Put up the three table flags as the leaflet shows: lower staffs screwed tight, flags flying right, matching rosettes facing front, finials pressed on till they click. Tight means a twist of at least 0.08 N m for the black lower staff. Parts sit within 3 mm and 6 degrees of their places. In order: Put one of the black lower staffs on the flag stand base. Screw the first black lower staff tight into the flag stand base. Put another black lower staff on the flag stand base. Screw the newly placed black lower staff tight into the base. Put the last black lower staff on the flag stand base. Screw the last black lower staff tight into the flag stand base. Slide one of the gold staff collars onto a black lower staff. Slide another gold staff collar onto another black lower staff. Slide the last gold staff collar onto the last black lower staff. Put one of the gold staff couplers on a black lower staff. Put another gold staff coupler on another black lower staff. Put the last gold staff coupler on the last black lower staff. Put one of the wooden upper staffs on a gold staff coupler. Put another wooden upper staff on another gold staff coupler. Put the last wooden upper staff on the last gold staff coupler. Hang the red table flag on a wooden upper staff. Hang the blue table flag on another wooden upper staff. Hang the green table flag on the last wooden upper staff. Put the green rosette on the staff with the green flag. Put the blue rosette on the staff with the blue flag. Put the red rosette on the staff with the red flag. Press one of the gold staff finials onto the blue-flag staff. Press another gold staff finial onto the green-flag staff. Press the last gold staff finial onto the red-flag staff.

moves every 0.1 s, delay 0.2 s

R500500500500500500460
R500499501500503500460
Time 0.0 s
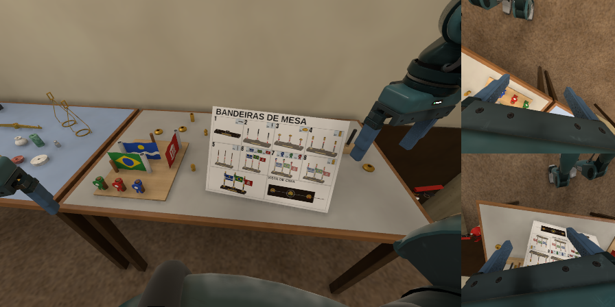C543 R575562319500600500404500473110e628540276 L400585297500600500404500473110e368542230 E484542

R500498504500508500460e499499503 Le499500500
R500496506500512500460
R500496507500514500460
R500496507500515500460
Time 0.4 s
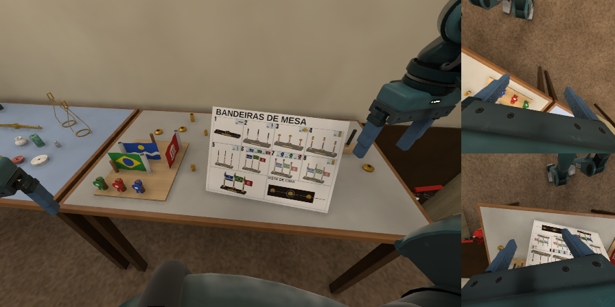C543 R575562320500600500402500480087e627541277 L400585297500600500404500473110e368543230 E484542

R500495507500515500463
R499495506500515500500
R499494508500518500500
R499492512500526500500
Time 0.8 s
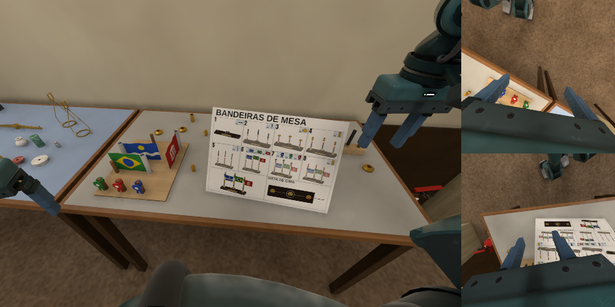C543 R575560322500600500400500499055e626541280 L400585297500600500404500473110e368543230 E484542

R500489516500534500500
R500488517500538499500
R500487518501540499500e494483508
R499488518501540500500e494480506
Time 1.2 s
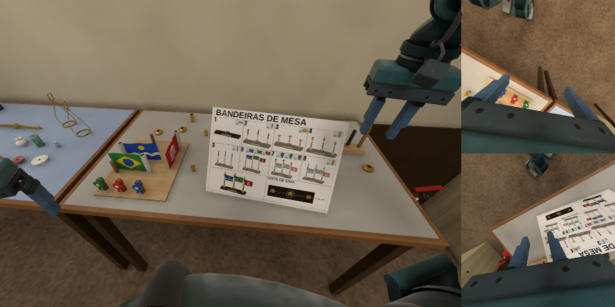C543 R575556328500600499409500541036e625537283 L400585297500600500404500473110e368543230 E484542

R499488518501539500500e494482506
R500488518500539500500e492487510
R500488518500540500500e492488510
R500488518501540500500e492488509
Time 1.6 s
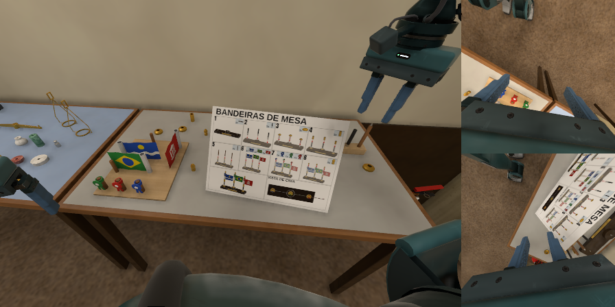C543 R575550335500600500445500584036e622529287 L400584297500600500404500473110e368543230 E484542

R500487518501539500500e491489510
R499488517501539500500e490487510
R499489517500538500500
R500489517501537500500
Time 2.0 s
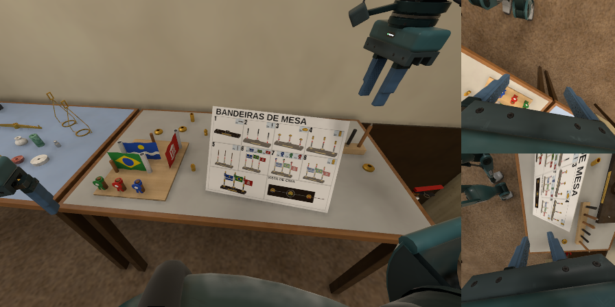C543 R574545343500600500499500600036e618524291 L400585297500600500404500473110e368543230 E484542

R500490515501533499500
R500492511500525499500
R499495507500517500500
R500498504
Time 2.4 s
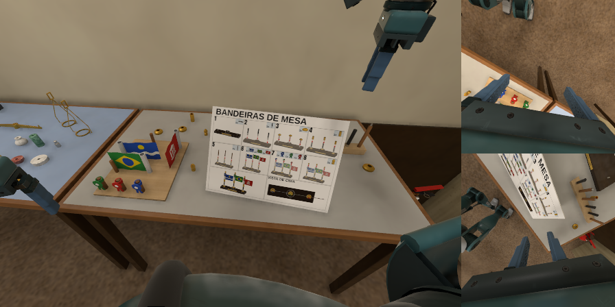C543 R574541349500600500547500588036e614520295 L400585297500600500404500473110e368543230 E484542

R500499501501503500500
R500500500
R500500500500500500500
hold
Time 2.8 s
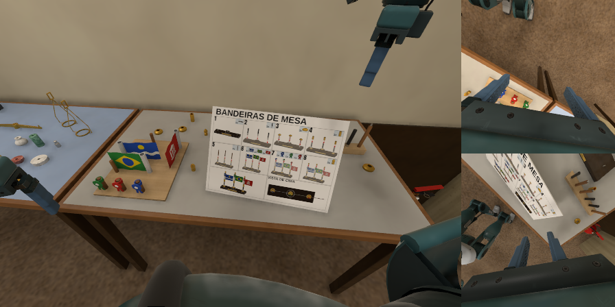C543 R574540350500600500557500582036e613519296 L400585297500600500404500473110e368543230 E484542

hold
R500501500 L500501500
R500507500e500503498 L500506500e500504500
R500515500e500512498 L500515500e500513500
R500522500e500521499 L500522500e500521500
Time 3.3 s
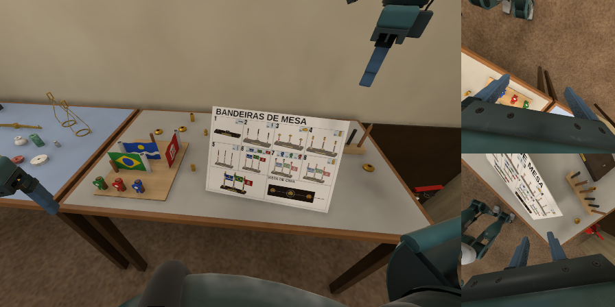C543 R574540351500600500557500582036e613519296 L400585297500600500404500473110e368543230 E484542

R500526500e501525500 L500526500e500525500
R500526500e501525500 L500526500e500524499
R500522500e500523500 L500522500e500522500
R500515500e499517501 L500515500e500518500
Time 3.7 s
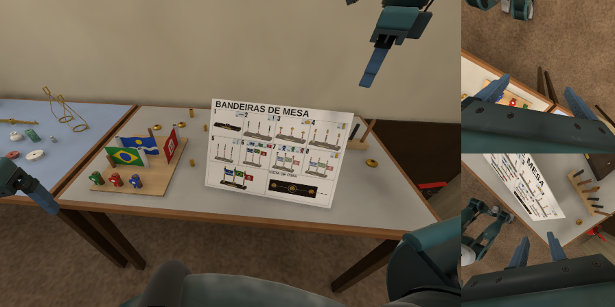C543 R574541350500600500557500582036e613518296 L400585297500600500404500473110e368542230 E484542

hold
hold
hold
hold
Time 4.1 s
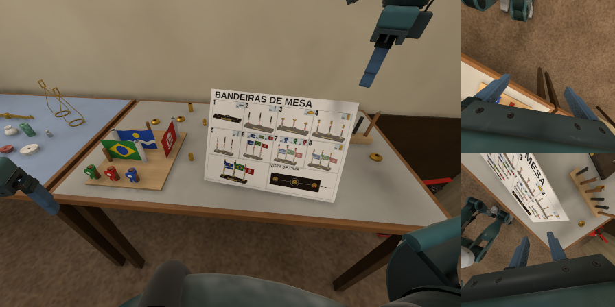C543 R574540350500600500557500582036e613518296 L400585297500600500404500473110e368542230 E484542

hold
B501499502
B505495510
B511489523
B519482538
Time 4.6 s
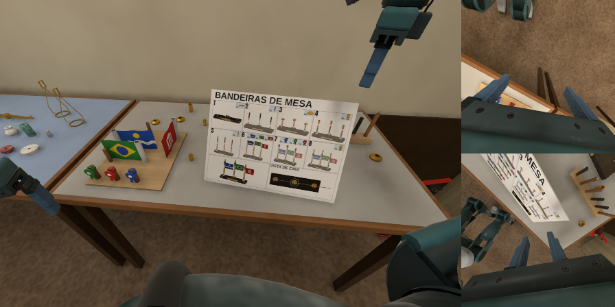C543 R574540351500600500557500582036e613518296 L400585297500600500404500473110e368543230 E484542

B526476552
B532472562
B536469569
B538467573
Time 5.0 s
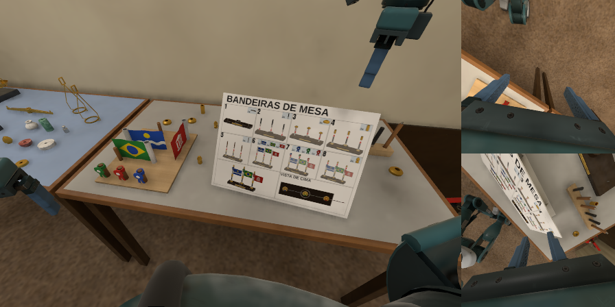C543 R574540351500600500557500582036e613519296 L400585297500600501404500473110e368543230 E484542

B538467574
B536469570
B533471564
B528475555
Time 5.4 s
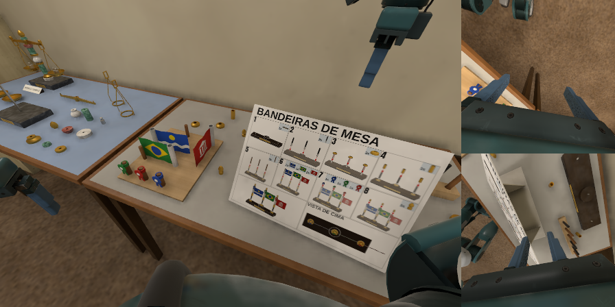C543 R574540350500600500557500582036e613518296 L400585297500600501404500473110e368543230 E484542

B521481543
B514487529
B506494514
hold
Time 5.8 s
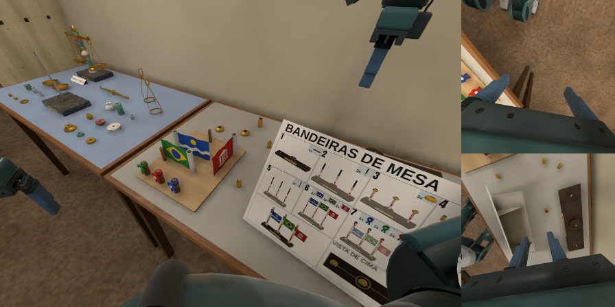C543 R574541350500600500557500582036e613518296 L400585297500600500404500473110e368542230 E484542

hold
hold
hold
hold
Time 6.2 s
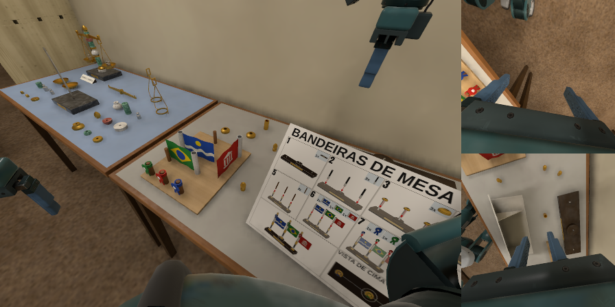C543 R574540351500600500557500582036e613518296 L400585297500600501404500473110e368543230 E484542

hold
hold
E487498
E462494
E428489
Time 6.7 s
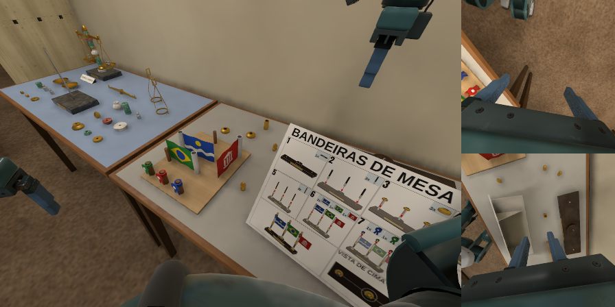C543 R574540350500600500557500582036e613518296 L400585297500600500404500473110e368543230 E484542

E395485
E371482
E359480
E362480
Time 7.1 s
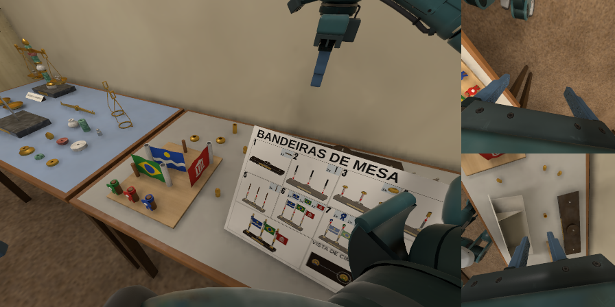C541 R544541364500600500536500593036e595519320 L387586272500600500413500451110e371543199 E471540

E378482
E407486
hold
hold
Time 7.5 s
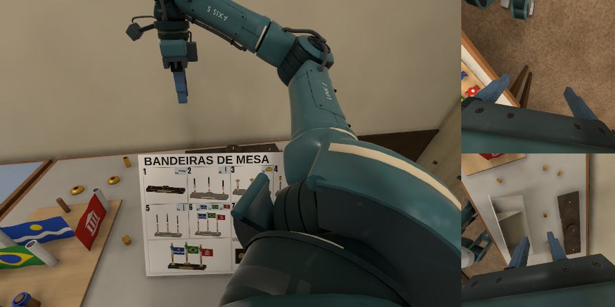C536 R463543365500600500480500598036e530521355 L382588202500600500453500412110e408545132 E438536

hold
hold
hold
hold
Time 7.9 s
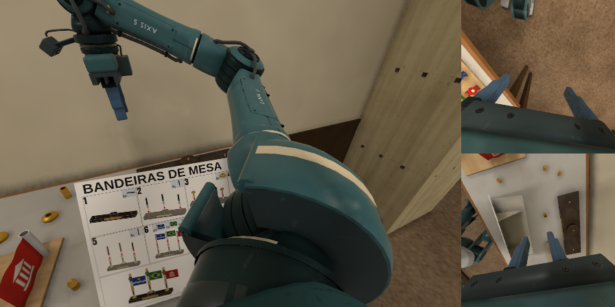C534 R438544355500600500462500592036e506522358 L389588180500600500471500404110e428546116 E427534

hold
R506508503500502500500
R512517507500504500500
R520529511500507500500
R525537514500508500500
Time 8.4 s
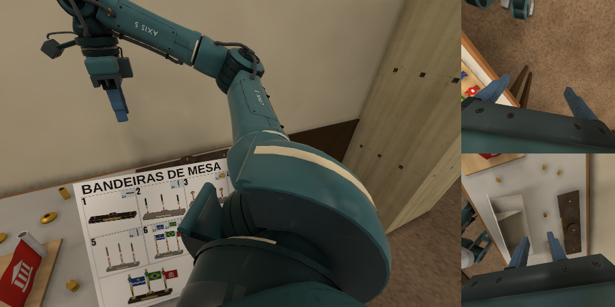C534 R440546355500600500463500593036e506522359 L389588179500600500471500404110e429546116 E427534

R530543516500510500500
R532544518500510500500
R535542519500511500500
R539539521500511500500
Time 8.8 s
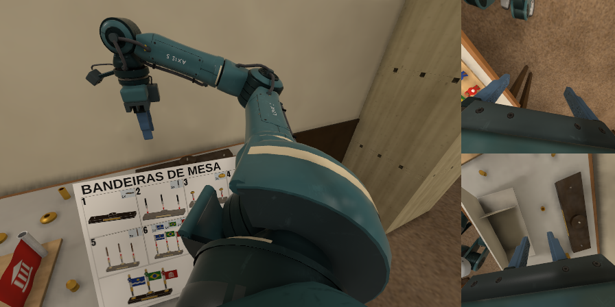C534 R450561361500600500475500597036e518532361 L389588179500600500471500404110e428546116 E427534

R542535523500511500500
R544530524500511500500
R546525525500512500500e537527485
R548520526500512500500e534521484
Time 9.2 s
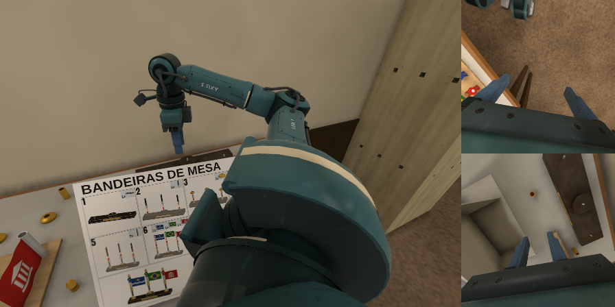C534 R466577370500600500491500600036e535544359 L389588179500600500471500404110e428546116 E427534

R547514526500511500500e533511483
R544509524500509499500e528500485
R534504519500507499500e521497488
R524501513501505499500e514494492
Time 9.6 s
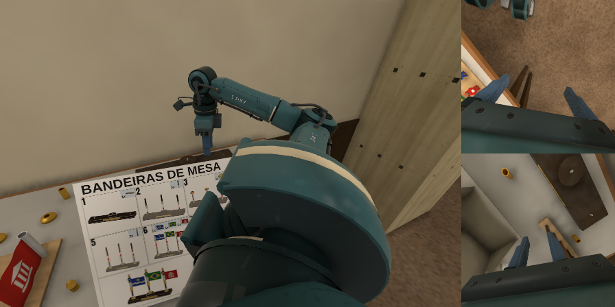C534 R486585381499600500507500600036e550552352 L389588179500600500471500404110e428546116 E427534

R512500507e507495496
R505500502500501500500
hold
hold
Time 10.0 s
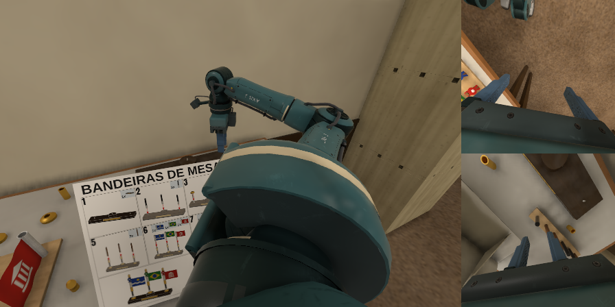C534 R494585386500600500513500599036e556550348 L389588179500600500471500404110e428546116 E427534

R499510500
R498522500
R498534500
R497538499500499500500
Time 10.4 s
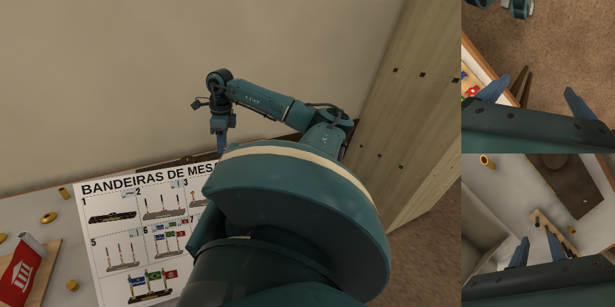C534 R494588386500600500513500599036e557550348 L389588179500600500471500404110e428546116 E427534

R498537499e501502499
R498531500e500502500
R499526500e500501500
R500522500e500501500
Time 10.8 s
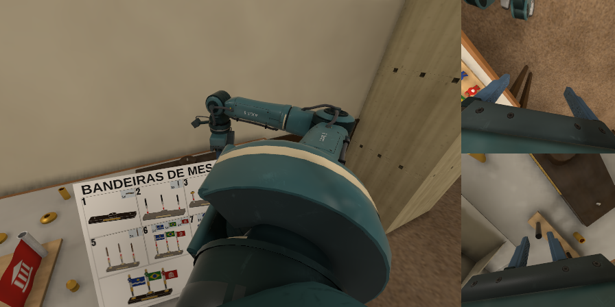C534 R493603385500600500513500599036e557550347 L389588179500600500471500404110e428546116 E427534

R500513500
hold
hold
R500500500500500500464
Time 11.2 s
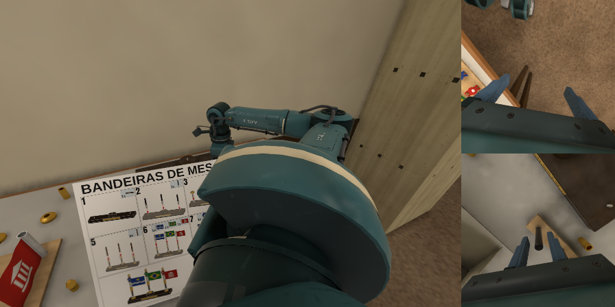C534 R493610386500600500513500599036e557550348 L389588179500600500471500404110e428546116 E427534

hold
hold
hold
hold
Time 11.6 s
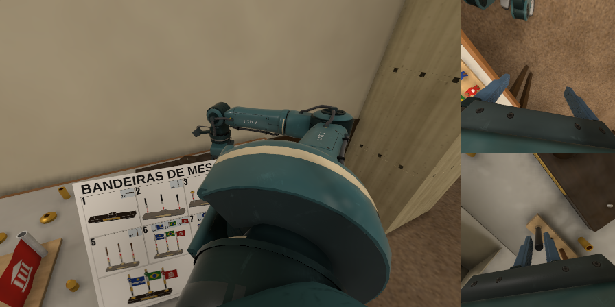C534 R493610386500600500513500599023e557550348 L389588179500600500471500404110e428546116 E427534

hold
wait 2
R500487500
R498474500500499500500
R491463501500495500500
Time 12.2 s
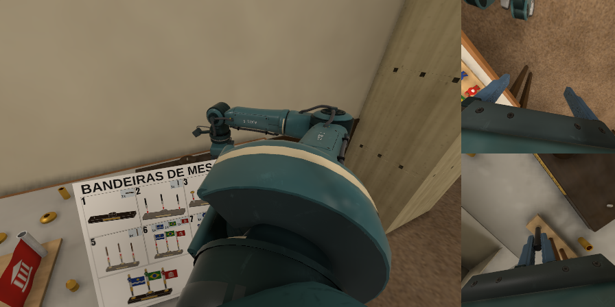C534 R493610386500600500513500599013e557550348 L389588179500600500471500404110e428546116 E427534

R481460503500489500500
R469469506500476500500
R461482507500464499500
R454491508500459499500
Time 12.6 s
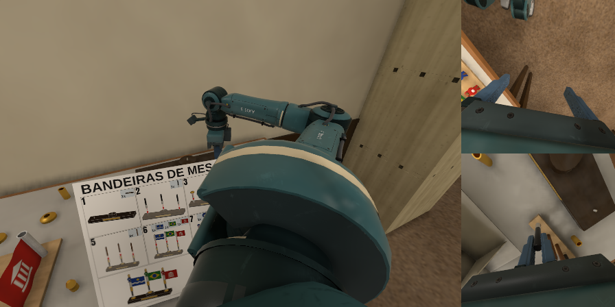C534 R489597386500600500505500600013e554549350 L389588179500600500471500404110e428546116 E427534

R451494509500457500500
R450494509500457500500
R450495509500457500500
R450495509500458500500e451489508
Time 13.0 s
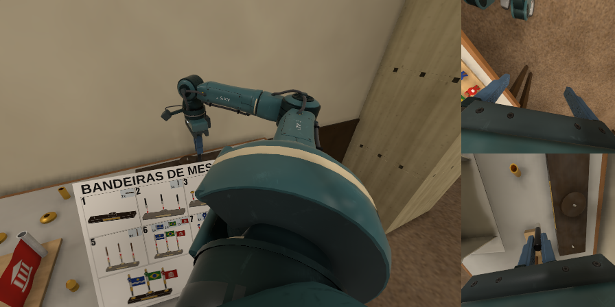C534 R471591389500600500452500587013e538544357 L389588179500600500471500404110e428546116 E427534

R450495509500457500500e450488505
R450494509501457500500e448487502
R450494509501457500500
R451494509500457499500
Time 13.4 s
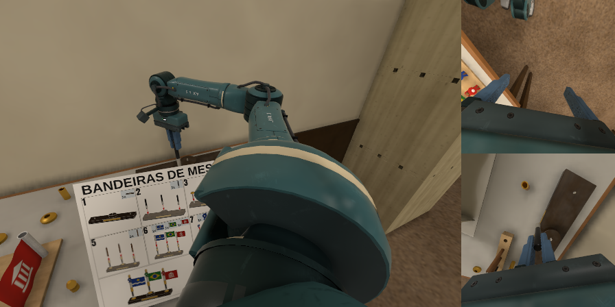C534 R450589393500600499410501544013e518540361 L389588179500600500471500404110e428546116 E427534

R451495509500457499500
R456499508501459500500
R464505506501464500500
R476514505501477500500
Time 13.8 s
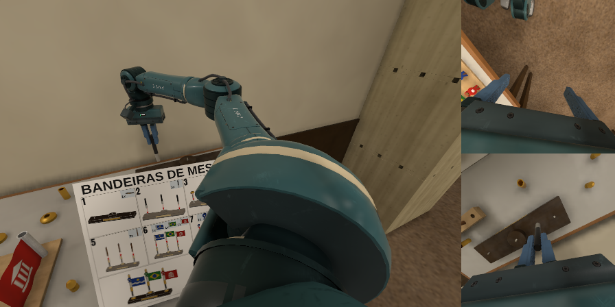C534 R429587397501600499401501483013e493536359 L389588179500600500471500404110e428546116 E427534

R486520503
R496515502
R499505501
hold
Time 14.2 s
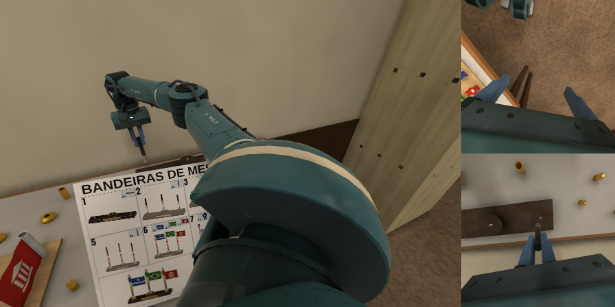C534 R418592398500600500413500450013e478539353 L389588179500600500471500404110e429546116 E427534

R500500500
hold
R500502499
R500504498
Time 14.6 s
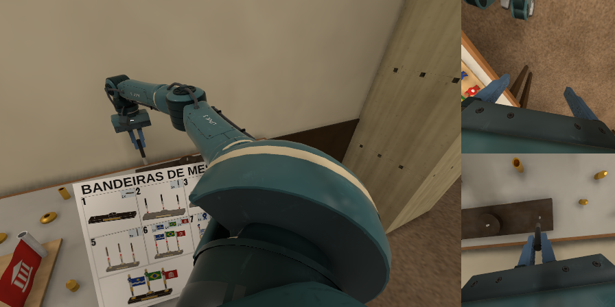C534 R418593399500600500413500451013e478539353 L389588179500600500471500404110e428546116 E427534

R500505497
R500505498
R500505498
R499505497
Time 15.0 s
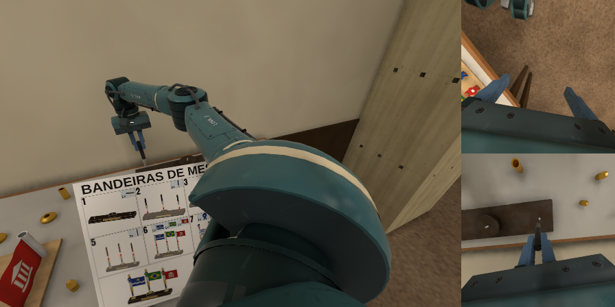C534 R418595398500600500413500451013e478540353 L389588179500600500471500404110e428546116 E427534

R499505497
R500505497
R500505498
R500504498
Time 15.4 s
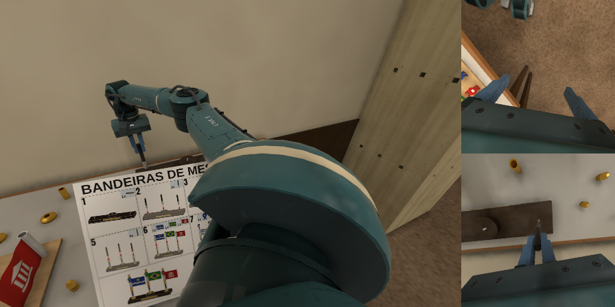C534 R418597397500600501413500451013e479541354 L389588179500600500471500404110e428546116 E427534

R499504497501500501500
R500504497
R500505498
R500505499
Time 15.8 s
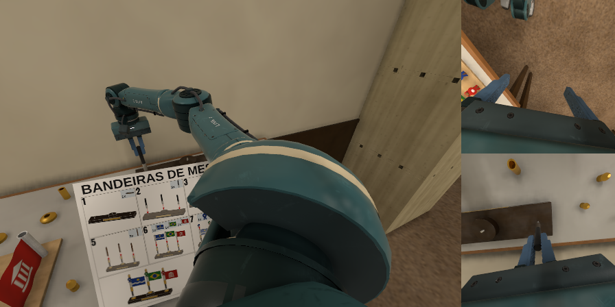C534 R417599396499600501413500451013e481541355 L389588179500600500471500404110e428546116 E427534

R500505499
R500505499
R500506499
R500506500
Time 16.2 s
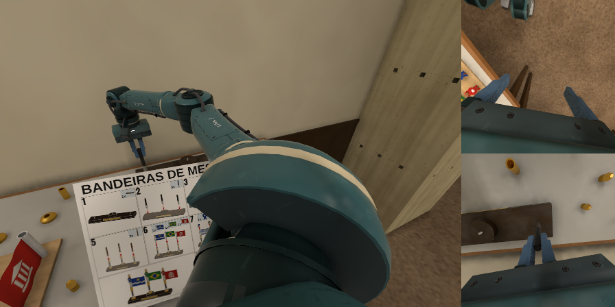C534 R418601395499600501413500451013e482542355 L389588179500600500471500404110e428546116 E427534

R500505500
R500506500
R500506499
R500505499
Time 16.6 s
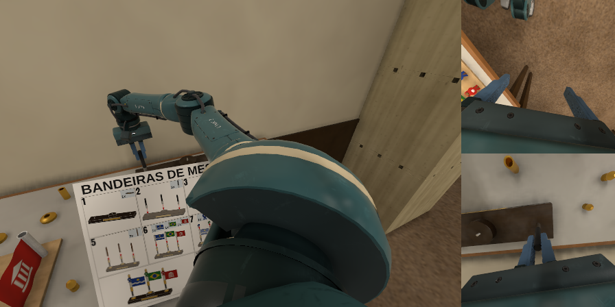C534 R417603395499600502413500451013e482543355 L389588179500600500471500404110e428546116 E427534

hold
R500499500500500500500
hold
hold
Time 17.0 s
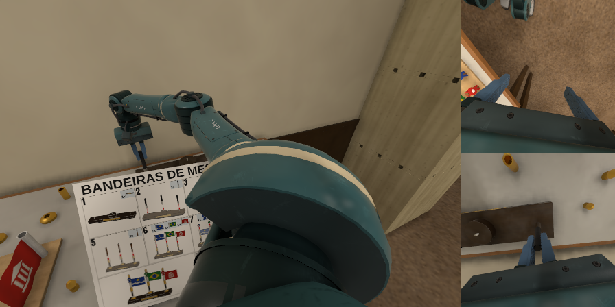C534 R417604396498600501413499451013e481544355 L389588179500600500471500404110e428546116 E427534

hold
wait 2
R500499499500517500500
R500499499501535500500
R500499499501548501500
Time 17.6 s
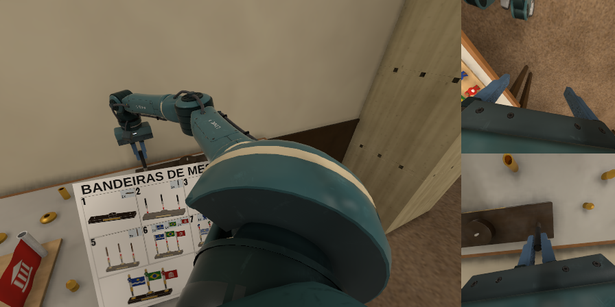C534 R418604396498600501413499451013e482544355 L389588179500600500471500404110e428546116 E427534

R499499499501554501500
R499499500501558501500
R499499500501559501500
R499499500502559501500
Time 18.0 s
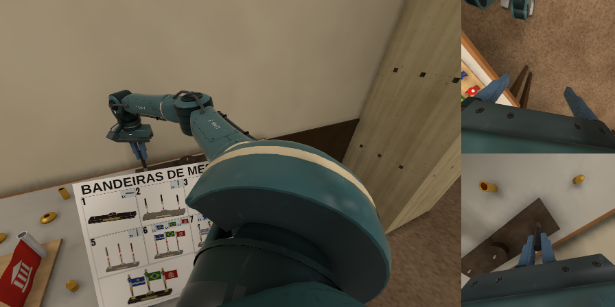C534 R418604396500600502401499510013e481544355 L389588179500600500471500404110e428546116 E427534

R499499500502558502500
R499499500502559502500
R498499500502559502500
R498499501502558502500
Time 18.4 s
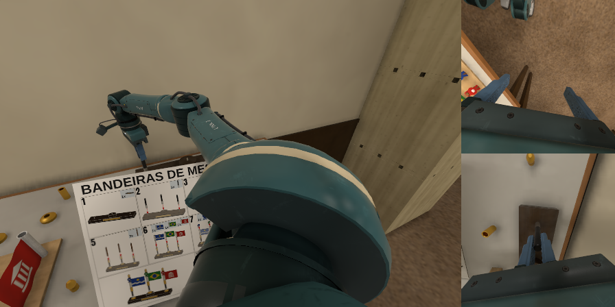C534 R418604396502600501441500581013e480544354 L389588179500600500471500404110e428546116 E427534

R498499501503558501500
R498499501503559501500
R498499502503559501500e501496500
R499499502504559501500
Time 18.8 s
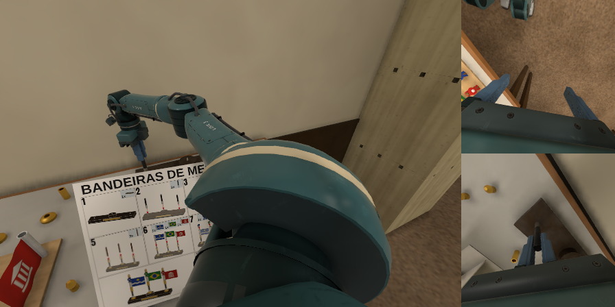C534 R418604396503600499520501598013e478544353 L389588179500600500471500404110e428546116 E427534

R499499502504558501500
R499499502503558500500
R500499502503559500500
R500499502503559500500
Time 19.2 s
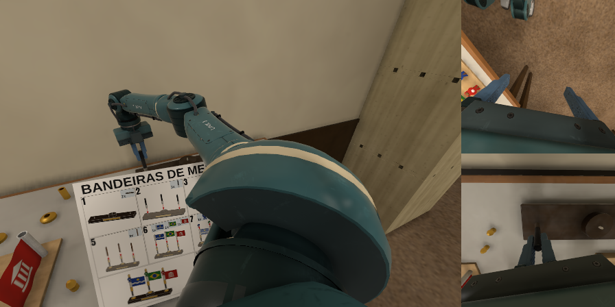C534 R418604396501600497586500551013e478543353 L389588179500600500471500404110e428546116 E427534

R500499502502558500500
R500499502501558500500
R500499501501558500500
R501499501501559500500
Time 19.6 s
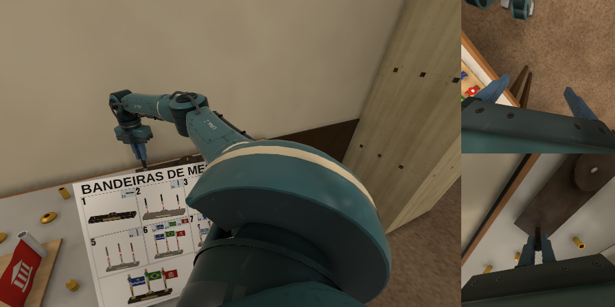C534 R418604396500600498595499470013e479543354 L389588179500600500471500404110e428546116 E427534

R501499501501558500500
R501499501501552501500
R501499501501543501500e503495501 Le500501500
R500499501501526500500
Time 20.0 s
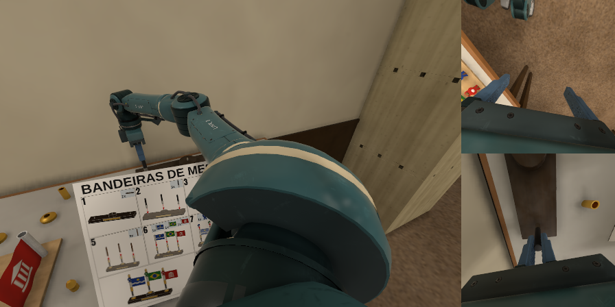C534 R418604396499600498541499409013e480543354 L389588179500600500471500404110e428546116 E427534

hold
hold
R501499500
hold
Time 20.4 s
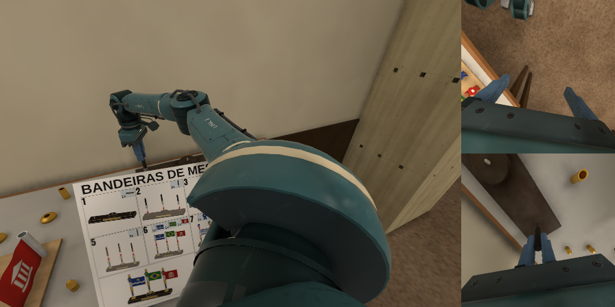C534 R417604396499600499502499400013e480542354 L389588179500600500471500404110e428546116 E427534

hold
R500499500500500500500
hold
hold
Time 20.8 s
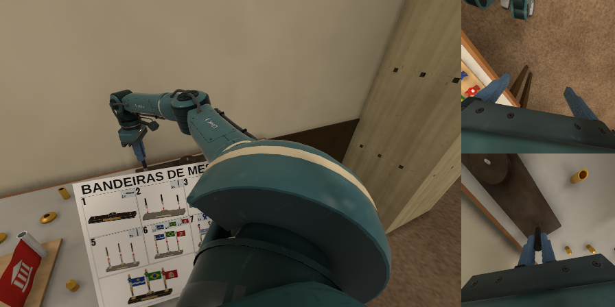C534 R418604396499600499502499400013e480542354 L389588179500600500471500404110e429546116 E427534

hold
R500500500
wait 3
R500500500500500500515
R500500500500500500509
R500499500501497500500
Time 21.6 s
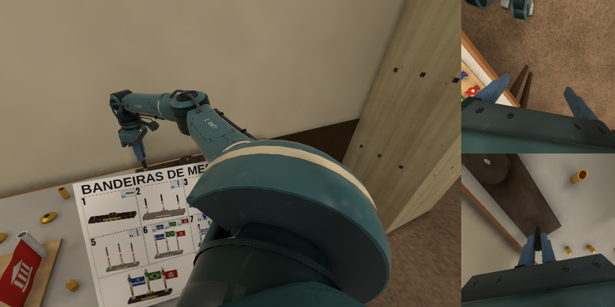C534 R417604396499600498502498400013e480542354 L389588179500600500471500404110e428546116 E427534

R500499500501482500500
R501500500500465499500
R501501500499451498500
R500500500499443498500
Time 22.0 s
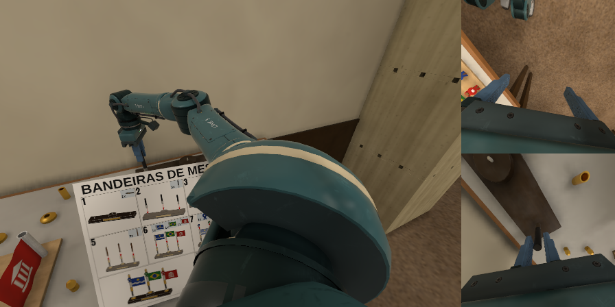C534 R417603396499600499512499401022e480542354 L389588179500600500471500404110e428546116 E427534

R500500500499439499500
R500500500499439499500
R500500500500438499500
R500500500500438499500
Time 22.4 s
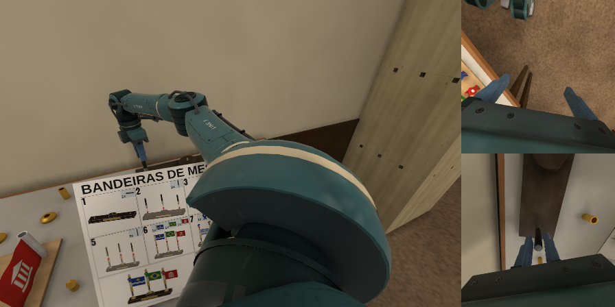C534 R418604396500600498571498429022e479543354 L389588179500600500471500404110e428546116 E427534

R501500501499438499500
R500500501499438498500
R500500500500438498500
R500500500500439499500
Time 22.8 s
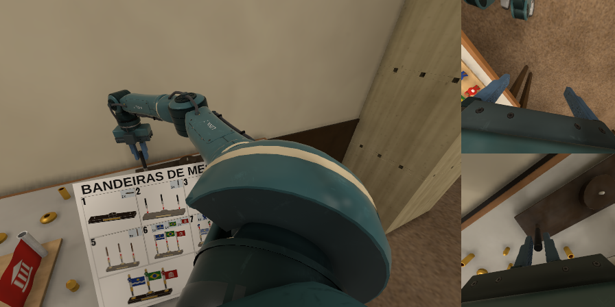C534 R418604396502600499598499520022e478543353 L389588179500600500471500404110e428546116 E427534

R501500501499439499500
R500500501499438499500
R499500500499438498500
R499500500499438499500
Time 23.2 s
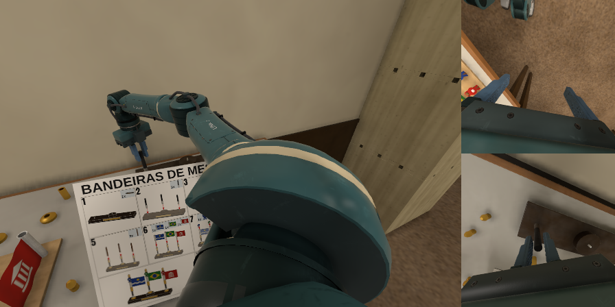C534 R418604396502600501546498589022e479544354 L389588179500600500471500404110e428546116 E427534

R500500500499439499500
R501500501499438499500
R500500500500438499500e502497501 Le500500499
R499500500500438499500
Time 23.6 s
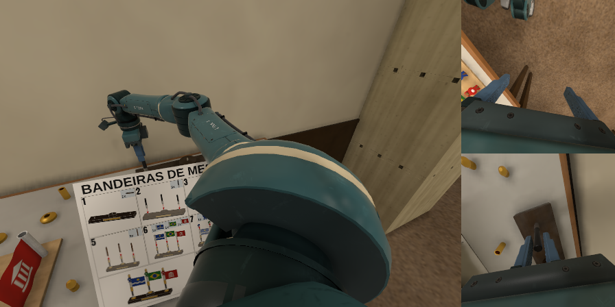C534 R418604396501600502470498596022e480544354 L389588179500600500471500404110e428546116 E427534

R500500500499438498500
R500500500499440498500
R499500500499445499500
R500500500500454499500
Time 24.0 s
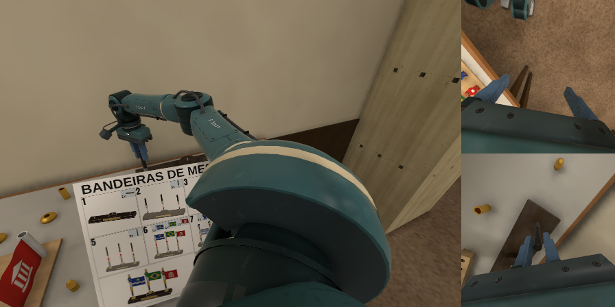C534 R418604396499600502404499527022e481543355 L389588179500600500471500404110e428546116 E427534

R500500500500473499500
R500500500500490500486
hold
hold
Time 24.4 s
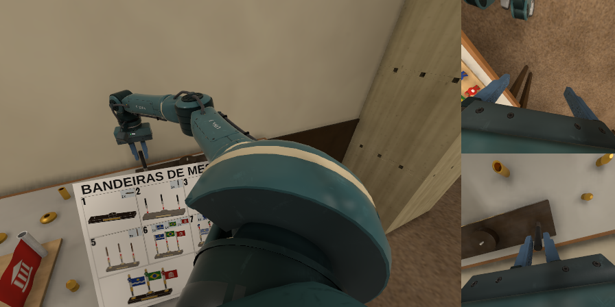C534 R418604396498600502407499465022e481544355 L389588179500600500471500404110e428546116 E427534

hold
R500500500500503500500
R500500500500517500495
R500500500500534500500
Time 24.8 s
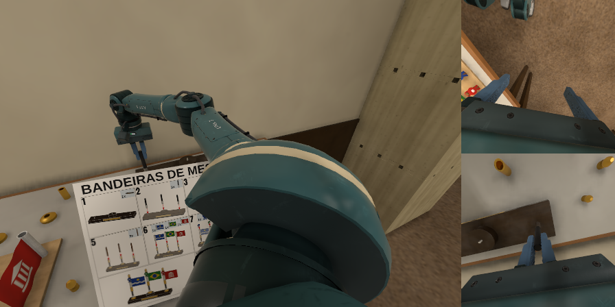C534 R418603396498600501407499463013e482544355 L389588179500600500471500404110e428546116 E427534

R500500500501549501500
R500500500501556502500
R500500500501560502500
R500500500501560502500
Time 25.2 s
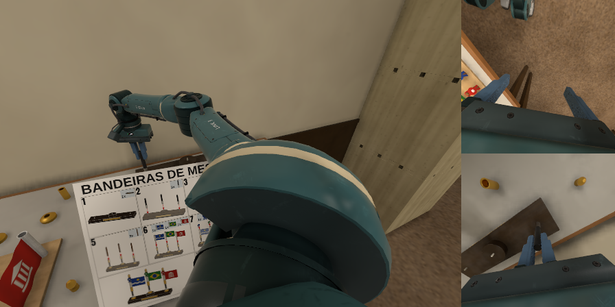C534 R418604396499600502400499505013e481544355 L389588179500600500471500404110e428546116 E427534

R499500500501560502500
R499500500502561502500
R499500501502560502500e499497500
R499500501502560502500
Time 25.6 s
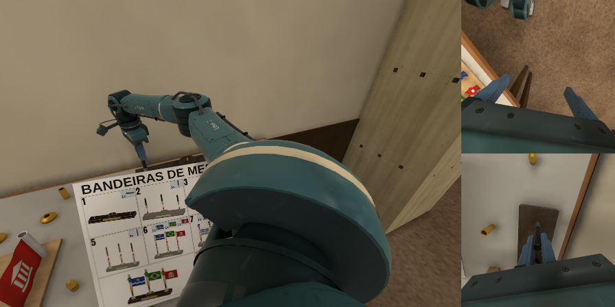C534 R418604396501600501439500579013e480544354 L389588179500600500471500404110e428546116 E427534

R499500501503560502500
R499500502503561502500
R499500502503561501500
R499500502503561501500
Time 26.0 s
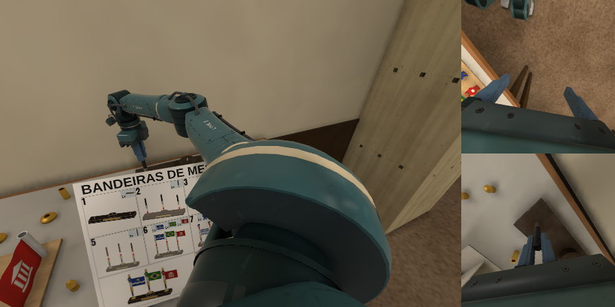C534 R418604396503600500509500600013e478544354 L389588179500600500471500404110e428546116 E427534

R499500502503561501500
R500500502503560500500
R500500502502560500500
R500500502502561500500
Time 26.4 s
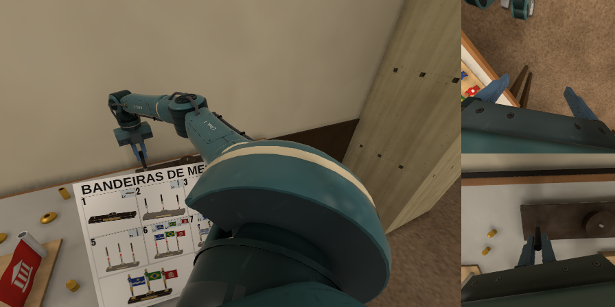C534 R418604396501600498588500547013e478544354 L389588179500600500471500404110e428546116 E427534

R500500502502560500500
R500500502502561500500e499496500 Le500500499
R500500502501560500500
R501500502501559501500
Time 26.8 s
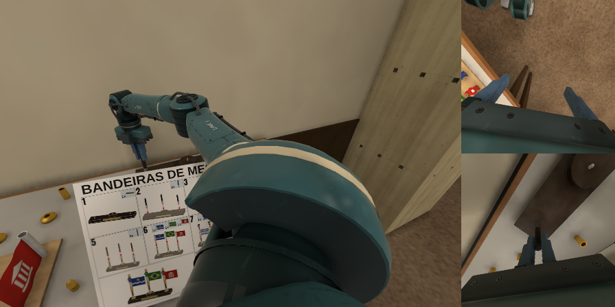C534 R418604396500600498593499464013e479544354 L389588179500600500471500404110e428546116 E427534

R501500502501554501500
R501500502501545501500
R501500501501527500500
hold
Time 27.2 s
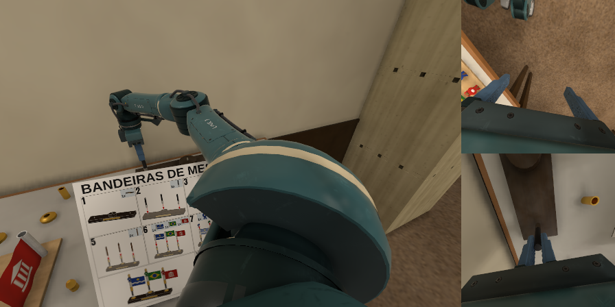C534 R418603396499600498536499407013e479543354 L389588179500600500471500404110e428546116 E427534

hold
R501500501500500500500
hold
hold
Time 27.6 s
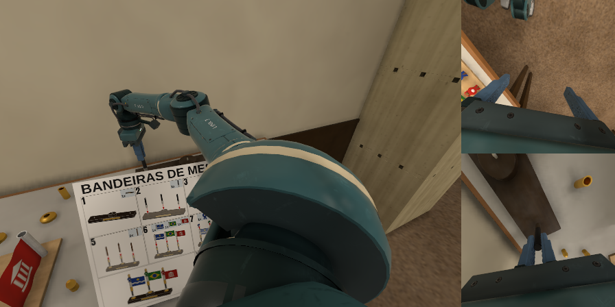C534 R418603396499600499513499401013e480543354 L389588179500600500471500404110e428546116 E427534

R501500501501500500514
R501500500501497500509
R500500500500482500500
R499500500499466499500
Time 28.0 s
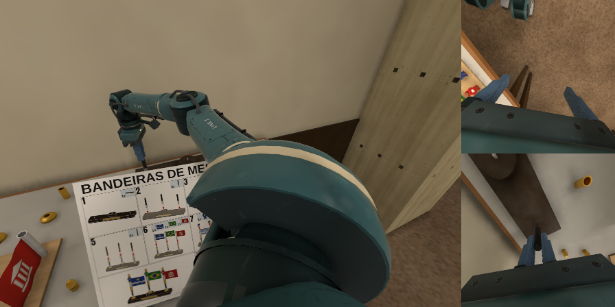C534 R418603396499600499513499401017e480543354 L389588179500600500471500404110e428546116 E427534

R500500500499452499500
R500500499500444499500
R500499500500441499500
R500500500500440498500
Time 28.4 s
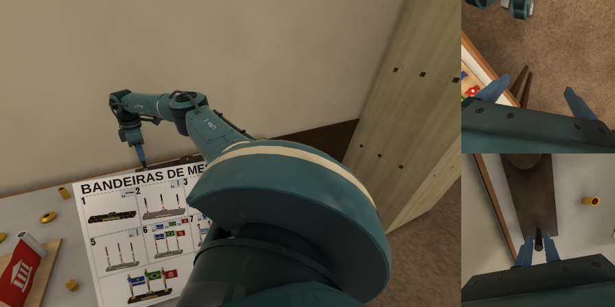C534 R418603396500600498553499415022e479543354 L389588179500600500471500404110e428546116 E427534

R500500500499440498500
R500500500499440499500
R500500500499439499500
R500500500500440499500
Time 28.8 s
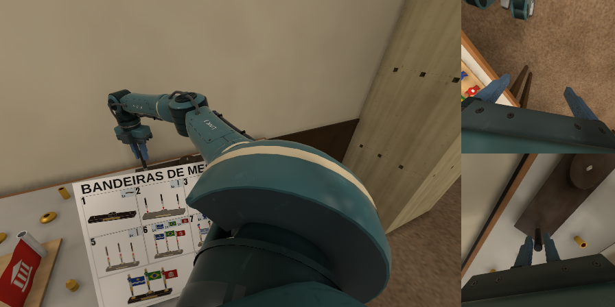C534 R418603396502600499599498484022e478543354 L389588179500600500471500404110e428546116 E427534

R500500500500440499500
R500500501500440499500
R500500501499440498500e501497500
R500500500499440498500
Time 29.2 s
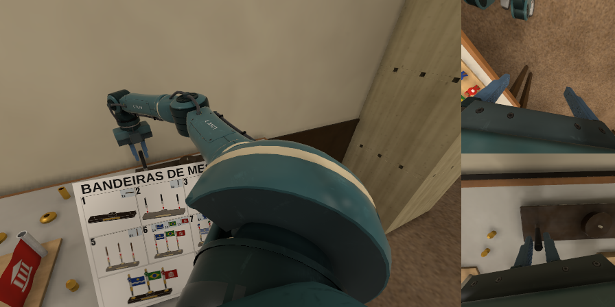C534 R418603396501600501576498565022e479543354 L389588179500600500471500404110e428546116 E427534

R499500500499440499500
R499500500499439499500
R500500500500440499500
R500500500500440499500
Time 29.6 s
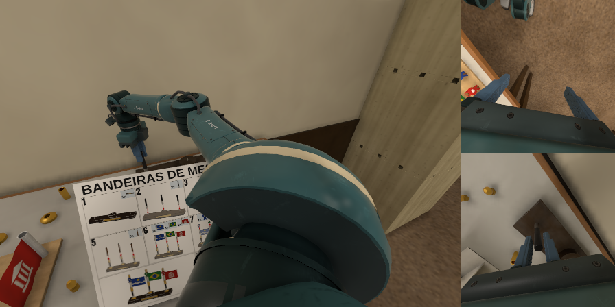C534 R418604396501600502499498600022e480543354 L389588179500600500471500404110e428546116 E427534

R500500500499440499500
R500500500499440498500
R500501500499440498500
R500500500499441499500
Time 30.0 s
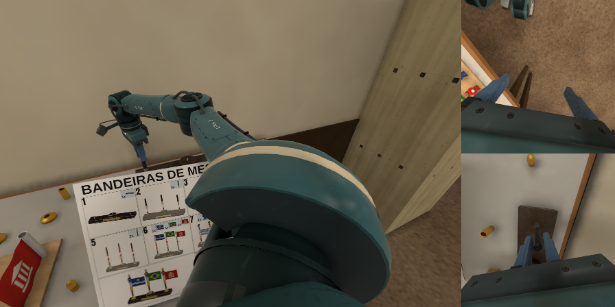C534 R418604396499600502424498565022e481544355 L389588179500600500471500404110e428546116 E427534

R499500499499446499500
R500500500500455499500
R500500500500473499500
R500500500500489500486
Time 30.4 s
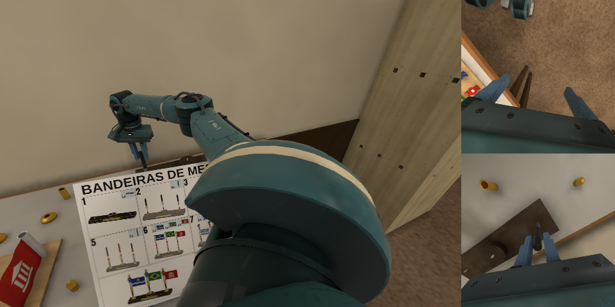C534 R418604396498600501401499487022e481544355 L389588179500600500471500404110e428546116 E427534

hold
hold
hold
R500500500500503500500
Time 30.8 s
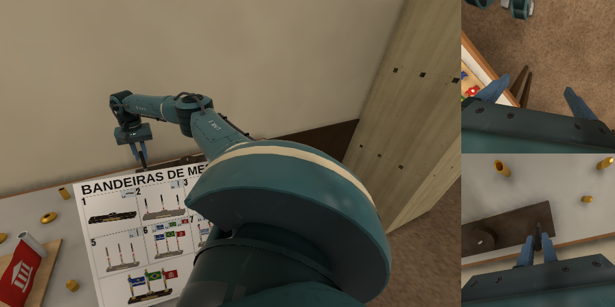C534 R418604396498600501407499464014e481545355 L389588179500600500471500404110e428546116 E427534

R500500500500518500495
R500500500500535501500
R500500500501548501500
R499500500501556501500e500496500
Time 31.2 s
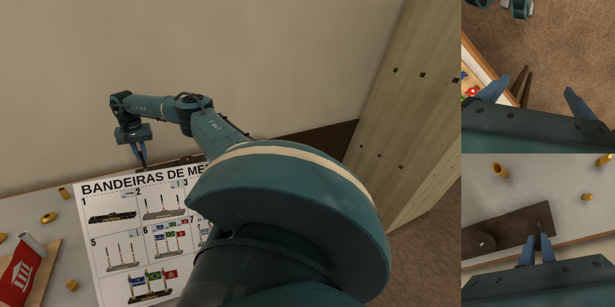C534 R418604396499600501404499473013e481545355 L389588179500600500471500404110e428546116 E427534

R499500500501559502500
R499500500501561502500
R499500500501561502500
R499500500502560502500
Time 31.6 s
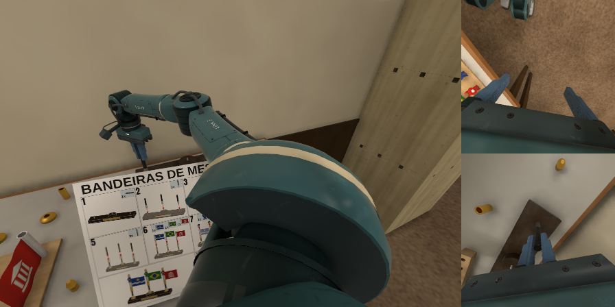C534 R418604396500600501412499547013e481543355 L389588179500600500471500404110e428546116 E427534

R499500501502560502500
R499500501502561502500
R499500501503560502500
R499500501503560502500
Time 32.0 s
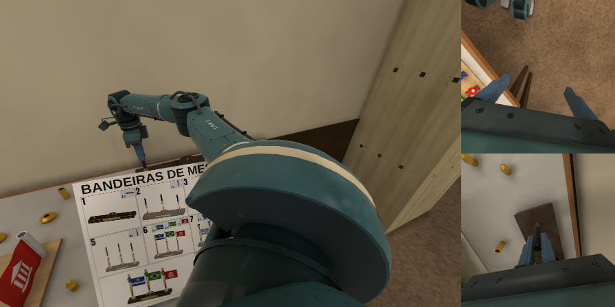C534 R418604396502600500478500598013e479544354 L389588179500600500471500404110e428546116 E427534

R499500501503561501500
R499500501503561501500
R500500501503561500500
R500500501502560500500e499496500
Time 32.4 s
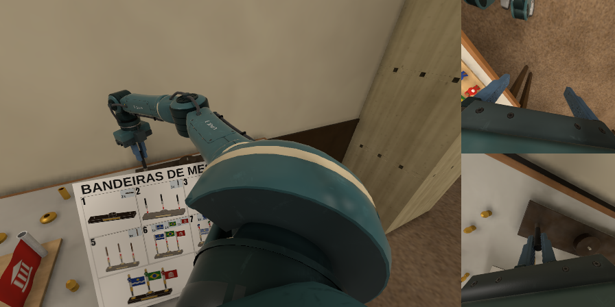C534 R418604396501600499560500580013e479544354 L389588179500600500471500404110e428546116 E427534

R500500501502559500500
R500500501502560500500
R500500501501561500500
R500500501501561500500
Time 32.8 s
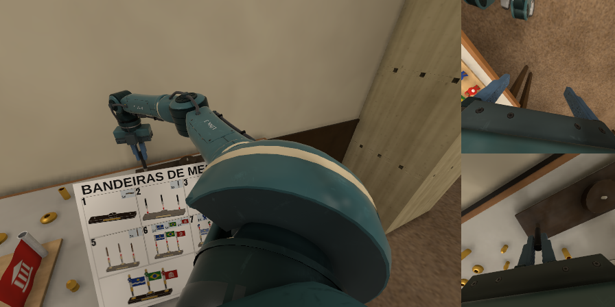C534 R418604396501600499600500506013e479543354 L389588179500600500471500404110e428546116 E427534

R500500500501561500500
R500500500501560501500
R500500501501554501500
R500500501500544501500
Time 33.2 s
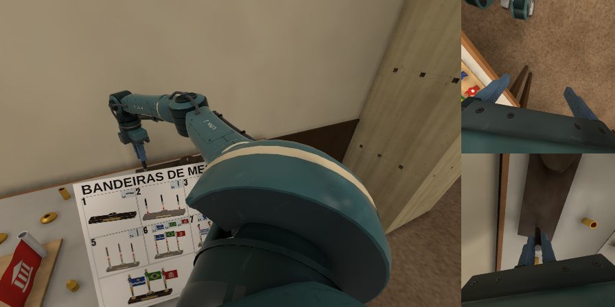C534 R418604396500600499569499427013e479543354 L389588179500600500471500404110e428546116 E427534

R500500500500527501500
hold
hold
hold
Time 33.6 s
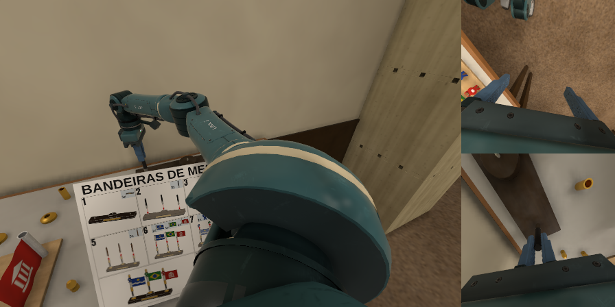C534 R418604396500600499514499401013e479543354 L389588179500600500471500404110e428546116 E427534

R500500500501500500515
R500500500501497500509
R501499500500483500500
R501500500499466500500
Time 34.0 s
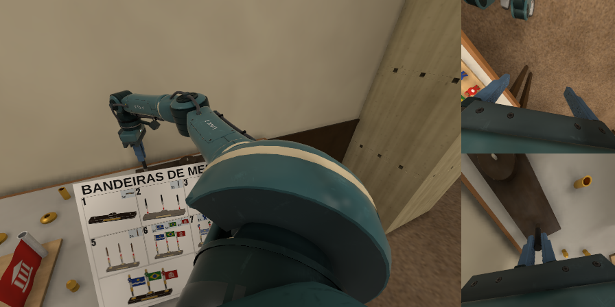C534 R418604396500600499512499401013e479543354 L389588179500600500471500404110e429546116 E427534

R500500500499451499500
R500500500500444499500
R499500500500440499500
R500500501500439499500
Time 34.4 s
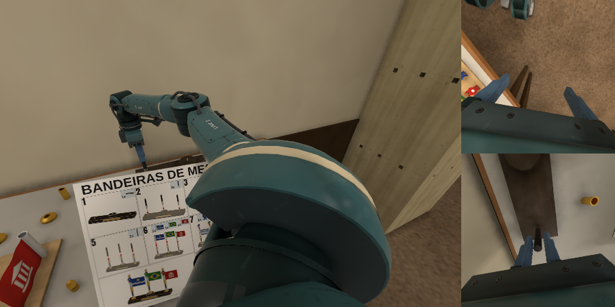C534 R418604396500600499552499414022e479544354 L389588179500600500471500404110e428546116 E427534

R500500500499439498500
R500500500499440498500
R500500500500440499500
R500500501500439499500e503497502
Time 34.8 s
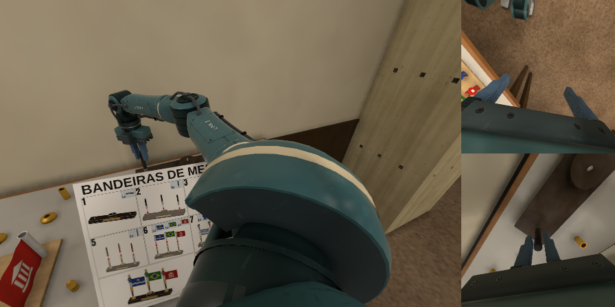C534 R418604396501600500599499485022e479544354 L389588179500600500471500404110e428546116 E427534

R500500501500440499500
R499500500499440499500
R500500500499440498500
R501500500499439498500
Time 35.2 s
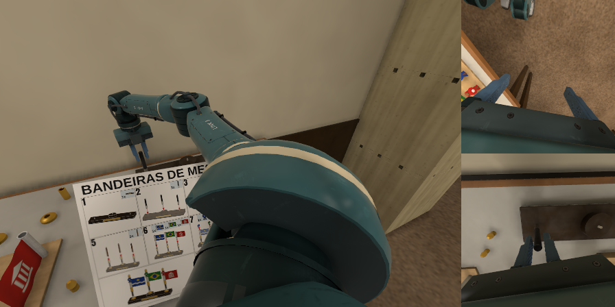C534 R418604396501600501576498565022e480543354 L389588179500600500471500404110e428546116 E427534

R500500500500440499500
R500500500500440499500
R500500500499440499500
R500500500499440498500
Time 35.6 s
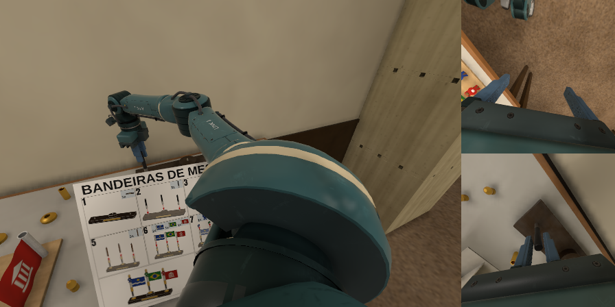C534 R418604396501600502499498600022e481544355 L389589179500600500471500404110e429546116 E427534

R500501500499440499500
R499500500499440499500
R499500500499439499500
R499500499500440499500
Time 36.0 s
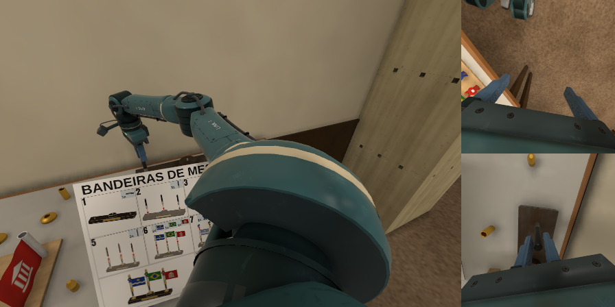C534 R418604396499600502424498565022e481544355 L389589179500600500471500404110e428546116 E427534

R500500500500447499500
R501500500500455499500
R500500500500473499500
R500500500500490499486
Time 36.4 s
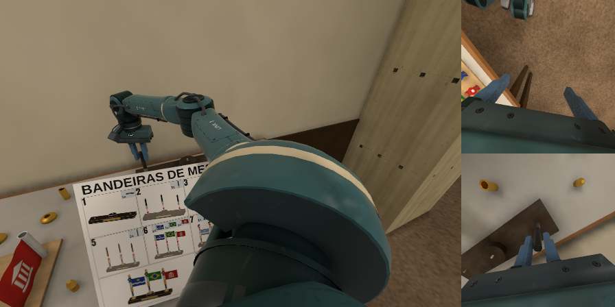C534 R418604396498600501401498487022e482545355 L389589179500600500471500404110e428546116 E427534

R500500500
R500500500500500500500
hold
R500500500500503500500
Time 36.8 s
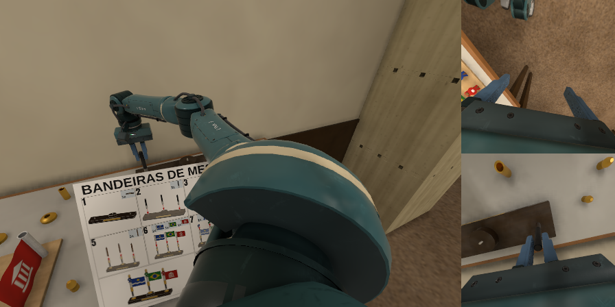C534 R418604396499600500407499464014e481545355 L389589179500600500471500404110e428546116 E427534

R500500500500517501494
R500500500500534501500e501497501
R500500500501548501500
R500500500501556501500
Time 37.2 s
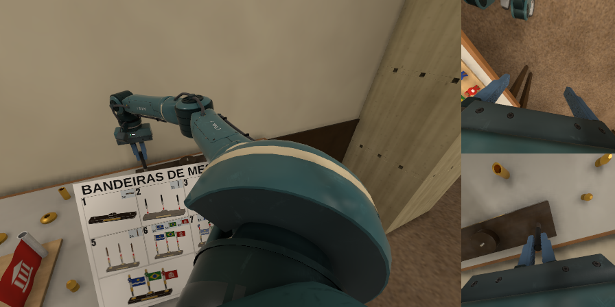C534 R418604396499600500404499473013e481545355 L389589179500600500471500404110e428546116 E427534

R500500500501559502500
R500500500501560502500
R500500501501560502500
R500500501502561502500
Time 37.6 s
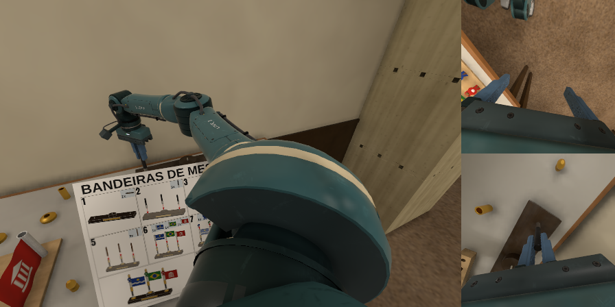C534 R418604396500600501412499547013e481544355 L389588179500600500471500404110e428546116 E427534

R500500501502561502500
R500500501502561502500
R500500501503560502500e501496501 Le500500499
R500500501503561502500
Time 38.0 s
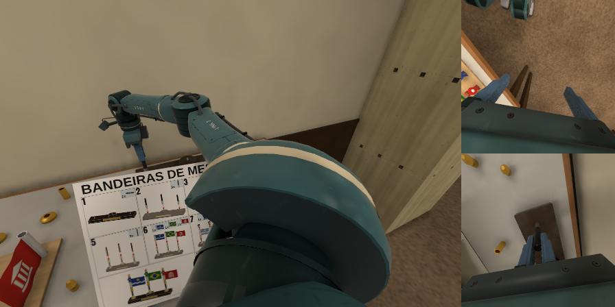C534 R418604396501600500479500598013e480544354 L389588179500600500471500404110e428546116 E427534

R500500501503560501500
R500500501503560500500
R500500501502560500500
R500500501502561500500
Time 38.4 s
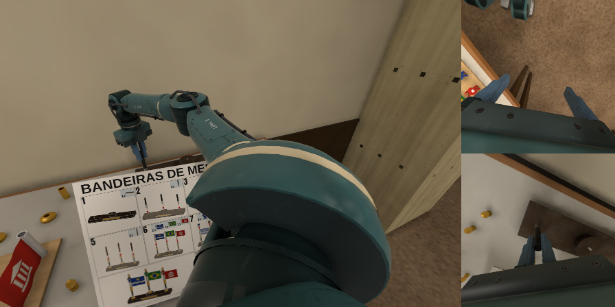C534 R418604396501600499560500580013e479543354 L389588179500600500471500404110e428545116 E427534

R501500501502561500500
R501500501502561500500
R501500500502561500500
R501500500501561500500
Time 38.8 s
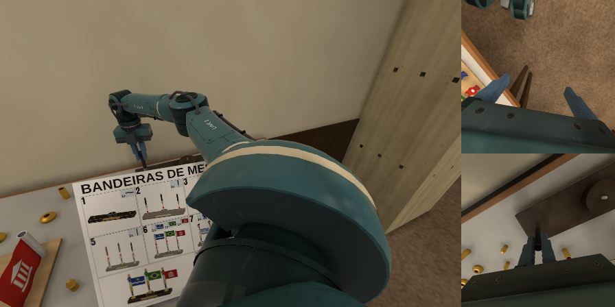C534 R418604396500600499600500506013e479543354 L389588179500600500471500404110e428545116 E427534

R500500499500561500500
R500500500500560501500
R500500500500554501500
R500500500500545501500e501497501
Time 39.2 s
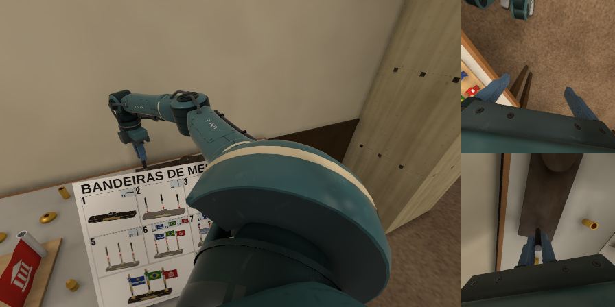C534 R418604396500600499570499428014e480543354 L389588179500600500471500404110e428545116 E427534

R499500500500528501500
hold
hold
R500500500
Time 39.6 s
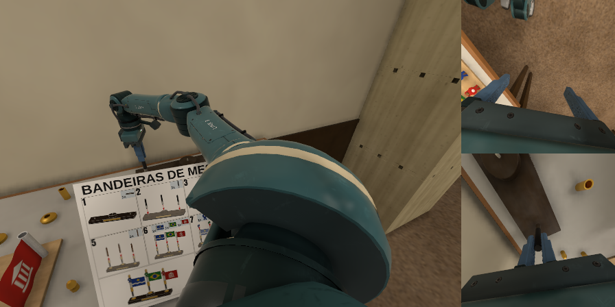C534 R418605396500600499514499401013e479543354 L389589179500600500471500404110e428546116 E427534

hold
hold
R500500500500500500514
R500499500500500500511
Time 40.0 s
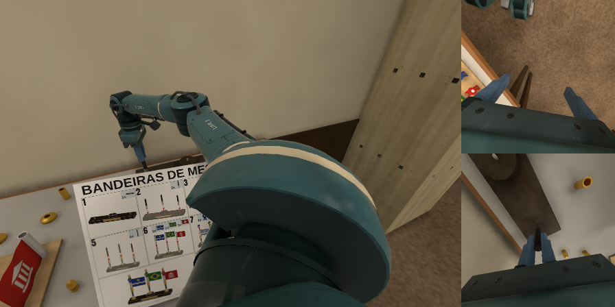C534 R418604396500600499513499401013e480543354 L389589179500600500471500404110e429546116 E427534

hold
hold
hold
hold
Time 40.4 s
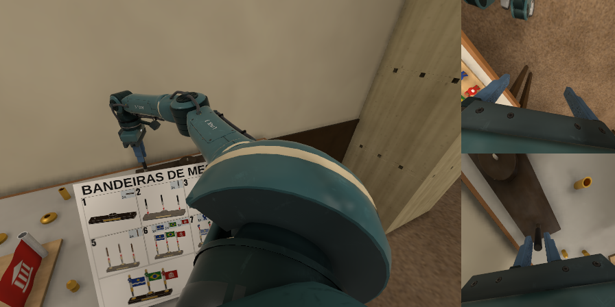C534 R418604396500600499513499401024e479543354 L389589179500600500471500404110e429546116 E427534

hold
R500488500
R501475500500500500512
R507463500500497500500
R517459501500492500500
R530469502500479500500
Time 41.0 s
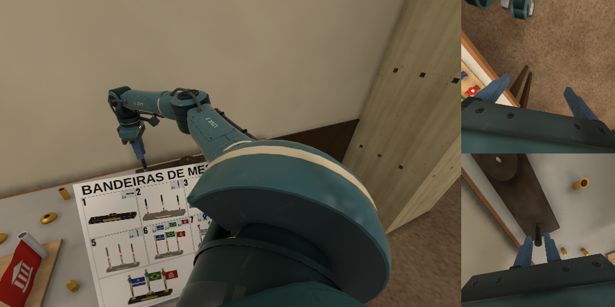C534 R418599396500600499513499401026e480541354 L389589179500600500471500404110e429546116 E427534

R541483502500467499500
R548495502500460499500
R552498502499458499500
R554500502499459499500
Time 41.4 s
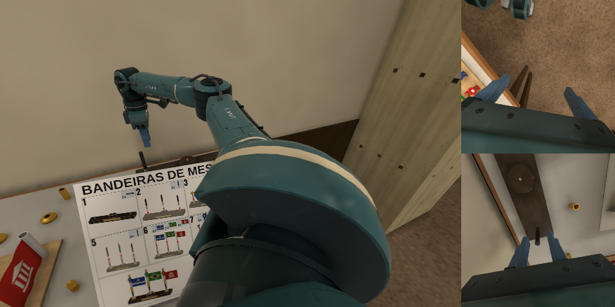C534 R429587396500600499540500408036e494536359 L389589179500600500471500404110e428546116 E427534

R555500502499459499500
R554500502499459499500
R555500502500458499500
R554500502500458499500
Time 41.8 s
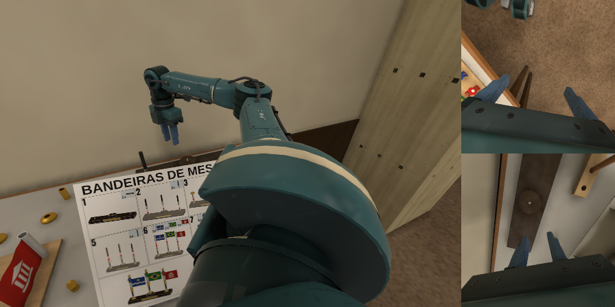C534 R451586397500600500584500446036e517539362 L389589179500600500471500404110e428546116 E427534

R554500502499459499500e542514488
R554500502499459499500e538516487
R554500502499458499500e537518485
R554500502499458499500e535517483
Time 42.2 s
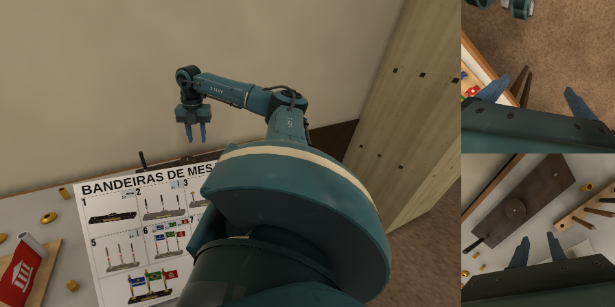C534 R474586398500600501600500503036e536544358 L389588179500600500471500404110e429545116 E427534

R554501502499459499500e533513482
R554500502499458499500e534501480
R554500502500458499500e534489479
R553501502500459499500e531486479
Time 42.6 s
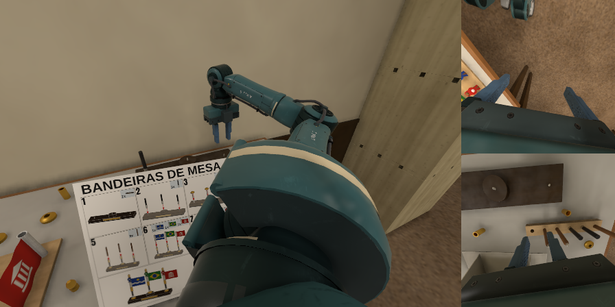C534 R497586399500600500581500559036e551551351 L389588179500600500471500404110e428545116 E427534

R550504502499460499500e527486479
R542513502499466500500e521491482
R531522502499476500500
R518527501500487500500
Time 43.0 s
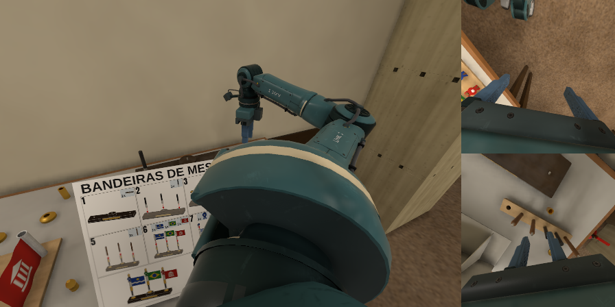C534 R519586400500600501534499594036e565546342 L389588179500600500471500404110e428545116 E427534

R508524500
R503515500
hold
R500501500
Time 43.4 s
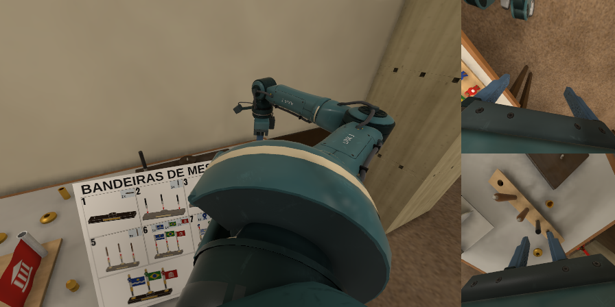C534 R527596400499600500512500599036e569546338 L389588179500600500471500404110e428545116 E427534

hold
R500501500
R499508500
R499516500
R499521500e498506502
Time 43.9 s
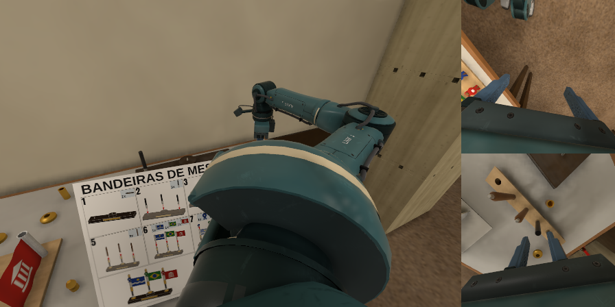C534 R527598400499600501512499599036e569546338 L389588179500600500471500404110e428545116 E427534

R499521500
R499519500
R500517500
R500510500
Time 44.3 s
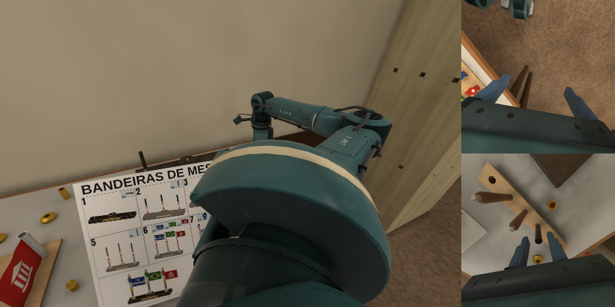C534 R527607400500600500513500599036e569548338 L389588179500600500471500404110e428545116 E427534

R500504500
hold
R500500500500500499464
hold
hold
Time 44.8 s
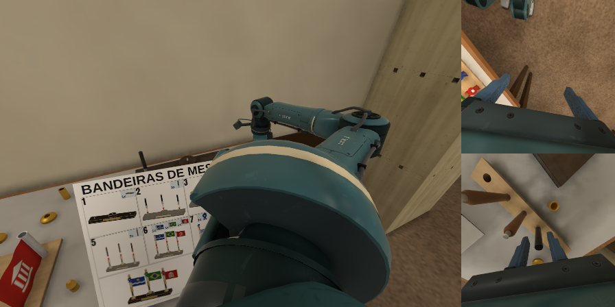C534 R527610400500600501513500599036e569548338 L389588179500600500471500404110e428545116 E427534

hold
hold
hold
hold
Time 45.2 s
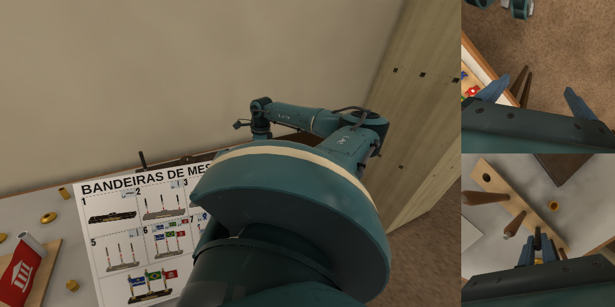C534 R527610401500600501513499599014e568548338 L389588179500600500471500404110e428545116 E427534

hold
R500489500
R499476501
R493463503500497500500e497496503
R485457507500492500500e491496509
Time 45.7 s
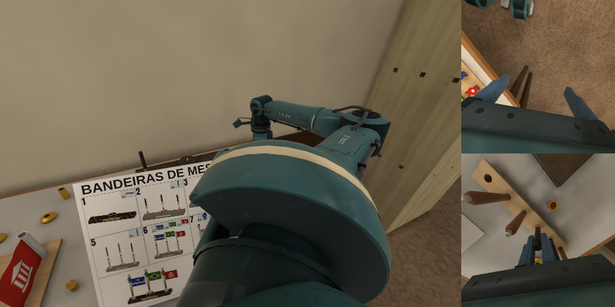C534 R527608400500600501513499599013e569547338 L389588179500600500471500404110e428545116 E427534

R475462514500479500500e480496519
R466473518499467499500
R459480522499460499500
R456484523500459499500
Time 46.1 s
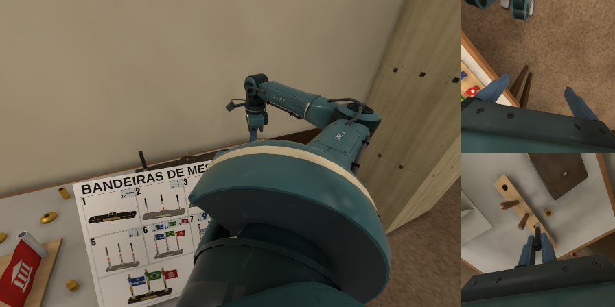C534 R520592404500600501492499600013e565545342 L389588179500600500471500404110e428545116 E427534

R454485522500459500500
R453486520500459500500
R452488516500459500500
R452491512501459500500
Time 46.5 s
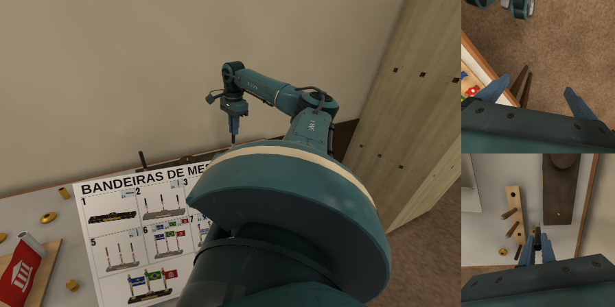C534 R501585413500600500438500579013e549543353 L389588179500600500471500404110e428545116 E427534

R451493506500459499500
R450495502500459499500
R448497497500459500500
R449500494500459500500
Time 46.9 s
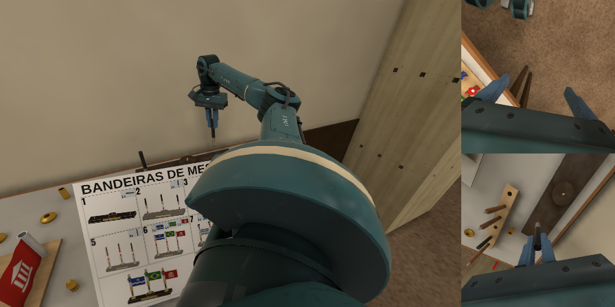C534 R484581417500600500407500537013e530542360 L389588179500600500471500404110e428545116 E427534

R455505493500462500500e467497501
R462510494500467500500e474497500 Le499501500
R476516496500480500500
R487520498
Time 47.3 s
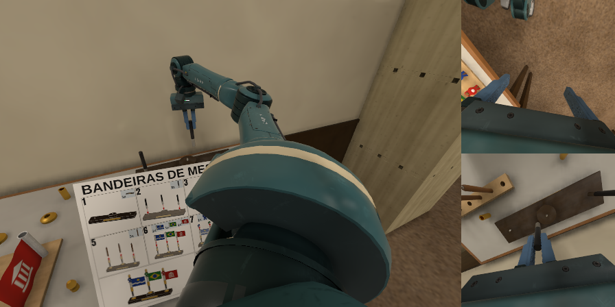C534 R461583415499600500403499475013e514542362 L389589179500600500471500404110e429546116 E427534

R496515499
hold
hold
hold
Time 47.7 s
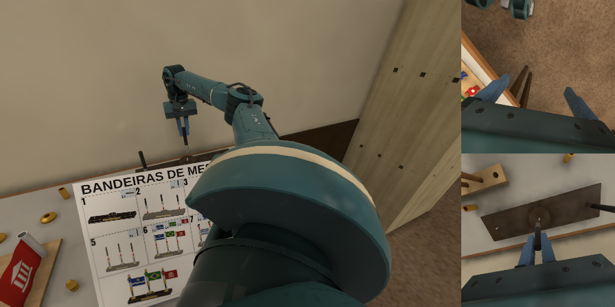C534 R456589414499600500407499463013e509542361 L389588179500600500471500404110e428546116 E427534

R500500500
R500502499
R500504498501500500500
R499505498
R499505498
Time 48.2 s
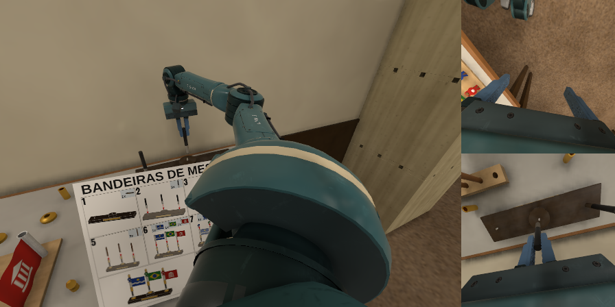C534 R456589414499600500407499464013e509543362 L389588179500600500471500404110e428546116 E427534

R499505497500500501500
R500505497
R500505498
R499505498501500500500
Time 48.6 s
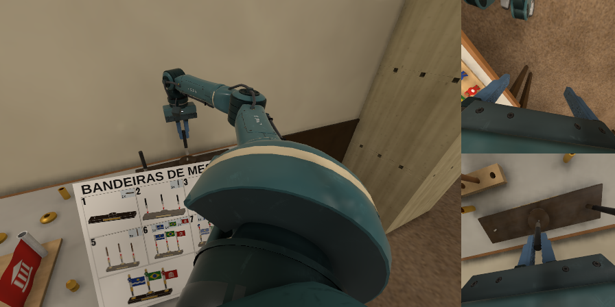C534 R456591413499600501407499464013e511543362 L389588179500600500471500404110e428546116 E427534

R499505498
R499505498
R499505499
R500506499
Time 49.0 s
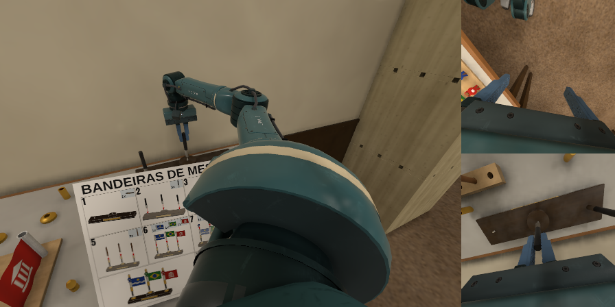C534 R456593412499600502407500464013e512544362 L389588179500600500471500404110e428546116 E427534

R500506499
R500505500
R500505500
R500507500
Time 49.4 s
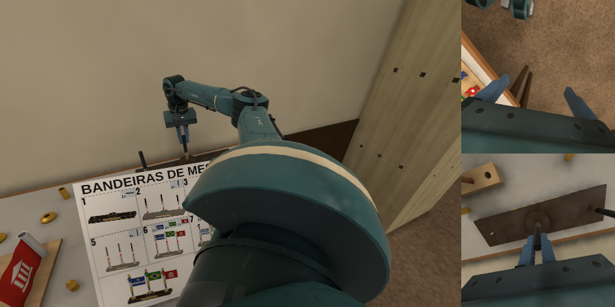C534 R455596412499600502407500464013e513544362 L389588179500600500471500404110e428546116 E427534

R500507500
R500506499
R500506497
R500500500500500500500
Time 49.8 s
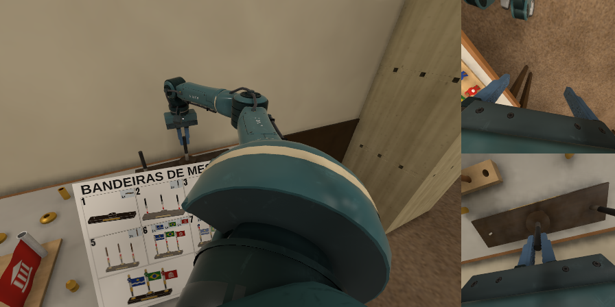C534 R455597413498600502407499464013e513545362 L389588179500600500471500404110e428546116 E427534

R500500498
hold
hold
hold
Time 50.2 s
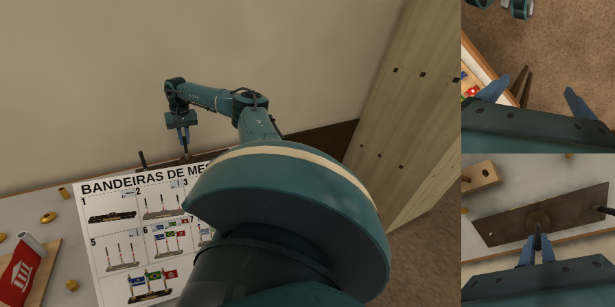C534 R456597412498600502407499464013e513545362 L389588179500600500471500404110e428546116 E427534

hold
R500500498500516500500
R500500499500534500500
R500500499501548501500
R500500499501555501500
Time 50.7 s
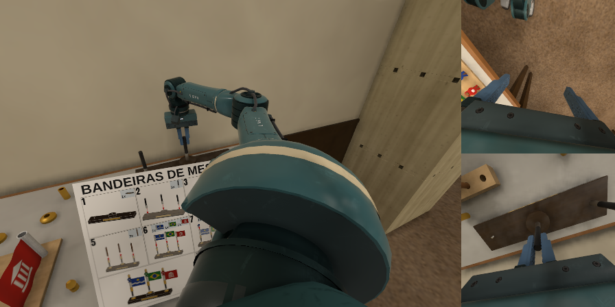C534 R456597412498600502402499478013e513545362 L389588179500600500471500404110e428546116 E427534

R500500499501559501500
R500500499501559501500
R499500499502558501500
R499500499502559501500
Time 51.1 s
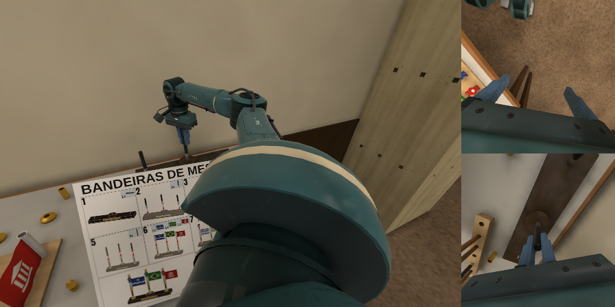C534 R456597413501600502415499553013e512545362 L389588179500600500471500404110e428546116 E427534

R499500499502559501500
R499500500502559501500
R499500500502559501500
R499500500503559501500e500497501
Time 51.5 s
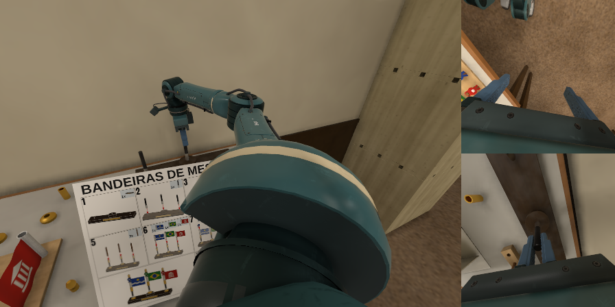C534 R456597412503600500482500598013e510546362 L389588179500600500471500404110e428546116 E427534

R499500500503558500500
R499500501503558500500
R499500501503558500500
R499500501503558500500
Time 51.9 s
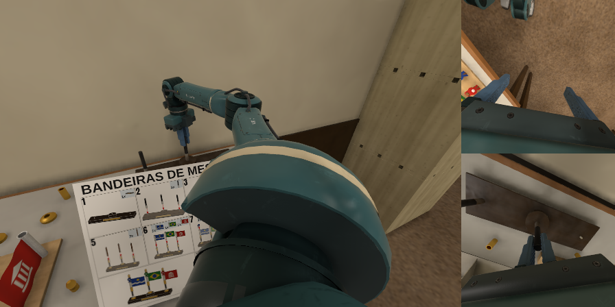C534 R456598412503600498553500585013e509545362 L389588179500600500471500404110e428546116 E427534

R499500501503558500500
R499500501502558499500
R500500501502559499500
R500500501502559499500
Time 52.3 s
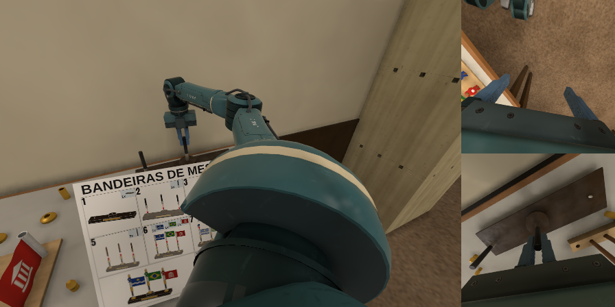C534 R456598412500600496600500507013e509546362 L389588179500600500471500404110e428546116 E427534

R500500501501559499500
R500500501501559500500
R500500501501559500500
R500500501501558500500e503497501
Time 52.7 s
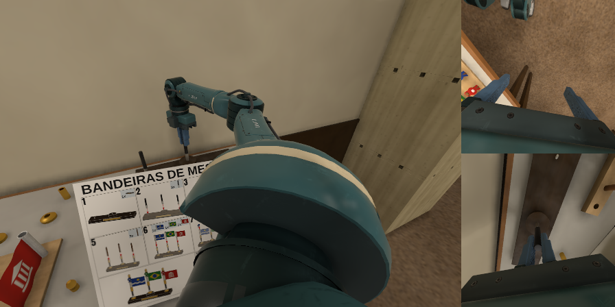C534 R455598412498600497572499431013e510546362 L389588179500600500471500404110e428546116 E427534

R500500501501552500500
R501500501501544500500
R501500500500526500500
hold
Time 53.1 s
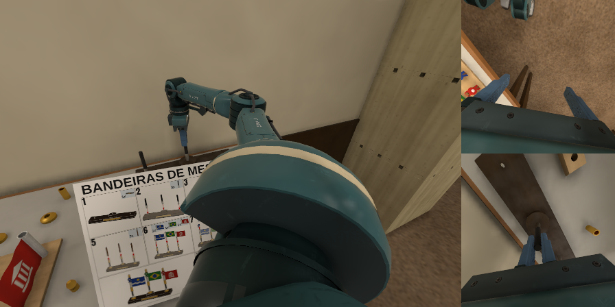C534 R455598412497600499503499400013e511546362 L389588179500600500471500404110e428546116 E427534

hold
R500500500500500500500
R500500500500500500514
R500500500500500500509
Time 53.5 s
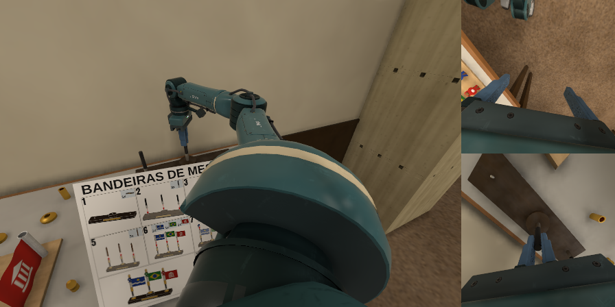C534 R455598412497600499487499401013e512546362 L389588179500600500471500404110e429546116 E427534

R500500499500497500500
R500500499500482500500
R500500500500464499500
R500500500500450499500
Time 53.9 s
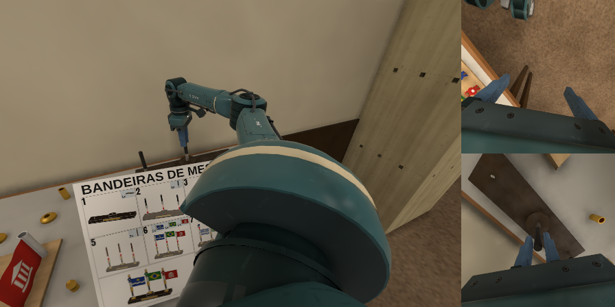C534 R455598412497600499491499400022e512546362 L389588179500600500471500404110e428546116 E427534

R500500500499443499500
R501500500499440499500
R500500500499438499500
R500500500499438499500
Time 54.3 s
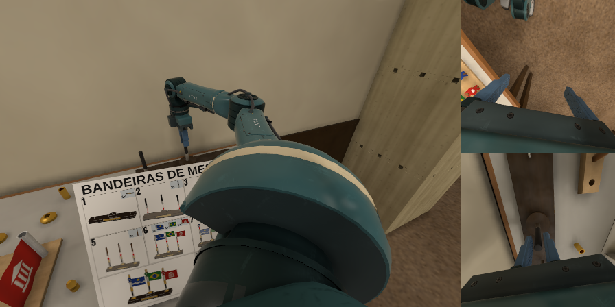C534 R456598412499600497559499419022e511546362 L389588179500600500471500404110e428546116 E427534

R500500500499438499500
R501500500500438499500
R501500500500438499500
R501500500499439499500
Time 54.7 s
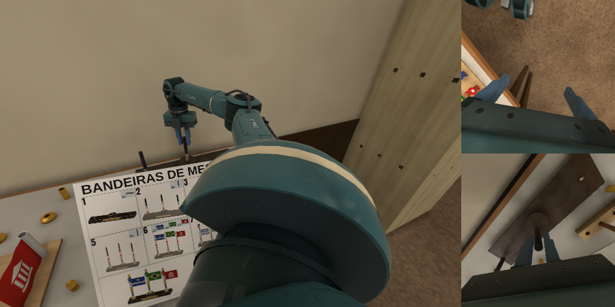C534 R456598412502600497600498496022e509546362 L389588179500600500471500404110e428546116 E427534

R500500501499438499500e500497501
R500500501499438499500
R500499501499439499500
R500500500499438499500
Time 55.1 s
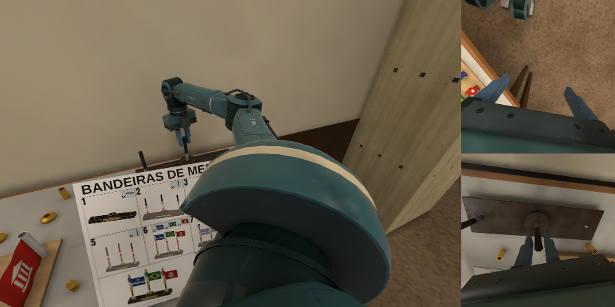C534 R456598412503600500567498574022e509546362 L389588179500600500471500404110e428546116 E427534

R500500500499439499500
R500500501499438499500
R499500501499439499500
R499500500499438499500
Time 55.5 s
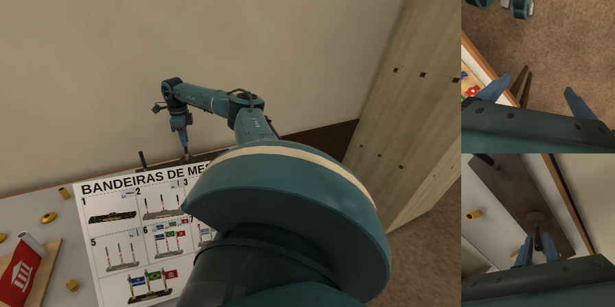C534 R456597412503600502485498599022e510546362 L389588179500600500471500404110e428546116 E427534

R500500500499438499500
R500500500499439499500
R499500500499440499500
R499500500499445499500
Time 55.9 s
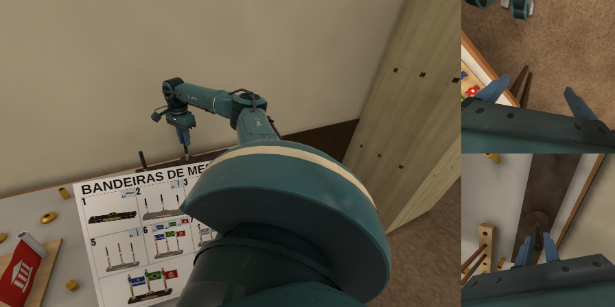C534 R456597413501600504414499551022e512546362 L389588179500600500471500404110e428546116 E427534

R500500500499454499500
R500500500499472500500e501496501
R500500500500490500486
hold
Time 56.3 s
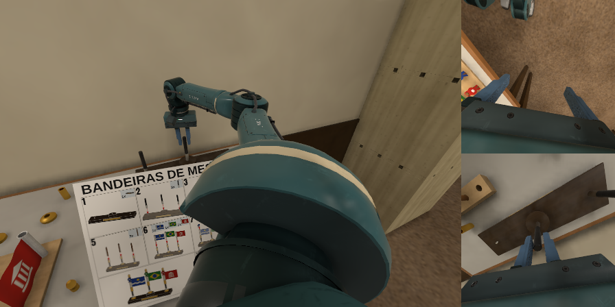C534 R455597413498600503402499481022e513546362 L389588179500600500471500404110e428546116 E427534

R500500500500500500500
hold
R500501500500503500500
R500501500500517500495
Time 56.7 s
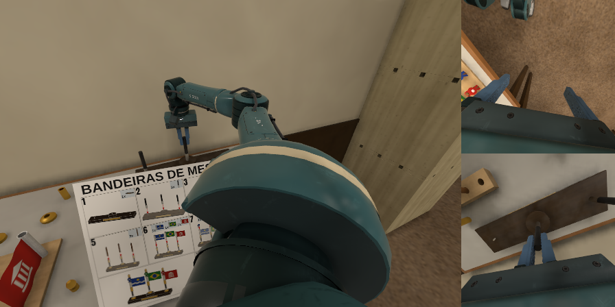C534 R455597413498600503403499477013e513545362 L389588179500600500471500404110e428546116 E427534

R500501500500534501500
R500501500501549501500
R500501500501557501500
R500501500501560501500
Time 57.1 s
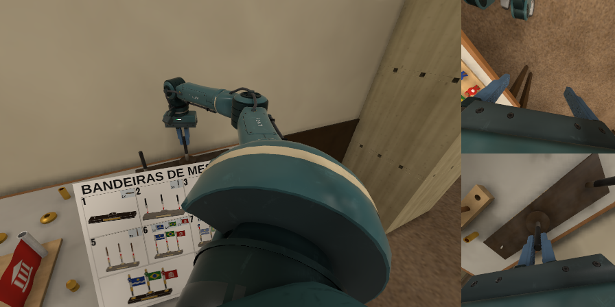C534 R456597413499600503400499509013e513545362 L389588179500600500471500404110e428546116 E427534

R500501500501560501500
R500501500502560501500
R500501500502561501500
R500501500502560502500
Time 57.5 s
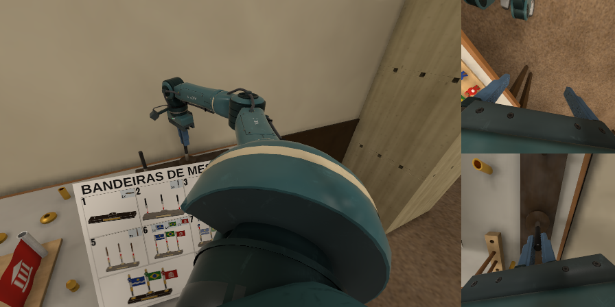C534 R456597412502600502442500581013e511545362 L389588179500600500471500404110e428546116 E427534

R500500500502560501500
R499500500502560501500
R499500500503561501500e500497501
R500500501503561500500
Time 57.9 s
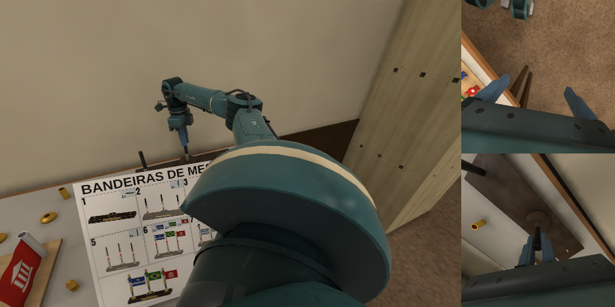C534 R456597412503600499524500597013e509546362 L389588179500600500471500404110e428546116 E427534

R500501501503560500500
R500500501503560500500
R500500501502560500500
R500501500502560499500
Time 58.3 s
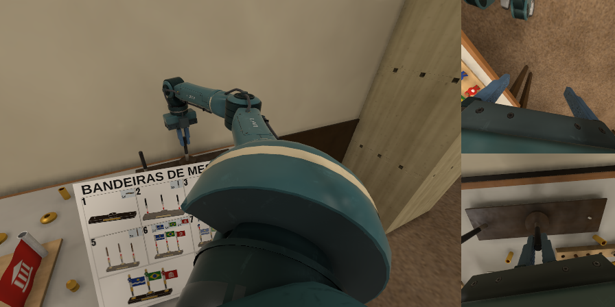C534 R456598412502600497590500544013e509546362 L389588179500600500471500404110e428546116 E427534

R500501500501561499500
R500501501501561500500
R500501500501561500500
R500501500501561500500
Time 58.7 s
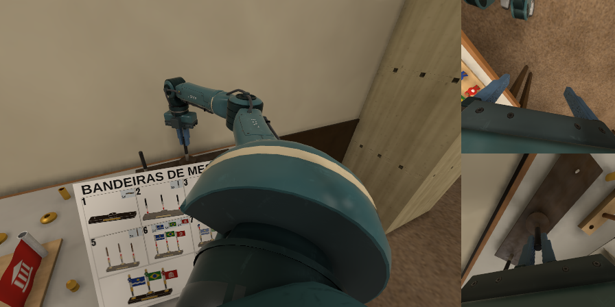C534 R455598412499600497592499461013e510546362 L389588179500600500471500404110e428546116 E427534

R500501501500560500500
R500501501500553500500
R500501500501545500500
R500501500501527501500
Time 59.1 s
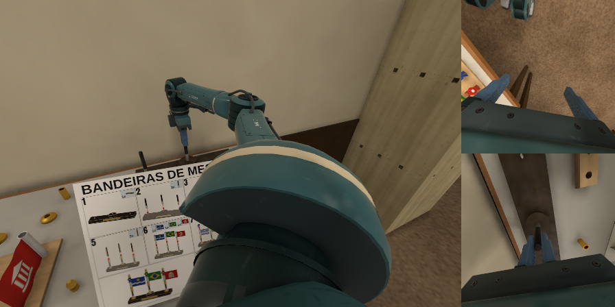C534 R455598412498600498531499405013e511546362 L389588179500600500471500404110e428546116 E427534

hold
R500500500500501500500
hold
hold
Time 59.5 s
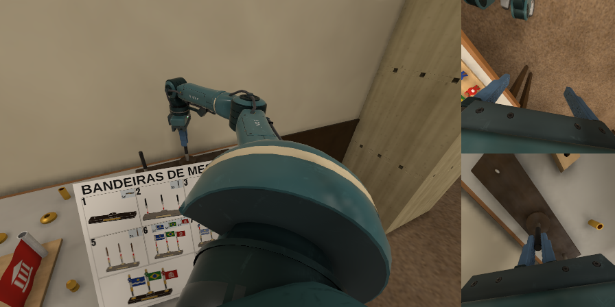C534 R455598412497600499499499400013e512546362 L389588179500600500471500404110e428546116 E427534

R500500500500500500515
R500500500500497500509
R500500500500483500500
R500500499500466499500e499496501
R500500499499452499500
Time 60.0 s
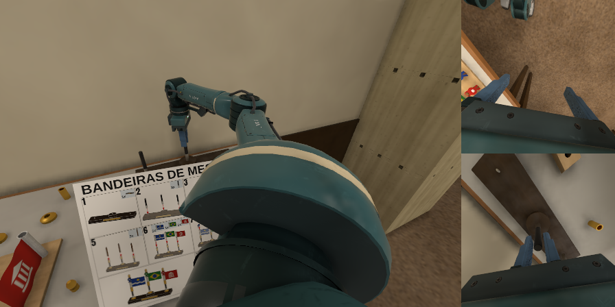C534 R455598412497600499503499400022e512546362 L389588179500600500471500404110e428546116 E427534

R500499500499444499500
R501500500499441499500
R500500500499439499500
R500500500499440500500
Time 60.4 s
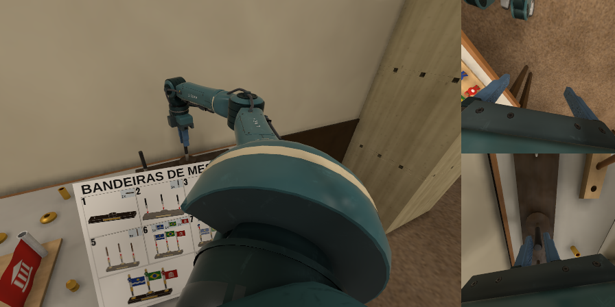C534 R456597412499600498567499426022e510545362 L389588179500600500471500404110e428546116 E427534

R500500500499440500500
R501500500500440499500
R500500500500440499500
R500500501499439499500
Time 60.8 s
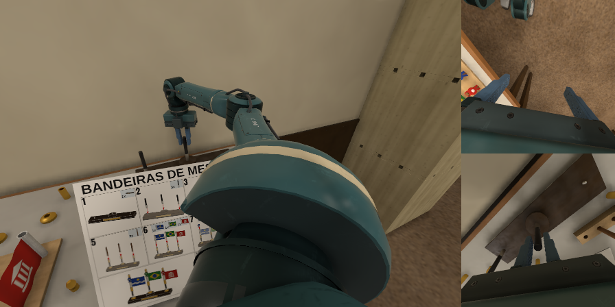C534 R456597412501600497600499502022e509546362 L389588179500600500471500404110e428546116 E427534

R500500501499440499500
R500500500499440499500
R500500500499439500500
R500500501499439500500
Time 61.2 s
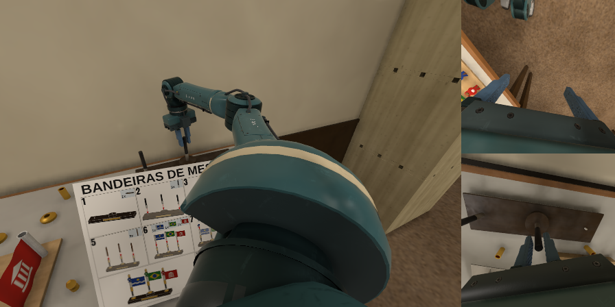C534 R456598412503600499563499578022e509546362 L389588179500600500471500404110e428546116 E427534

R500500501500440499500
R500500500500440499500e505496501
R500500500499440499500
R500500500499440499500
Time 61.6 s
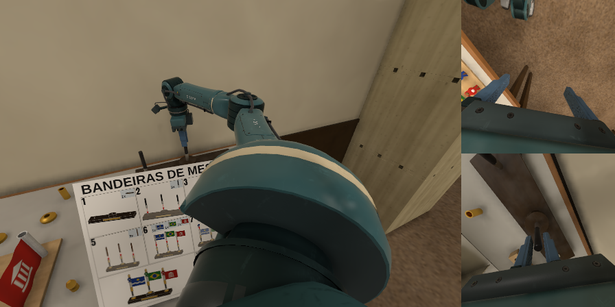C534 R456598412502600502481498598022e510546362 L389588179500600500471500404110e428546116 E427534

R500501500499440499500
R499500500499440499500
R499500500499441499500
R499500500499446499500
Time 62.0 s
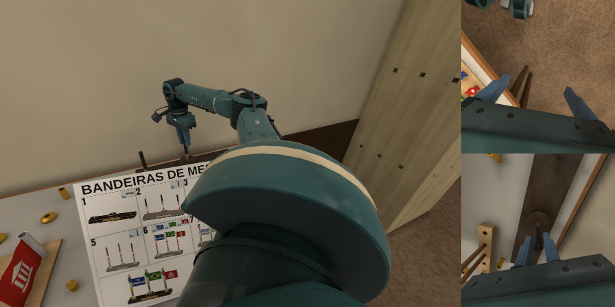C534 R456598412500600503413499550022e512545362 L389588179500600500471500404110e428546116 E427534

R500500500499455499500
R500500500500473500500
R500500500500490500486
hold
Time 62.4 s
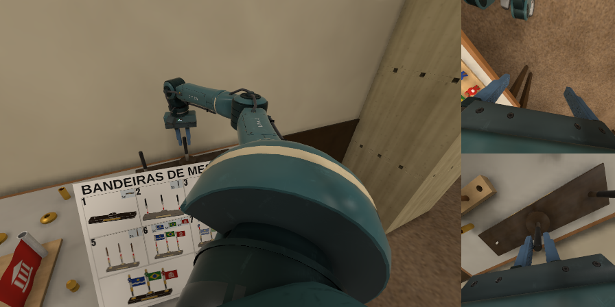C534 R455598412499600502402499481022e512546362 L389588179500600500471500404110e428546116 E427534

hold
hold
R500500500500503500500
R500500500500517500495
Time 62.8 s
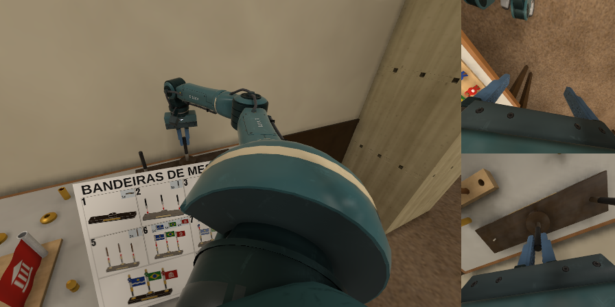C534 R456598412498600502403499478013e513546362 L389588179500600500471500404110e428546116 E427534

R500500500500534501500
R500500500501549501500
R500500500501557501500
R500500500501559501500
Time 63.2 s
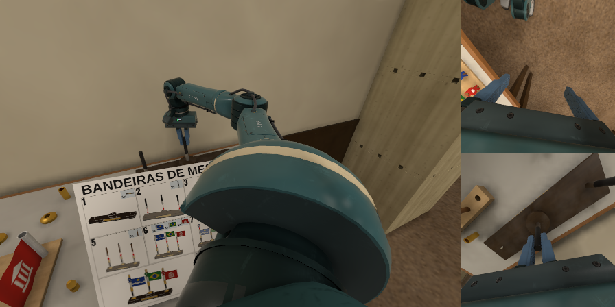C534 R456598412499600502401499510013e512546362 L389588179500600500471500404110e428546116 E427534

R500500500501560501500
R500500500502560501500e499496501
R500500500502561501500
R500500500502560501500
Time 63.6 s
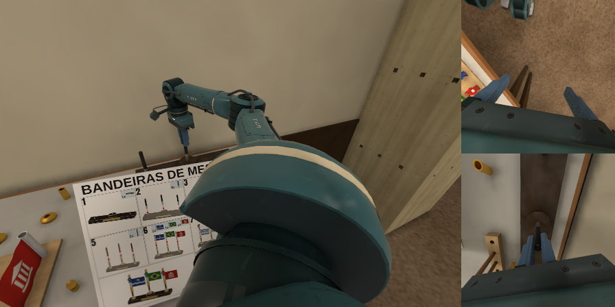C534 R456598412502600501442500582013e511546362 L389588179500600500471500404110e428546116 E427534

R500500500502560501500
R500500500502560501500
R500500500502561501500
R500500500503560501500
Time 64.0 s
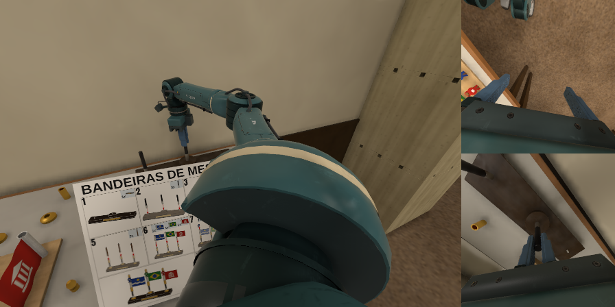C534 R456598412503600499525500597013e509545362 L389588179500600500471500404110e428546116 E427534

R500500500503561500500
R500500500502560500500
R500500500502560500500
R500500500502561500500
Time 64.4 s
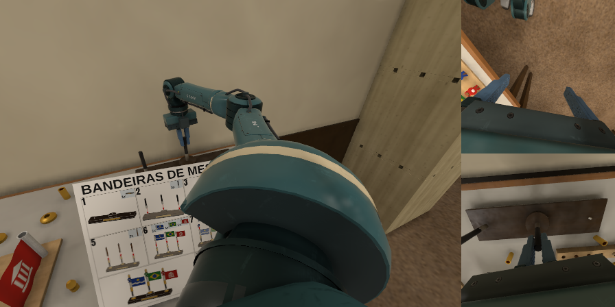C534 R456598412501600497590500544013e509546362 L389588179500600500471500404110e428546116 E427534

R500500500501560500500
R500500500501560500500
R500500500501561500500
R500500500500560500500e503497500
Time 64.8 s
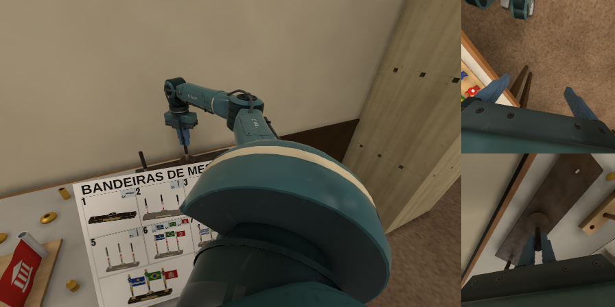C534 R456598412499600497592500460013e510546362 L389588179500600500471500404110e428546116 E427534

R500500500500559500500
R499500500501554500500
R499500500501545501500
R500500500500526501500
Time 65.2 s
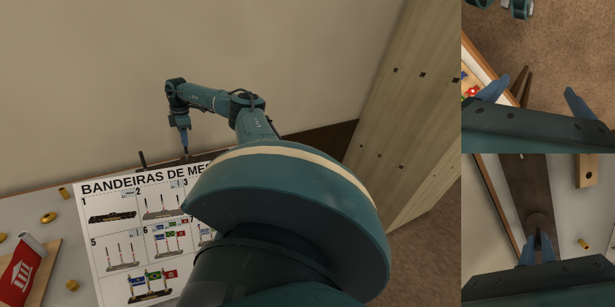C534 R455598412498600498530499405013e511545362 L389588179500600500471500404110e428546116 E427534

R500500500500510500500
hold
hold
R500500500500500500514
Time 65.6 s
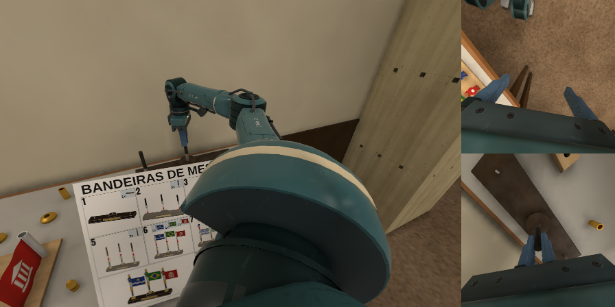C534 R456598412498600499498499400013e512546362 L389588179500600500471500404110e428546116 E427534

R500500500500497500509
R500500499500482500500
R500500499500466500500
R501500500499452499500
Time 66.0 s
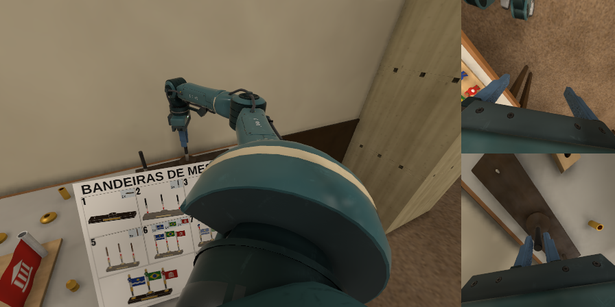C534 R455598412498600499502499400022e512546362 L389588179500600500471500404110e428546116 E427534

R501500500499444499500
R500500500500441499500
R500500500500439499500
R500500500499440499500
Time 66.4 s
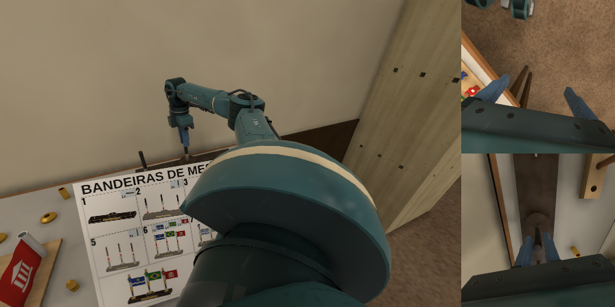C534 R456598412499600498567499425022e511546362 L389588179500600500471500404110e428546116 E427534

R500500500499439499500
R500500500500439499500
R500500500500439499500
R501500501499439499500
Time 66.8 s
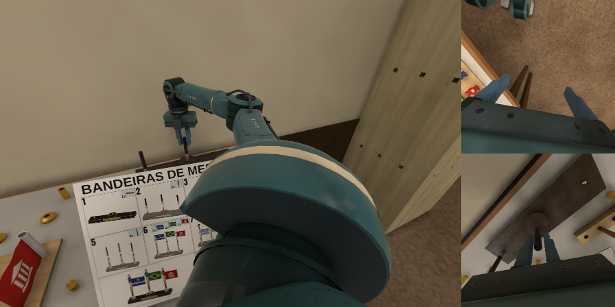C534 R456598412501600498600499502022e510546362 L389588179500600500471500404110e428546116 E427534

R500500501499440499500e501497500
R500500500499440499500
R500500500499440499500
R500500500499439499500
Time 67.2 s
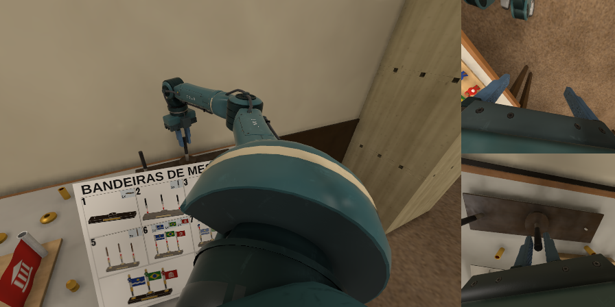C534 R456598412503600500563499578022e510546362 L389588179500600500471500404110e428546116 E427534

R500500501499439500500
R500500501499439500500
R500500500499440499500
R500500500500440499500
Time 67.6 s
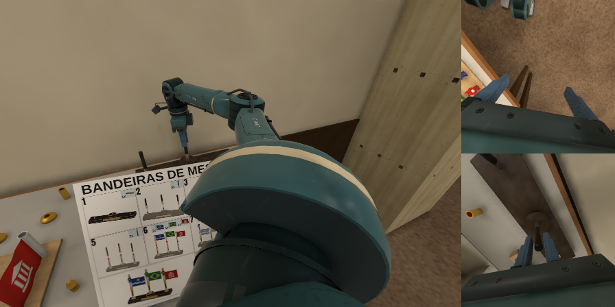C534 R456598412502600501481499598022e511546362 L389588179500600500471500404110e428546116 E427534

R500500500499439499500
R500500500499440499500
R499500500499441499500
R499500500500447499500
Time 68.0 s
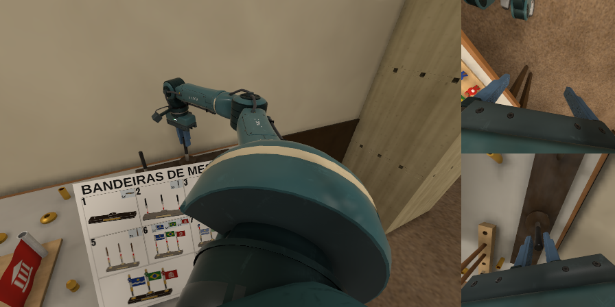C534 R456598412500600502413499549022e512546362 L389588179500600500471500404110e428546116 E427534

R500500500500455500500
R500500500499473500500
R500500500499490500486
hold
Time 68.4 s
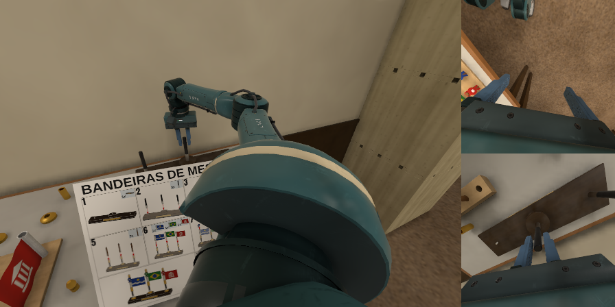C534 R456598412498600502402499481022e513546362 L389588179500600500471500404110e428546116 E427534

hold
hold
R500500500500503500500e500497501
R500500500501517500495e500496501
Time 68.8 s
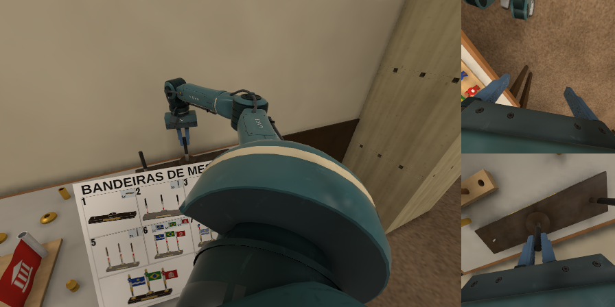C534 R456598412498600502403498477013e513546362 L389588179500600500471500404110e428546116 E427534

R500500500501534500500
R500500500501548500500
R500500500501556501500
R500500500501559501500
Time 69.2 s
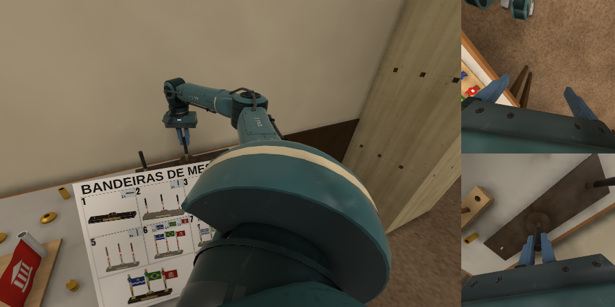C534 R456598412499600502401499510013e513545362 L389588179500600500471500404110e428546116 E427534

R500500500501561501500
R500500500502561501500
R500500500502560501500
R501500500502560501500
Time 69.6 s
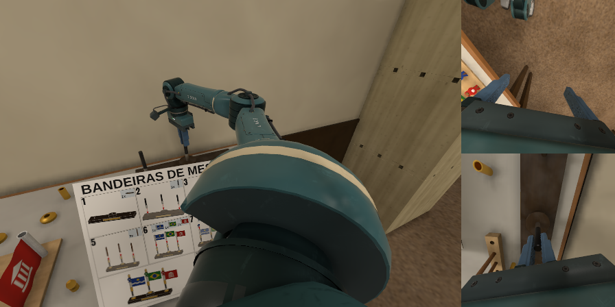C534 R456598412501600501442500582013e511545362 L389588179500600500471500404110e428546116 E427534

R501500500502561501500
R500500500502560501500
R500500500502560501500
R500500500502561500500e502497499
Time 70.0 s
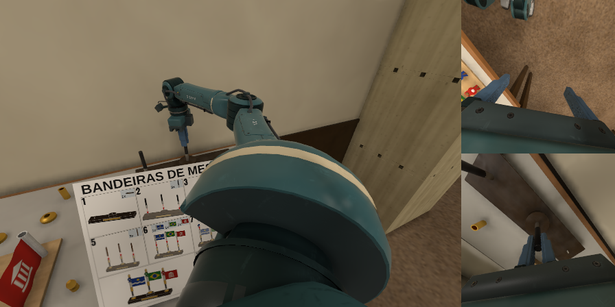C534 R456598412502600499524500597013e510546361 L389588179500600500471500404110e429546116 E427534

R500500500502561500500
R500500500502561500500
R500500500502560500500
R500500500502561500500
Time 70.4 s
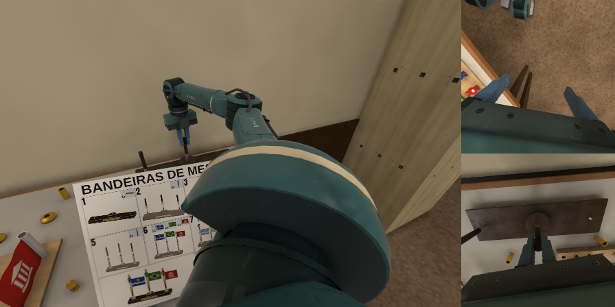C534 R456598412501600497590500544013e509546362 L389588179500600500471500404110e428546116 E427534

R500500499501560500500
R500500499501560500500
R500500500501561500500
R501500501500561500500
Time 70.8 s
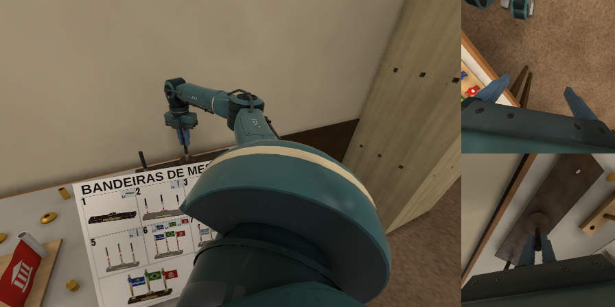C534 R455598412499600498592500461014e510546362 L389588179500600500471500404110e428546116 E427534

R501500501500561500500
R501500500500554500500
R500500500500545500500
R500500500500527501500
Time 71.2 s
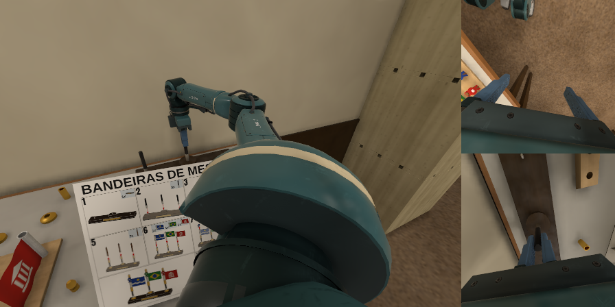C534 R455598412498600499531499405014e511546362 L389588179500600500471500404110e428546116 E427534

R500500500500511501500
hold
hold
R500500500500500500514
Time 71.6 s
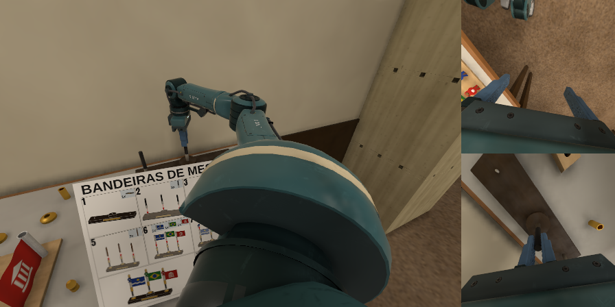C534 R455598412497600499499499400013e512546362 L389588179500600500471500404110e428546116 E427534

R500500500500500500511
hold
hold
hold
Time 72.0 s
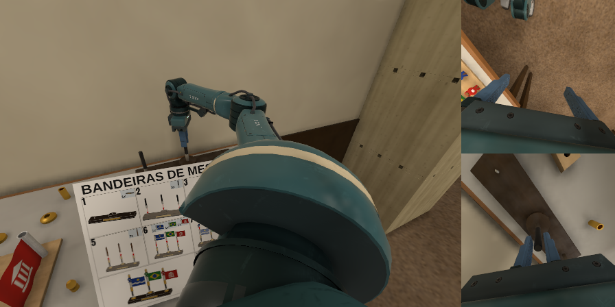C534 R455598412497600499499499400024e512547362 L389588179500600500471500404110e428546116 E427534

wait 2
R500489500
R501476500500500500512
R506463499500498500500
R513460498500493500500
R521468498500481500500
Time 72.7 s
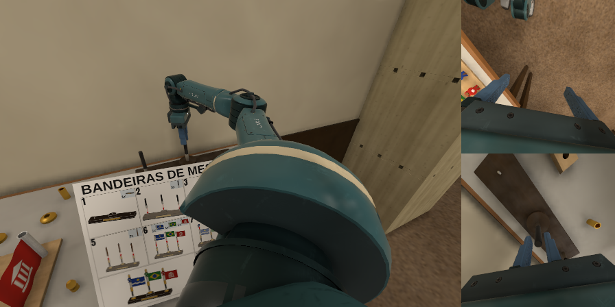C534 R456593412497600499499499400029e512545362 L389588179500600500471500404110e428546116 E427534

R527482498500468499500
R533493497500461499500
R538498497499459499500
R540500497499460499500
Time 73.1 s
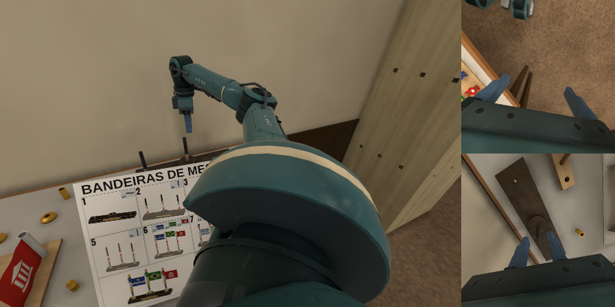C534 R464581412498600499524500403036e518543362 L389588179500600500471500404110e428546116 E427534

R539501497499460499500
R539502497500460499500
R540503496500459499500e533500491
R539504496500460499500e531502490
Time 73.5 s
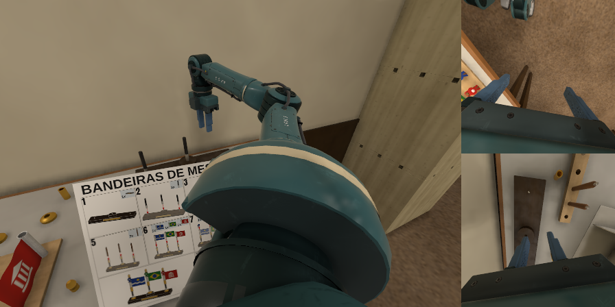C534 R480580410499600498574499432036e532542359 L389588179500600500471500404110e428546116 E427534

R538506497499460500500e530502489
R539508497499459500500e529501487
R539510497499459500500
R538511497500460499500
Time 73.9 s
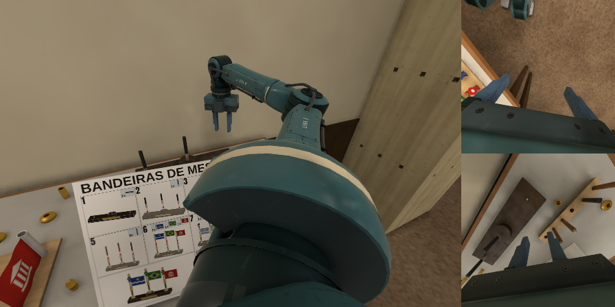C534 R496582409500600499599499484036e545542355 L389588179500600500471500404110e428546116 E427534

R538512497500459499500
R537513497500460500500e523501485
R537514497499460500500e522504485
R537515497499459500500e520504484
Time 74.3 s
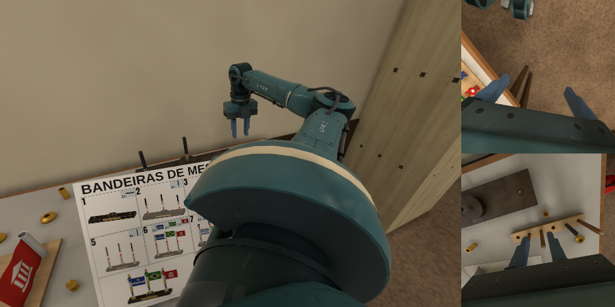C534 R512587407501600500591499541036e556542349 L389588179500600500471500404110e428546116 E427534

R536515497499459500500e519501484
R535515497500462500500e518502485
R532512498500465500500e514501488
R525510498500472500500e511501490
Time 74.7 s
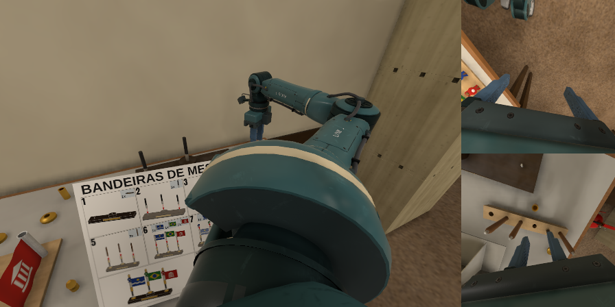C534 R527593406500600500554500584036e565543342 L389588179500600500471500404110e428546116 E427534

R518507498499480500500e506502493
R509504499500489500500
hold
hold
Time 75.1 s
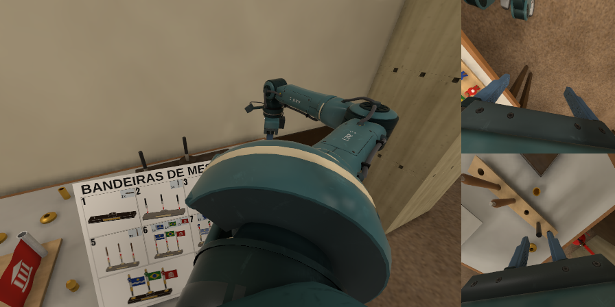C534 R538597405500600500516500599036e570543337 L389588179500600500471500404110e428546116 E427534

hold
R499508500
R499516500
R499521501
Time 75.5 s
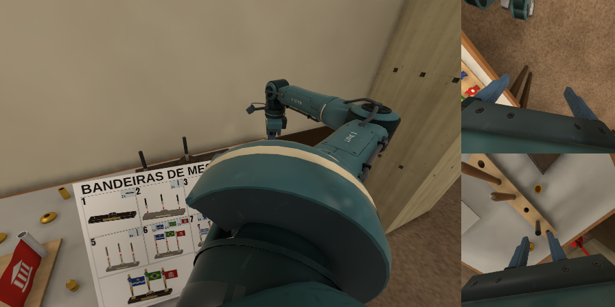C534 R539598405500600501512500599036e570544337 L389588179500600500471500404110e428546116 E427534

R499521501
R499520500
R500517500
R501510500
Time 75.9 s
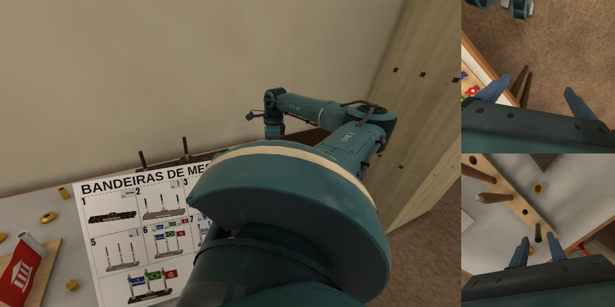C534 R538605406500600500512500599036e570545337 L389588179500600500471500404110e428546116 E427534

hold
hold
R500500500500500499464
hold
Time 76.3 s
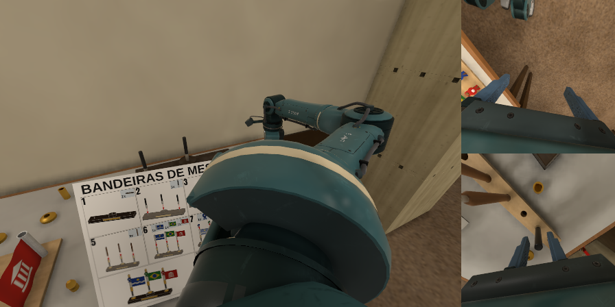C534 R538610406500600500512500599036e569545338 L389588179500600500471500404110e428546116 E427534

hold
hold
hold
hold
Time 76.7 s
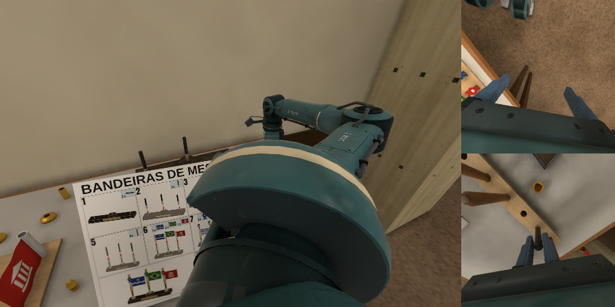C534 R538610406501600500512500599014e569545338 L389588179500600500471500404110e428546116 E427534

hold
hold
R500489500e501501499
R499477500e501500499
R494465503500498500500
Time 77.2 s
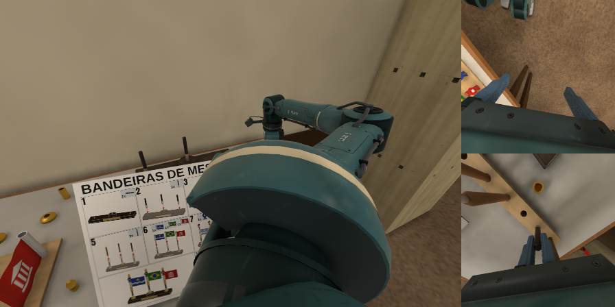C534 R538610406501600500512500599013e569545338 L389588179500600500471500404110e428546116 E427534

R487461507500494500500
R480468511499481500500
R475480514499468499500
R470489518499462499500e475500521
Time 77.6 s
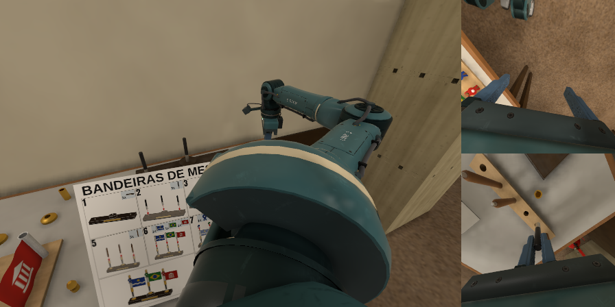C534 R535596407500600501506499600013e568544339 L389589179500600500471500404110e428546116 E427534

R466493520500461500500e471502522
R464494520500461500500e469501522
R464495520500460500500e466499521
R464495521500461500500
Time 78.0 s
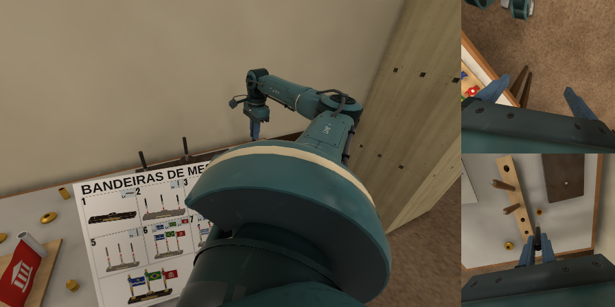C534 R522591415500600500453500588013e558542347 L389588179500600500471500404110e428546116 E427534

R464495521500460499500
R465494520500461499500
R465495520500461499500
R470501518500464500500
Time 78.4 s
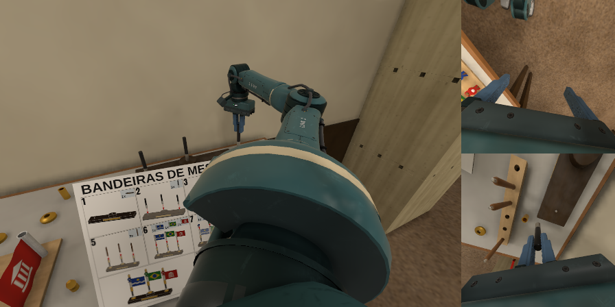C534 R507589423500600500413500549013e543542356 L389588179500600500471500404110e428546116 E427534

R476507514500468500500
R485514509500481500500
R491518505
R497514502
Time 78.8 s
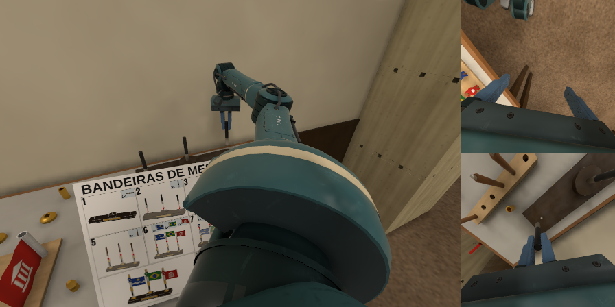C534 R495590430499600500400499503013e526543361 L389588179500600500471500404110e428546116 E427534

R500505501501500500500
hold
hold
R500500500
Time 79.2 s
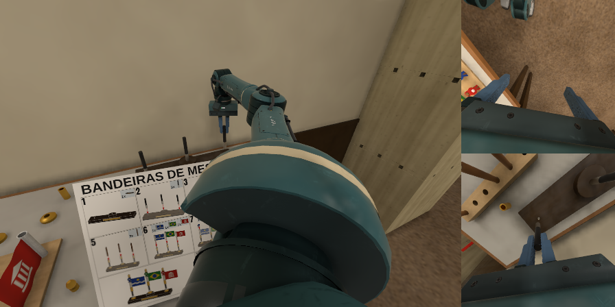C534 R494594431499600501400499501013e523544361 L389588179500600500471500404110e428546116 E427534

R500502499
R499504498
R499505497
R498505497
R499505498501500500500
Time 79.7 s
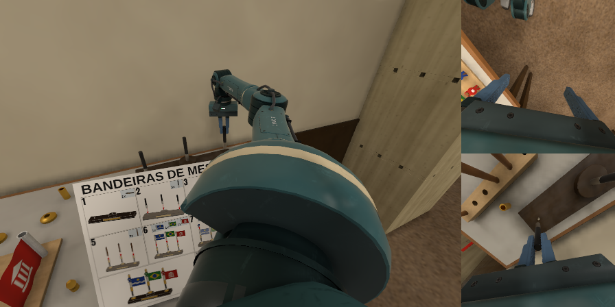C534 R494595430500600501400499501013e524544361 L389588179500600500471500404110e428546116 E427534

R499505498
R499505498
R499505497
R499505497
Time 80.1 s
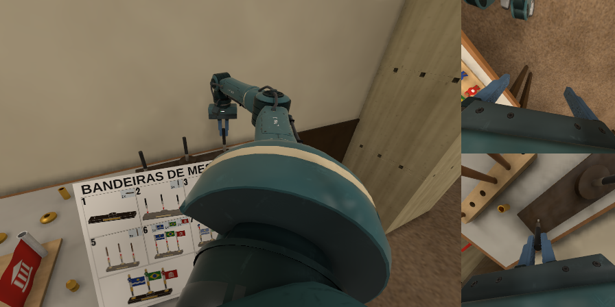C534 R493597429500600502400500501013e526544361 L389588179500600500471500404110e428546116 E427534

R499505498
R499505499
R499505499
R499505499501500500500
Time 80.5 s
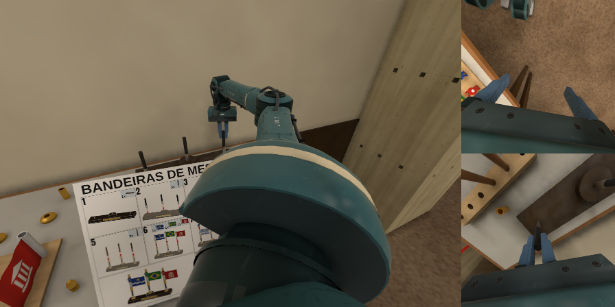C534 R493599428500600502400500501013e527544360 L389588179500600500471500404110e428546116 E427534

R500505500
R501506500
R500506500
R500506500
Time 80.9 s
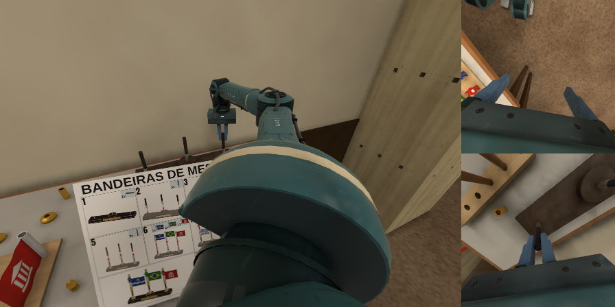C534 R493602428500600503400500501013e528544360 L389588179500600500471500404110e428546116 E427534

R500505500
R499505498
hold
R499501500
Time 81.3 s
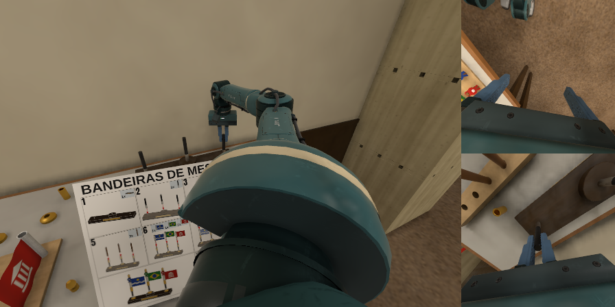C534 R493603429499600503400499501013e527545361 L389588179500600500471500404110e428546116 E427534

hold
R499501499
hold
hold
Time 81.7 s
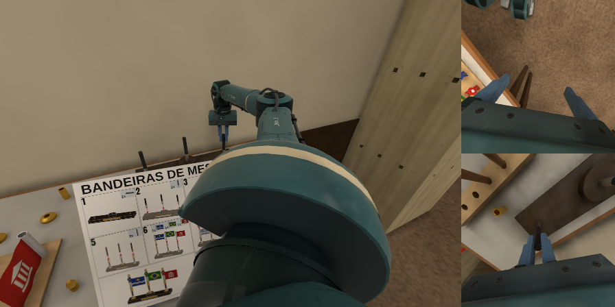C534 R493603429499600503400499501013e527545360 L389588179500600500471500404110e428546116 E427534

hold
R499501499500517500500
R500501500500535500500
R500501500501548500500
R500501500501554500500
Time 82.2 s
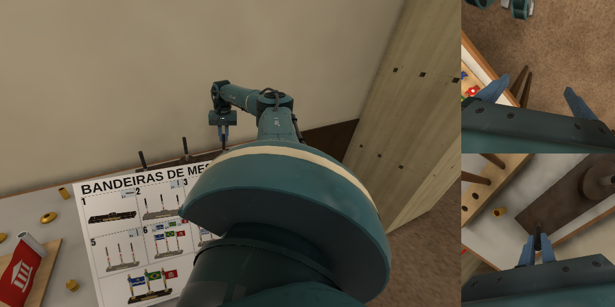C534 R493603429499600503400499509013e528545360 L389588179500600500471500404110e428546116 E427534

R500501500501557500500
R499501500502558500500
R499501500502558500500
R500501500502559500500
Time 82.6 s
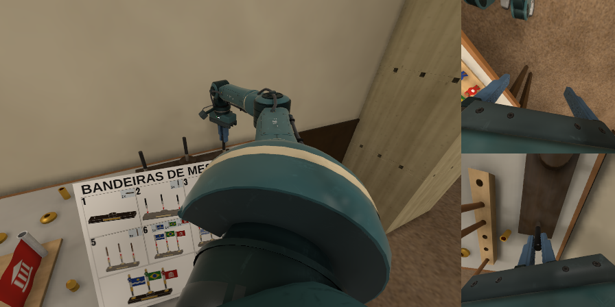C534 R493603429502600502433500574013e526545361 L389588179500600500471500404110e428546116 E427534

R500501500502558500500
R499501500502558500500
R499501501503558500500
R499500501503558500500
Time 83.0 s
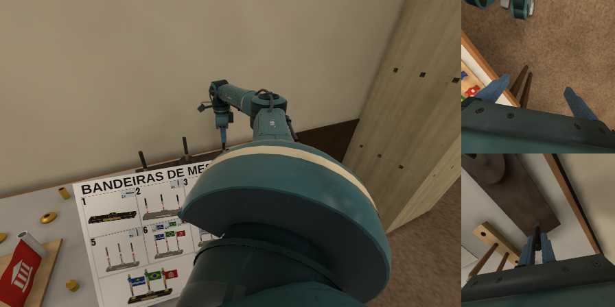C534 R493603428503600499510501599013e524546361 L389588179500600500471500404110e428546116 E427534

R500500501503559500500
R500500501503558499500
R500500501503558499500
R500501501503558499500
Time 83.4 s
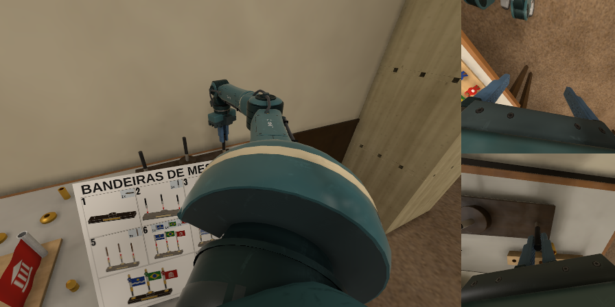C534 R493603428502600496581501559013e522546361 L389588179500600500471500404110e428546116 E427534

R500501501503559498500
R500501501503558498500
R500501500502558498500
R500501500501559499500
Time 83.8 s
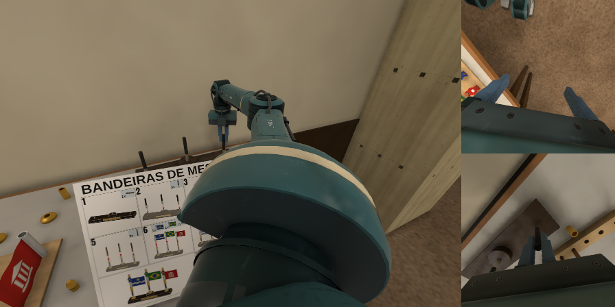C534 R493603428499600497598500479013e523546361 L389588179500600500471500404110e428546116 E427534

R500501500501558500500
R500501500501558500500
R500501500501559500500
R500501500501558500500
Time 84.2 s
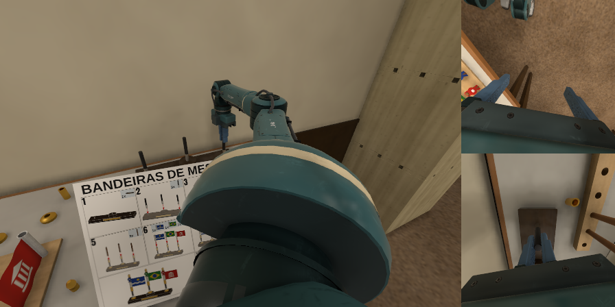C534 R493603428498600498559499419013e525546361 L389588179500600500471500404110e428546116 E427534

R500501500502552500500
R500501500502543500500
R500501500501526500500
R500501500501510500500
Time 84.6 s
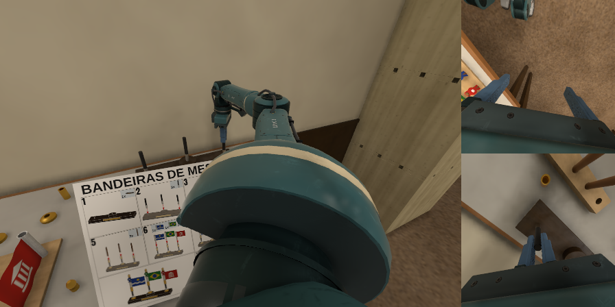C534 R493603428498600500473499404013e526546361 L389588179500600500471500404110e428546116 E427534

hold
hold
R500500500501500499500
hold
hold
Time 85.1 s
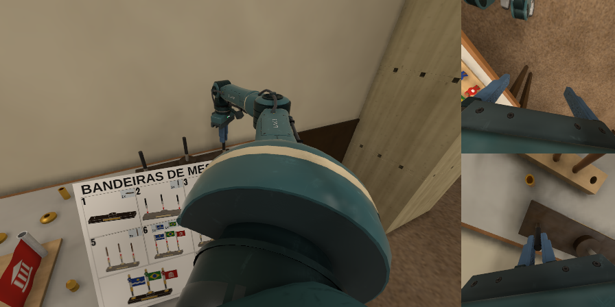C534 R493603428498600500451499413013e526546361 L389588179500600500471500404110e428546116 E427534

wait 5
R500500500501500499515
R500500500500500500509
R500501500500496500500
R501501500500481500500
R500500500500465500500
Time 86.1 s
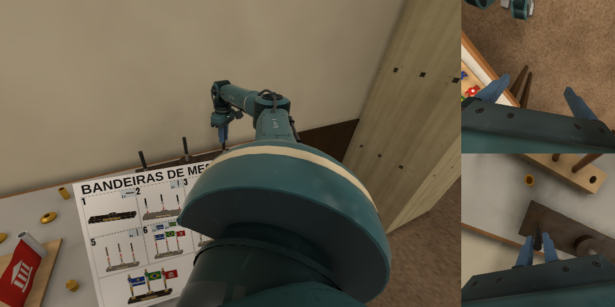C534 R493603428498600500451499413024e526546361 L389588179500600500471500404110e428546116 E427534

R500499500499451500500
R500500500499442499500
R500500500499439499500
R500500500499439499500
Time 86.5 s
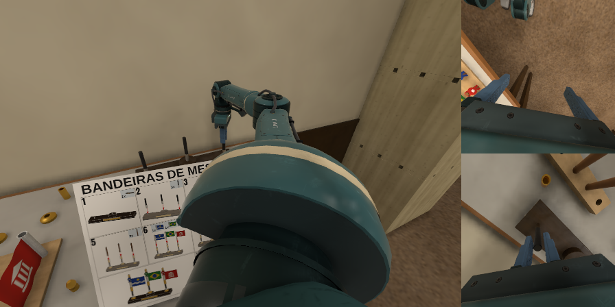C534 R493604428498600499493499400022e525546361 L389588179500600500471500404110e428546116 E427534

R500500500499438499500
R500500500499438500500
R500500500499438500500
R501500500499438499500
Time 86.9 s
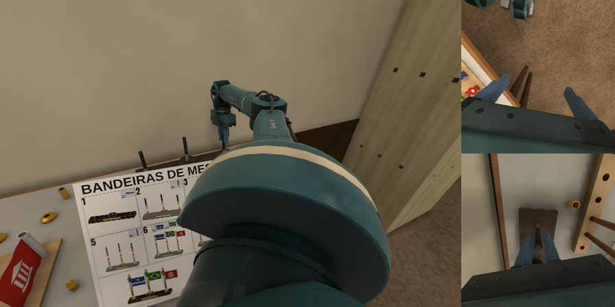C534 R493604428500600498572499431022e524547361 L389588179500600500471500404110e428546116 E427534

R500500500499438499500
R500500501499439499500
R500500501499439500500
R500500500499438500500
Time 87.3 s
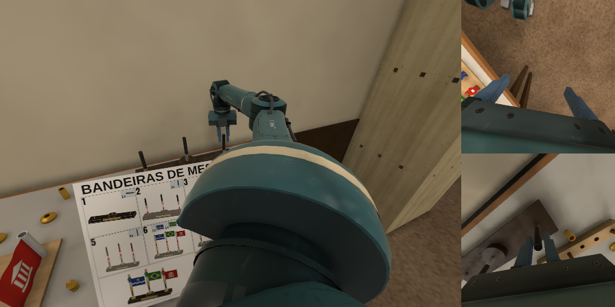C534 R493604428501600498599499513022e524547361 L389588179500600500471500404110e428546116 E427534

R501500500499438500500
R500500501499438499500
R500500501499439499500
R499500500499439499500
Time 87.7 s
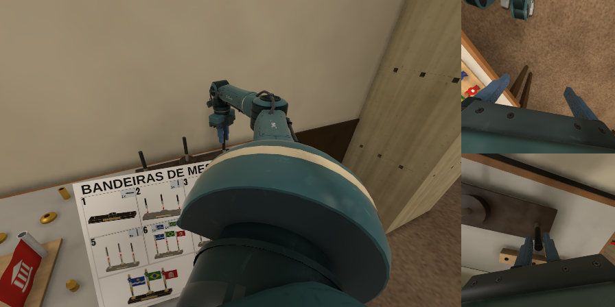C534 R493604428502600500553499585022e525547361 L389588179500600500471500404110e428546116 E427534

R500500500499438499500
R500500500499438500500
R500500500499438500500
R500500500499440499500
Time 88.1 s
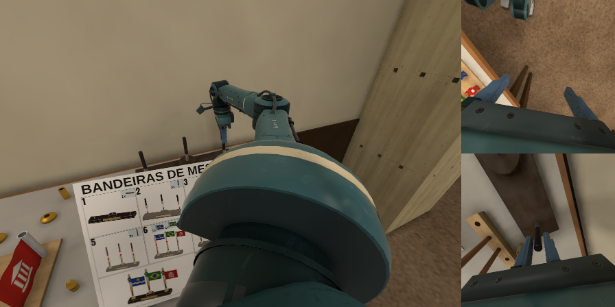C534 R493604429502600502468499595022e526546361 L389588179500600500471500404110e428546116 E427534

R500500500499446499500
R500500500499455499500
R500500500499472500500
R500500500499489500486
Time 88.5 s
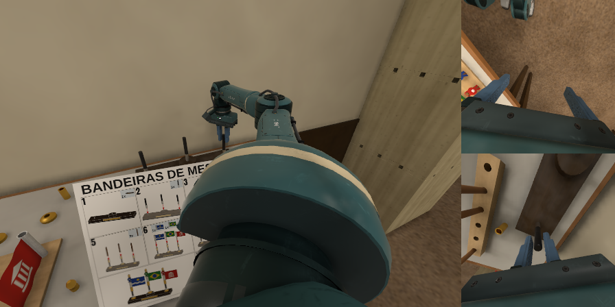C534 R493604429500600502408499539022e527546360 L389588179500600500471500404110e428546116 E427534

hold
hold
hold
R500500500501503500500
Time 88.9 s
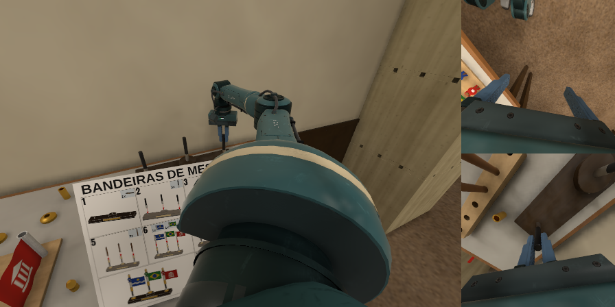C534 R493603429499600501401499515014e527546360 L389588179500600500471500404110e428546116 E427534

R500501500501518500495
R500501500501535500500
R500501500501548500500
R500501500501556501500
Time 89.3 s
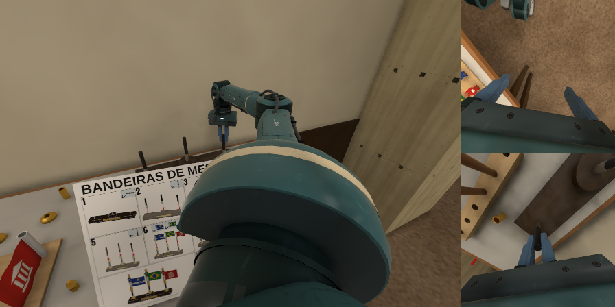C534 R493603429499600502403499525013e527546360 L389588179500600500471500404110e428546116 E427534

R500501500501560501500
R500500500501561501500
R500500500502561500500
R500500500502561500500
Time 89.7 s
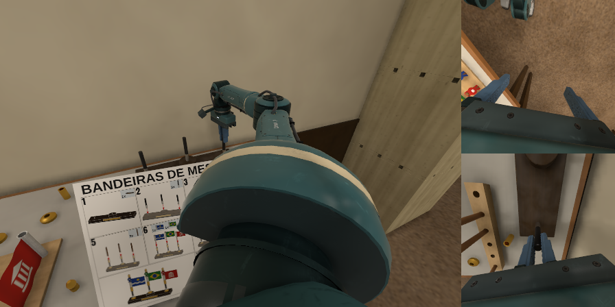C534 R493604429501600501446499584013e526546361 L389588179500600500471500404110e428546116 E427534

R500500501502560501500e499498501
R499500501502561501500
R499500501503560500500
R500500501503560500500
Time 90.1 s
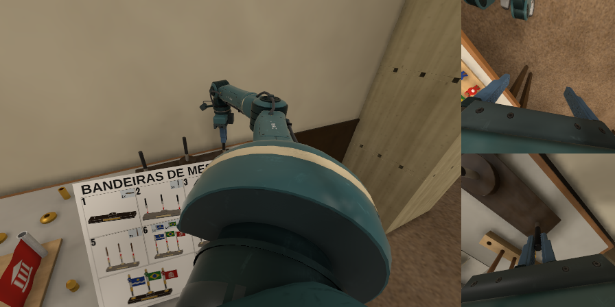C534 R493604428502600499530500595013e524547361 L389588179500600500471500404110e428546116 E427534

R500500501503560500500
R500500501502560499500
R500500501502560499500
R500500501502561499500
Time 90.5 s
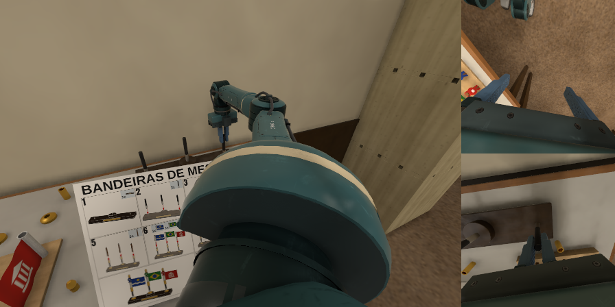C534 R493604428500600498592500539013e524547361 L389589179500600500471500404110e428546116 E427534

R500500501502560499500
R500500500501560499500
R500500500501560500500
R500500500501560500500
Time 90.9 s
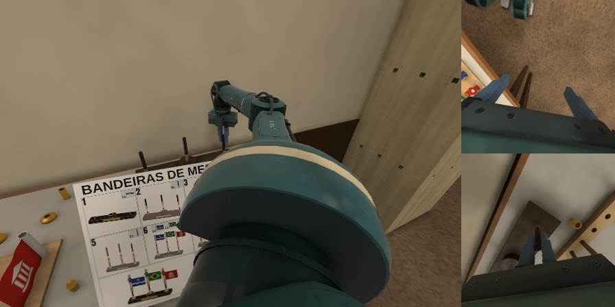C534 R493604428499600498594500465013e524547361 L389589179500600500471500404110e428546116 E427534

R500501501501560500500
R500501501501559500500
R500501500501553500500
R500500500501545500500
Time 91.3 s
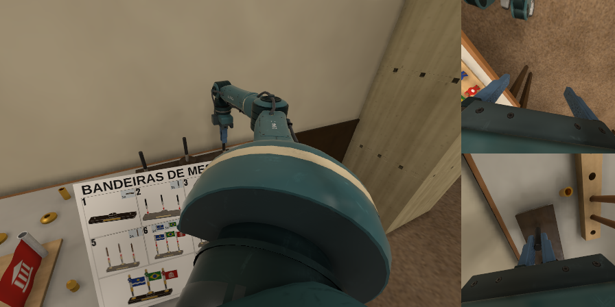C534 R493604428498600499534499406013e525547361 L389589179500600500471500404110e428546116 E427534

R500500500501527500500
R500500500501511500500
hold
hold
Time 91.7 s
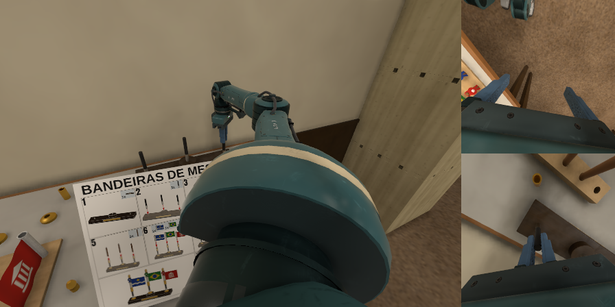C534 R493604428498600500463499407013e526547361 L389589179500600500471500404110e428546116 E427534

R500500500500500500515
R500500500500497500509
R500500501500482500500
R500500500500465500500
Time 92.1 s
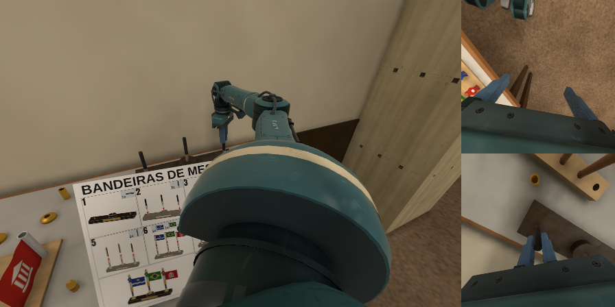C534 R493604428498600499461499408019e526547361 L389589179500600500471500404110e428546116 E427534

R500500500499451500500
R500500500499445499500
R500500500499441499500
R500500500500439499500
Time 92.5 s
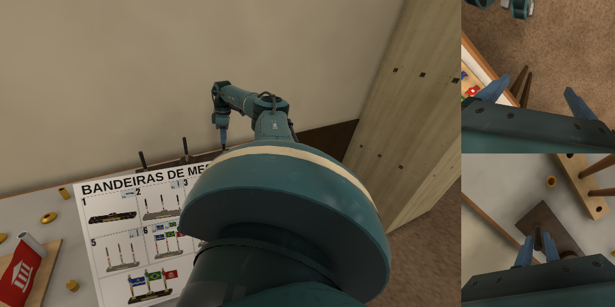C534 R493604428498600499503499400022e525547361 L389589179500600500471500404110e428546116 E427534

R500500500499439500500
R500500500499440499500
R500500500499439499500
R501500500499440499500
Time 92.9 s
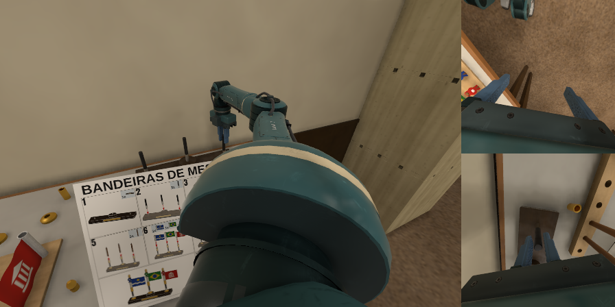C534 R493604428500600498577499437022e524548361 L389589179500600500471500404110e428546116 E427534

R501500500499439500500
R500500500499439500500
R500500501499440499500
R500500501499439499500
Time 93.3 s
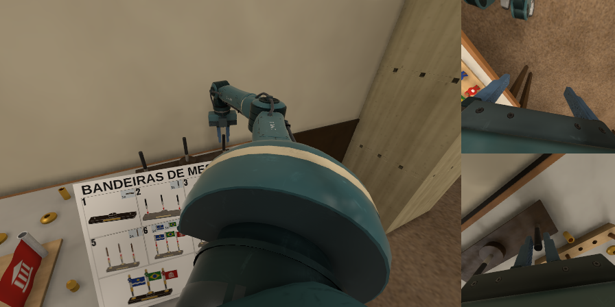C534 R493604428501600499598499518022e524548361 L389589179500600500471500404110e428546116 E427534

R500500500499439500500
R500500500499440500500
R500500500499440499500
R499500501499440499500
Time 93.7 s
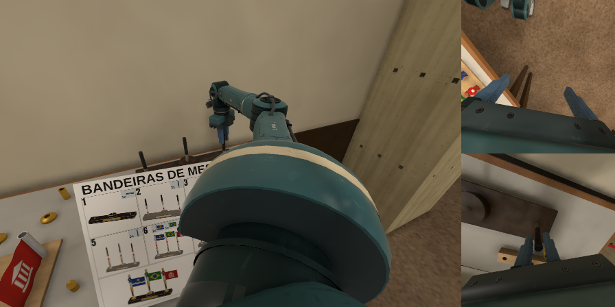C534 R493604429502600500550499587022e525547361 L389589179500600500471500404110e429546116 E427534

R500500501499439499500
R500500500499439499500
R500500500499439499500
R500500500499440500500
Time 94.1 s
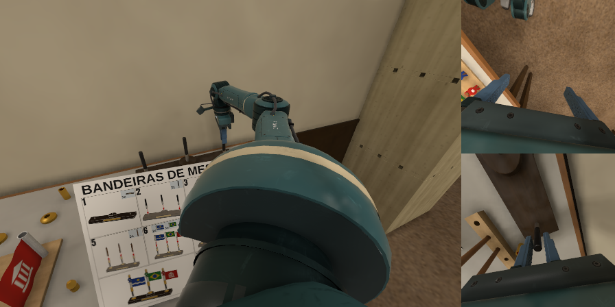C534 R493604429501600502467499594022e526547361 L389589179500600500471500404110e428546116 E427534

R500500500499446500500
R500500500499456499500
R500500500499474499500
R500500500499490500486
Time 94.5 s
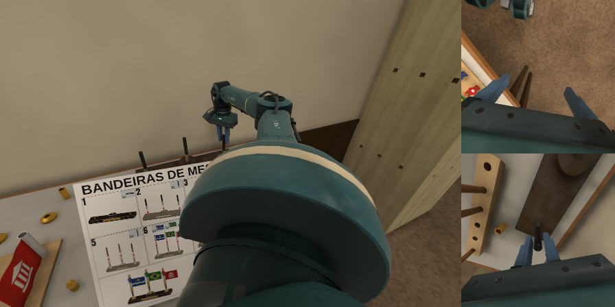C534 R493604429499600502411498546022e527546360 L389589179500600500471500404110e428546116 E427534

R500500500500498500500
hold
hold
R500500500500503500500
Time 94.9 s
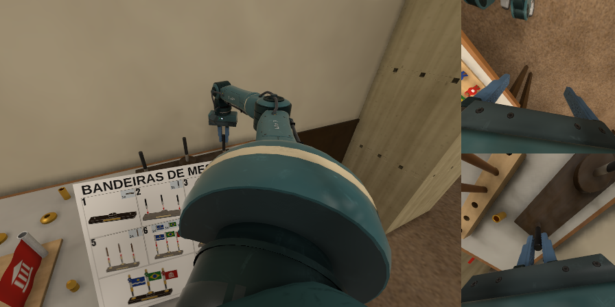C534 R493604429499600502401499516014e527547360 L389589179500600500471500404110e428546116 E427534

R500500500500518500495
R500500500501534500500
R500500500501548501500
R500500500501556501500
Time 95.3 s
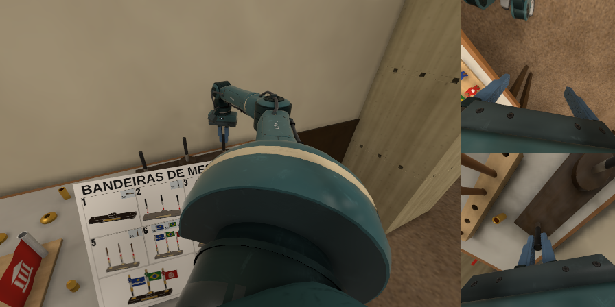C534 R493604429499600502403499525013e527547360 L389589179500600500471500404110e428546116 E427534

R500500500501560501500
R499500500502561501500
R499500500502560500500
R499500500502560500500
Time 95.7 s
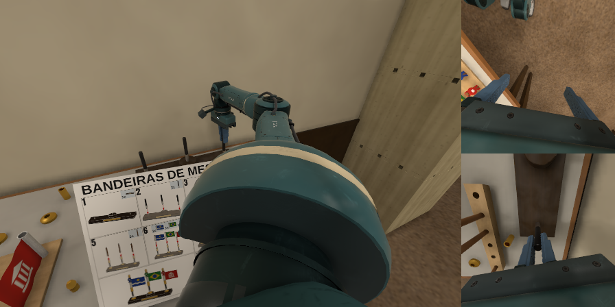C534 R493604429501600501448500585013e526547361 L389589179500600500471500404110e428546116 E427534

R499500500502560501500
R499500501503560501500
R499500501503561500500
R500500501502561500500
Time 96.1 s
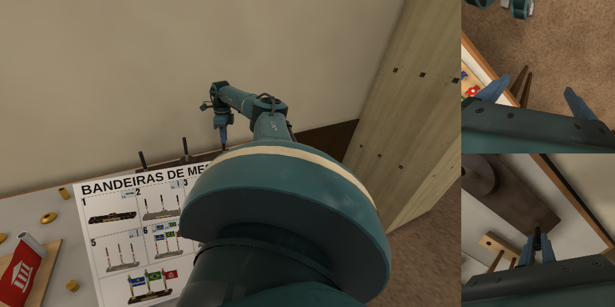C534 R493604428502600499530500595013e524548361 L389588179500600500471500404110e428546116 E427534

R500500501502561500500e500497501
R500500501503560499500
R500500501503560499500
R500500501502560499500
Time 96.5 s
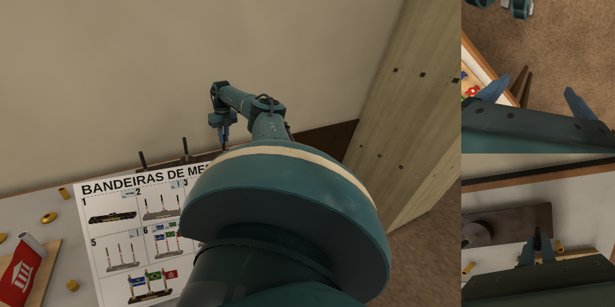C534 R493604428500600497592501539013e523548361 L389589179500600500471500404110e428546116 E427534

R500500501501561499500
R500500501501561499500
R500500501501561500500
R500500501501560500500
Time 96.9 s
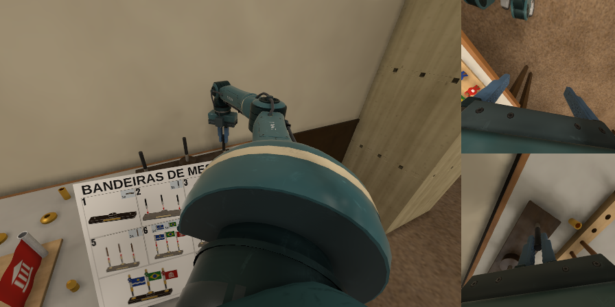C534 R493604428499600498589500455013e524548361 L389589179500600500471500404110e428546116 E427534

R500500500501561500500
R500500500501560500500
R501500501501554500500
R500500501501545500500
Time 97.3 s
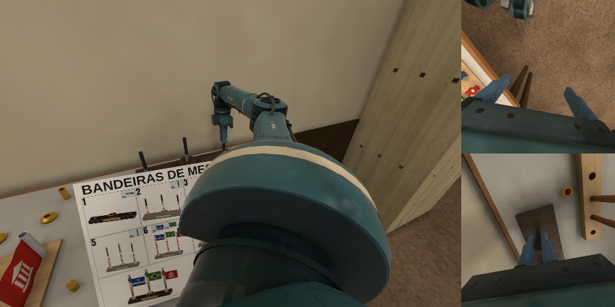C534 R493604428498600499524499403013e525548361 L389589179500600500471500404110e428546116 E427534

R500500500501527500500
R500500500501510500500
hold
hold
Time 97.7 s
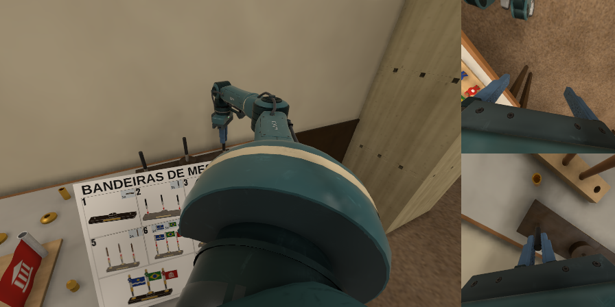C534 R493604428498600499462499407013e525547361 L389589179500600500471500404110e428546116 E427534

R500500500500500500514
R500500500500497500509
R500500500500482500500
R500500500500465500500
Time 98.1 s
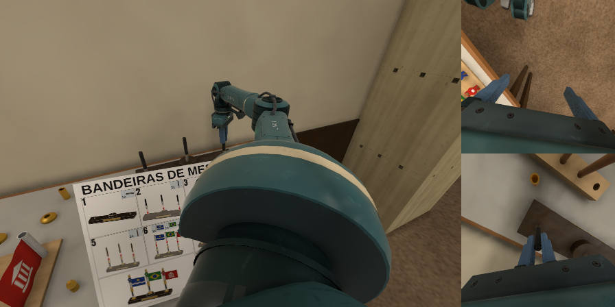C534 R493604428498600499461499408015e525547361 L389589179500600500471500404110e428546116 E427534

R500500500499452499500
R500500500499444499500
R500500500499441500500
R501500500499440500500
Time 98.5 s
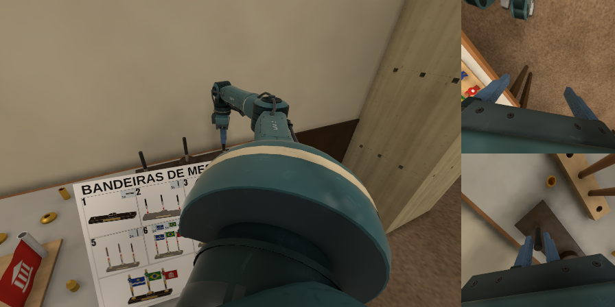C534 R493604428499600499503499400022e525548361 L389589179500600500471500404110e428546116 E427534

R500500500499440499500
R500500500499440499500
R500500500499439499500
R501500501499439500500
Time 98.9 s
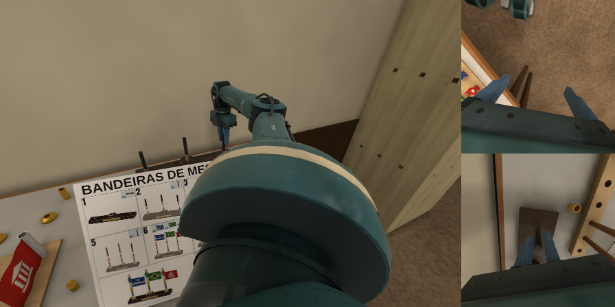C534 R493604428500600498577499436022e523548361 L389589179500600500471500404110e428546116 E427534

R500500501499439500500
R500500500499439500500
R500500500500439499500
R500500500500440499500
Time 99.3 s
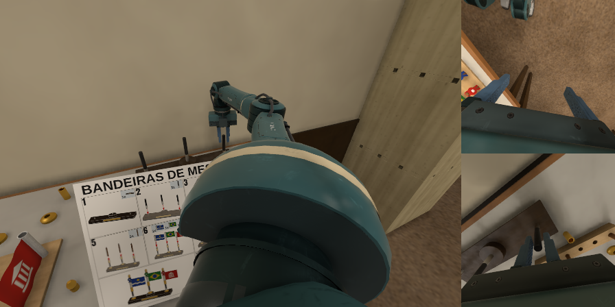C534 R493604429501600498598499518022e523548361 L389589179500600500471500404110e428546116 E427534

R500500501499441499500
R500500501498440499500
R500500500499440500500
R500500500499439500500
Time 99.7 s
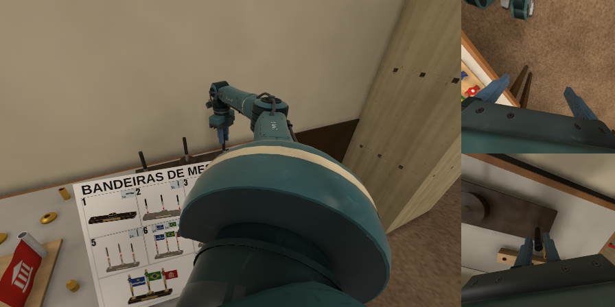C534 R493604429502600501550498587022e525548361 L389589179500600500471500404110e428546116 E427534

R500500500499439499500
R499500500499440499500
R500500500499440499500
R500500500499441499500
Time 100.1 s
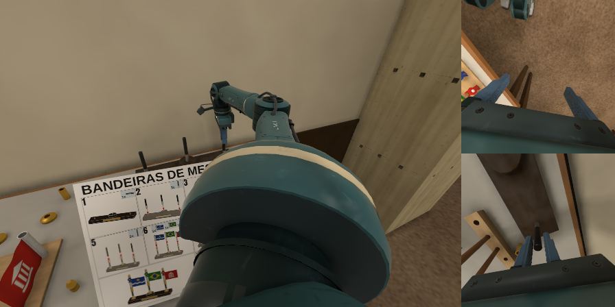C534 R493604429501600502466499594022e526547361 L389589179500600500471500404110e428546116 E427534

R500500500499447499500
R500500500499455500500
R500500500499474500500
R500500500500490500486
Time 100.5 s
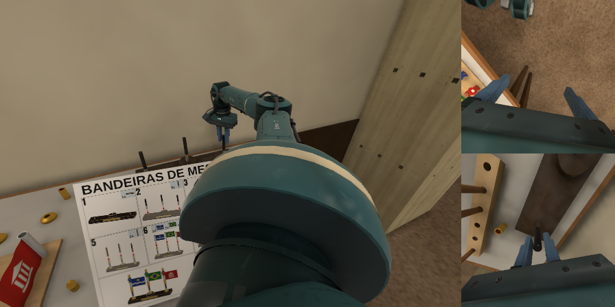C534 R493604429500600502408499539022e527547360 L389589179500600500471500404110e428546116 E427534

R499500500500498500500
hold
hold
R500500500500503500500
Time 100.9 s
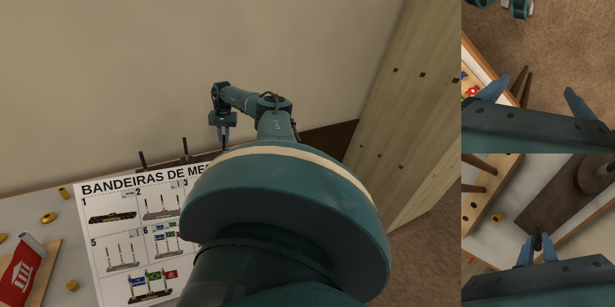C534 R493604429499600502401499516014e527547360 L389589179500600500471500404110e428546116 E427534

R500500500500518500495
R500500500500535500500
R500500500501548501500
R500500500501556501500
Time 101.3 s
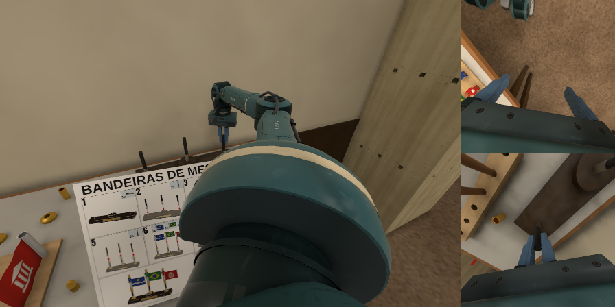C534 R493604429499600502403499525013e527547360 L389589179500600500471500404110e428546116 E427534

R500500500501560501500
R499500501502560501500
R499500501502560501500
R499500501502560501500e499498501
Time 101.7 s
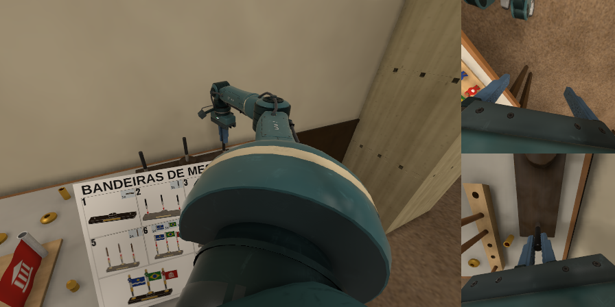C534 R493604429501600501447499585013e526548361 L389589179500600500471500404110e428546116 E427534

R499500501502560501500
R500500501503561501500
R500500501503560500500
R500500501503561500500
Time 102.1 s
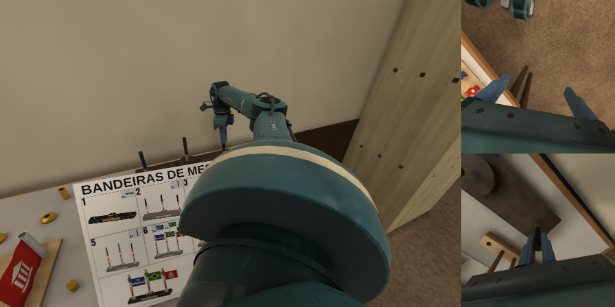C534 R493604428502600499531500595013e524548361 L389588179500600500471500404110e428546116 E427534

R500500501503561499500
R500500501502560499500
R500500501502561499500
R500500501502560499500
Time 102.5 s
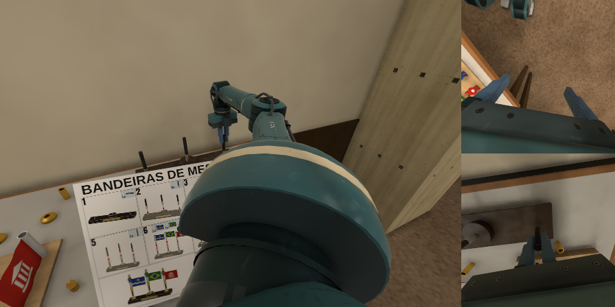C534 R493604428501600498592500539013e524548361 L389588179500600500471500404110e428546116 E427534

R500500501502560499500
R500500501501560499500
R500500501501561499500
R500500500501561500500
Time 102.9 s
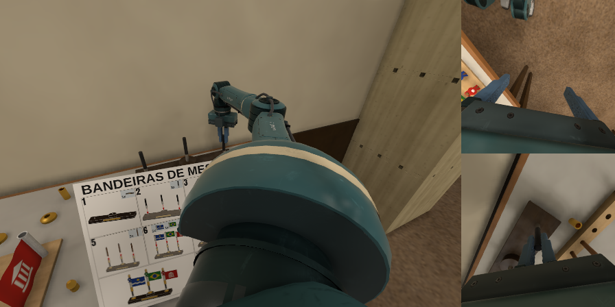C534 R493604428499600498589500455013e524548361 L389588179500600500471500404110e428546116 E427534

R499500499501561500500
R498500499500560500500
R499500500501554500500
R500500501501545501500
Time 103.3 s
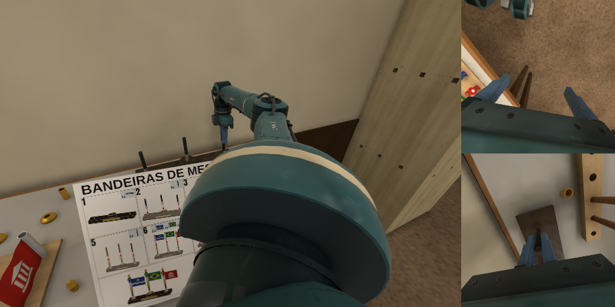C534 R493604429498600499524499403014e525548361 L389588179500600500471500404110e428546116 E427534

R501500501501528501500
hold
R500500500500502500500
hold
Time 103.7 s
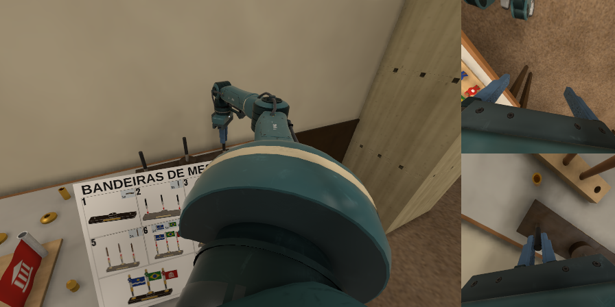C534 R493604429498600500462499407013e525548361 L389588179500600500471500404110e428546116 E427534

hold
R500500500500500500514
R500500500500500500511
hold
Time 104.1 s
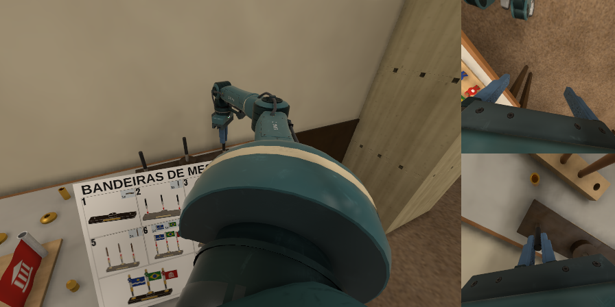C534 R493604429498600500461499408013e525548361 L389588179500600500471500404110e428546116 E427534

hold
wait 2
R500488500
R501475500500500500540
R505463497500497500500
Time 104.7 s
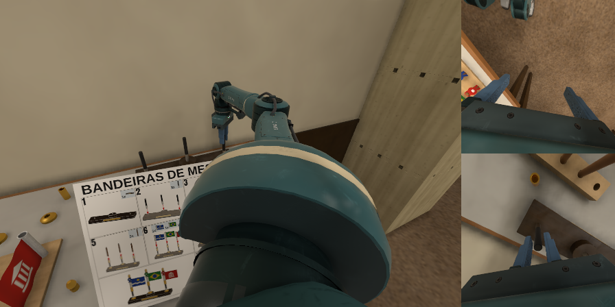C534 R493604429498600500461499408024e525548361 L389588179500600500471500404110e428546116 E427534

R511461494500492499500
R517470491499480497500
R520483489498467495500
R523494488499460493500
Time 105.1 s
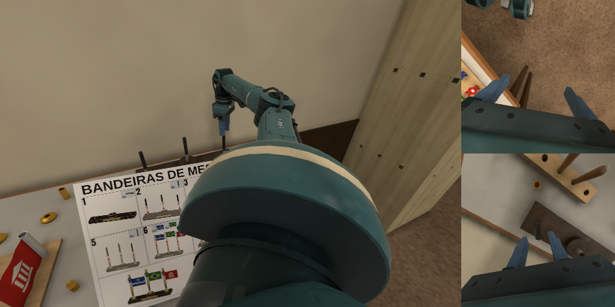C534 R495591427498600500466499406045e528544360 L389588179500600500471500404110e428546116 E427534

R526498487500459493500e531485491
R528499486500459494500
R528500486500459495500
R529500487502459494500
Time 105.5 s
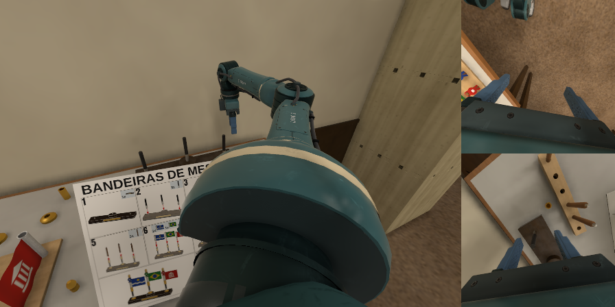C534 R505587422507600501517500402064e538538357 L389589179500600500471500404110e429546116 E427534

R528500487503459495500
R527500487503459496500
R526499487504459497500e534489474
R525499487504460497500
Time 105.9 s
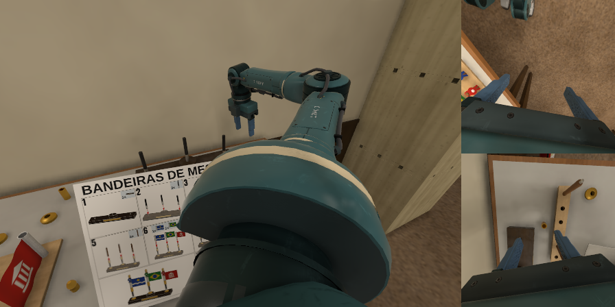C534 R516587417512599510569499428064e553531350 L389589179500600500471500404110e428546116 E427534

R526500486505459498500
R525500486505459499500
R524499487505459500500e530505467
R524500486505459500500e529512466
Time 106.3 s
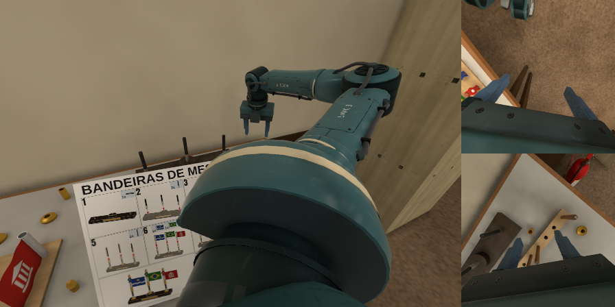C534 R527587411506597523598499478064e567526338 L389589179500600500471500404110e429546116 E427534

R524500486505460501500e526517467
R523500485504459502500e522519469
R523500484504459503500e517523475
R523500484504459503500e513525479
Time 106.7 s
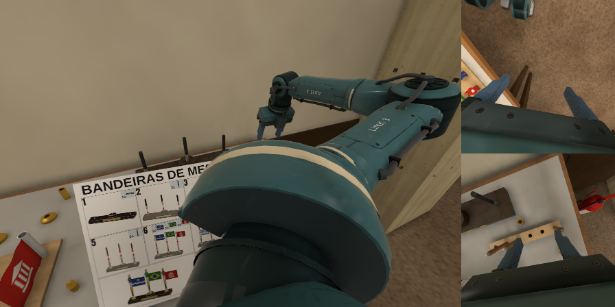C534 R537587406489595530593500536064e579530323 L389589179500600500471500404110e428546116 E427534

R524500483503459504500e509525484
R524500482502459504500e504522491
R523501482501459505500
R521503483501459505500
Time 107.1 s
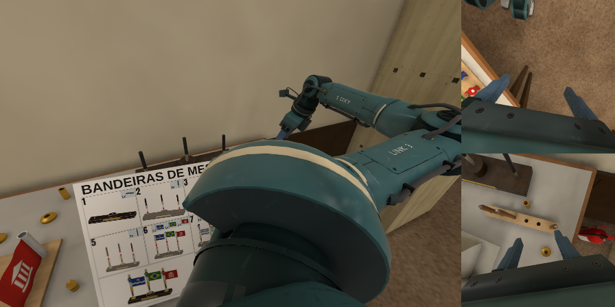C534 R547587399468592523557500582064e585540314 L389588179500600500471500404110e428546116 E427534

R520505483500460505500
R519512484499466504500
R517519487499473503500
R512530491500484502500
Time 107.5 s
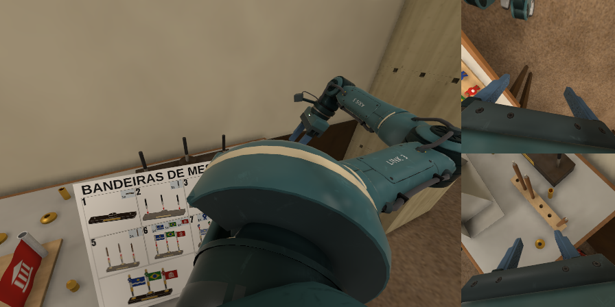C534 R556588391453588501503500600064e584545316 L389589179500600500471500404110e428546116 E427534

R507540496
R503545498e498522500
R501544500e496523501
R501538500
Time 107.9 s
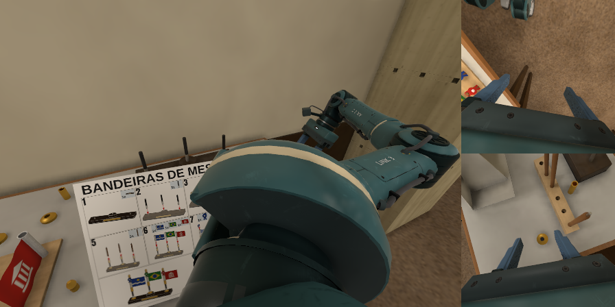C534 R561599387451586489477499597064e582550319 L389589179500600500471500404110e428546116 E427534

R500529500500500499500
R500516500
hold
hold
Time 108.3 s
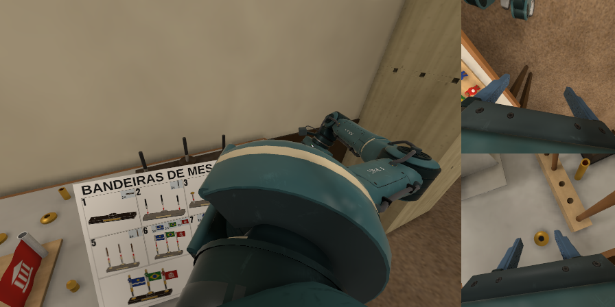C534 R561615387451586489478500598064e581558319 L389589179500600500471500404110e428546116 E427534

hold
R499508500
R498517500
R498525500
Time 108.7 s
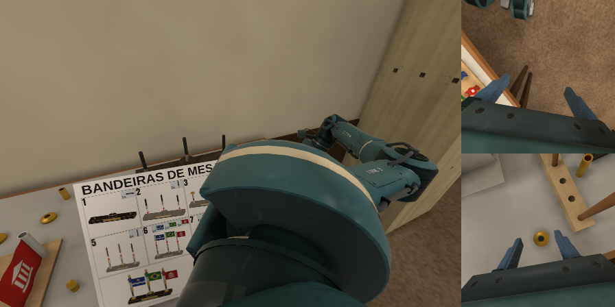C534 R561617388451587489478500598064e580559319 L389589179500600500471500404110e428546116 E427534

R498527501
R498524500
R499519500
R500511500
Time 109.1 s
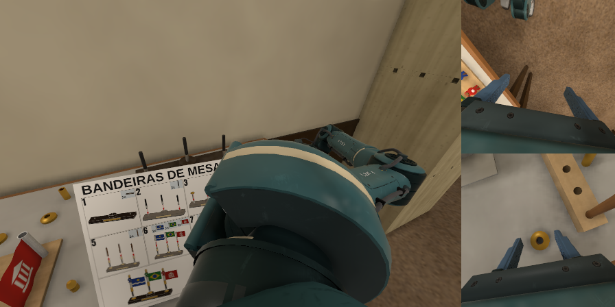C534 R560627388451587489478500598064e579563321 L389589179500600500471500404110e428546116 E427534

hold
hold
R500502500500500500460
R500502500500500500460
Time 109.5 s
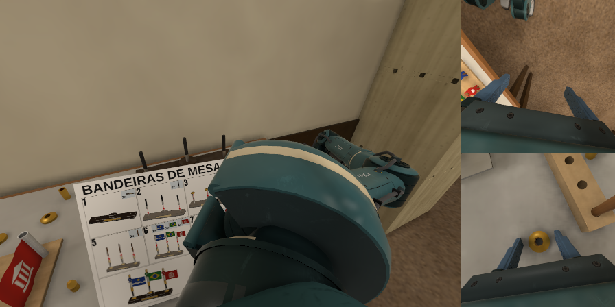C534 R560630388451586489478500598064e578565322 L389589179500600501471500404110e429546116 E427534

R500502500500500500460
R500502500500500500460
R499502500500500500460
R499502500500500499490
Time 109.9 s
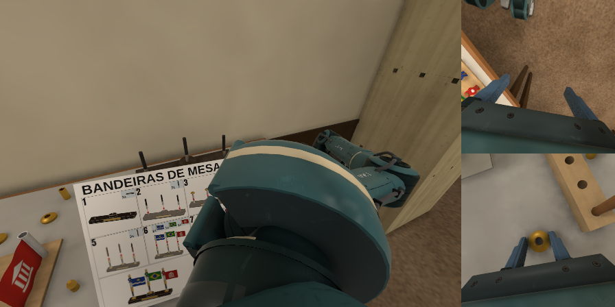C534 R560630388451586489478500598040e578565321 L389589179500600500471500404110e429546116 E427534

R499502500500500500490
R500502500500500500490
hold
hold
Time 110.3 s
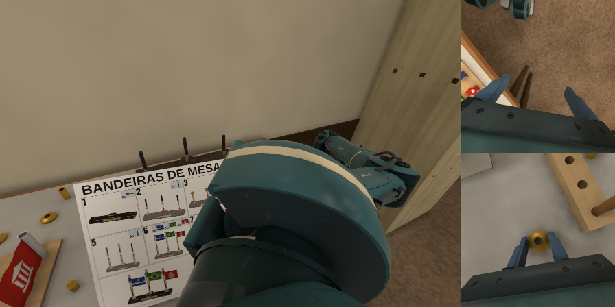C534 R560630388451586489478499598040e578565321 L389589179500600500471500404110e428546116 E427534

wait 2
R498490500
R495476501e505492495
R487460502500504500500
R478452502500508501500
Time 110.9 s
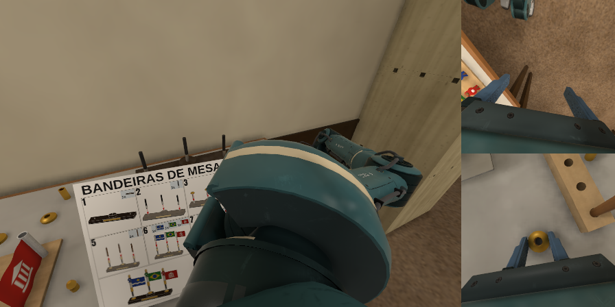C534 R560628388451587489478500598040e578564321 L389589179500600500471500404110e428546116 E427534

R467451503500511501500
R458452504500513501500
R454454505500514501500e504487496
R452454507501514501500
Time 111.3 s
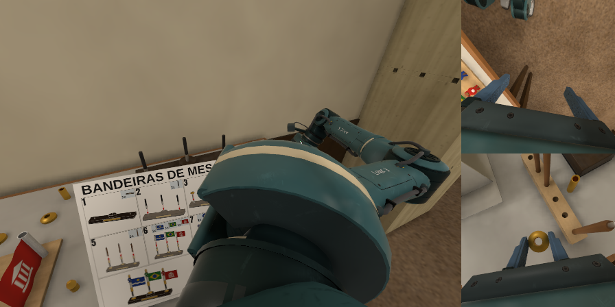C534 R550609389451587495490500599040e582557317 L389588179500600500471500404110e428546116 E427534

R451459513501515501500
R450466520500516501500
R449474529500516501500
R450482536500515501500e478491536
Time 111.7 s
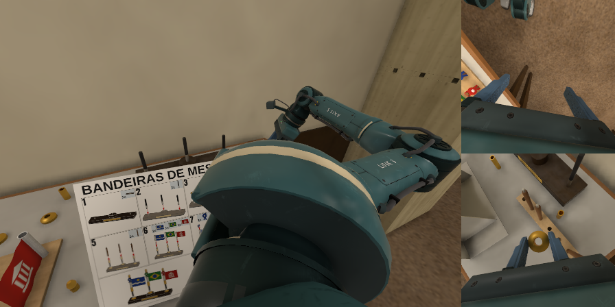C534 R530591393451587506511499599040e583551318 L389589179500600500471500404110e428546116 E427534

R453491542501515500500e472494540
R455497546501515500500
R459504544501514500500
R465509540501513500500
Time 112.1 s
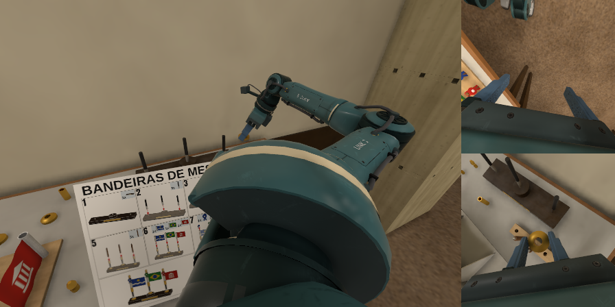C534 R509585408453587516532500595040e574546332 L389589179500600500471500404110e428546116 E427534

R478517527501509500500
R490521514
R499515504
R501506501
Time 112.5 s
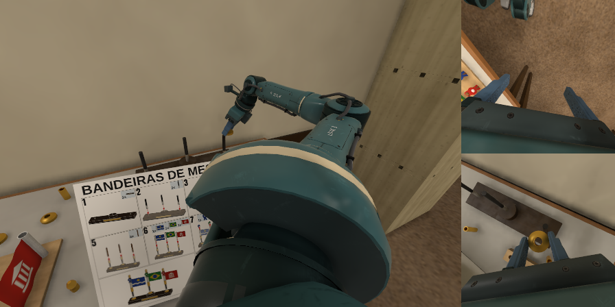C534 R497590422456587523546500589040e561543345 L389589179500600500471500404110e429546116 E427534

hold
hold
hold
R499500502
R498501504
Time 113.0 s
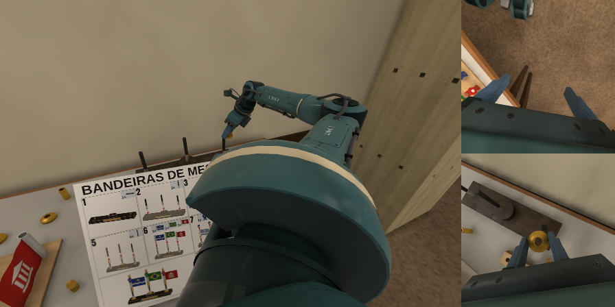C534 R496592422456587523546500589040e560544346 L389589179500600500471500404110e428546116 E427534

R497502504
R497502504
R497501504
R497501505
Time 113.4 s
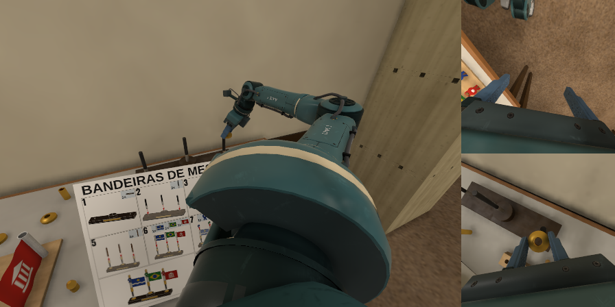C534 R495593424456587523546500589040e559544347 L389589179500600500471500404110e428546116 E427534

R497501505
R497501505
R497501504
R497501504
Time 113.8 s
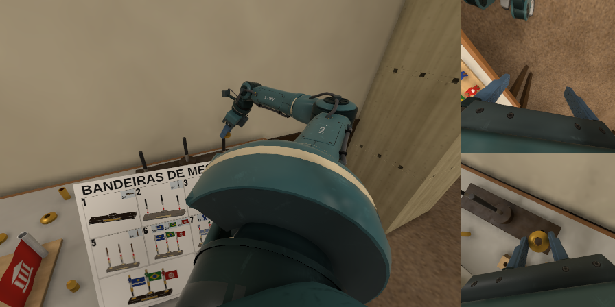C534 R494594426456587523546500589040e557544348 L389589179500600500471500404110e428546116 E427534

R498501505
R497501505
R497501504
R498502504
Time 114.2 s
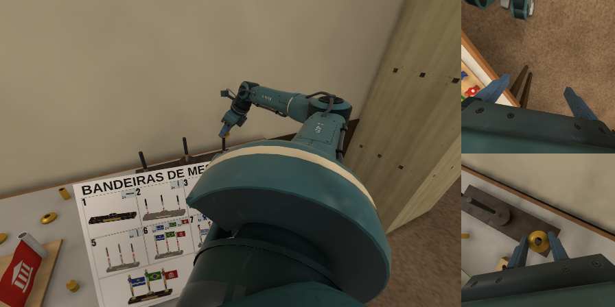C534 R493594428456587523546500589040e555544350 L389589179500600500471500404110e428546116 E427534

R498503503
R499504502
R500505501501500501500
R500505500
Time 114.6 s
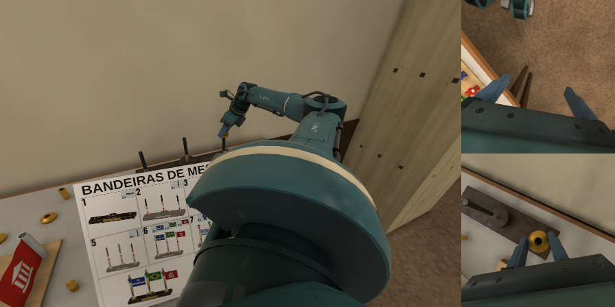C534 R492595429456587523546500589040e553544351 L389589179500600500471500404110e428546116 E427534

R500505500e500504500
R500505500
R500504500
hold
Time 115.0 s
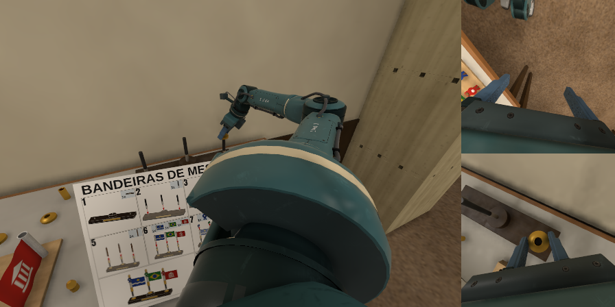C534 R492597429455586524546499589040e553544351 L389588179500600500471500404110e428546116 E427534

hold
hold
R501510500
R501521500
R501529500
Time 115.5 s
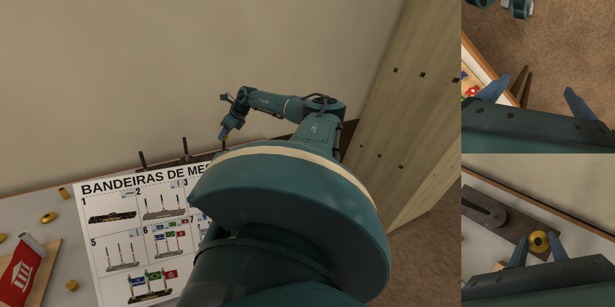C534 R492598429455586524546499589040e553545351 L389588179500600500471500404110e428546116 E427534

R501530499
R501532499
R501531499500499499500
R501526500
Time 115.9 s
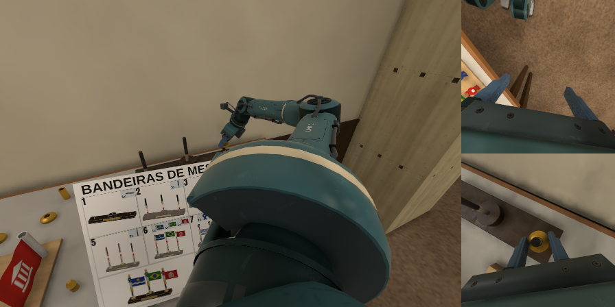C534 R492609429455586524546500589040e551545352 L389588179500600500471500404110e428546116 E427534

R501521500
R501515499
R501511499
hold
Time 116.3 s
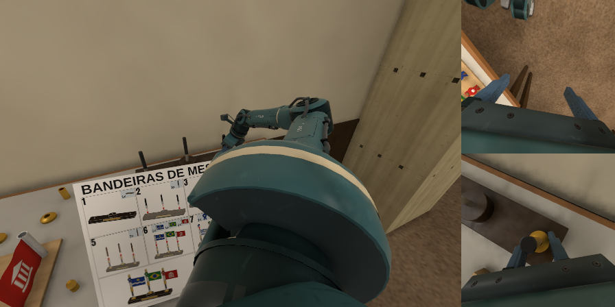C534 R492620429455586523545499589040e548546353 L389588179500600500471500404110e428546116 E427534

R502503500
hold
hold
R501502500500500499514
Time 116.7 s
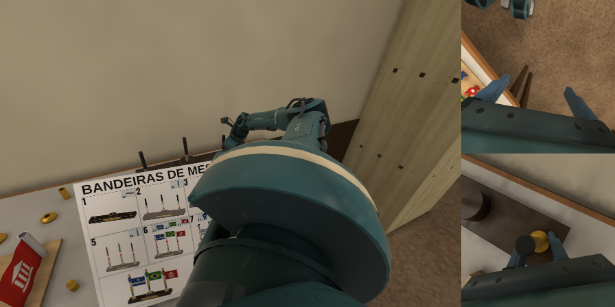C534 R492622430455586524545500589040e547546354 L389588179500600500471500404110e428546116 E427534

R501500500500500500500
hold
hold
R499500499
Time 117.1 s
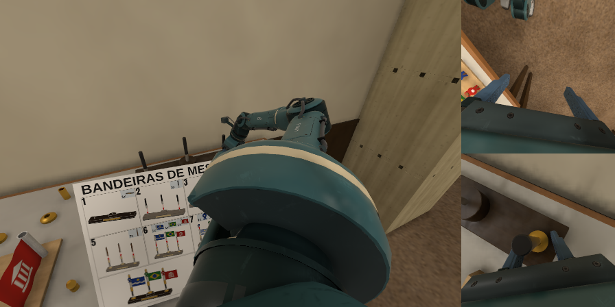C534 R492622430455586524546500589054e547546354 L389588179500600500471500404110e428546116 E427534

hold
hold
hold
R500488500e506502497 L500488500500500500460
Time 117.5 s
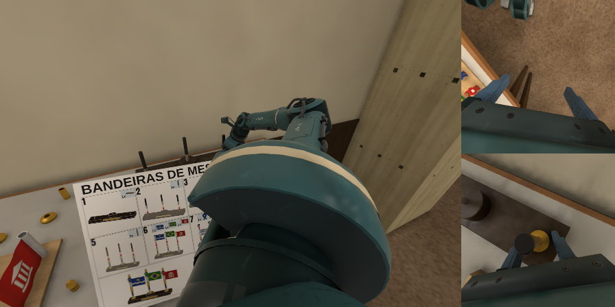C534 R492622429454586524545500589054e547546354 L389588179500600500471500404110e428546116 E427534

R500473500e511501495 L500473500500500500460
R500457500 L500456500500500500460
R499446500 L499446500500500500464
R497438499 L499441501e490479511
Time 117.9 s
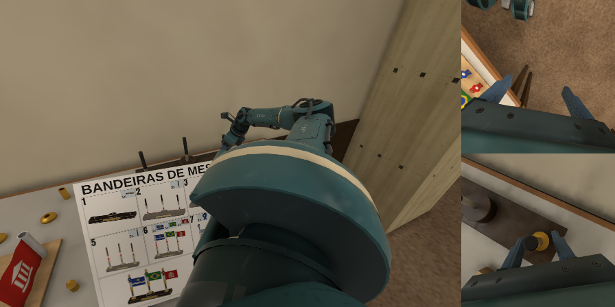C534 R492615429454586524545500589054e549547353 L389581179500600500471500404096e428544116 E427534

R492438495499499500490 L500443501e493472509
R478451482499496501500 L500454500e496474507
R463466469500492501500 L500466500e499477505
R453481459501489501500 L500483500e501486502
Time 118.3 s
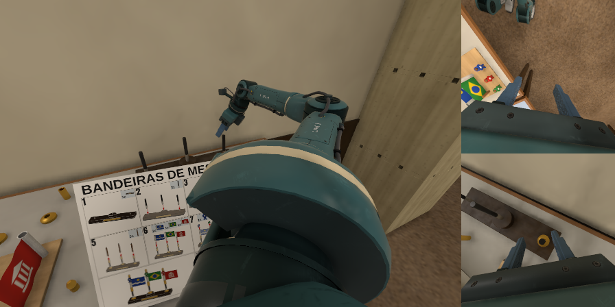C534 R490590427454586523544500590048e553544350 L389557179499600501471501404064e424536120 E427534

R449491455500488502500
R448496454499488502500
R447496454500488502500e487501508
R447495453500488501500e484501510
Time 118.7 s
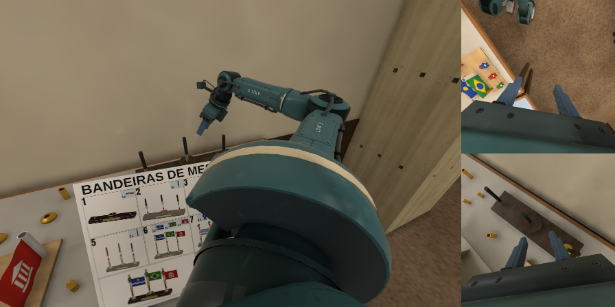C534 R471583411450585516531500595044e553543350 L389551179500600501471500404064e424530122 E427534

R450495454500488501500e480500511
R449495454499488502500e476498511
R449496454499488502500e473500512
R449496453500488502500
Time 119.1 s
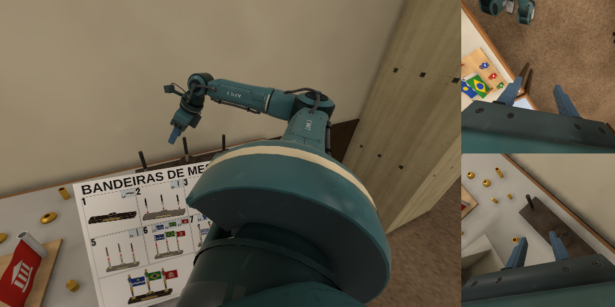C534 R450580391447584508514499599044e547543354 L389551179500600500471500404064e424530122 E427534

R450495454500488502500
R449495454499488501500
R449495454499488501500
R451496455500489502500 L499500500
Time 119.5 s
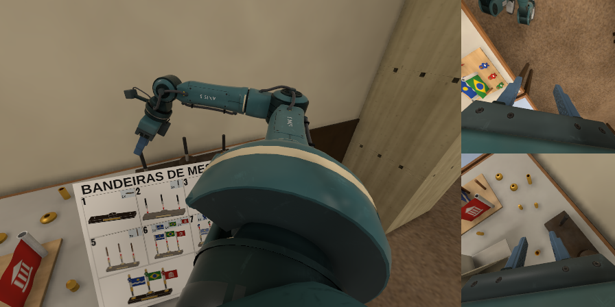C534 R429578372445583498497500600044e534543359 L389551179500600500471500404064e424530122 E427534

R456496459500490502500e459496503
R464496467500492501500e465495501
R475497477500494501500
R488499488
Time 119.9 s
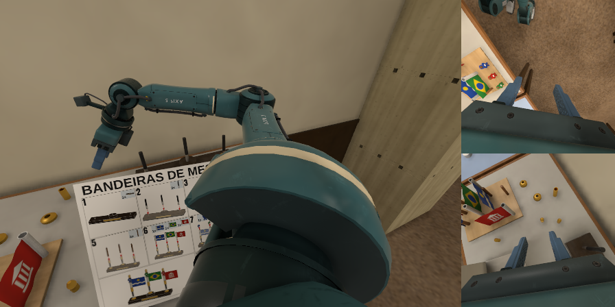C534 R409578354444582489481500598044e516543362 L389552179500600500471500404064e424530122 E427534

hold
R500500500
hold
hold
B500500496
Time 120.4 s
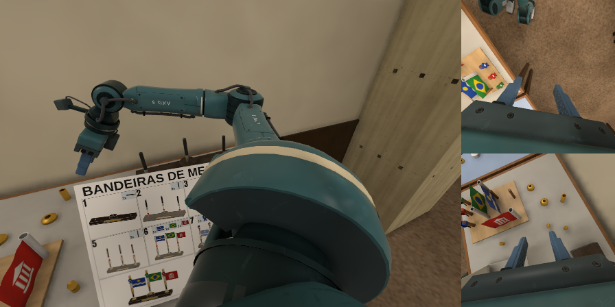C534 R404577350444582487478500597044e509543362 L389552179500600500471500404064e424530121 E427534

B500500489
B501500480
B501500472
L500500500 B501500465
B501500457
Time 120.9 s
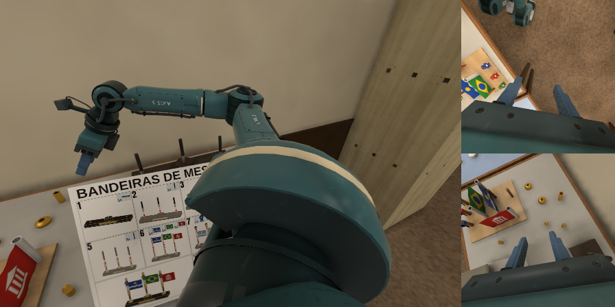C534 R404577350444582487478500597044e509543362 L389552179500600501471500404064e424530121 E427534

B502501450
B502501443
B502500437
B502500432
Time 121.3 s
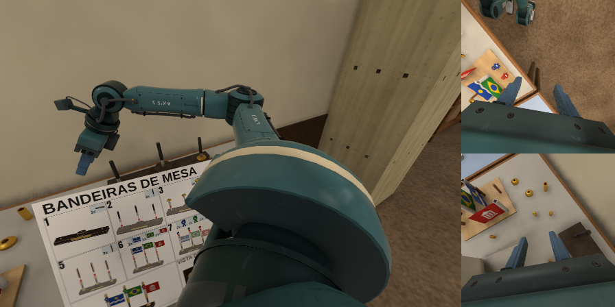C534 R405577350444582487478500597044e509543362 L389552179500600500471500404064e424530121 E427534

B503500427
B503500422
B503500419
B502501416
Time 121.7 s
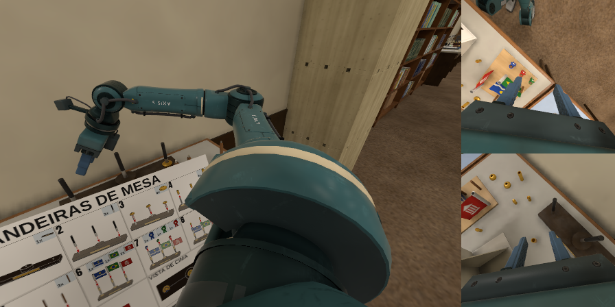C534 R405577350444582487478500597044e509543362 L389552179500600500471500404064e424530121 E427534

B502501414
B503500413
B503500412
B503500413
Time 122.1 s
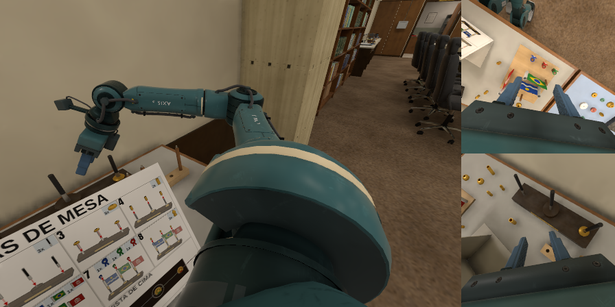C534 R405577350444582487478500597044e509543362 L389552179500600500471500404064e424530121 E427534

B503501415
B503500417
B502500420
B502500424
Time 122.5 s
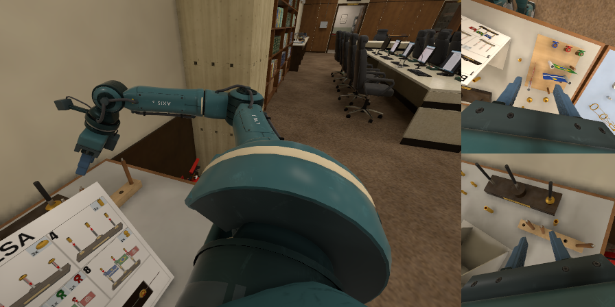C534 R405577350444582487478500597044e509543362 L389552179500600500471500404064e424530121 E427534

B502501426
B503501432
B502500438
B502500444
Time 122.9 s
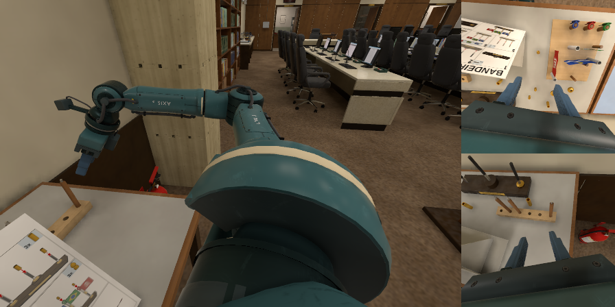C534 R405577350444582487478500597044e509543362 L389552179500600500471500404064e424530121 E427534

B502500450
B502500458
B501500466
B500500473
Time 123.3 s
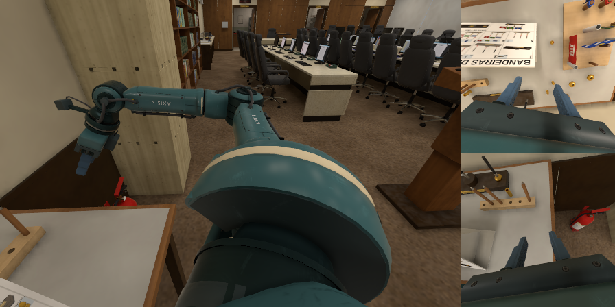C534 R404577350444582487478500597044e509543362 L389552179500600500471500404064e424530121 E427534

B500500481
B500500489
hold
hold
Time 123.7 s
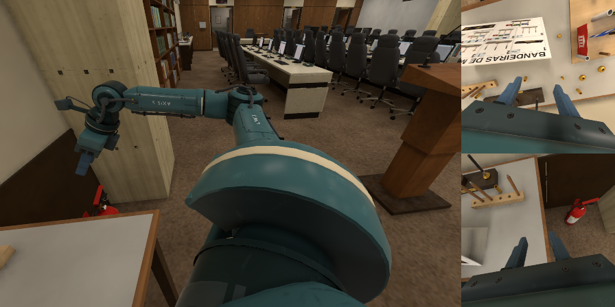C534 R404577350444582487478500597044e509543362 L389552179500600500471500404064e424530121 E427534

hold
hold
hold
E509500
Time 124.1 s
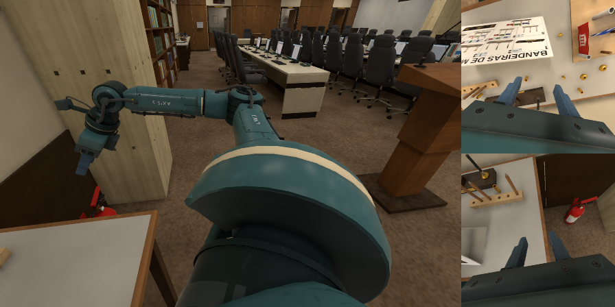C534 R405577350444582487478500597044e509543362 L389552179500600500471500404064e424530121 E427534

E529500
E556500
E585499
E612499
E636499
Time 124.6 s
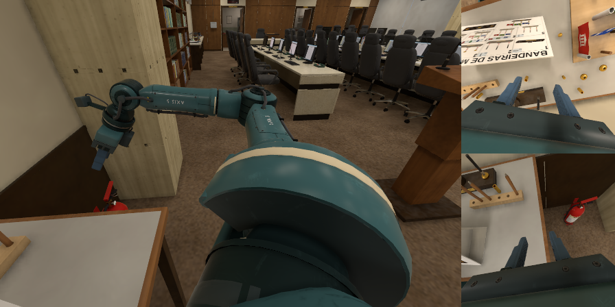C534 R416577358443582493487500599044e522543360 L385552190500600501462500407064e415530129 E432534

E654499
E668498
E675498
E676498
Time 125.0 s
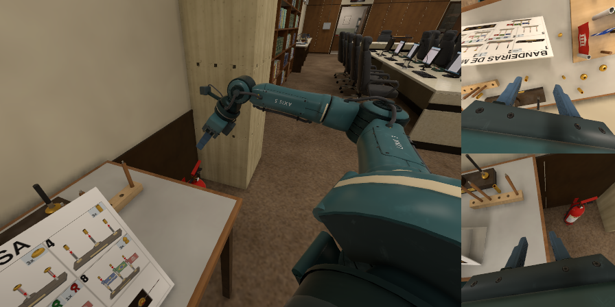C534 R492577383447582522538500593044e585543333 L381552252500600501421500438064e377530185 E462534

E672498
E661498
E645499
E624499
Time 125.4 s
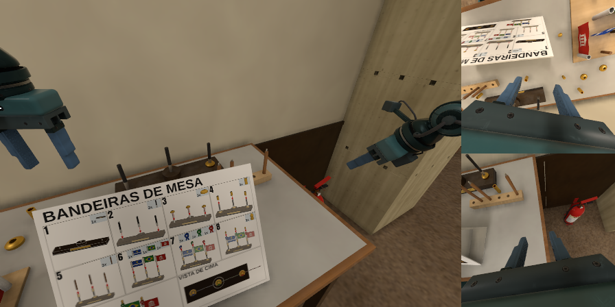C534 R599578349475582552590500543044e633543249 L429552326500600500400500507064e380530279 E504533

E597499
E568499
hold
hold
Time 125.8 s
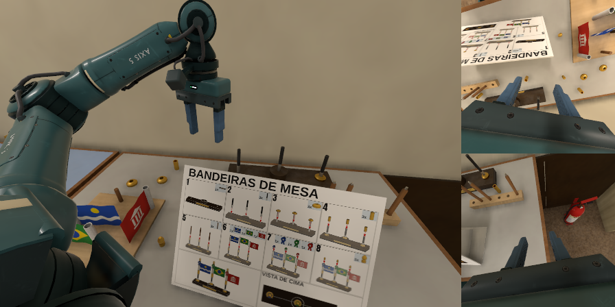C533 R648578278507582557599500488044e625543175 L493552350501600500420500559064e427531336 E537533

hold
hold
hold
hold
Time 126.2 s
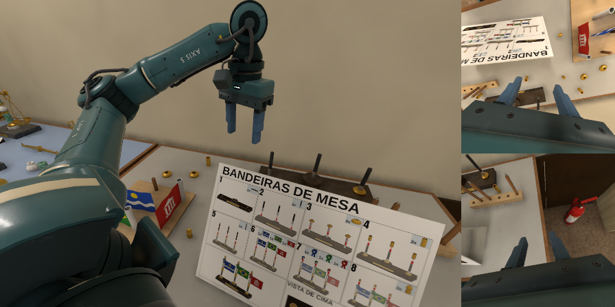C533 R654578259514582555597500476044e617543160 L509552350501600500428500569064e441531344 E544533

hold
L496505504499492501500e495498498
L490511509498483502500e488499496
L484518515497472502500e486505496
L481522519496465502500e482509495
L479526522495460502500
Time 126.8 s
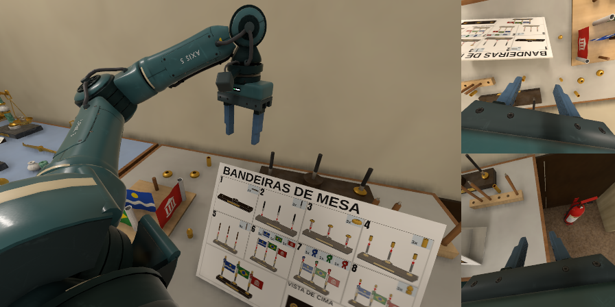C533 R654578258514582555597500475044e616543159 L507554351499600499421500561064e439530344 E544533

L478527523494458502500
L478527522494458501500
L478527523494457499500
L479527523495457498500
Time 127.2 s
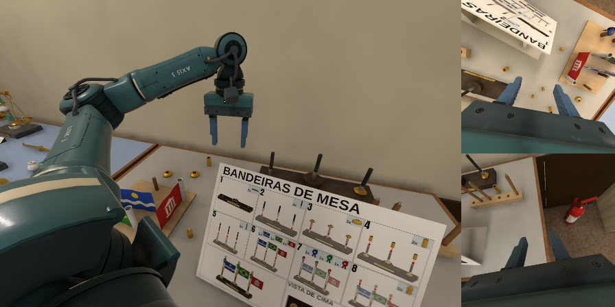C533 R654578258514582555597500475044e617543159 L499565360499600491401500511064e432534342 E544533

L479527523495457498500
L480527523495458497500
L480527524495458496500
L479527525496457495500
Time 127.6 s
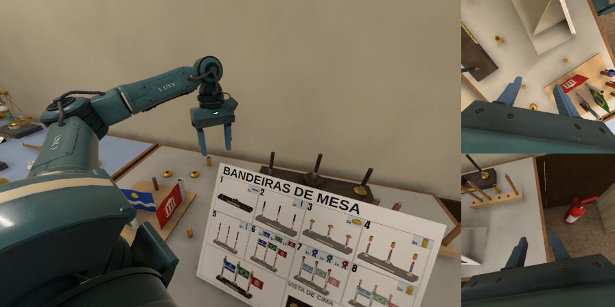C533 R654578258514582555597500475044e617543159 L490576369509598484413500450064e424539338 E544533

L480526526498458495500
L480526526499458495500
L480527527499457494500
L479527527500457493500
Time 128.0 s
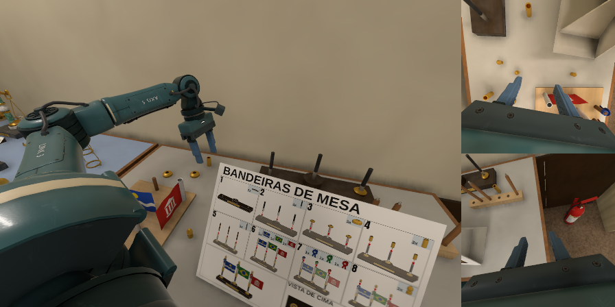C533 R654578258514582555597500475044e617543159 L482587380525596488457500410064e416543333 E544533

L479526528501458494500
L478526528502458494500
L477526529503457494500
L476526528504457495500
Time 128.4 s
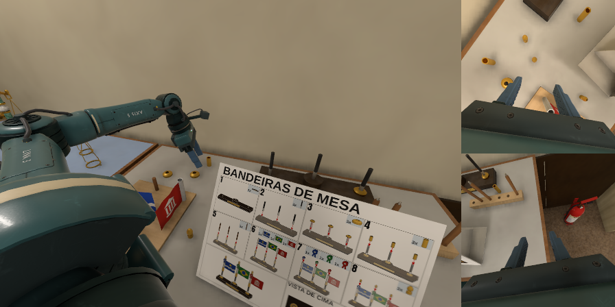C533 R654578258514582555597500475044e617543159 L474597390534594504510500401064e410544327 E544533

L476526528504458495500
L476526527505459496500
L477523525505462497500
L483518519505470498500
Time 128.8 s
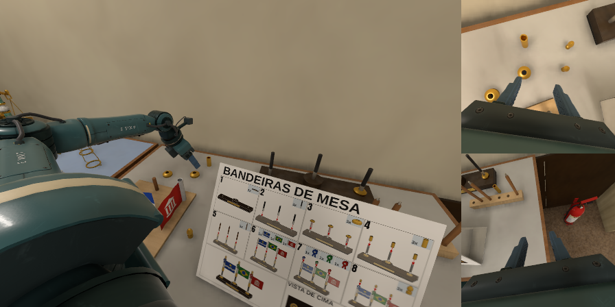C533 R654578258514582555597500475044e617543159 L463609403531590531571500430064e407544324 E544533

L488513514504479499500
L493507507502488499500
hold
L499500500
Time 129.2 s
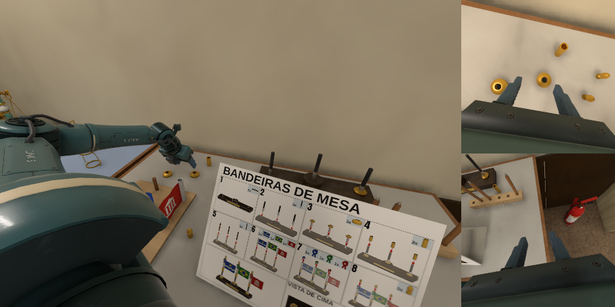C533 R654578258514582555597500475044e617543159 L456617412516587547594500467064e409544326 E544533

hold
L502501501
L507507502
L513515504500501500500
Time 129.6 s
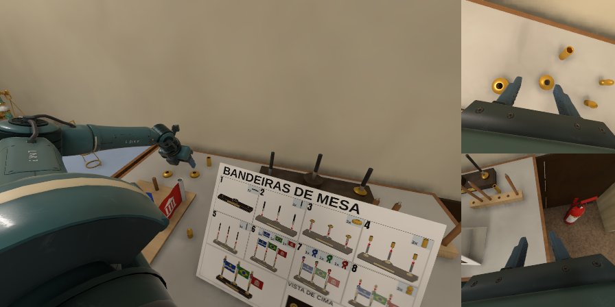C533 R654578258514582555597500475044e617543159 L455618412515587548596500471064e409544326 E544533

L518522505500502500500
L519525506500502501500
L513524503
L506520501
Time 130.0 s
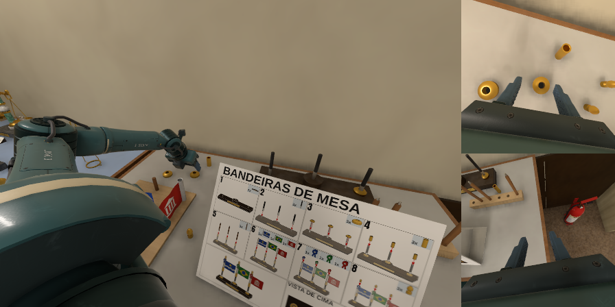C533 R654578258514582555597500475044e617543159 L459623414515587548595500470064e413546330 E544533

L500512500
hold
hold
L500500500500500500460
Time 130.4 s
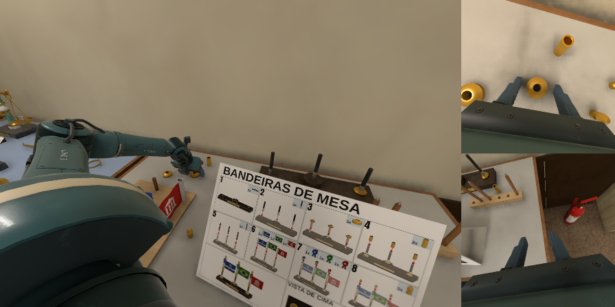C533 R654578258514582555597500475044e617543159 L463632415515587548595500469064e418549334 E544533

L500500500500500500460
L500500500500500500460
L500500500500500500460
L500500500500500500460
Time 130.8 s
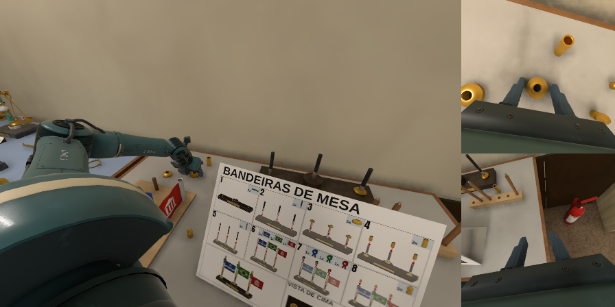C533 R654578258514582555597500475044e617543159 L463632415515587548595500469047e418549334 E544533

L500500500500500500490
L500500500500500500490
L500500500500500499490
hold
L500500500500500500500
hold
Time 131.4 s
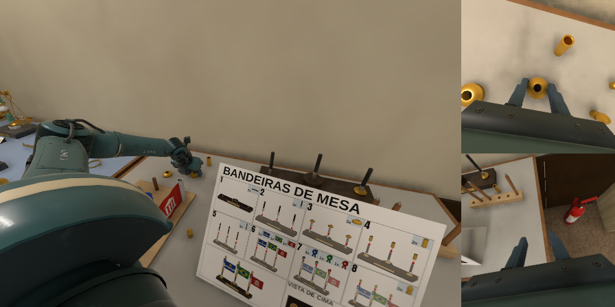C533 R654578258514582555597500475044e617543159 L463632415515587548595500469041e418549334 E544533

hold
hold
L501489500
L505477499
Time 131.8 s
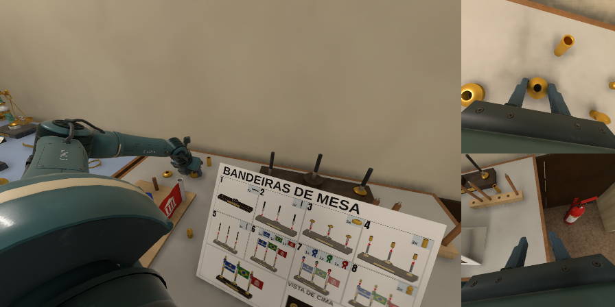C533 R654578258514582555597500475044e617543159 L463632415515587548595500469041e418549334 E544533

L515464497500501500500
L527459494500503500500
L540460491500504500500
L549466488500505500500
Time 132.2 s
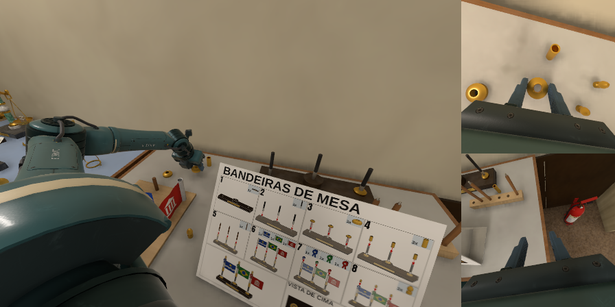C533 R654578258514582555597500475044e617543159 L467621414516587547595500468041e416547332 E544533

L553470487500505500500
L554470487500505500500
L554469487500505500500
L554470487500505500500e526495516
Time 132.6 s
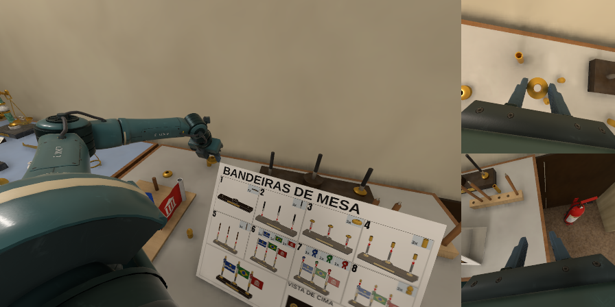C533 R654578258514582555597500475044e617543159 L487607409519587546592500462041e419546335 E544533

L555473487500505500500e530492517
L556474487500505499500e534494516
L556477486500505500500
L557478486500505500500
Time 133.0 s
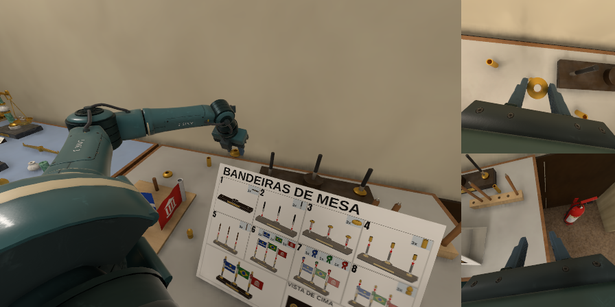C533 R654578258514582555597500475044e617543159 L510595403522587545589501455041e430545341 E544533

L558480486501505500500
L558482486500505499500
L560485485500505499500
L560487485500505500500
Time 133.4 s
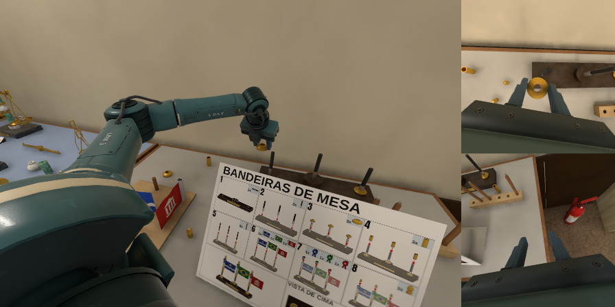C533 R654578258514582555597500475044e617543159 L533586397525587543586501449041e447543347 E544533

L560487485501505500500e552491500
L559489485501505500500
L556493486500505499500
L550500487500505499500
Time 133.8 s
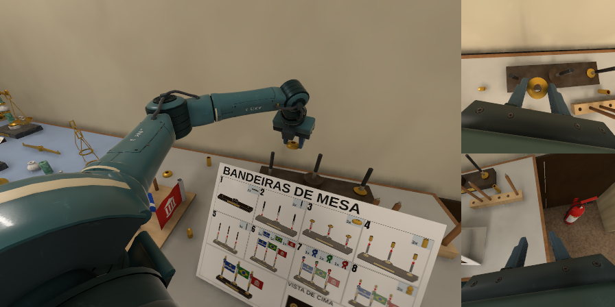C533 R654578258514582555597500475044e616543159 L558581391528587541582501443041e468541349 E544533

L532510492
L515517496
L504514499
L501506500500501500500
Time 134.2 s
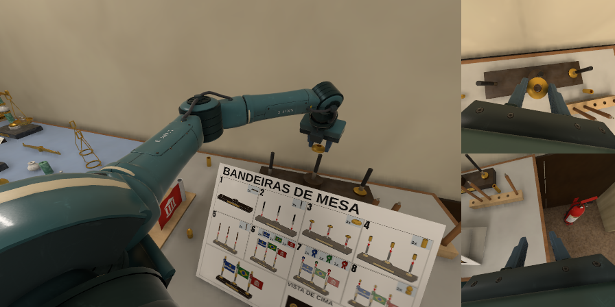C533 R654578258514582555597500475044e616543159 L576583387530587540579500439041e486540346 E544533

hold
hold
hold
Le501491500
L500500499e499482499
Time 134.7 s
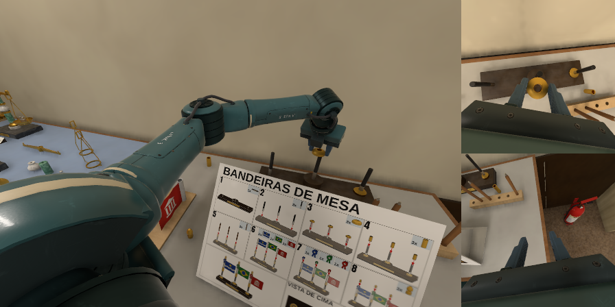C533 R654578258514582555597500475044e616543159 L576585387531587539579500438041e487542346 E544533

Le501476498
Le501477497
Le503480497
Le504480496
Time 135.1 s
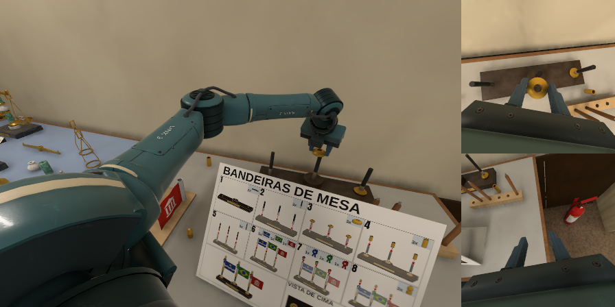C533 R654578258514582555597500475044e616543159 L576585387531586540579500438041e487536345 E544533

Le505480495
Le506480494
Le506481493
hold
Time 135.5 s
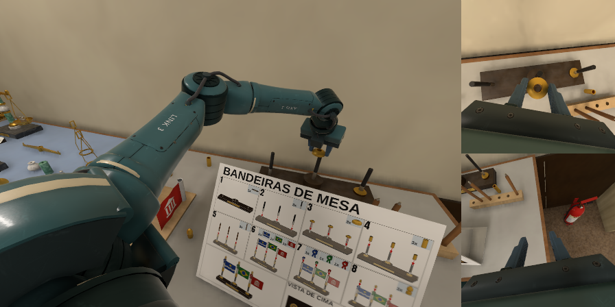C533 R654578258514582555597500475044e617543159 L576585387531586540579500438041e488528343 E544533

L499500500
L499500500
hold
hold
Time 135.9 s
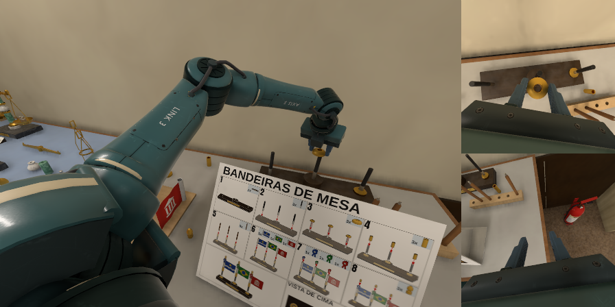C533 R654578258514582555597500475044e616543159 L576585387531586540579500438041e490523342 E544533

hold
L501500502
L503502503
L504503504
L503502504
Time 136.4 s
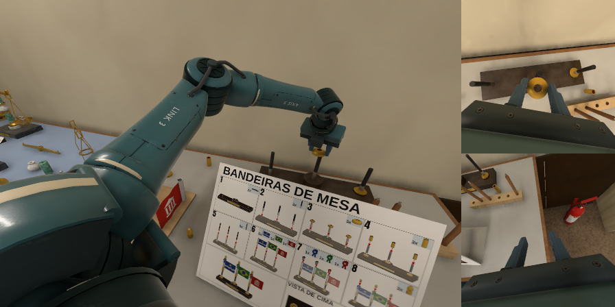C533 R654578258514582555597500475044e617543159 L576585387531586540579500438041e490523342 E544533

L503502503
L503502503
L504502504
L504502504500499500500
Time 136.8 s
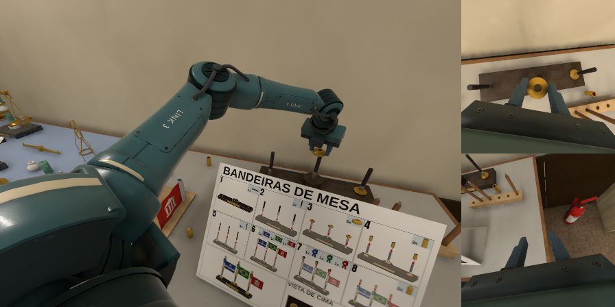C533 R654578258514582555597500475044e617543159 L578586389531587540579500438041e492525341 E544533

L503502504
L503502504
L504502504
L504502503
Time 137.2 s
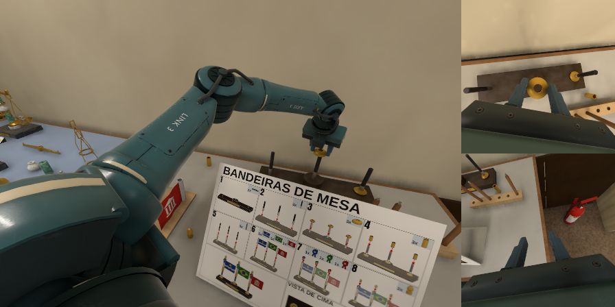C533 R654578258514582555597500475044e616543159 L579587390530587540579500439041e494526341 E544533

L503502503
L503502504
L504502504
L504502503
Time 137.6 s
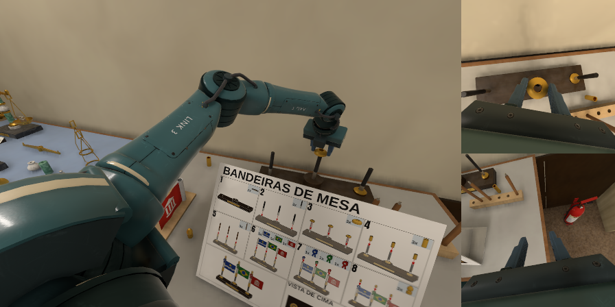C533 R654578258514582555597500475044e616543159 L581588391530587540579500439041e496528340 E544533

L502503502
L501505502
L500505501
L500505500
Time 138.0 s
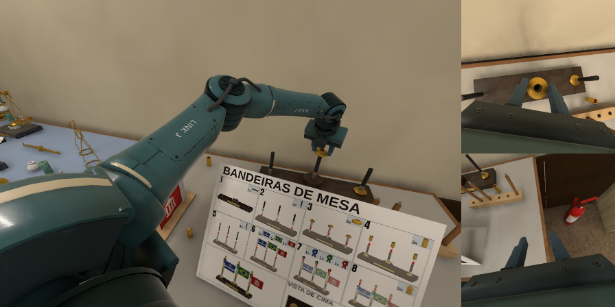C533 R654578258514582555597500475044e616543159 L582589393530587540579500439041e498530340 E544533

L500505500
L500506500
L500504500
hold
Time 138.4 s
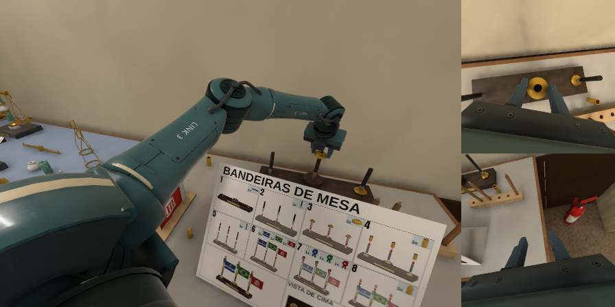C533 R654578258514582555597500475044e617543159 L582592393531587540579500439041e499531340 E544533

hold
L500510500
L500520500
L500529500e505511499
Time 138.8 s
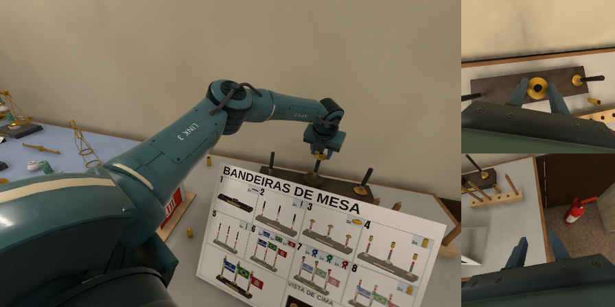C533 R654578258514582555597500475044e617543159 L582593393531587540579500439041e499532340 E544533

L500530500
L500532499
L499533499
L499527500
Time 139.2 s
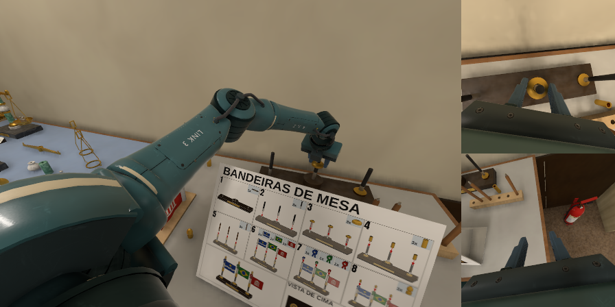C533 R654578258514582555597500475044e617543159 L582604393530587540579500439041e501537339 E544533

L500520500
L500514500
L500511499
L500506500
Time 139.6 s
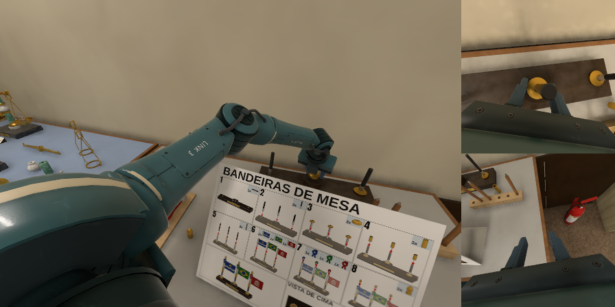C533 R654578258514582555597500475044e616543159 L582615393531587540579500439041e502543339 E544533

hold
hold
L500501500500500500514
L500500500500500500513
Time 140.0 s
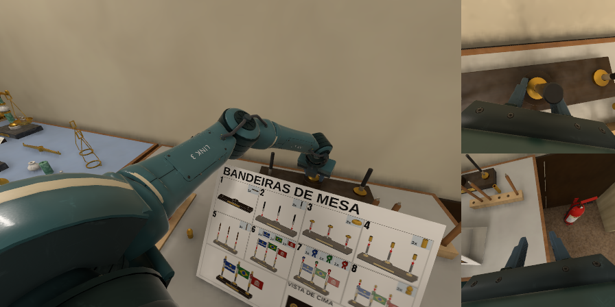C533 R654578258514582555597500475044e617543160 L582618393531586540579500439041e503545339 E544533

hold
hold
hold
hold
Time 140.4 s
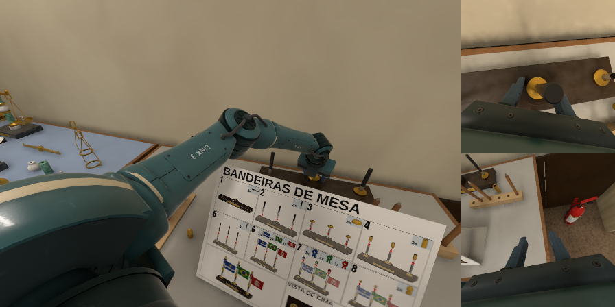C533 R654578258514582555597500475044e616543159 L582618393530586540579500439054e503545338 E544533

L500488500
L500474500
L500457501
L500448500
L499439501
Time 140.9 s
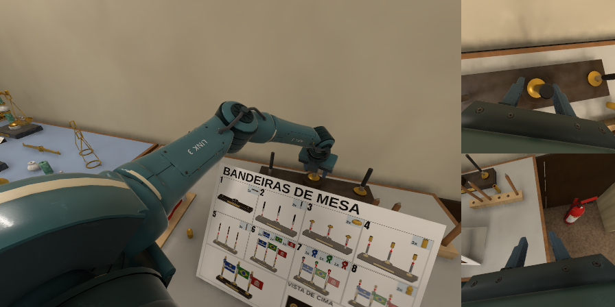C533 R654578258514582555597500475044e617543159 L582611393530586540579500439054e502542339 E544533

L493440502500498501510
L474453505500490501500
L453474508500481500500
L438492512500476500500e456483511
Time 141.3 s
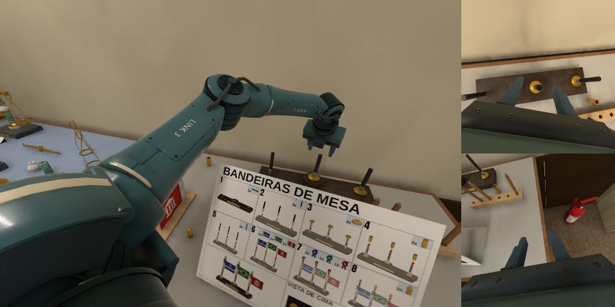C533 R654578258514582555597500475044e616543159 L580587394529586541580501441063e498529340 E544533

L433504512500474500500e454496512
L431510512500474500500e455502511
L432510511500474500500e456506509
L432511511500474500500e459509507
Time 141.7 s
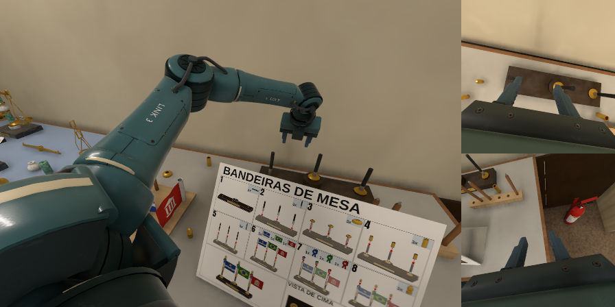C533 R654578258514582555597500475044e616543159 L555584398514586548596500471064e481522344 E544533

L432512511500474500500
L432514510499474501500e462512502
L433515509499474501500e465515501
L433517509500473501500
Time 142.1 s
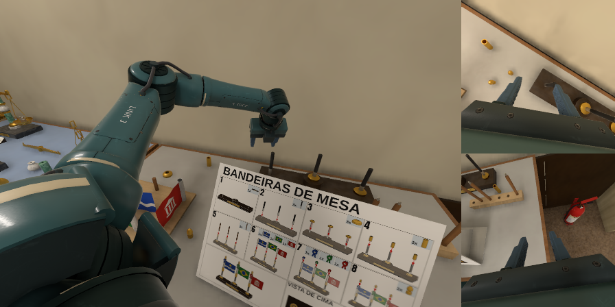C533 R654578258514582555597500475044e616543159 L527588403497586550600500507064e463524347 E544533

L435517509500474500500
L435519509500474500500
L436520508500474500500e473517496
L436522508500474501500
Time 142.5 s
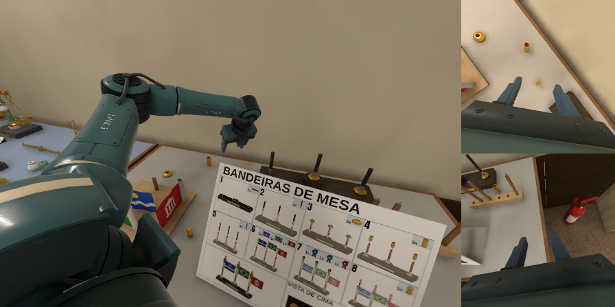C533 R654578258514582555597500475044e616543159 L499595406478587545590500544064e449530346 E544533

L437523508500475501500
L437524507500475501500
L438526507500474500500
L439526507500474500500
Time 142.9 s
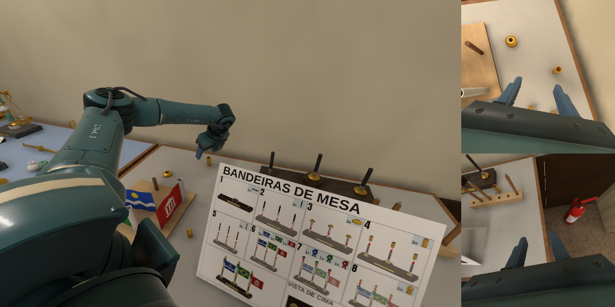C533 R654578258514582555597500475044e616543159 L473604410463587534568500573064e439536345 E544533

L440525506501475500500
L443523506501476501500
L447522505500478501500
L459518504500483500500
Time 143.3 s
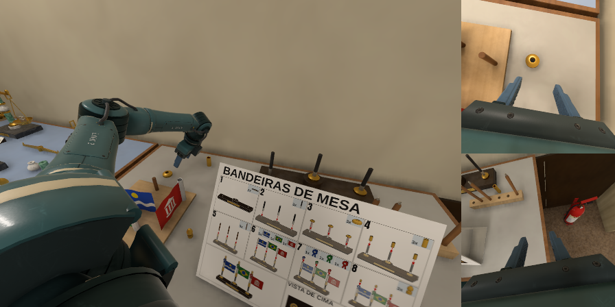C533 R654578258514582555597500475044e616543159 L447615412453587518536500593064e434541343 E544533

L470512503501488500500
L485505502501494500500
L495502501500498500500
hold
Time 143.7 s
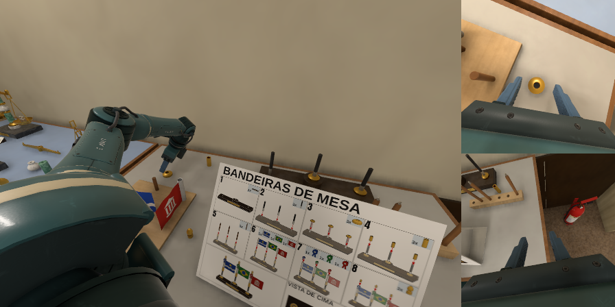C533 R654578258514582555597500475044e617543159 L431622414450586507514500599064e436546344 E544533

L501500500
L501501500
L500509500
L499519499
L499523499
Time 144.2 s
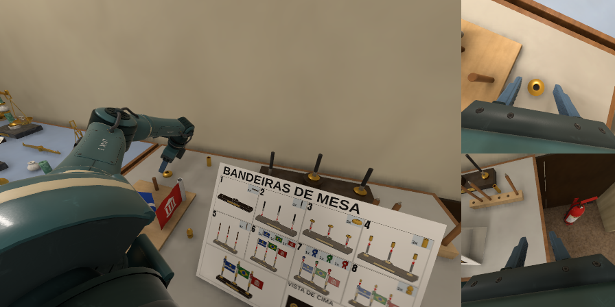C533 R654578258514582555597500475044e617543159 L431622414450587507514500599064e437546344 E544533

L500521500
L501513500
L500505500
hold
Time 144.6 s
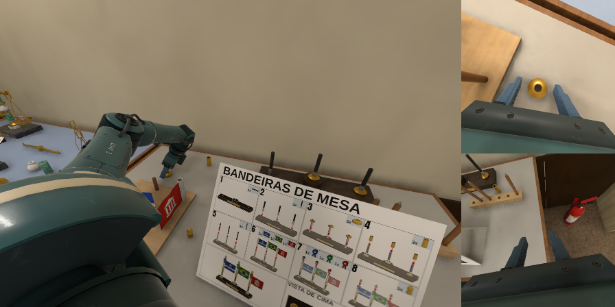C533 R654578258514582555597500475044e617543159 L431630414450587507514500599064e440550345 E544533

L500499500500500500460
L500500500500500500460
L500500500500500500460
L500500500500500500460
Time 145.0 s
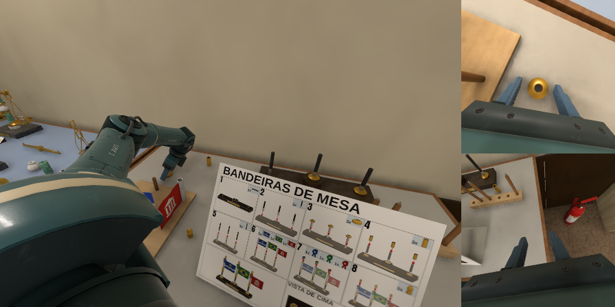C533 R654578258514582555597500475044e617543159 L431631414450586507514500599062e440551345 E544533

L500500500500500500460
L500500500500500500490
L500500500500500500490
L500500500500500500490
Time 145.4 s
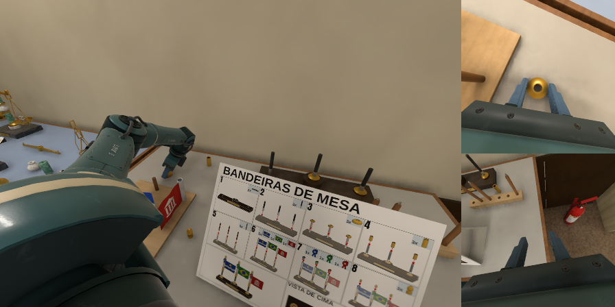C533 R654578258514582555597500475044e617543159 L431631414450586507514500599040e440551345 E544533

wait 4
L502489500
L505477499500501500500
L515467498500509500500
L527465498500519500500
L543469497500530500500
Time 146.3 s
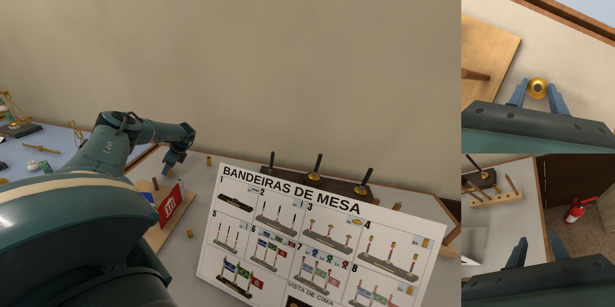C533 R654578258514582555597500475044e617543159 L432625413450587508515500599040e438548345 E544533

L554475496500537500500
L560479495500540500500
L561480495499540500500
L561480494499539500500
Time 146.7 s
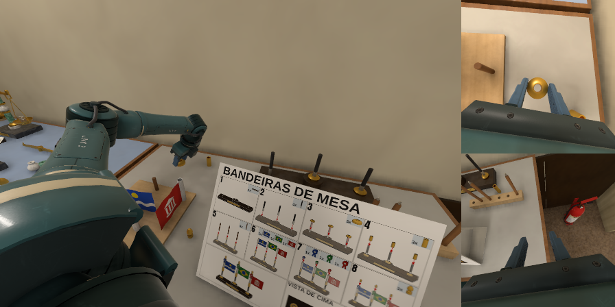C533 R654578258514582555597500475044e617543159 L451613412459586529557500582040e430542341 E544533

L562480493500539500500
L564480492500540499500e505492502
L564480492500541499500
L563479491499540500500
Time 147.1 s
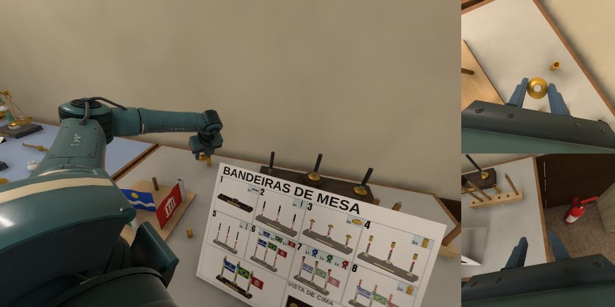C533 R654578258514582555597500475044e617543159 L477605409480586547592501538040e428541340 E544533

L563480490499540500500
L563480490500540500500
L562480489500540499500
L562479489500540499500e524491508
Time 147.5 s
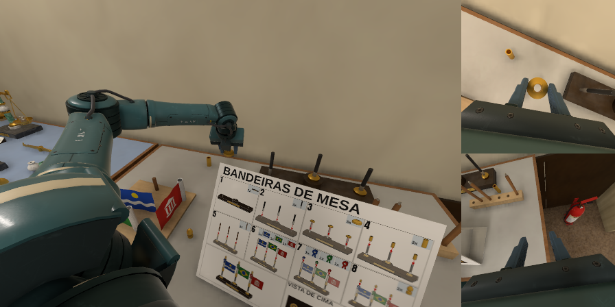C533 R654578258514582555597500475044e617543159 L503597406509587549598501481040e433538342 E544533

L562480488500540500500e528490508
L555485489500537500500
L545495490500533500500
L528507493500521499500
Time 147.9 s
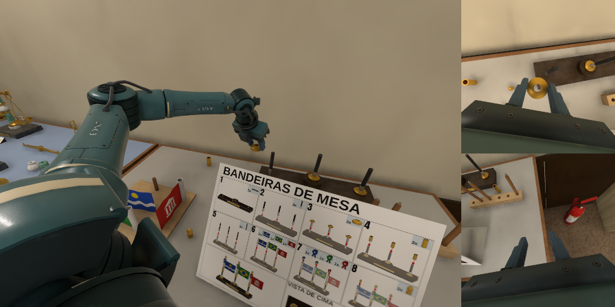C533 R654578258514582555597500475044e616543159 L529589401534587536572500431040e442534345 E544533

L514516496
L504513499
hold
L499500500
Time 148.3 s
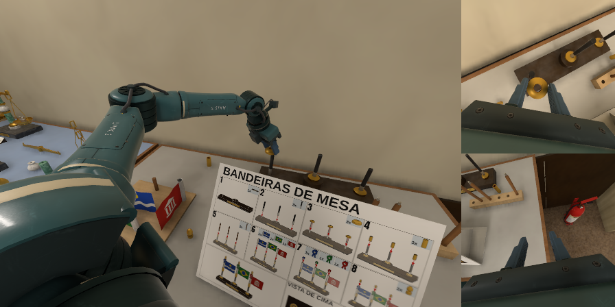C533 R654578258514582555597500475044e617543159 L540592398543586526553500415040e450536347 E544533

hold
L500500500
L501501502
L502501504
L503501505
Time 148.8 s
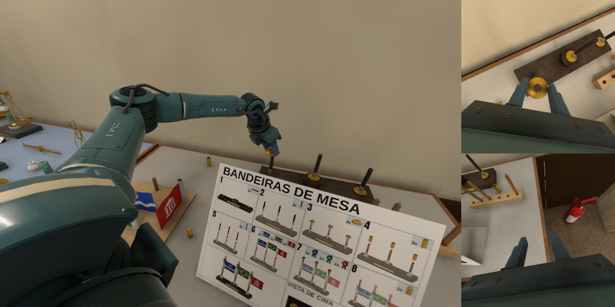C533 R654578258514582555597500475044e617543159 L540592398543586527553500415040e451536348 E544533

L503501505
L503501505
L502501505
L502502505
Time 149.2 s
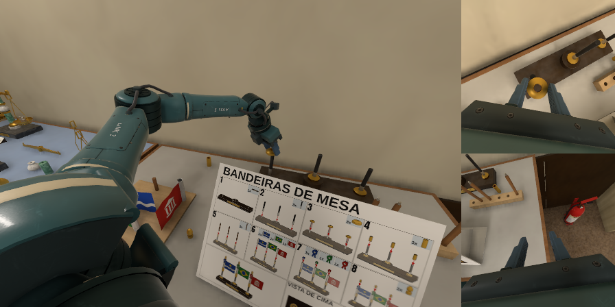C533 R654578258514582555597500475044e616543159 L541593400543586527553500415040e453537348 E544533

L502502505
L503502505
L503501504
L503501504
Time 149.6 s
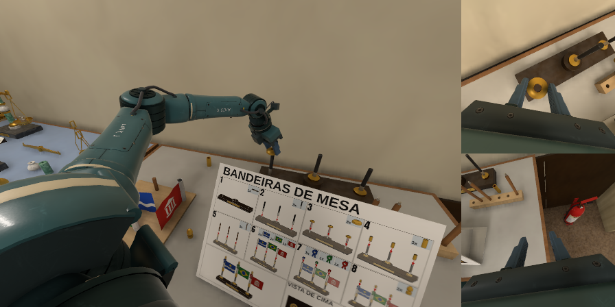C533 R654578258514582555597500475044e617543159 L542594403543586527553500415040e455537348 E544533

L502501505
L502502505
L502502504
L502503503
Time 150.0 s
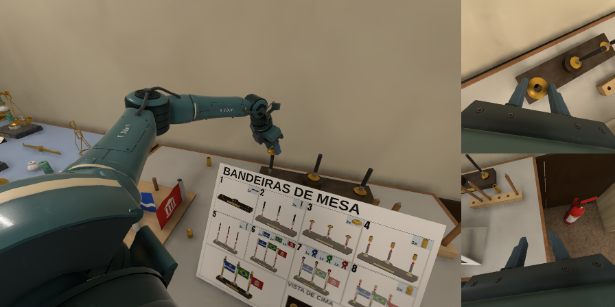C533 R654578258514582555597500475044e616543159 L543595405543586527553500415040e457538349 E544533

L501504502
L500505501
L500505501
L500505500
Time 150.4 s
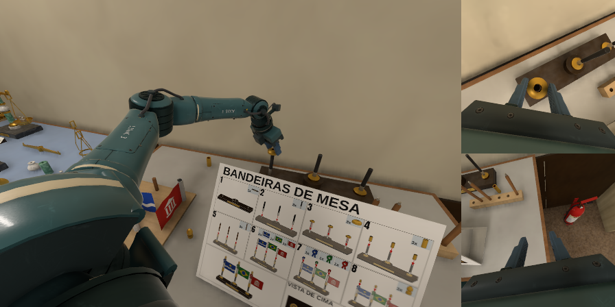C533 R654578258514582555597500475044e616543159 L543596406543586527553500415040e459539349 E544533

L500505500
L500504499
hold
hold
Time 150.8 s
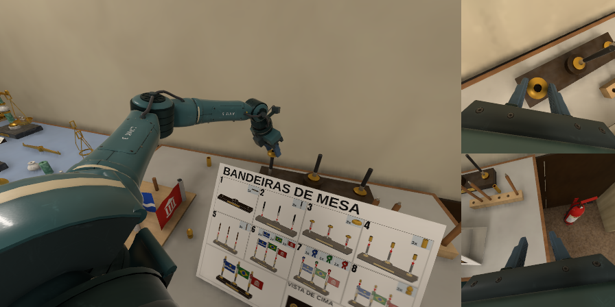C533 R654578258514582555597500475044e616543159 L543599406543586527553500415040e459540349 E544533

hold
L499510500
L500520500
L500529500
L500531500
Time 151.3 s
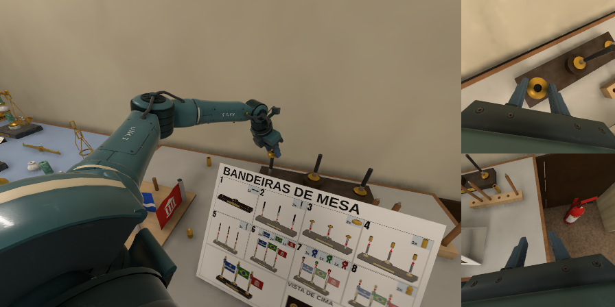C533 R654578258514582555597500475044e617543159 L543600406543586527553500415040e459540349 E544533

L499533500
L500532500e507511500
L500527500
L500520500
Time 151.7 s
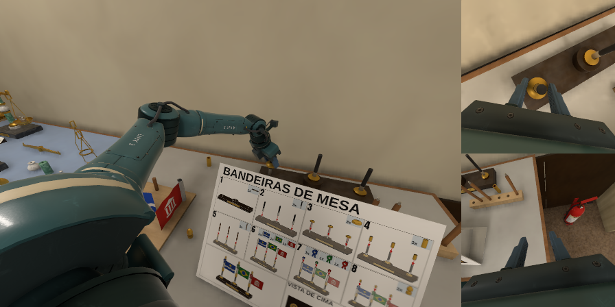C533 R654578258514582555597500475044e617543159 L543613406543586527553500415040e461546349 E544533

L500514499
L499511500
hold
L500502500
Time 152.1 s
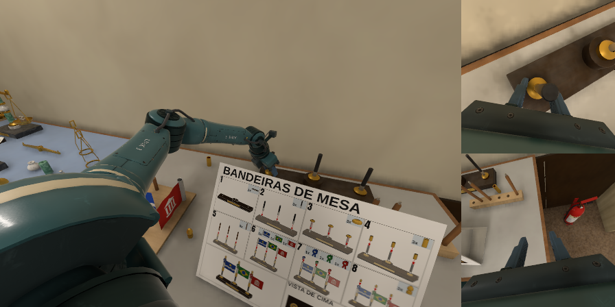C533 R654578258514582555597500475044e617543159 L544622406543586527553500415040e463549349 E544533

hold
hold
L500500500500500500515
L500500500500500500514
hold
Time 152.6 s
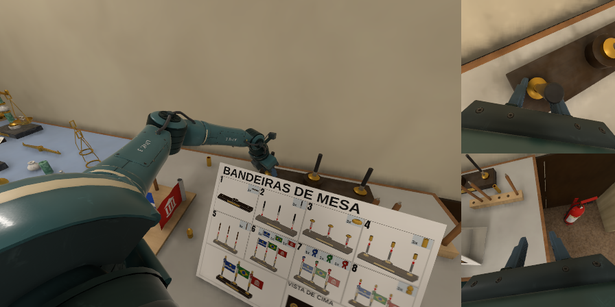C533 R654578258514582555597500475044e617543159 L543623406543586527553500415040e464550349 E544533

hold
hold
hold
L500488500
L500473500
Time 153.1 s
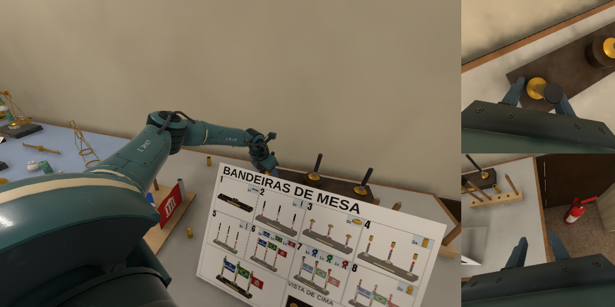C533 R654578258514582555597500475044e617543159 L543623406543586527553500415054e464550349 E544533

L500455500
L500445500
L498437502
L492441504500499501490
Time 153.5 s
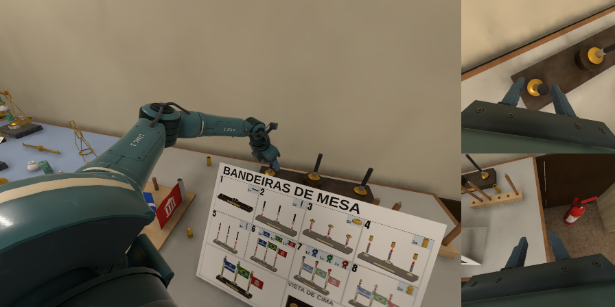C533 R654578258514582555597500475044e617543159 L543614406543586527553500415054e461545349 E544533

L473465512499492502500e484482497
L453492520497485503500
L441514524496482504500
L440523524497482504500
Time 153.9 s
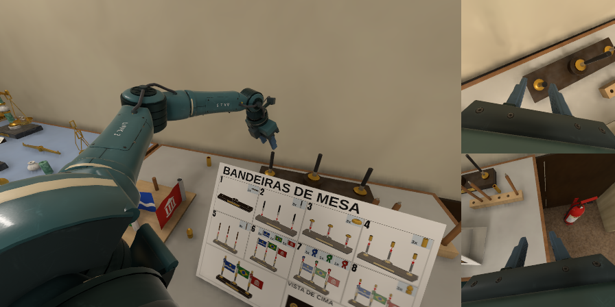C533 R654578258514582556597500475044e616543160 L536591409539587530560501420044e456536348 E544533

L440528524497482504500
L440527524497482503500
L441527523496482503500
L441526523496482502500
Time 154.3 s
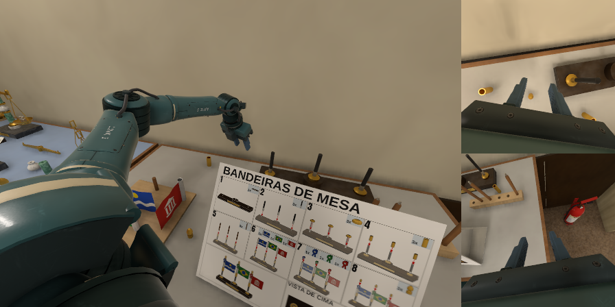C533 R654578258514582555597500475044e617543159 L511600419526590533578500438044e446538347 E544533

L444525522496483502500
L448523520497485502500
L459519515498488502500
L470514511498491501500
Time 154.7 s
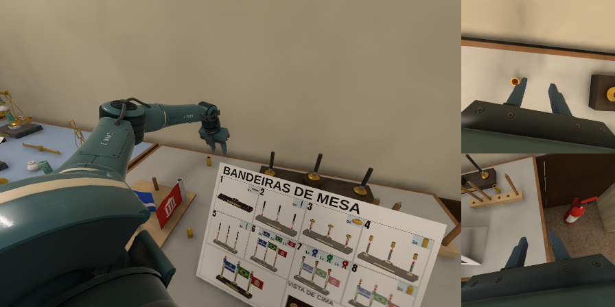C533 R654578258514582555597500475044e617543159 L487611429515593533591500459044e443543346 E544533

L485507506499495501500
hold
hold
hold
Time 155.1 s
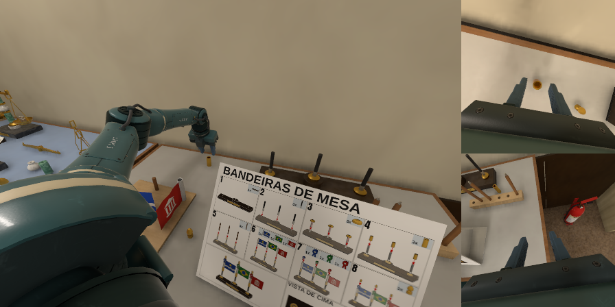C533 R654578258514582555597500475044e617543159 L476616432510594532595500469044e444546346 E544533

L500508500
L501516500
L501521500
L501520500
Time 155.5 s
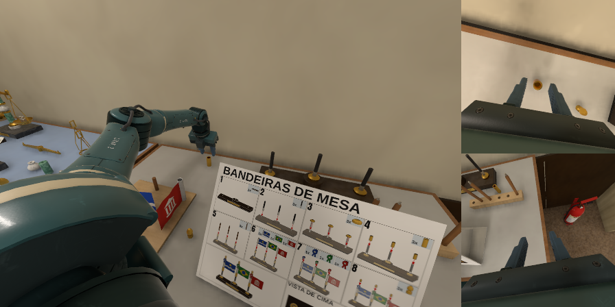C533 R654578258514582555597500475044e617543160 L476618432510594533595500469044e445547347 E544533

L500519500
L500516500
L500510500
hold
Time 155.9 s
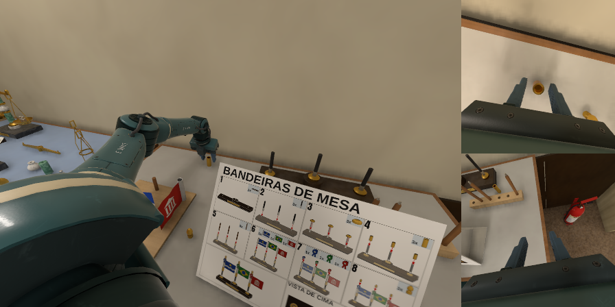C533 R654578258514582555597500475044e617543159 L476626432510594532595500469044e448551347 E544533

L500500500
L500500500500500500460
L500500500500500500460
L500500500500500500460
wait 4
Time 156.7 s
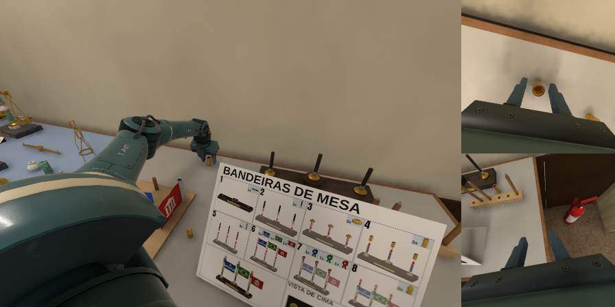C533 R654578258514582555597500475044e617543159 L477628432510594533595500469044e448552347 E544533

L500500500500500500466
hold
hold
hold
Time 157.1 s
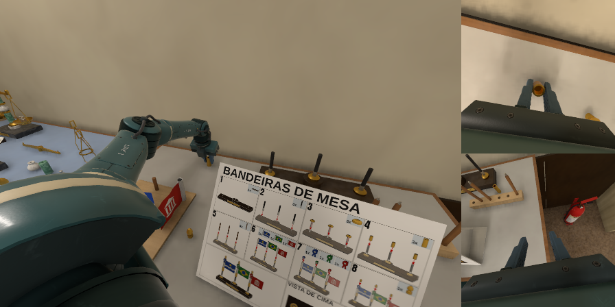C533 R654578258514582555597500475044e617543159 L477628433510594533595500469021e449552347 E544533

hold
L501488499e496489500
L505475498
L517463493500502500500
L529460486500505500500
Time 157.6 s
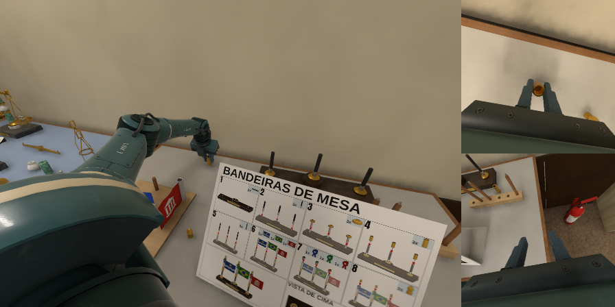C533 R654578258514582555597500475044e617543159 L477625432510594533595500469020e448551347 E544533

L541462481500507500500
L549467477500508500500
L553470475499509500500
L554470474499509500500
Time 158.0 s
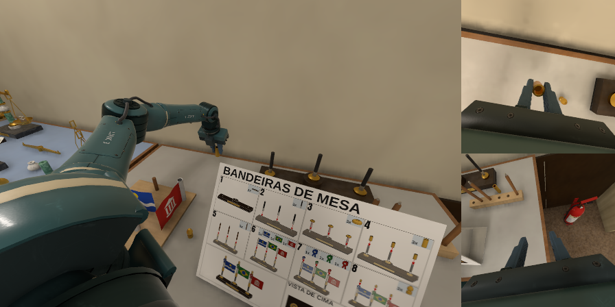C533 R654578258514582555597500475044e617543159 L490610426512594532593501463020e444542347 E544533

L554470474500508500500
L553471474500508500500e520483502
L553470475500508500500
L554470475500509500500
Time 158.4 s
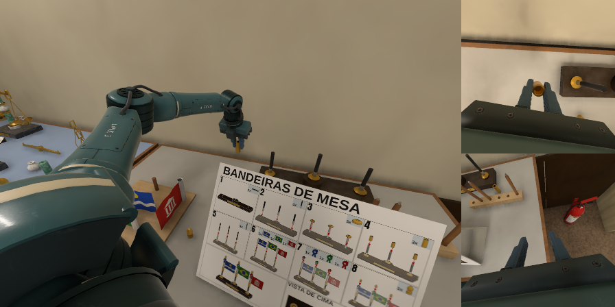C533 R654578258514582555597500475044e617543159 L512597415516594531588501452020e449537347 E544533

L552475475499509499500
L546482478499508499500
L532498484500505500500
L517513491
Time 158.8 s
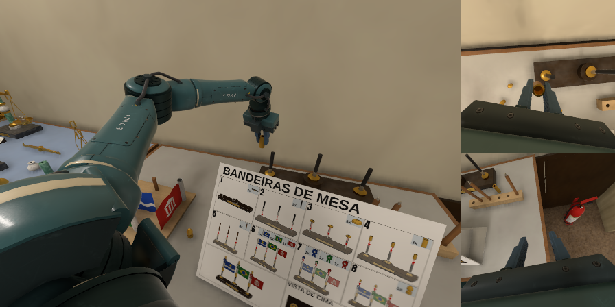C533 R654578258514582555597500475044e616543159 L534586405520594527581500441020e459531348 E544533

L506514497
hold
L500500500
hold
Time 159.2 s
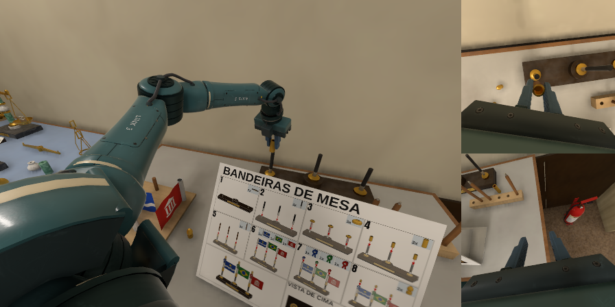C533 R654578258514582555597500475044e617543159 L541589402520594527579501439020e466531348 E544533

hold
L500501502
L501502504
L503502504
L503502504499500500500
L503502504
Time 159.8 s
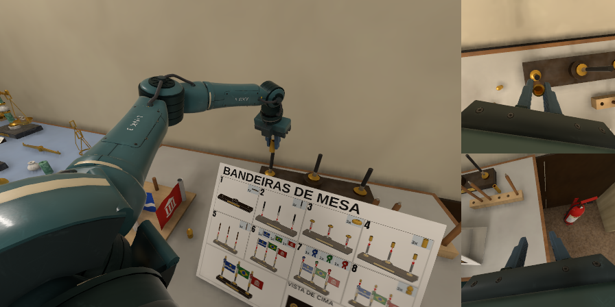C533 R654578258514582555597500475044e617543159 L541590402520594527579501439020e466532348 E544533

L502503505
L502503505
L502502504500500501500
L502503503
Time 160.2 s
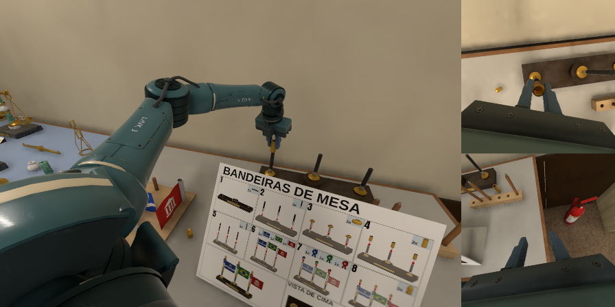C533 R654578258514582555597500475044e617543159 L542591404520594526579500439020e469533348 E544533

L502504502
L500505502
L500505501
L500506500
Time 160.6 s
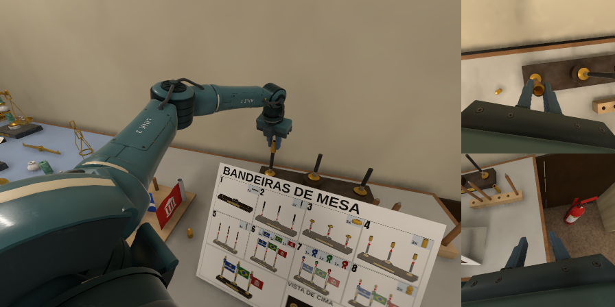C533 R654578258514582555597500475044e616543159 L543592406519595526579501439020e471534348 E544533

L500506500
L500506500
L500505500
L500505500
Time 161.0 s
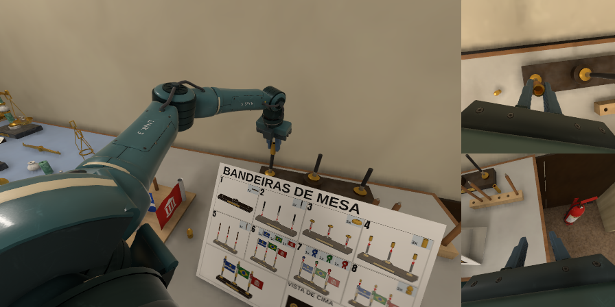C533 R654578258514582555597500475044e616543159 L543594406519595526579501439020e471535348 E544533

L500506500
L500506500
L500506500
L500505500
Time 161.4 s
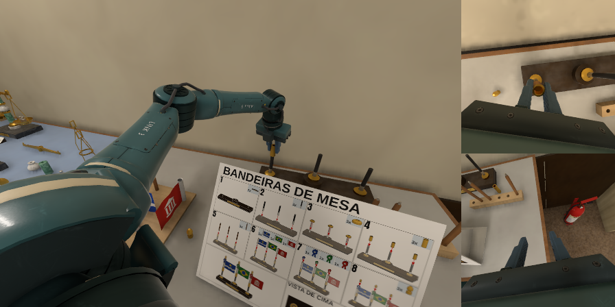C533 R654578258514582555597500475044e617543159 L543597406519595526579501439020e472536348 E544533

L500505500
hold
hold
L500502500499500500514
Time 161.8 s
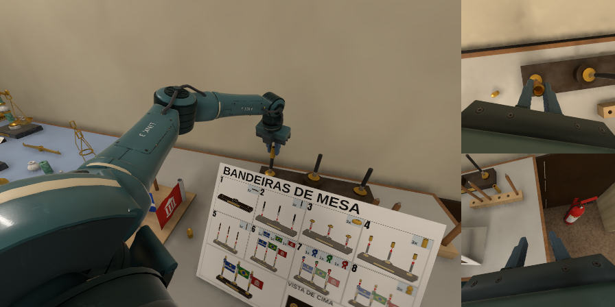C533 R654578258514582555597500475044e617543160 L543598406520594527579501439020e472537349 E544533

L500500500500500500511
hold
hold
hold
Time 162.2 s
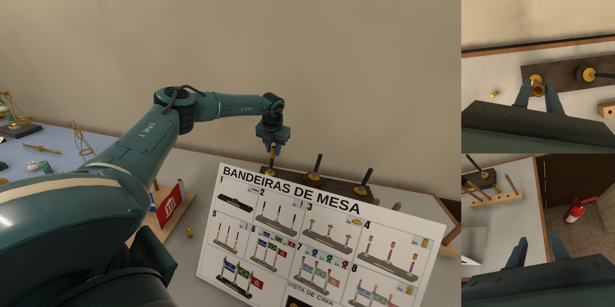C533 R654578258514582555597500475044e616543159 L543599406520594526579500439031e471537348 E544533

hold
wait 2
R503500494497506501500 L500490500
R507499486493513502500 L500480500500500500540
R510498477490520504500 L500470500500500500540
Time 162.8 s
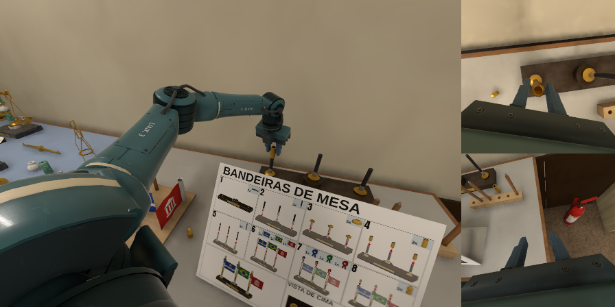C533 R654578258514582555597500475044e617543159 L543598406520594527579501439031e471536348 E544533

R512499471487526506500 L500466500500500500540
R514499467486531509500 L500468500500500500538
R514498464485534511500 L500476500
R513497463486534513500 L500488500
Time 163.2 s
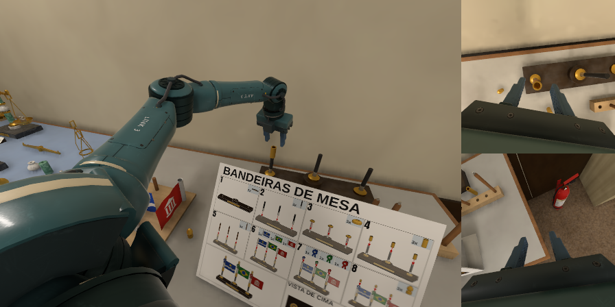C533 R658577248522591536584500446044e617542160 L543586406520594527579501439055e471532348 E544533

R512497465488534514500 L501495500
R510497468491532514500
R508497471493529514500
R506497477495523512500
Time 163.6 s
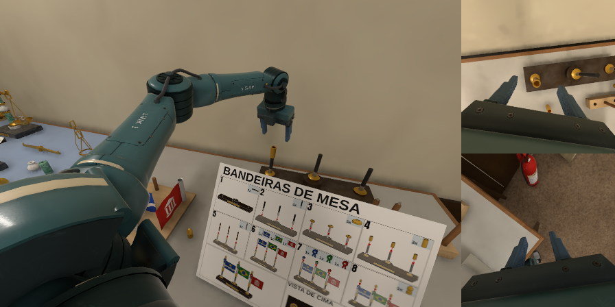C533 R663576233514599509549501413044e619540165 L543581406520594527579501439080e471530347 E544533

R504498484497516508500
R502499492498508504500
R501500497
hold
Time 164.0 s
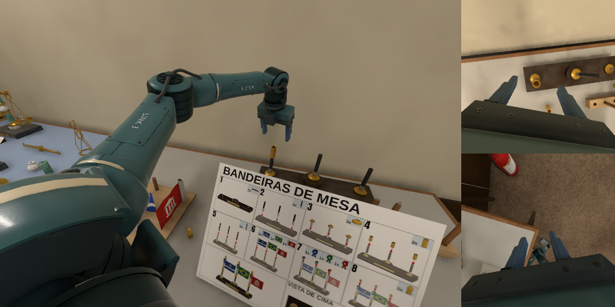C533 R666575225500600501521501402044e620539168 L543581406520594527579501439080e471530347 E544533

R500501500500500500500
R500500500
B500499503
B499498509
B498497516
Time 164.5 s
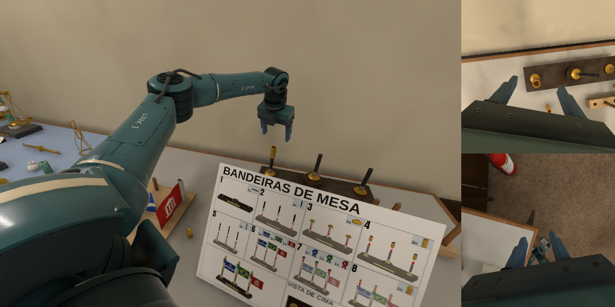C533 R666575224500600500520500402044e620539168 L543581406520594527579501439080e471530347 E544533

B496497522
B496495528
B495494534
B494492541
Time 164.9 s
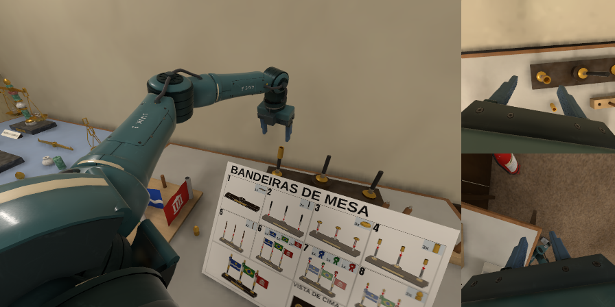C533 R666575224500600500521500402044e619539167 L543581406520594527579501439080e472530348 E544533

B493492546
B493491552
B493490557
B492489562
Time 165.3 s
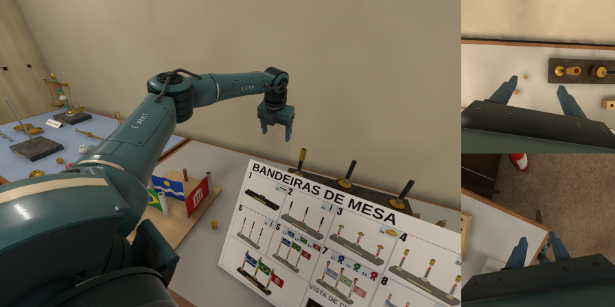C533 R666575224500600500521500402044e620539168 L543581406520594527579501439080e471530347 E544533

L500500500 B491488566
R500500500 B490487571
B490486575
B490485579
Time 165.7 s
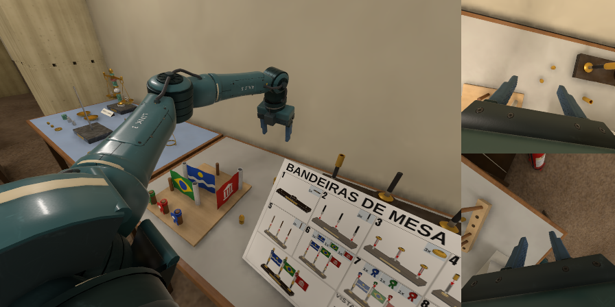C533 R666575224500600500521500402044e618539166 L543581406520594527579501439080e474530349 E544533

B489485580
B489485583
B489484586
B489484587
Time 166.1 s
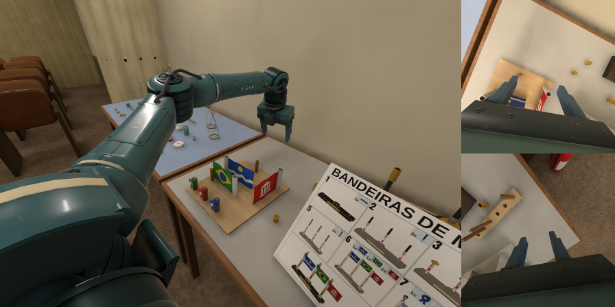C533 R666575224500600500521500402044e618539165 L543581406520594527579501439080e475530349 E544533

B488484587
B488484589
B488483589
B488483589
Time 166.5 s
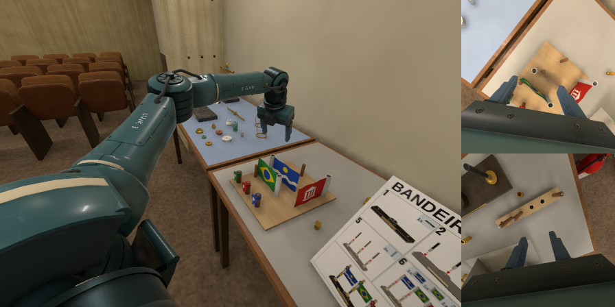C533 R666575224500600500521500402044e618539165 L543581406520594527579501439080e475530349 E544533

B489484588
B489484587
B489484585
B489484583
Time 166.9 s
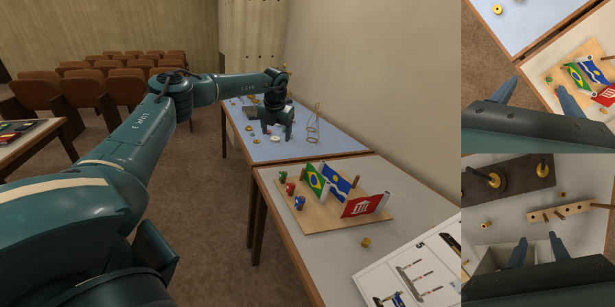C533 R666575224500600500521500402044e620539168 L543581406520594527579501439080e471530348 E544533

B489485580
B490486575
B490487573
B491488568
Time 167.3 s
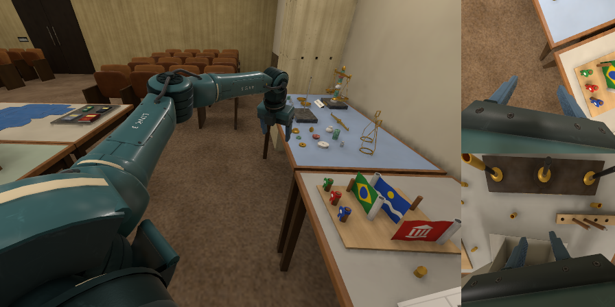C533 R666575224500600500521500402044e618539166 L543581406520594527579501439080e475530349 E544533

B491489565
B492489560
B493490555
B493491550
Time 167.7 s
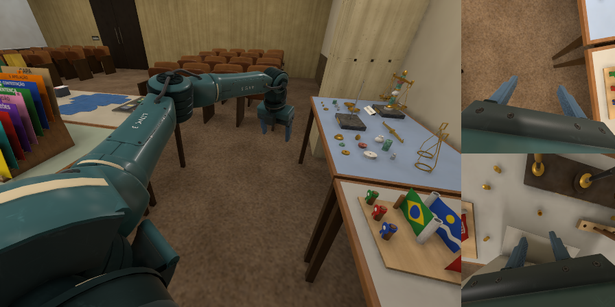C533 R666575224500600500521500402044e619539166 L543581406520594527579501439080e474530349 E544533

B494492544
B495493538
B496494532
B496496525
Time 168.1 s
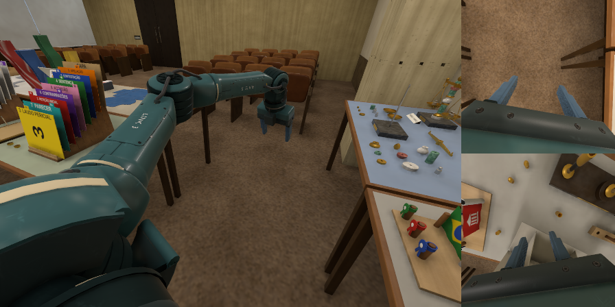C533 R666575224500600500521500402044e619539167 L543581406520594527579501439080e473530348 E544533

B497497519
B498498512
B499499506
hold
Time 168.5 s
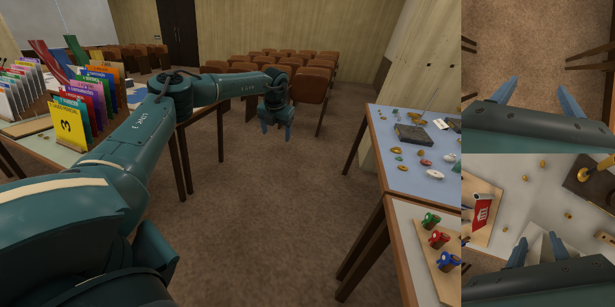C533 R666575224500600500521500402044e620539168 L543581406520594527579501439080e472530348 E544533

hold
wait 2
R500497500 L500497500
R500491500e500492500 L500492500e500492500
R500484500e500483500 L500484500e500483500
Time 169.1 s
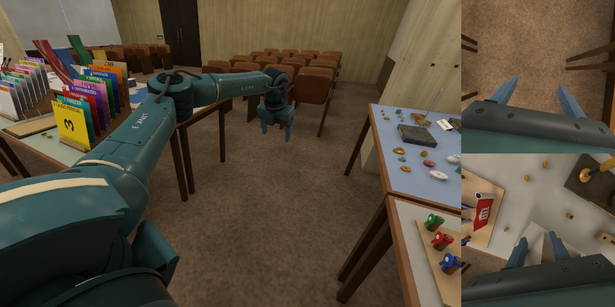C533 R666575224500600500521500402044e620539168 L543581406520594527579501439080e471530347 E544533

R500479500e500478500 L500478500e500478500
R500474500e500477501 L500473500e500476500
R500472500e500476501 L500472500e500475500
R500474500e500475500 L500474500e500475500
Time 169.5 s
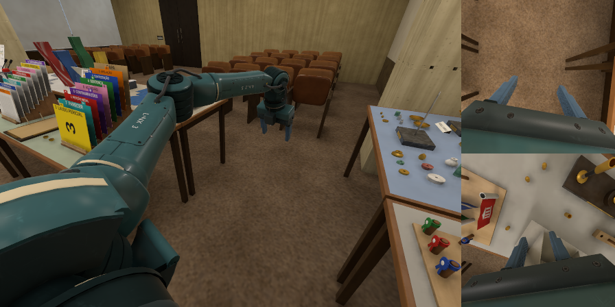C533 R666575224500600500521500402044e620539168 L543580406520594527579501439080e471529347 E544533

R500477500e500476500 L500477500e500477500
R500477500e500476500 L500477500e500477500
R500478500e500478500 L500479500e500478500
R500478500e500478500 L500478500e500477500
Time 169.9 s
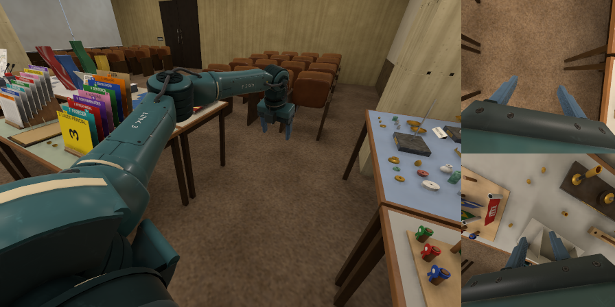C533 R666574224500600500521500402044e620538169 L543579406520594527579501439080e471529347 E544533

R500478500e500477500 L500477500e500477500
R500477500e500476500 L500476500e500476500
R500478500e500477500 L500478500e500477500
R500482500e500478499 L500482500e499479500
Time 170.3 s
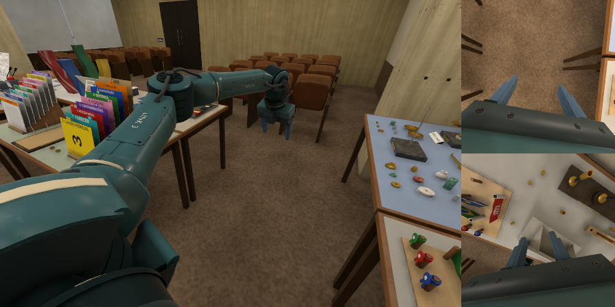C533 R666574224500600500521500402044e620538169 L543579406520594527579501439080e471529347 E544533

R500489500e500485499 L500490500e499485500
hold
R500499500 L500500500
hold
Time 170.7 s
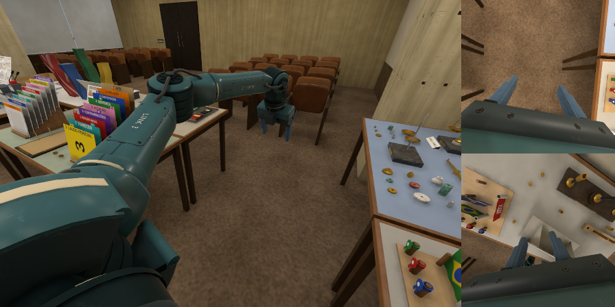C533 R666575225500600500521500402044e620539168 L543581406520594527579501439080e471530348 E544533

hold
hold
E498500
E486501
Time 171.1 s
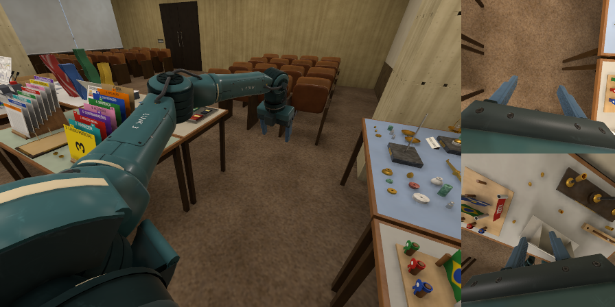C533 R666575224500600500521500402044e620539168 L543581406520594527579501439080e471530347 E544533

E464503
E436504
E407506
E381507
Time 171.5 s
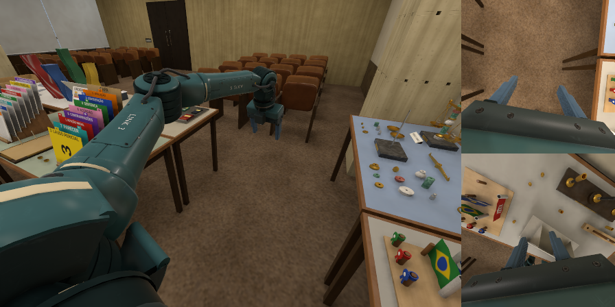C534 R665575237500600500528500404044e624539178 L529581409518594528584501445080e462529345 E540533

E359508
E341509
E329510
E323510
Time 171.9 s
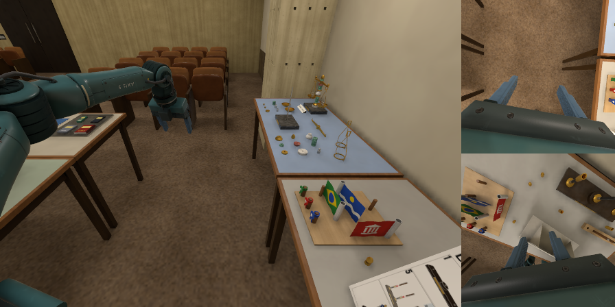C535 R641575314500600500570500429044e633538242 L440580400502594533600501491080e411529312 E511535

E322510
E328510
E340510
E358509
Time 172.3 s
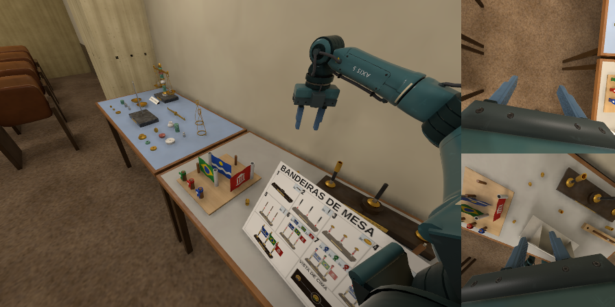C538 R546574387500600500600500495044e589537328 L339579314479594526579501561080e378528230 E469537

E380507
E406505
E436504
hold
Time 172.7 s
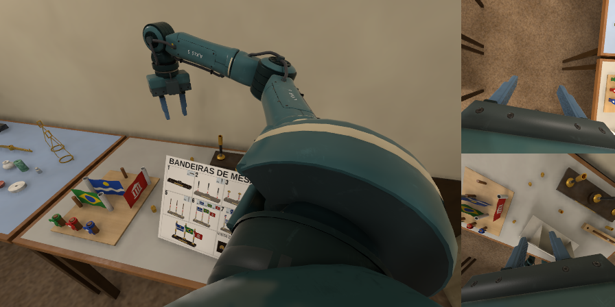C540 R458573387500600500588500547044e525537359 L318579219469594511537501593080e395527166 E438539

hold
hold
hold
hold
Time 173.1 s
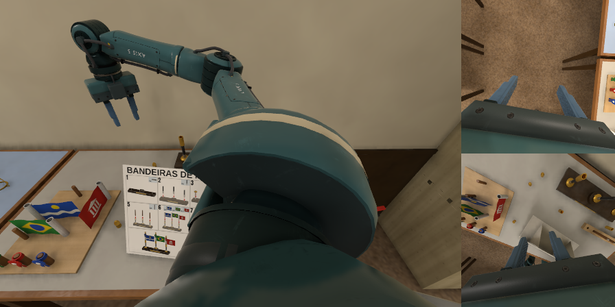C540 R424573374500600500576500565044e496536361 L325578179467594504515501599080e411527144 E425540

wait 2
R504510502
R509521504
R515535507
R519543510
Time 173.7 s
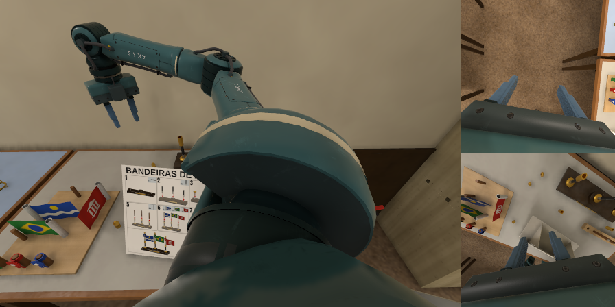C540 R425575375500600500576500566044e496537361 L325578179467594504515501599080e411527144 E425540

R522550511
R523553511
R523555511
R523555511500499500500
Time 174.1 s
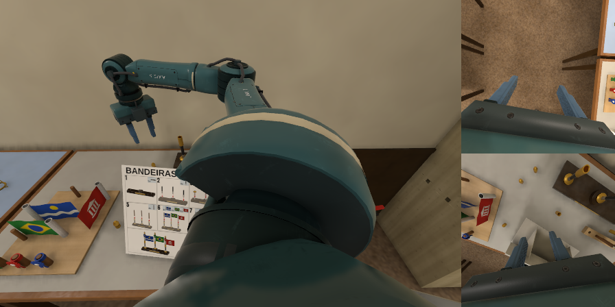C540 R433594378500600500576500565044e505541363 L325578179467594504515501599080e411527144 E425540

R523555511
R524555511
R524555511
R523553511
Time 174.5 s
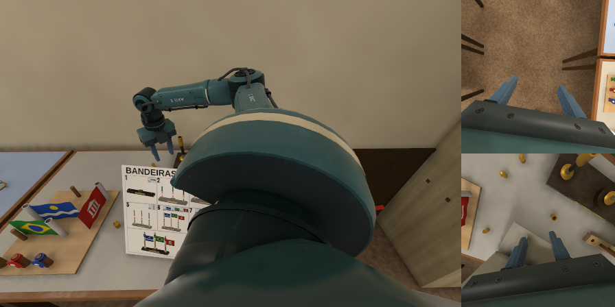C540 R442617383500600500575500566044e512545363 L325578179467594504515501599080e411527144 E425540

R522551511
R519546510
R516537507e493507500
R511526505
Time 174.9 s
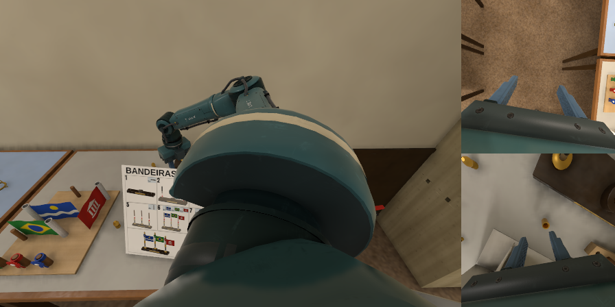C540 R451639388500600500576500566044e513549362 L325578179467594504515501599080e411527144 E425540

R505513503
hold
hold
hold
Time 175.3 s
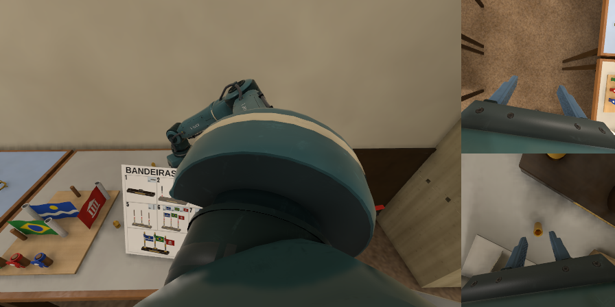C540 R455648389500600500576500565044e511552362 L325578179467594504515501599080e411527144 E425540

hold
R499507502
R499515503
R499520502
R499521501
R499519500
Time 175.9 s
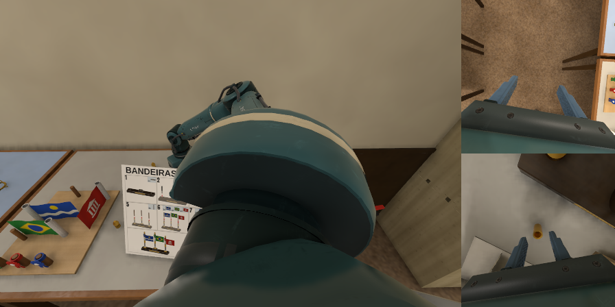C540 R454651390500600500576500565044e509553362 L325578179467594504515501599080e411527144 E425540

R500516500
R500510500
hold
hold
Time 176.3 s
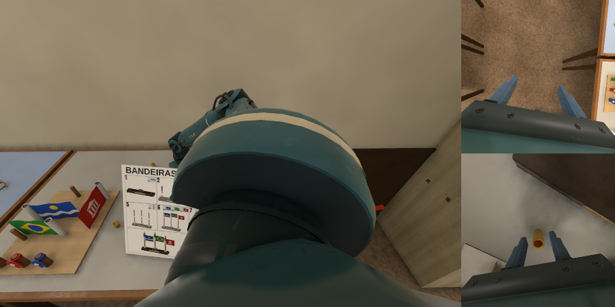C540 R454659390500600500576500565044e505557361 L325578179467594504515501599080e411527144 E425540

R500499500500500500460
R500500500500500500460
R500500500500500500460
hold
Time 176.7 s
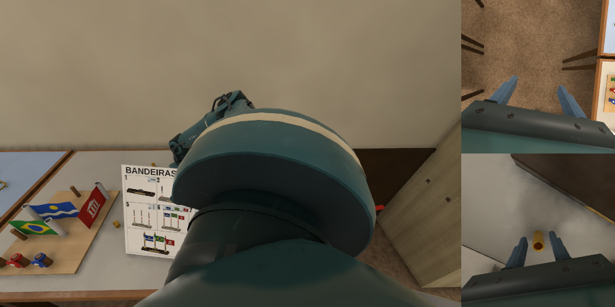C540 R454660390500600500576500565040e505558361 L325578179467594504515501599080e411527144 E425540

hold
hold
hold
hold
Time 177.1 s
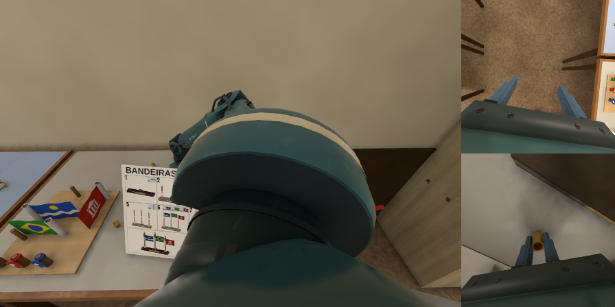C540 R454660390500600500576500565020e505558361 L325578179467594504515501599080e411527144 E425540

R500488500
R500474501
R503458504
R508450508500501500500
R517449518500506500500
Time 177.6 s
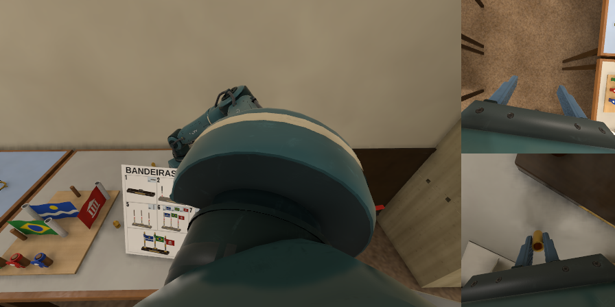C540 R454653391500600500576500565020e507555361 L325578179467594504515501599080e411527144 E425540

R526452528500510500500
R533457534499512500500
R535459537500512499500
R535461537500511499500
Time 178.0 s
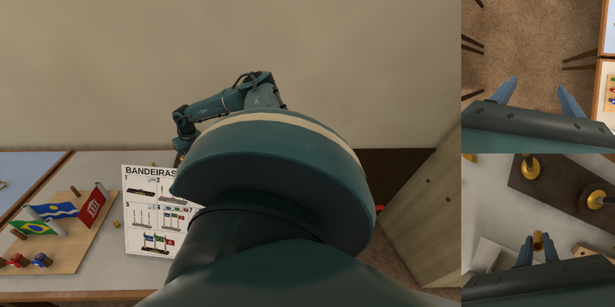C540 R463632399500600500581500558020e519547362 L325578179467594504515501599080e411527144 E425540

R535461537500511500500
R535465536500512500500
R532472533501511500500
R523491524501507499500
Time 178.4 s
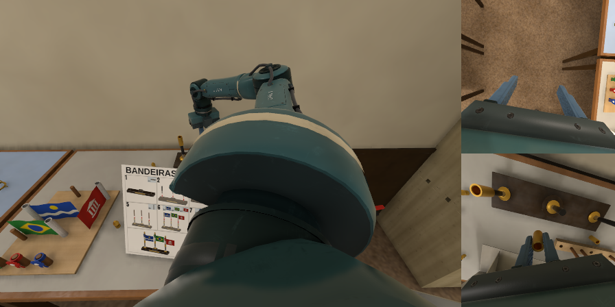C540 R477616414499600500590501544020e527543361 L325578179467594504515501599080e411527144 E425540

R513509513500503499500
R504513505
hold
hold
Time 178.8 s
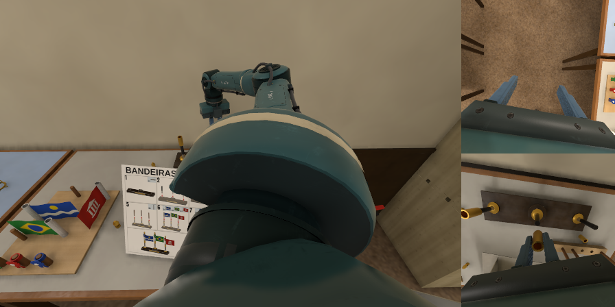C540 R485613423500600500593500536020e526543362 L325578179467594504515501599080e411527144 E425540

hold
R500500501
R499501503
R498502504
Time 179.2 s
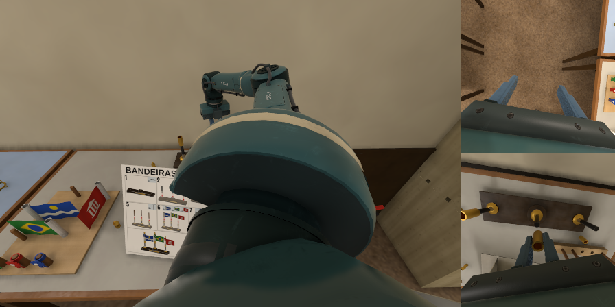C540 R486615423500600500593500536020e525543362 L325578179467594504515501599080e411527144 E425540

R498503505
R499503505
R499503505
R499503505
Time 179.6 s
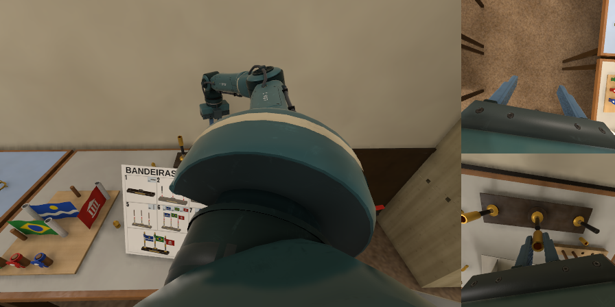C540 R485616425500600500593500536020e523544362 L325578179467594504515501599080e411527144 E425540

R499504504
R499504503501501500500
R499505502
R500505501
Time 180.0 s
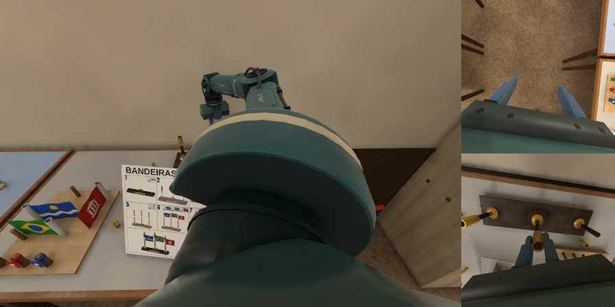C540 R485617427500600500593500536020e520545362 L325578179467594504515501599080e411527144 E425540

R500505500
R500505500
R500506500
R500506500
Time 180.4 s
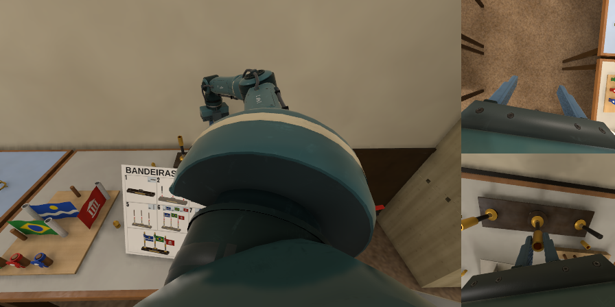C540 R484619427500600501594500535020e519546362 L325578179467594504515501599080e411527144 E425540

R500506501
R500506501
R500506500
R500506500
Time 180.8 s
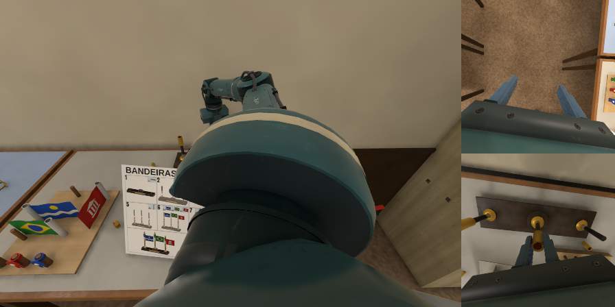C540 R484622427500600500594500535020e518547362 L325578179467594504515501599080e411527144 E425540

R500506500
R501505501
hold
R500502500
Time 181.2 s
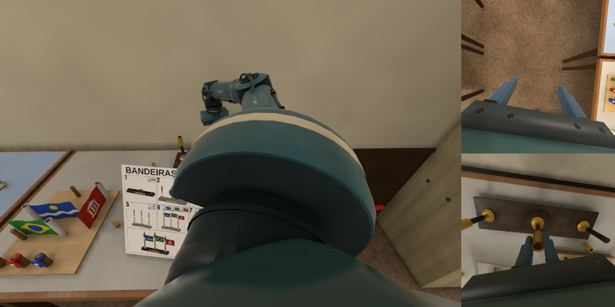C540 R484624427500600500594500535020e517548362 L325578179467594504515501599080e411527144 E425540

hold
hold
R500501500500500500514
R500499500500500500512
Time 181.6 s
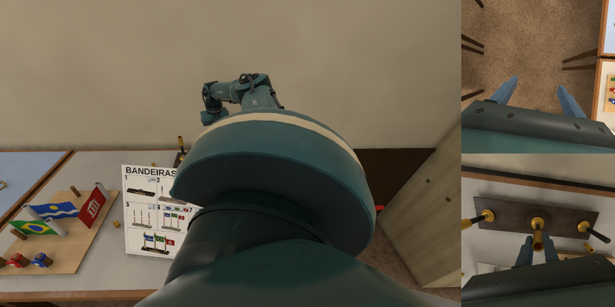C540 R484624427499600500594500535020e517548363 L325578179467594504515501599080e411527144 E425540

hold
hold
hold
hold
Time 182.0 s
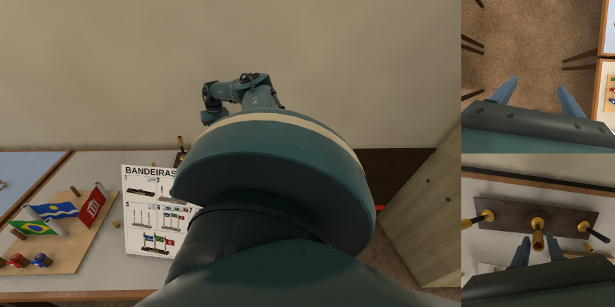C540 R484624427499600500594500535032e517548362 L325578179467594504515501599080e411527144 E425540

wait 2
R500489500
R501477500500500500512
R508467497500502500500
R517467493500505500500
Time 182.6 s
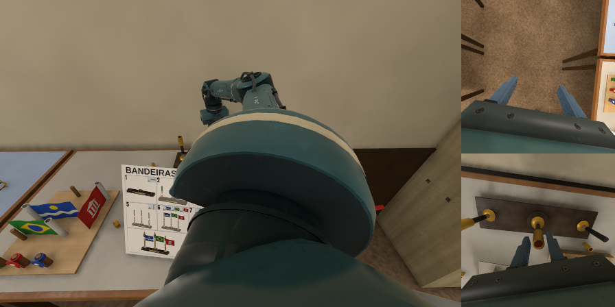C540 R484621427500600501594500535034e518547362 L325578179467594504515501599080e411527144 E425540

R532487488500511500500
R543512483500516500500
R549527481499518500500e539490489
R550530481499517500500
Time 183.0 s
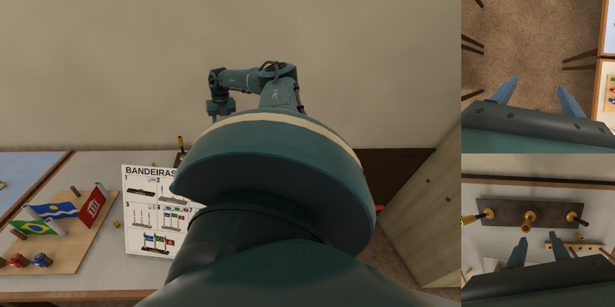C540 R494613424500600501597500525044e529541361 L325578179467594504515501599080e411527144 E425540

R548530481500516501500
R549530481500516500500
R549529481500517500500
R548529481500517500500e517497491
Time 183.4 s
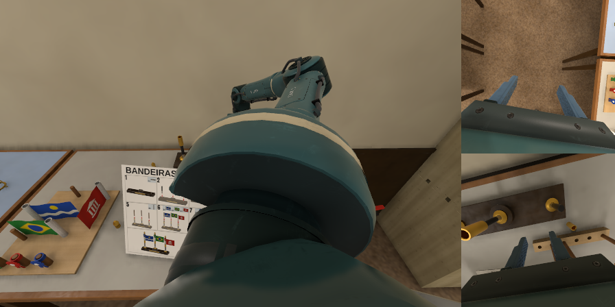C540 R514625415500600501600500500044e543537356 L325578179467594504515501599080e411527144 E425540

R545527482500515500500e515502493
R540525484500514500500
R532520488500511500500
R523514491500508500500
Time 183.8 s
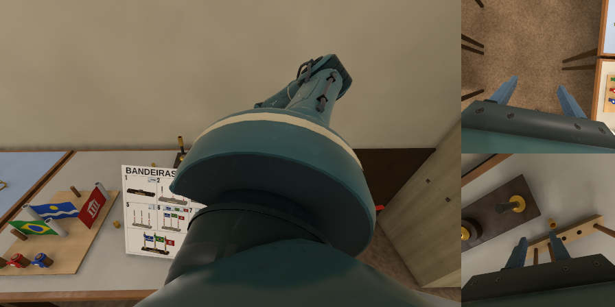C540 R531636409500600500598500479044e551536352 L325578179467594504515501599080e411527144 E425540

R512507495
hold
hold
hold
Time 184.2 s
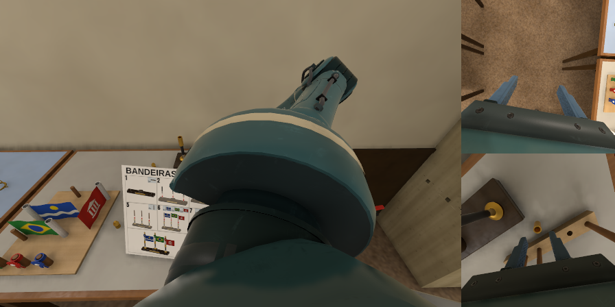C540 R541643405500600500594500467044e553537351 L325579179467594504515501599080e411527144 E425540

R500511501
R500522502
R499523503
R500517502
R500513501
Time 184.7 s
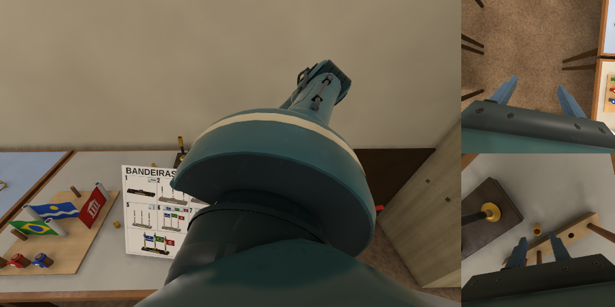C540 R541648405500600500594500467044e550540353 L325579179467594504515501599080e411527144 E425540

R500512501
R500515501
R502520500500500499500
R501517500
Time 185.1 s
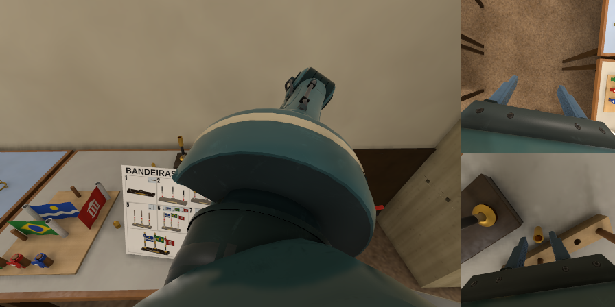C540 R541654406499600500594501467044e544543356 L325578179467594504515501599080e411527144 E425540

R500508500
hold
R499500500500500500500
hold
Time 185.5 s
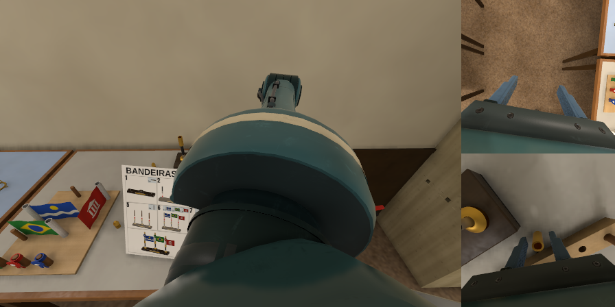C540 R541660406500600500594500467044e531546360 L325579179467594504515501599080e411527144 E425540

R499500500500500500460
R500500500500500500460
R500500500500500500460
R500500500500500500465
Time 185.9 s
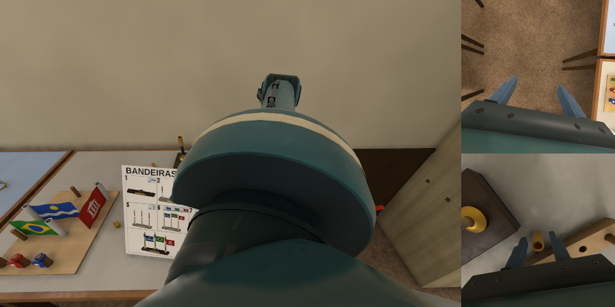C540 R541660406500600500595500467044e531546360 L325579179467594504515501599080e411527144 E425540

hold
hold
hold
hold
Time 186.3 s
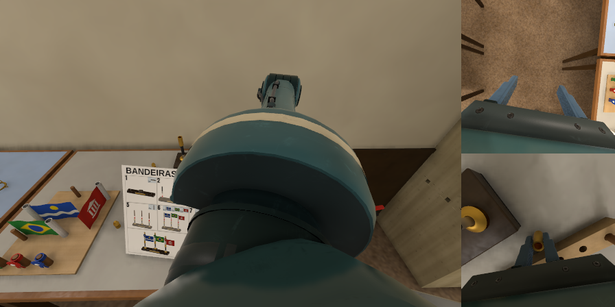C540 R541660406500600500594500467021e531546360 L325579179467594504515501599080e411527144 E425540

R500490500
R498479501500499500500
R494467506500494501500e526477492 Le500501500
R489458511499488500500e519476492
R484453518499481500500
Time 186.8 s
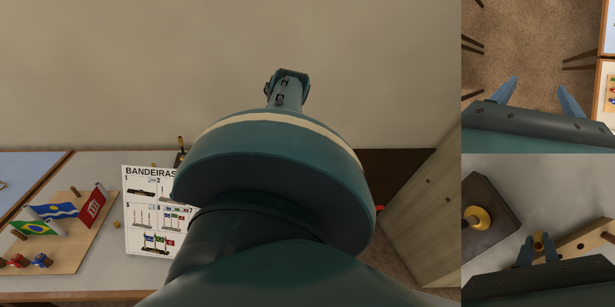C540 R541656406500600500595500468020e536543359 L325579179467594504515501599080e411527144 E425540

R478453523500476500500
R477453525500474500500
R477454525499474500500
R478458524499475500500
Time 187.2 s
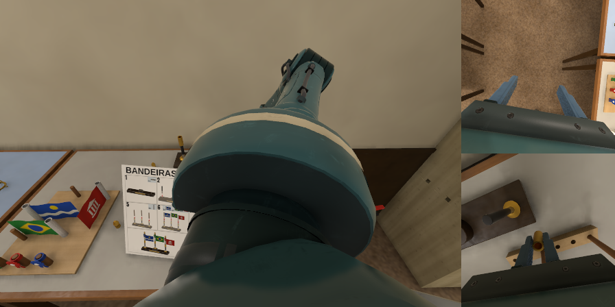C540 R535637413500600500600500492020e543534356 L325578179467594504515501599080e411527144 E425540

R480466521500477500500 L500500500
R486486514500484500500
R492504508500492501500
R497509504500497501500
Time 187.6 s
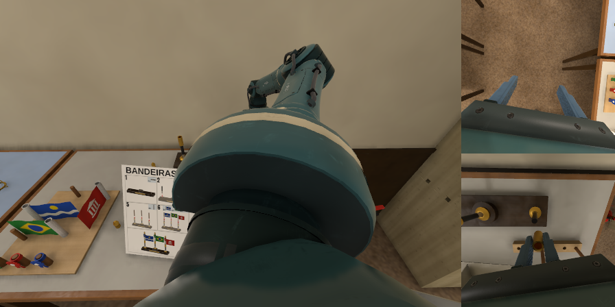C540 R526619422501600500596499528020e542532356 L325578179467594504515501599080e411527144 E425540

hold
hold
hold
R500501501
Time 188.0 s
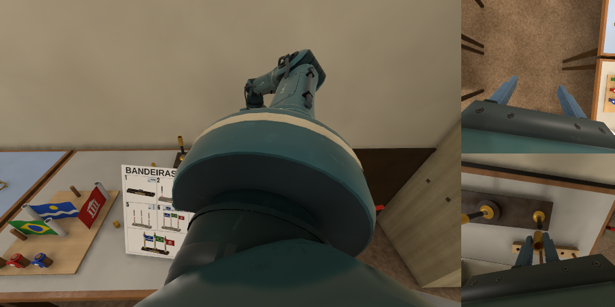C540 R524621424500600500593500536020e539535357 L325578179467594504515501599080e411527144 E425540

R500502503
R500503504501500500500
R501503505
R501503505502500500500
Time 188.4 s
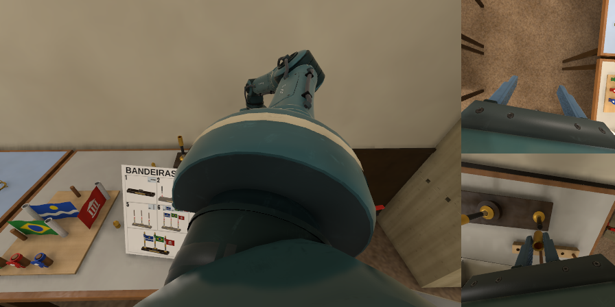C540 R524621425499600500593500536020e539536358 L325578179467594504515501599080e411527144 E425540

R501503504
R500504504
R501504503
R500505502501500500500
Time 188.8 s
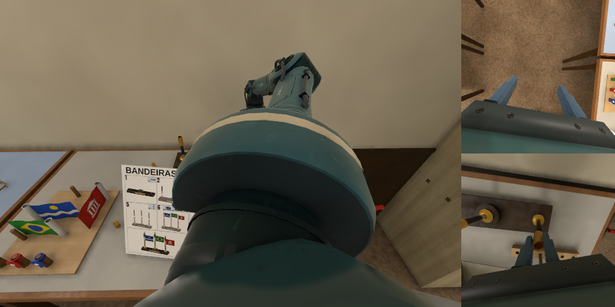C540 R525623427499600502593500536020e537537358 L325578179467594504515501599080e411527144 E425540

R501505501
R500505500
R500505500
R500507499499500500500
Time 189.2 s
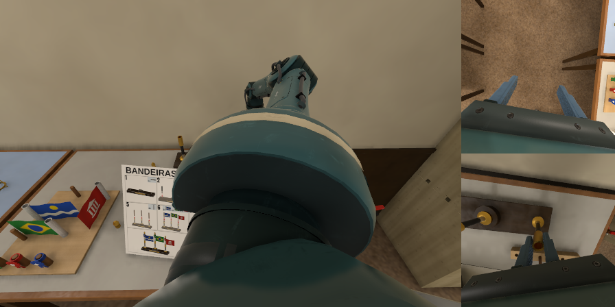C540 R525625428499600503594500535020e536538359 L325578179467594504515501599080e411527144 E425540

R500506499
R500505499
R500505499
R500506499
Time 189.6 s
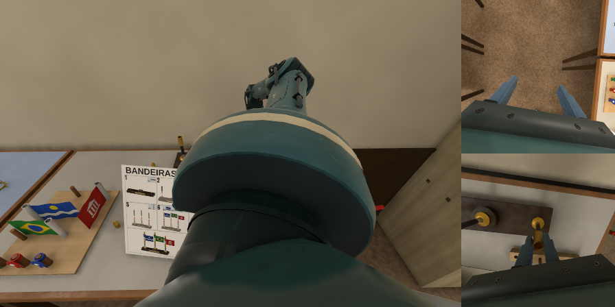C540 R525627428499600503594500535020e535539359 L325578178467594504515501599080e411527144 E425540

R500507499
R500507499
R500509499
R500510499
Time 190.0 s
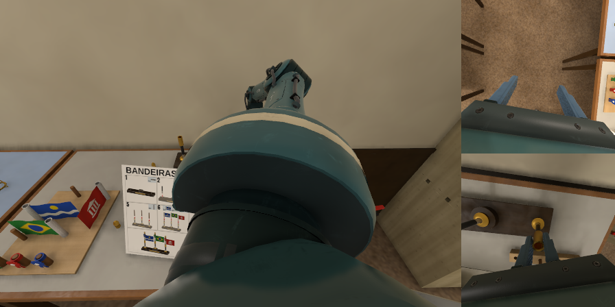C540 R525628428499600503594500535020e534540360 L325578179467594504515501599080e411527144 E425540

R500500500
hold
hold
hold
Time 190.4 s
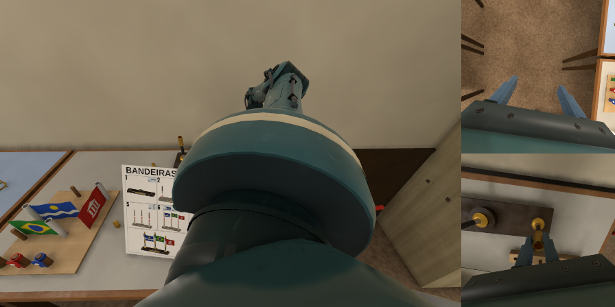C540 R525630428499600503594500535020e533541360 L325578178467594504515501599080e411527144 E425540

hold
hold
R500497499500500500515
R500497499500500500512
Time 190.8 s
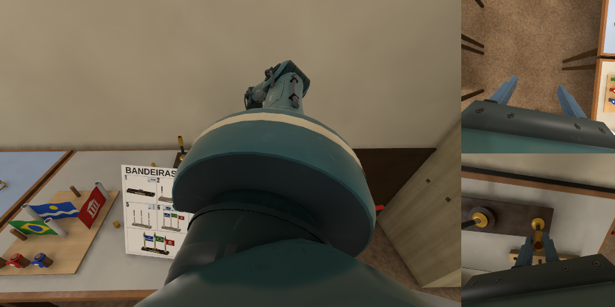C540 R525629428499600503594500535020e533541360 L325578178467594504515501599080e411527144 E425540

hold
hold
hold
hold
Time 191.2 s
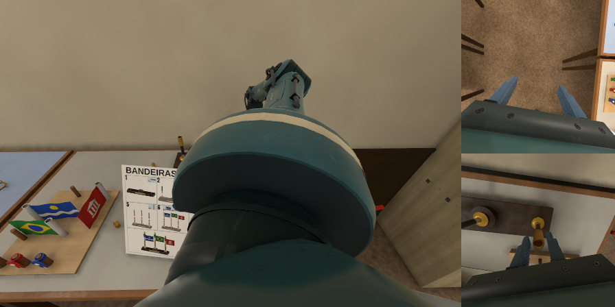C540 R525628428499600503594500535032e534540360 L325578179467594504515501599080e411527144 E425540

hold
R500490500
R500478499500500500504
R501466494
R503463486500497500500
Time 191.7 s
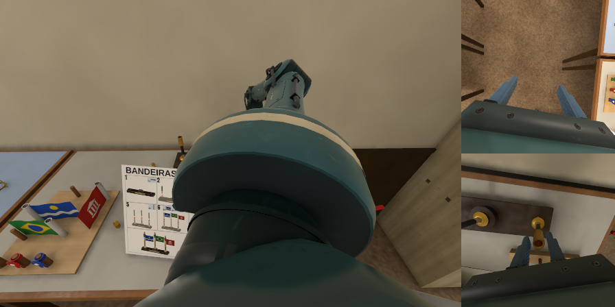C540 R525627428499600503593500535032e534540359 L325578178467594504515501599080e411527144 E425540

R506476471499486500500
R509494456498474500500
R511508447498470500500
R511514445498471499500e528480477
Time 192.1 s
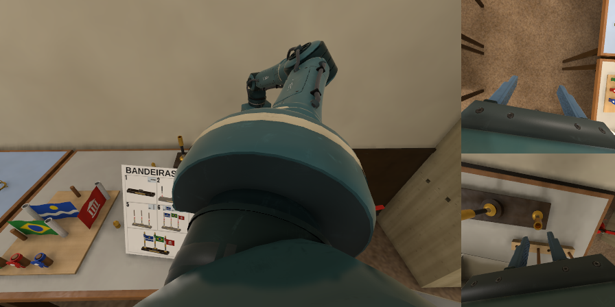C540 R526614422499600503590499543036e545529354 L325578179467594504515501599080e411527144 E425540

R510516448498474499500e523486480
R509515453498476500500e518488482
R508511464498482500500e512491487
R505508475499487500500e508495491
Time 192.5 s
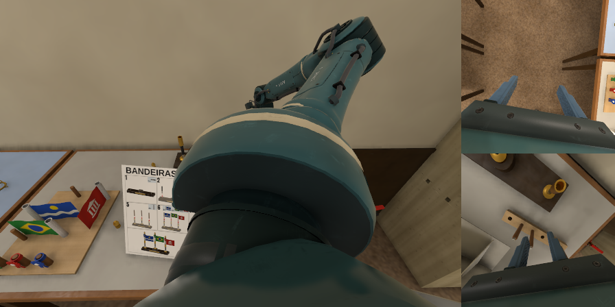C540 R530618403500600501569499572036e556520345 L325578179467594504515501599080e411527144 E425540

R502504486499493500500
hold
hold
hold
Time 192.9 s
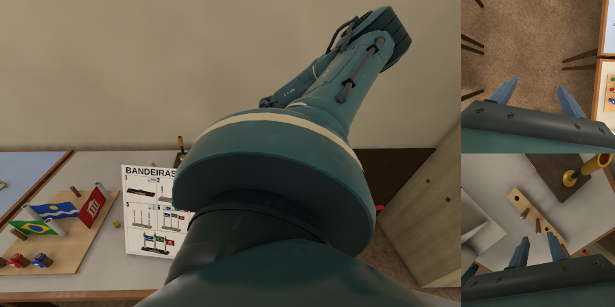C540 R533622389500600500549500587036e560517341 L325578179467594504515501599080e411527144 E425540

R500508501
R500516502
R500521501
R500521501
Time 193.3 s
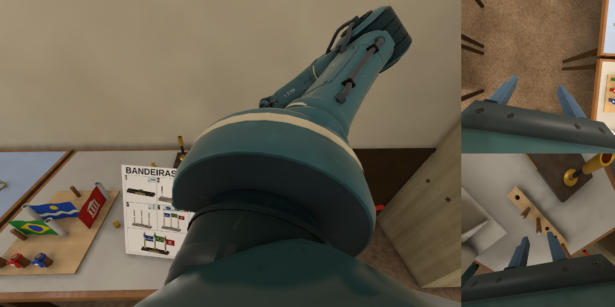C540 R533623389500600500549500587036e560517341 L325578179467594504515501599080e411527144 E425540

R501521500
R500520500
R500520500
R500517500
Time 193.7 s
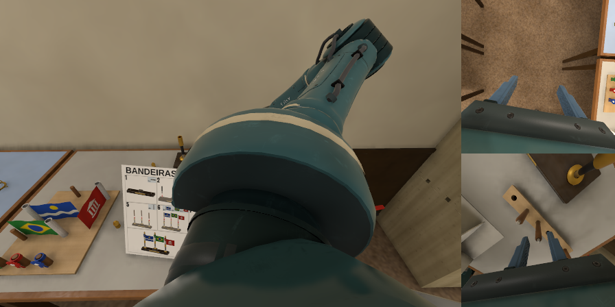C540 R533632389500600500549500587036e557522345 L325578179467594504515501599080e411527144 E425540

R501510500
hold
hold
R500500500500500500464
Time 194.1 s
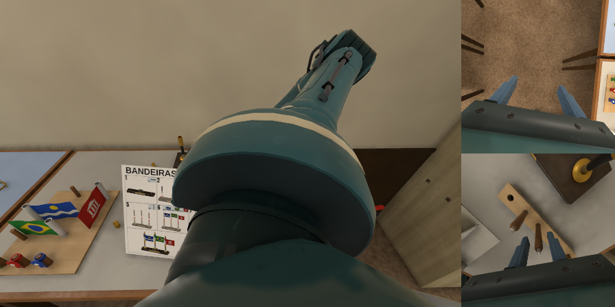C540 R533639389500600500549500587036e554525348 L325578179467594504515501599080e411527144 E425540

hold
hold
hold
hold
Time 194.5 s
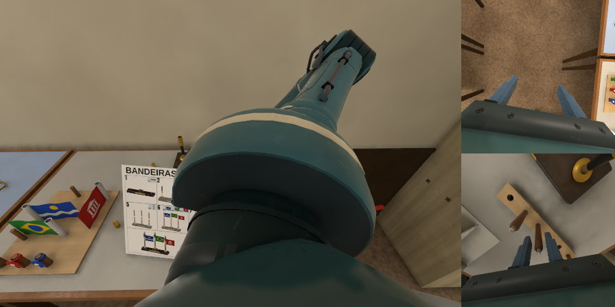C540 R533639389500600500549500587023e554525348 L325578179467594504515501599080e411527144 E425540

hold
hold
hold
R500487500
R499474501e510487489
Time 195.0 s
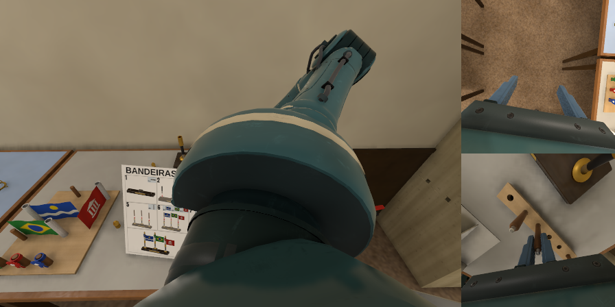C540 R533639389500600500549500587013e554525348 L325578179467594504515501599080e411527144 E425540

R494460508500501500500e511485487
R486455517500503500500e506489492
R476462531500505500500
R466472542500508500500
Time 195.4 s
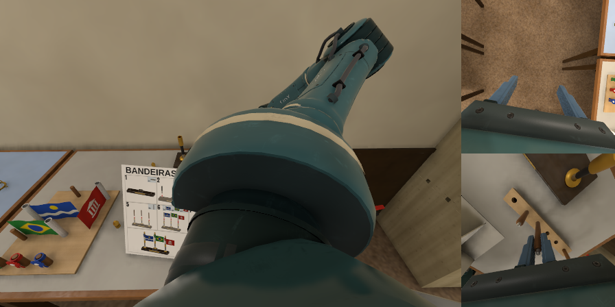C540 R531627392500600500550500587013e557521345 L325578179467594504515501599080e411527144 E425540

R459478548500509500500
R458478546500509500500
R457472540501509500500
R457465532501509500500
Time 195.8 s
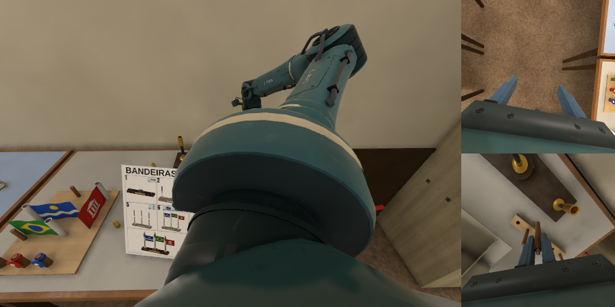C540 R517615408500600499559501581013e551523349 L325578179467594504515501599080e411527144 E425540

R457458524501509500500
R458454517501509500500
R459453512501508500500
R463459509500508500500
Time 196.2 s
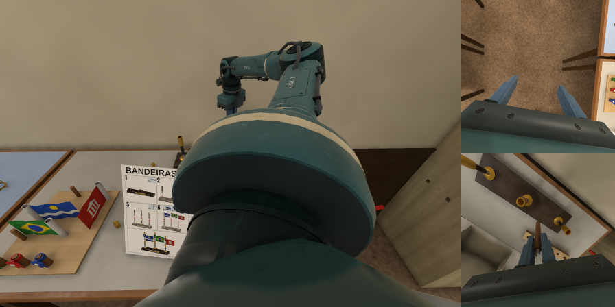C540 R500599420500600500569501573013e540531357 L325578179467594504515501599080e411527144 E425540

R474482505500506500500
R484504503
R493510502501501499500
hold
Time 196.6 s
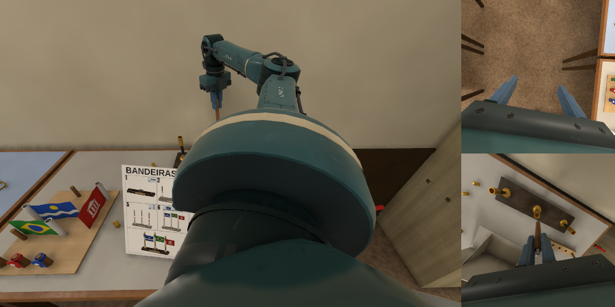C540 R487587423500600499575501566013e529539361 L325578179467594504515501599080e411527144 E425540

hold
hold
hold
R499502501
R498504503
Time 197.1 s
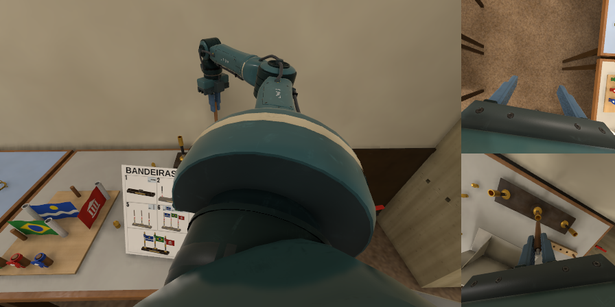C540 R486589424500600500576500565013e527540361 L325578179467594504515501599080e411527144 E425540

R497504504
R498504504
R498504503
R498504503
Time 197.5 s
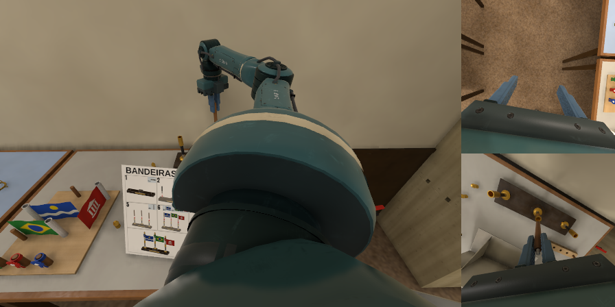C540 R485590425500600500576500565013e525542362 L325578179467594504515501599080e411527144 E425540

R499504503
R499505502
R500506501
R500506501
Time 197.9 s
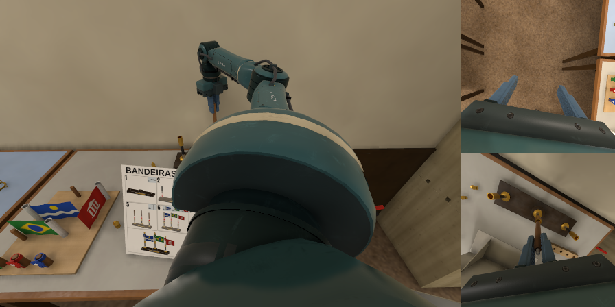C540 R484592426500600500576500565013e523543362 L325578179467594504515501599080e411527144 E425540

R500506501
R500506500
R500506499
R500506500
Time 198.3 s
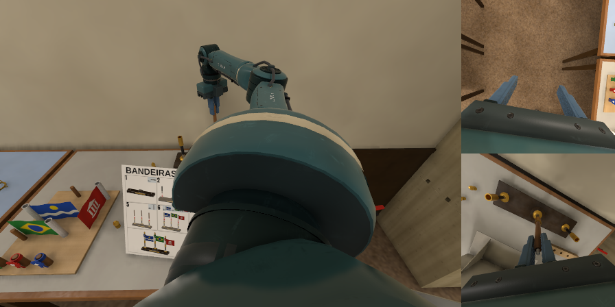C540 R484594427500600500576500565013e522544362 L325578179467594504515501599080e411527144 E425540

R500506500
R500506500
R500506500
R500505500
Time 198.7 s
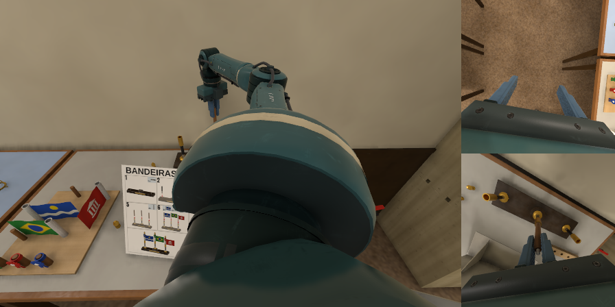C540 R484597427500600500576500565013e523544362 L325578179467594504515501599080e411527144 E425540

R500506499
R500507499
R500507500
R500501501500500500500
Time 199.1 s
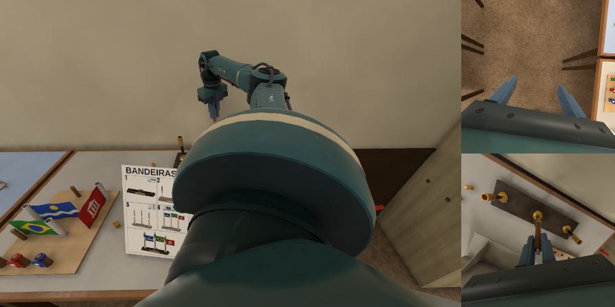C540 R484598427500600500576500565013e523544362 L325578179467594504515501599080e411527144 E425540

R499501501499500499500
hold
hold
hold
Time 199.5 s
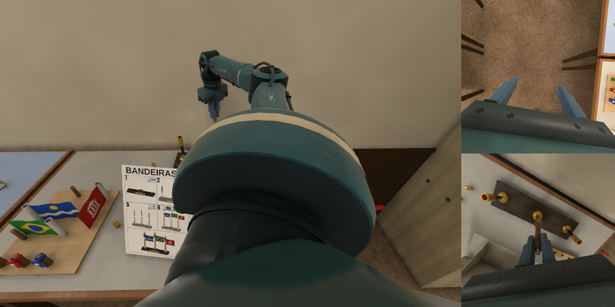C540 R484598427500600500576500565013e523544362 L325578179467594504515501599080e411527144 E425540

hold
R500502500500500500514
R500501500500500500513
hold
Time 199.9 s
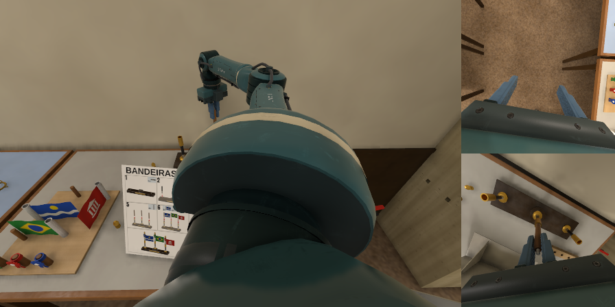C540 R484598427500600500576500565014e522545362 L325578179467594504515501599080e411527144 E425540

hold
hold
hold
hold
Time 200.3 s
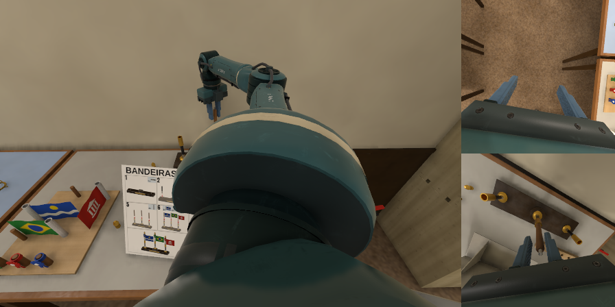C540 R484599427500600500576500565026e522544362 L325578179467594504515501599080e411527144 E425540

hold
R500488500
R500474500500500500510
R504459498
R510454495
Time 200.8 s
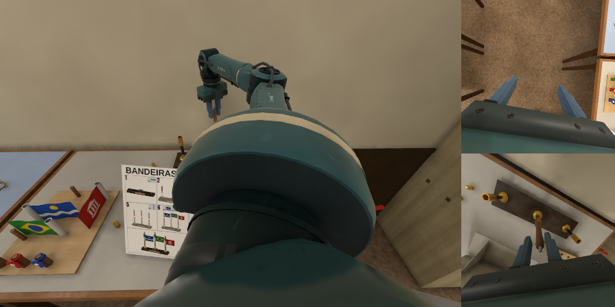C540 R484595427500600500576500565026e522544362 L325578179467594504515501599080e411527144 E425540

R527473490500503500500
R543499483500505500500
R555517478500507500500e558457477
R557525475499507501500
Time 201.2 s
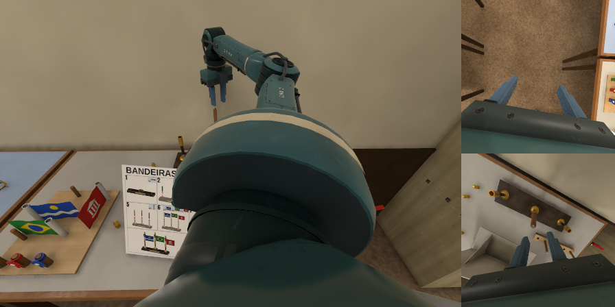C540 R492582424501600501577499563036e528539361 L325578179467594504515501599080e411527144 E425540

R557530474499507501500
R557530475499507500500
R556529476499506500500
R556529476499506500500e529493476
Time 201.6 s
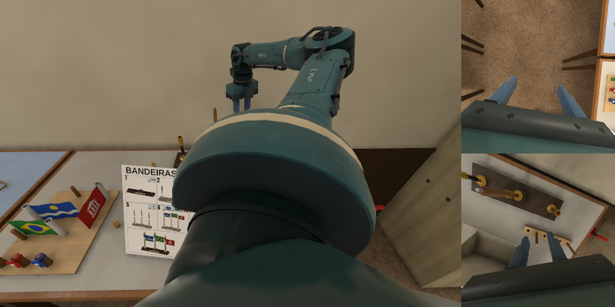C540 R514593414500600501583499555036e549524351 L325578179467594504515501599080e411527144 E425540

R556529476500506500500e527497477
R555528477500506500500e524499478
R555528476500506500500e522501479
R555528476500506500500e521505480
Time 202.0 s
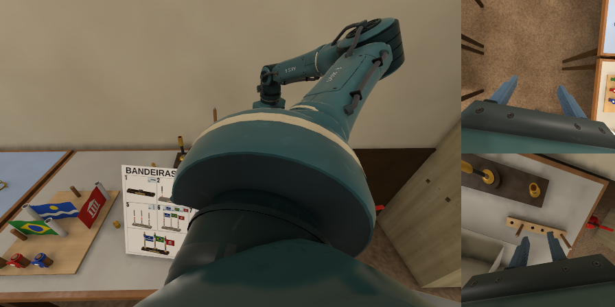C540 R537605404500600500588500548036e561520341 L325578179467594504515501599080e411527144 E425540

R553527477500506500500e519507481
R551526479500506500500e517511483
R540521483500505499500
R531515487499503499500
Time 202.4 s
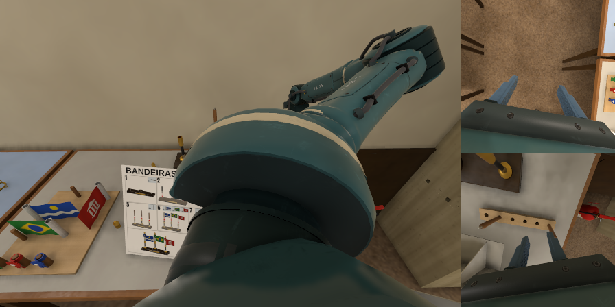C540 R560617394500600500592500540036e570522332 L325578179467594504515501599080e411527144 E425540

R517508493
R507503497500501500500
hold
hold
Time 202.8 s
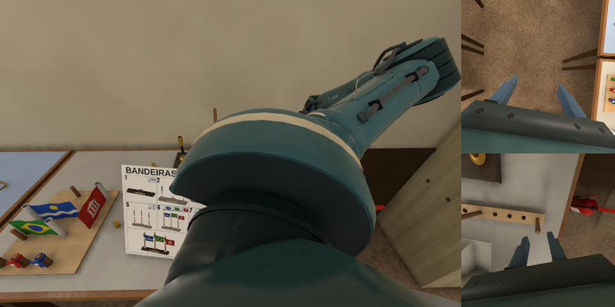C540 R571623390500600500593500536036e574525328 L325578179467594504515501599080e411527144 E425540

hold
hold
R499510502
R499521503
R499528502
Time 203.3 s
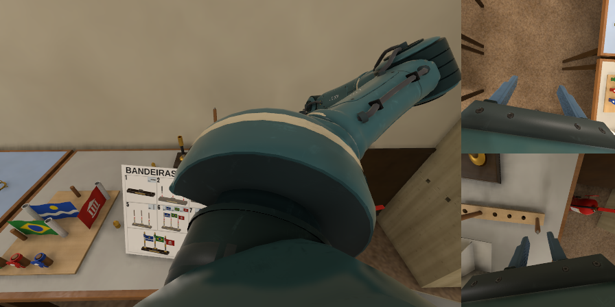C540 R571622390500600500594500535036e574525328 L325578179467594504515501599080e411527144 E425540

R500528501
R500526500
R500523500
R500514500
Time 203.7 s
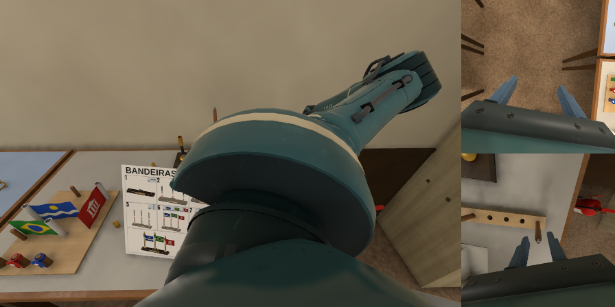C540 R570633391500600500594500535036e573531332 L325578179467594504515501599080e411527144 E425540

R500505500500499500500
hold
hold
hold
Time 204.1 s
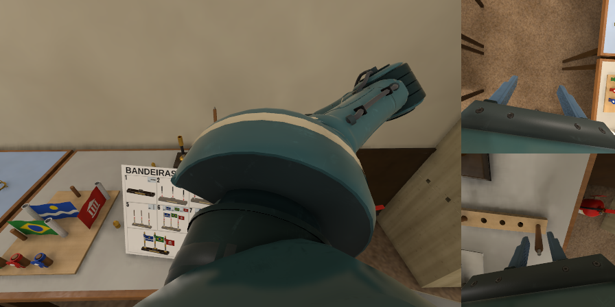C540 R570639391500600500593500536036e572535333 L325578179467594504515501599080e411527144 E425540

R500500500500500500464
hold
hold
hold
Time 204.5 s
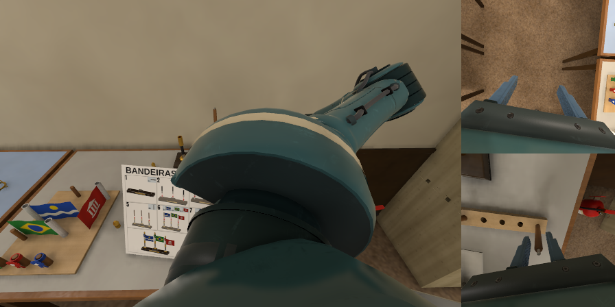C540 R570639391500600500593500536032e572535333 L325578179467594504515501599080e411527144 E425540

hold
hold
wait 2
R500489500
R499477501e504487493
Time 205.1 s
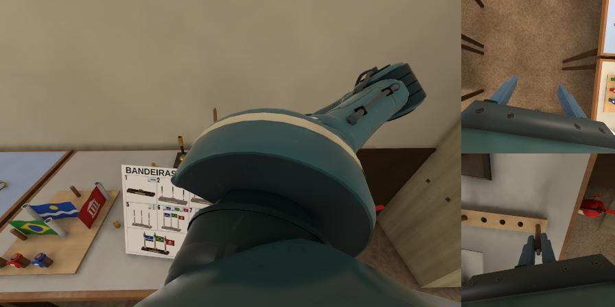C540 R570639391500600500593500536013e572535333 L325578179467594504515501599080e411527144 E425540

R494464504
R487457510500499500500
R473461520500495500500
R461469528499492500500
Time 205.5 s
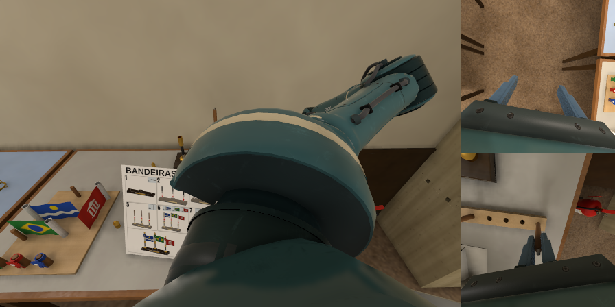C540 R569631391500600500593500536013e573530331 L325578179467594504515501599080e411527144 E425540

R454475533499491500500e480499522
R454477533500491500500
R456473532500491501500
R458468531500491500500
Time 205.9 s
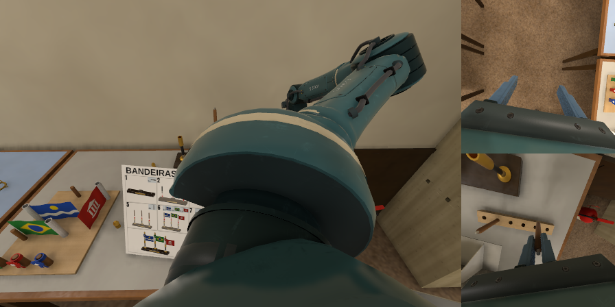C540 R555616401500600499589500545013e567525337 L325578178467594504515501599080e411527144 E425540

R459464530500491500500
R461462528500491500500
R464464526500492500500
R468471524501492500500
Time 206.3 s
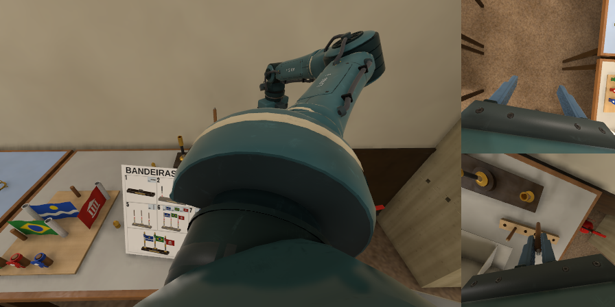C540 R538603414500600499583500556013e557525346 L325578179467594504515501599080e411527144 E425540

R478491517501494500500
R488509509
R496512503
hold
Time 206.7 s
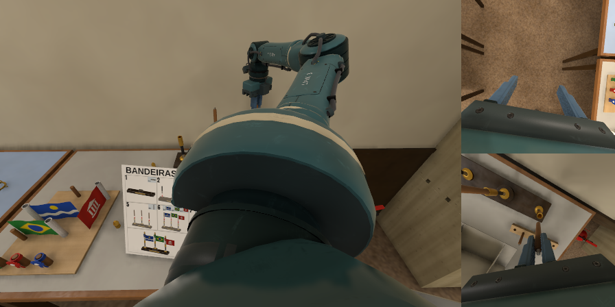C540 R525592424500600500576500565013e547527353 L325578179467594504515501599080e411527144 E425540

hold
R500500500
hold
R500502502
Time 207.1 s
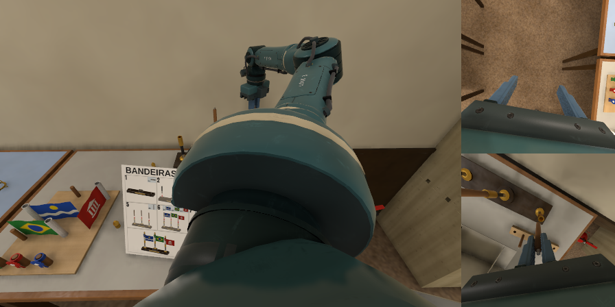C540 R524595424500600500576500565013e546528354 L325578179467594504515501599080e411527144 E425540

R501503503
R501505504
R501505504
R502504504
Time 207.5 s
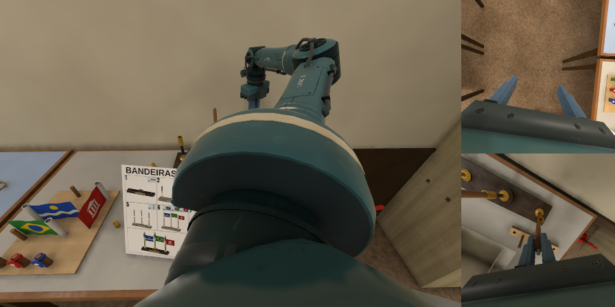C540 R524596425500600500576500565013e545529354 L325578179467594504515501599080e411527144 E425540

R502504504
R501504503501500500500
R500505502
R501505502
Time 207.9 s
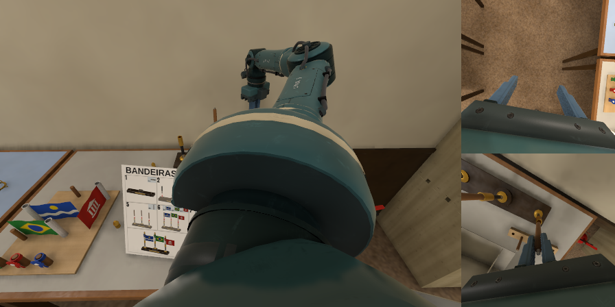C540 R524598427500600500576500565013e543530355 L325578179467594504515501599080e411527144 E425540

R500506501
R500506500
R500506500
R500505500
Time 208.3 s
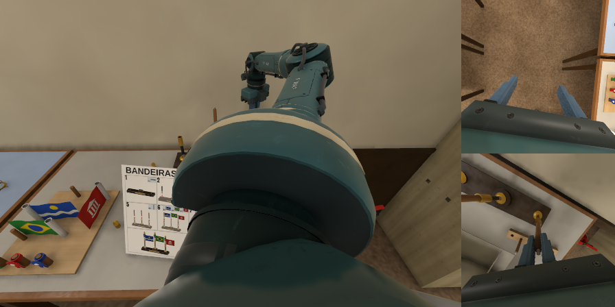C540 R525600428500600501576500565013e543531356 L325578179467594504515501599080e411527144 E425540

R500505500
R500506500
R500506500
R500506500
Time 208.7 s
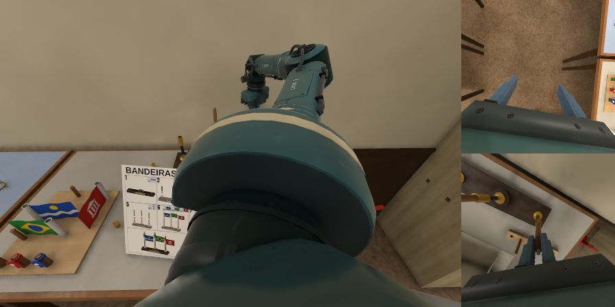C540 R525602428500600501576500565013e543532356 L325578179467594504515501599080e411527144 E425540

R500506499
R500506499
R500506500
R500507500
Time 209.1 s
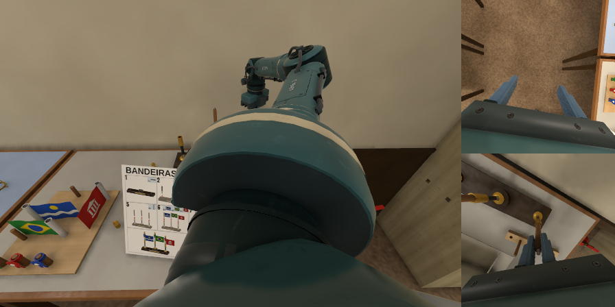C540 R525604428500600501576500565013e542532356 L325578179467594504515501599080e411527144 E425540

hold
R500501501
hold
hold
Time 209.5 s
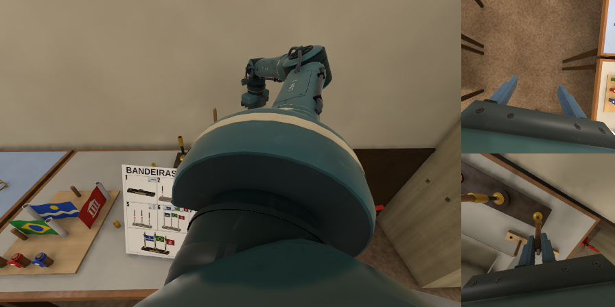C540 R525604428499600501576500565013e542532357 L325578179467594504515501599080e411527145 E425540

hold
hold
hold
R500501500500500500515
R500501500500500500513
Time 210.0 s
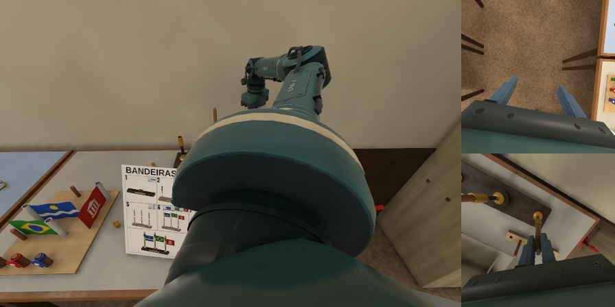C540 R525604428500600501576500565013e542532356 L325578179467594504515501599080e411527144 E425540

hold
hold
hold
hold
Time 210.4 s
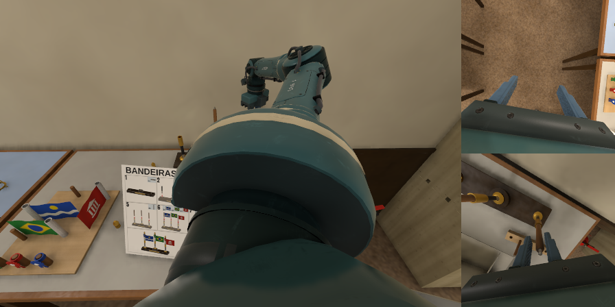C540 R525604428499600501576500565026e542532356 L325578179467594504515501599080e411527144 E425540

hold
R500489500
R500476500
R500461498
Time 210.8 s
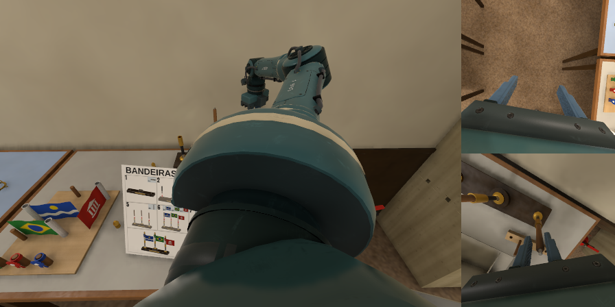C540 R525604428500600501576500565026e542532356 L325578179467594504515501599080e411527144 E425540

R498456492500499500510
R497471477500496500500
R495495460499492500500
R495518451499489500500e533485475
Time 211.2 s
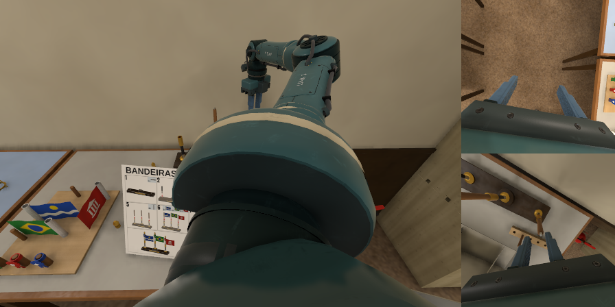C540 R524589425500600501575499566034e545528354 L325578179467594504515501599080e411527144 E425540

R495533451499489500500
R495545456499489501500
R496550462498489501500
R497550466499489500500
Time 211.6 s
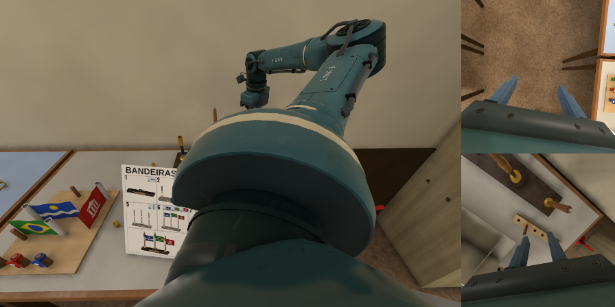C540 R522597406501600501564499576036e557521345 L325578179467594504515501599080e411527144 E425540

R497547469499490500500
R497538474499492500500e501505501
R498528481499494501500e501507502
R499515490500496500500
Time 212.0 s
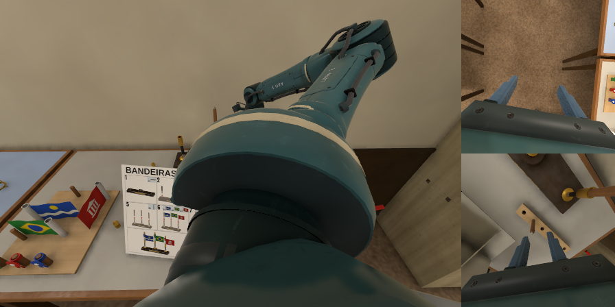C540 R521617393500600500553500585036e559521343 L325578179467594504515501599080e411527144 E425540

hold
R500500499500500500500
hold
R500501500
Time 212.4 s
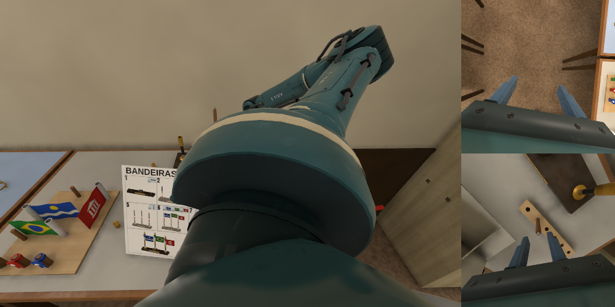C540 R520623389501600500548500588036e559523344 L325578179467594504515501599080e411527144 E425540

R500509500
R500519500
R500526500
R501528500
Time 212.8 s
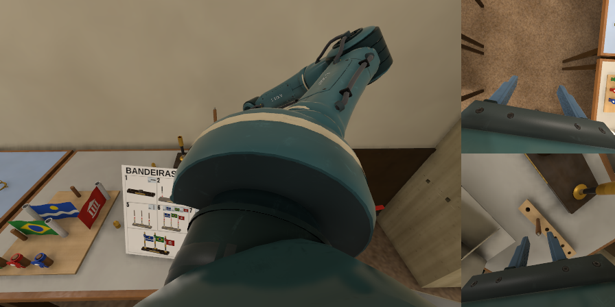C540 R521625389500600500549500587036e559523344 L325578179467594504515501599080e411527144 E425540

R501526500
R500524500
R500516500
hold
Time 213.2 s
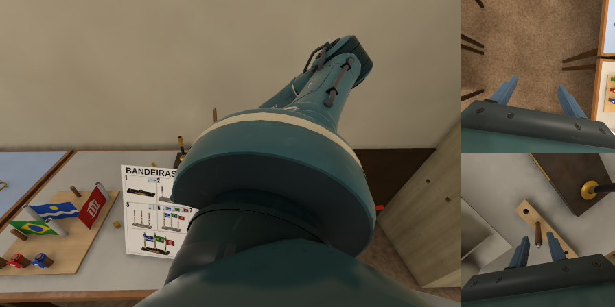C540 R521637389500600500549500587036e555527348 L325578179467594504515501599080e411527144 E425540

hold
R500500500500500500464
R500500500
hold
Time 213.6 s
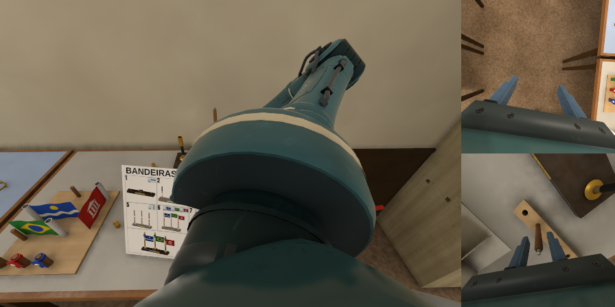C540 R521639389500600500549500587036e553529350 L325578179467594504515501599080e411527144 E425540

hold
hold
hold
hold
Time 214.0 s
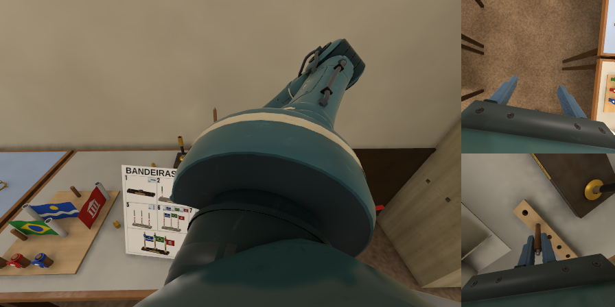C540 R521640389500600500549500587013e553529350 L325578179467594504515501599080e411527144 E425540

hold
R500491500
R500482500e510494492
R500472500e514491488
R500467500e514489487
R500471500
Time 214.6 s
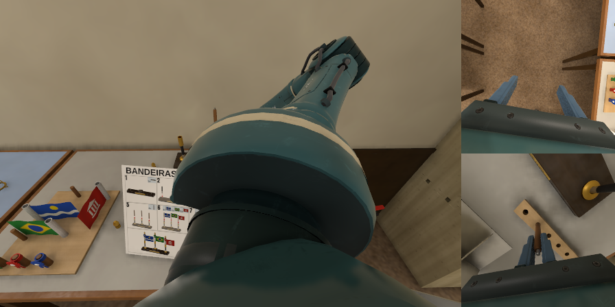C540 R521636389500600500549500587013e555528348 L325578179467594504515501599080e411527144 E425540

R499479500
R500488500
R500496500
hold
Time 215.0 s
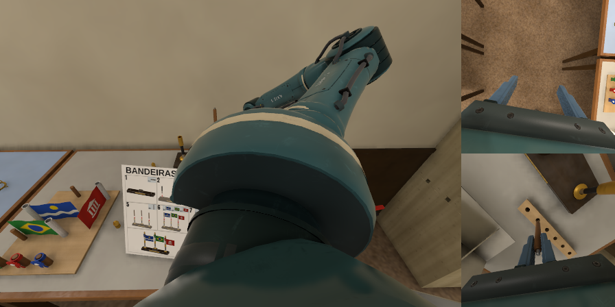C540 R521624389500600500549500587013e559523344 L325578179467594504515501599080e411527144 E425540

hold
hold
B500500501
B503499510
B508496527
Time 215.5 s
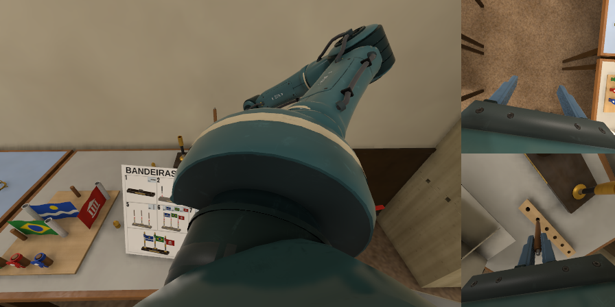C540 R521623389500600500549500587013e559523343 L325578179467594504515501599080e411527144 E425540

B513494545
B517492558
B519492564
B519492563
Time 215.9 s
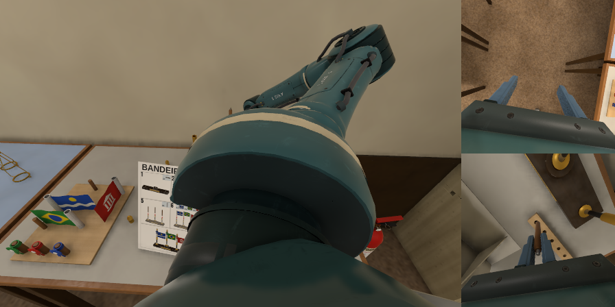C540 R521623389500600500549500587013e562523342 L325578178467594504515501599080e410527145 E425540

B516493554
B511495540
B506497521
hold
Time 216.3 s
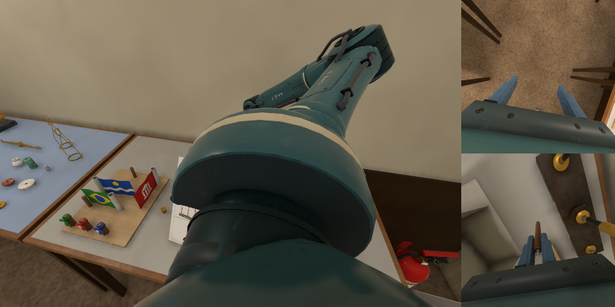C540 R521623389500600500549500587013e562523342 L325578178467594504515501599080e411527145 E425540

hold
hold
hold
hold
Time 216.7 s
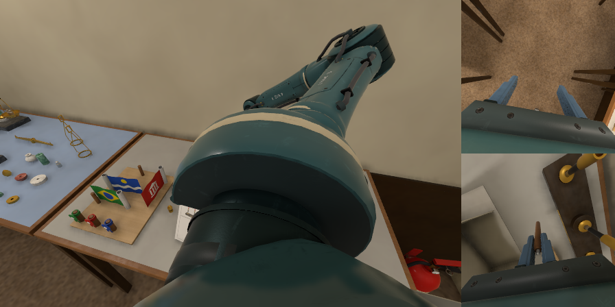C540 R521623389500600500549500587013e559523343 L325578179467594504515501599080e411527144 E425540

hold
R498493506500503500500
R496485514500508500500
R494477523500512500500
R492471529500516500500
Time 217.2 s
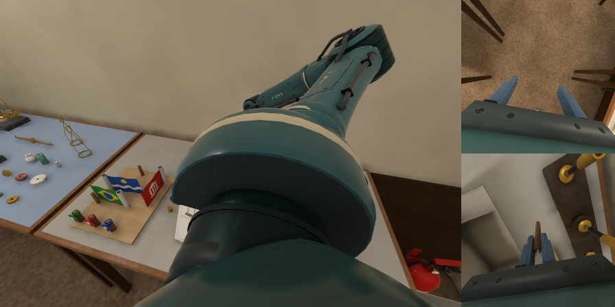C540 R520622390500600500550500587013e559523343 L325578179467594504515501599080e411527144 E425540

R490465534500519500500
R489461537500520499500
R489460538501521500500
R489462538501521500500
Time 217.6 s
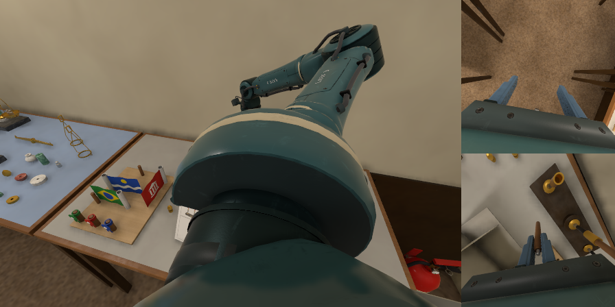C540 R517610401500600499567501574013e556523346 L325578179467594504515501599080e411527144 E425540

R490467536501521500500
R491477532501519499500
R494495521501512499500
R497510511
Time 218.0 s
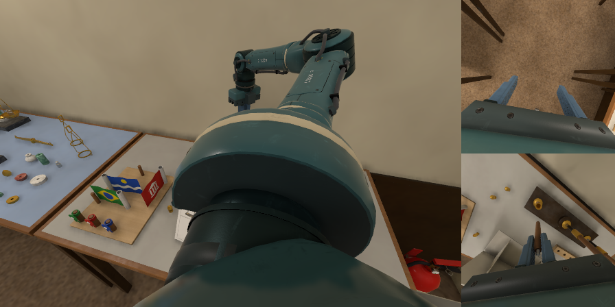C540 R513594416500600499586501551013e548525352 L325578179467594504515501599080e411527144 E425540

R500511504
hold
hold
hold
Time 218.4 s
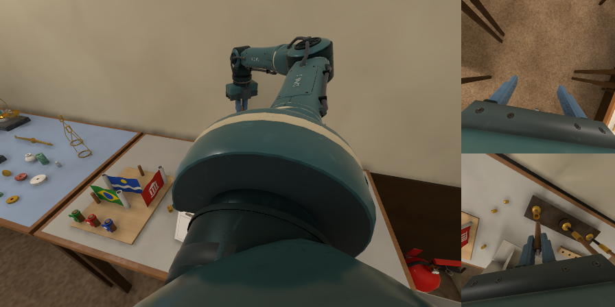C540 R511595422500600500591500541013e542529355 L325578179467594504515501599080e411527144 E425540

R499501501
R498503503
R498504504
R498504504
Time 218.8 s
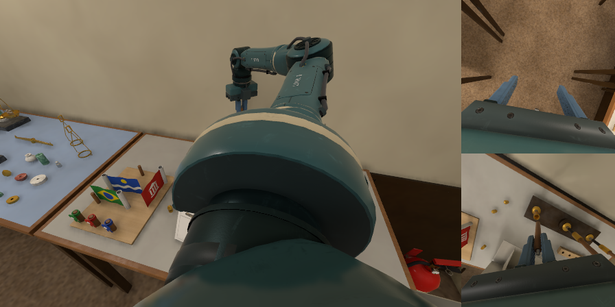C540 R511595423500600500591500541013e542529355 L325578179467594504515501599080e411527144 E425540

R498503504
R498503504
R498503504
R498504503499500500500
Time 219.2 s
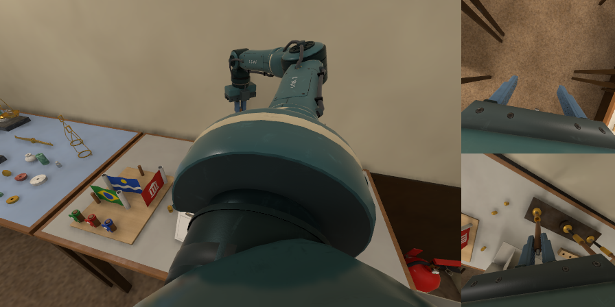C540 R510597424500600500591500541013e540531357 L325578179467594504515501599080e411527144 E425540

R498504503
R498504503
R499504502
R499505500
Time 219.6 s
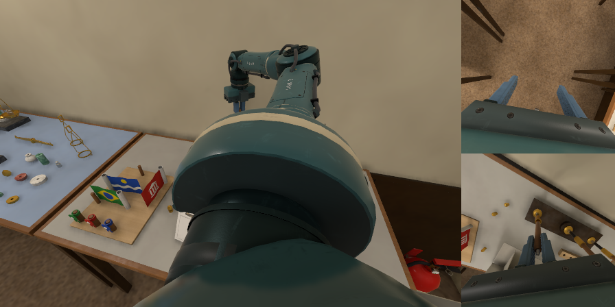C540 R509598426500600499591500541013e538533358 L325578179467594504515501599080e411527144 E425540

R500506500
R500506500
R500507500
R500506500
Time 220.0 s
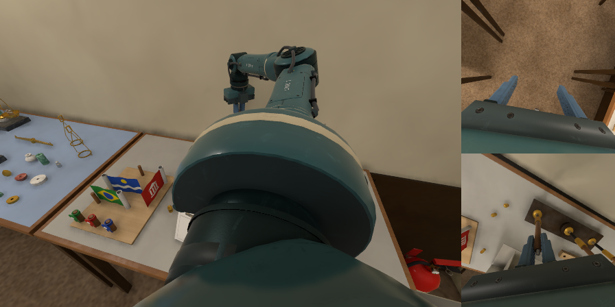C540 R509600426500600499591500541013e537533358 L325578179467594504515501599080e411527144 E425540

R500505499
R500505499
R500506500
R500506500
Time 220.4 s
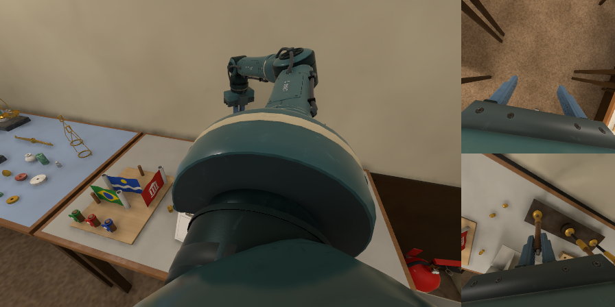C540 R509603426500600499591500541013e537534358 L325578179467594504515501599080e411527144 E425540

R500506500
R500505499
R500506499
hold
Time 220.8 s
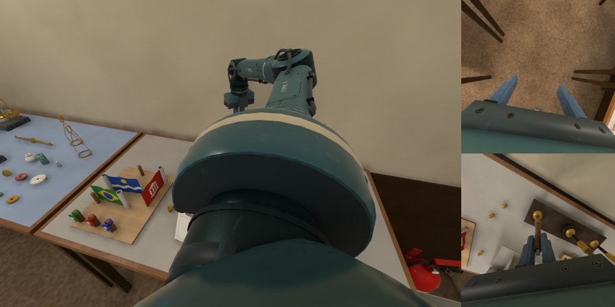C540 R509605426500600499591500541013e536534359 L325578179467594504515501599080e411527144 E425540

hold
R500501501
hold
hold
hold
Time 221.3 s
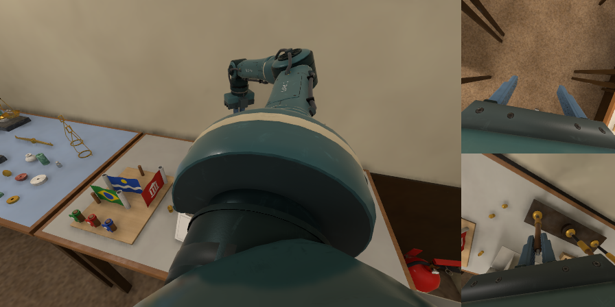C540 R509605426500600500591500541013e536534359 L325578179467594504515501599080e411527144 E425540

hold
hold
R500501499500500500515
R500501500500500500513
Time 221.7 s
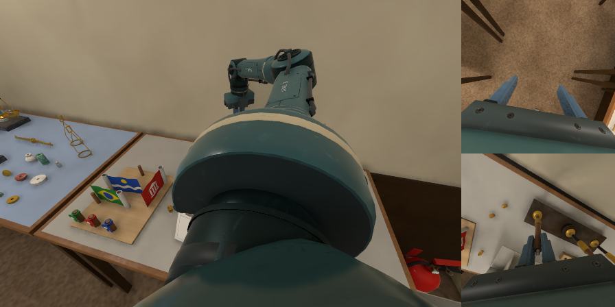C540 R509605426500600499591500541013e536535359 L325578179467594504515501599080e411527144 E425540

hold
hold
hold
hold
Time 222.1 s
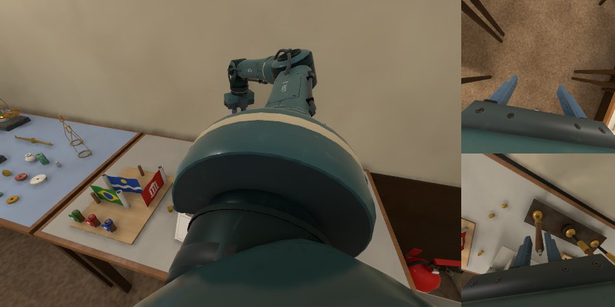C540 R509605426500600499591500541026e536534359 L325578179467594504515501599080e411527144 E425540

hold
R500489500
R499476499
R497460498
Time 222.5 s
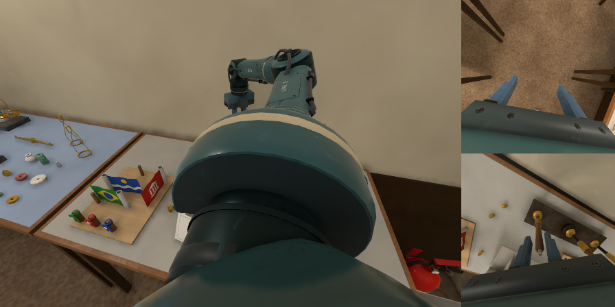C540 R509605426500600499591500541026e536534359 L325578179467594504515501599080e411527144 E425540

R491455496500501500516
R473473490500506500500
R456498483500512500500
R445518478500514500500
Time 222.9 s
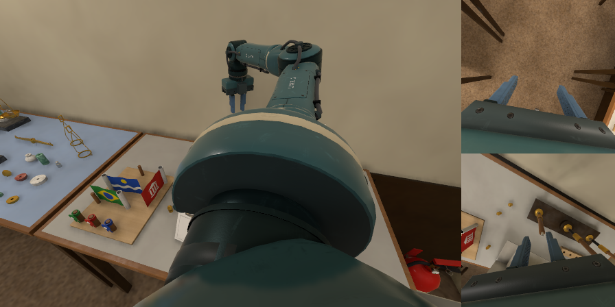C540 R507589425500600500592500540037e538531358 L325578179467594504515501599080e411527144 E425540

R445526478500513501500
R446530477500513501500
R447530478500513501500
R447529478500512500500
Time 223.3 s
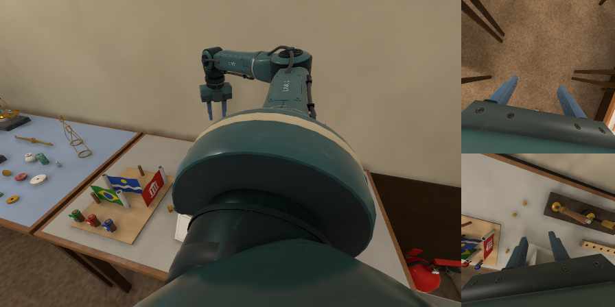C540 R485596416500600499598500522042e534534359 L325578179467594504515501599080e411527144 E425540

R446529478500512500500
R447529478501513501500
R447529478501513501500
R447529478501513500500
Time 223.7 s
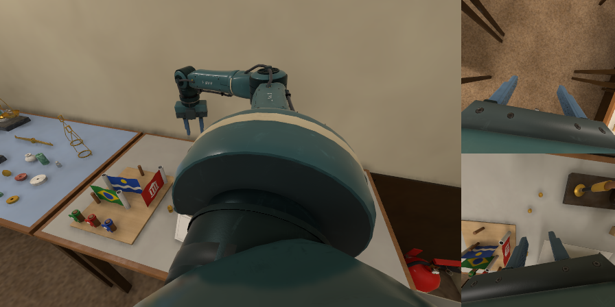C540 R463608407500600499600500504042e524544362 L325578179467594504515501599080e411527144 E425540

R447529478500513500500e458524496
R450527479500512500500
R454524481501511501500
R464520484501508501500
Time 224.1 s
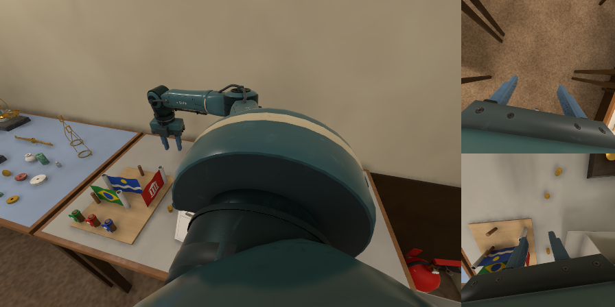C540 R441620398501600499599499485042e508556361 L325578179467594504515501599080e411527144 E425540

R474514489501506500500
R487507495
R496502498500501500500
hold
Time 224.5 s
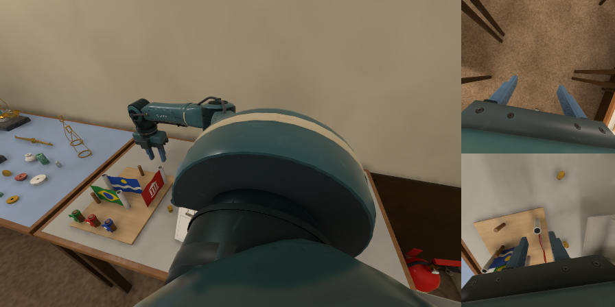C540 R428627392501600500597499474042e494562358 L325578179467594504515501599080e411527144 E425540

hold
hold
R501511500
R501521500
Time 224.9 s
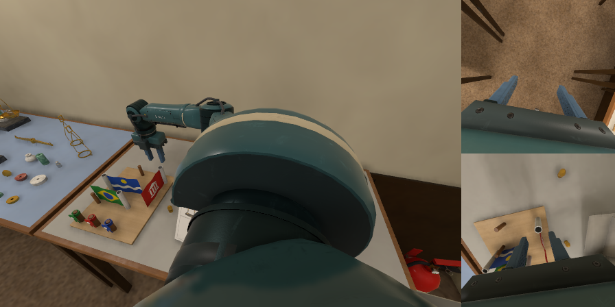C540 R427628392500600500596500474042e493562358 L325578179467594504515501599080e411527144 E425540

R501528500
R501528501
R501527500
R500522500
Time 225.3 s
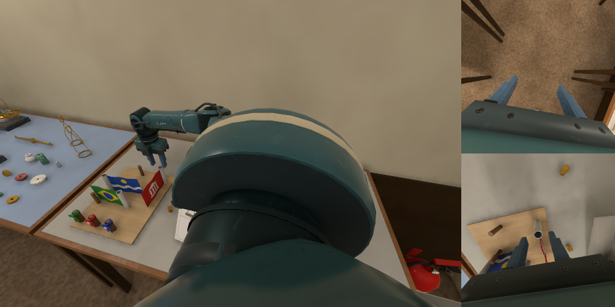C540 R428636392501600500596499474042e492565356 L325578179467594504515501599080e411527144 E425540

R500512500
R500504500
hold
R500499500500500501460
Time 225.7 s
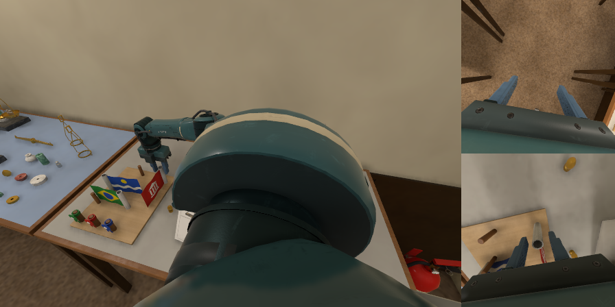C540 R428644392501600500596499474042e489569354 L325578179467594504515501599080e411527144 E425540

R500500500500500501460
R500500501500500500460
R500500500500500500467
hold
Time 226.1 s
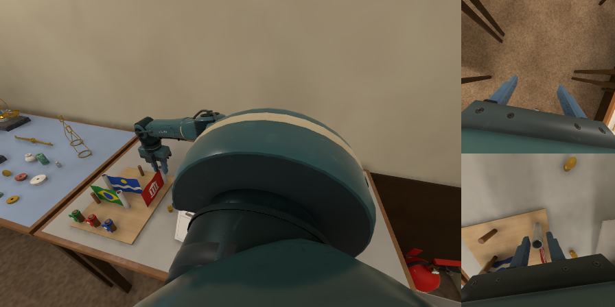C540 R428644392500600500596500473029e490569354 L325578179467594504515501599080e411527144 E425540

hold
hold
hold
R500489500
R500476500
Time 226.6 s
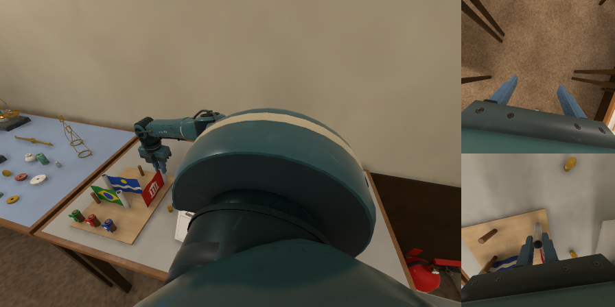C540 R428644392500600500596500473018e490569354 L325578179467594504515501599080e411527144 E425540

R500460500
R501449500
R504442500499498500500
R509439500499495500500
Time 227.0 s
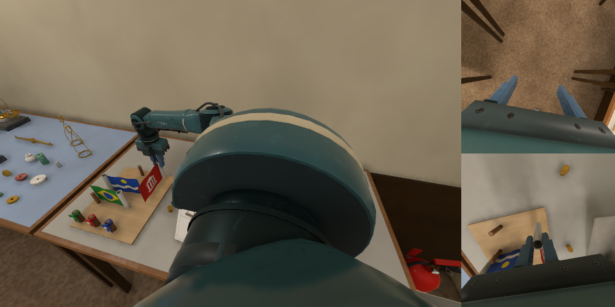C540 R428632392500600500596501474018e493565357 L325578179467594504515501599080e411527144 E425540

R516439501499491500500
R522441502499487499500
R525443502499486499500
R526443502499485500500
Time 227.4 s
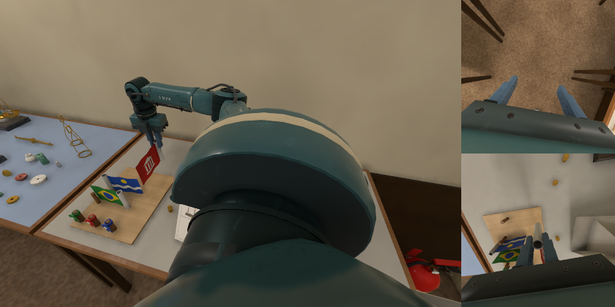C540 R433607393499600500599501483018e500556361 L325578179467594504515501599080e411527144 E425540

R531446502499485500500
R537449502499484499500
R544458503499484499500
R550464504499483499500
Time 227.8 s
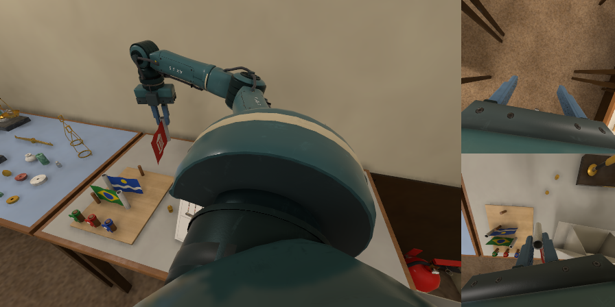C540 R445583393499600499600501505018e510547363 L325578179467594504515501599080e411527144 E425540

R556474504499484500500
R560482504499484500500
R563489504500485499500
R563493504500485499500e549481480
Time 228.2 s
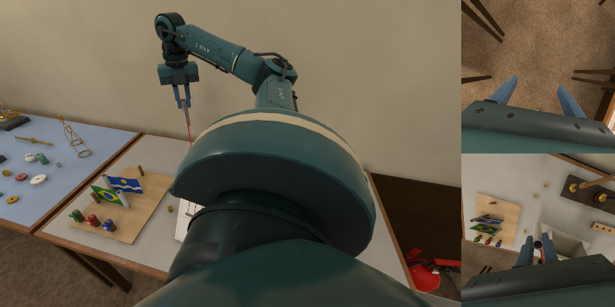C540 R467570395500600499596501529018e527540361 L325578179467594504515501599080e411527144 E425540

R564496504499485500500e545485478
R564497505499485500500e542486475
R564496505499486499500e538480472
R564495504500486499500
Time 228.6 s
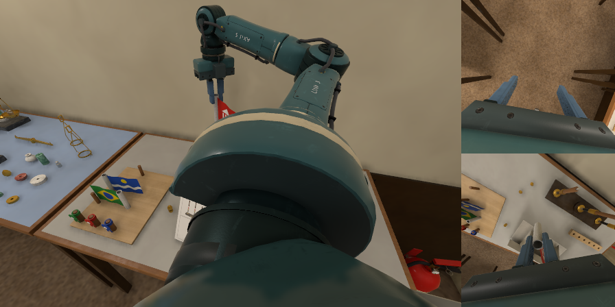C540 R490567396500600499589500547018e548531353 L325578179467594504515501599080e411527144 E425540

R563495504500486499500
R563496504500485500500
R564496505499485499500
R564496504499485499500e518502481
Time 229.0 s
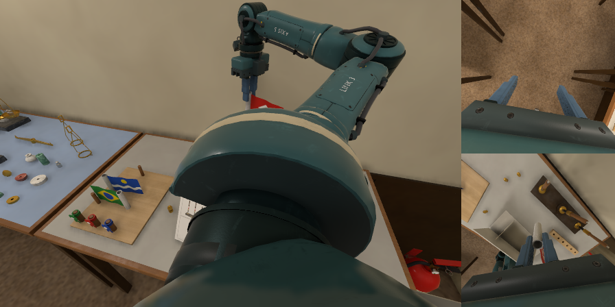C540 R519566398501600499576500566018e562525342 L325578179467594504515501599080e411527144 E425540

R564496504499485499500
R564496504500486499500
R564496504500486499500
R564496504500485499500
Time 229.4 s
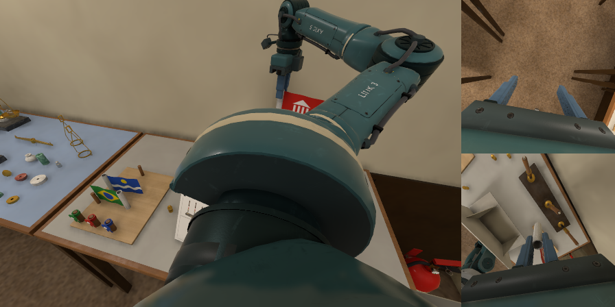C540 R546564400501600498560501580018e570525333 L325578179467594504515501599080e411527144 E425540

R564496504500485499500e503500497
R563496504500485499500e500502501
R559501503499485499500
R552506503499486498500
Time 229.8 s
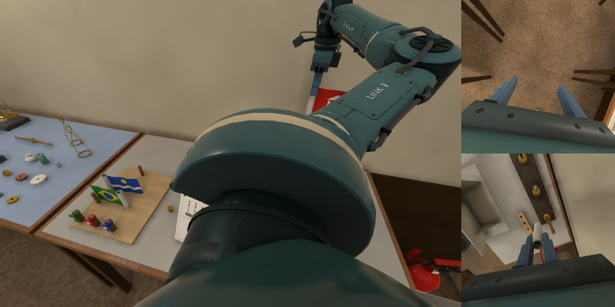C540 R572563401501600499542500591018e573524329 L325578179467594504515501599080e411527144 E425540

R534514503
R516519502500497499500
R505515501
hold
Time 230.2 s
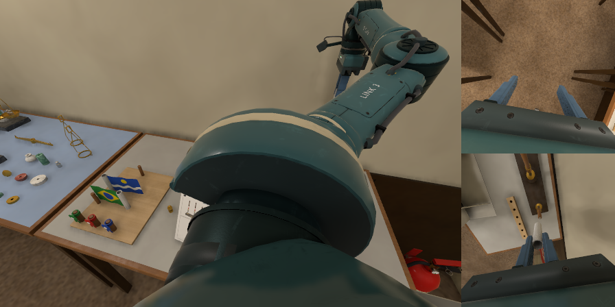C540 R590567403502600499528500596018e572525331 L325578179467594504515501599080e411527144 E425540

hold
hold
R496505504
R493511506501500501500
R493514506
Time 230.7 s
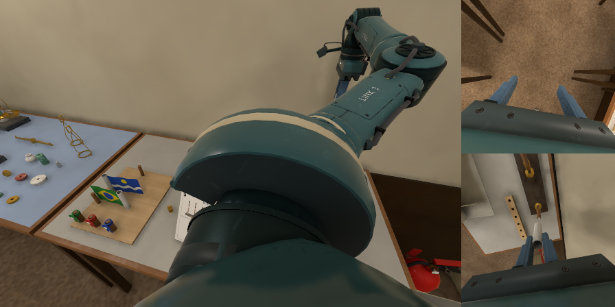C540 R591569403502600499528500596018e572527331 L325578179467594504515501599080e411527144 E425540

R496513504
R498512502
R499513500500499500500
R500517500
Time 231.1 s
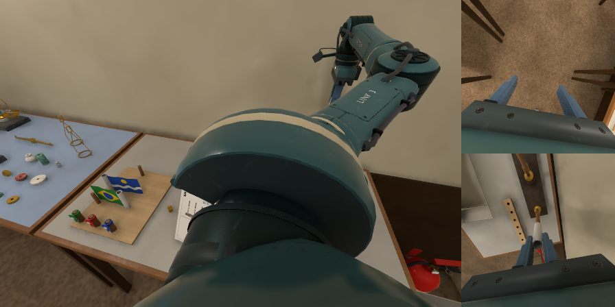C540 R589574405501600500528500596018e572530332 L325578179467594504515501599080e411527144 E425540

R500522500
R500528500
R500533500
R500536500e502520500
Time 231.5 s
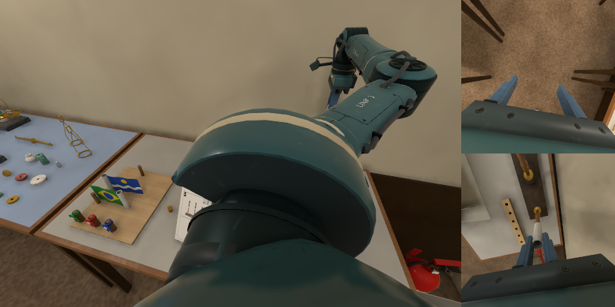C540 R589582405501600500527500596018e573533332 L325578179467594504515501599080e411527144 E425540

R500535500e502521500
R500531500
R501526499
R501519500
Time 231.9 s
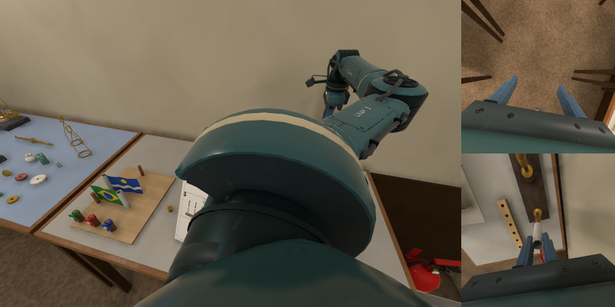C540 R589594405501600500528500596018e574541331 L325578179467594504515501599080e411527144 E425540

R500513500
R500506500
hold
R500500500
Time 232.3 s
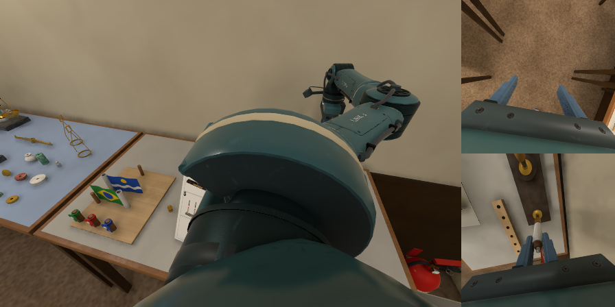C540 R589604405501600500528500596018e573544332 L325578179467594504515501599080e411527144 E425540

hold
R500500500500500500515
R500500500500500500514
R500499500
hold
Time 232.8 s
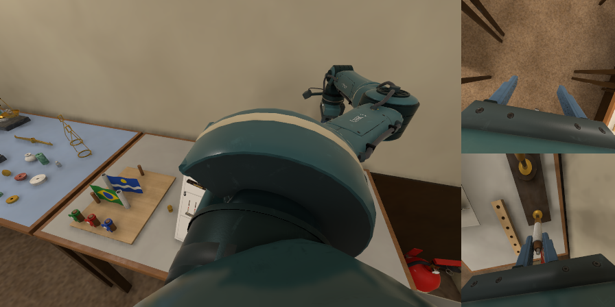C540 R589605405501600500528500596021e573544332 L325578179467594504515501599080e411527144 E425540

hold
hold
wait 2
R500489500
R499475500
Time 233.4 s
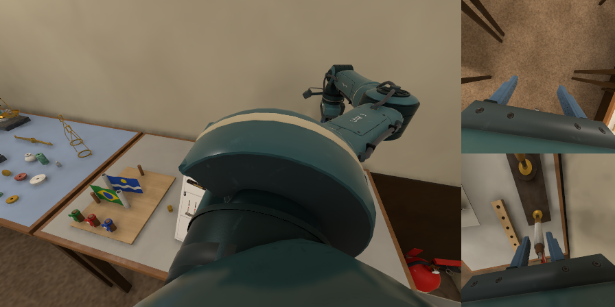C540 R589604405501600500528500596032e573544332 L325578179467594504515501599080e411527144 E425540

R497460499
R492452498500500500510
R474457495500499501500e505482491
R456470491500498501500e508491487
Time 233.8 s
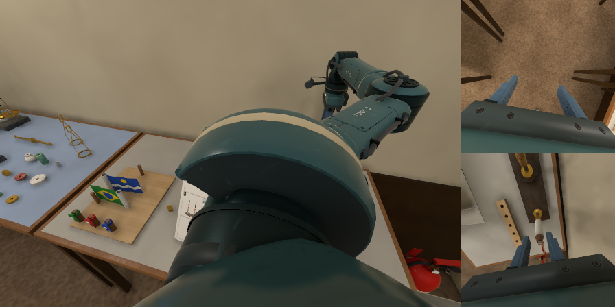C540 R588593405501600500528500596032e574540331 L325578179467594504515501599080e411527144 E425540

R443484488
R439493486500498500500
R437497486500497501500
R436498486
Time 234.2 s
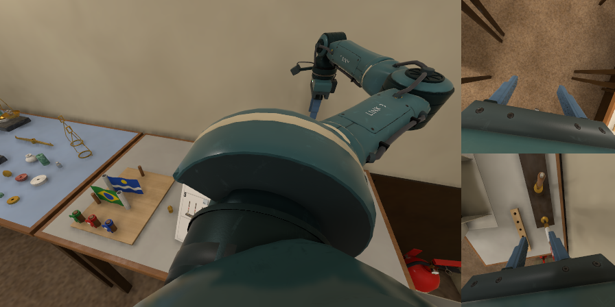C540 R570582401501600500525500597042e576535327 L325579179467594504515501599080e411527144 E425540

R436498485499498501500e495503508
R436498485499497501500
R436497486500497501500
R437497485500498501500
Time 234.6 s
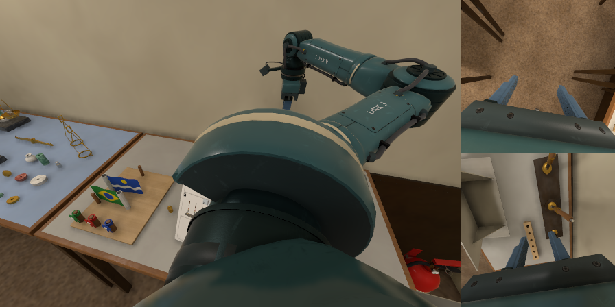C540 R544580395501600500522500598042e576534327 L325578178467594504515501599080e411527144 E425540

R436497485500498501500e483501522
R436498485500498501500e479502525
R437499486500497501500e475502527
R438501485499497501500e473502527
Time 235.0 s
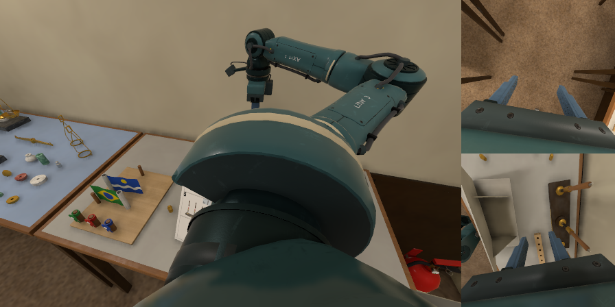C540 R518579389501600501518499598042e571533334 L325578179467594504515501599080e411527144 E425540

R438504485499497501500e469505528
R439509486500498501500
R439515486500498501500
R441520486500497500500
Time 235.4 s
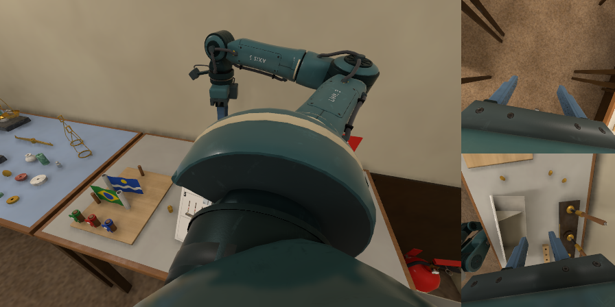C540 R492580382501600500515500599042e559534346 L325578179467594504515501599080e411527144 E425540

R444525487500497500500
R446530487500497501500
R448534487500497501500
R449536488
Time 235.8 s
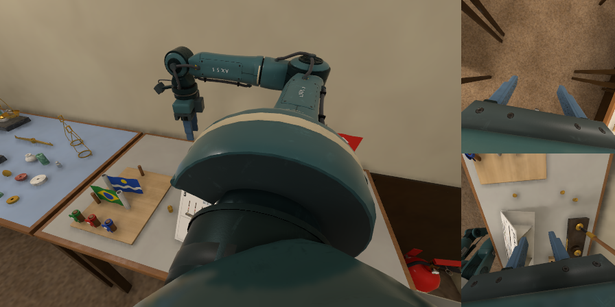C540 R468588377501600500511500599042e542537356 L325578179467594504515501599080e411527144 E425540

R451538489501498501500
R455540489501497501500
R466540492
R478540495500499501500
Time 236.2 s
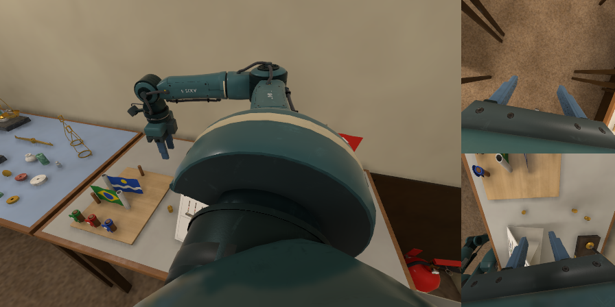C540 R447604372501600500508500600042e523542362 L325578179467594504515501599080e411527144 E425540

R489536498
R496528500
R499516500
R500506500
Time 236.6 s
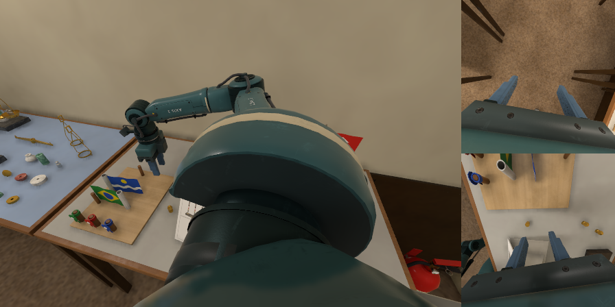C540 R438619370500600500506500600042e512548363 L325578179467594504515501599080e411527144 E425540

hold
hold
B504500500
B514500500
B530500499
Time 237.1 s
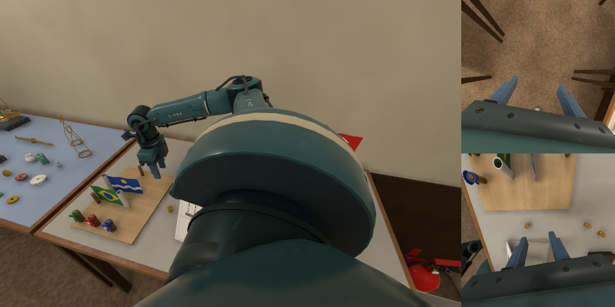C540 R438622370500600500506500600042e511549362 L325578179467594504515501599080e411527144 E425540

B545499498
B555499498
B560499499
B559499499
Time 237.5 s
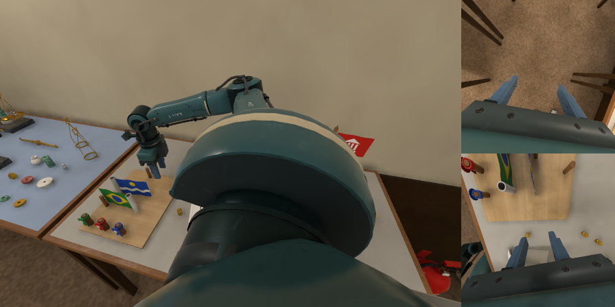C540 R438622370499600500506500600042e514549362 L325578178467594504515501599080e414527143 E425540

B554499498
B544500498
B531500499
B514500500
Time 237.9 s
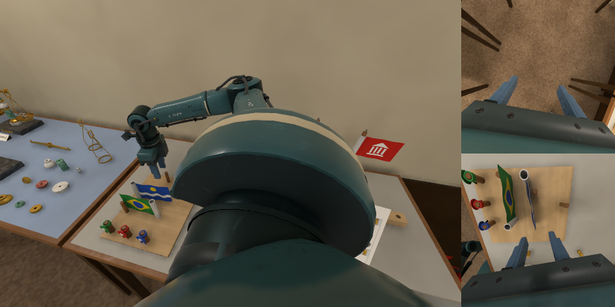C540 R439622370500600500506500600042e514549362 L325579179467594504515501599080e414527143 E425540

hold
hold
hold
hold
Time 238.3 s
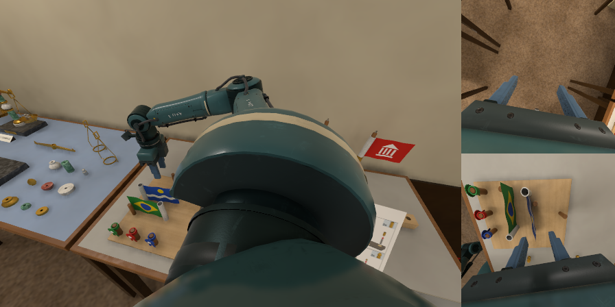C540 R438622370500600500506500600042e511549363 L325578179467594504515501599080e411527144 E425540

hold
hold
R488503499500501500500
R474507499500502500500
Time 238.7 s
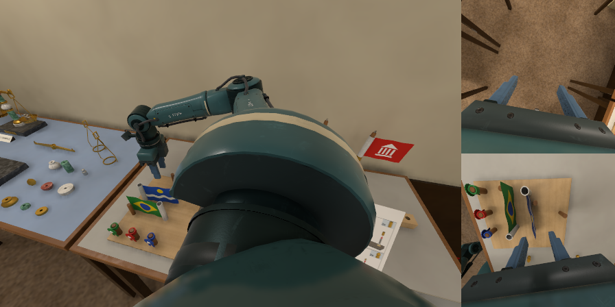C540 R438622370500600500506500600042e511549362 L325578179467594504515501599080e411527144 E425540

R460510498500503500500
R453512498500504500500
R458510498501504500500
R468507499501503500500
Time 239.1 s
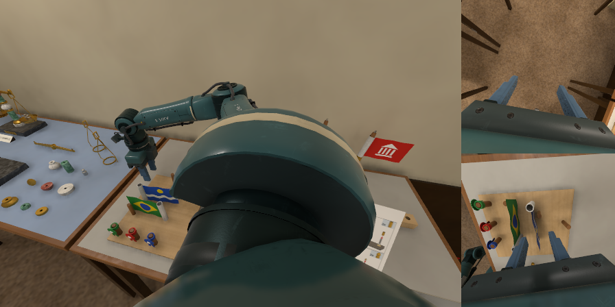C540 R427625369500600500510500600042e502553361 L325578179467594504515501599080e411527144 E425540

R483503500
R494501500
hold
hold
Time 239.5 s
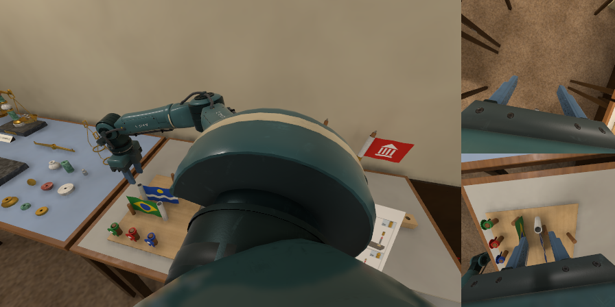C540 R415628369500600500513500599042e488557358 L325578179467594504515501599080e411527144 E425540

R500510500
R499521499500501500500
R499528499
R499529500
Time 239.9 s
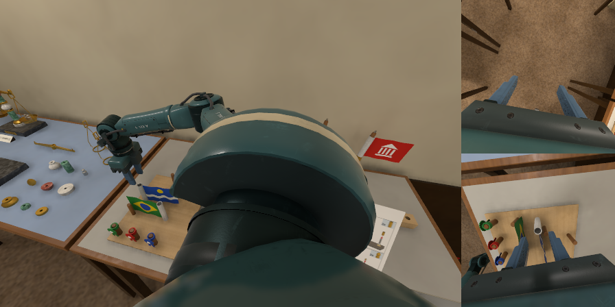C540 R415630369500600500513500599042e488558357 L325578179467594504515501599080e411527144 E425540

R501527500
R500521499
R500512500
hold
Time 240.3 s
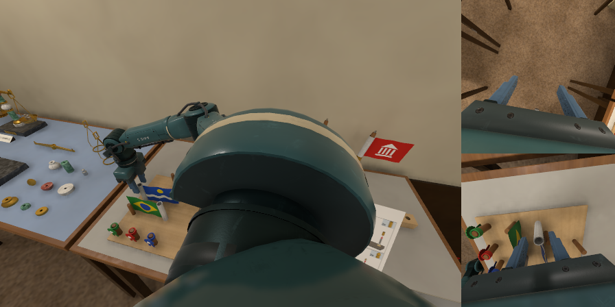C540 R415642369500600500514500599042e485563355 L325578179467594504515501599080e411527144 E425540

hold
hold
R500500500500500500460
R500500500500500500460
R500500500500500500461
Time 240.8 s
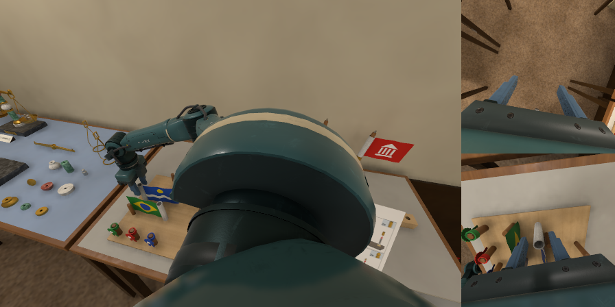C540 R415644369500600500514500599042e484564354 L325578179467594504515501599080e411527144 E425540

hold
hold
hold
hold
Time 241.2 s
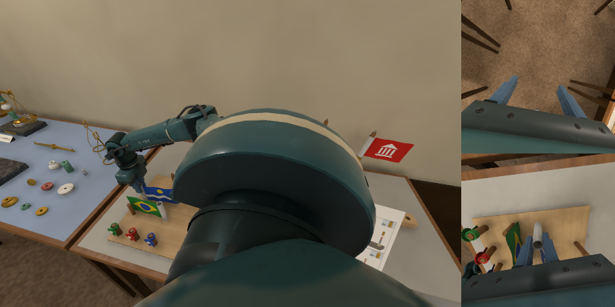C540 R415644369500600500514500599019e484564354 L325578179467594504515501599080e411527144 E425540

hold
R500488500
R500475500
R500460500
R503451501
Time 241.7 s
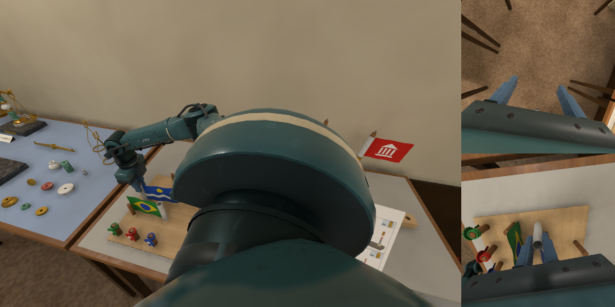C540 R415641369500600500514500599018e485563355 L325578179467594504515501599080e411527144 E425540

R513447505500501500500
R527449509
R542460514499501499500
R551471516499502499500
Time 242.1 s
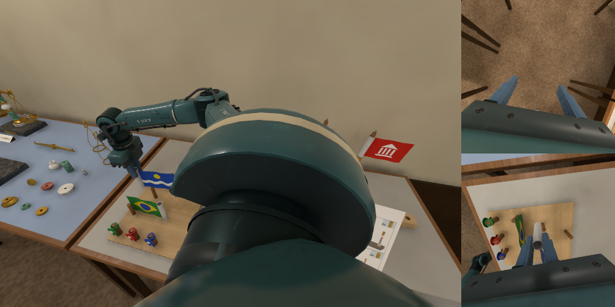C540 R419621370500600501515499599018e491556359 L325578179467594504515501599080e411527144 E425540

R555477518
R557477518499502499500
R557477518
R556477518
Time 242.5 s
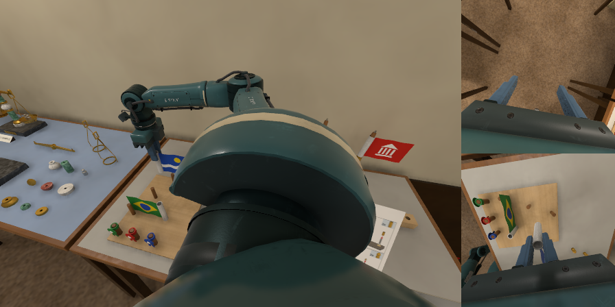C540 R440608377500600501516500599018e511548363 L325578179467594504515501599080e411527144 E425540

R556477519500502499500
R557477519
R557477518500502500500e543487485
R556477518
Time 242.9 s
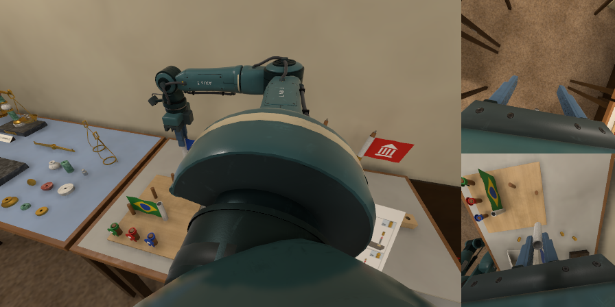C540 R463598384500600500519500598018e531539360 L325578179467594504515501599080e411527144 E425540

R557476518499502499500
R556477518
R557476519500502499500
R556477518e525493482
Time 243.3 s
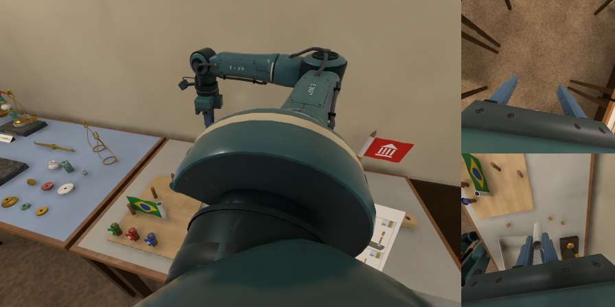C540 R487589391501600500521500598018e548534353 L325578179467594504515501599080e411527144 E425540

R557477518500502499500e522496483
R556477518500502499500e518496485
R556477518500502499500e515495486
R557476518500502499500e511494489
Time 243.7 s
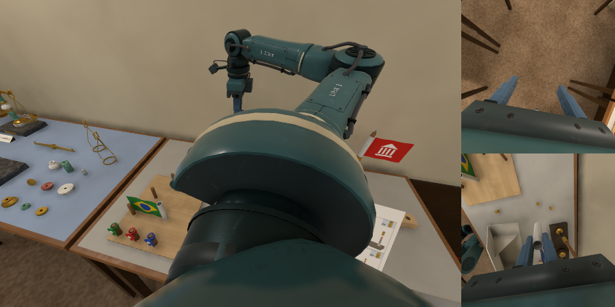C540 R507580398501600500523500597018e560531345 L325578179467594504515501599080e411527144 E425540

R556477518e507494492
R555478518500501499500e503494496
R554482517500502499500e500488497
R549488515e498485498
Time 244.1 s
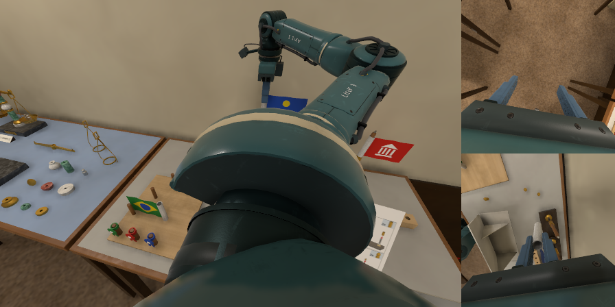C540 R534570406501600499525501597018e564529340 L325578179467594504515501599080e411527144 E425540

R533502511
R516515505
R504514502500500499500
R501506501
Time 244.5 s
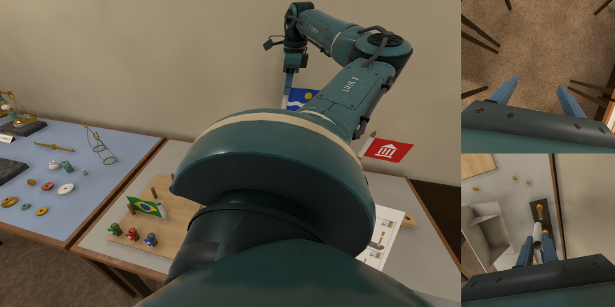C540 R551567412501600499527501596018e564525340 L325578179467594504515501599080e411527144 E425540

hold
hold
R497506503
R494511506500500499500
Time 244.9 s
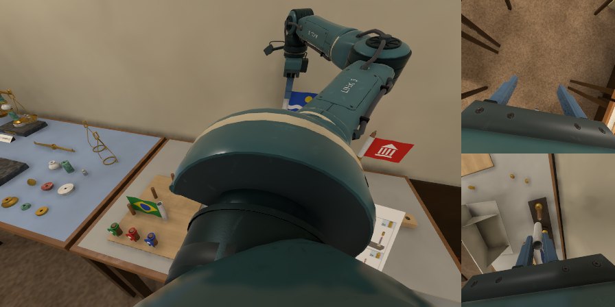C540 R551570412501600499527500596018e564526340 L325578179467594504515501599080e411527144 E425540

R494513507
R497513504
R499512502501500500500
R500512500
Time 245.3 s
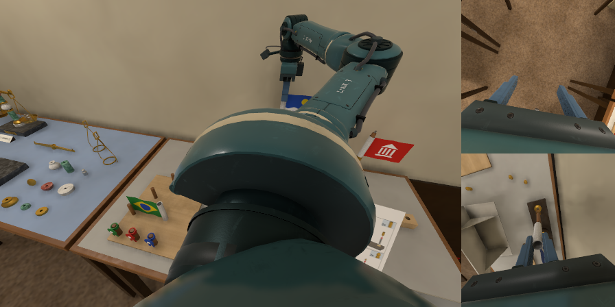C540 R550574414502600499527500596018e563527341 L325578179467594504515501599080e411527144 E425540

R500516500
R500522500
R499529500
R499534499
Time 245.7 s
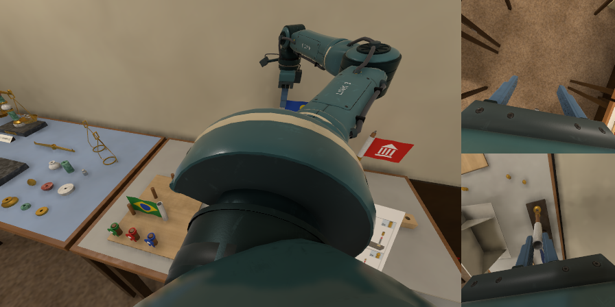C540 R549580415502600500527500596018e563529341 L325578179467594504515501599080e411527144 E425540

R500536499e502514500
R500535500
R500531500
R500526500
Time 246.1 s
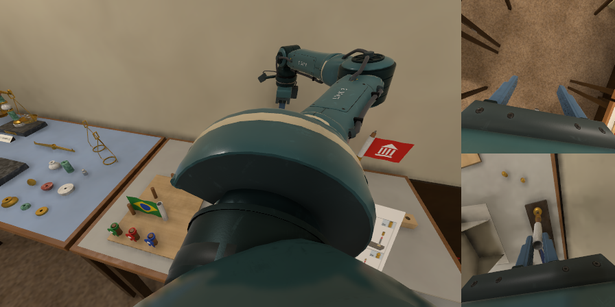C540 R549595414502600500527500596018e564533342 L325578179467594504515501599080e411527144 E425540

R500519500
R500513500
R500506499
R500502499
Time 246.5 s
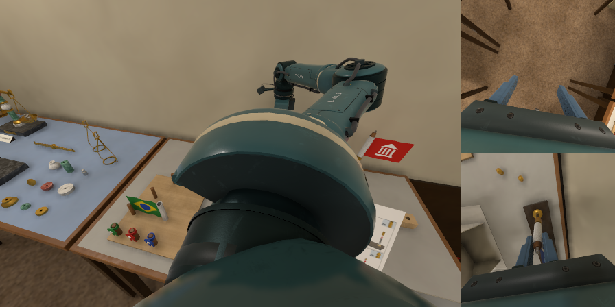C540 R549605415502600500527500596018e563536342 L325578179467594504515501599080e411527144 E425540

hold
hold
R500500500500500500514
hold
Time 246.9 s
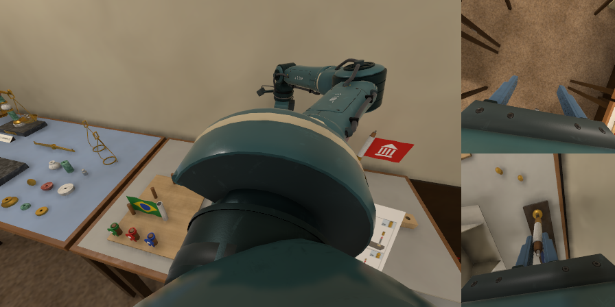C540 R549606414502600500527499596018e564536342 L325578179467594504515501599080e411527144 E425540

R500499499
hold
R500500500
hold
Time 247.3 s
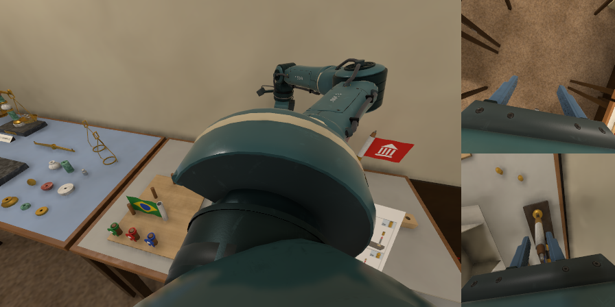C540 R549605414503600500527499596032e564536342 L325578179467594504515501599080e411527144 E425540

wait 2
R500489500
R500476499
R498461498e503490497
R492455495500500500510
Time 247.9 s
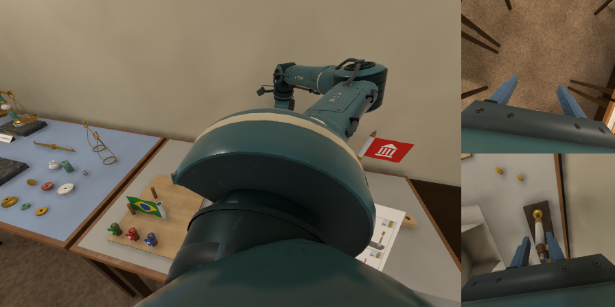C540 R549604414502600500527499596032e564536342 L325578179467594504515501599080e411527144 E425540

R476469486
R460490476
R449509470500500501500
R448519469e503502497
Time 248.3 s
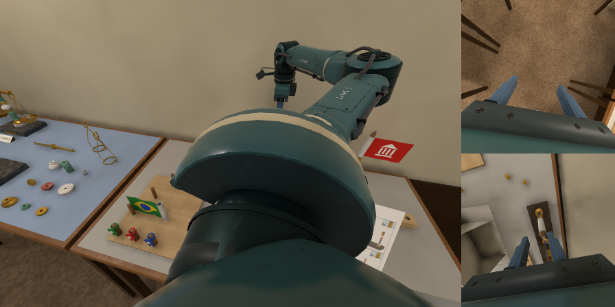C540 R545589412503600500527499596041e566531340 L325578179467594504515501599080e411527144 E425540

R449524469499501501500e499506502
R449524469499501501500e495506506
R448523469
R449523469
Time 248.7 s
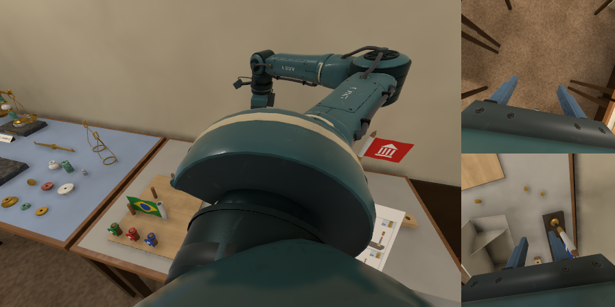C540 R524594399503600501528499596042e567531339 L325578179467594504515501599080e411527144 E425540

R449523469500500502500
R450523468
R450522469
R450523469e471512522
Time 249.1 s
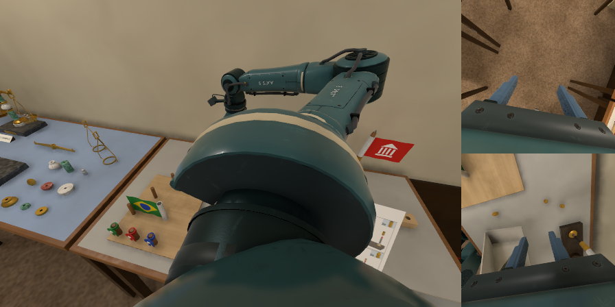C540 R503604386502600500528499596042e561532344 L325578179467594504515501599080e411527144 E425540

R449523469499500501500
R449522469
R451523469
R450523469
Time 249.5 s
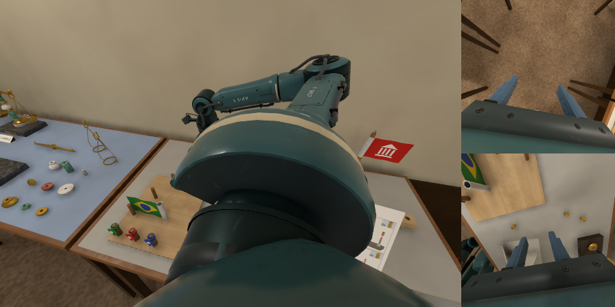C540 R482614373501600500528499596042e550536353 L325579179467594504515501599080e411527144 E425540

R449523469500500501500
R451522470
R453521471500500501500
R456519472
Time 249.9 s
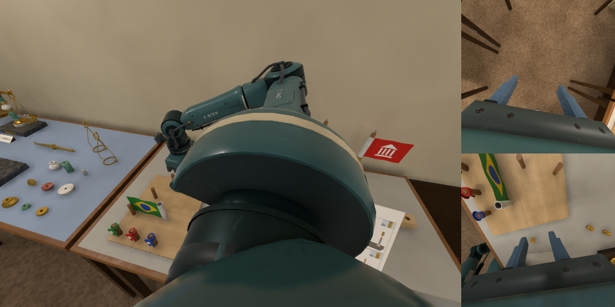C540 R461624361501600500529500596042e531542360 L325579178467594504515501599080e411527144 E425540

R466515478500500501500
R476510485
R488506493
R496502498
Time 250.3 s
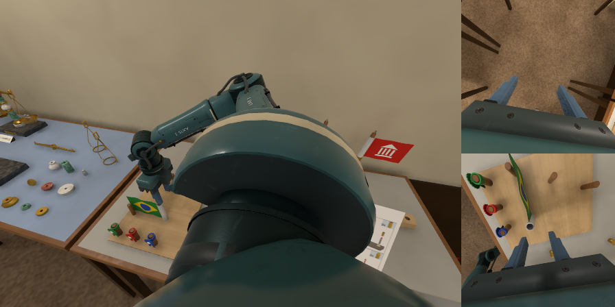C540 R444631350501600500529500596042e512548363 L325579179467594504515501599080e411527144 E425540

hold
hold
hold
R499507501
R498514501
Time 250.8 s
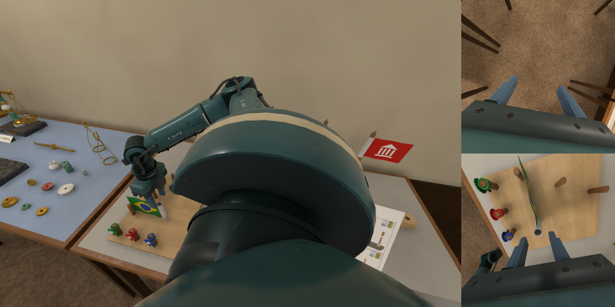C540 R440633348500600500529500596042e508550362 L325579179467594504515501599080e411527144 E425540

R498519501
R499519500
R500518500
R500515500
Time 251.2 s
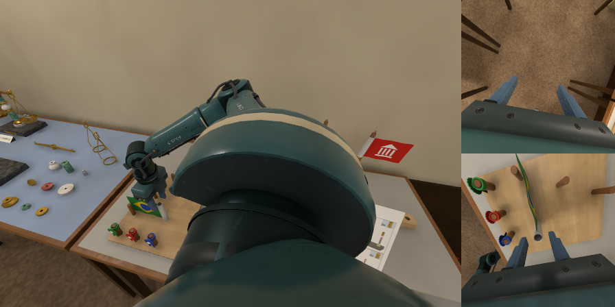C540 R439639348500600500529500596042e506551362 L325579179467594504515501599080e411527144 E425540

R500509500
hold
hold
R500499500500501500460
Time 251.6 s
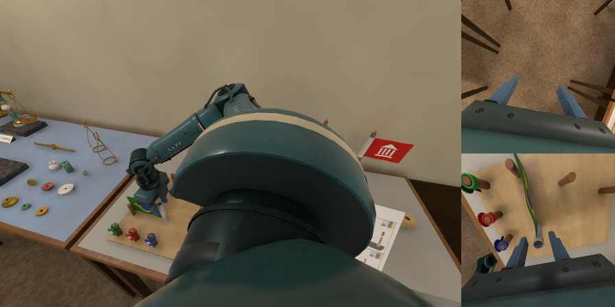C540 R440644348500600500529500596042e504554362 L325579179467594504515501599080e411527144 E425540

R500500500500501500460
R500500500500500500460
R500500500500500500467
hold
hold
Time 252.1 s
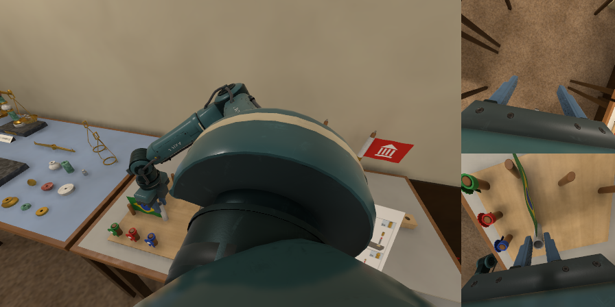C540 R440644348500600500529500596020e504554362 L325579179467594504515501599080e411527144 E425540

hold
hold
R500487500
R500473500
R499456500
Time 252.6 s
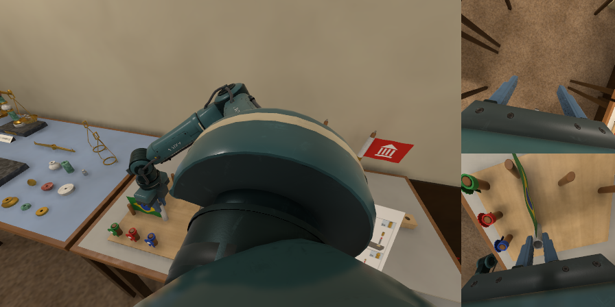C540 R440644348500600500530500596018e504554362 L325579179467594504515501599080e411527144 E425540

R501446500
R505439502500502500500
R512438506500505500500
R527446512500517500500
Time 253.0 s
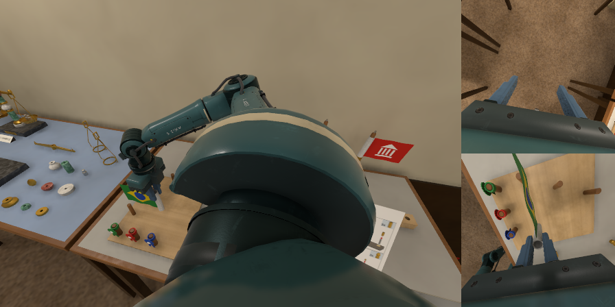C540 R440624348500600500530500596018e509549363 L325579179467594504515501599080e411527144 E425540

R542457517499530500500
R552464521499536500500e557488490
R555467523500537499500e557492485
R555469523500536499500e555497481
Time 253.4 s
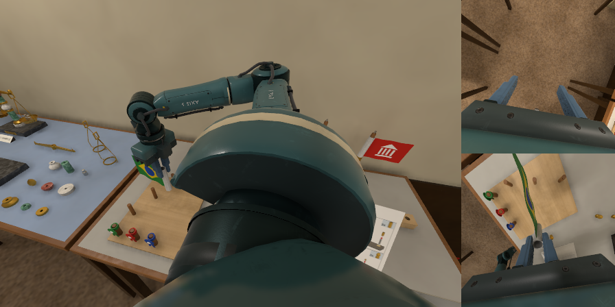C540 R453603353499600500556501583018e525542362 L325579179467594504515501599080e411527144 E425540

R555469523500536500500
R555471523500536500500
R556470524500537499500
R557470524500537499500
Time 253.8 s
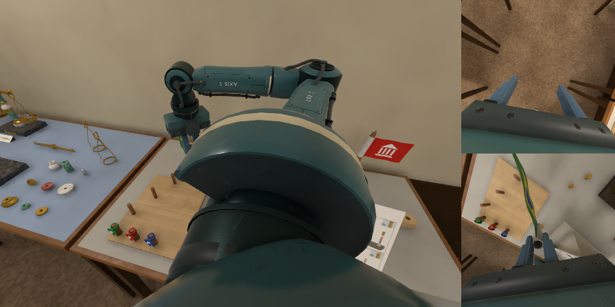C540 R475590363499600501589501545018e548539354 L325578179467594504515501599080e411527144 E425540

R557472523500536500500
R558475523500535500500e530486470
R559476524500536499500e526474469
R559477525500536499500e521478472
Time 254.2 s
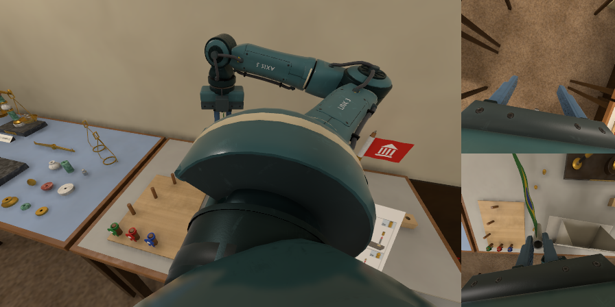C540 R499578372499600501600501495018e564538342 L325578179467594504515501599080e411527144 E425540

R558479525501535499500e516488477
R559481525501536500500e513492480
R561483525501536499500e509490484
R561485524500535499500e506491488
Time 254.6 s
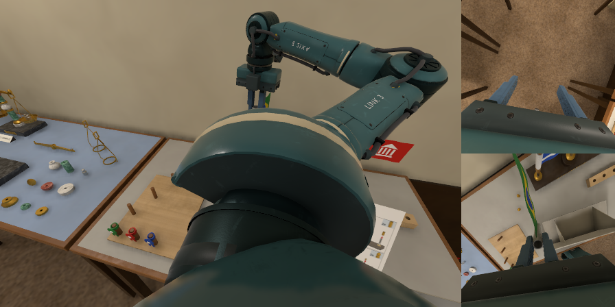C540 R523569382500600501584501446018e574530330 L325578179467594504515501599080e411527144 E425540

R561486525500535499500e502492494
R561488525501535499500e499492499
R562489525501536499500e496491503
R562489525501535498500e492491508
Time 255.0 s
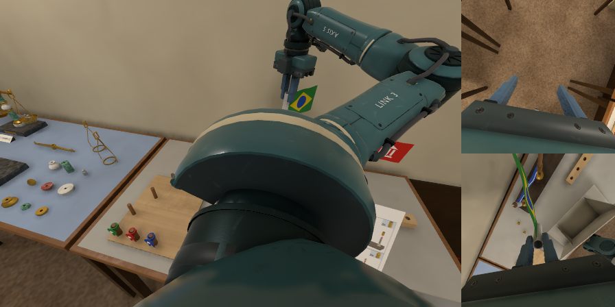C540 R548563392500600500547500412018e576527325 L325578179467594504515501599080e411527144 E425540

R561489525501535498500
R556493523501534498500
R550498520501532499500
R534509514500521499500
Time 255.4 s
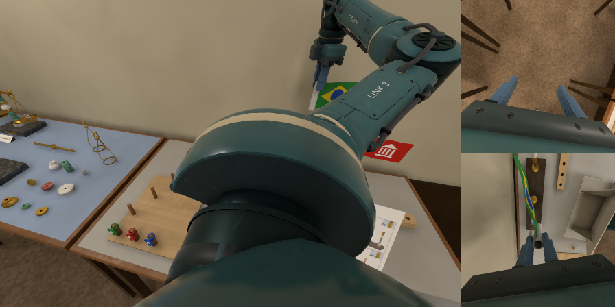C540 R574558402501600500497500400018e573523329 L325578179467594504515501599080e411527144 E425540

R518519508
R506517504
hold
hold
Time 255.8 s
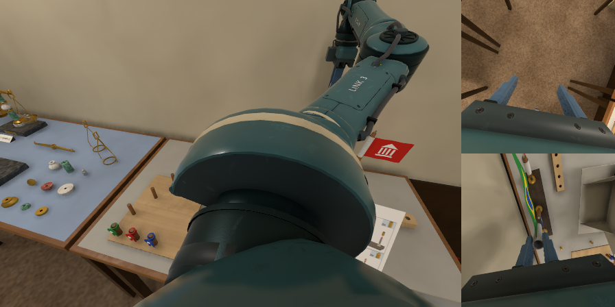C540 R586563407501600499473500404018e567523336 L325578179467594504515501599080e411527144 E425540

hold
R504506497
R508511493
R508513492
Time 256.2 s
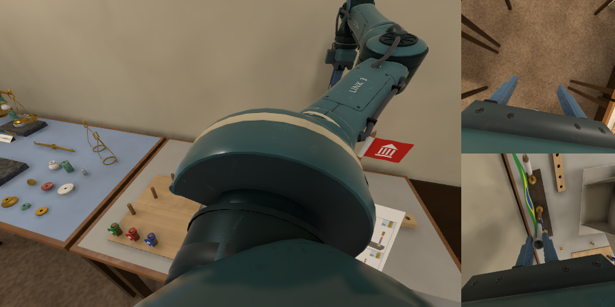C540 R586563407501600500473500404018e567524336 L325578179467594504515501599080e411527144 E425540

R505512495
R502512498
R501513499
R500516500
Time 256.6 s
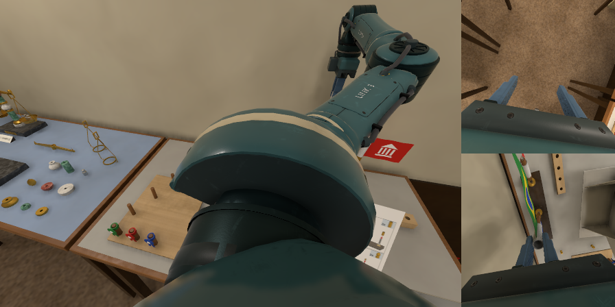C540 R589569405501600500473500404018e571526333 L325578179467594504515501599080e411527144 E425540

R500521500
R500528500
R500533500e505520496
R500537500
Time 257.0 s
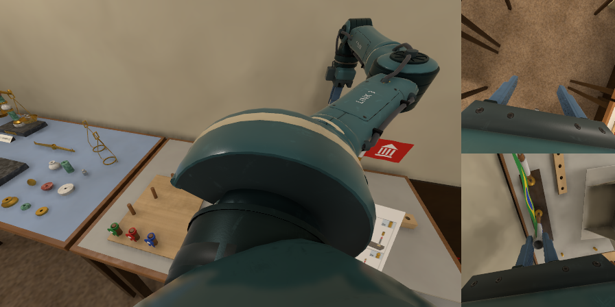C540 R589575405501600500473500404018e572530332 L325578179467594504515501599080e411527144 E425540

R500536500
R500532499
R500527499
R500520500
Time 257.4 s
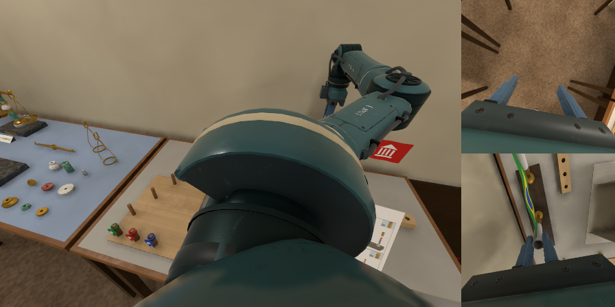C540 R589592405501600499473500404018e574538331 L325579179467594504515501599080e411527144 E425540

R500513500
R500506500
R500502500
hold
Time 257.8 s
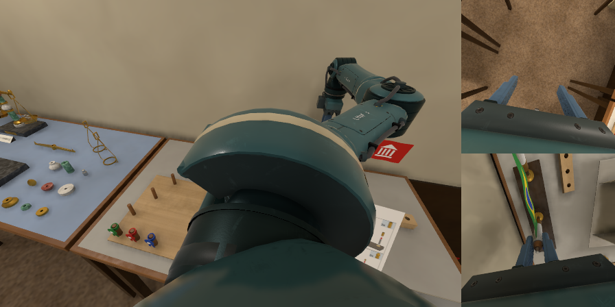C540 R589600404501600499473500404018e574542331 L325579179467594504515501599080e411527144 E425540

hold
R500500500500500500514
hold
hold
hold
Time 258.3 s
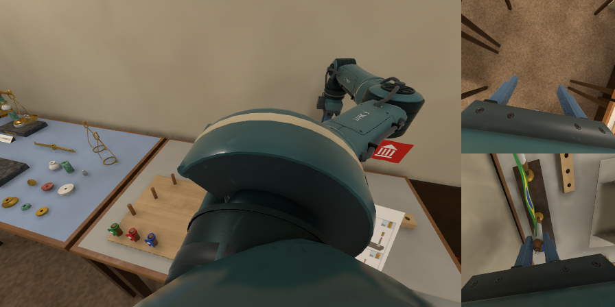C540 R589600404501600500473500404025e574543331 L325579179467594504515501599080e411527144 E425540

hold
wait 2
R500488500
R499474500
R496459499
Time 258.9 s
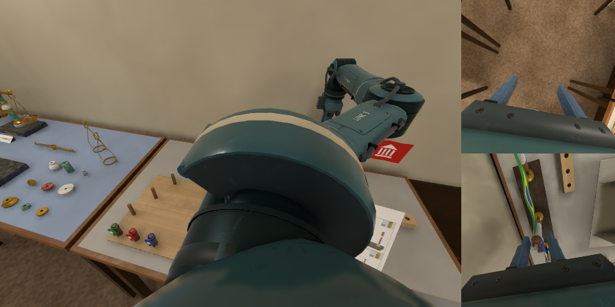C540 R589600404501600500473500404032e574543331 L325579179467594504515501599080e411527144 E425540

R489453497500499500512e501479498
R469469493500494500500e506489490
R450493489500490500500
R440510486500488501500
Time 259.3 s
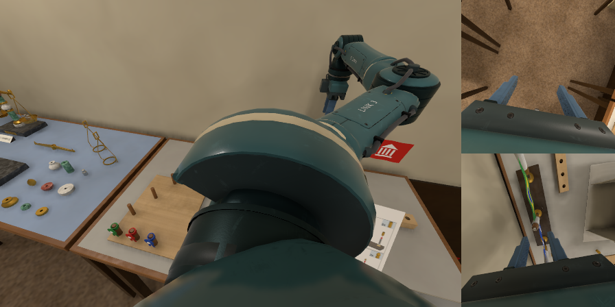C540 R586582404501600500474500403042e574534330 L325578179467594504515501599080e411527144 E425540

R438519485499488501500
R437522485499487501500e502510498
R437522485500488501500e500510501
R437522484500488501500e497510506
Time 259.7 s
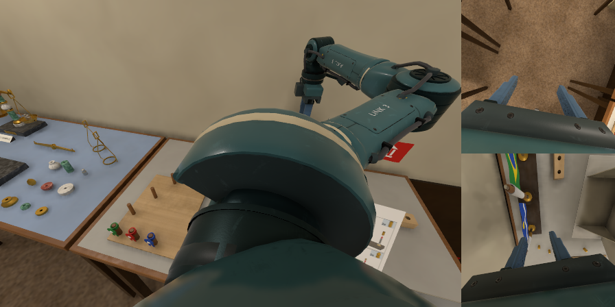C540 R562586398502600500491500400044e578535325 L325578179467594504515501599080e411527144 E425540

R439521484500488501500e494507510
R437522485499488501500e490508516
R439522485499488501500e487507519
R438521484500488501500e484505522
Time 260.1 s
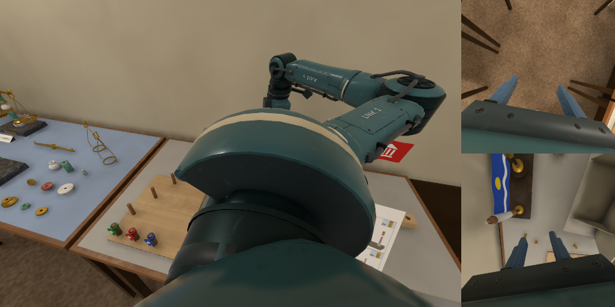C540 R536594391502600501508500400044e576538327 L325578179467594504515501599080e411527144 E425540

R440521482500488501500e481504524
R440520481499488501500e477502527
R440521480499488501500e473502529
R441520479500488501500e469502529
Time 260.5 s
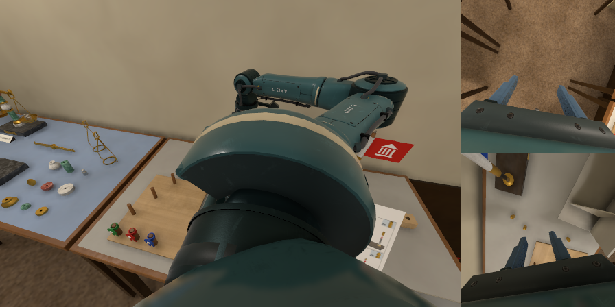C540 R511604385501600500525500403044e570541336 L325578179467594504515501599080e411527144 E425540

R441520477500488501500e465503528
R443519476500488501500e461503527 Le499501500
R443520475500488501500e456502526
R442520474500488501500e451501525
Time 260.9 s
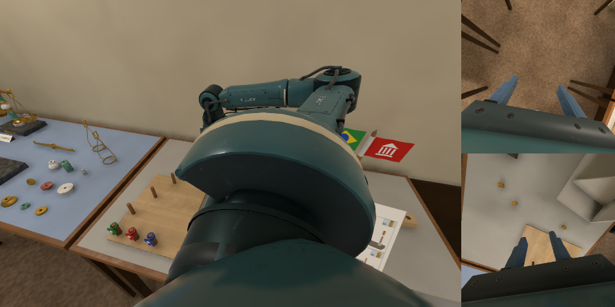C540 R487611376501600500541500409044e557541348 L325577179467594504515501599080e411527144 E425540

R444520473500488500500
R445519472500488500500
R445519470499488501500
R445519471499488501500
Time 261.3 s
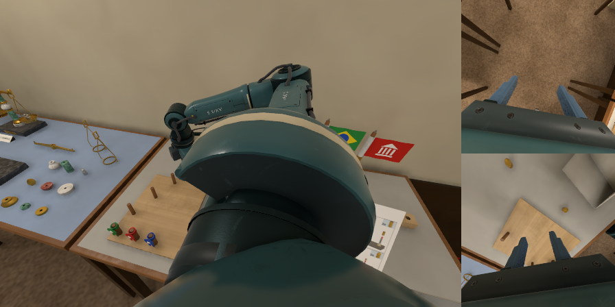C540 R463620365501600501557500417044e537542359 L325578178467594504515501599080e411527144 E425540

R444520470500488501500
R445520471500488501500e437505499
R445519471500488501500
R444518471500488501500
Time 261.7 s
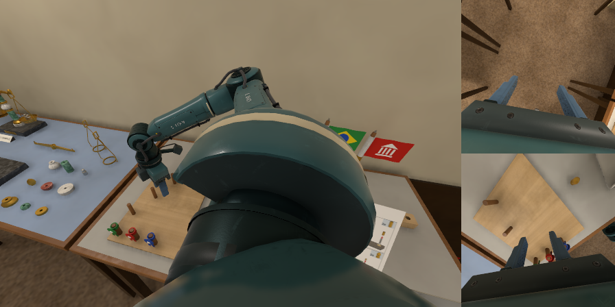C540 R440628352501600500570500428044e511545363 L325578179467594504515501599080e411527144 E425540

R445519470500488500500
R448518473500489500500
R451517475500490501500
R461513480500492501500
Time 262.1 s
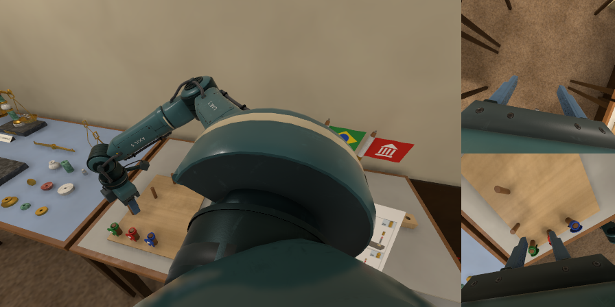C540 R417636340501600500581499441044e485548358 L325578179467594504515501599080e411527144 E425540

R472509486501494501500
R486505493
hold
hold
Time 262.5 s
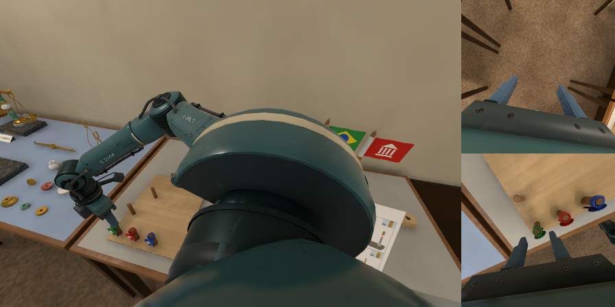C540 R402641333500600500587500450044e469554349 L325578179467594504515501599080e411527144 E425540

hold
hold
R502510503
R504519506
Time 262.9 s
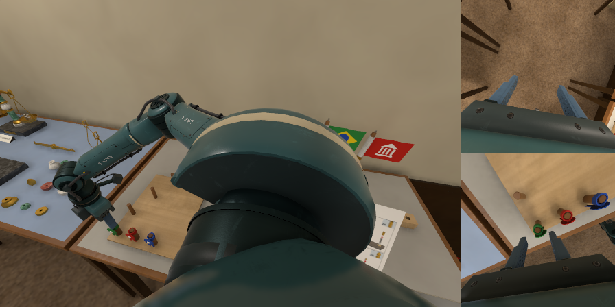C540 R402642332500600500587500450044e468554348 L325578179467594504515501599080e411527144 E425540

R505524505
R503521503
R502514501
hold
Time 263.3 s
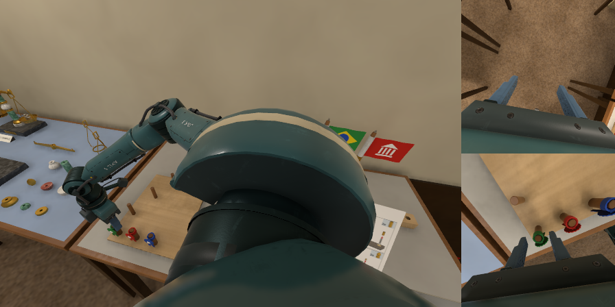C540 R403649334500600500587500450044e468557347 L325578179467594504515501599080e411527144 E425540

hold
R500500500500500500460
R500500500500500500460
R500500500500500500460
R500500500500500500464
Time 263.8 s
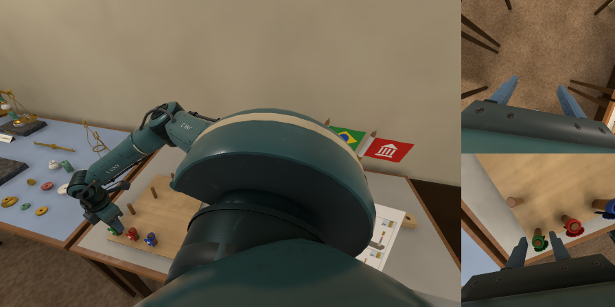C540 R403651334500600500587500450044e467559347 L325578179467594504515501599080e411527144 E425540

hold
hold
hold
hold
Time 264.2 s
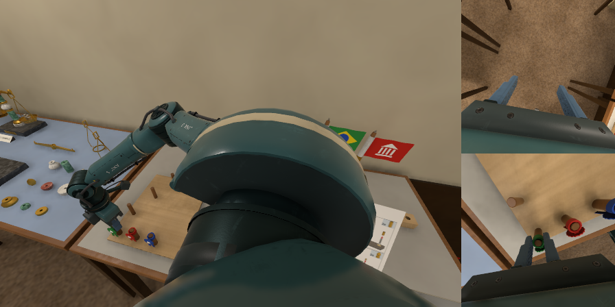C540 R403651334500600500587500450021e467559347 L325578179467594504515501599080e411527144 E425540

R501489500
R503476501
R513464506
R525460513
R538465521e541474525
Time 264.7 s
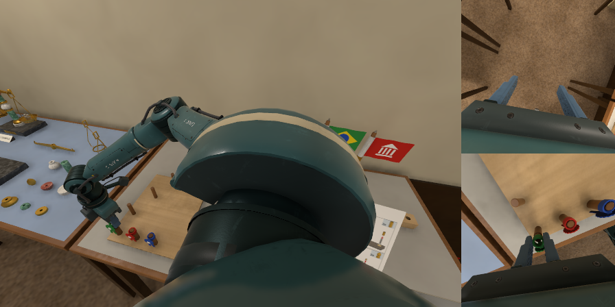C540 R405645335500600501587501450021e469557348 L325578179467594504515501599080e411527144 E425540

R549473526e551480524
R554480527e559486521
R556481528e561490516
R555481528e563489511
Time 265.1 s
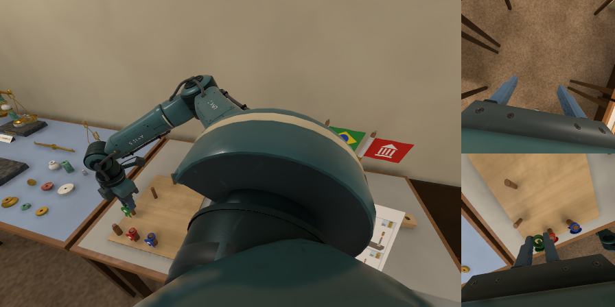C540 R421632344499600501587501450021e485548358 L325579179467594504515501599080e411528144 E425540

R554480528
R554481528500501500500
R555481528
R554481528500500500500
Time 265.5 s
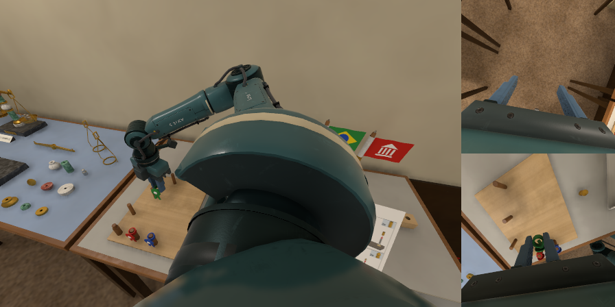C540 R444624355499600501587501450021e511543363 L325578179467594504515501599080e411527144 E425540

R554481528
R554481527
R555481526
R556481525e547502474
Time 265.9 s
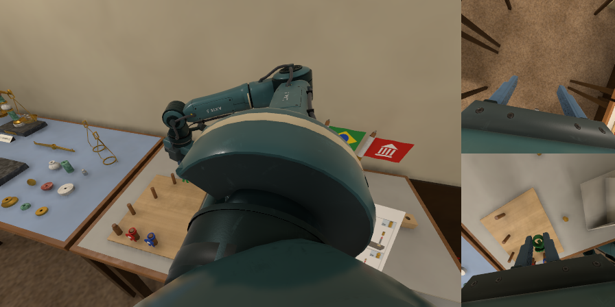C540 R467616367498600501587502450021e537542359 L325578179467594504515501599080e411528144 E425540

R556481524e544503472
R556481522e539503471
R558480522e536499470
R558480520500501500500e530500471
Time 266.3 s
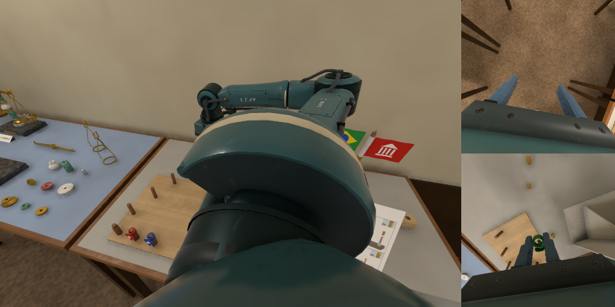C540 R490607377498600501587502450021e557542348 L325578178467594504515501599080e411527144 E425540

R558480519e527498472
R558481518e522498474
R559481516e519496476
R559480515e516495478
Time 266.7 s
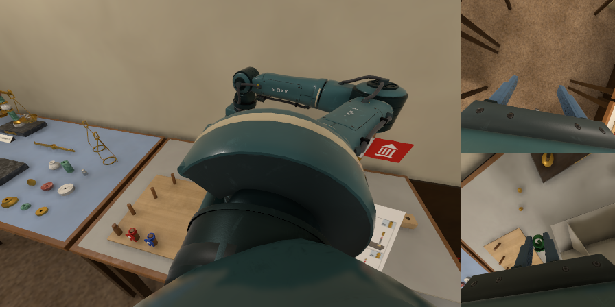C540 R514599385497600501586503450021e570542336 L325578178467594504515501599080e411527144 E425540

R560480514e514496480
R559480514e510496485
R559480514e507493488 Le500500500
R560480514e504493493
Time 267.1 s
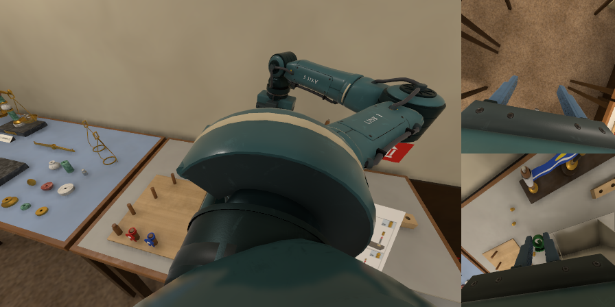C540 R539591391497600501586503450021e577541326 L325578179467594504515501599080e411528144 E425540

R560480514
R560479514
R559481513
R556485513
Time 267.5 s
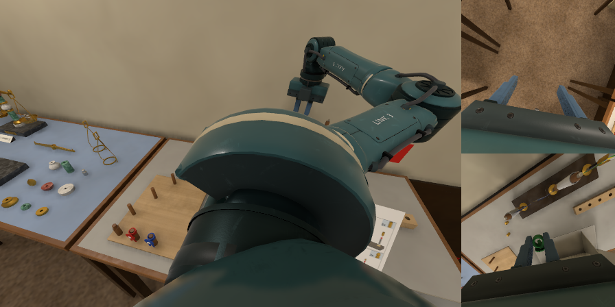C540 R564583396496600501586504450021e579539323 L325578179467594504515501599080e411528144 E425540

R551491512
R535504508
R517516505
R506515502
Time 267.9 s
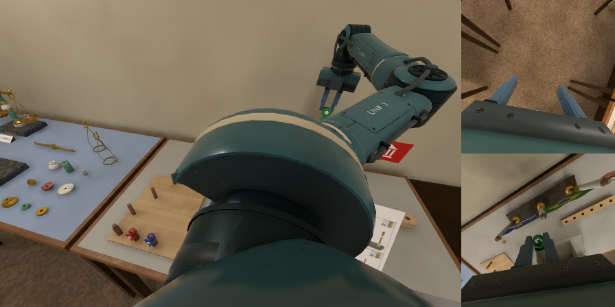C540 R586578401495600501586505450021e576534327 L325579179467594504515501599080e411528144 E425540

hold
hold
hold
R504504504
R508507508
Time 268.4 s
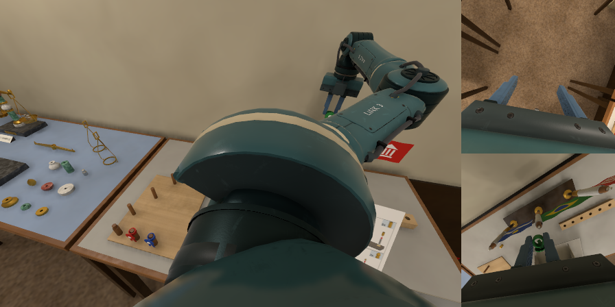C540 R588583402496600501586504450021e576535328 L325579179467594504515501599080e411528144 E425540

R509510508
R507510506500500500500
R504511503
R501511502
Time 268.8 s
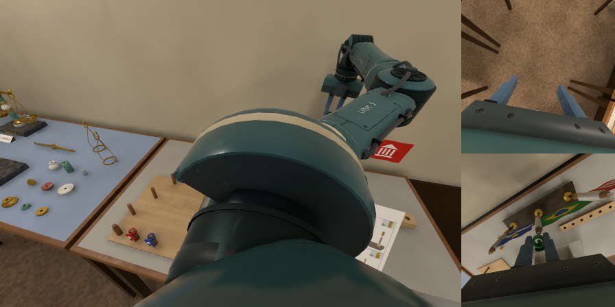C540 R591585404496600501586504450021e574536331 L325579179467594504515501599080e411528144 E425540

R500511501e500510501
R499512500
R499512500
R500510499
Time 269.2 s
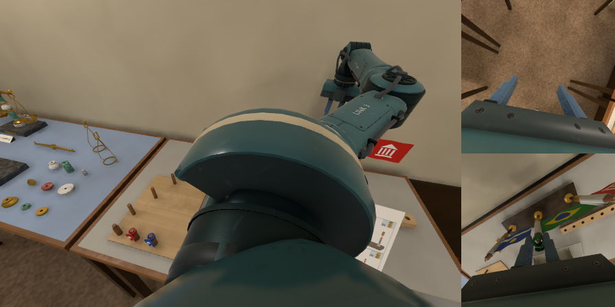C540 R592590405496600501586504450021e573539333 L325579179467594504515501599080e411528144 E425540

R500506500
hold
hold
hold
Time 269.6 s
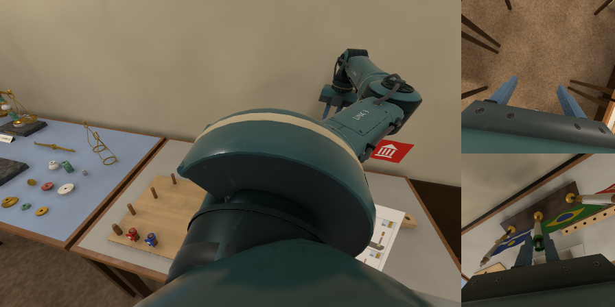C540 R591594405496600501586504450021e573542332 L325579179467594504515501599080e411528144 E425540

R500499500500500500515
R500499500500500500506
hold
hold
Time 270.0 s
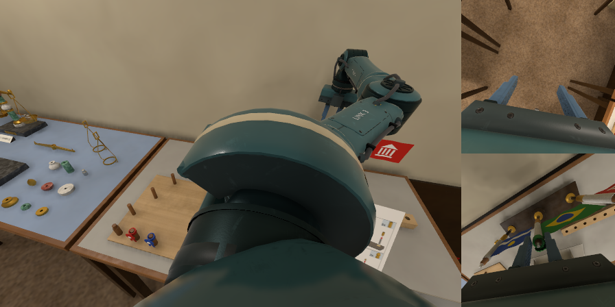C540 R591594405496600501586504450031e573542332 L325579179467594504515501599080e411528144 E425540

hold
hold
hold
hold
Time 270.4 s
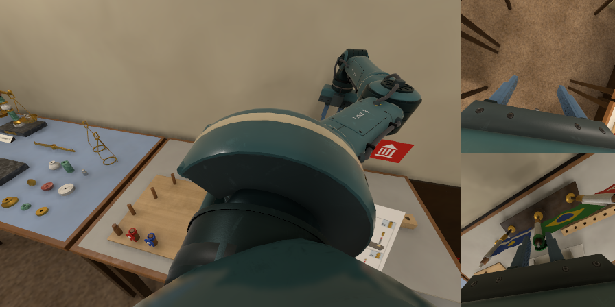C540 R591594405496600501586504450027e573542332 L325579179467594504515501599080e411528144 E425540

R500488500
R498476500500500500517
R488466498
R475466494
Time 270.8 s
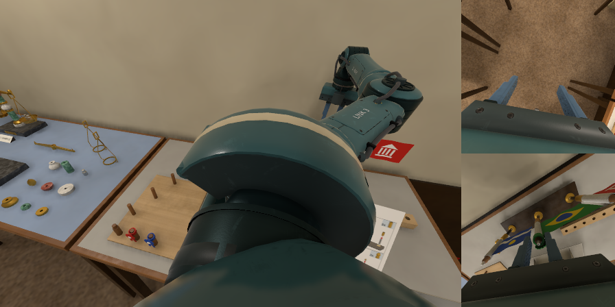C540 R591590405496600501586504450027e573541332 L325578178467594504515501599080e411528144 E425540

R459482490
R447503486
R441516485e510511485
R439518485e506513491
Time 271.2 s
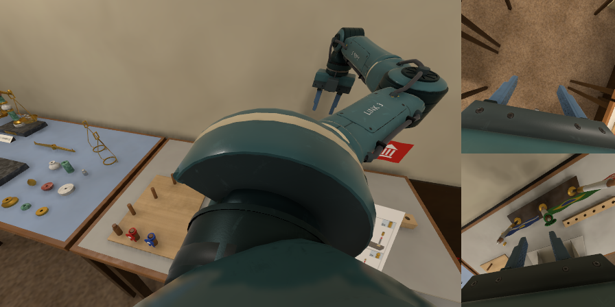C540 R579580402497600501587504450044e576535329 L325579179467594504515501599080e411528144 E425540

R439518484500499501500e503512496
R440518484e500509501
R439519484e497508506
R439518485e494506511
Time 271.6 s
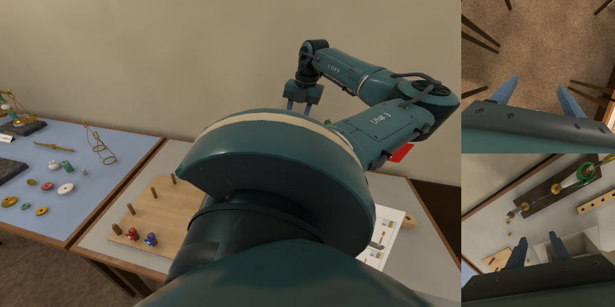C540 R554587396497600501587503451044e579539324 L325578179467594504515501599080e411527144 E425540

R439518485499499501500e491506515 Le500500500
R441518484e487505519
R440518482e486503520
R441517481e483503522 Le500499500
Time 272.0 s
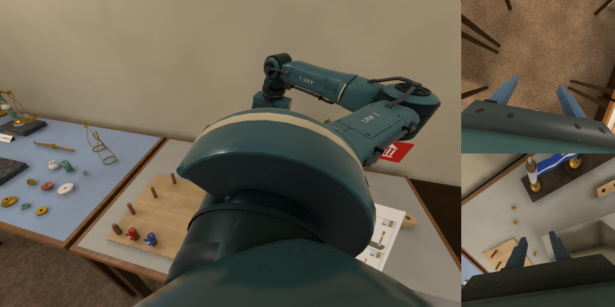C540 R530594389497600501587503451044e576541328 L325578179467594504515501599080e411527144 E425540

R442516480500499500500e481503523
R442517480e475502527
R443518478e471502528
R443517476
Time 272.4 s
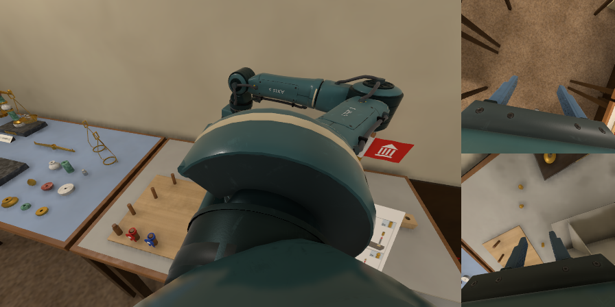C540 R505602381498600501588502452044e569543337 L325578179467594504515501599080e411527144 E425540

R444516475
R445516474500499500500
R445516473
R446516472
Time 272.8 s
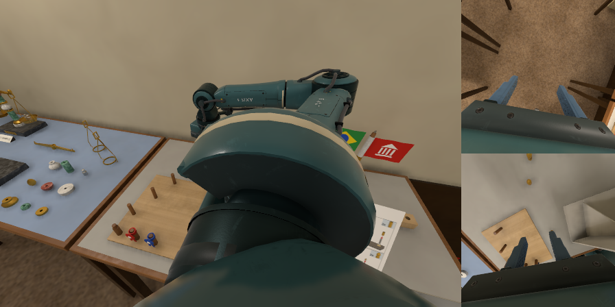C540 R482608372498600501588502452044e556543349 L325578179467594504515501599080e411527144 E425540

R446516472
R446516471499499500500
R445516471
R446516471
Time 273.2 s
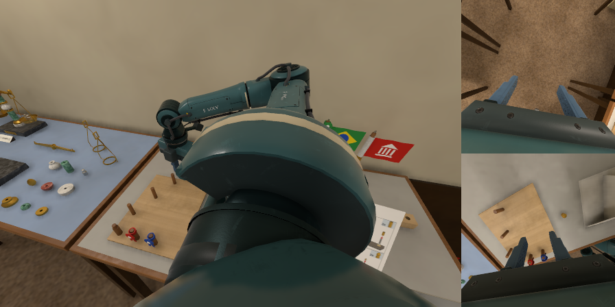C540 R462614362499600501588501452044e535542359 L325578179467594504515501599080e411527144 E425540

R446516471e436503503
R447516471e436503497
R446515471
R447516471500499500500
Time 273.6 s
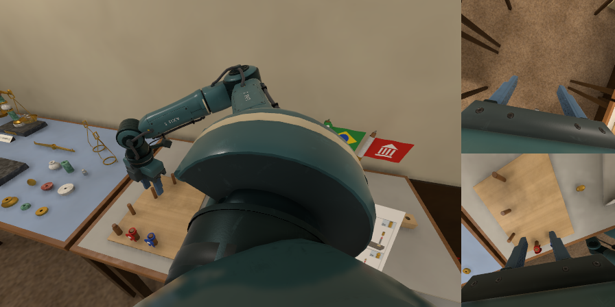C540 R436622348500600500588500453044e510544363 L325578179467594504515501599080e411527144 E425540

R449515472
R454514474
R464511480
R473507486
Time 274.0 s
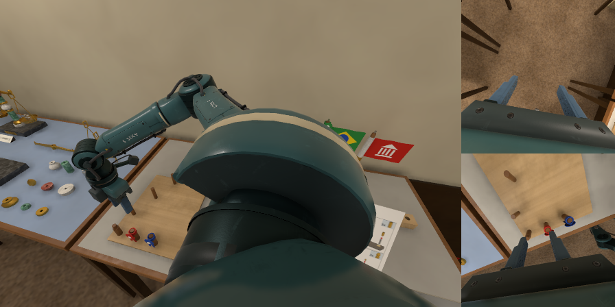C540 R415629336500600500589499454044e484547358 L325579179467594504515501599080e411528144 E425540

R486503494
hold
hold
R501500500
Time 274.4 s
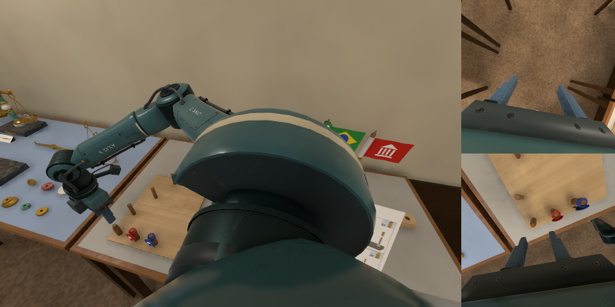C540 R405631331500600500589500454044e472550352 L325579179467594504515501599080e411528144 E425540

B498500500
B490501498
B476502495
B460503491
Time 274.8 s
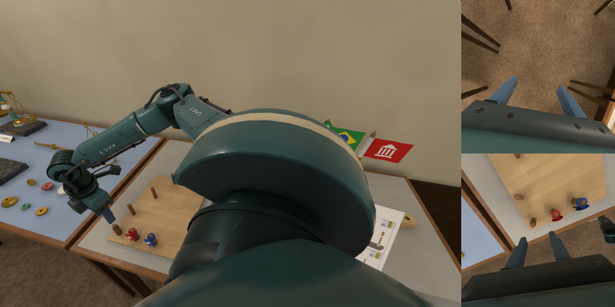C540 R406632331500600500589500454044e472550352 L325579179467594504515501599080e411527144 E425540

B450503489
B447503488
B453503490
B465502492
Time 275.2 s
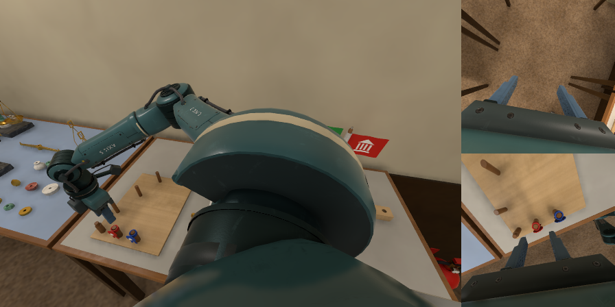C540 R405631331500600500589500454044e469550353 L325579179467594504515501599080e408528145 E425540

B483501496
hold
hold
hold
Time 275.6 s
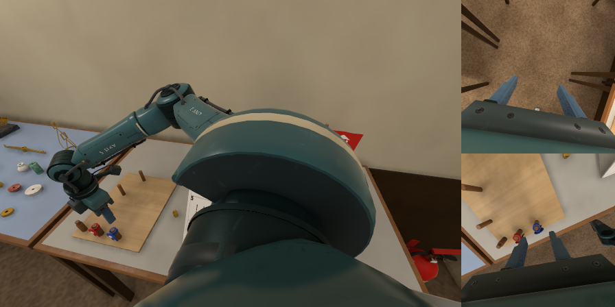C540 R405631331499600500589501454044e471550352 L325578178467594504515501599080e410528144 E425540

hold
hold
hold
hold
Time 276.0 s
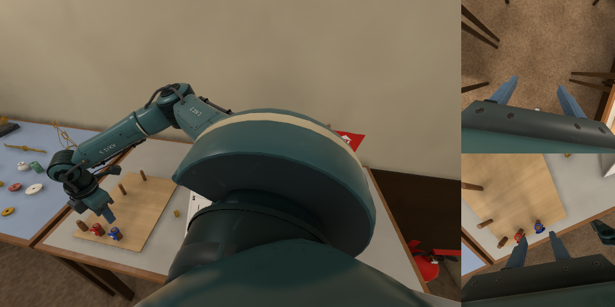C540 R405631331500600500589500454044e472550352 L325579179467594504515501599080e411528144 E425540

hold
R500505500
R499510499
R499513499
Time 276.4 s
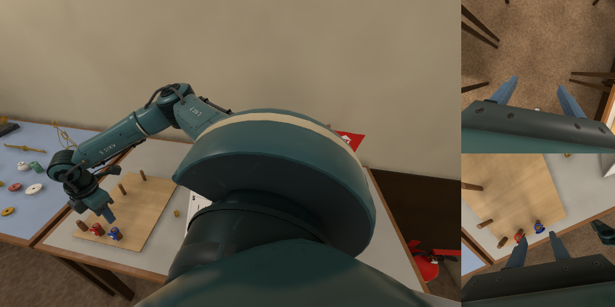C540 R405631331500600500589500454044e472550352 L325579179467594504515501599080e411528144 E425540

R499511499
R500507500
hold
R500500500
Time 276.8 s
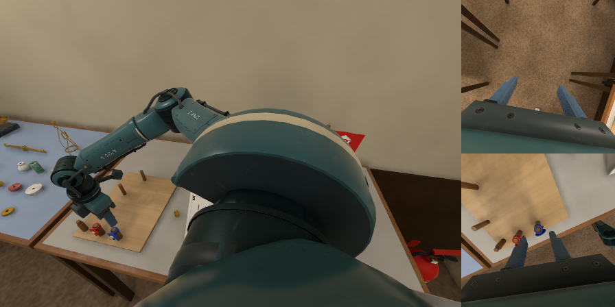C540 R405636331500600500589500454044e471552351 L325579179467594504515501599080e411528144 E425540

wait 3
R500508500
R500517501
R500526501
R500529501
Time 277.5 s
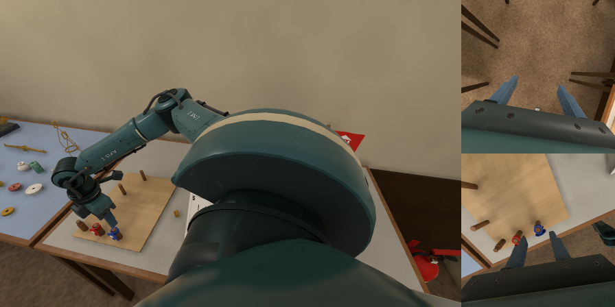C540 R405637331500600500589500454044e471553351 L325579179467594504515501599080e411528144 E425540

R500527500
R500521501
R500511500
hold
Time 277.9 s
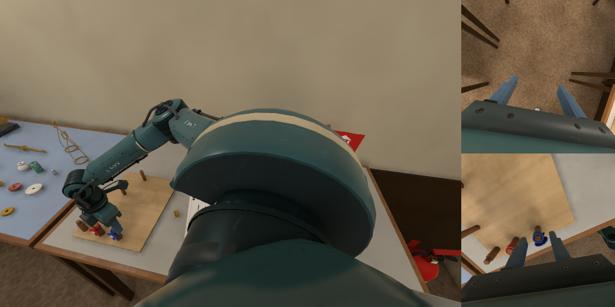C540 R405649331500600500589500454044e469559348 L325579179467594504515501599080e411528144 E425540

R500500500
hold
R500500500500500500460
R500500500500500500460
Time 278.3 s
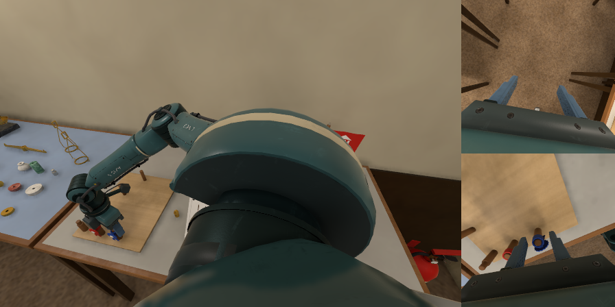C540 R405651331500600500589500454044e469560347 L325579179467594504515501599080e411528144 E425540

R500500500500500500460
hold
hold
hold
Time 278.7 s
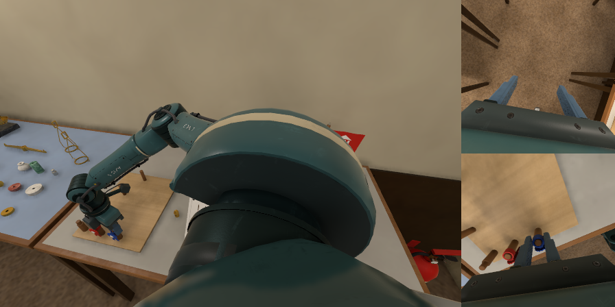C540 R405651331500600500589500454022e469560347 L325579179467594504515501599080e411528144 E425540

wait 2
R500488500
R500474500
R502457502
R508450507
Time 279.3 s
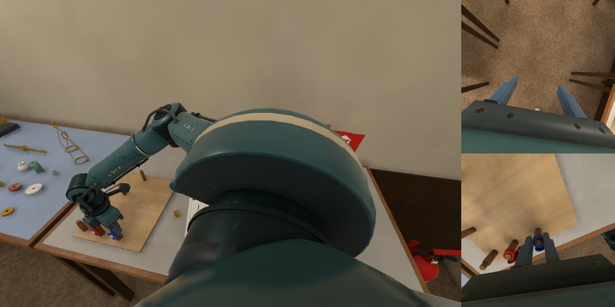C540 R405650331500600500589500454021e469559348 L325579179467594504515501599080e411528144 E425540

R520453518
R533461528e540478522
R542470536500501500500e551481522
R546475539e553486518
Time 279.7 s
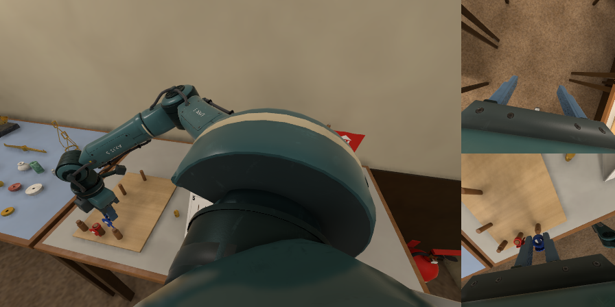C540 R409631334499600500589501454021e477550354 L325579179467594504515501599080e411528144 E425540

R547479540e557488514
R546479539
R547479540500500500500
R547478540
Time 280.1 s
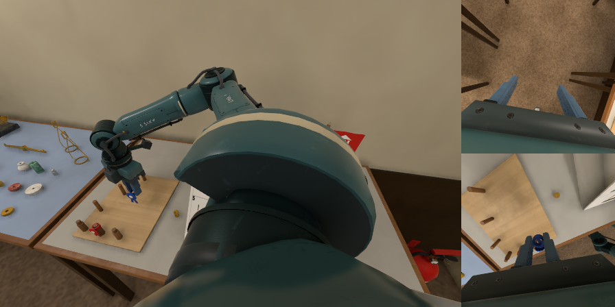C540 R427620350498600500588501453021e498544362 L325579179467594504515501599080e411527144 E425540

R547479540
R546479540
R546479540
R546478540
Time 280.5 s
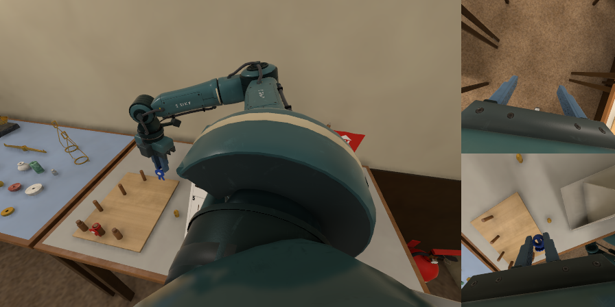C540 R446611366498600500588502453021e521542362 L325579179467594504515501599080e411528144 E425540

R546478540
R547479540500501500500
R547479540e526504488
R546479540501500500500e520505491
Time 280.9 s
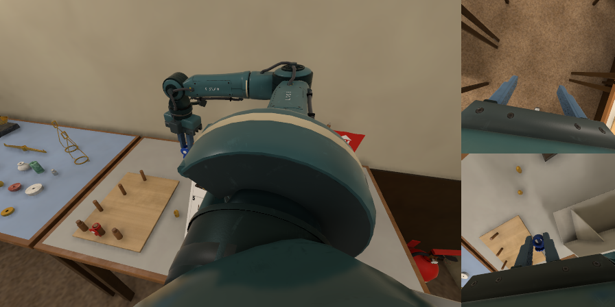C540 R466602383497600500589502454021e538542358 L325579179467594504515501599080e411528144 E425540

R546478540501500500500e516504492
R547478539
R547478540
R547480540
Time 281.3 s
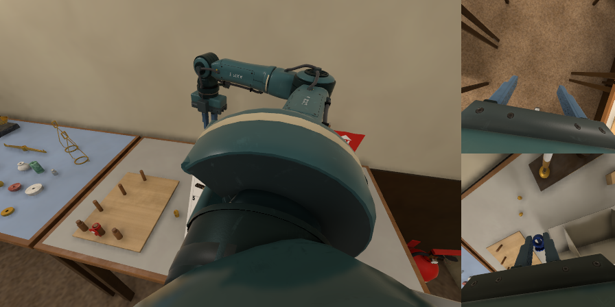C540 R485593399496600500588503453021e547543354 L325579179467594504515501599080e411528144 E425540

R544484538
R540489534
R528503523501500500500
R514515512e498504500
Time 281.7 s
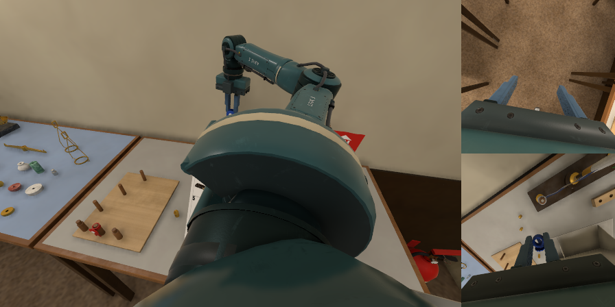C540 R505585415496600500588504453021e548542354 L325579179467594504515501599080e411528144 E425540

R505514505
R500506502
hold
hold
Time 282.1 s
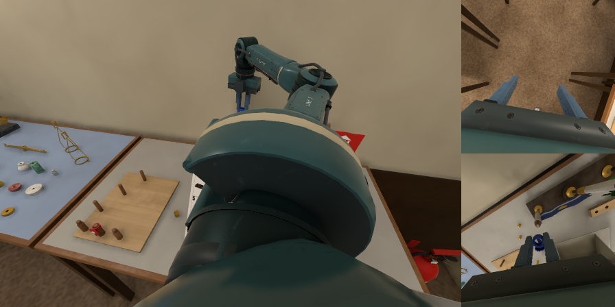C540 R512588422495600500588504453021e547543354 L325579179467594504515501599080e411528144 E425540

hold
hold
R499500500
R498500500
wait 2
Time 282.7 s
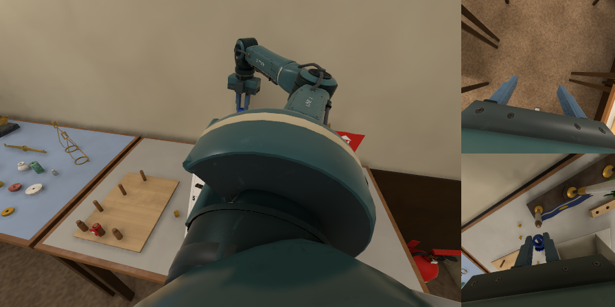C540 R512589422495600501588504453021e547543354 L325579179467594504515501599080e411528144 E425540

hold
R504503504
R508507508
R509510509
R507510508
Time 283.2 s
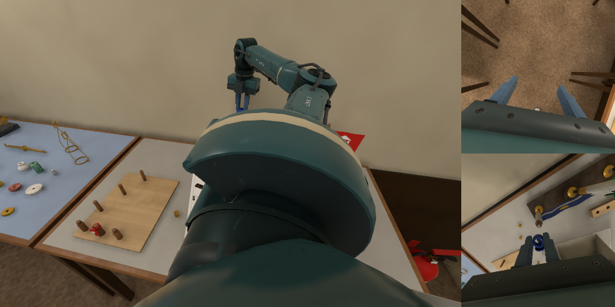C540 R512589422495600501588504453021e546543355 L325579179467594504515501599080e411528144 E425540

R504511505
R501511502
R500511500
R500512500
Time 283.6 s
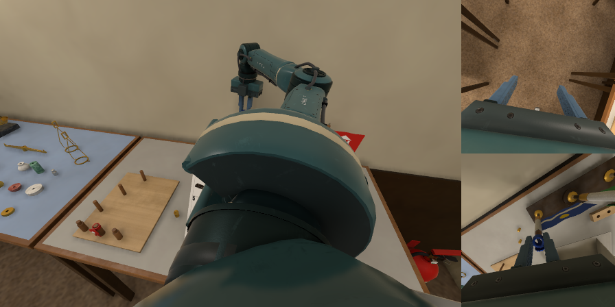C540 R515593425495600500588504453021e545543355 L325579179467594504515501599080e411528144 E425540

R500512500
R499510500
R499506500
R500502500
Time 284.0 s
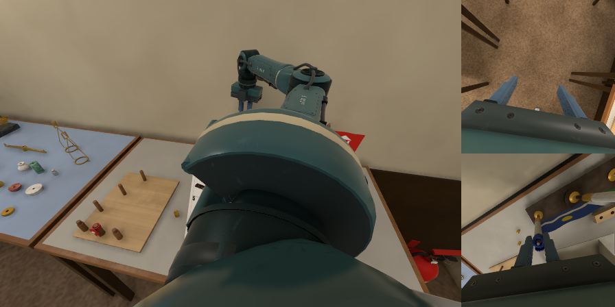C540 R515598426495600500588504453021e545543355 L325579179467594504515501599080e411528144 E425540

hold
hold
R500501500
R500501500500500500515
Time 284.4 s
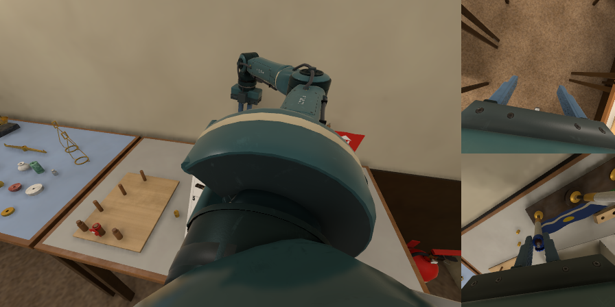C540 R515600426495600500588505453021e545543355 L325579179467594504515501599080e411528144 E425540

R500500500500500500506
R499499500
hold
hold
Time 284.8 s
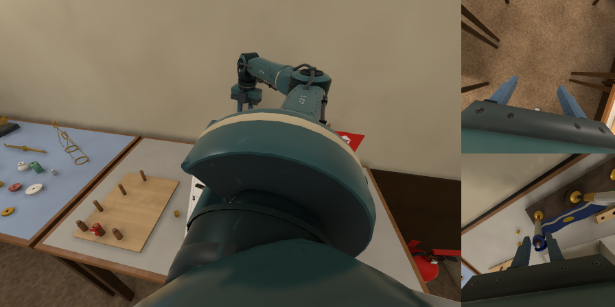C540 R515600426495600500588505453032e545543355 L325579179467594504515501599080e411528144 E425540

hold
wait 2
R500489500
R498476499500500500517
R489467493
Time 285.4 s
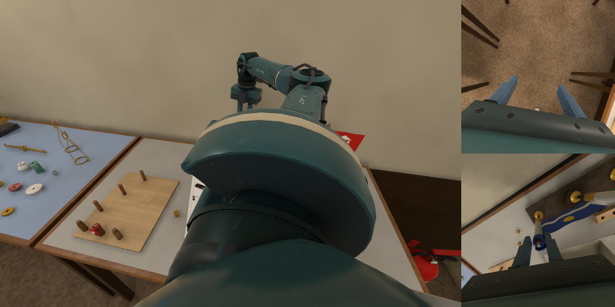C540 R515600425495600500588504453027e545543355 L325579179467594504515501599080e411528144 E425540

R479468485
R466486476e503503498
R457508469e504505498
R453520466e502502499
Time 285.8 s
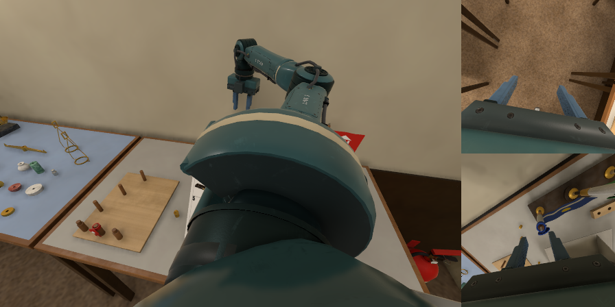C540 R510588422495600501588505453044e545542355 L325579179467594504515501599080e411528144 E425540

R453523464e497501501
R452523464499500500500
R451523464
R452524464
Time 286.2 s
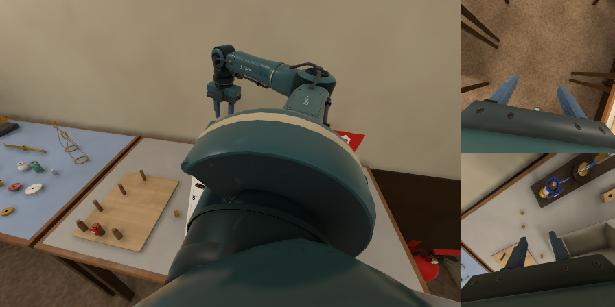C540 R492593409496600501588504453044e546543355 L325578179467594504515501599080e411527144 E425540

R452523464
R452522465
R452522465500499500500
R452523464
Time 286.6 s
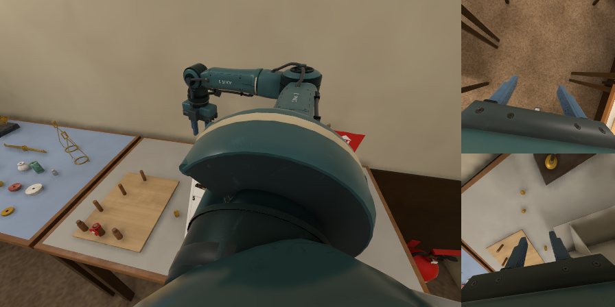C540 R472602394497600500588503453044e539542358 L325579179467594504515501599080e411528144 E425540

R453523465
R453522465499500500500
R453521465
R453522465e452501503
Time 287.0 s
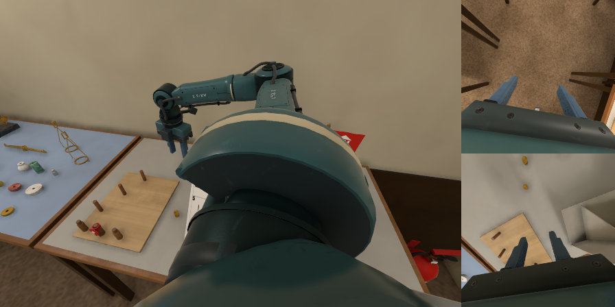C540 R452612380498600501588502453044e525542362 L325579179467594504515501599080e411528144 E425540

R453522465500499500500e449503498
R452521466
R453522465
R453522466500500500500
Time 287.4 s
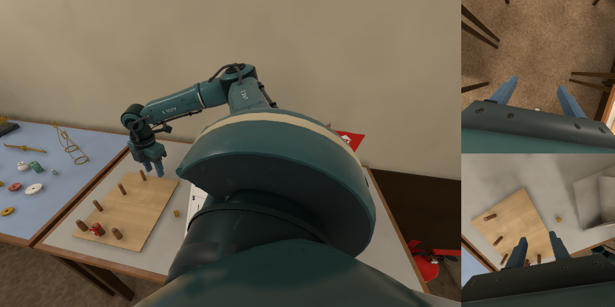C540 R433621365499600500589501454044e505543363 L325579179467594504515501599080e411527144 E425540

R452522465
R452522465
R454521466
R455520467501500500500
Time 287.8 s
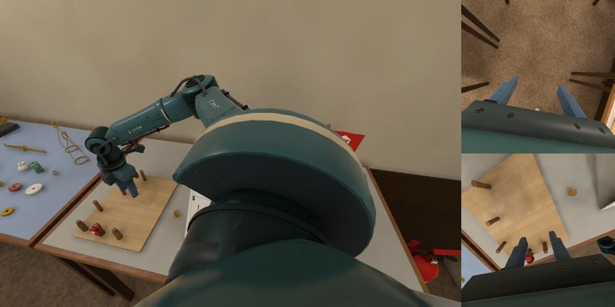C540 R413630351499600500589500454044e483548357 L325579179467594504515501599080e411528144 E425540

R459519470
R468515476
R477510484500499500500
R488505492
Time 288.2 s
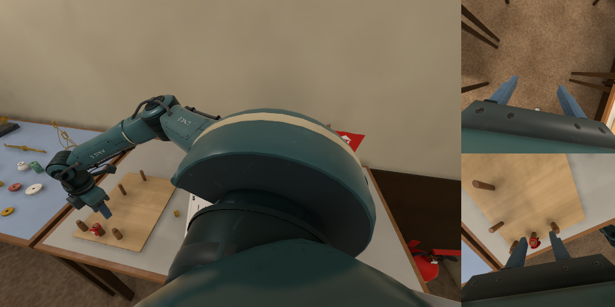C540 R394639337500600500589500454044e463555344 L325579179467594504515501599080e411528144 E425540

hold
hold
hold
hold
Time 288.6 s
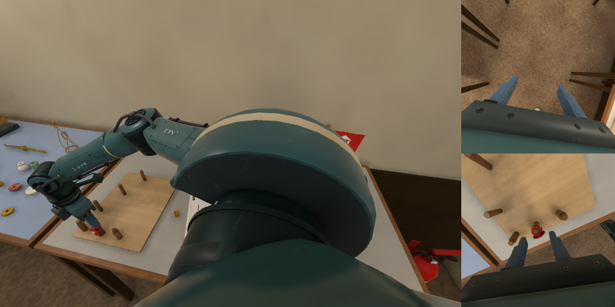C540 R388642332501600500589499454044e457558338 L325579179467594504515501599080e411528144 E425540

hold
R500500501
hold
hold
hold
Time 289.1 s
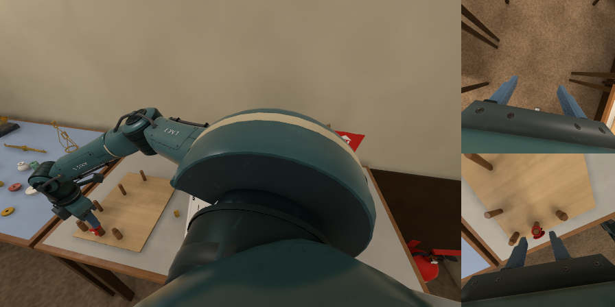C540 R388642333500600500589500454044e457558338 L325579179467594504515501599080e411528144 E425540

R501510503500501500500
R500520505
R500525505
R499521503
R500513501
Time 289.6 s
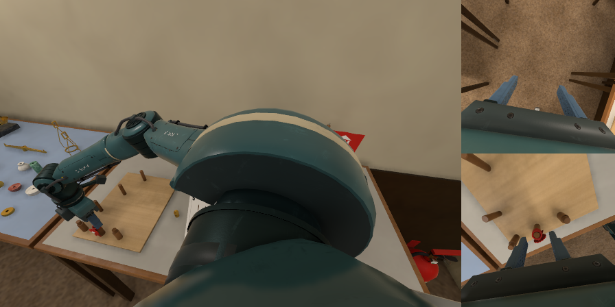C540 R388646334500600500589500454044e457561337 L325579179467594504515501599080e411528144 E425540

R500505500
hold
hold
R500500500500500500460
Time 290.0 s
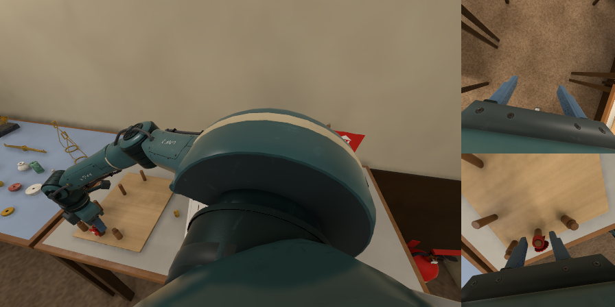C540 R388652335500600500589500454044e455565334 L325579179467594504515501599080e411528144 E425540

R500500500500500500460
R500500500500500500460
R500500500500500500467
hold
hold
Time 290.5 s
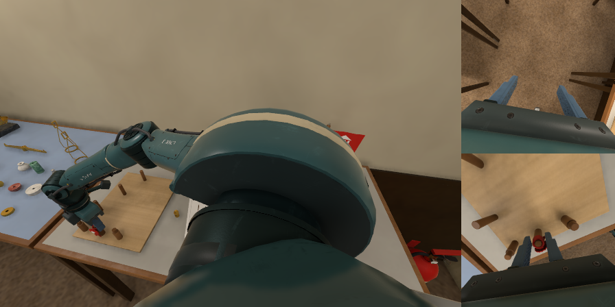C540 R388652335500600500589500454024e456565334 L325579179467594504515501599080e411528144 E425540

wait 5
R501500499
hold
hold
R501489499
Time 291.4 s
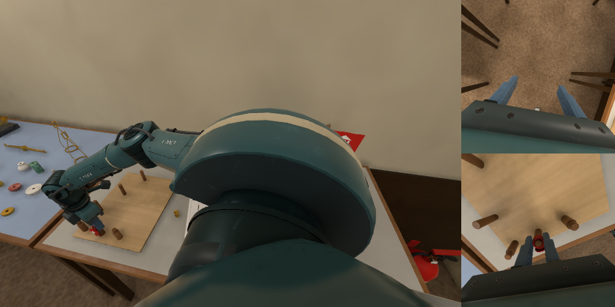C540 R388652335500600500589500454021e456564334 L325579179467594504515501599080e411528144 E425540

R501476500
R504460502e508472519
R508450506
R522453514
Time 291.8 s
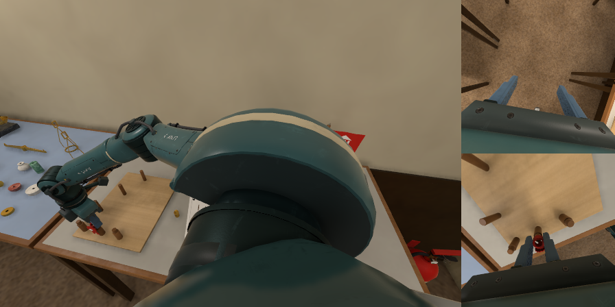C540 R388645335500600500589500454021e457562336 L325579179467594504515501599080e411528144 E425540

R536460523
R547470529499501500500
R551476531
R553480533
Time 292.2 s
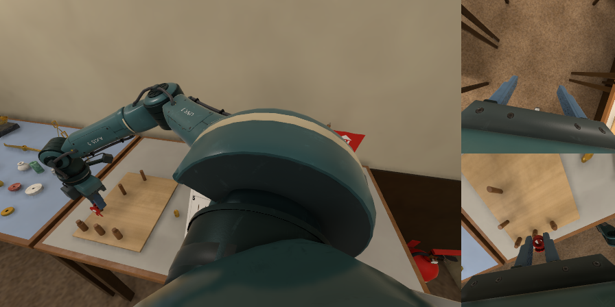C540 R399627341500600500589501454021e467549349 L325579179467594504515501599080e411527144 E425540

R553480533
R553480532
R552480532
R552481533
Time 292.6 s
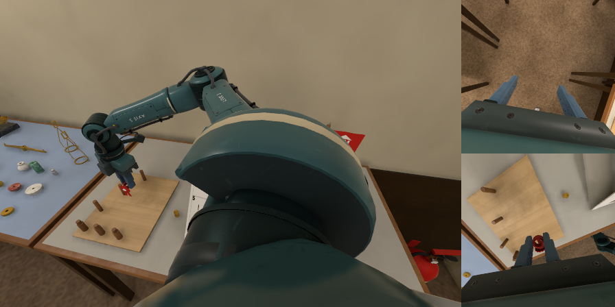C540 R421618355499600500588501453021e490543360 L325579179467594504515501599080e411527144 E425540

R552481533
R552480532500500500500
R551480532
R552480532
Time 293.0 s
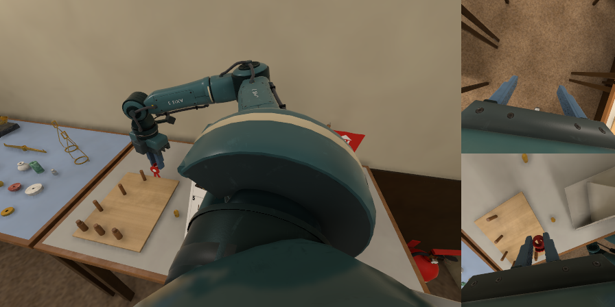C540 R443610368499600500588501453021e514542363 L325579179467594504515501599080e411527144 E425540

R552481531
R554482529
R555483527e541506483
R557483525e539507482
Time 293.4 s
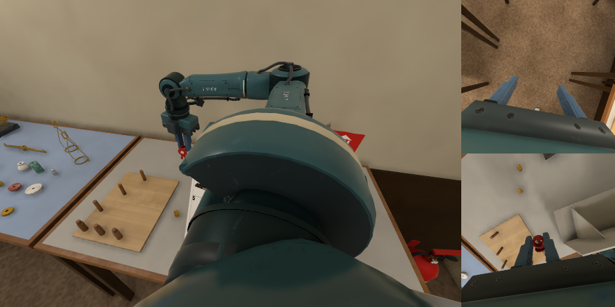C540 R462603380498600500589501454021e535542359 L325579179467594504515501599080e411527144 E425540

R558485523500501500500e535509481
R559486521
R560486519
R561488516
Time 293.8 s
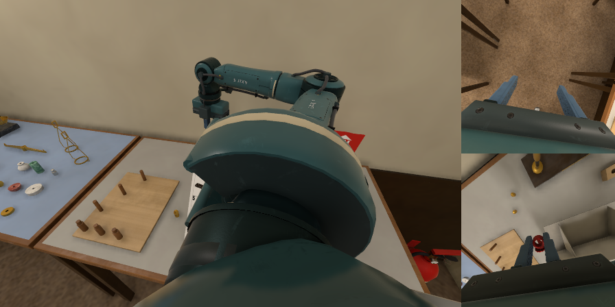C540 R488595391498600500588502453021e551545352 L325579179467594504515501599080e411528144 E425540

R562489513e527504477
R563490511e524505478
R563491509e522503478
R564492508e521499477
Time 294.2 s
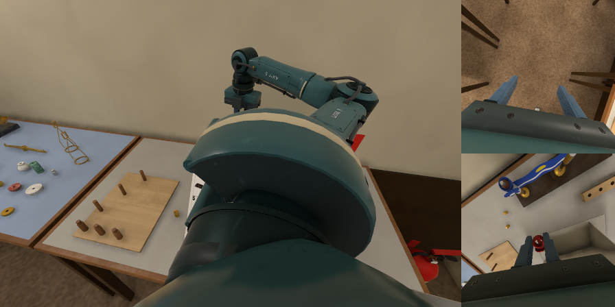C540 R514590397497600500588503453021e563546343 L325579179467594504515501599080e411528144 E425540

R563492506e517499480
R564492506
R564493507
R564493507
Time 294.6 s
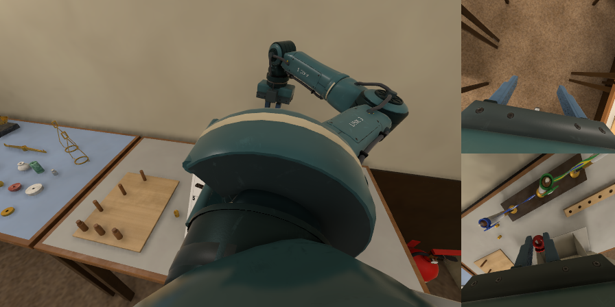C540 R540587400497600500588503453021e571547334 L325579179467594504515501599080e411528144 E425540

R564492506e505494494
R563492506e502493497
R563493506e498492504
R560496507
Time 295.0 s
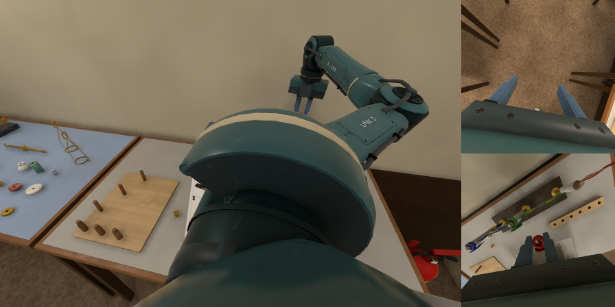C540 R566584403496600500588503453021e575543330 L325579178467594504515501599080e411527144 E425540

R554502506
R535512504
R517519503
R505515502
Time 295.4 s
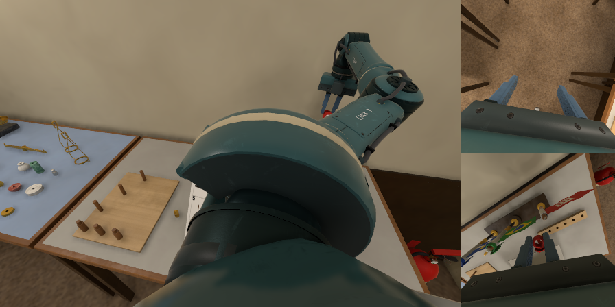C540 R590584405496600501588504453021e573540333 L325579179467594504515501599080e411528144 E425540

hold
R500500500500500500500
hold
hold
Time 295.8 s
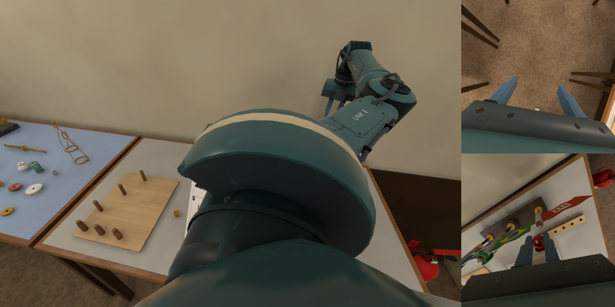C540 R592589405496600501588504453021e572542334 L325579179467594504515501599080e411528144 E425540

hold
hold
R504503504
R509507508
R510510509
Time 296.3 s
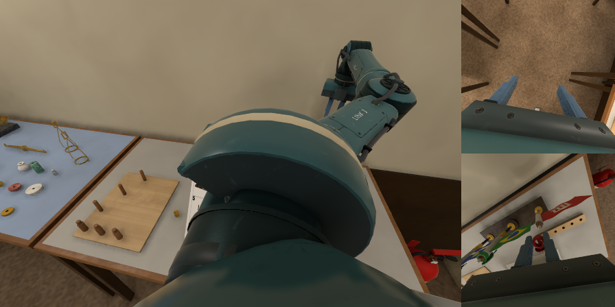C540 R592589405496600501588504453021e572541334 L325579179467594504515501599080e411528144 E425540

R507510506
R504510503
R501510501
R500511500
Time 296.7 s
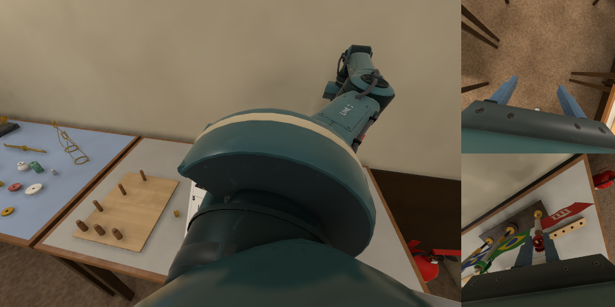C540 R596593409496600501588504453021e566541340 L325579179467594504515501599080e411528144 E425540

R500512500
R500512500
R499510501
R499506500
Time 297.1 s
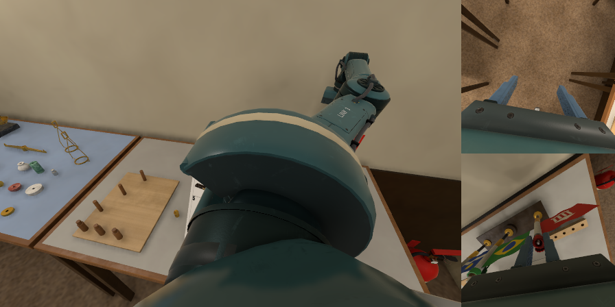C540 R596597409496600501588504453021e566544340 L325579179467594504515501599080e411528144 E425540

hold
hold
hold
R501500500500500500515
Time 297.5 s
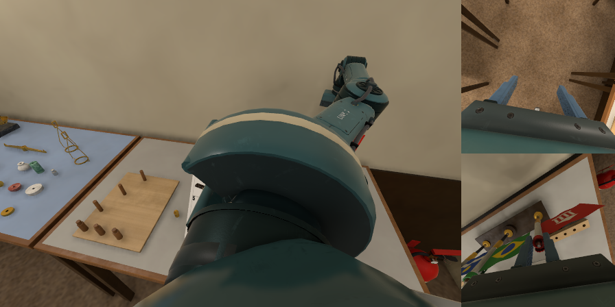C540 R595600409496600501588504453021e566545340 L325579179467594504515501599080e411528144 E425540

R501499500500500500506
hold
hold
R500500500
hold
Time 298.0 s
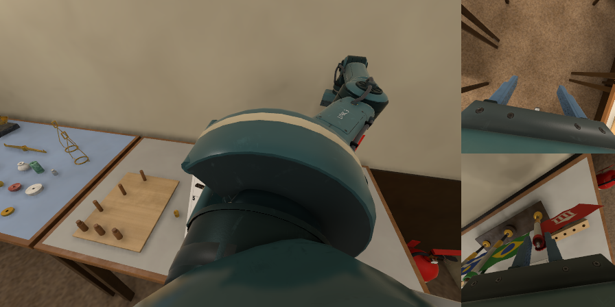C540 R596599409496600501588504453027e566545341 L325579179467594504515501599080e411528144 E425540

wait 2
R500488500
R498474500500500500515
R487462499501501500500
R474459498502501499500
R460470497503502499500e520497478
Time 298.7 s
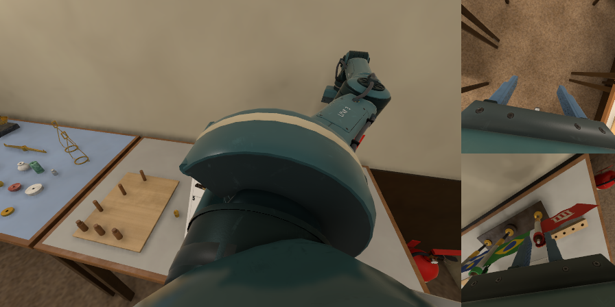C540 R595594409496600501588504453032e566542340 L325579179467594504515501599080e411528144 E425540

R449486496503502499500e517507480
R441497496504503498500e512511485 Le500501500
R437499495504503498500e507508490
R433499495504503498500e501508498
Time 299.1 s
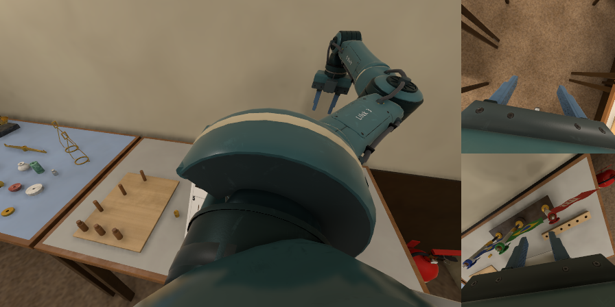C540 R581582408498600505587504451042e573540332 L325579179467594504515501599080e411528144 E425540

R433498495504503498500
R432499495504502498500
R433499494504502498500e490501513
R433498494504503498500e485500519
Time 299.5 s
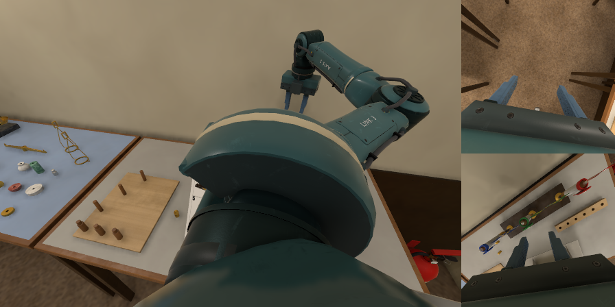C540 R554581405503599510585503447042e575543330 L325579179467594504515501599080e411528144 E425540

R433498495504503498500e481499522
R433498495504503498500e475497527
R433498494504503498500e470496529
R434498494504503497500e465496530
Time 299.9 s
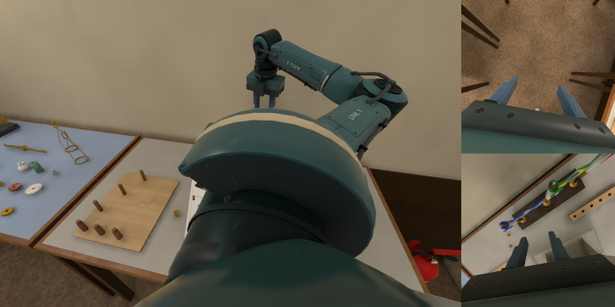C540 R527580403508598516583502444042e569542337 L325579179467594504515501599080e411528144 E425540

R433497494504502497500e460496530
R433498494504502497500e454497530
R434499493504503498500
R436503491504503497500
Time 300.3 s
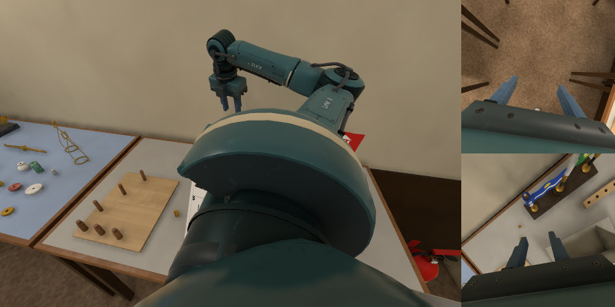C540 R500579401513597522581502441042e554541350 L325578179467594504515501599080e411528144 E425540

R437508488504503497500
R441517483505503496500
R446527478505504496500
R456537474505504496500
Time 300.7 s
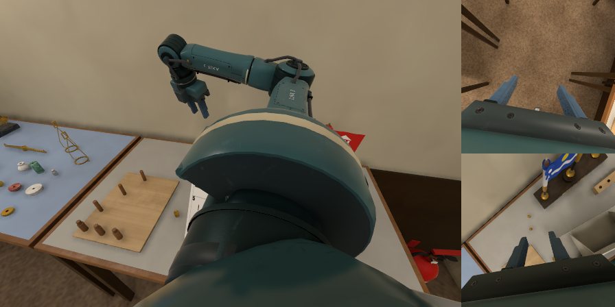C540 R473580397519595526578502437042e533540360 L325579179467594504515501599080e411528144 E425540

R467545471505503496500
R478551468504503496500
R488554467504503496500
R494556467503503496500e477514498
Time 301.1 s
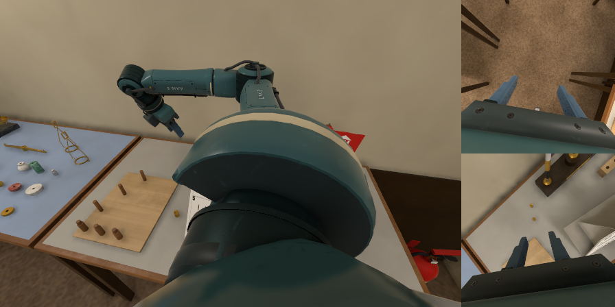C540 R454594387527591532574501433042e514543363 L325579179467594504515501599080e411528144 E425540

R498557467503502497500e478514497
R499557466503502497500
R500557466503503497500
R500555468503503497500
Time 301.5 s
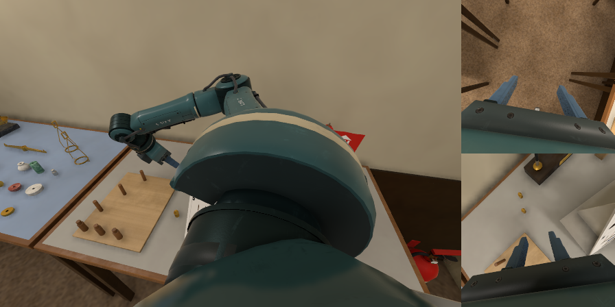C540 R450617373534587535572500430042e503549362 L325579179467594504515501599080e411528144 E425540

R499553470503502497500
R499545474502502497500
R500533480501502498500
R500519488501501499500
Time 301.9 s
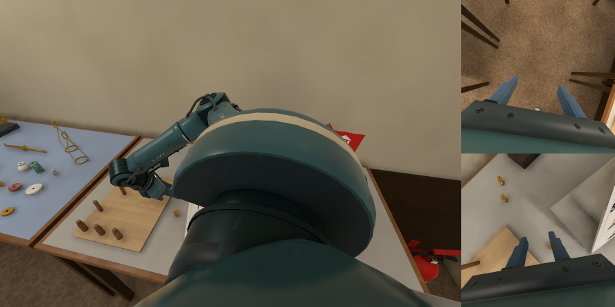C540 R450640360540583538569500427042e491560358 L325579179467594504515501599080e411528144 E425540

R500508495
hold
hold
hold
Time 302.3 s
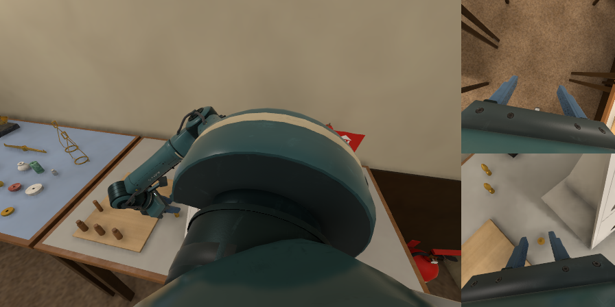C540 R449650354543582539567500426042e486566354 L325579179467594504515501599080e411528144 E425540

hold
hold
R499499501
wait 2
R500501500
R501507500
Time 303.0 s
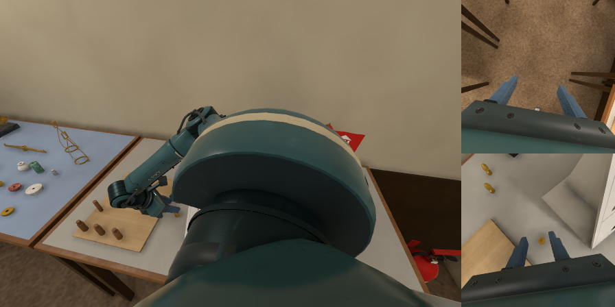C540 R449650354542582539567500426042e486566355 L325579179467594504515501599080e411528144 E425540

R502513500
R503518499
R502520499
R501519500
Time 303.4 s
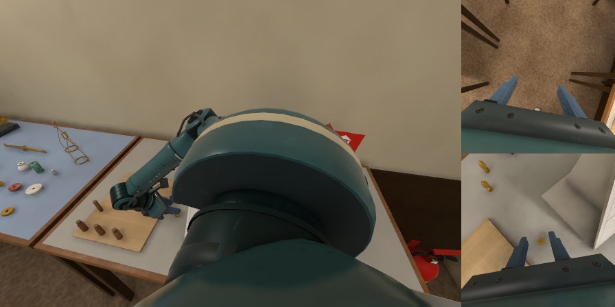C540 R450653354542582539567500426042e486567354 L325579179467594504515501599080e411528144 E425540

R500515500
R500509500
R500503500
hold
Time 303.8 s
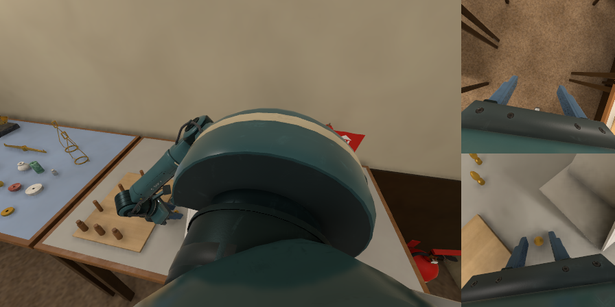C540 R450660354543582539567500426042e484571352 L325579179467594504515501599080e411528144 E425540

R500500499500500500460
R500500500500500500460
R500500500500500500460
hold
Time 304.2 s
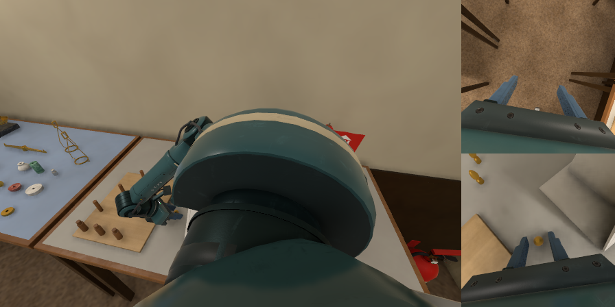C540 R450661354542582539567500426035e484571351 L325579179467594504515501599080e411528144 E425540

hold
hold
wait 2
R500488500e501492504
R500475500e505483509
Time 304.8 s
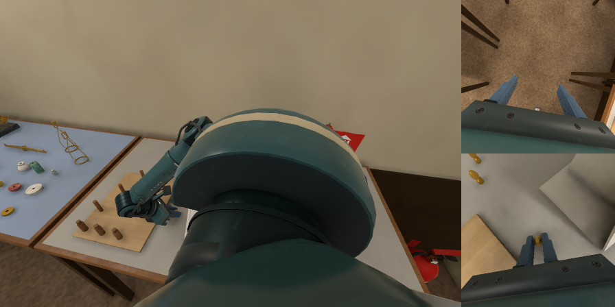C540 R450661354542582539567500426017e484571351 L325579179467594504515501599080e411528144 E425540

R499458501
R500449501
R499441500
R500439501
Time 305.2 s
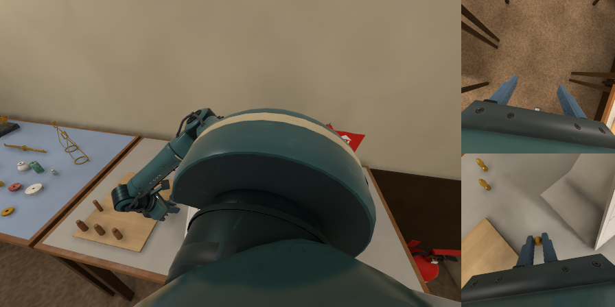C540 R450651354542582539568500426017e486565355 L325579179467594504515501599080e411528144 E425540

R505439509500497499500
R511442520500493499500
R518452534500487499500
R523462544501482499500
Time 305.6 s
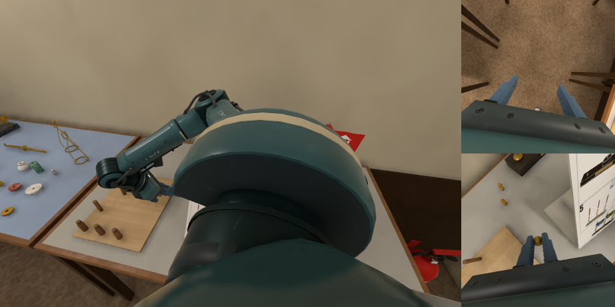C540 R451626356541582540569500428017e494555360 L325579179467594504515501599080e411528144 E425540

R526467549501479500500
R527469549501478500500
R528469550501478500500
R528469550501478500500
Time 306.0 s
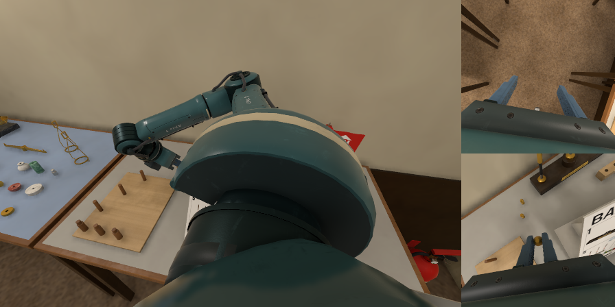C540 R460609372531582548584500446017e513546363 L325579179467594504515501599080e411528144 E425540

R528470548501479500500
R530471547501478500500e555492480
R534474545501478500500
R537476544501478500500
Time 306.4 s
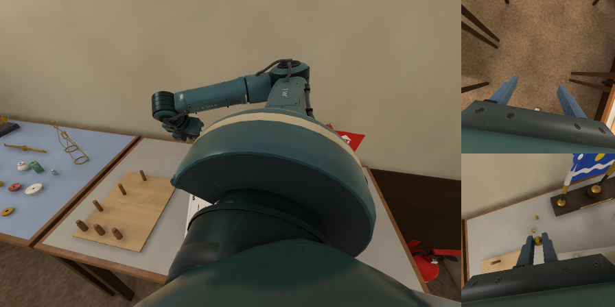C540 R471597392514582556596501474017e537539358 L325579179467594504515501599080e411528144 E425540

R540479541501478500500
R543480540501478500500e539498471
R546482537501478500500e531501474
R547485535500478500500e524504478
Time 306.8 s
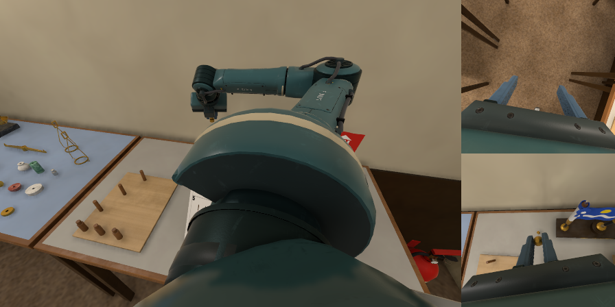C540 R486587410495581558600502505017e557537348 L325579179467594504515501599080e411528144 E425540

R546490533500479500500e517505483
R540497529501480500500e509510491
R527508519501487500500e504509496
R514517509
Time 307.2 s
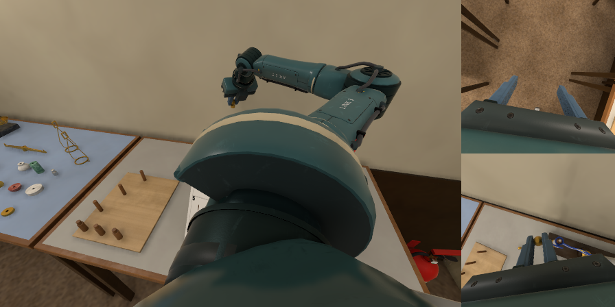C540 R505581425477581554593503536017e567538339 L325579179467594504515501599080e411528144 E425540

R504514503
hold
hold
hold
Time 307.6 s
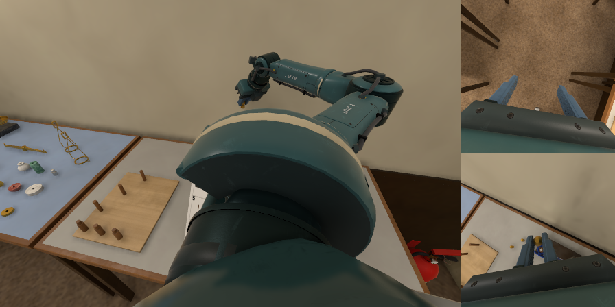C540 R513585430470580552589504546017e568541338 L325579179467594504515501599080e411528144 E425540

R500501499
R501502497
R502503496
R501503496
R501503496
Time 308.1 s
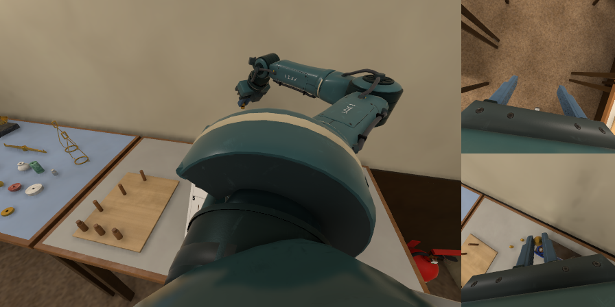C540 R513585430470580552589503546017e569541338 L325579179467594504515501599080e411528144 E425540

R502503495
R502503495
R501503495
R501504496
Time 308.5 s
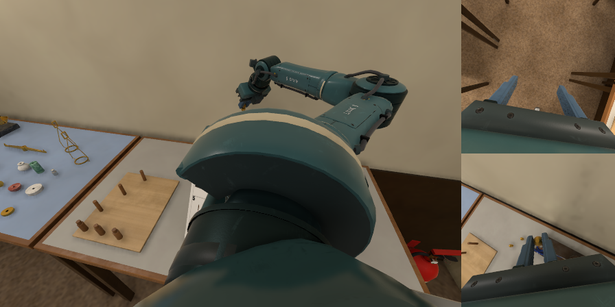C540 R514587428470580552589503546017e570541336 L325579179467594504515501599080e411528144 E425540

R501505497
R501505498
R500504499
R500505499
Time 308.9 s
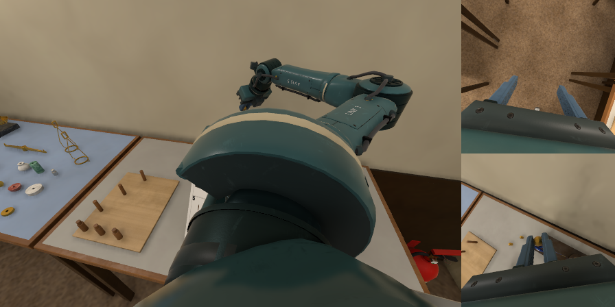C540 R514588426470580552589503546017e571541335 L325579179467594504515501599080e411528144 E425540

R500505500
R500506500
R500505500
R500505500
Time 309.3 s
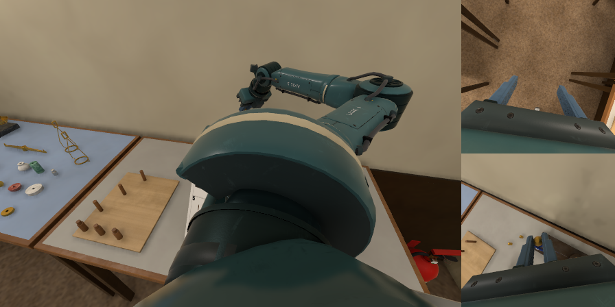C540 R514590426470580552589503546017e571541335 L325579179467594504515501599080e411528144 E425540

R500505500
R500506500
hold
hold
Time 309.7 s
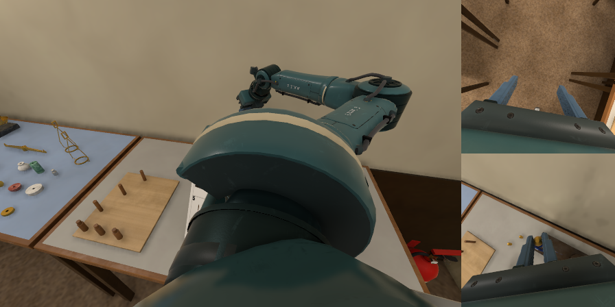C540 R514592426470580552589504546017e571542335 L325579179467594504515501599080e411528144 E425540

R500501501
hold
hold
R501501500500500500500
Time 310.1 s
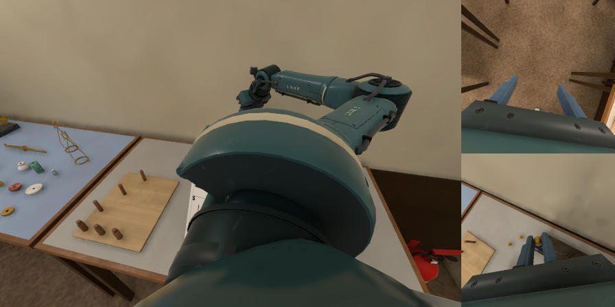C540 R514592426470580552589503546017e571541335 L325579179467594504515501599080e411528144 E425540

hold
hold
R500501500500500499515
R500501500500500499512
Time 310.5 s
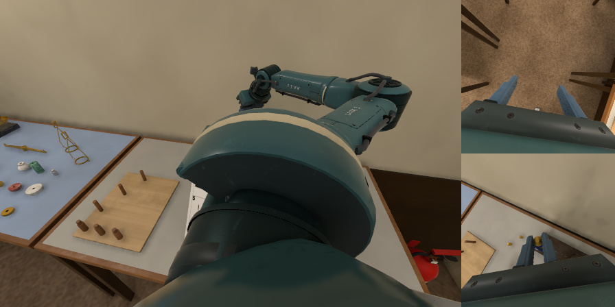C540 R514592426470580552589504546017e571541335 L325579179467594504515501599080e411528144 E425540

R499500500500500500500
hold
hold
hold
hold
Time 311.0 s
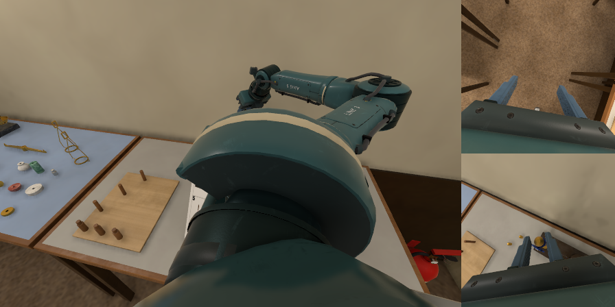C540 R514592426470580552589503546029e571541335 L325579179467594504515501599080e411528144 E425540

hold
hold
hold
R501501500
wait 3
R500489500
R498478499500500500513
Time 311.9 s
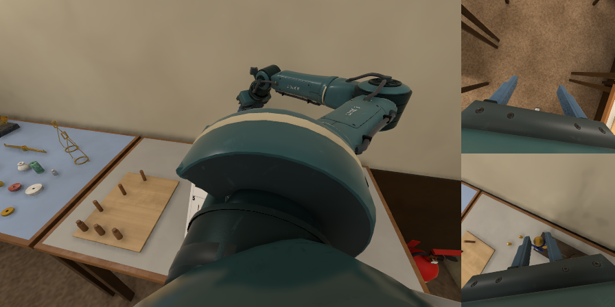C540 R514592426470580552589503546029e571541335 L325579179467594504515501599080e411528144 E425540

R488471496499498499500
R476473494497497498500
R461493491496495497500
R452516488495493497500e480501521
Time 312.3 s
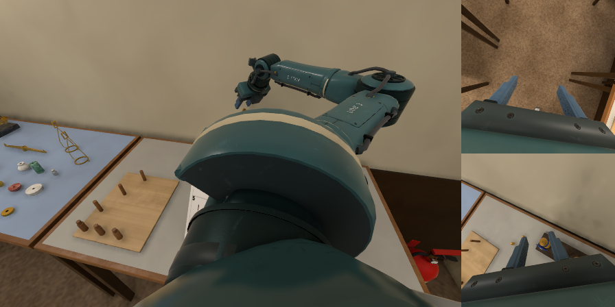C540 R511583425470581551588503547042e571539335 L325579179467594504515501599080e411528144 E425540

R450532486495492496500
R452538486495492496500
R459543487496492496500
R463546489496492496500
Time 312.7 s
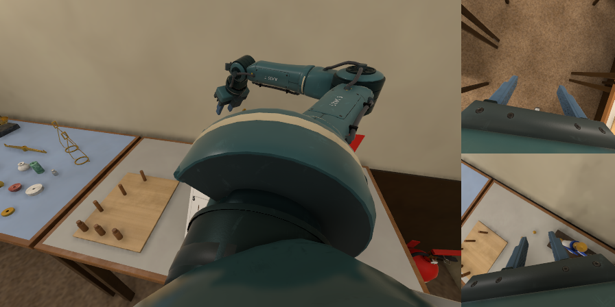C540 R492591420470586542583502556042e563538343 L325579179467594504515501599080e411528144 E425540

R467549490495492496500
R468551490495492496500
R470552490496492495500
R471552490496493495500
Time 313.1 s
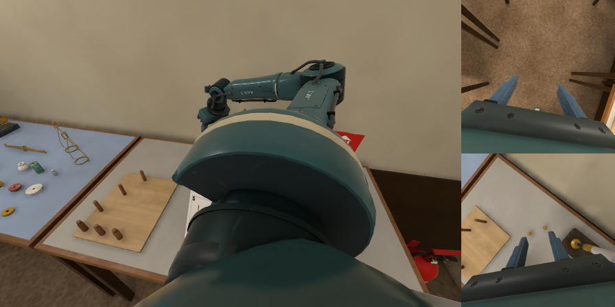C540 R477610416471590532576501565042e551539352 L325579179467594504515501599080e411528144 E425540

R474551492497493495500
R479550493497493496500
R486546495
R492542497
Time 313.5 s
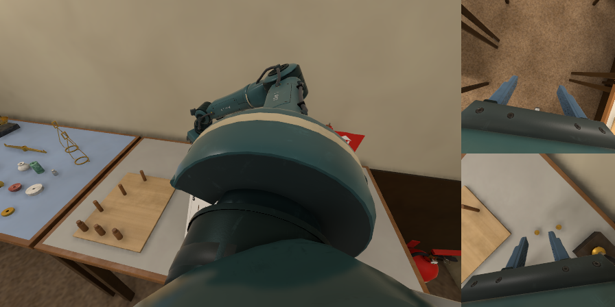C540 R466629412474593525570500571042e533542360 L325579179467594504515501599080e411528144 E425540

R497535499
R500526500
R501514500
hold
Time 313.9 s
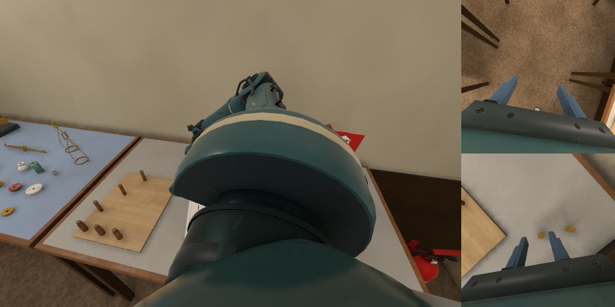C540 R461649411475594523568500574042e520548362 L325579179467594504515501599080e411528144 E425540

hold
hold
hold
R500511502
R501522503
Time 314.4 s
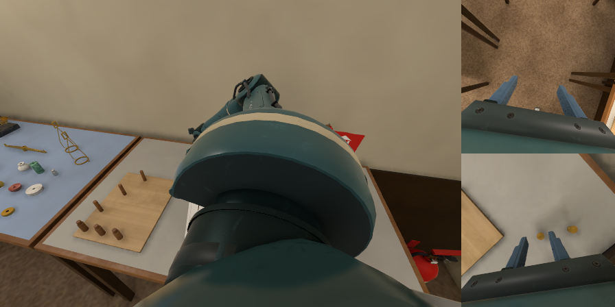C540 R462651411475594523568500574042e518549362 L325579179467594504515501599080e411528144 E425540

R501528502
R501524501e484513498
R501514500
R500505500
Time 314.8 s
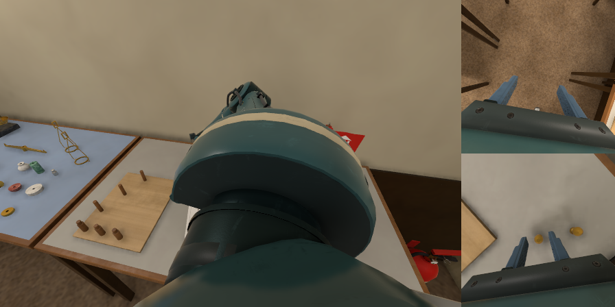C540 R462659412475594523568501573042e513553362 L325579179467594504515501599080e411528144 E425540

hold
R500500500
hold
R500500500500500499460
R500500500500500500460
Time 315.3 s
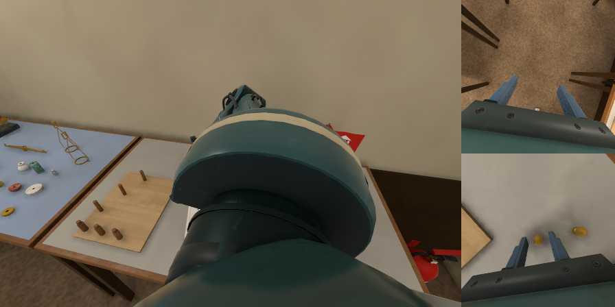C540 R462662412475594523568500573042e511555362 L325579179467594504515501599080e411528144 E425540

R500500500500500500461
hold
hold
hold
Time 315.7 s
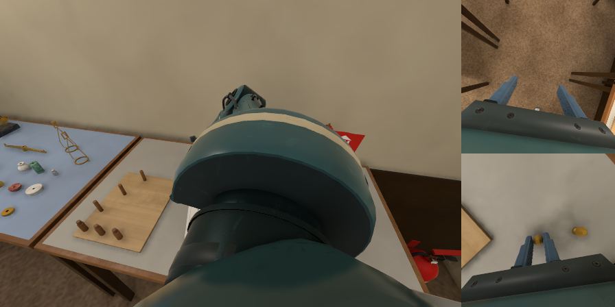C540 R462662412475594523568500573018e511555362 L325579179467594504515501599080e411528144 E425540

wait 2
R501489500
R504477499
R513465496500501500500
R522458492499502500500
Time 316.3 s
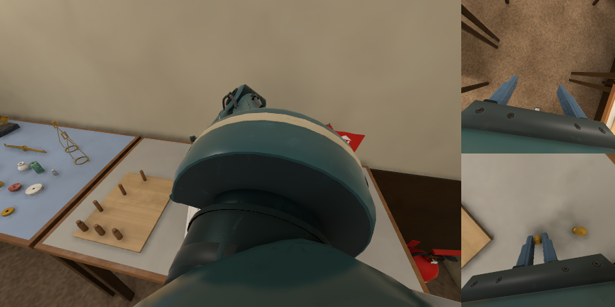C540 R462660412475594523568500574017e511554362 L325579179467594504515501599080e411528144 E425540

R533457489499504501500
R541459487499505501500
R545461486500505501500
R546461486500505500500e558485474
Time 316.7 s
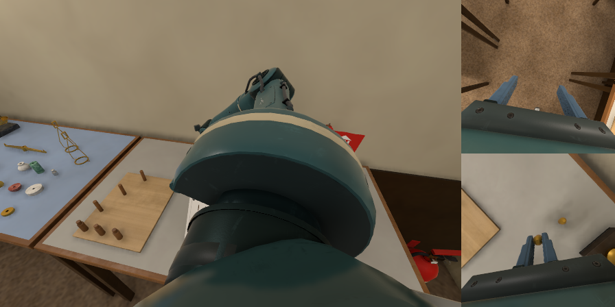C540 R471644409476594524570500571017e529544361 L325579179467594504515501599080e411528144 E425540

R546462488499505500500
R547461490499505501500
R549461493499505501500
R548461495500505500500e537487465
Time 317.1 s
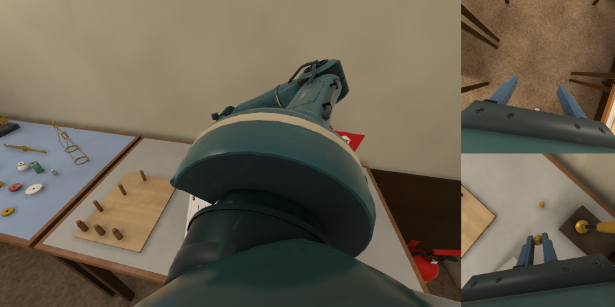C540 R490628404477594526575500566017e553537351 L325579179467594504515501599080e411528144 E425540

R547461499500505500500e532489465
R547460502500505500500e527491467
R548461506499505500500
R548461509499505501500
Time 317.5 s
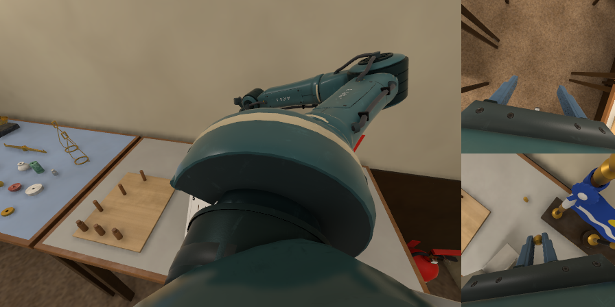C540 R510611401478593528580501560017e569531336 L325579178467594504515501599080e411528144 E425540

R547462512500505501500
R547461514500505500500
R546462515500505500500e505497490
R546463516500505500500e503499494
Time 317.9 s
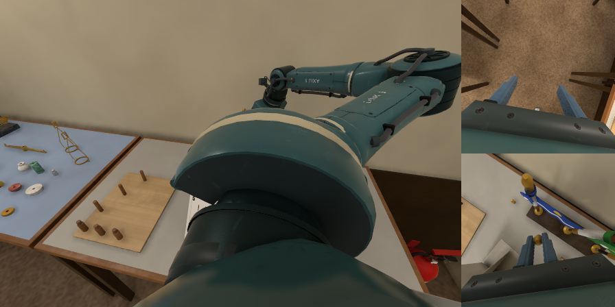C540 R530595405478593529584503555017e577528325 L325579179467594504515501599080e411528144 E425540

R545466516500505500500
R541474514500505500500
R529493510
R514510505
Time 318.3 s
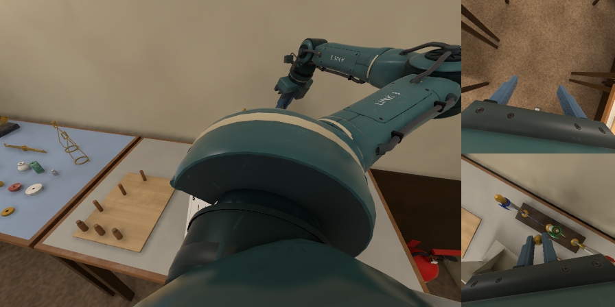C540 R549580411480593530587503549017e578526322 L325579179467594504515501599080e411528144 E425540

R505513502
hold
hold
R500500500500501500500
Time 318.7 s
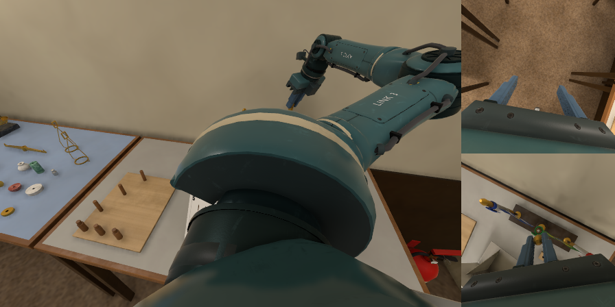C540 R557580413480593530588503547017e578527322 L325579178467594504515501599080e411528144 E425540

hold
hold
hold
R499501502
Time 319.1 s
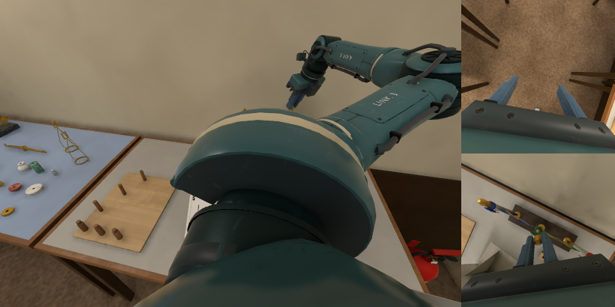C540 R557580413481593530589503546017e578527322 L325579179467594504515501599080e411528144 E425540

R498502503
R497503504
R498504504
R498504504
R498504504
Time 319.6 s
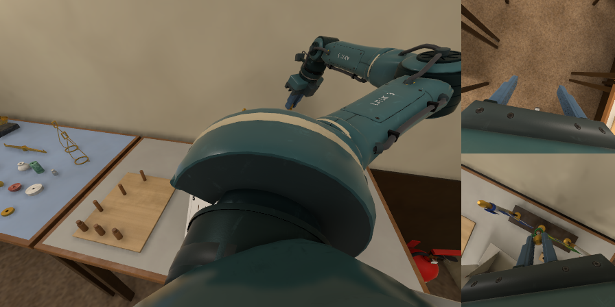C540 R556581415481593530589503546017e577528324 L325579179467594504515501599080e411528144 E425540

R498504504
R498504504
R499504503
R499505501
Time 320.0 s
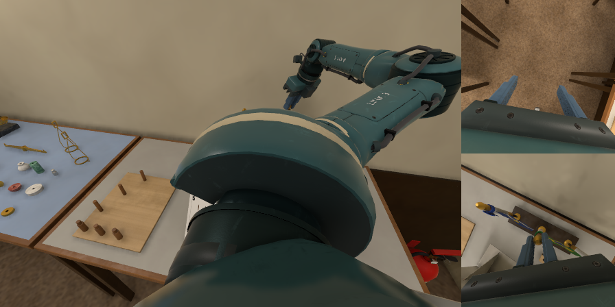C540 R555583416481593530589503546017e577529325 L325579179467594504515501599080e411528144 E425540

R499505500
R499505500
R500506500
R500506500
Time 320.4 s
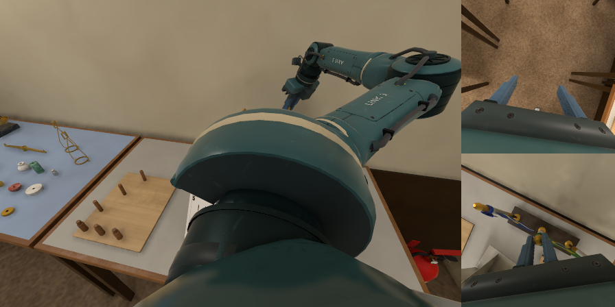C540 R555585417481593531589503546017e576529326 L325579179467594504515501599080e411528144 E425540

R500506500
R500505500
R500505500
R500505500
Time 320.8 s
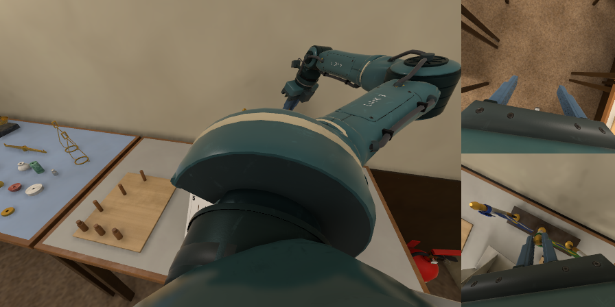C540 R555587417480593531589503546017e576530326 L325579179467594504515501599080e411528144 E425540

hold
R500501501500500500500
hold
hold
hold
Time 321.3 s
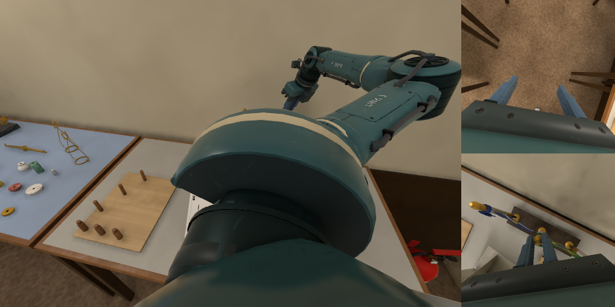C540 R555587417480593531589503546017e576530326 L325579179467594504515501599080e411528144 E425540

hold
hold
R500501500500500500514
R500501500500500500512
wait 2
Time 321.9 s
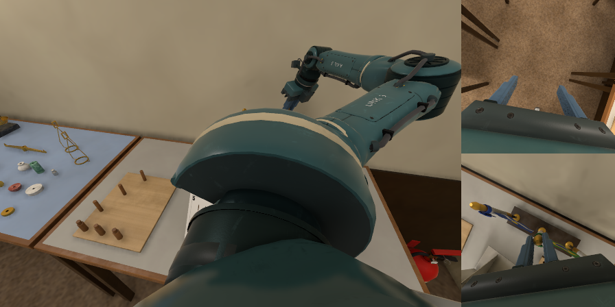C540 R555587417480593531589503546023e576530326 L325579179467594504515501599080e411528144 E425540

hold
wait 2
R500489500
R498476500500500500513
R489465498
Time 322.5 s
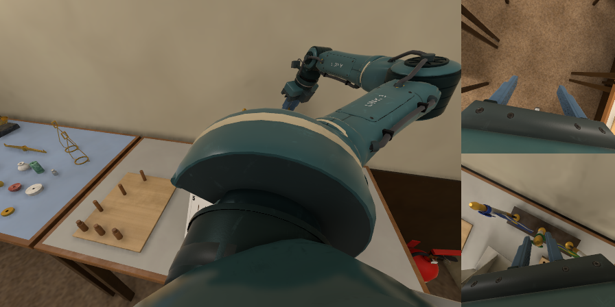C540 R555587417480593531589503546029e576530326 L325579179467594504515501599080e411528144 E425540

R477461494
R460472490
R447487487500500499500
R439499487e492490507
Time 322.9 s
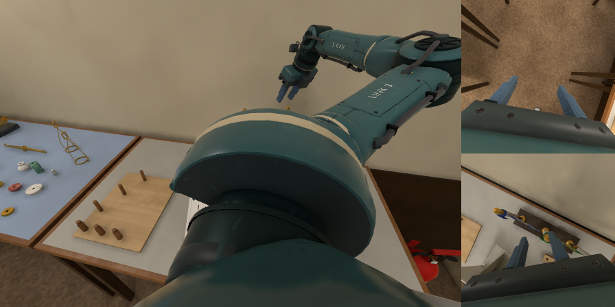C540 R548572415481593531589503546042e575524325 L325579179467594504515501599080e411528144 E425540

R438504488
R440511493
R441518499499499500500
R443525506
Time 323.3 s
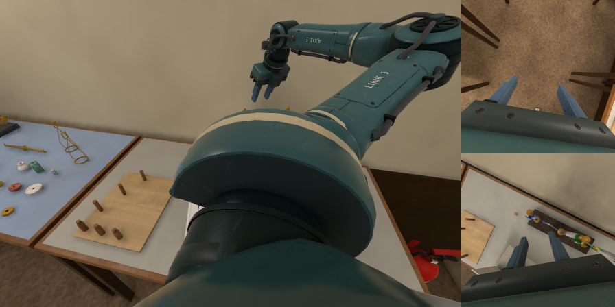C540 R524572410482593531589502546042e572518328 L325579179467594504515501599080e411528144 E425540

R446531512500499499500
R452535517e468516535
R454538520e465523535
R456539522
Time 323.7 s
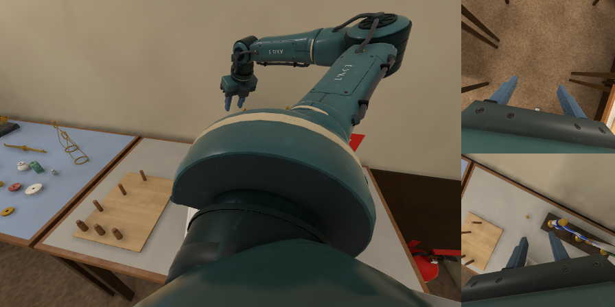C540 R501583413483594530588501547042e561518340 L325579179467594504515501599080e411528144 E425540

R458540521500500499500
R462541519
R469543515501500499500
R481544511
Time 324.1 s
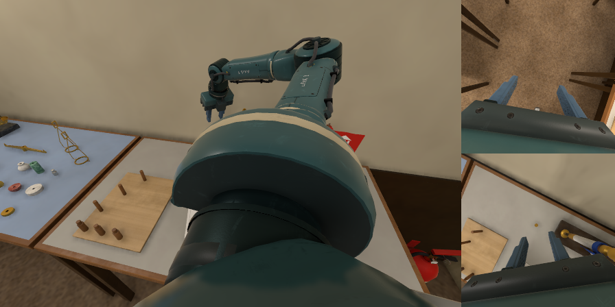C540 R482599422484594529589501547042e546529354 L325579179467594504515501599080e411528144 E425540

R491543506
R497544503
R500544501
R501545500
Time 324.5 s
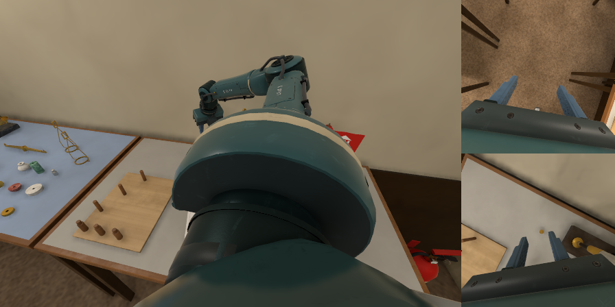C540 R475618426484594530589500546042e534538360 L325579179467594504515501599080e411528144 E425540

R501544500
R501543500
R501542500
R500536500
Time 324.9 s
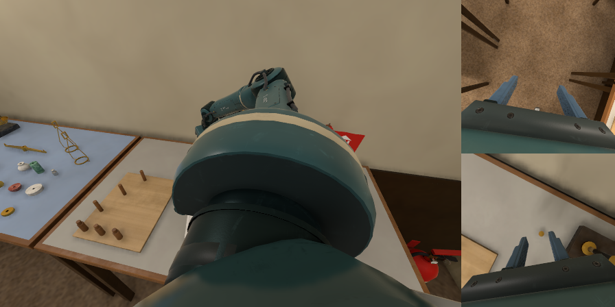C540 R475637426484594530589500546042e527545361 L325579179467594504515501599080e411528144 E425540

R501528500
R501515500
hold
hold
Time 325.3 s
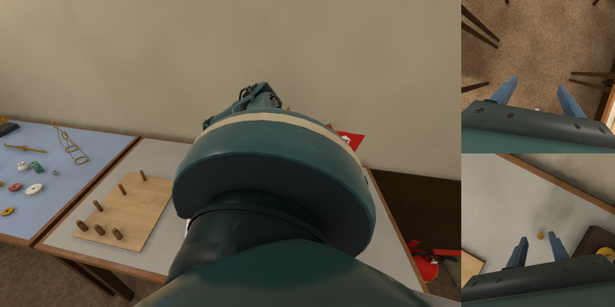C540 R475650426484594530589500546042e520553361 L325579179467594504515501599080e411528144 E425540

hold
R501511501
R501522502
R501527501500499500500
R501523501
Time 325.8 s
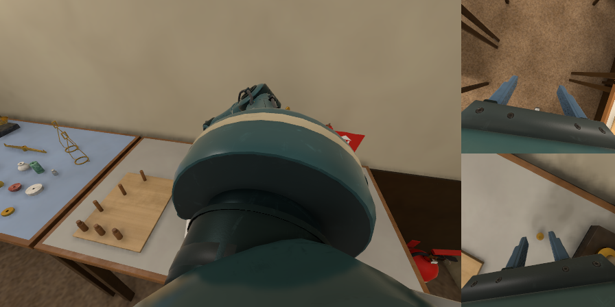C540 R475652426484594531589500546042e519555361 L325579179467594504515501599080e411528144 E425540

R501514500
R500505500
hold
R500500500500500500460
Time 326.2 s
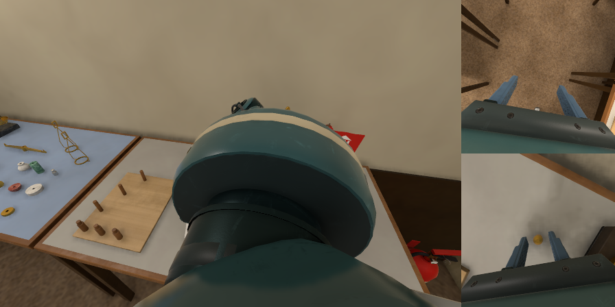C540 R475662426484594530588500547042e515563360 L325579179467594504515501599080e411528144 E425540

R500500500500500500460
R500500500500500500461
hold
hold
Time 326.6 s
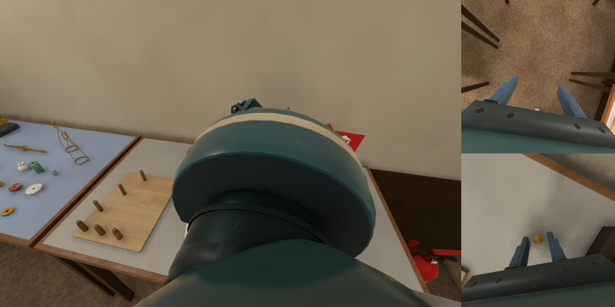C540 R475662426484594530588500547030e514563360 L325579179467594504515501599080e411528144 E425540

hold
hold
hold
R500488500
R501475498
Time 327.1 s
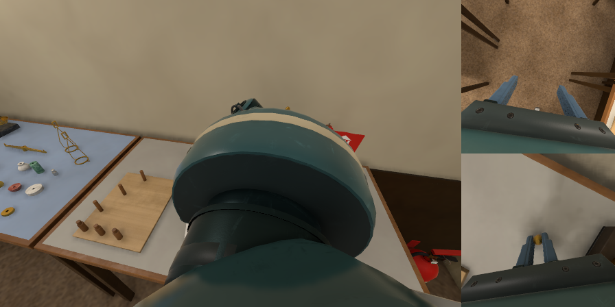C540 R475662426484594530588500547017e514563360 L325579179467594504515501599080e411528144 E425540

R506462490500499500500
R512456479499498500500
R517451472499497501500
R519449468499497501500
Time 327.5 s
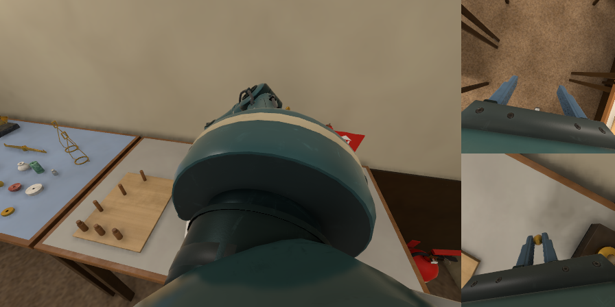C540 R477650424484594531588500547017e520554361 L325579179467594504515501599080e411528144 E425540

R523449468499496501500e544453484
R527450469499496500500
R534453472499496500500
R540456476500495500500
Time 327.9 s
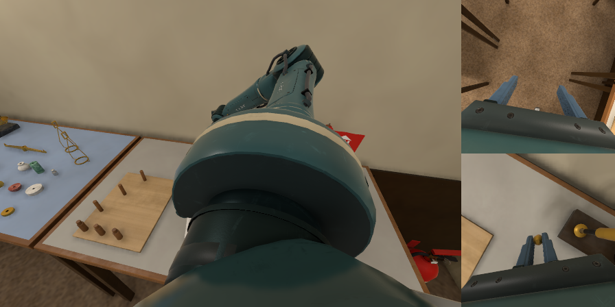C540 R486629411482594530586500552017e538533358 L325579179467594504515501599080e411528144 E425540

R546462481500494501500
R552466485500493501500e541477460
R556471490499493500500e542490459
R559474494499493500500e540500459
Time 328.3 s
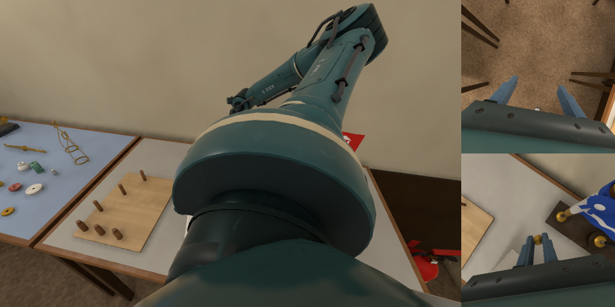C540 R503612402479593529582500558017e554516345 L325579179467594504515501599080e411528144 E425540

R560476497500494500500e537506459
R560478499500494501500
R561479500500495500500
R562480502
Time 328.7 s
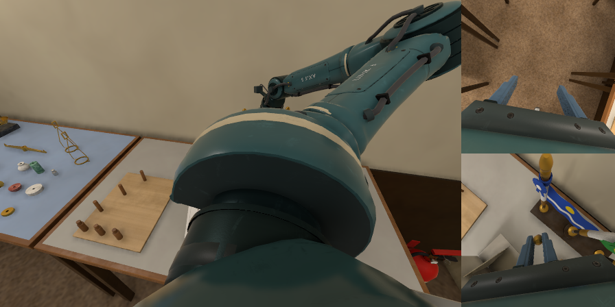C540 R527601399475593527576501565017e571515328 L325579179467594504515501599080e411528144 E425540

R561481505500498499500
R562482507499497500500e507508489
R562483507499497500500e503506496
R563483507500498500500
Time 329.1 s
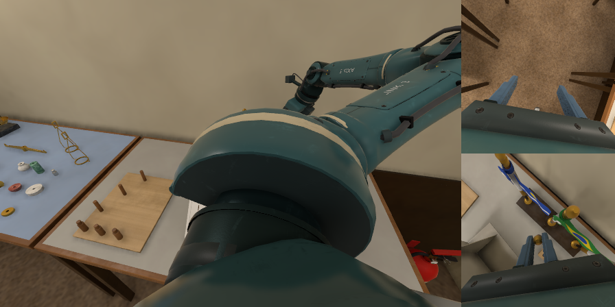C540 R553593401473593526572502569017e579519316 L325579179467594504515501599080e411528144 E425540

R561483507500498499500
R560483507500497499500
R555484507
R550486507500498499500
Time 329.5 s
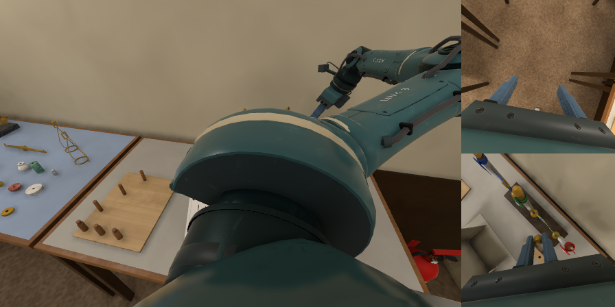C540 R578585403471593524570503572017e580523316 L325579179467594504515501599080e411528144 E425540

R536496505
R520511502
R508516501
hold
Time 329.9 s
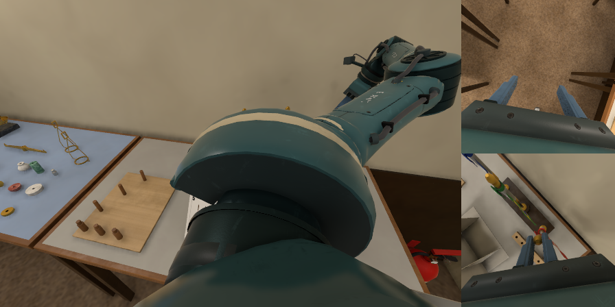C540 R596582405471592524567502574017e576528326 L325579179467594504515501599080e411528144 E425540

hold
hold
hold
R500501501
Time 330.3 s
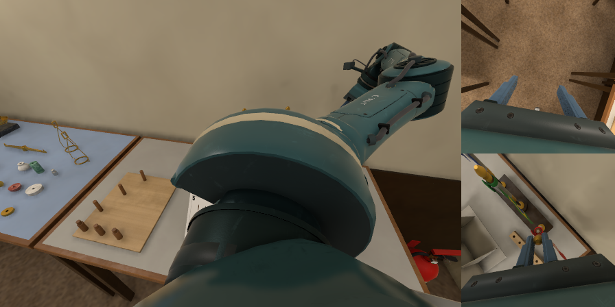C540 R597585406471593524568502574017e576531327 L325579179467594504515501599080e411528144 E425540

R498502502
R496503503
R496503503
R497504503
R497504503
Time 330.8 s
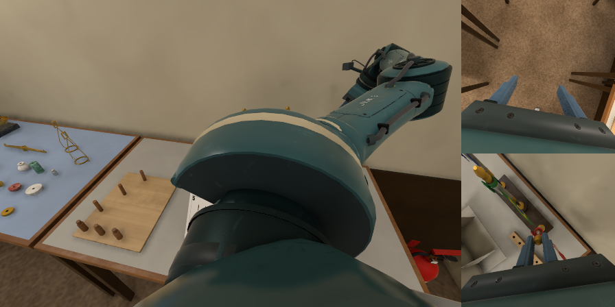C540 R596586406471593524568502574017e576531328 L325579179467594504515501599080e411528144 E425540

R497504503
R497504503
R497504502
R498505501
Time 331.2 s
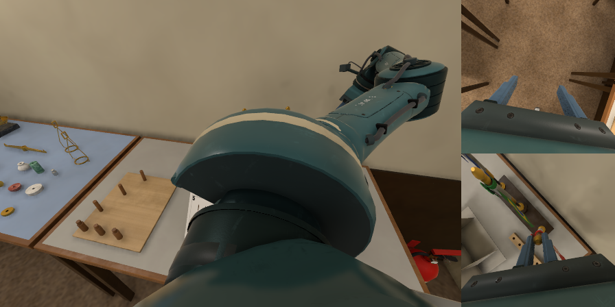C540 R595588408471593524568502574017e575532328 L325579179467594504515501599080e411528144 E425540

R499506501
R500506500
R500506500
R500505500
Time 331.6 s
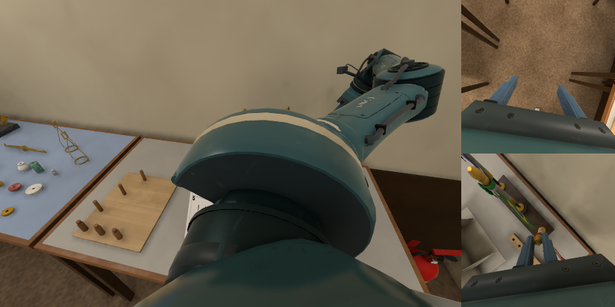C540 R594590408471593524568502574017e575533329 L325579179467594504515501599080e411528144 E425540

R500505500
R500506500
R500506500
hold
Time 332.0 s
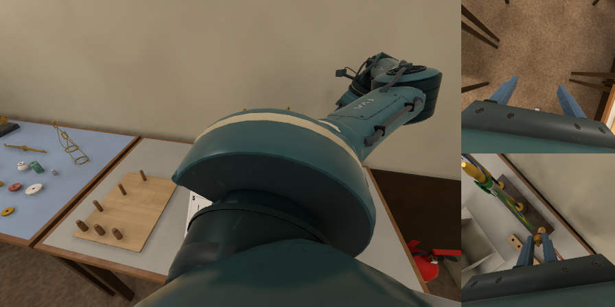C540 R594592408471593524568502574017e575534329 L325579179467594504515501599080e411528144 E425540

R500502500499499500500
hold
hold
hold
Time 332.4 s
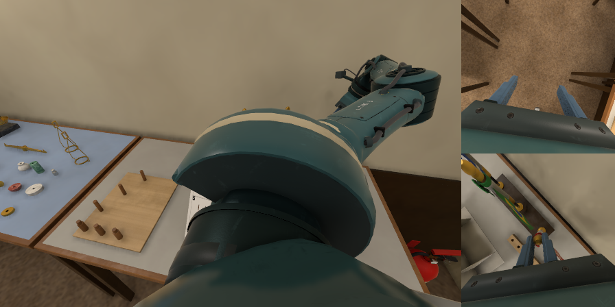C540 R594593409471593524568502574017e575535329 L325579179467594504515501599080e411528144 E425540

R500501500500500500514
R500499500500500500512
hold
hold
hold
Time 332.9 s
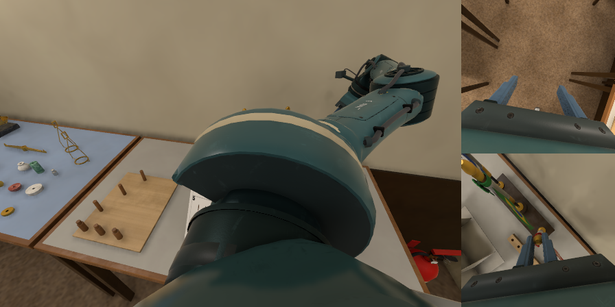C540 R594593408471593524567502574017e575535329 L325579179467594504515501599080e411528144 E425540

hold
hold
hold
R500489500
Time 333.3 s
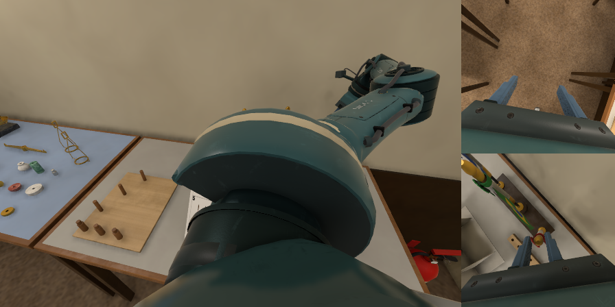C540 R594593408471593524567502574029e575535329 L325579179467594504515501599080e411528144 E425540

R501476499500500500540
R506465491500500500540
R512463479500500500540
R522475464500500500540
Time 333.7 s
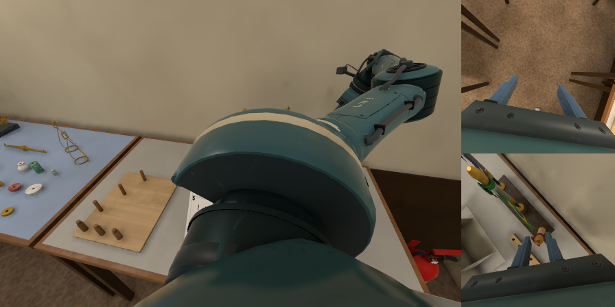C540 R594588408471593524567502574030e575533329 L325579179467594504515501599080e411528144 E425540

R527492456500500501532
R521503463499499501500e506479476
R514504476e493468493
R512501484500501499500e492472500
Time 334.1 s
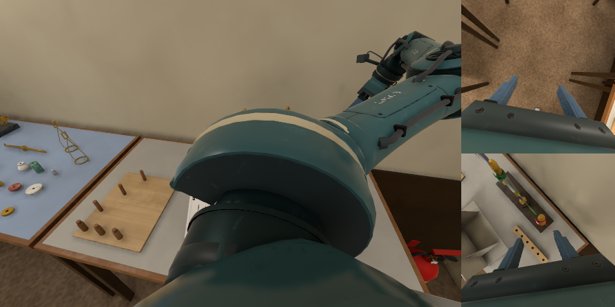C540 R602578395471593524567501574066e580526317 L325579179467594504515501599080e411528144 E425540

R511501485500501500500e494483500
R510502484e495487500
R510502484e495488501
R511502482e495489500
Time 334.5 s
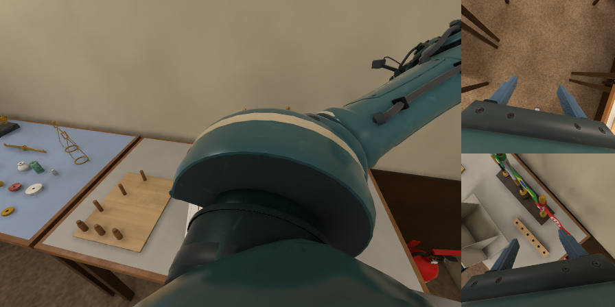C540 R607579387471593524567502574080e578515315 L325579179467594504515501599080e411528144 E425540

R512502480e495490500
R508501487
R503501495
hold
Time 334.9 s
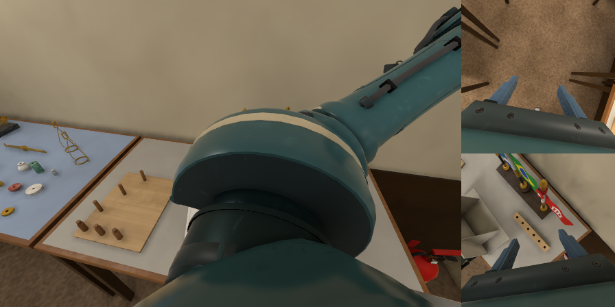C540 R612580380471593524567502574080e576511315 L325579179467594504515501599080e411528144 E425540

R500500500
hold
hold
hold
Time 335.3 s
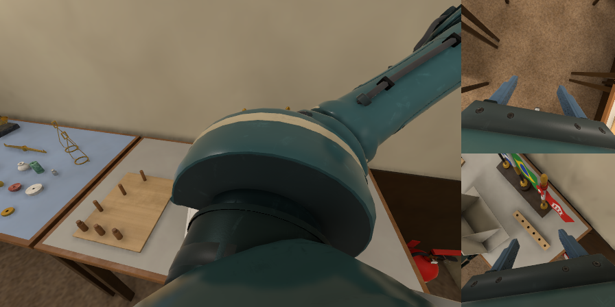C540 R613580378471593524567502574080e576510315 L325579179467594504515501599080e411528144 E425540

hold
hold
hold
hold
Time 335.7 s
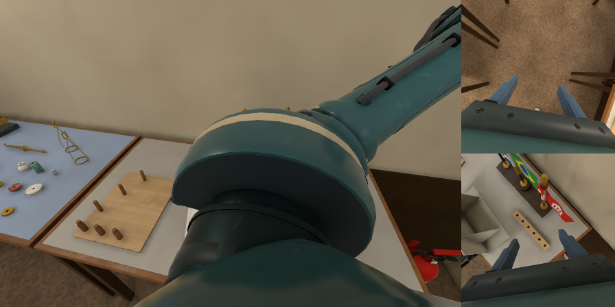C540 R613580378471593524567502574080e576510315 L325579179467594504515501599080e411528144 E425540

hold
hold
hold
hold
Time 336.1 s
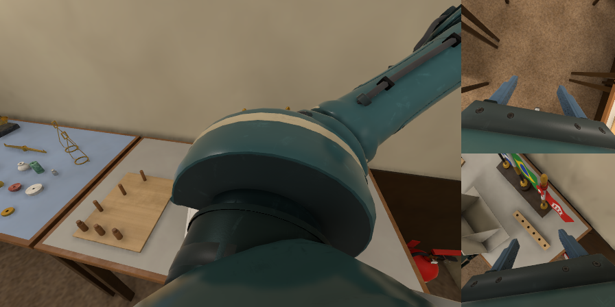C540 R613580378471593524567502574080e576510315 L325579179467594504515501599080e411528144 E425540

done
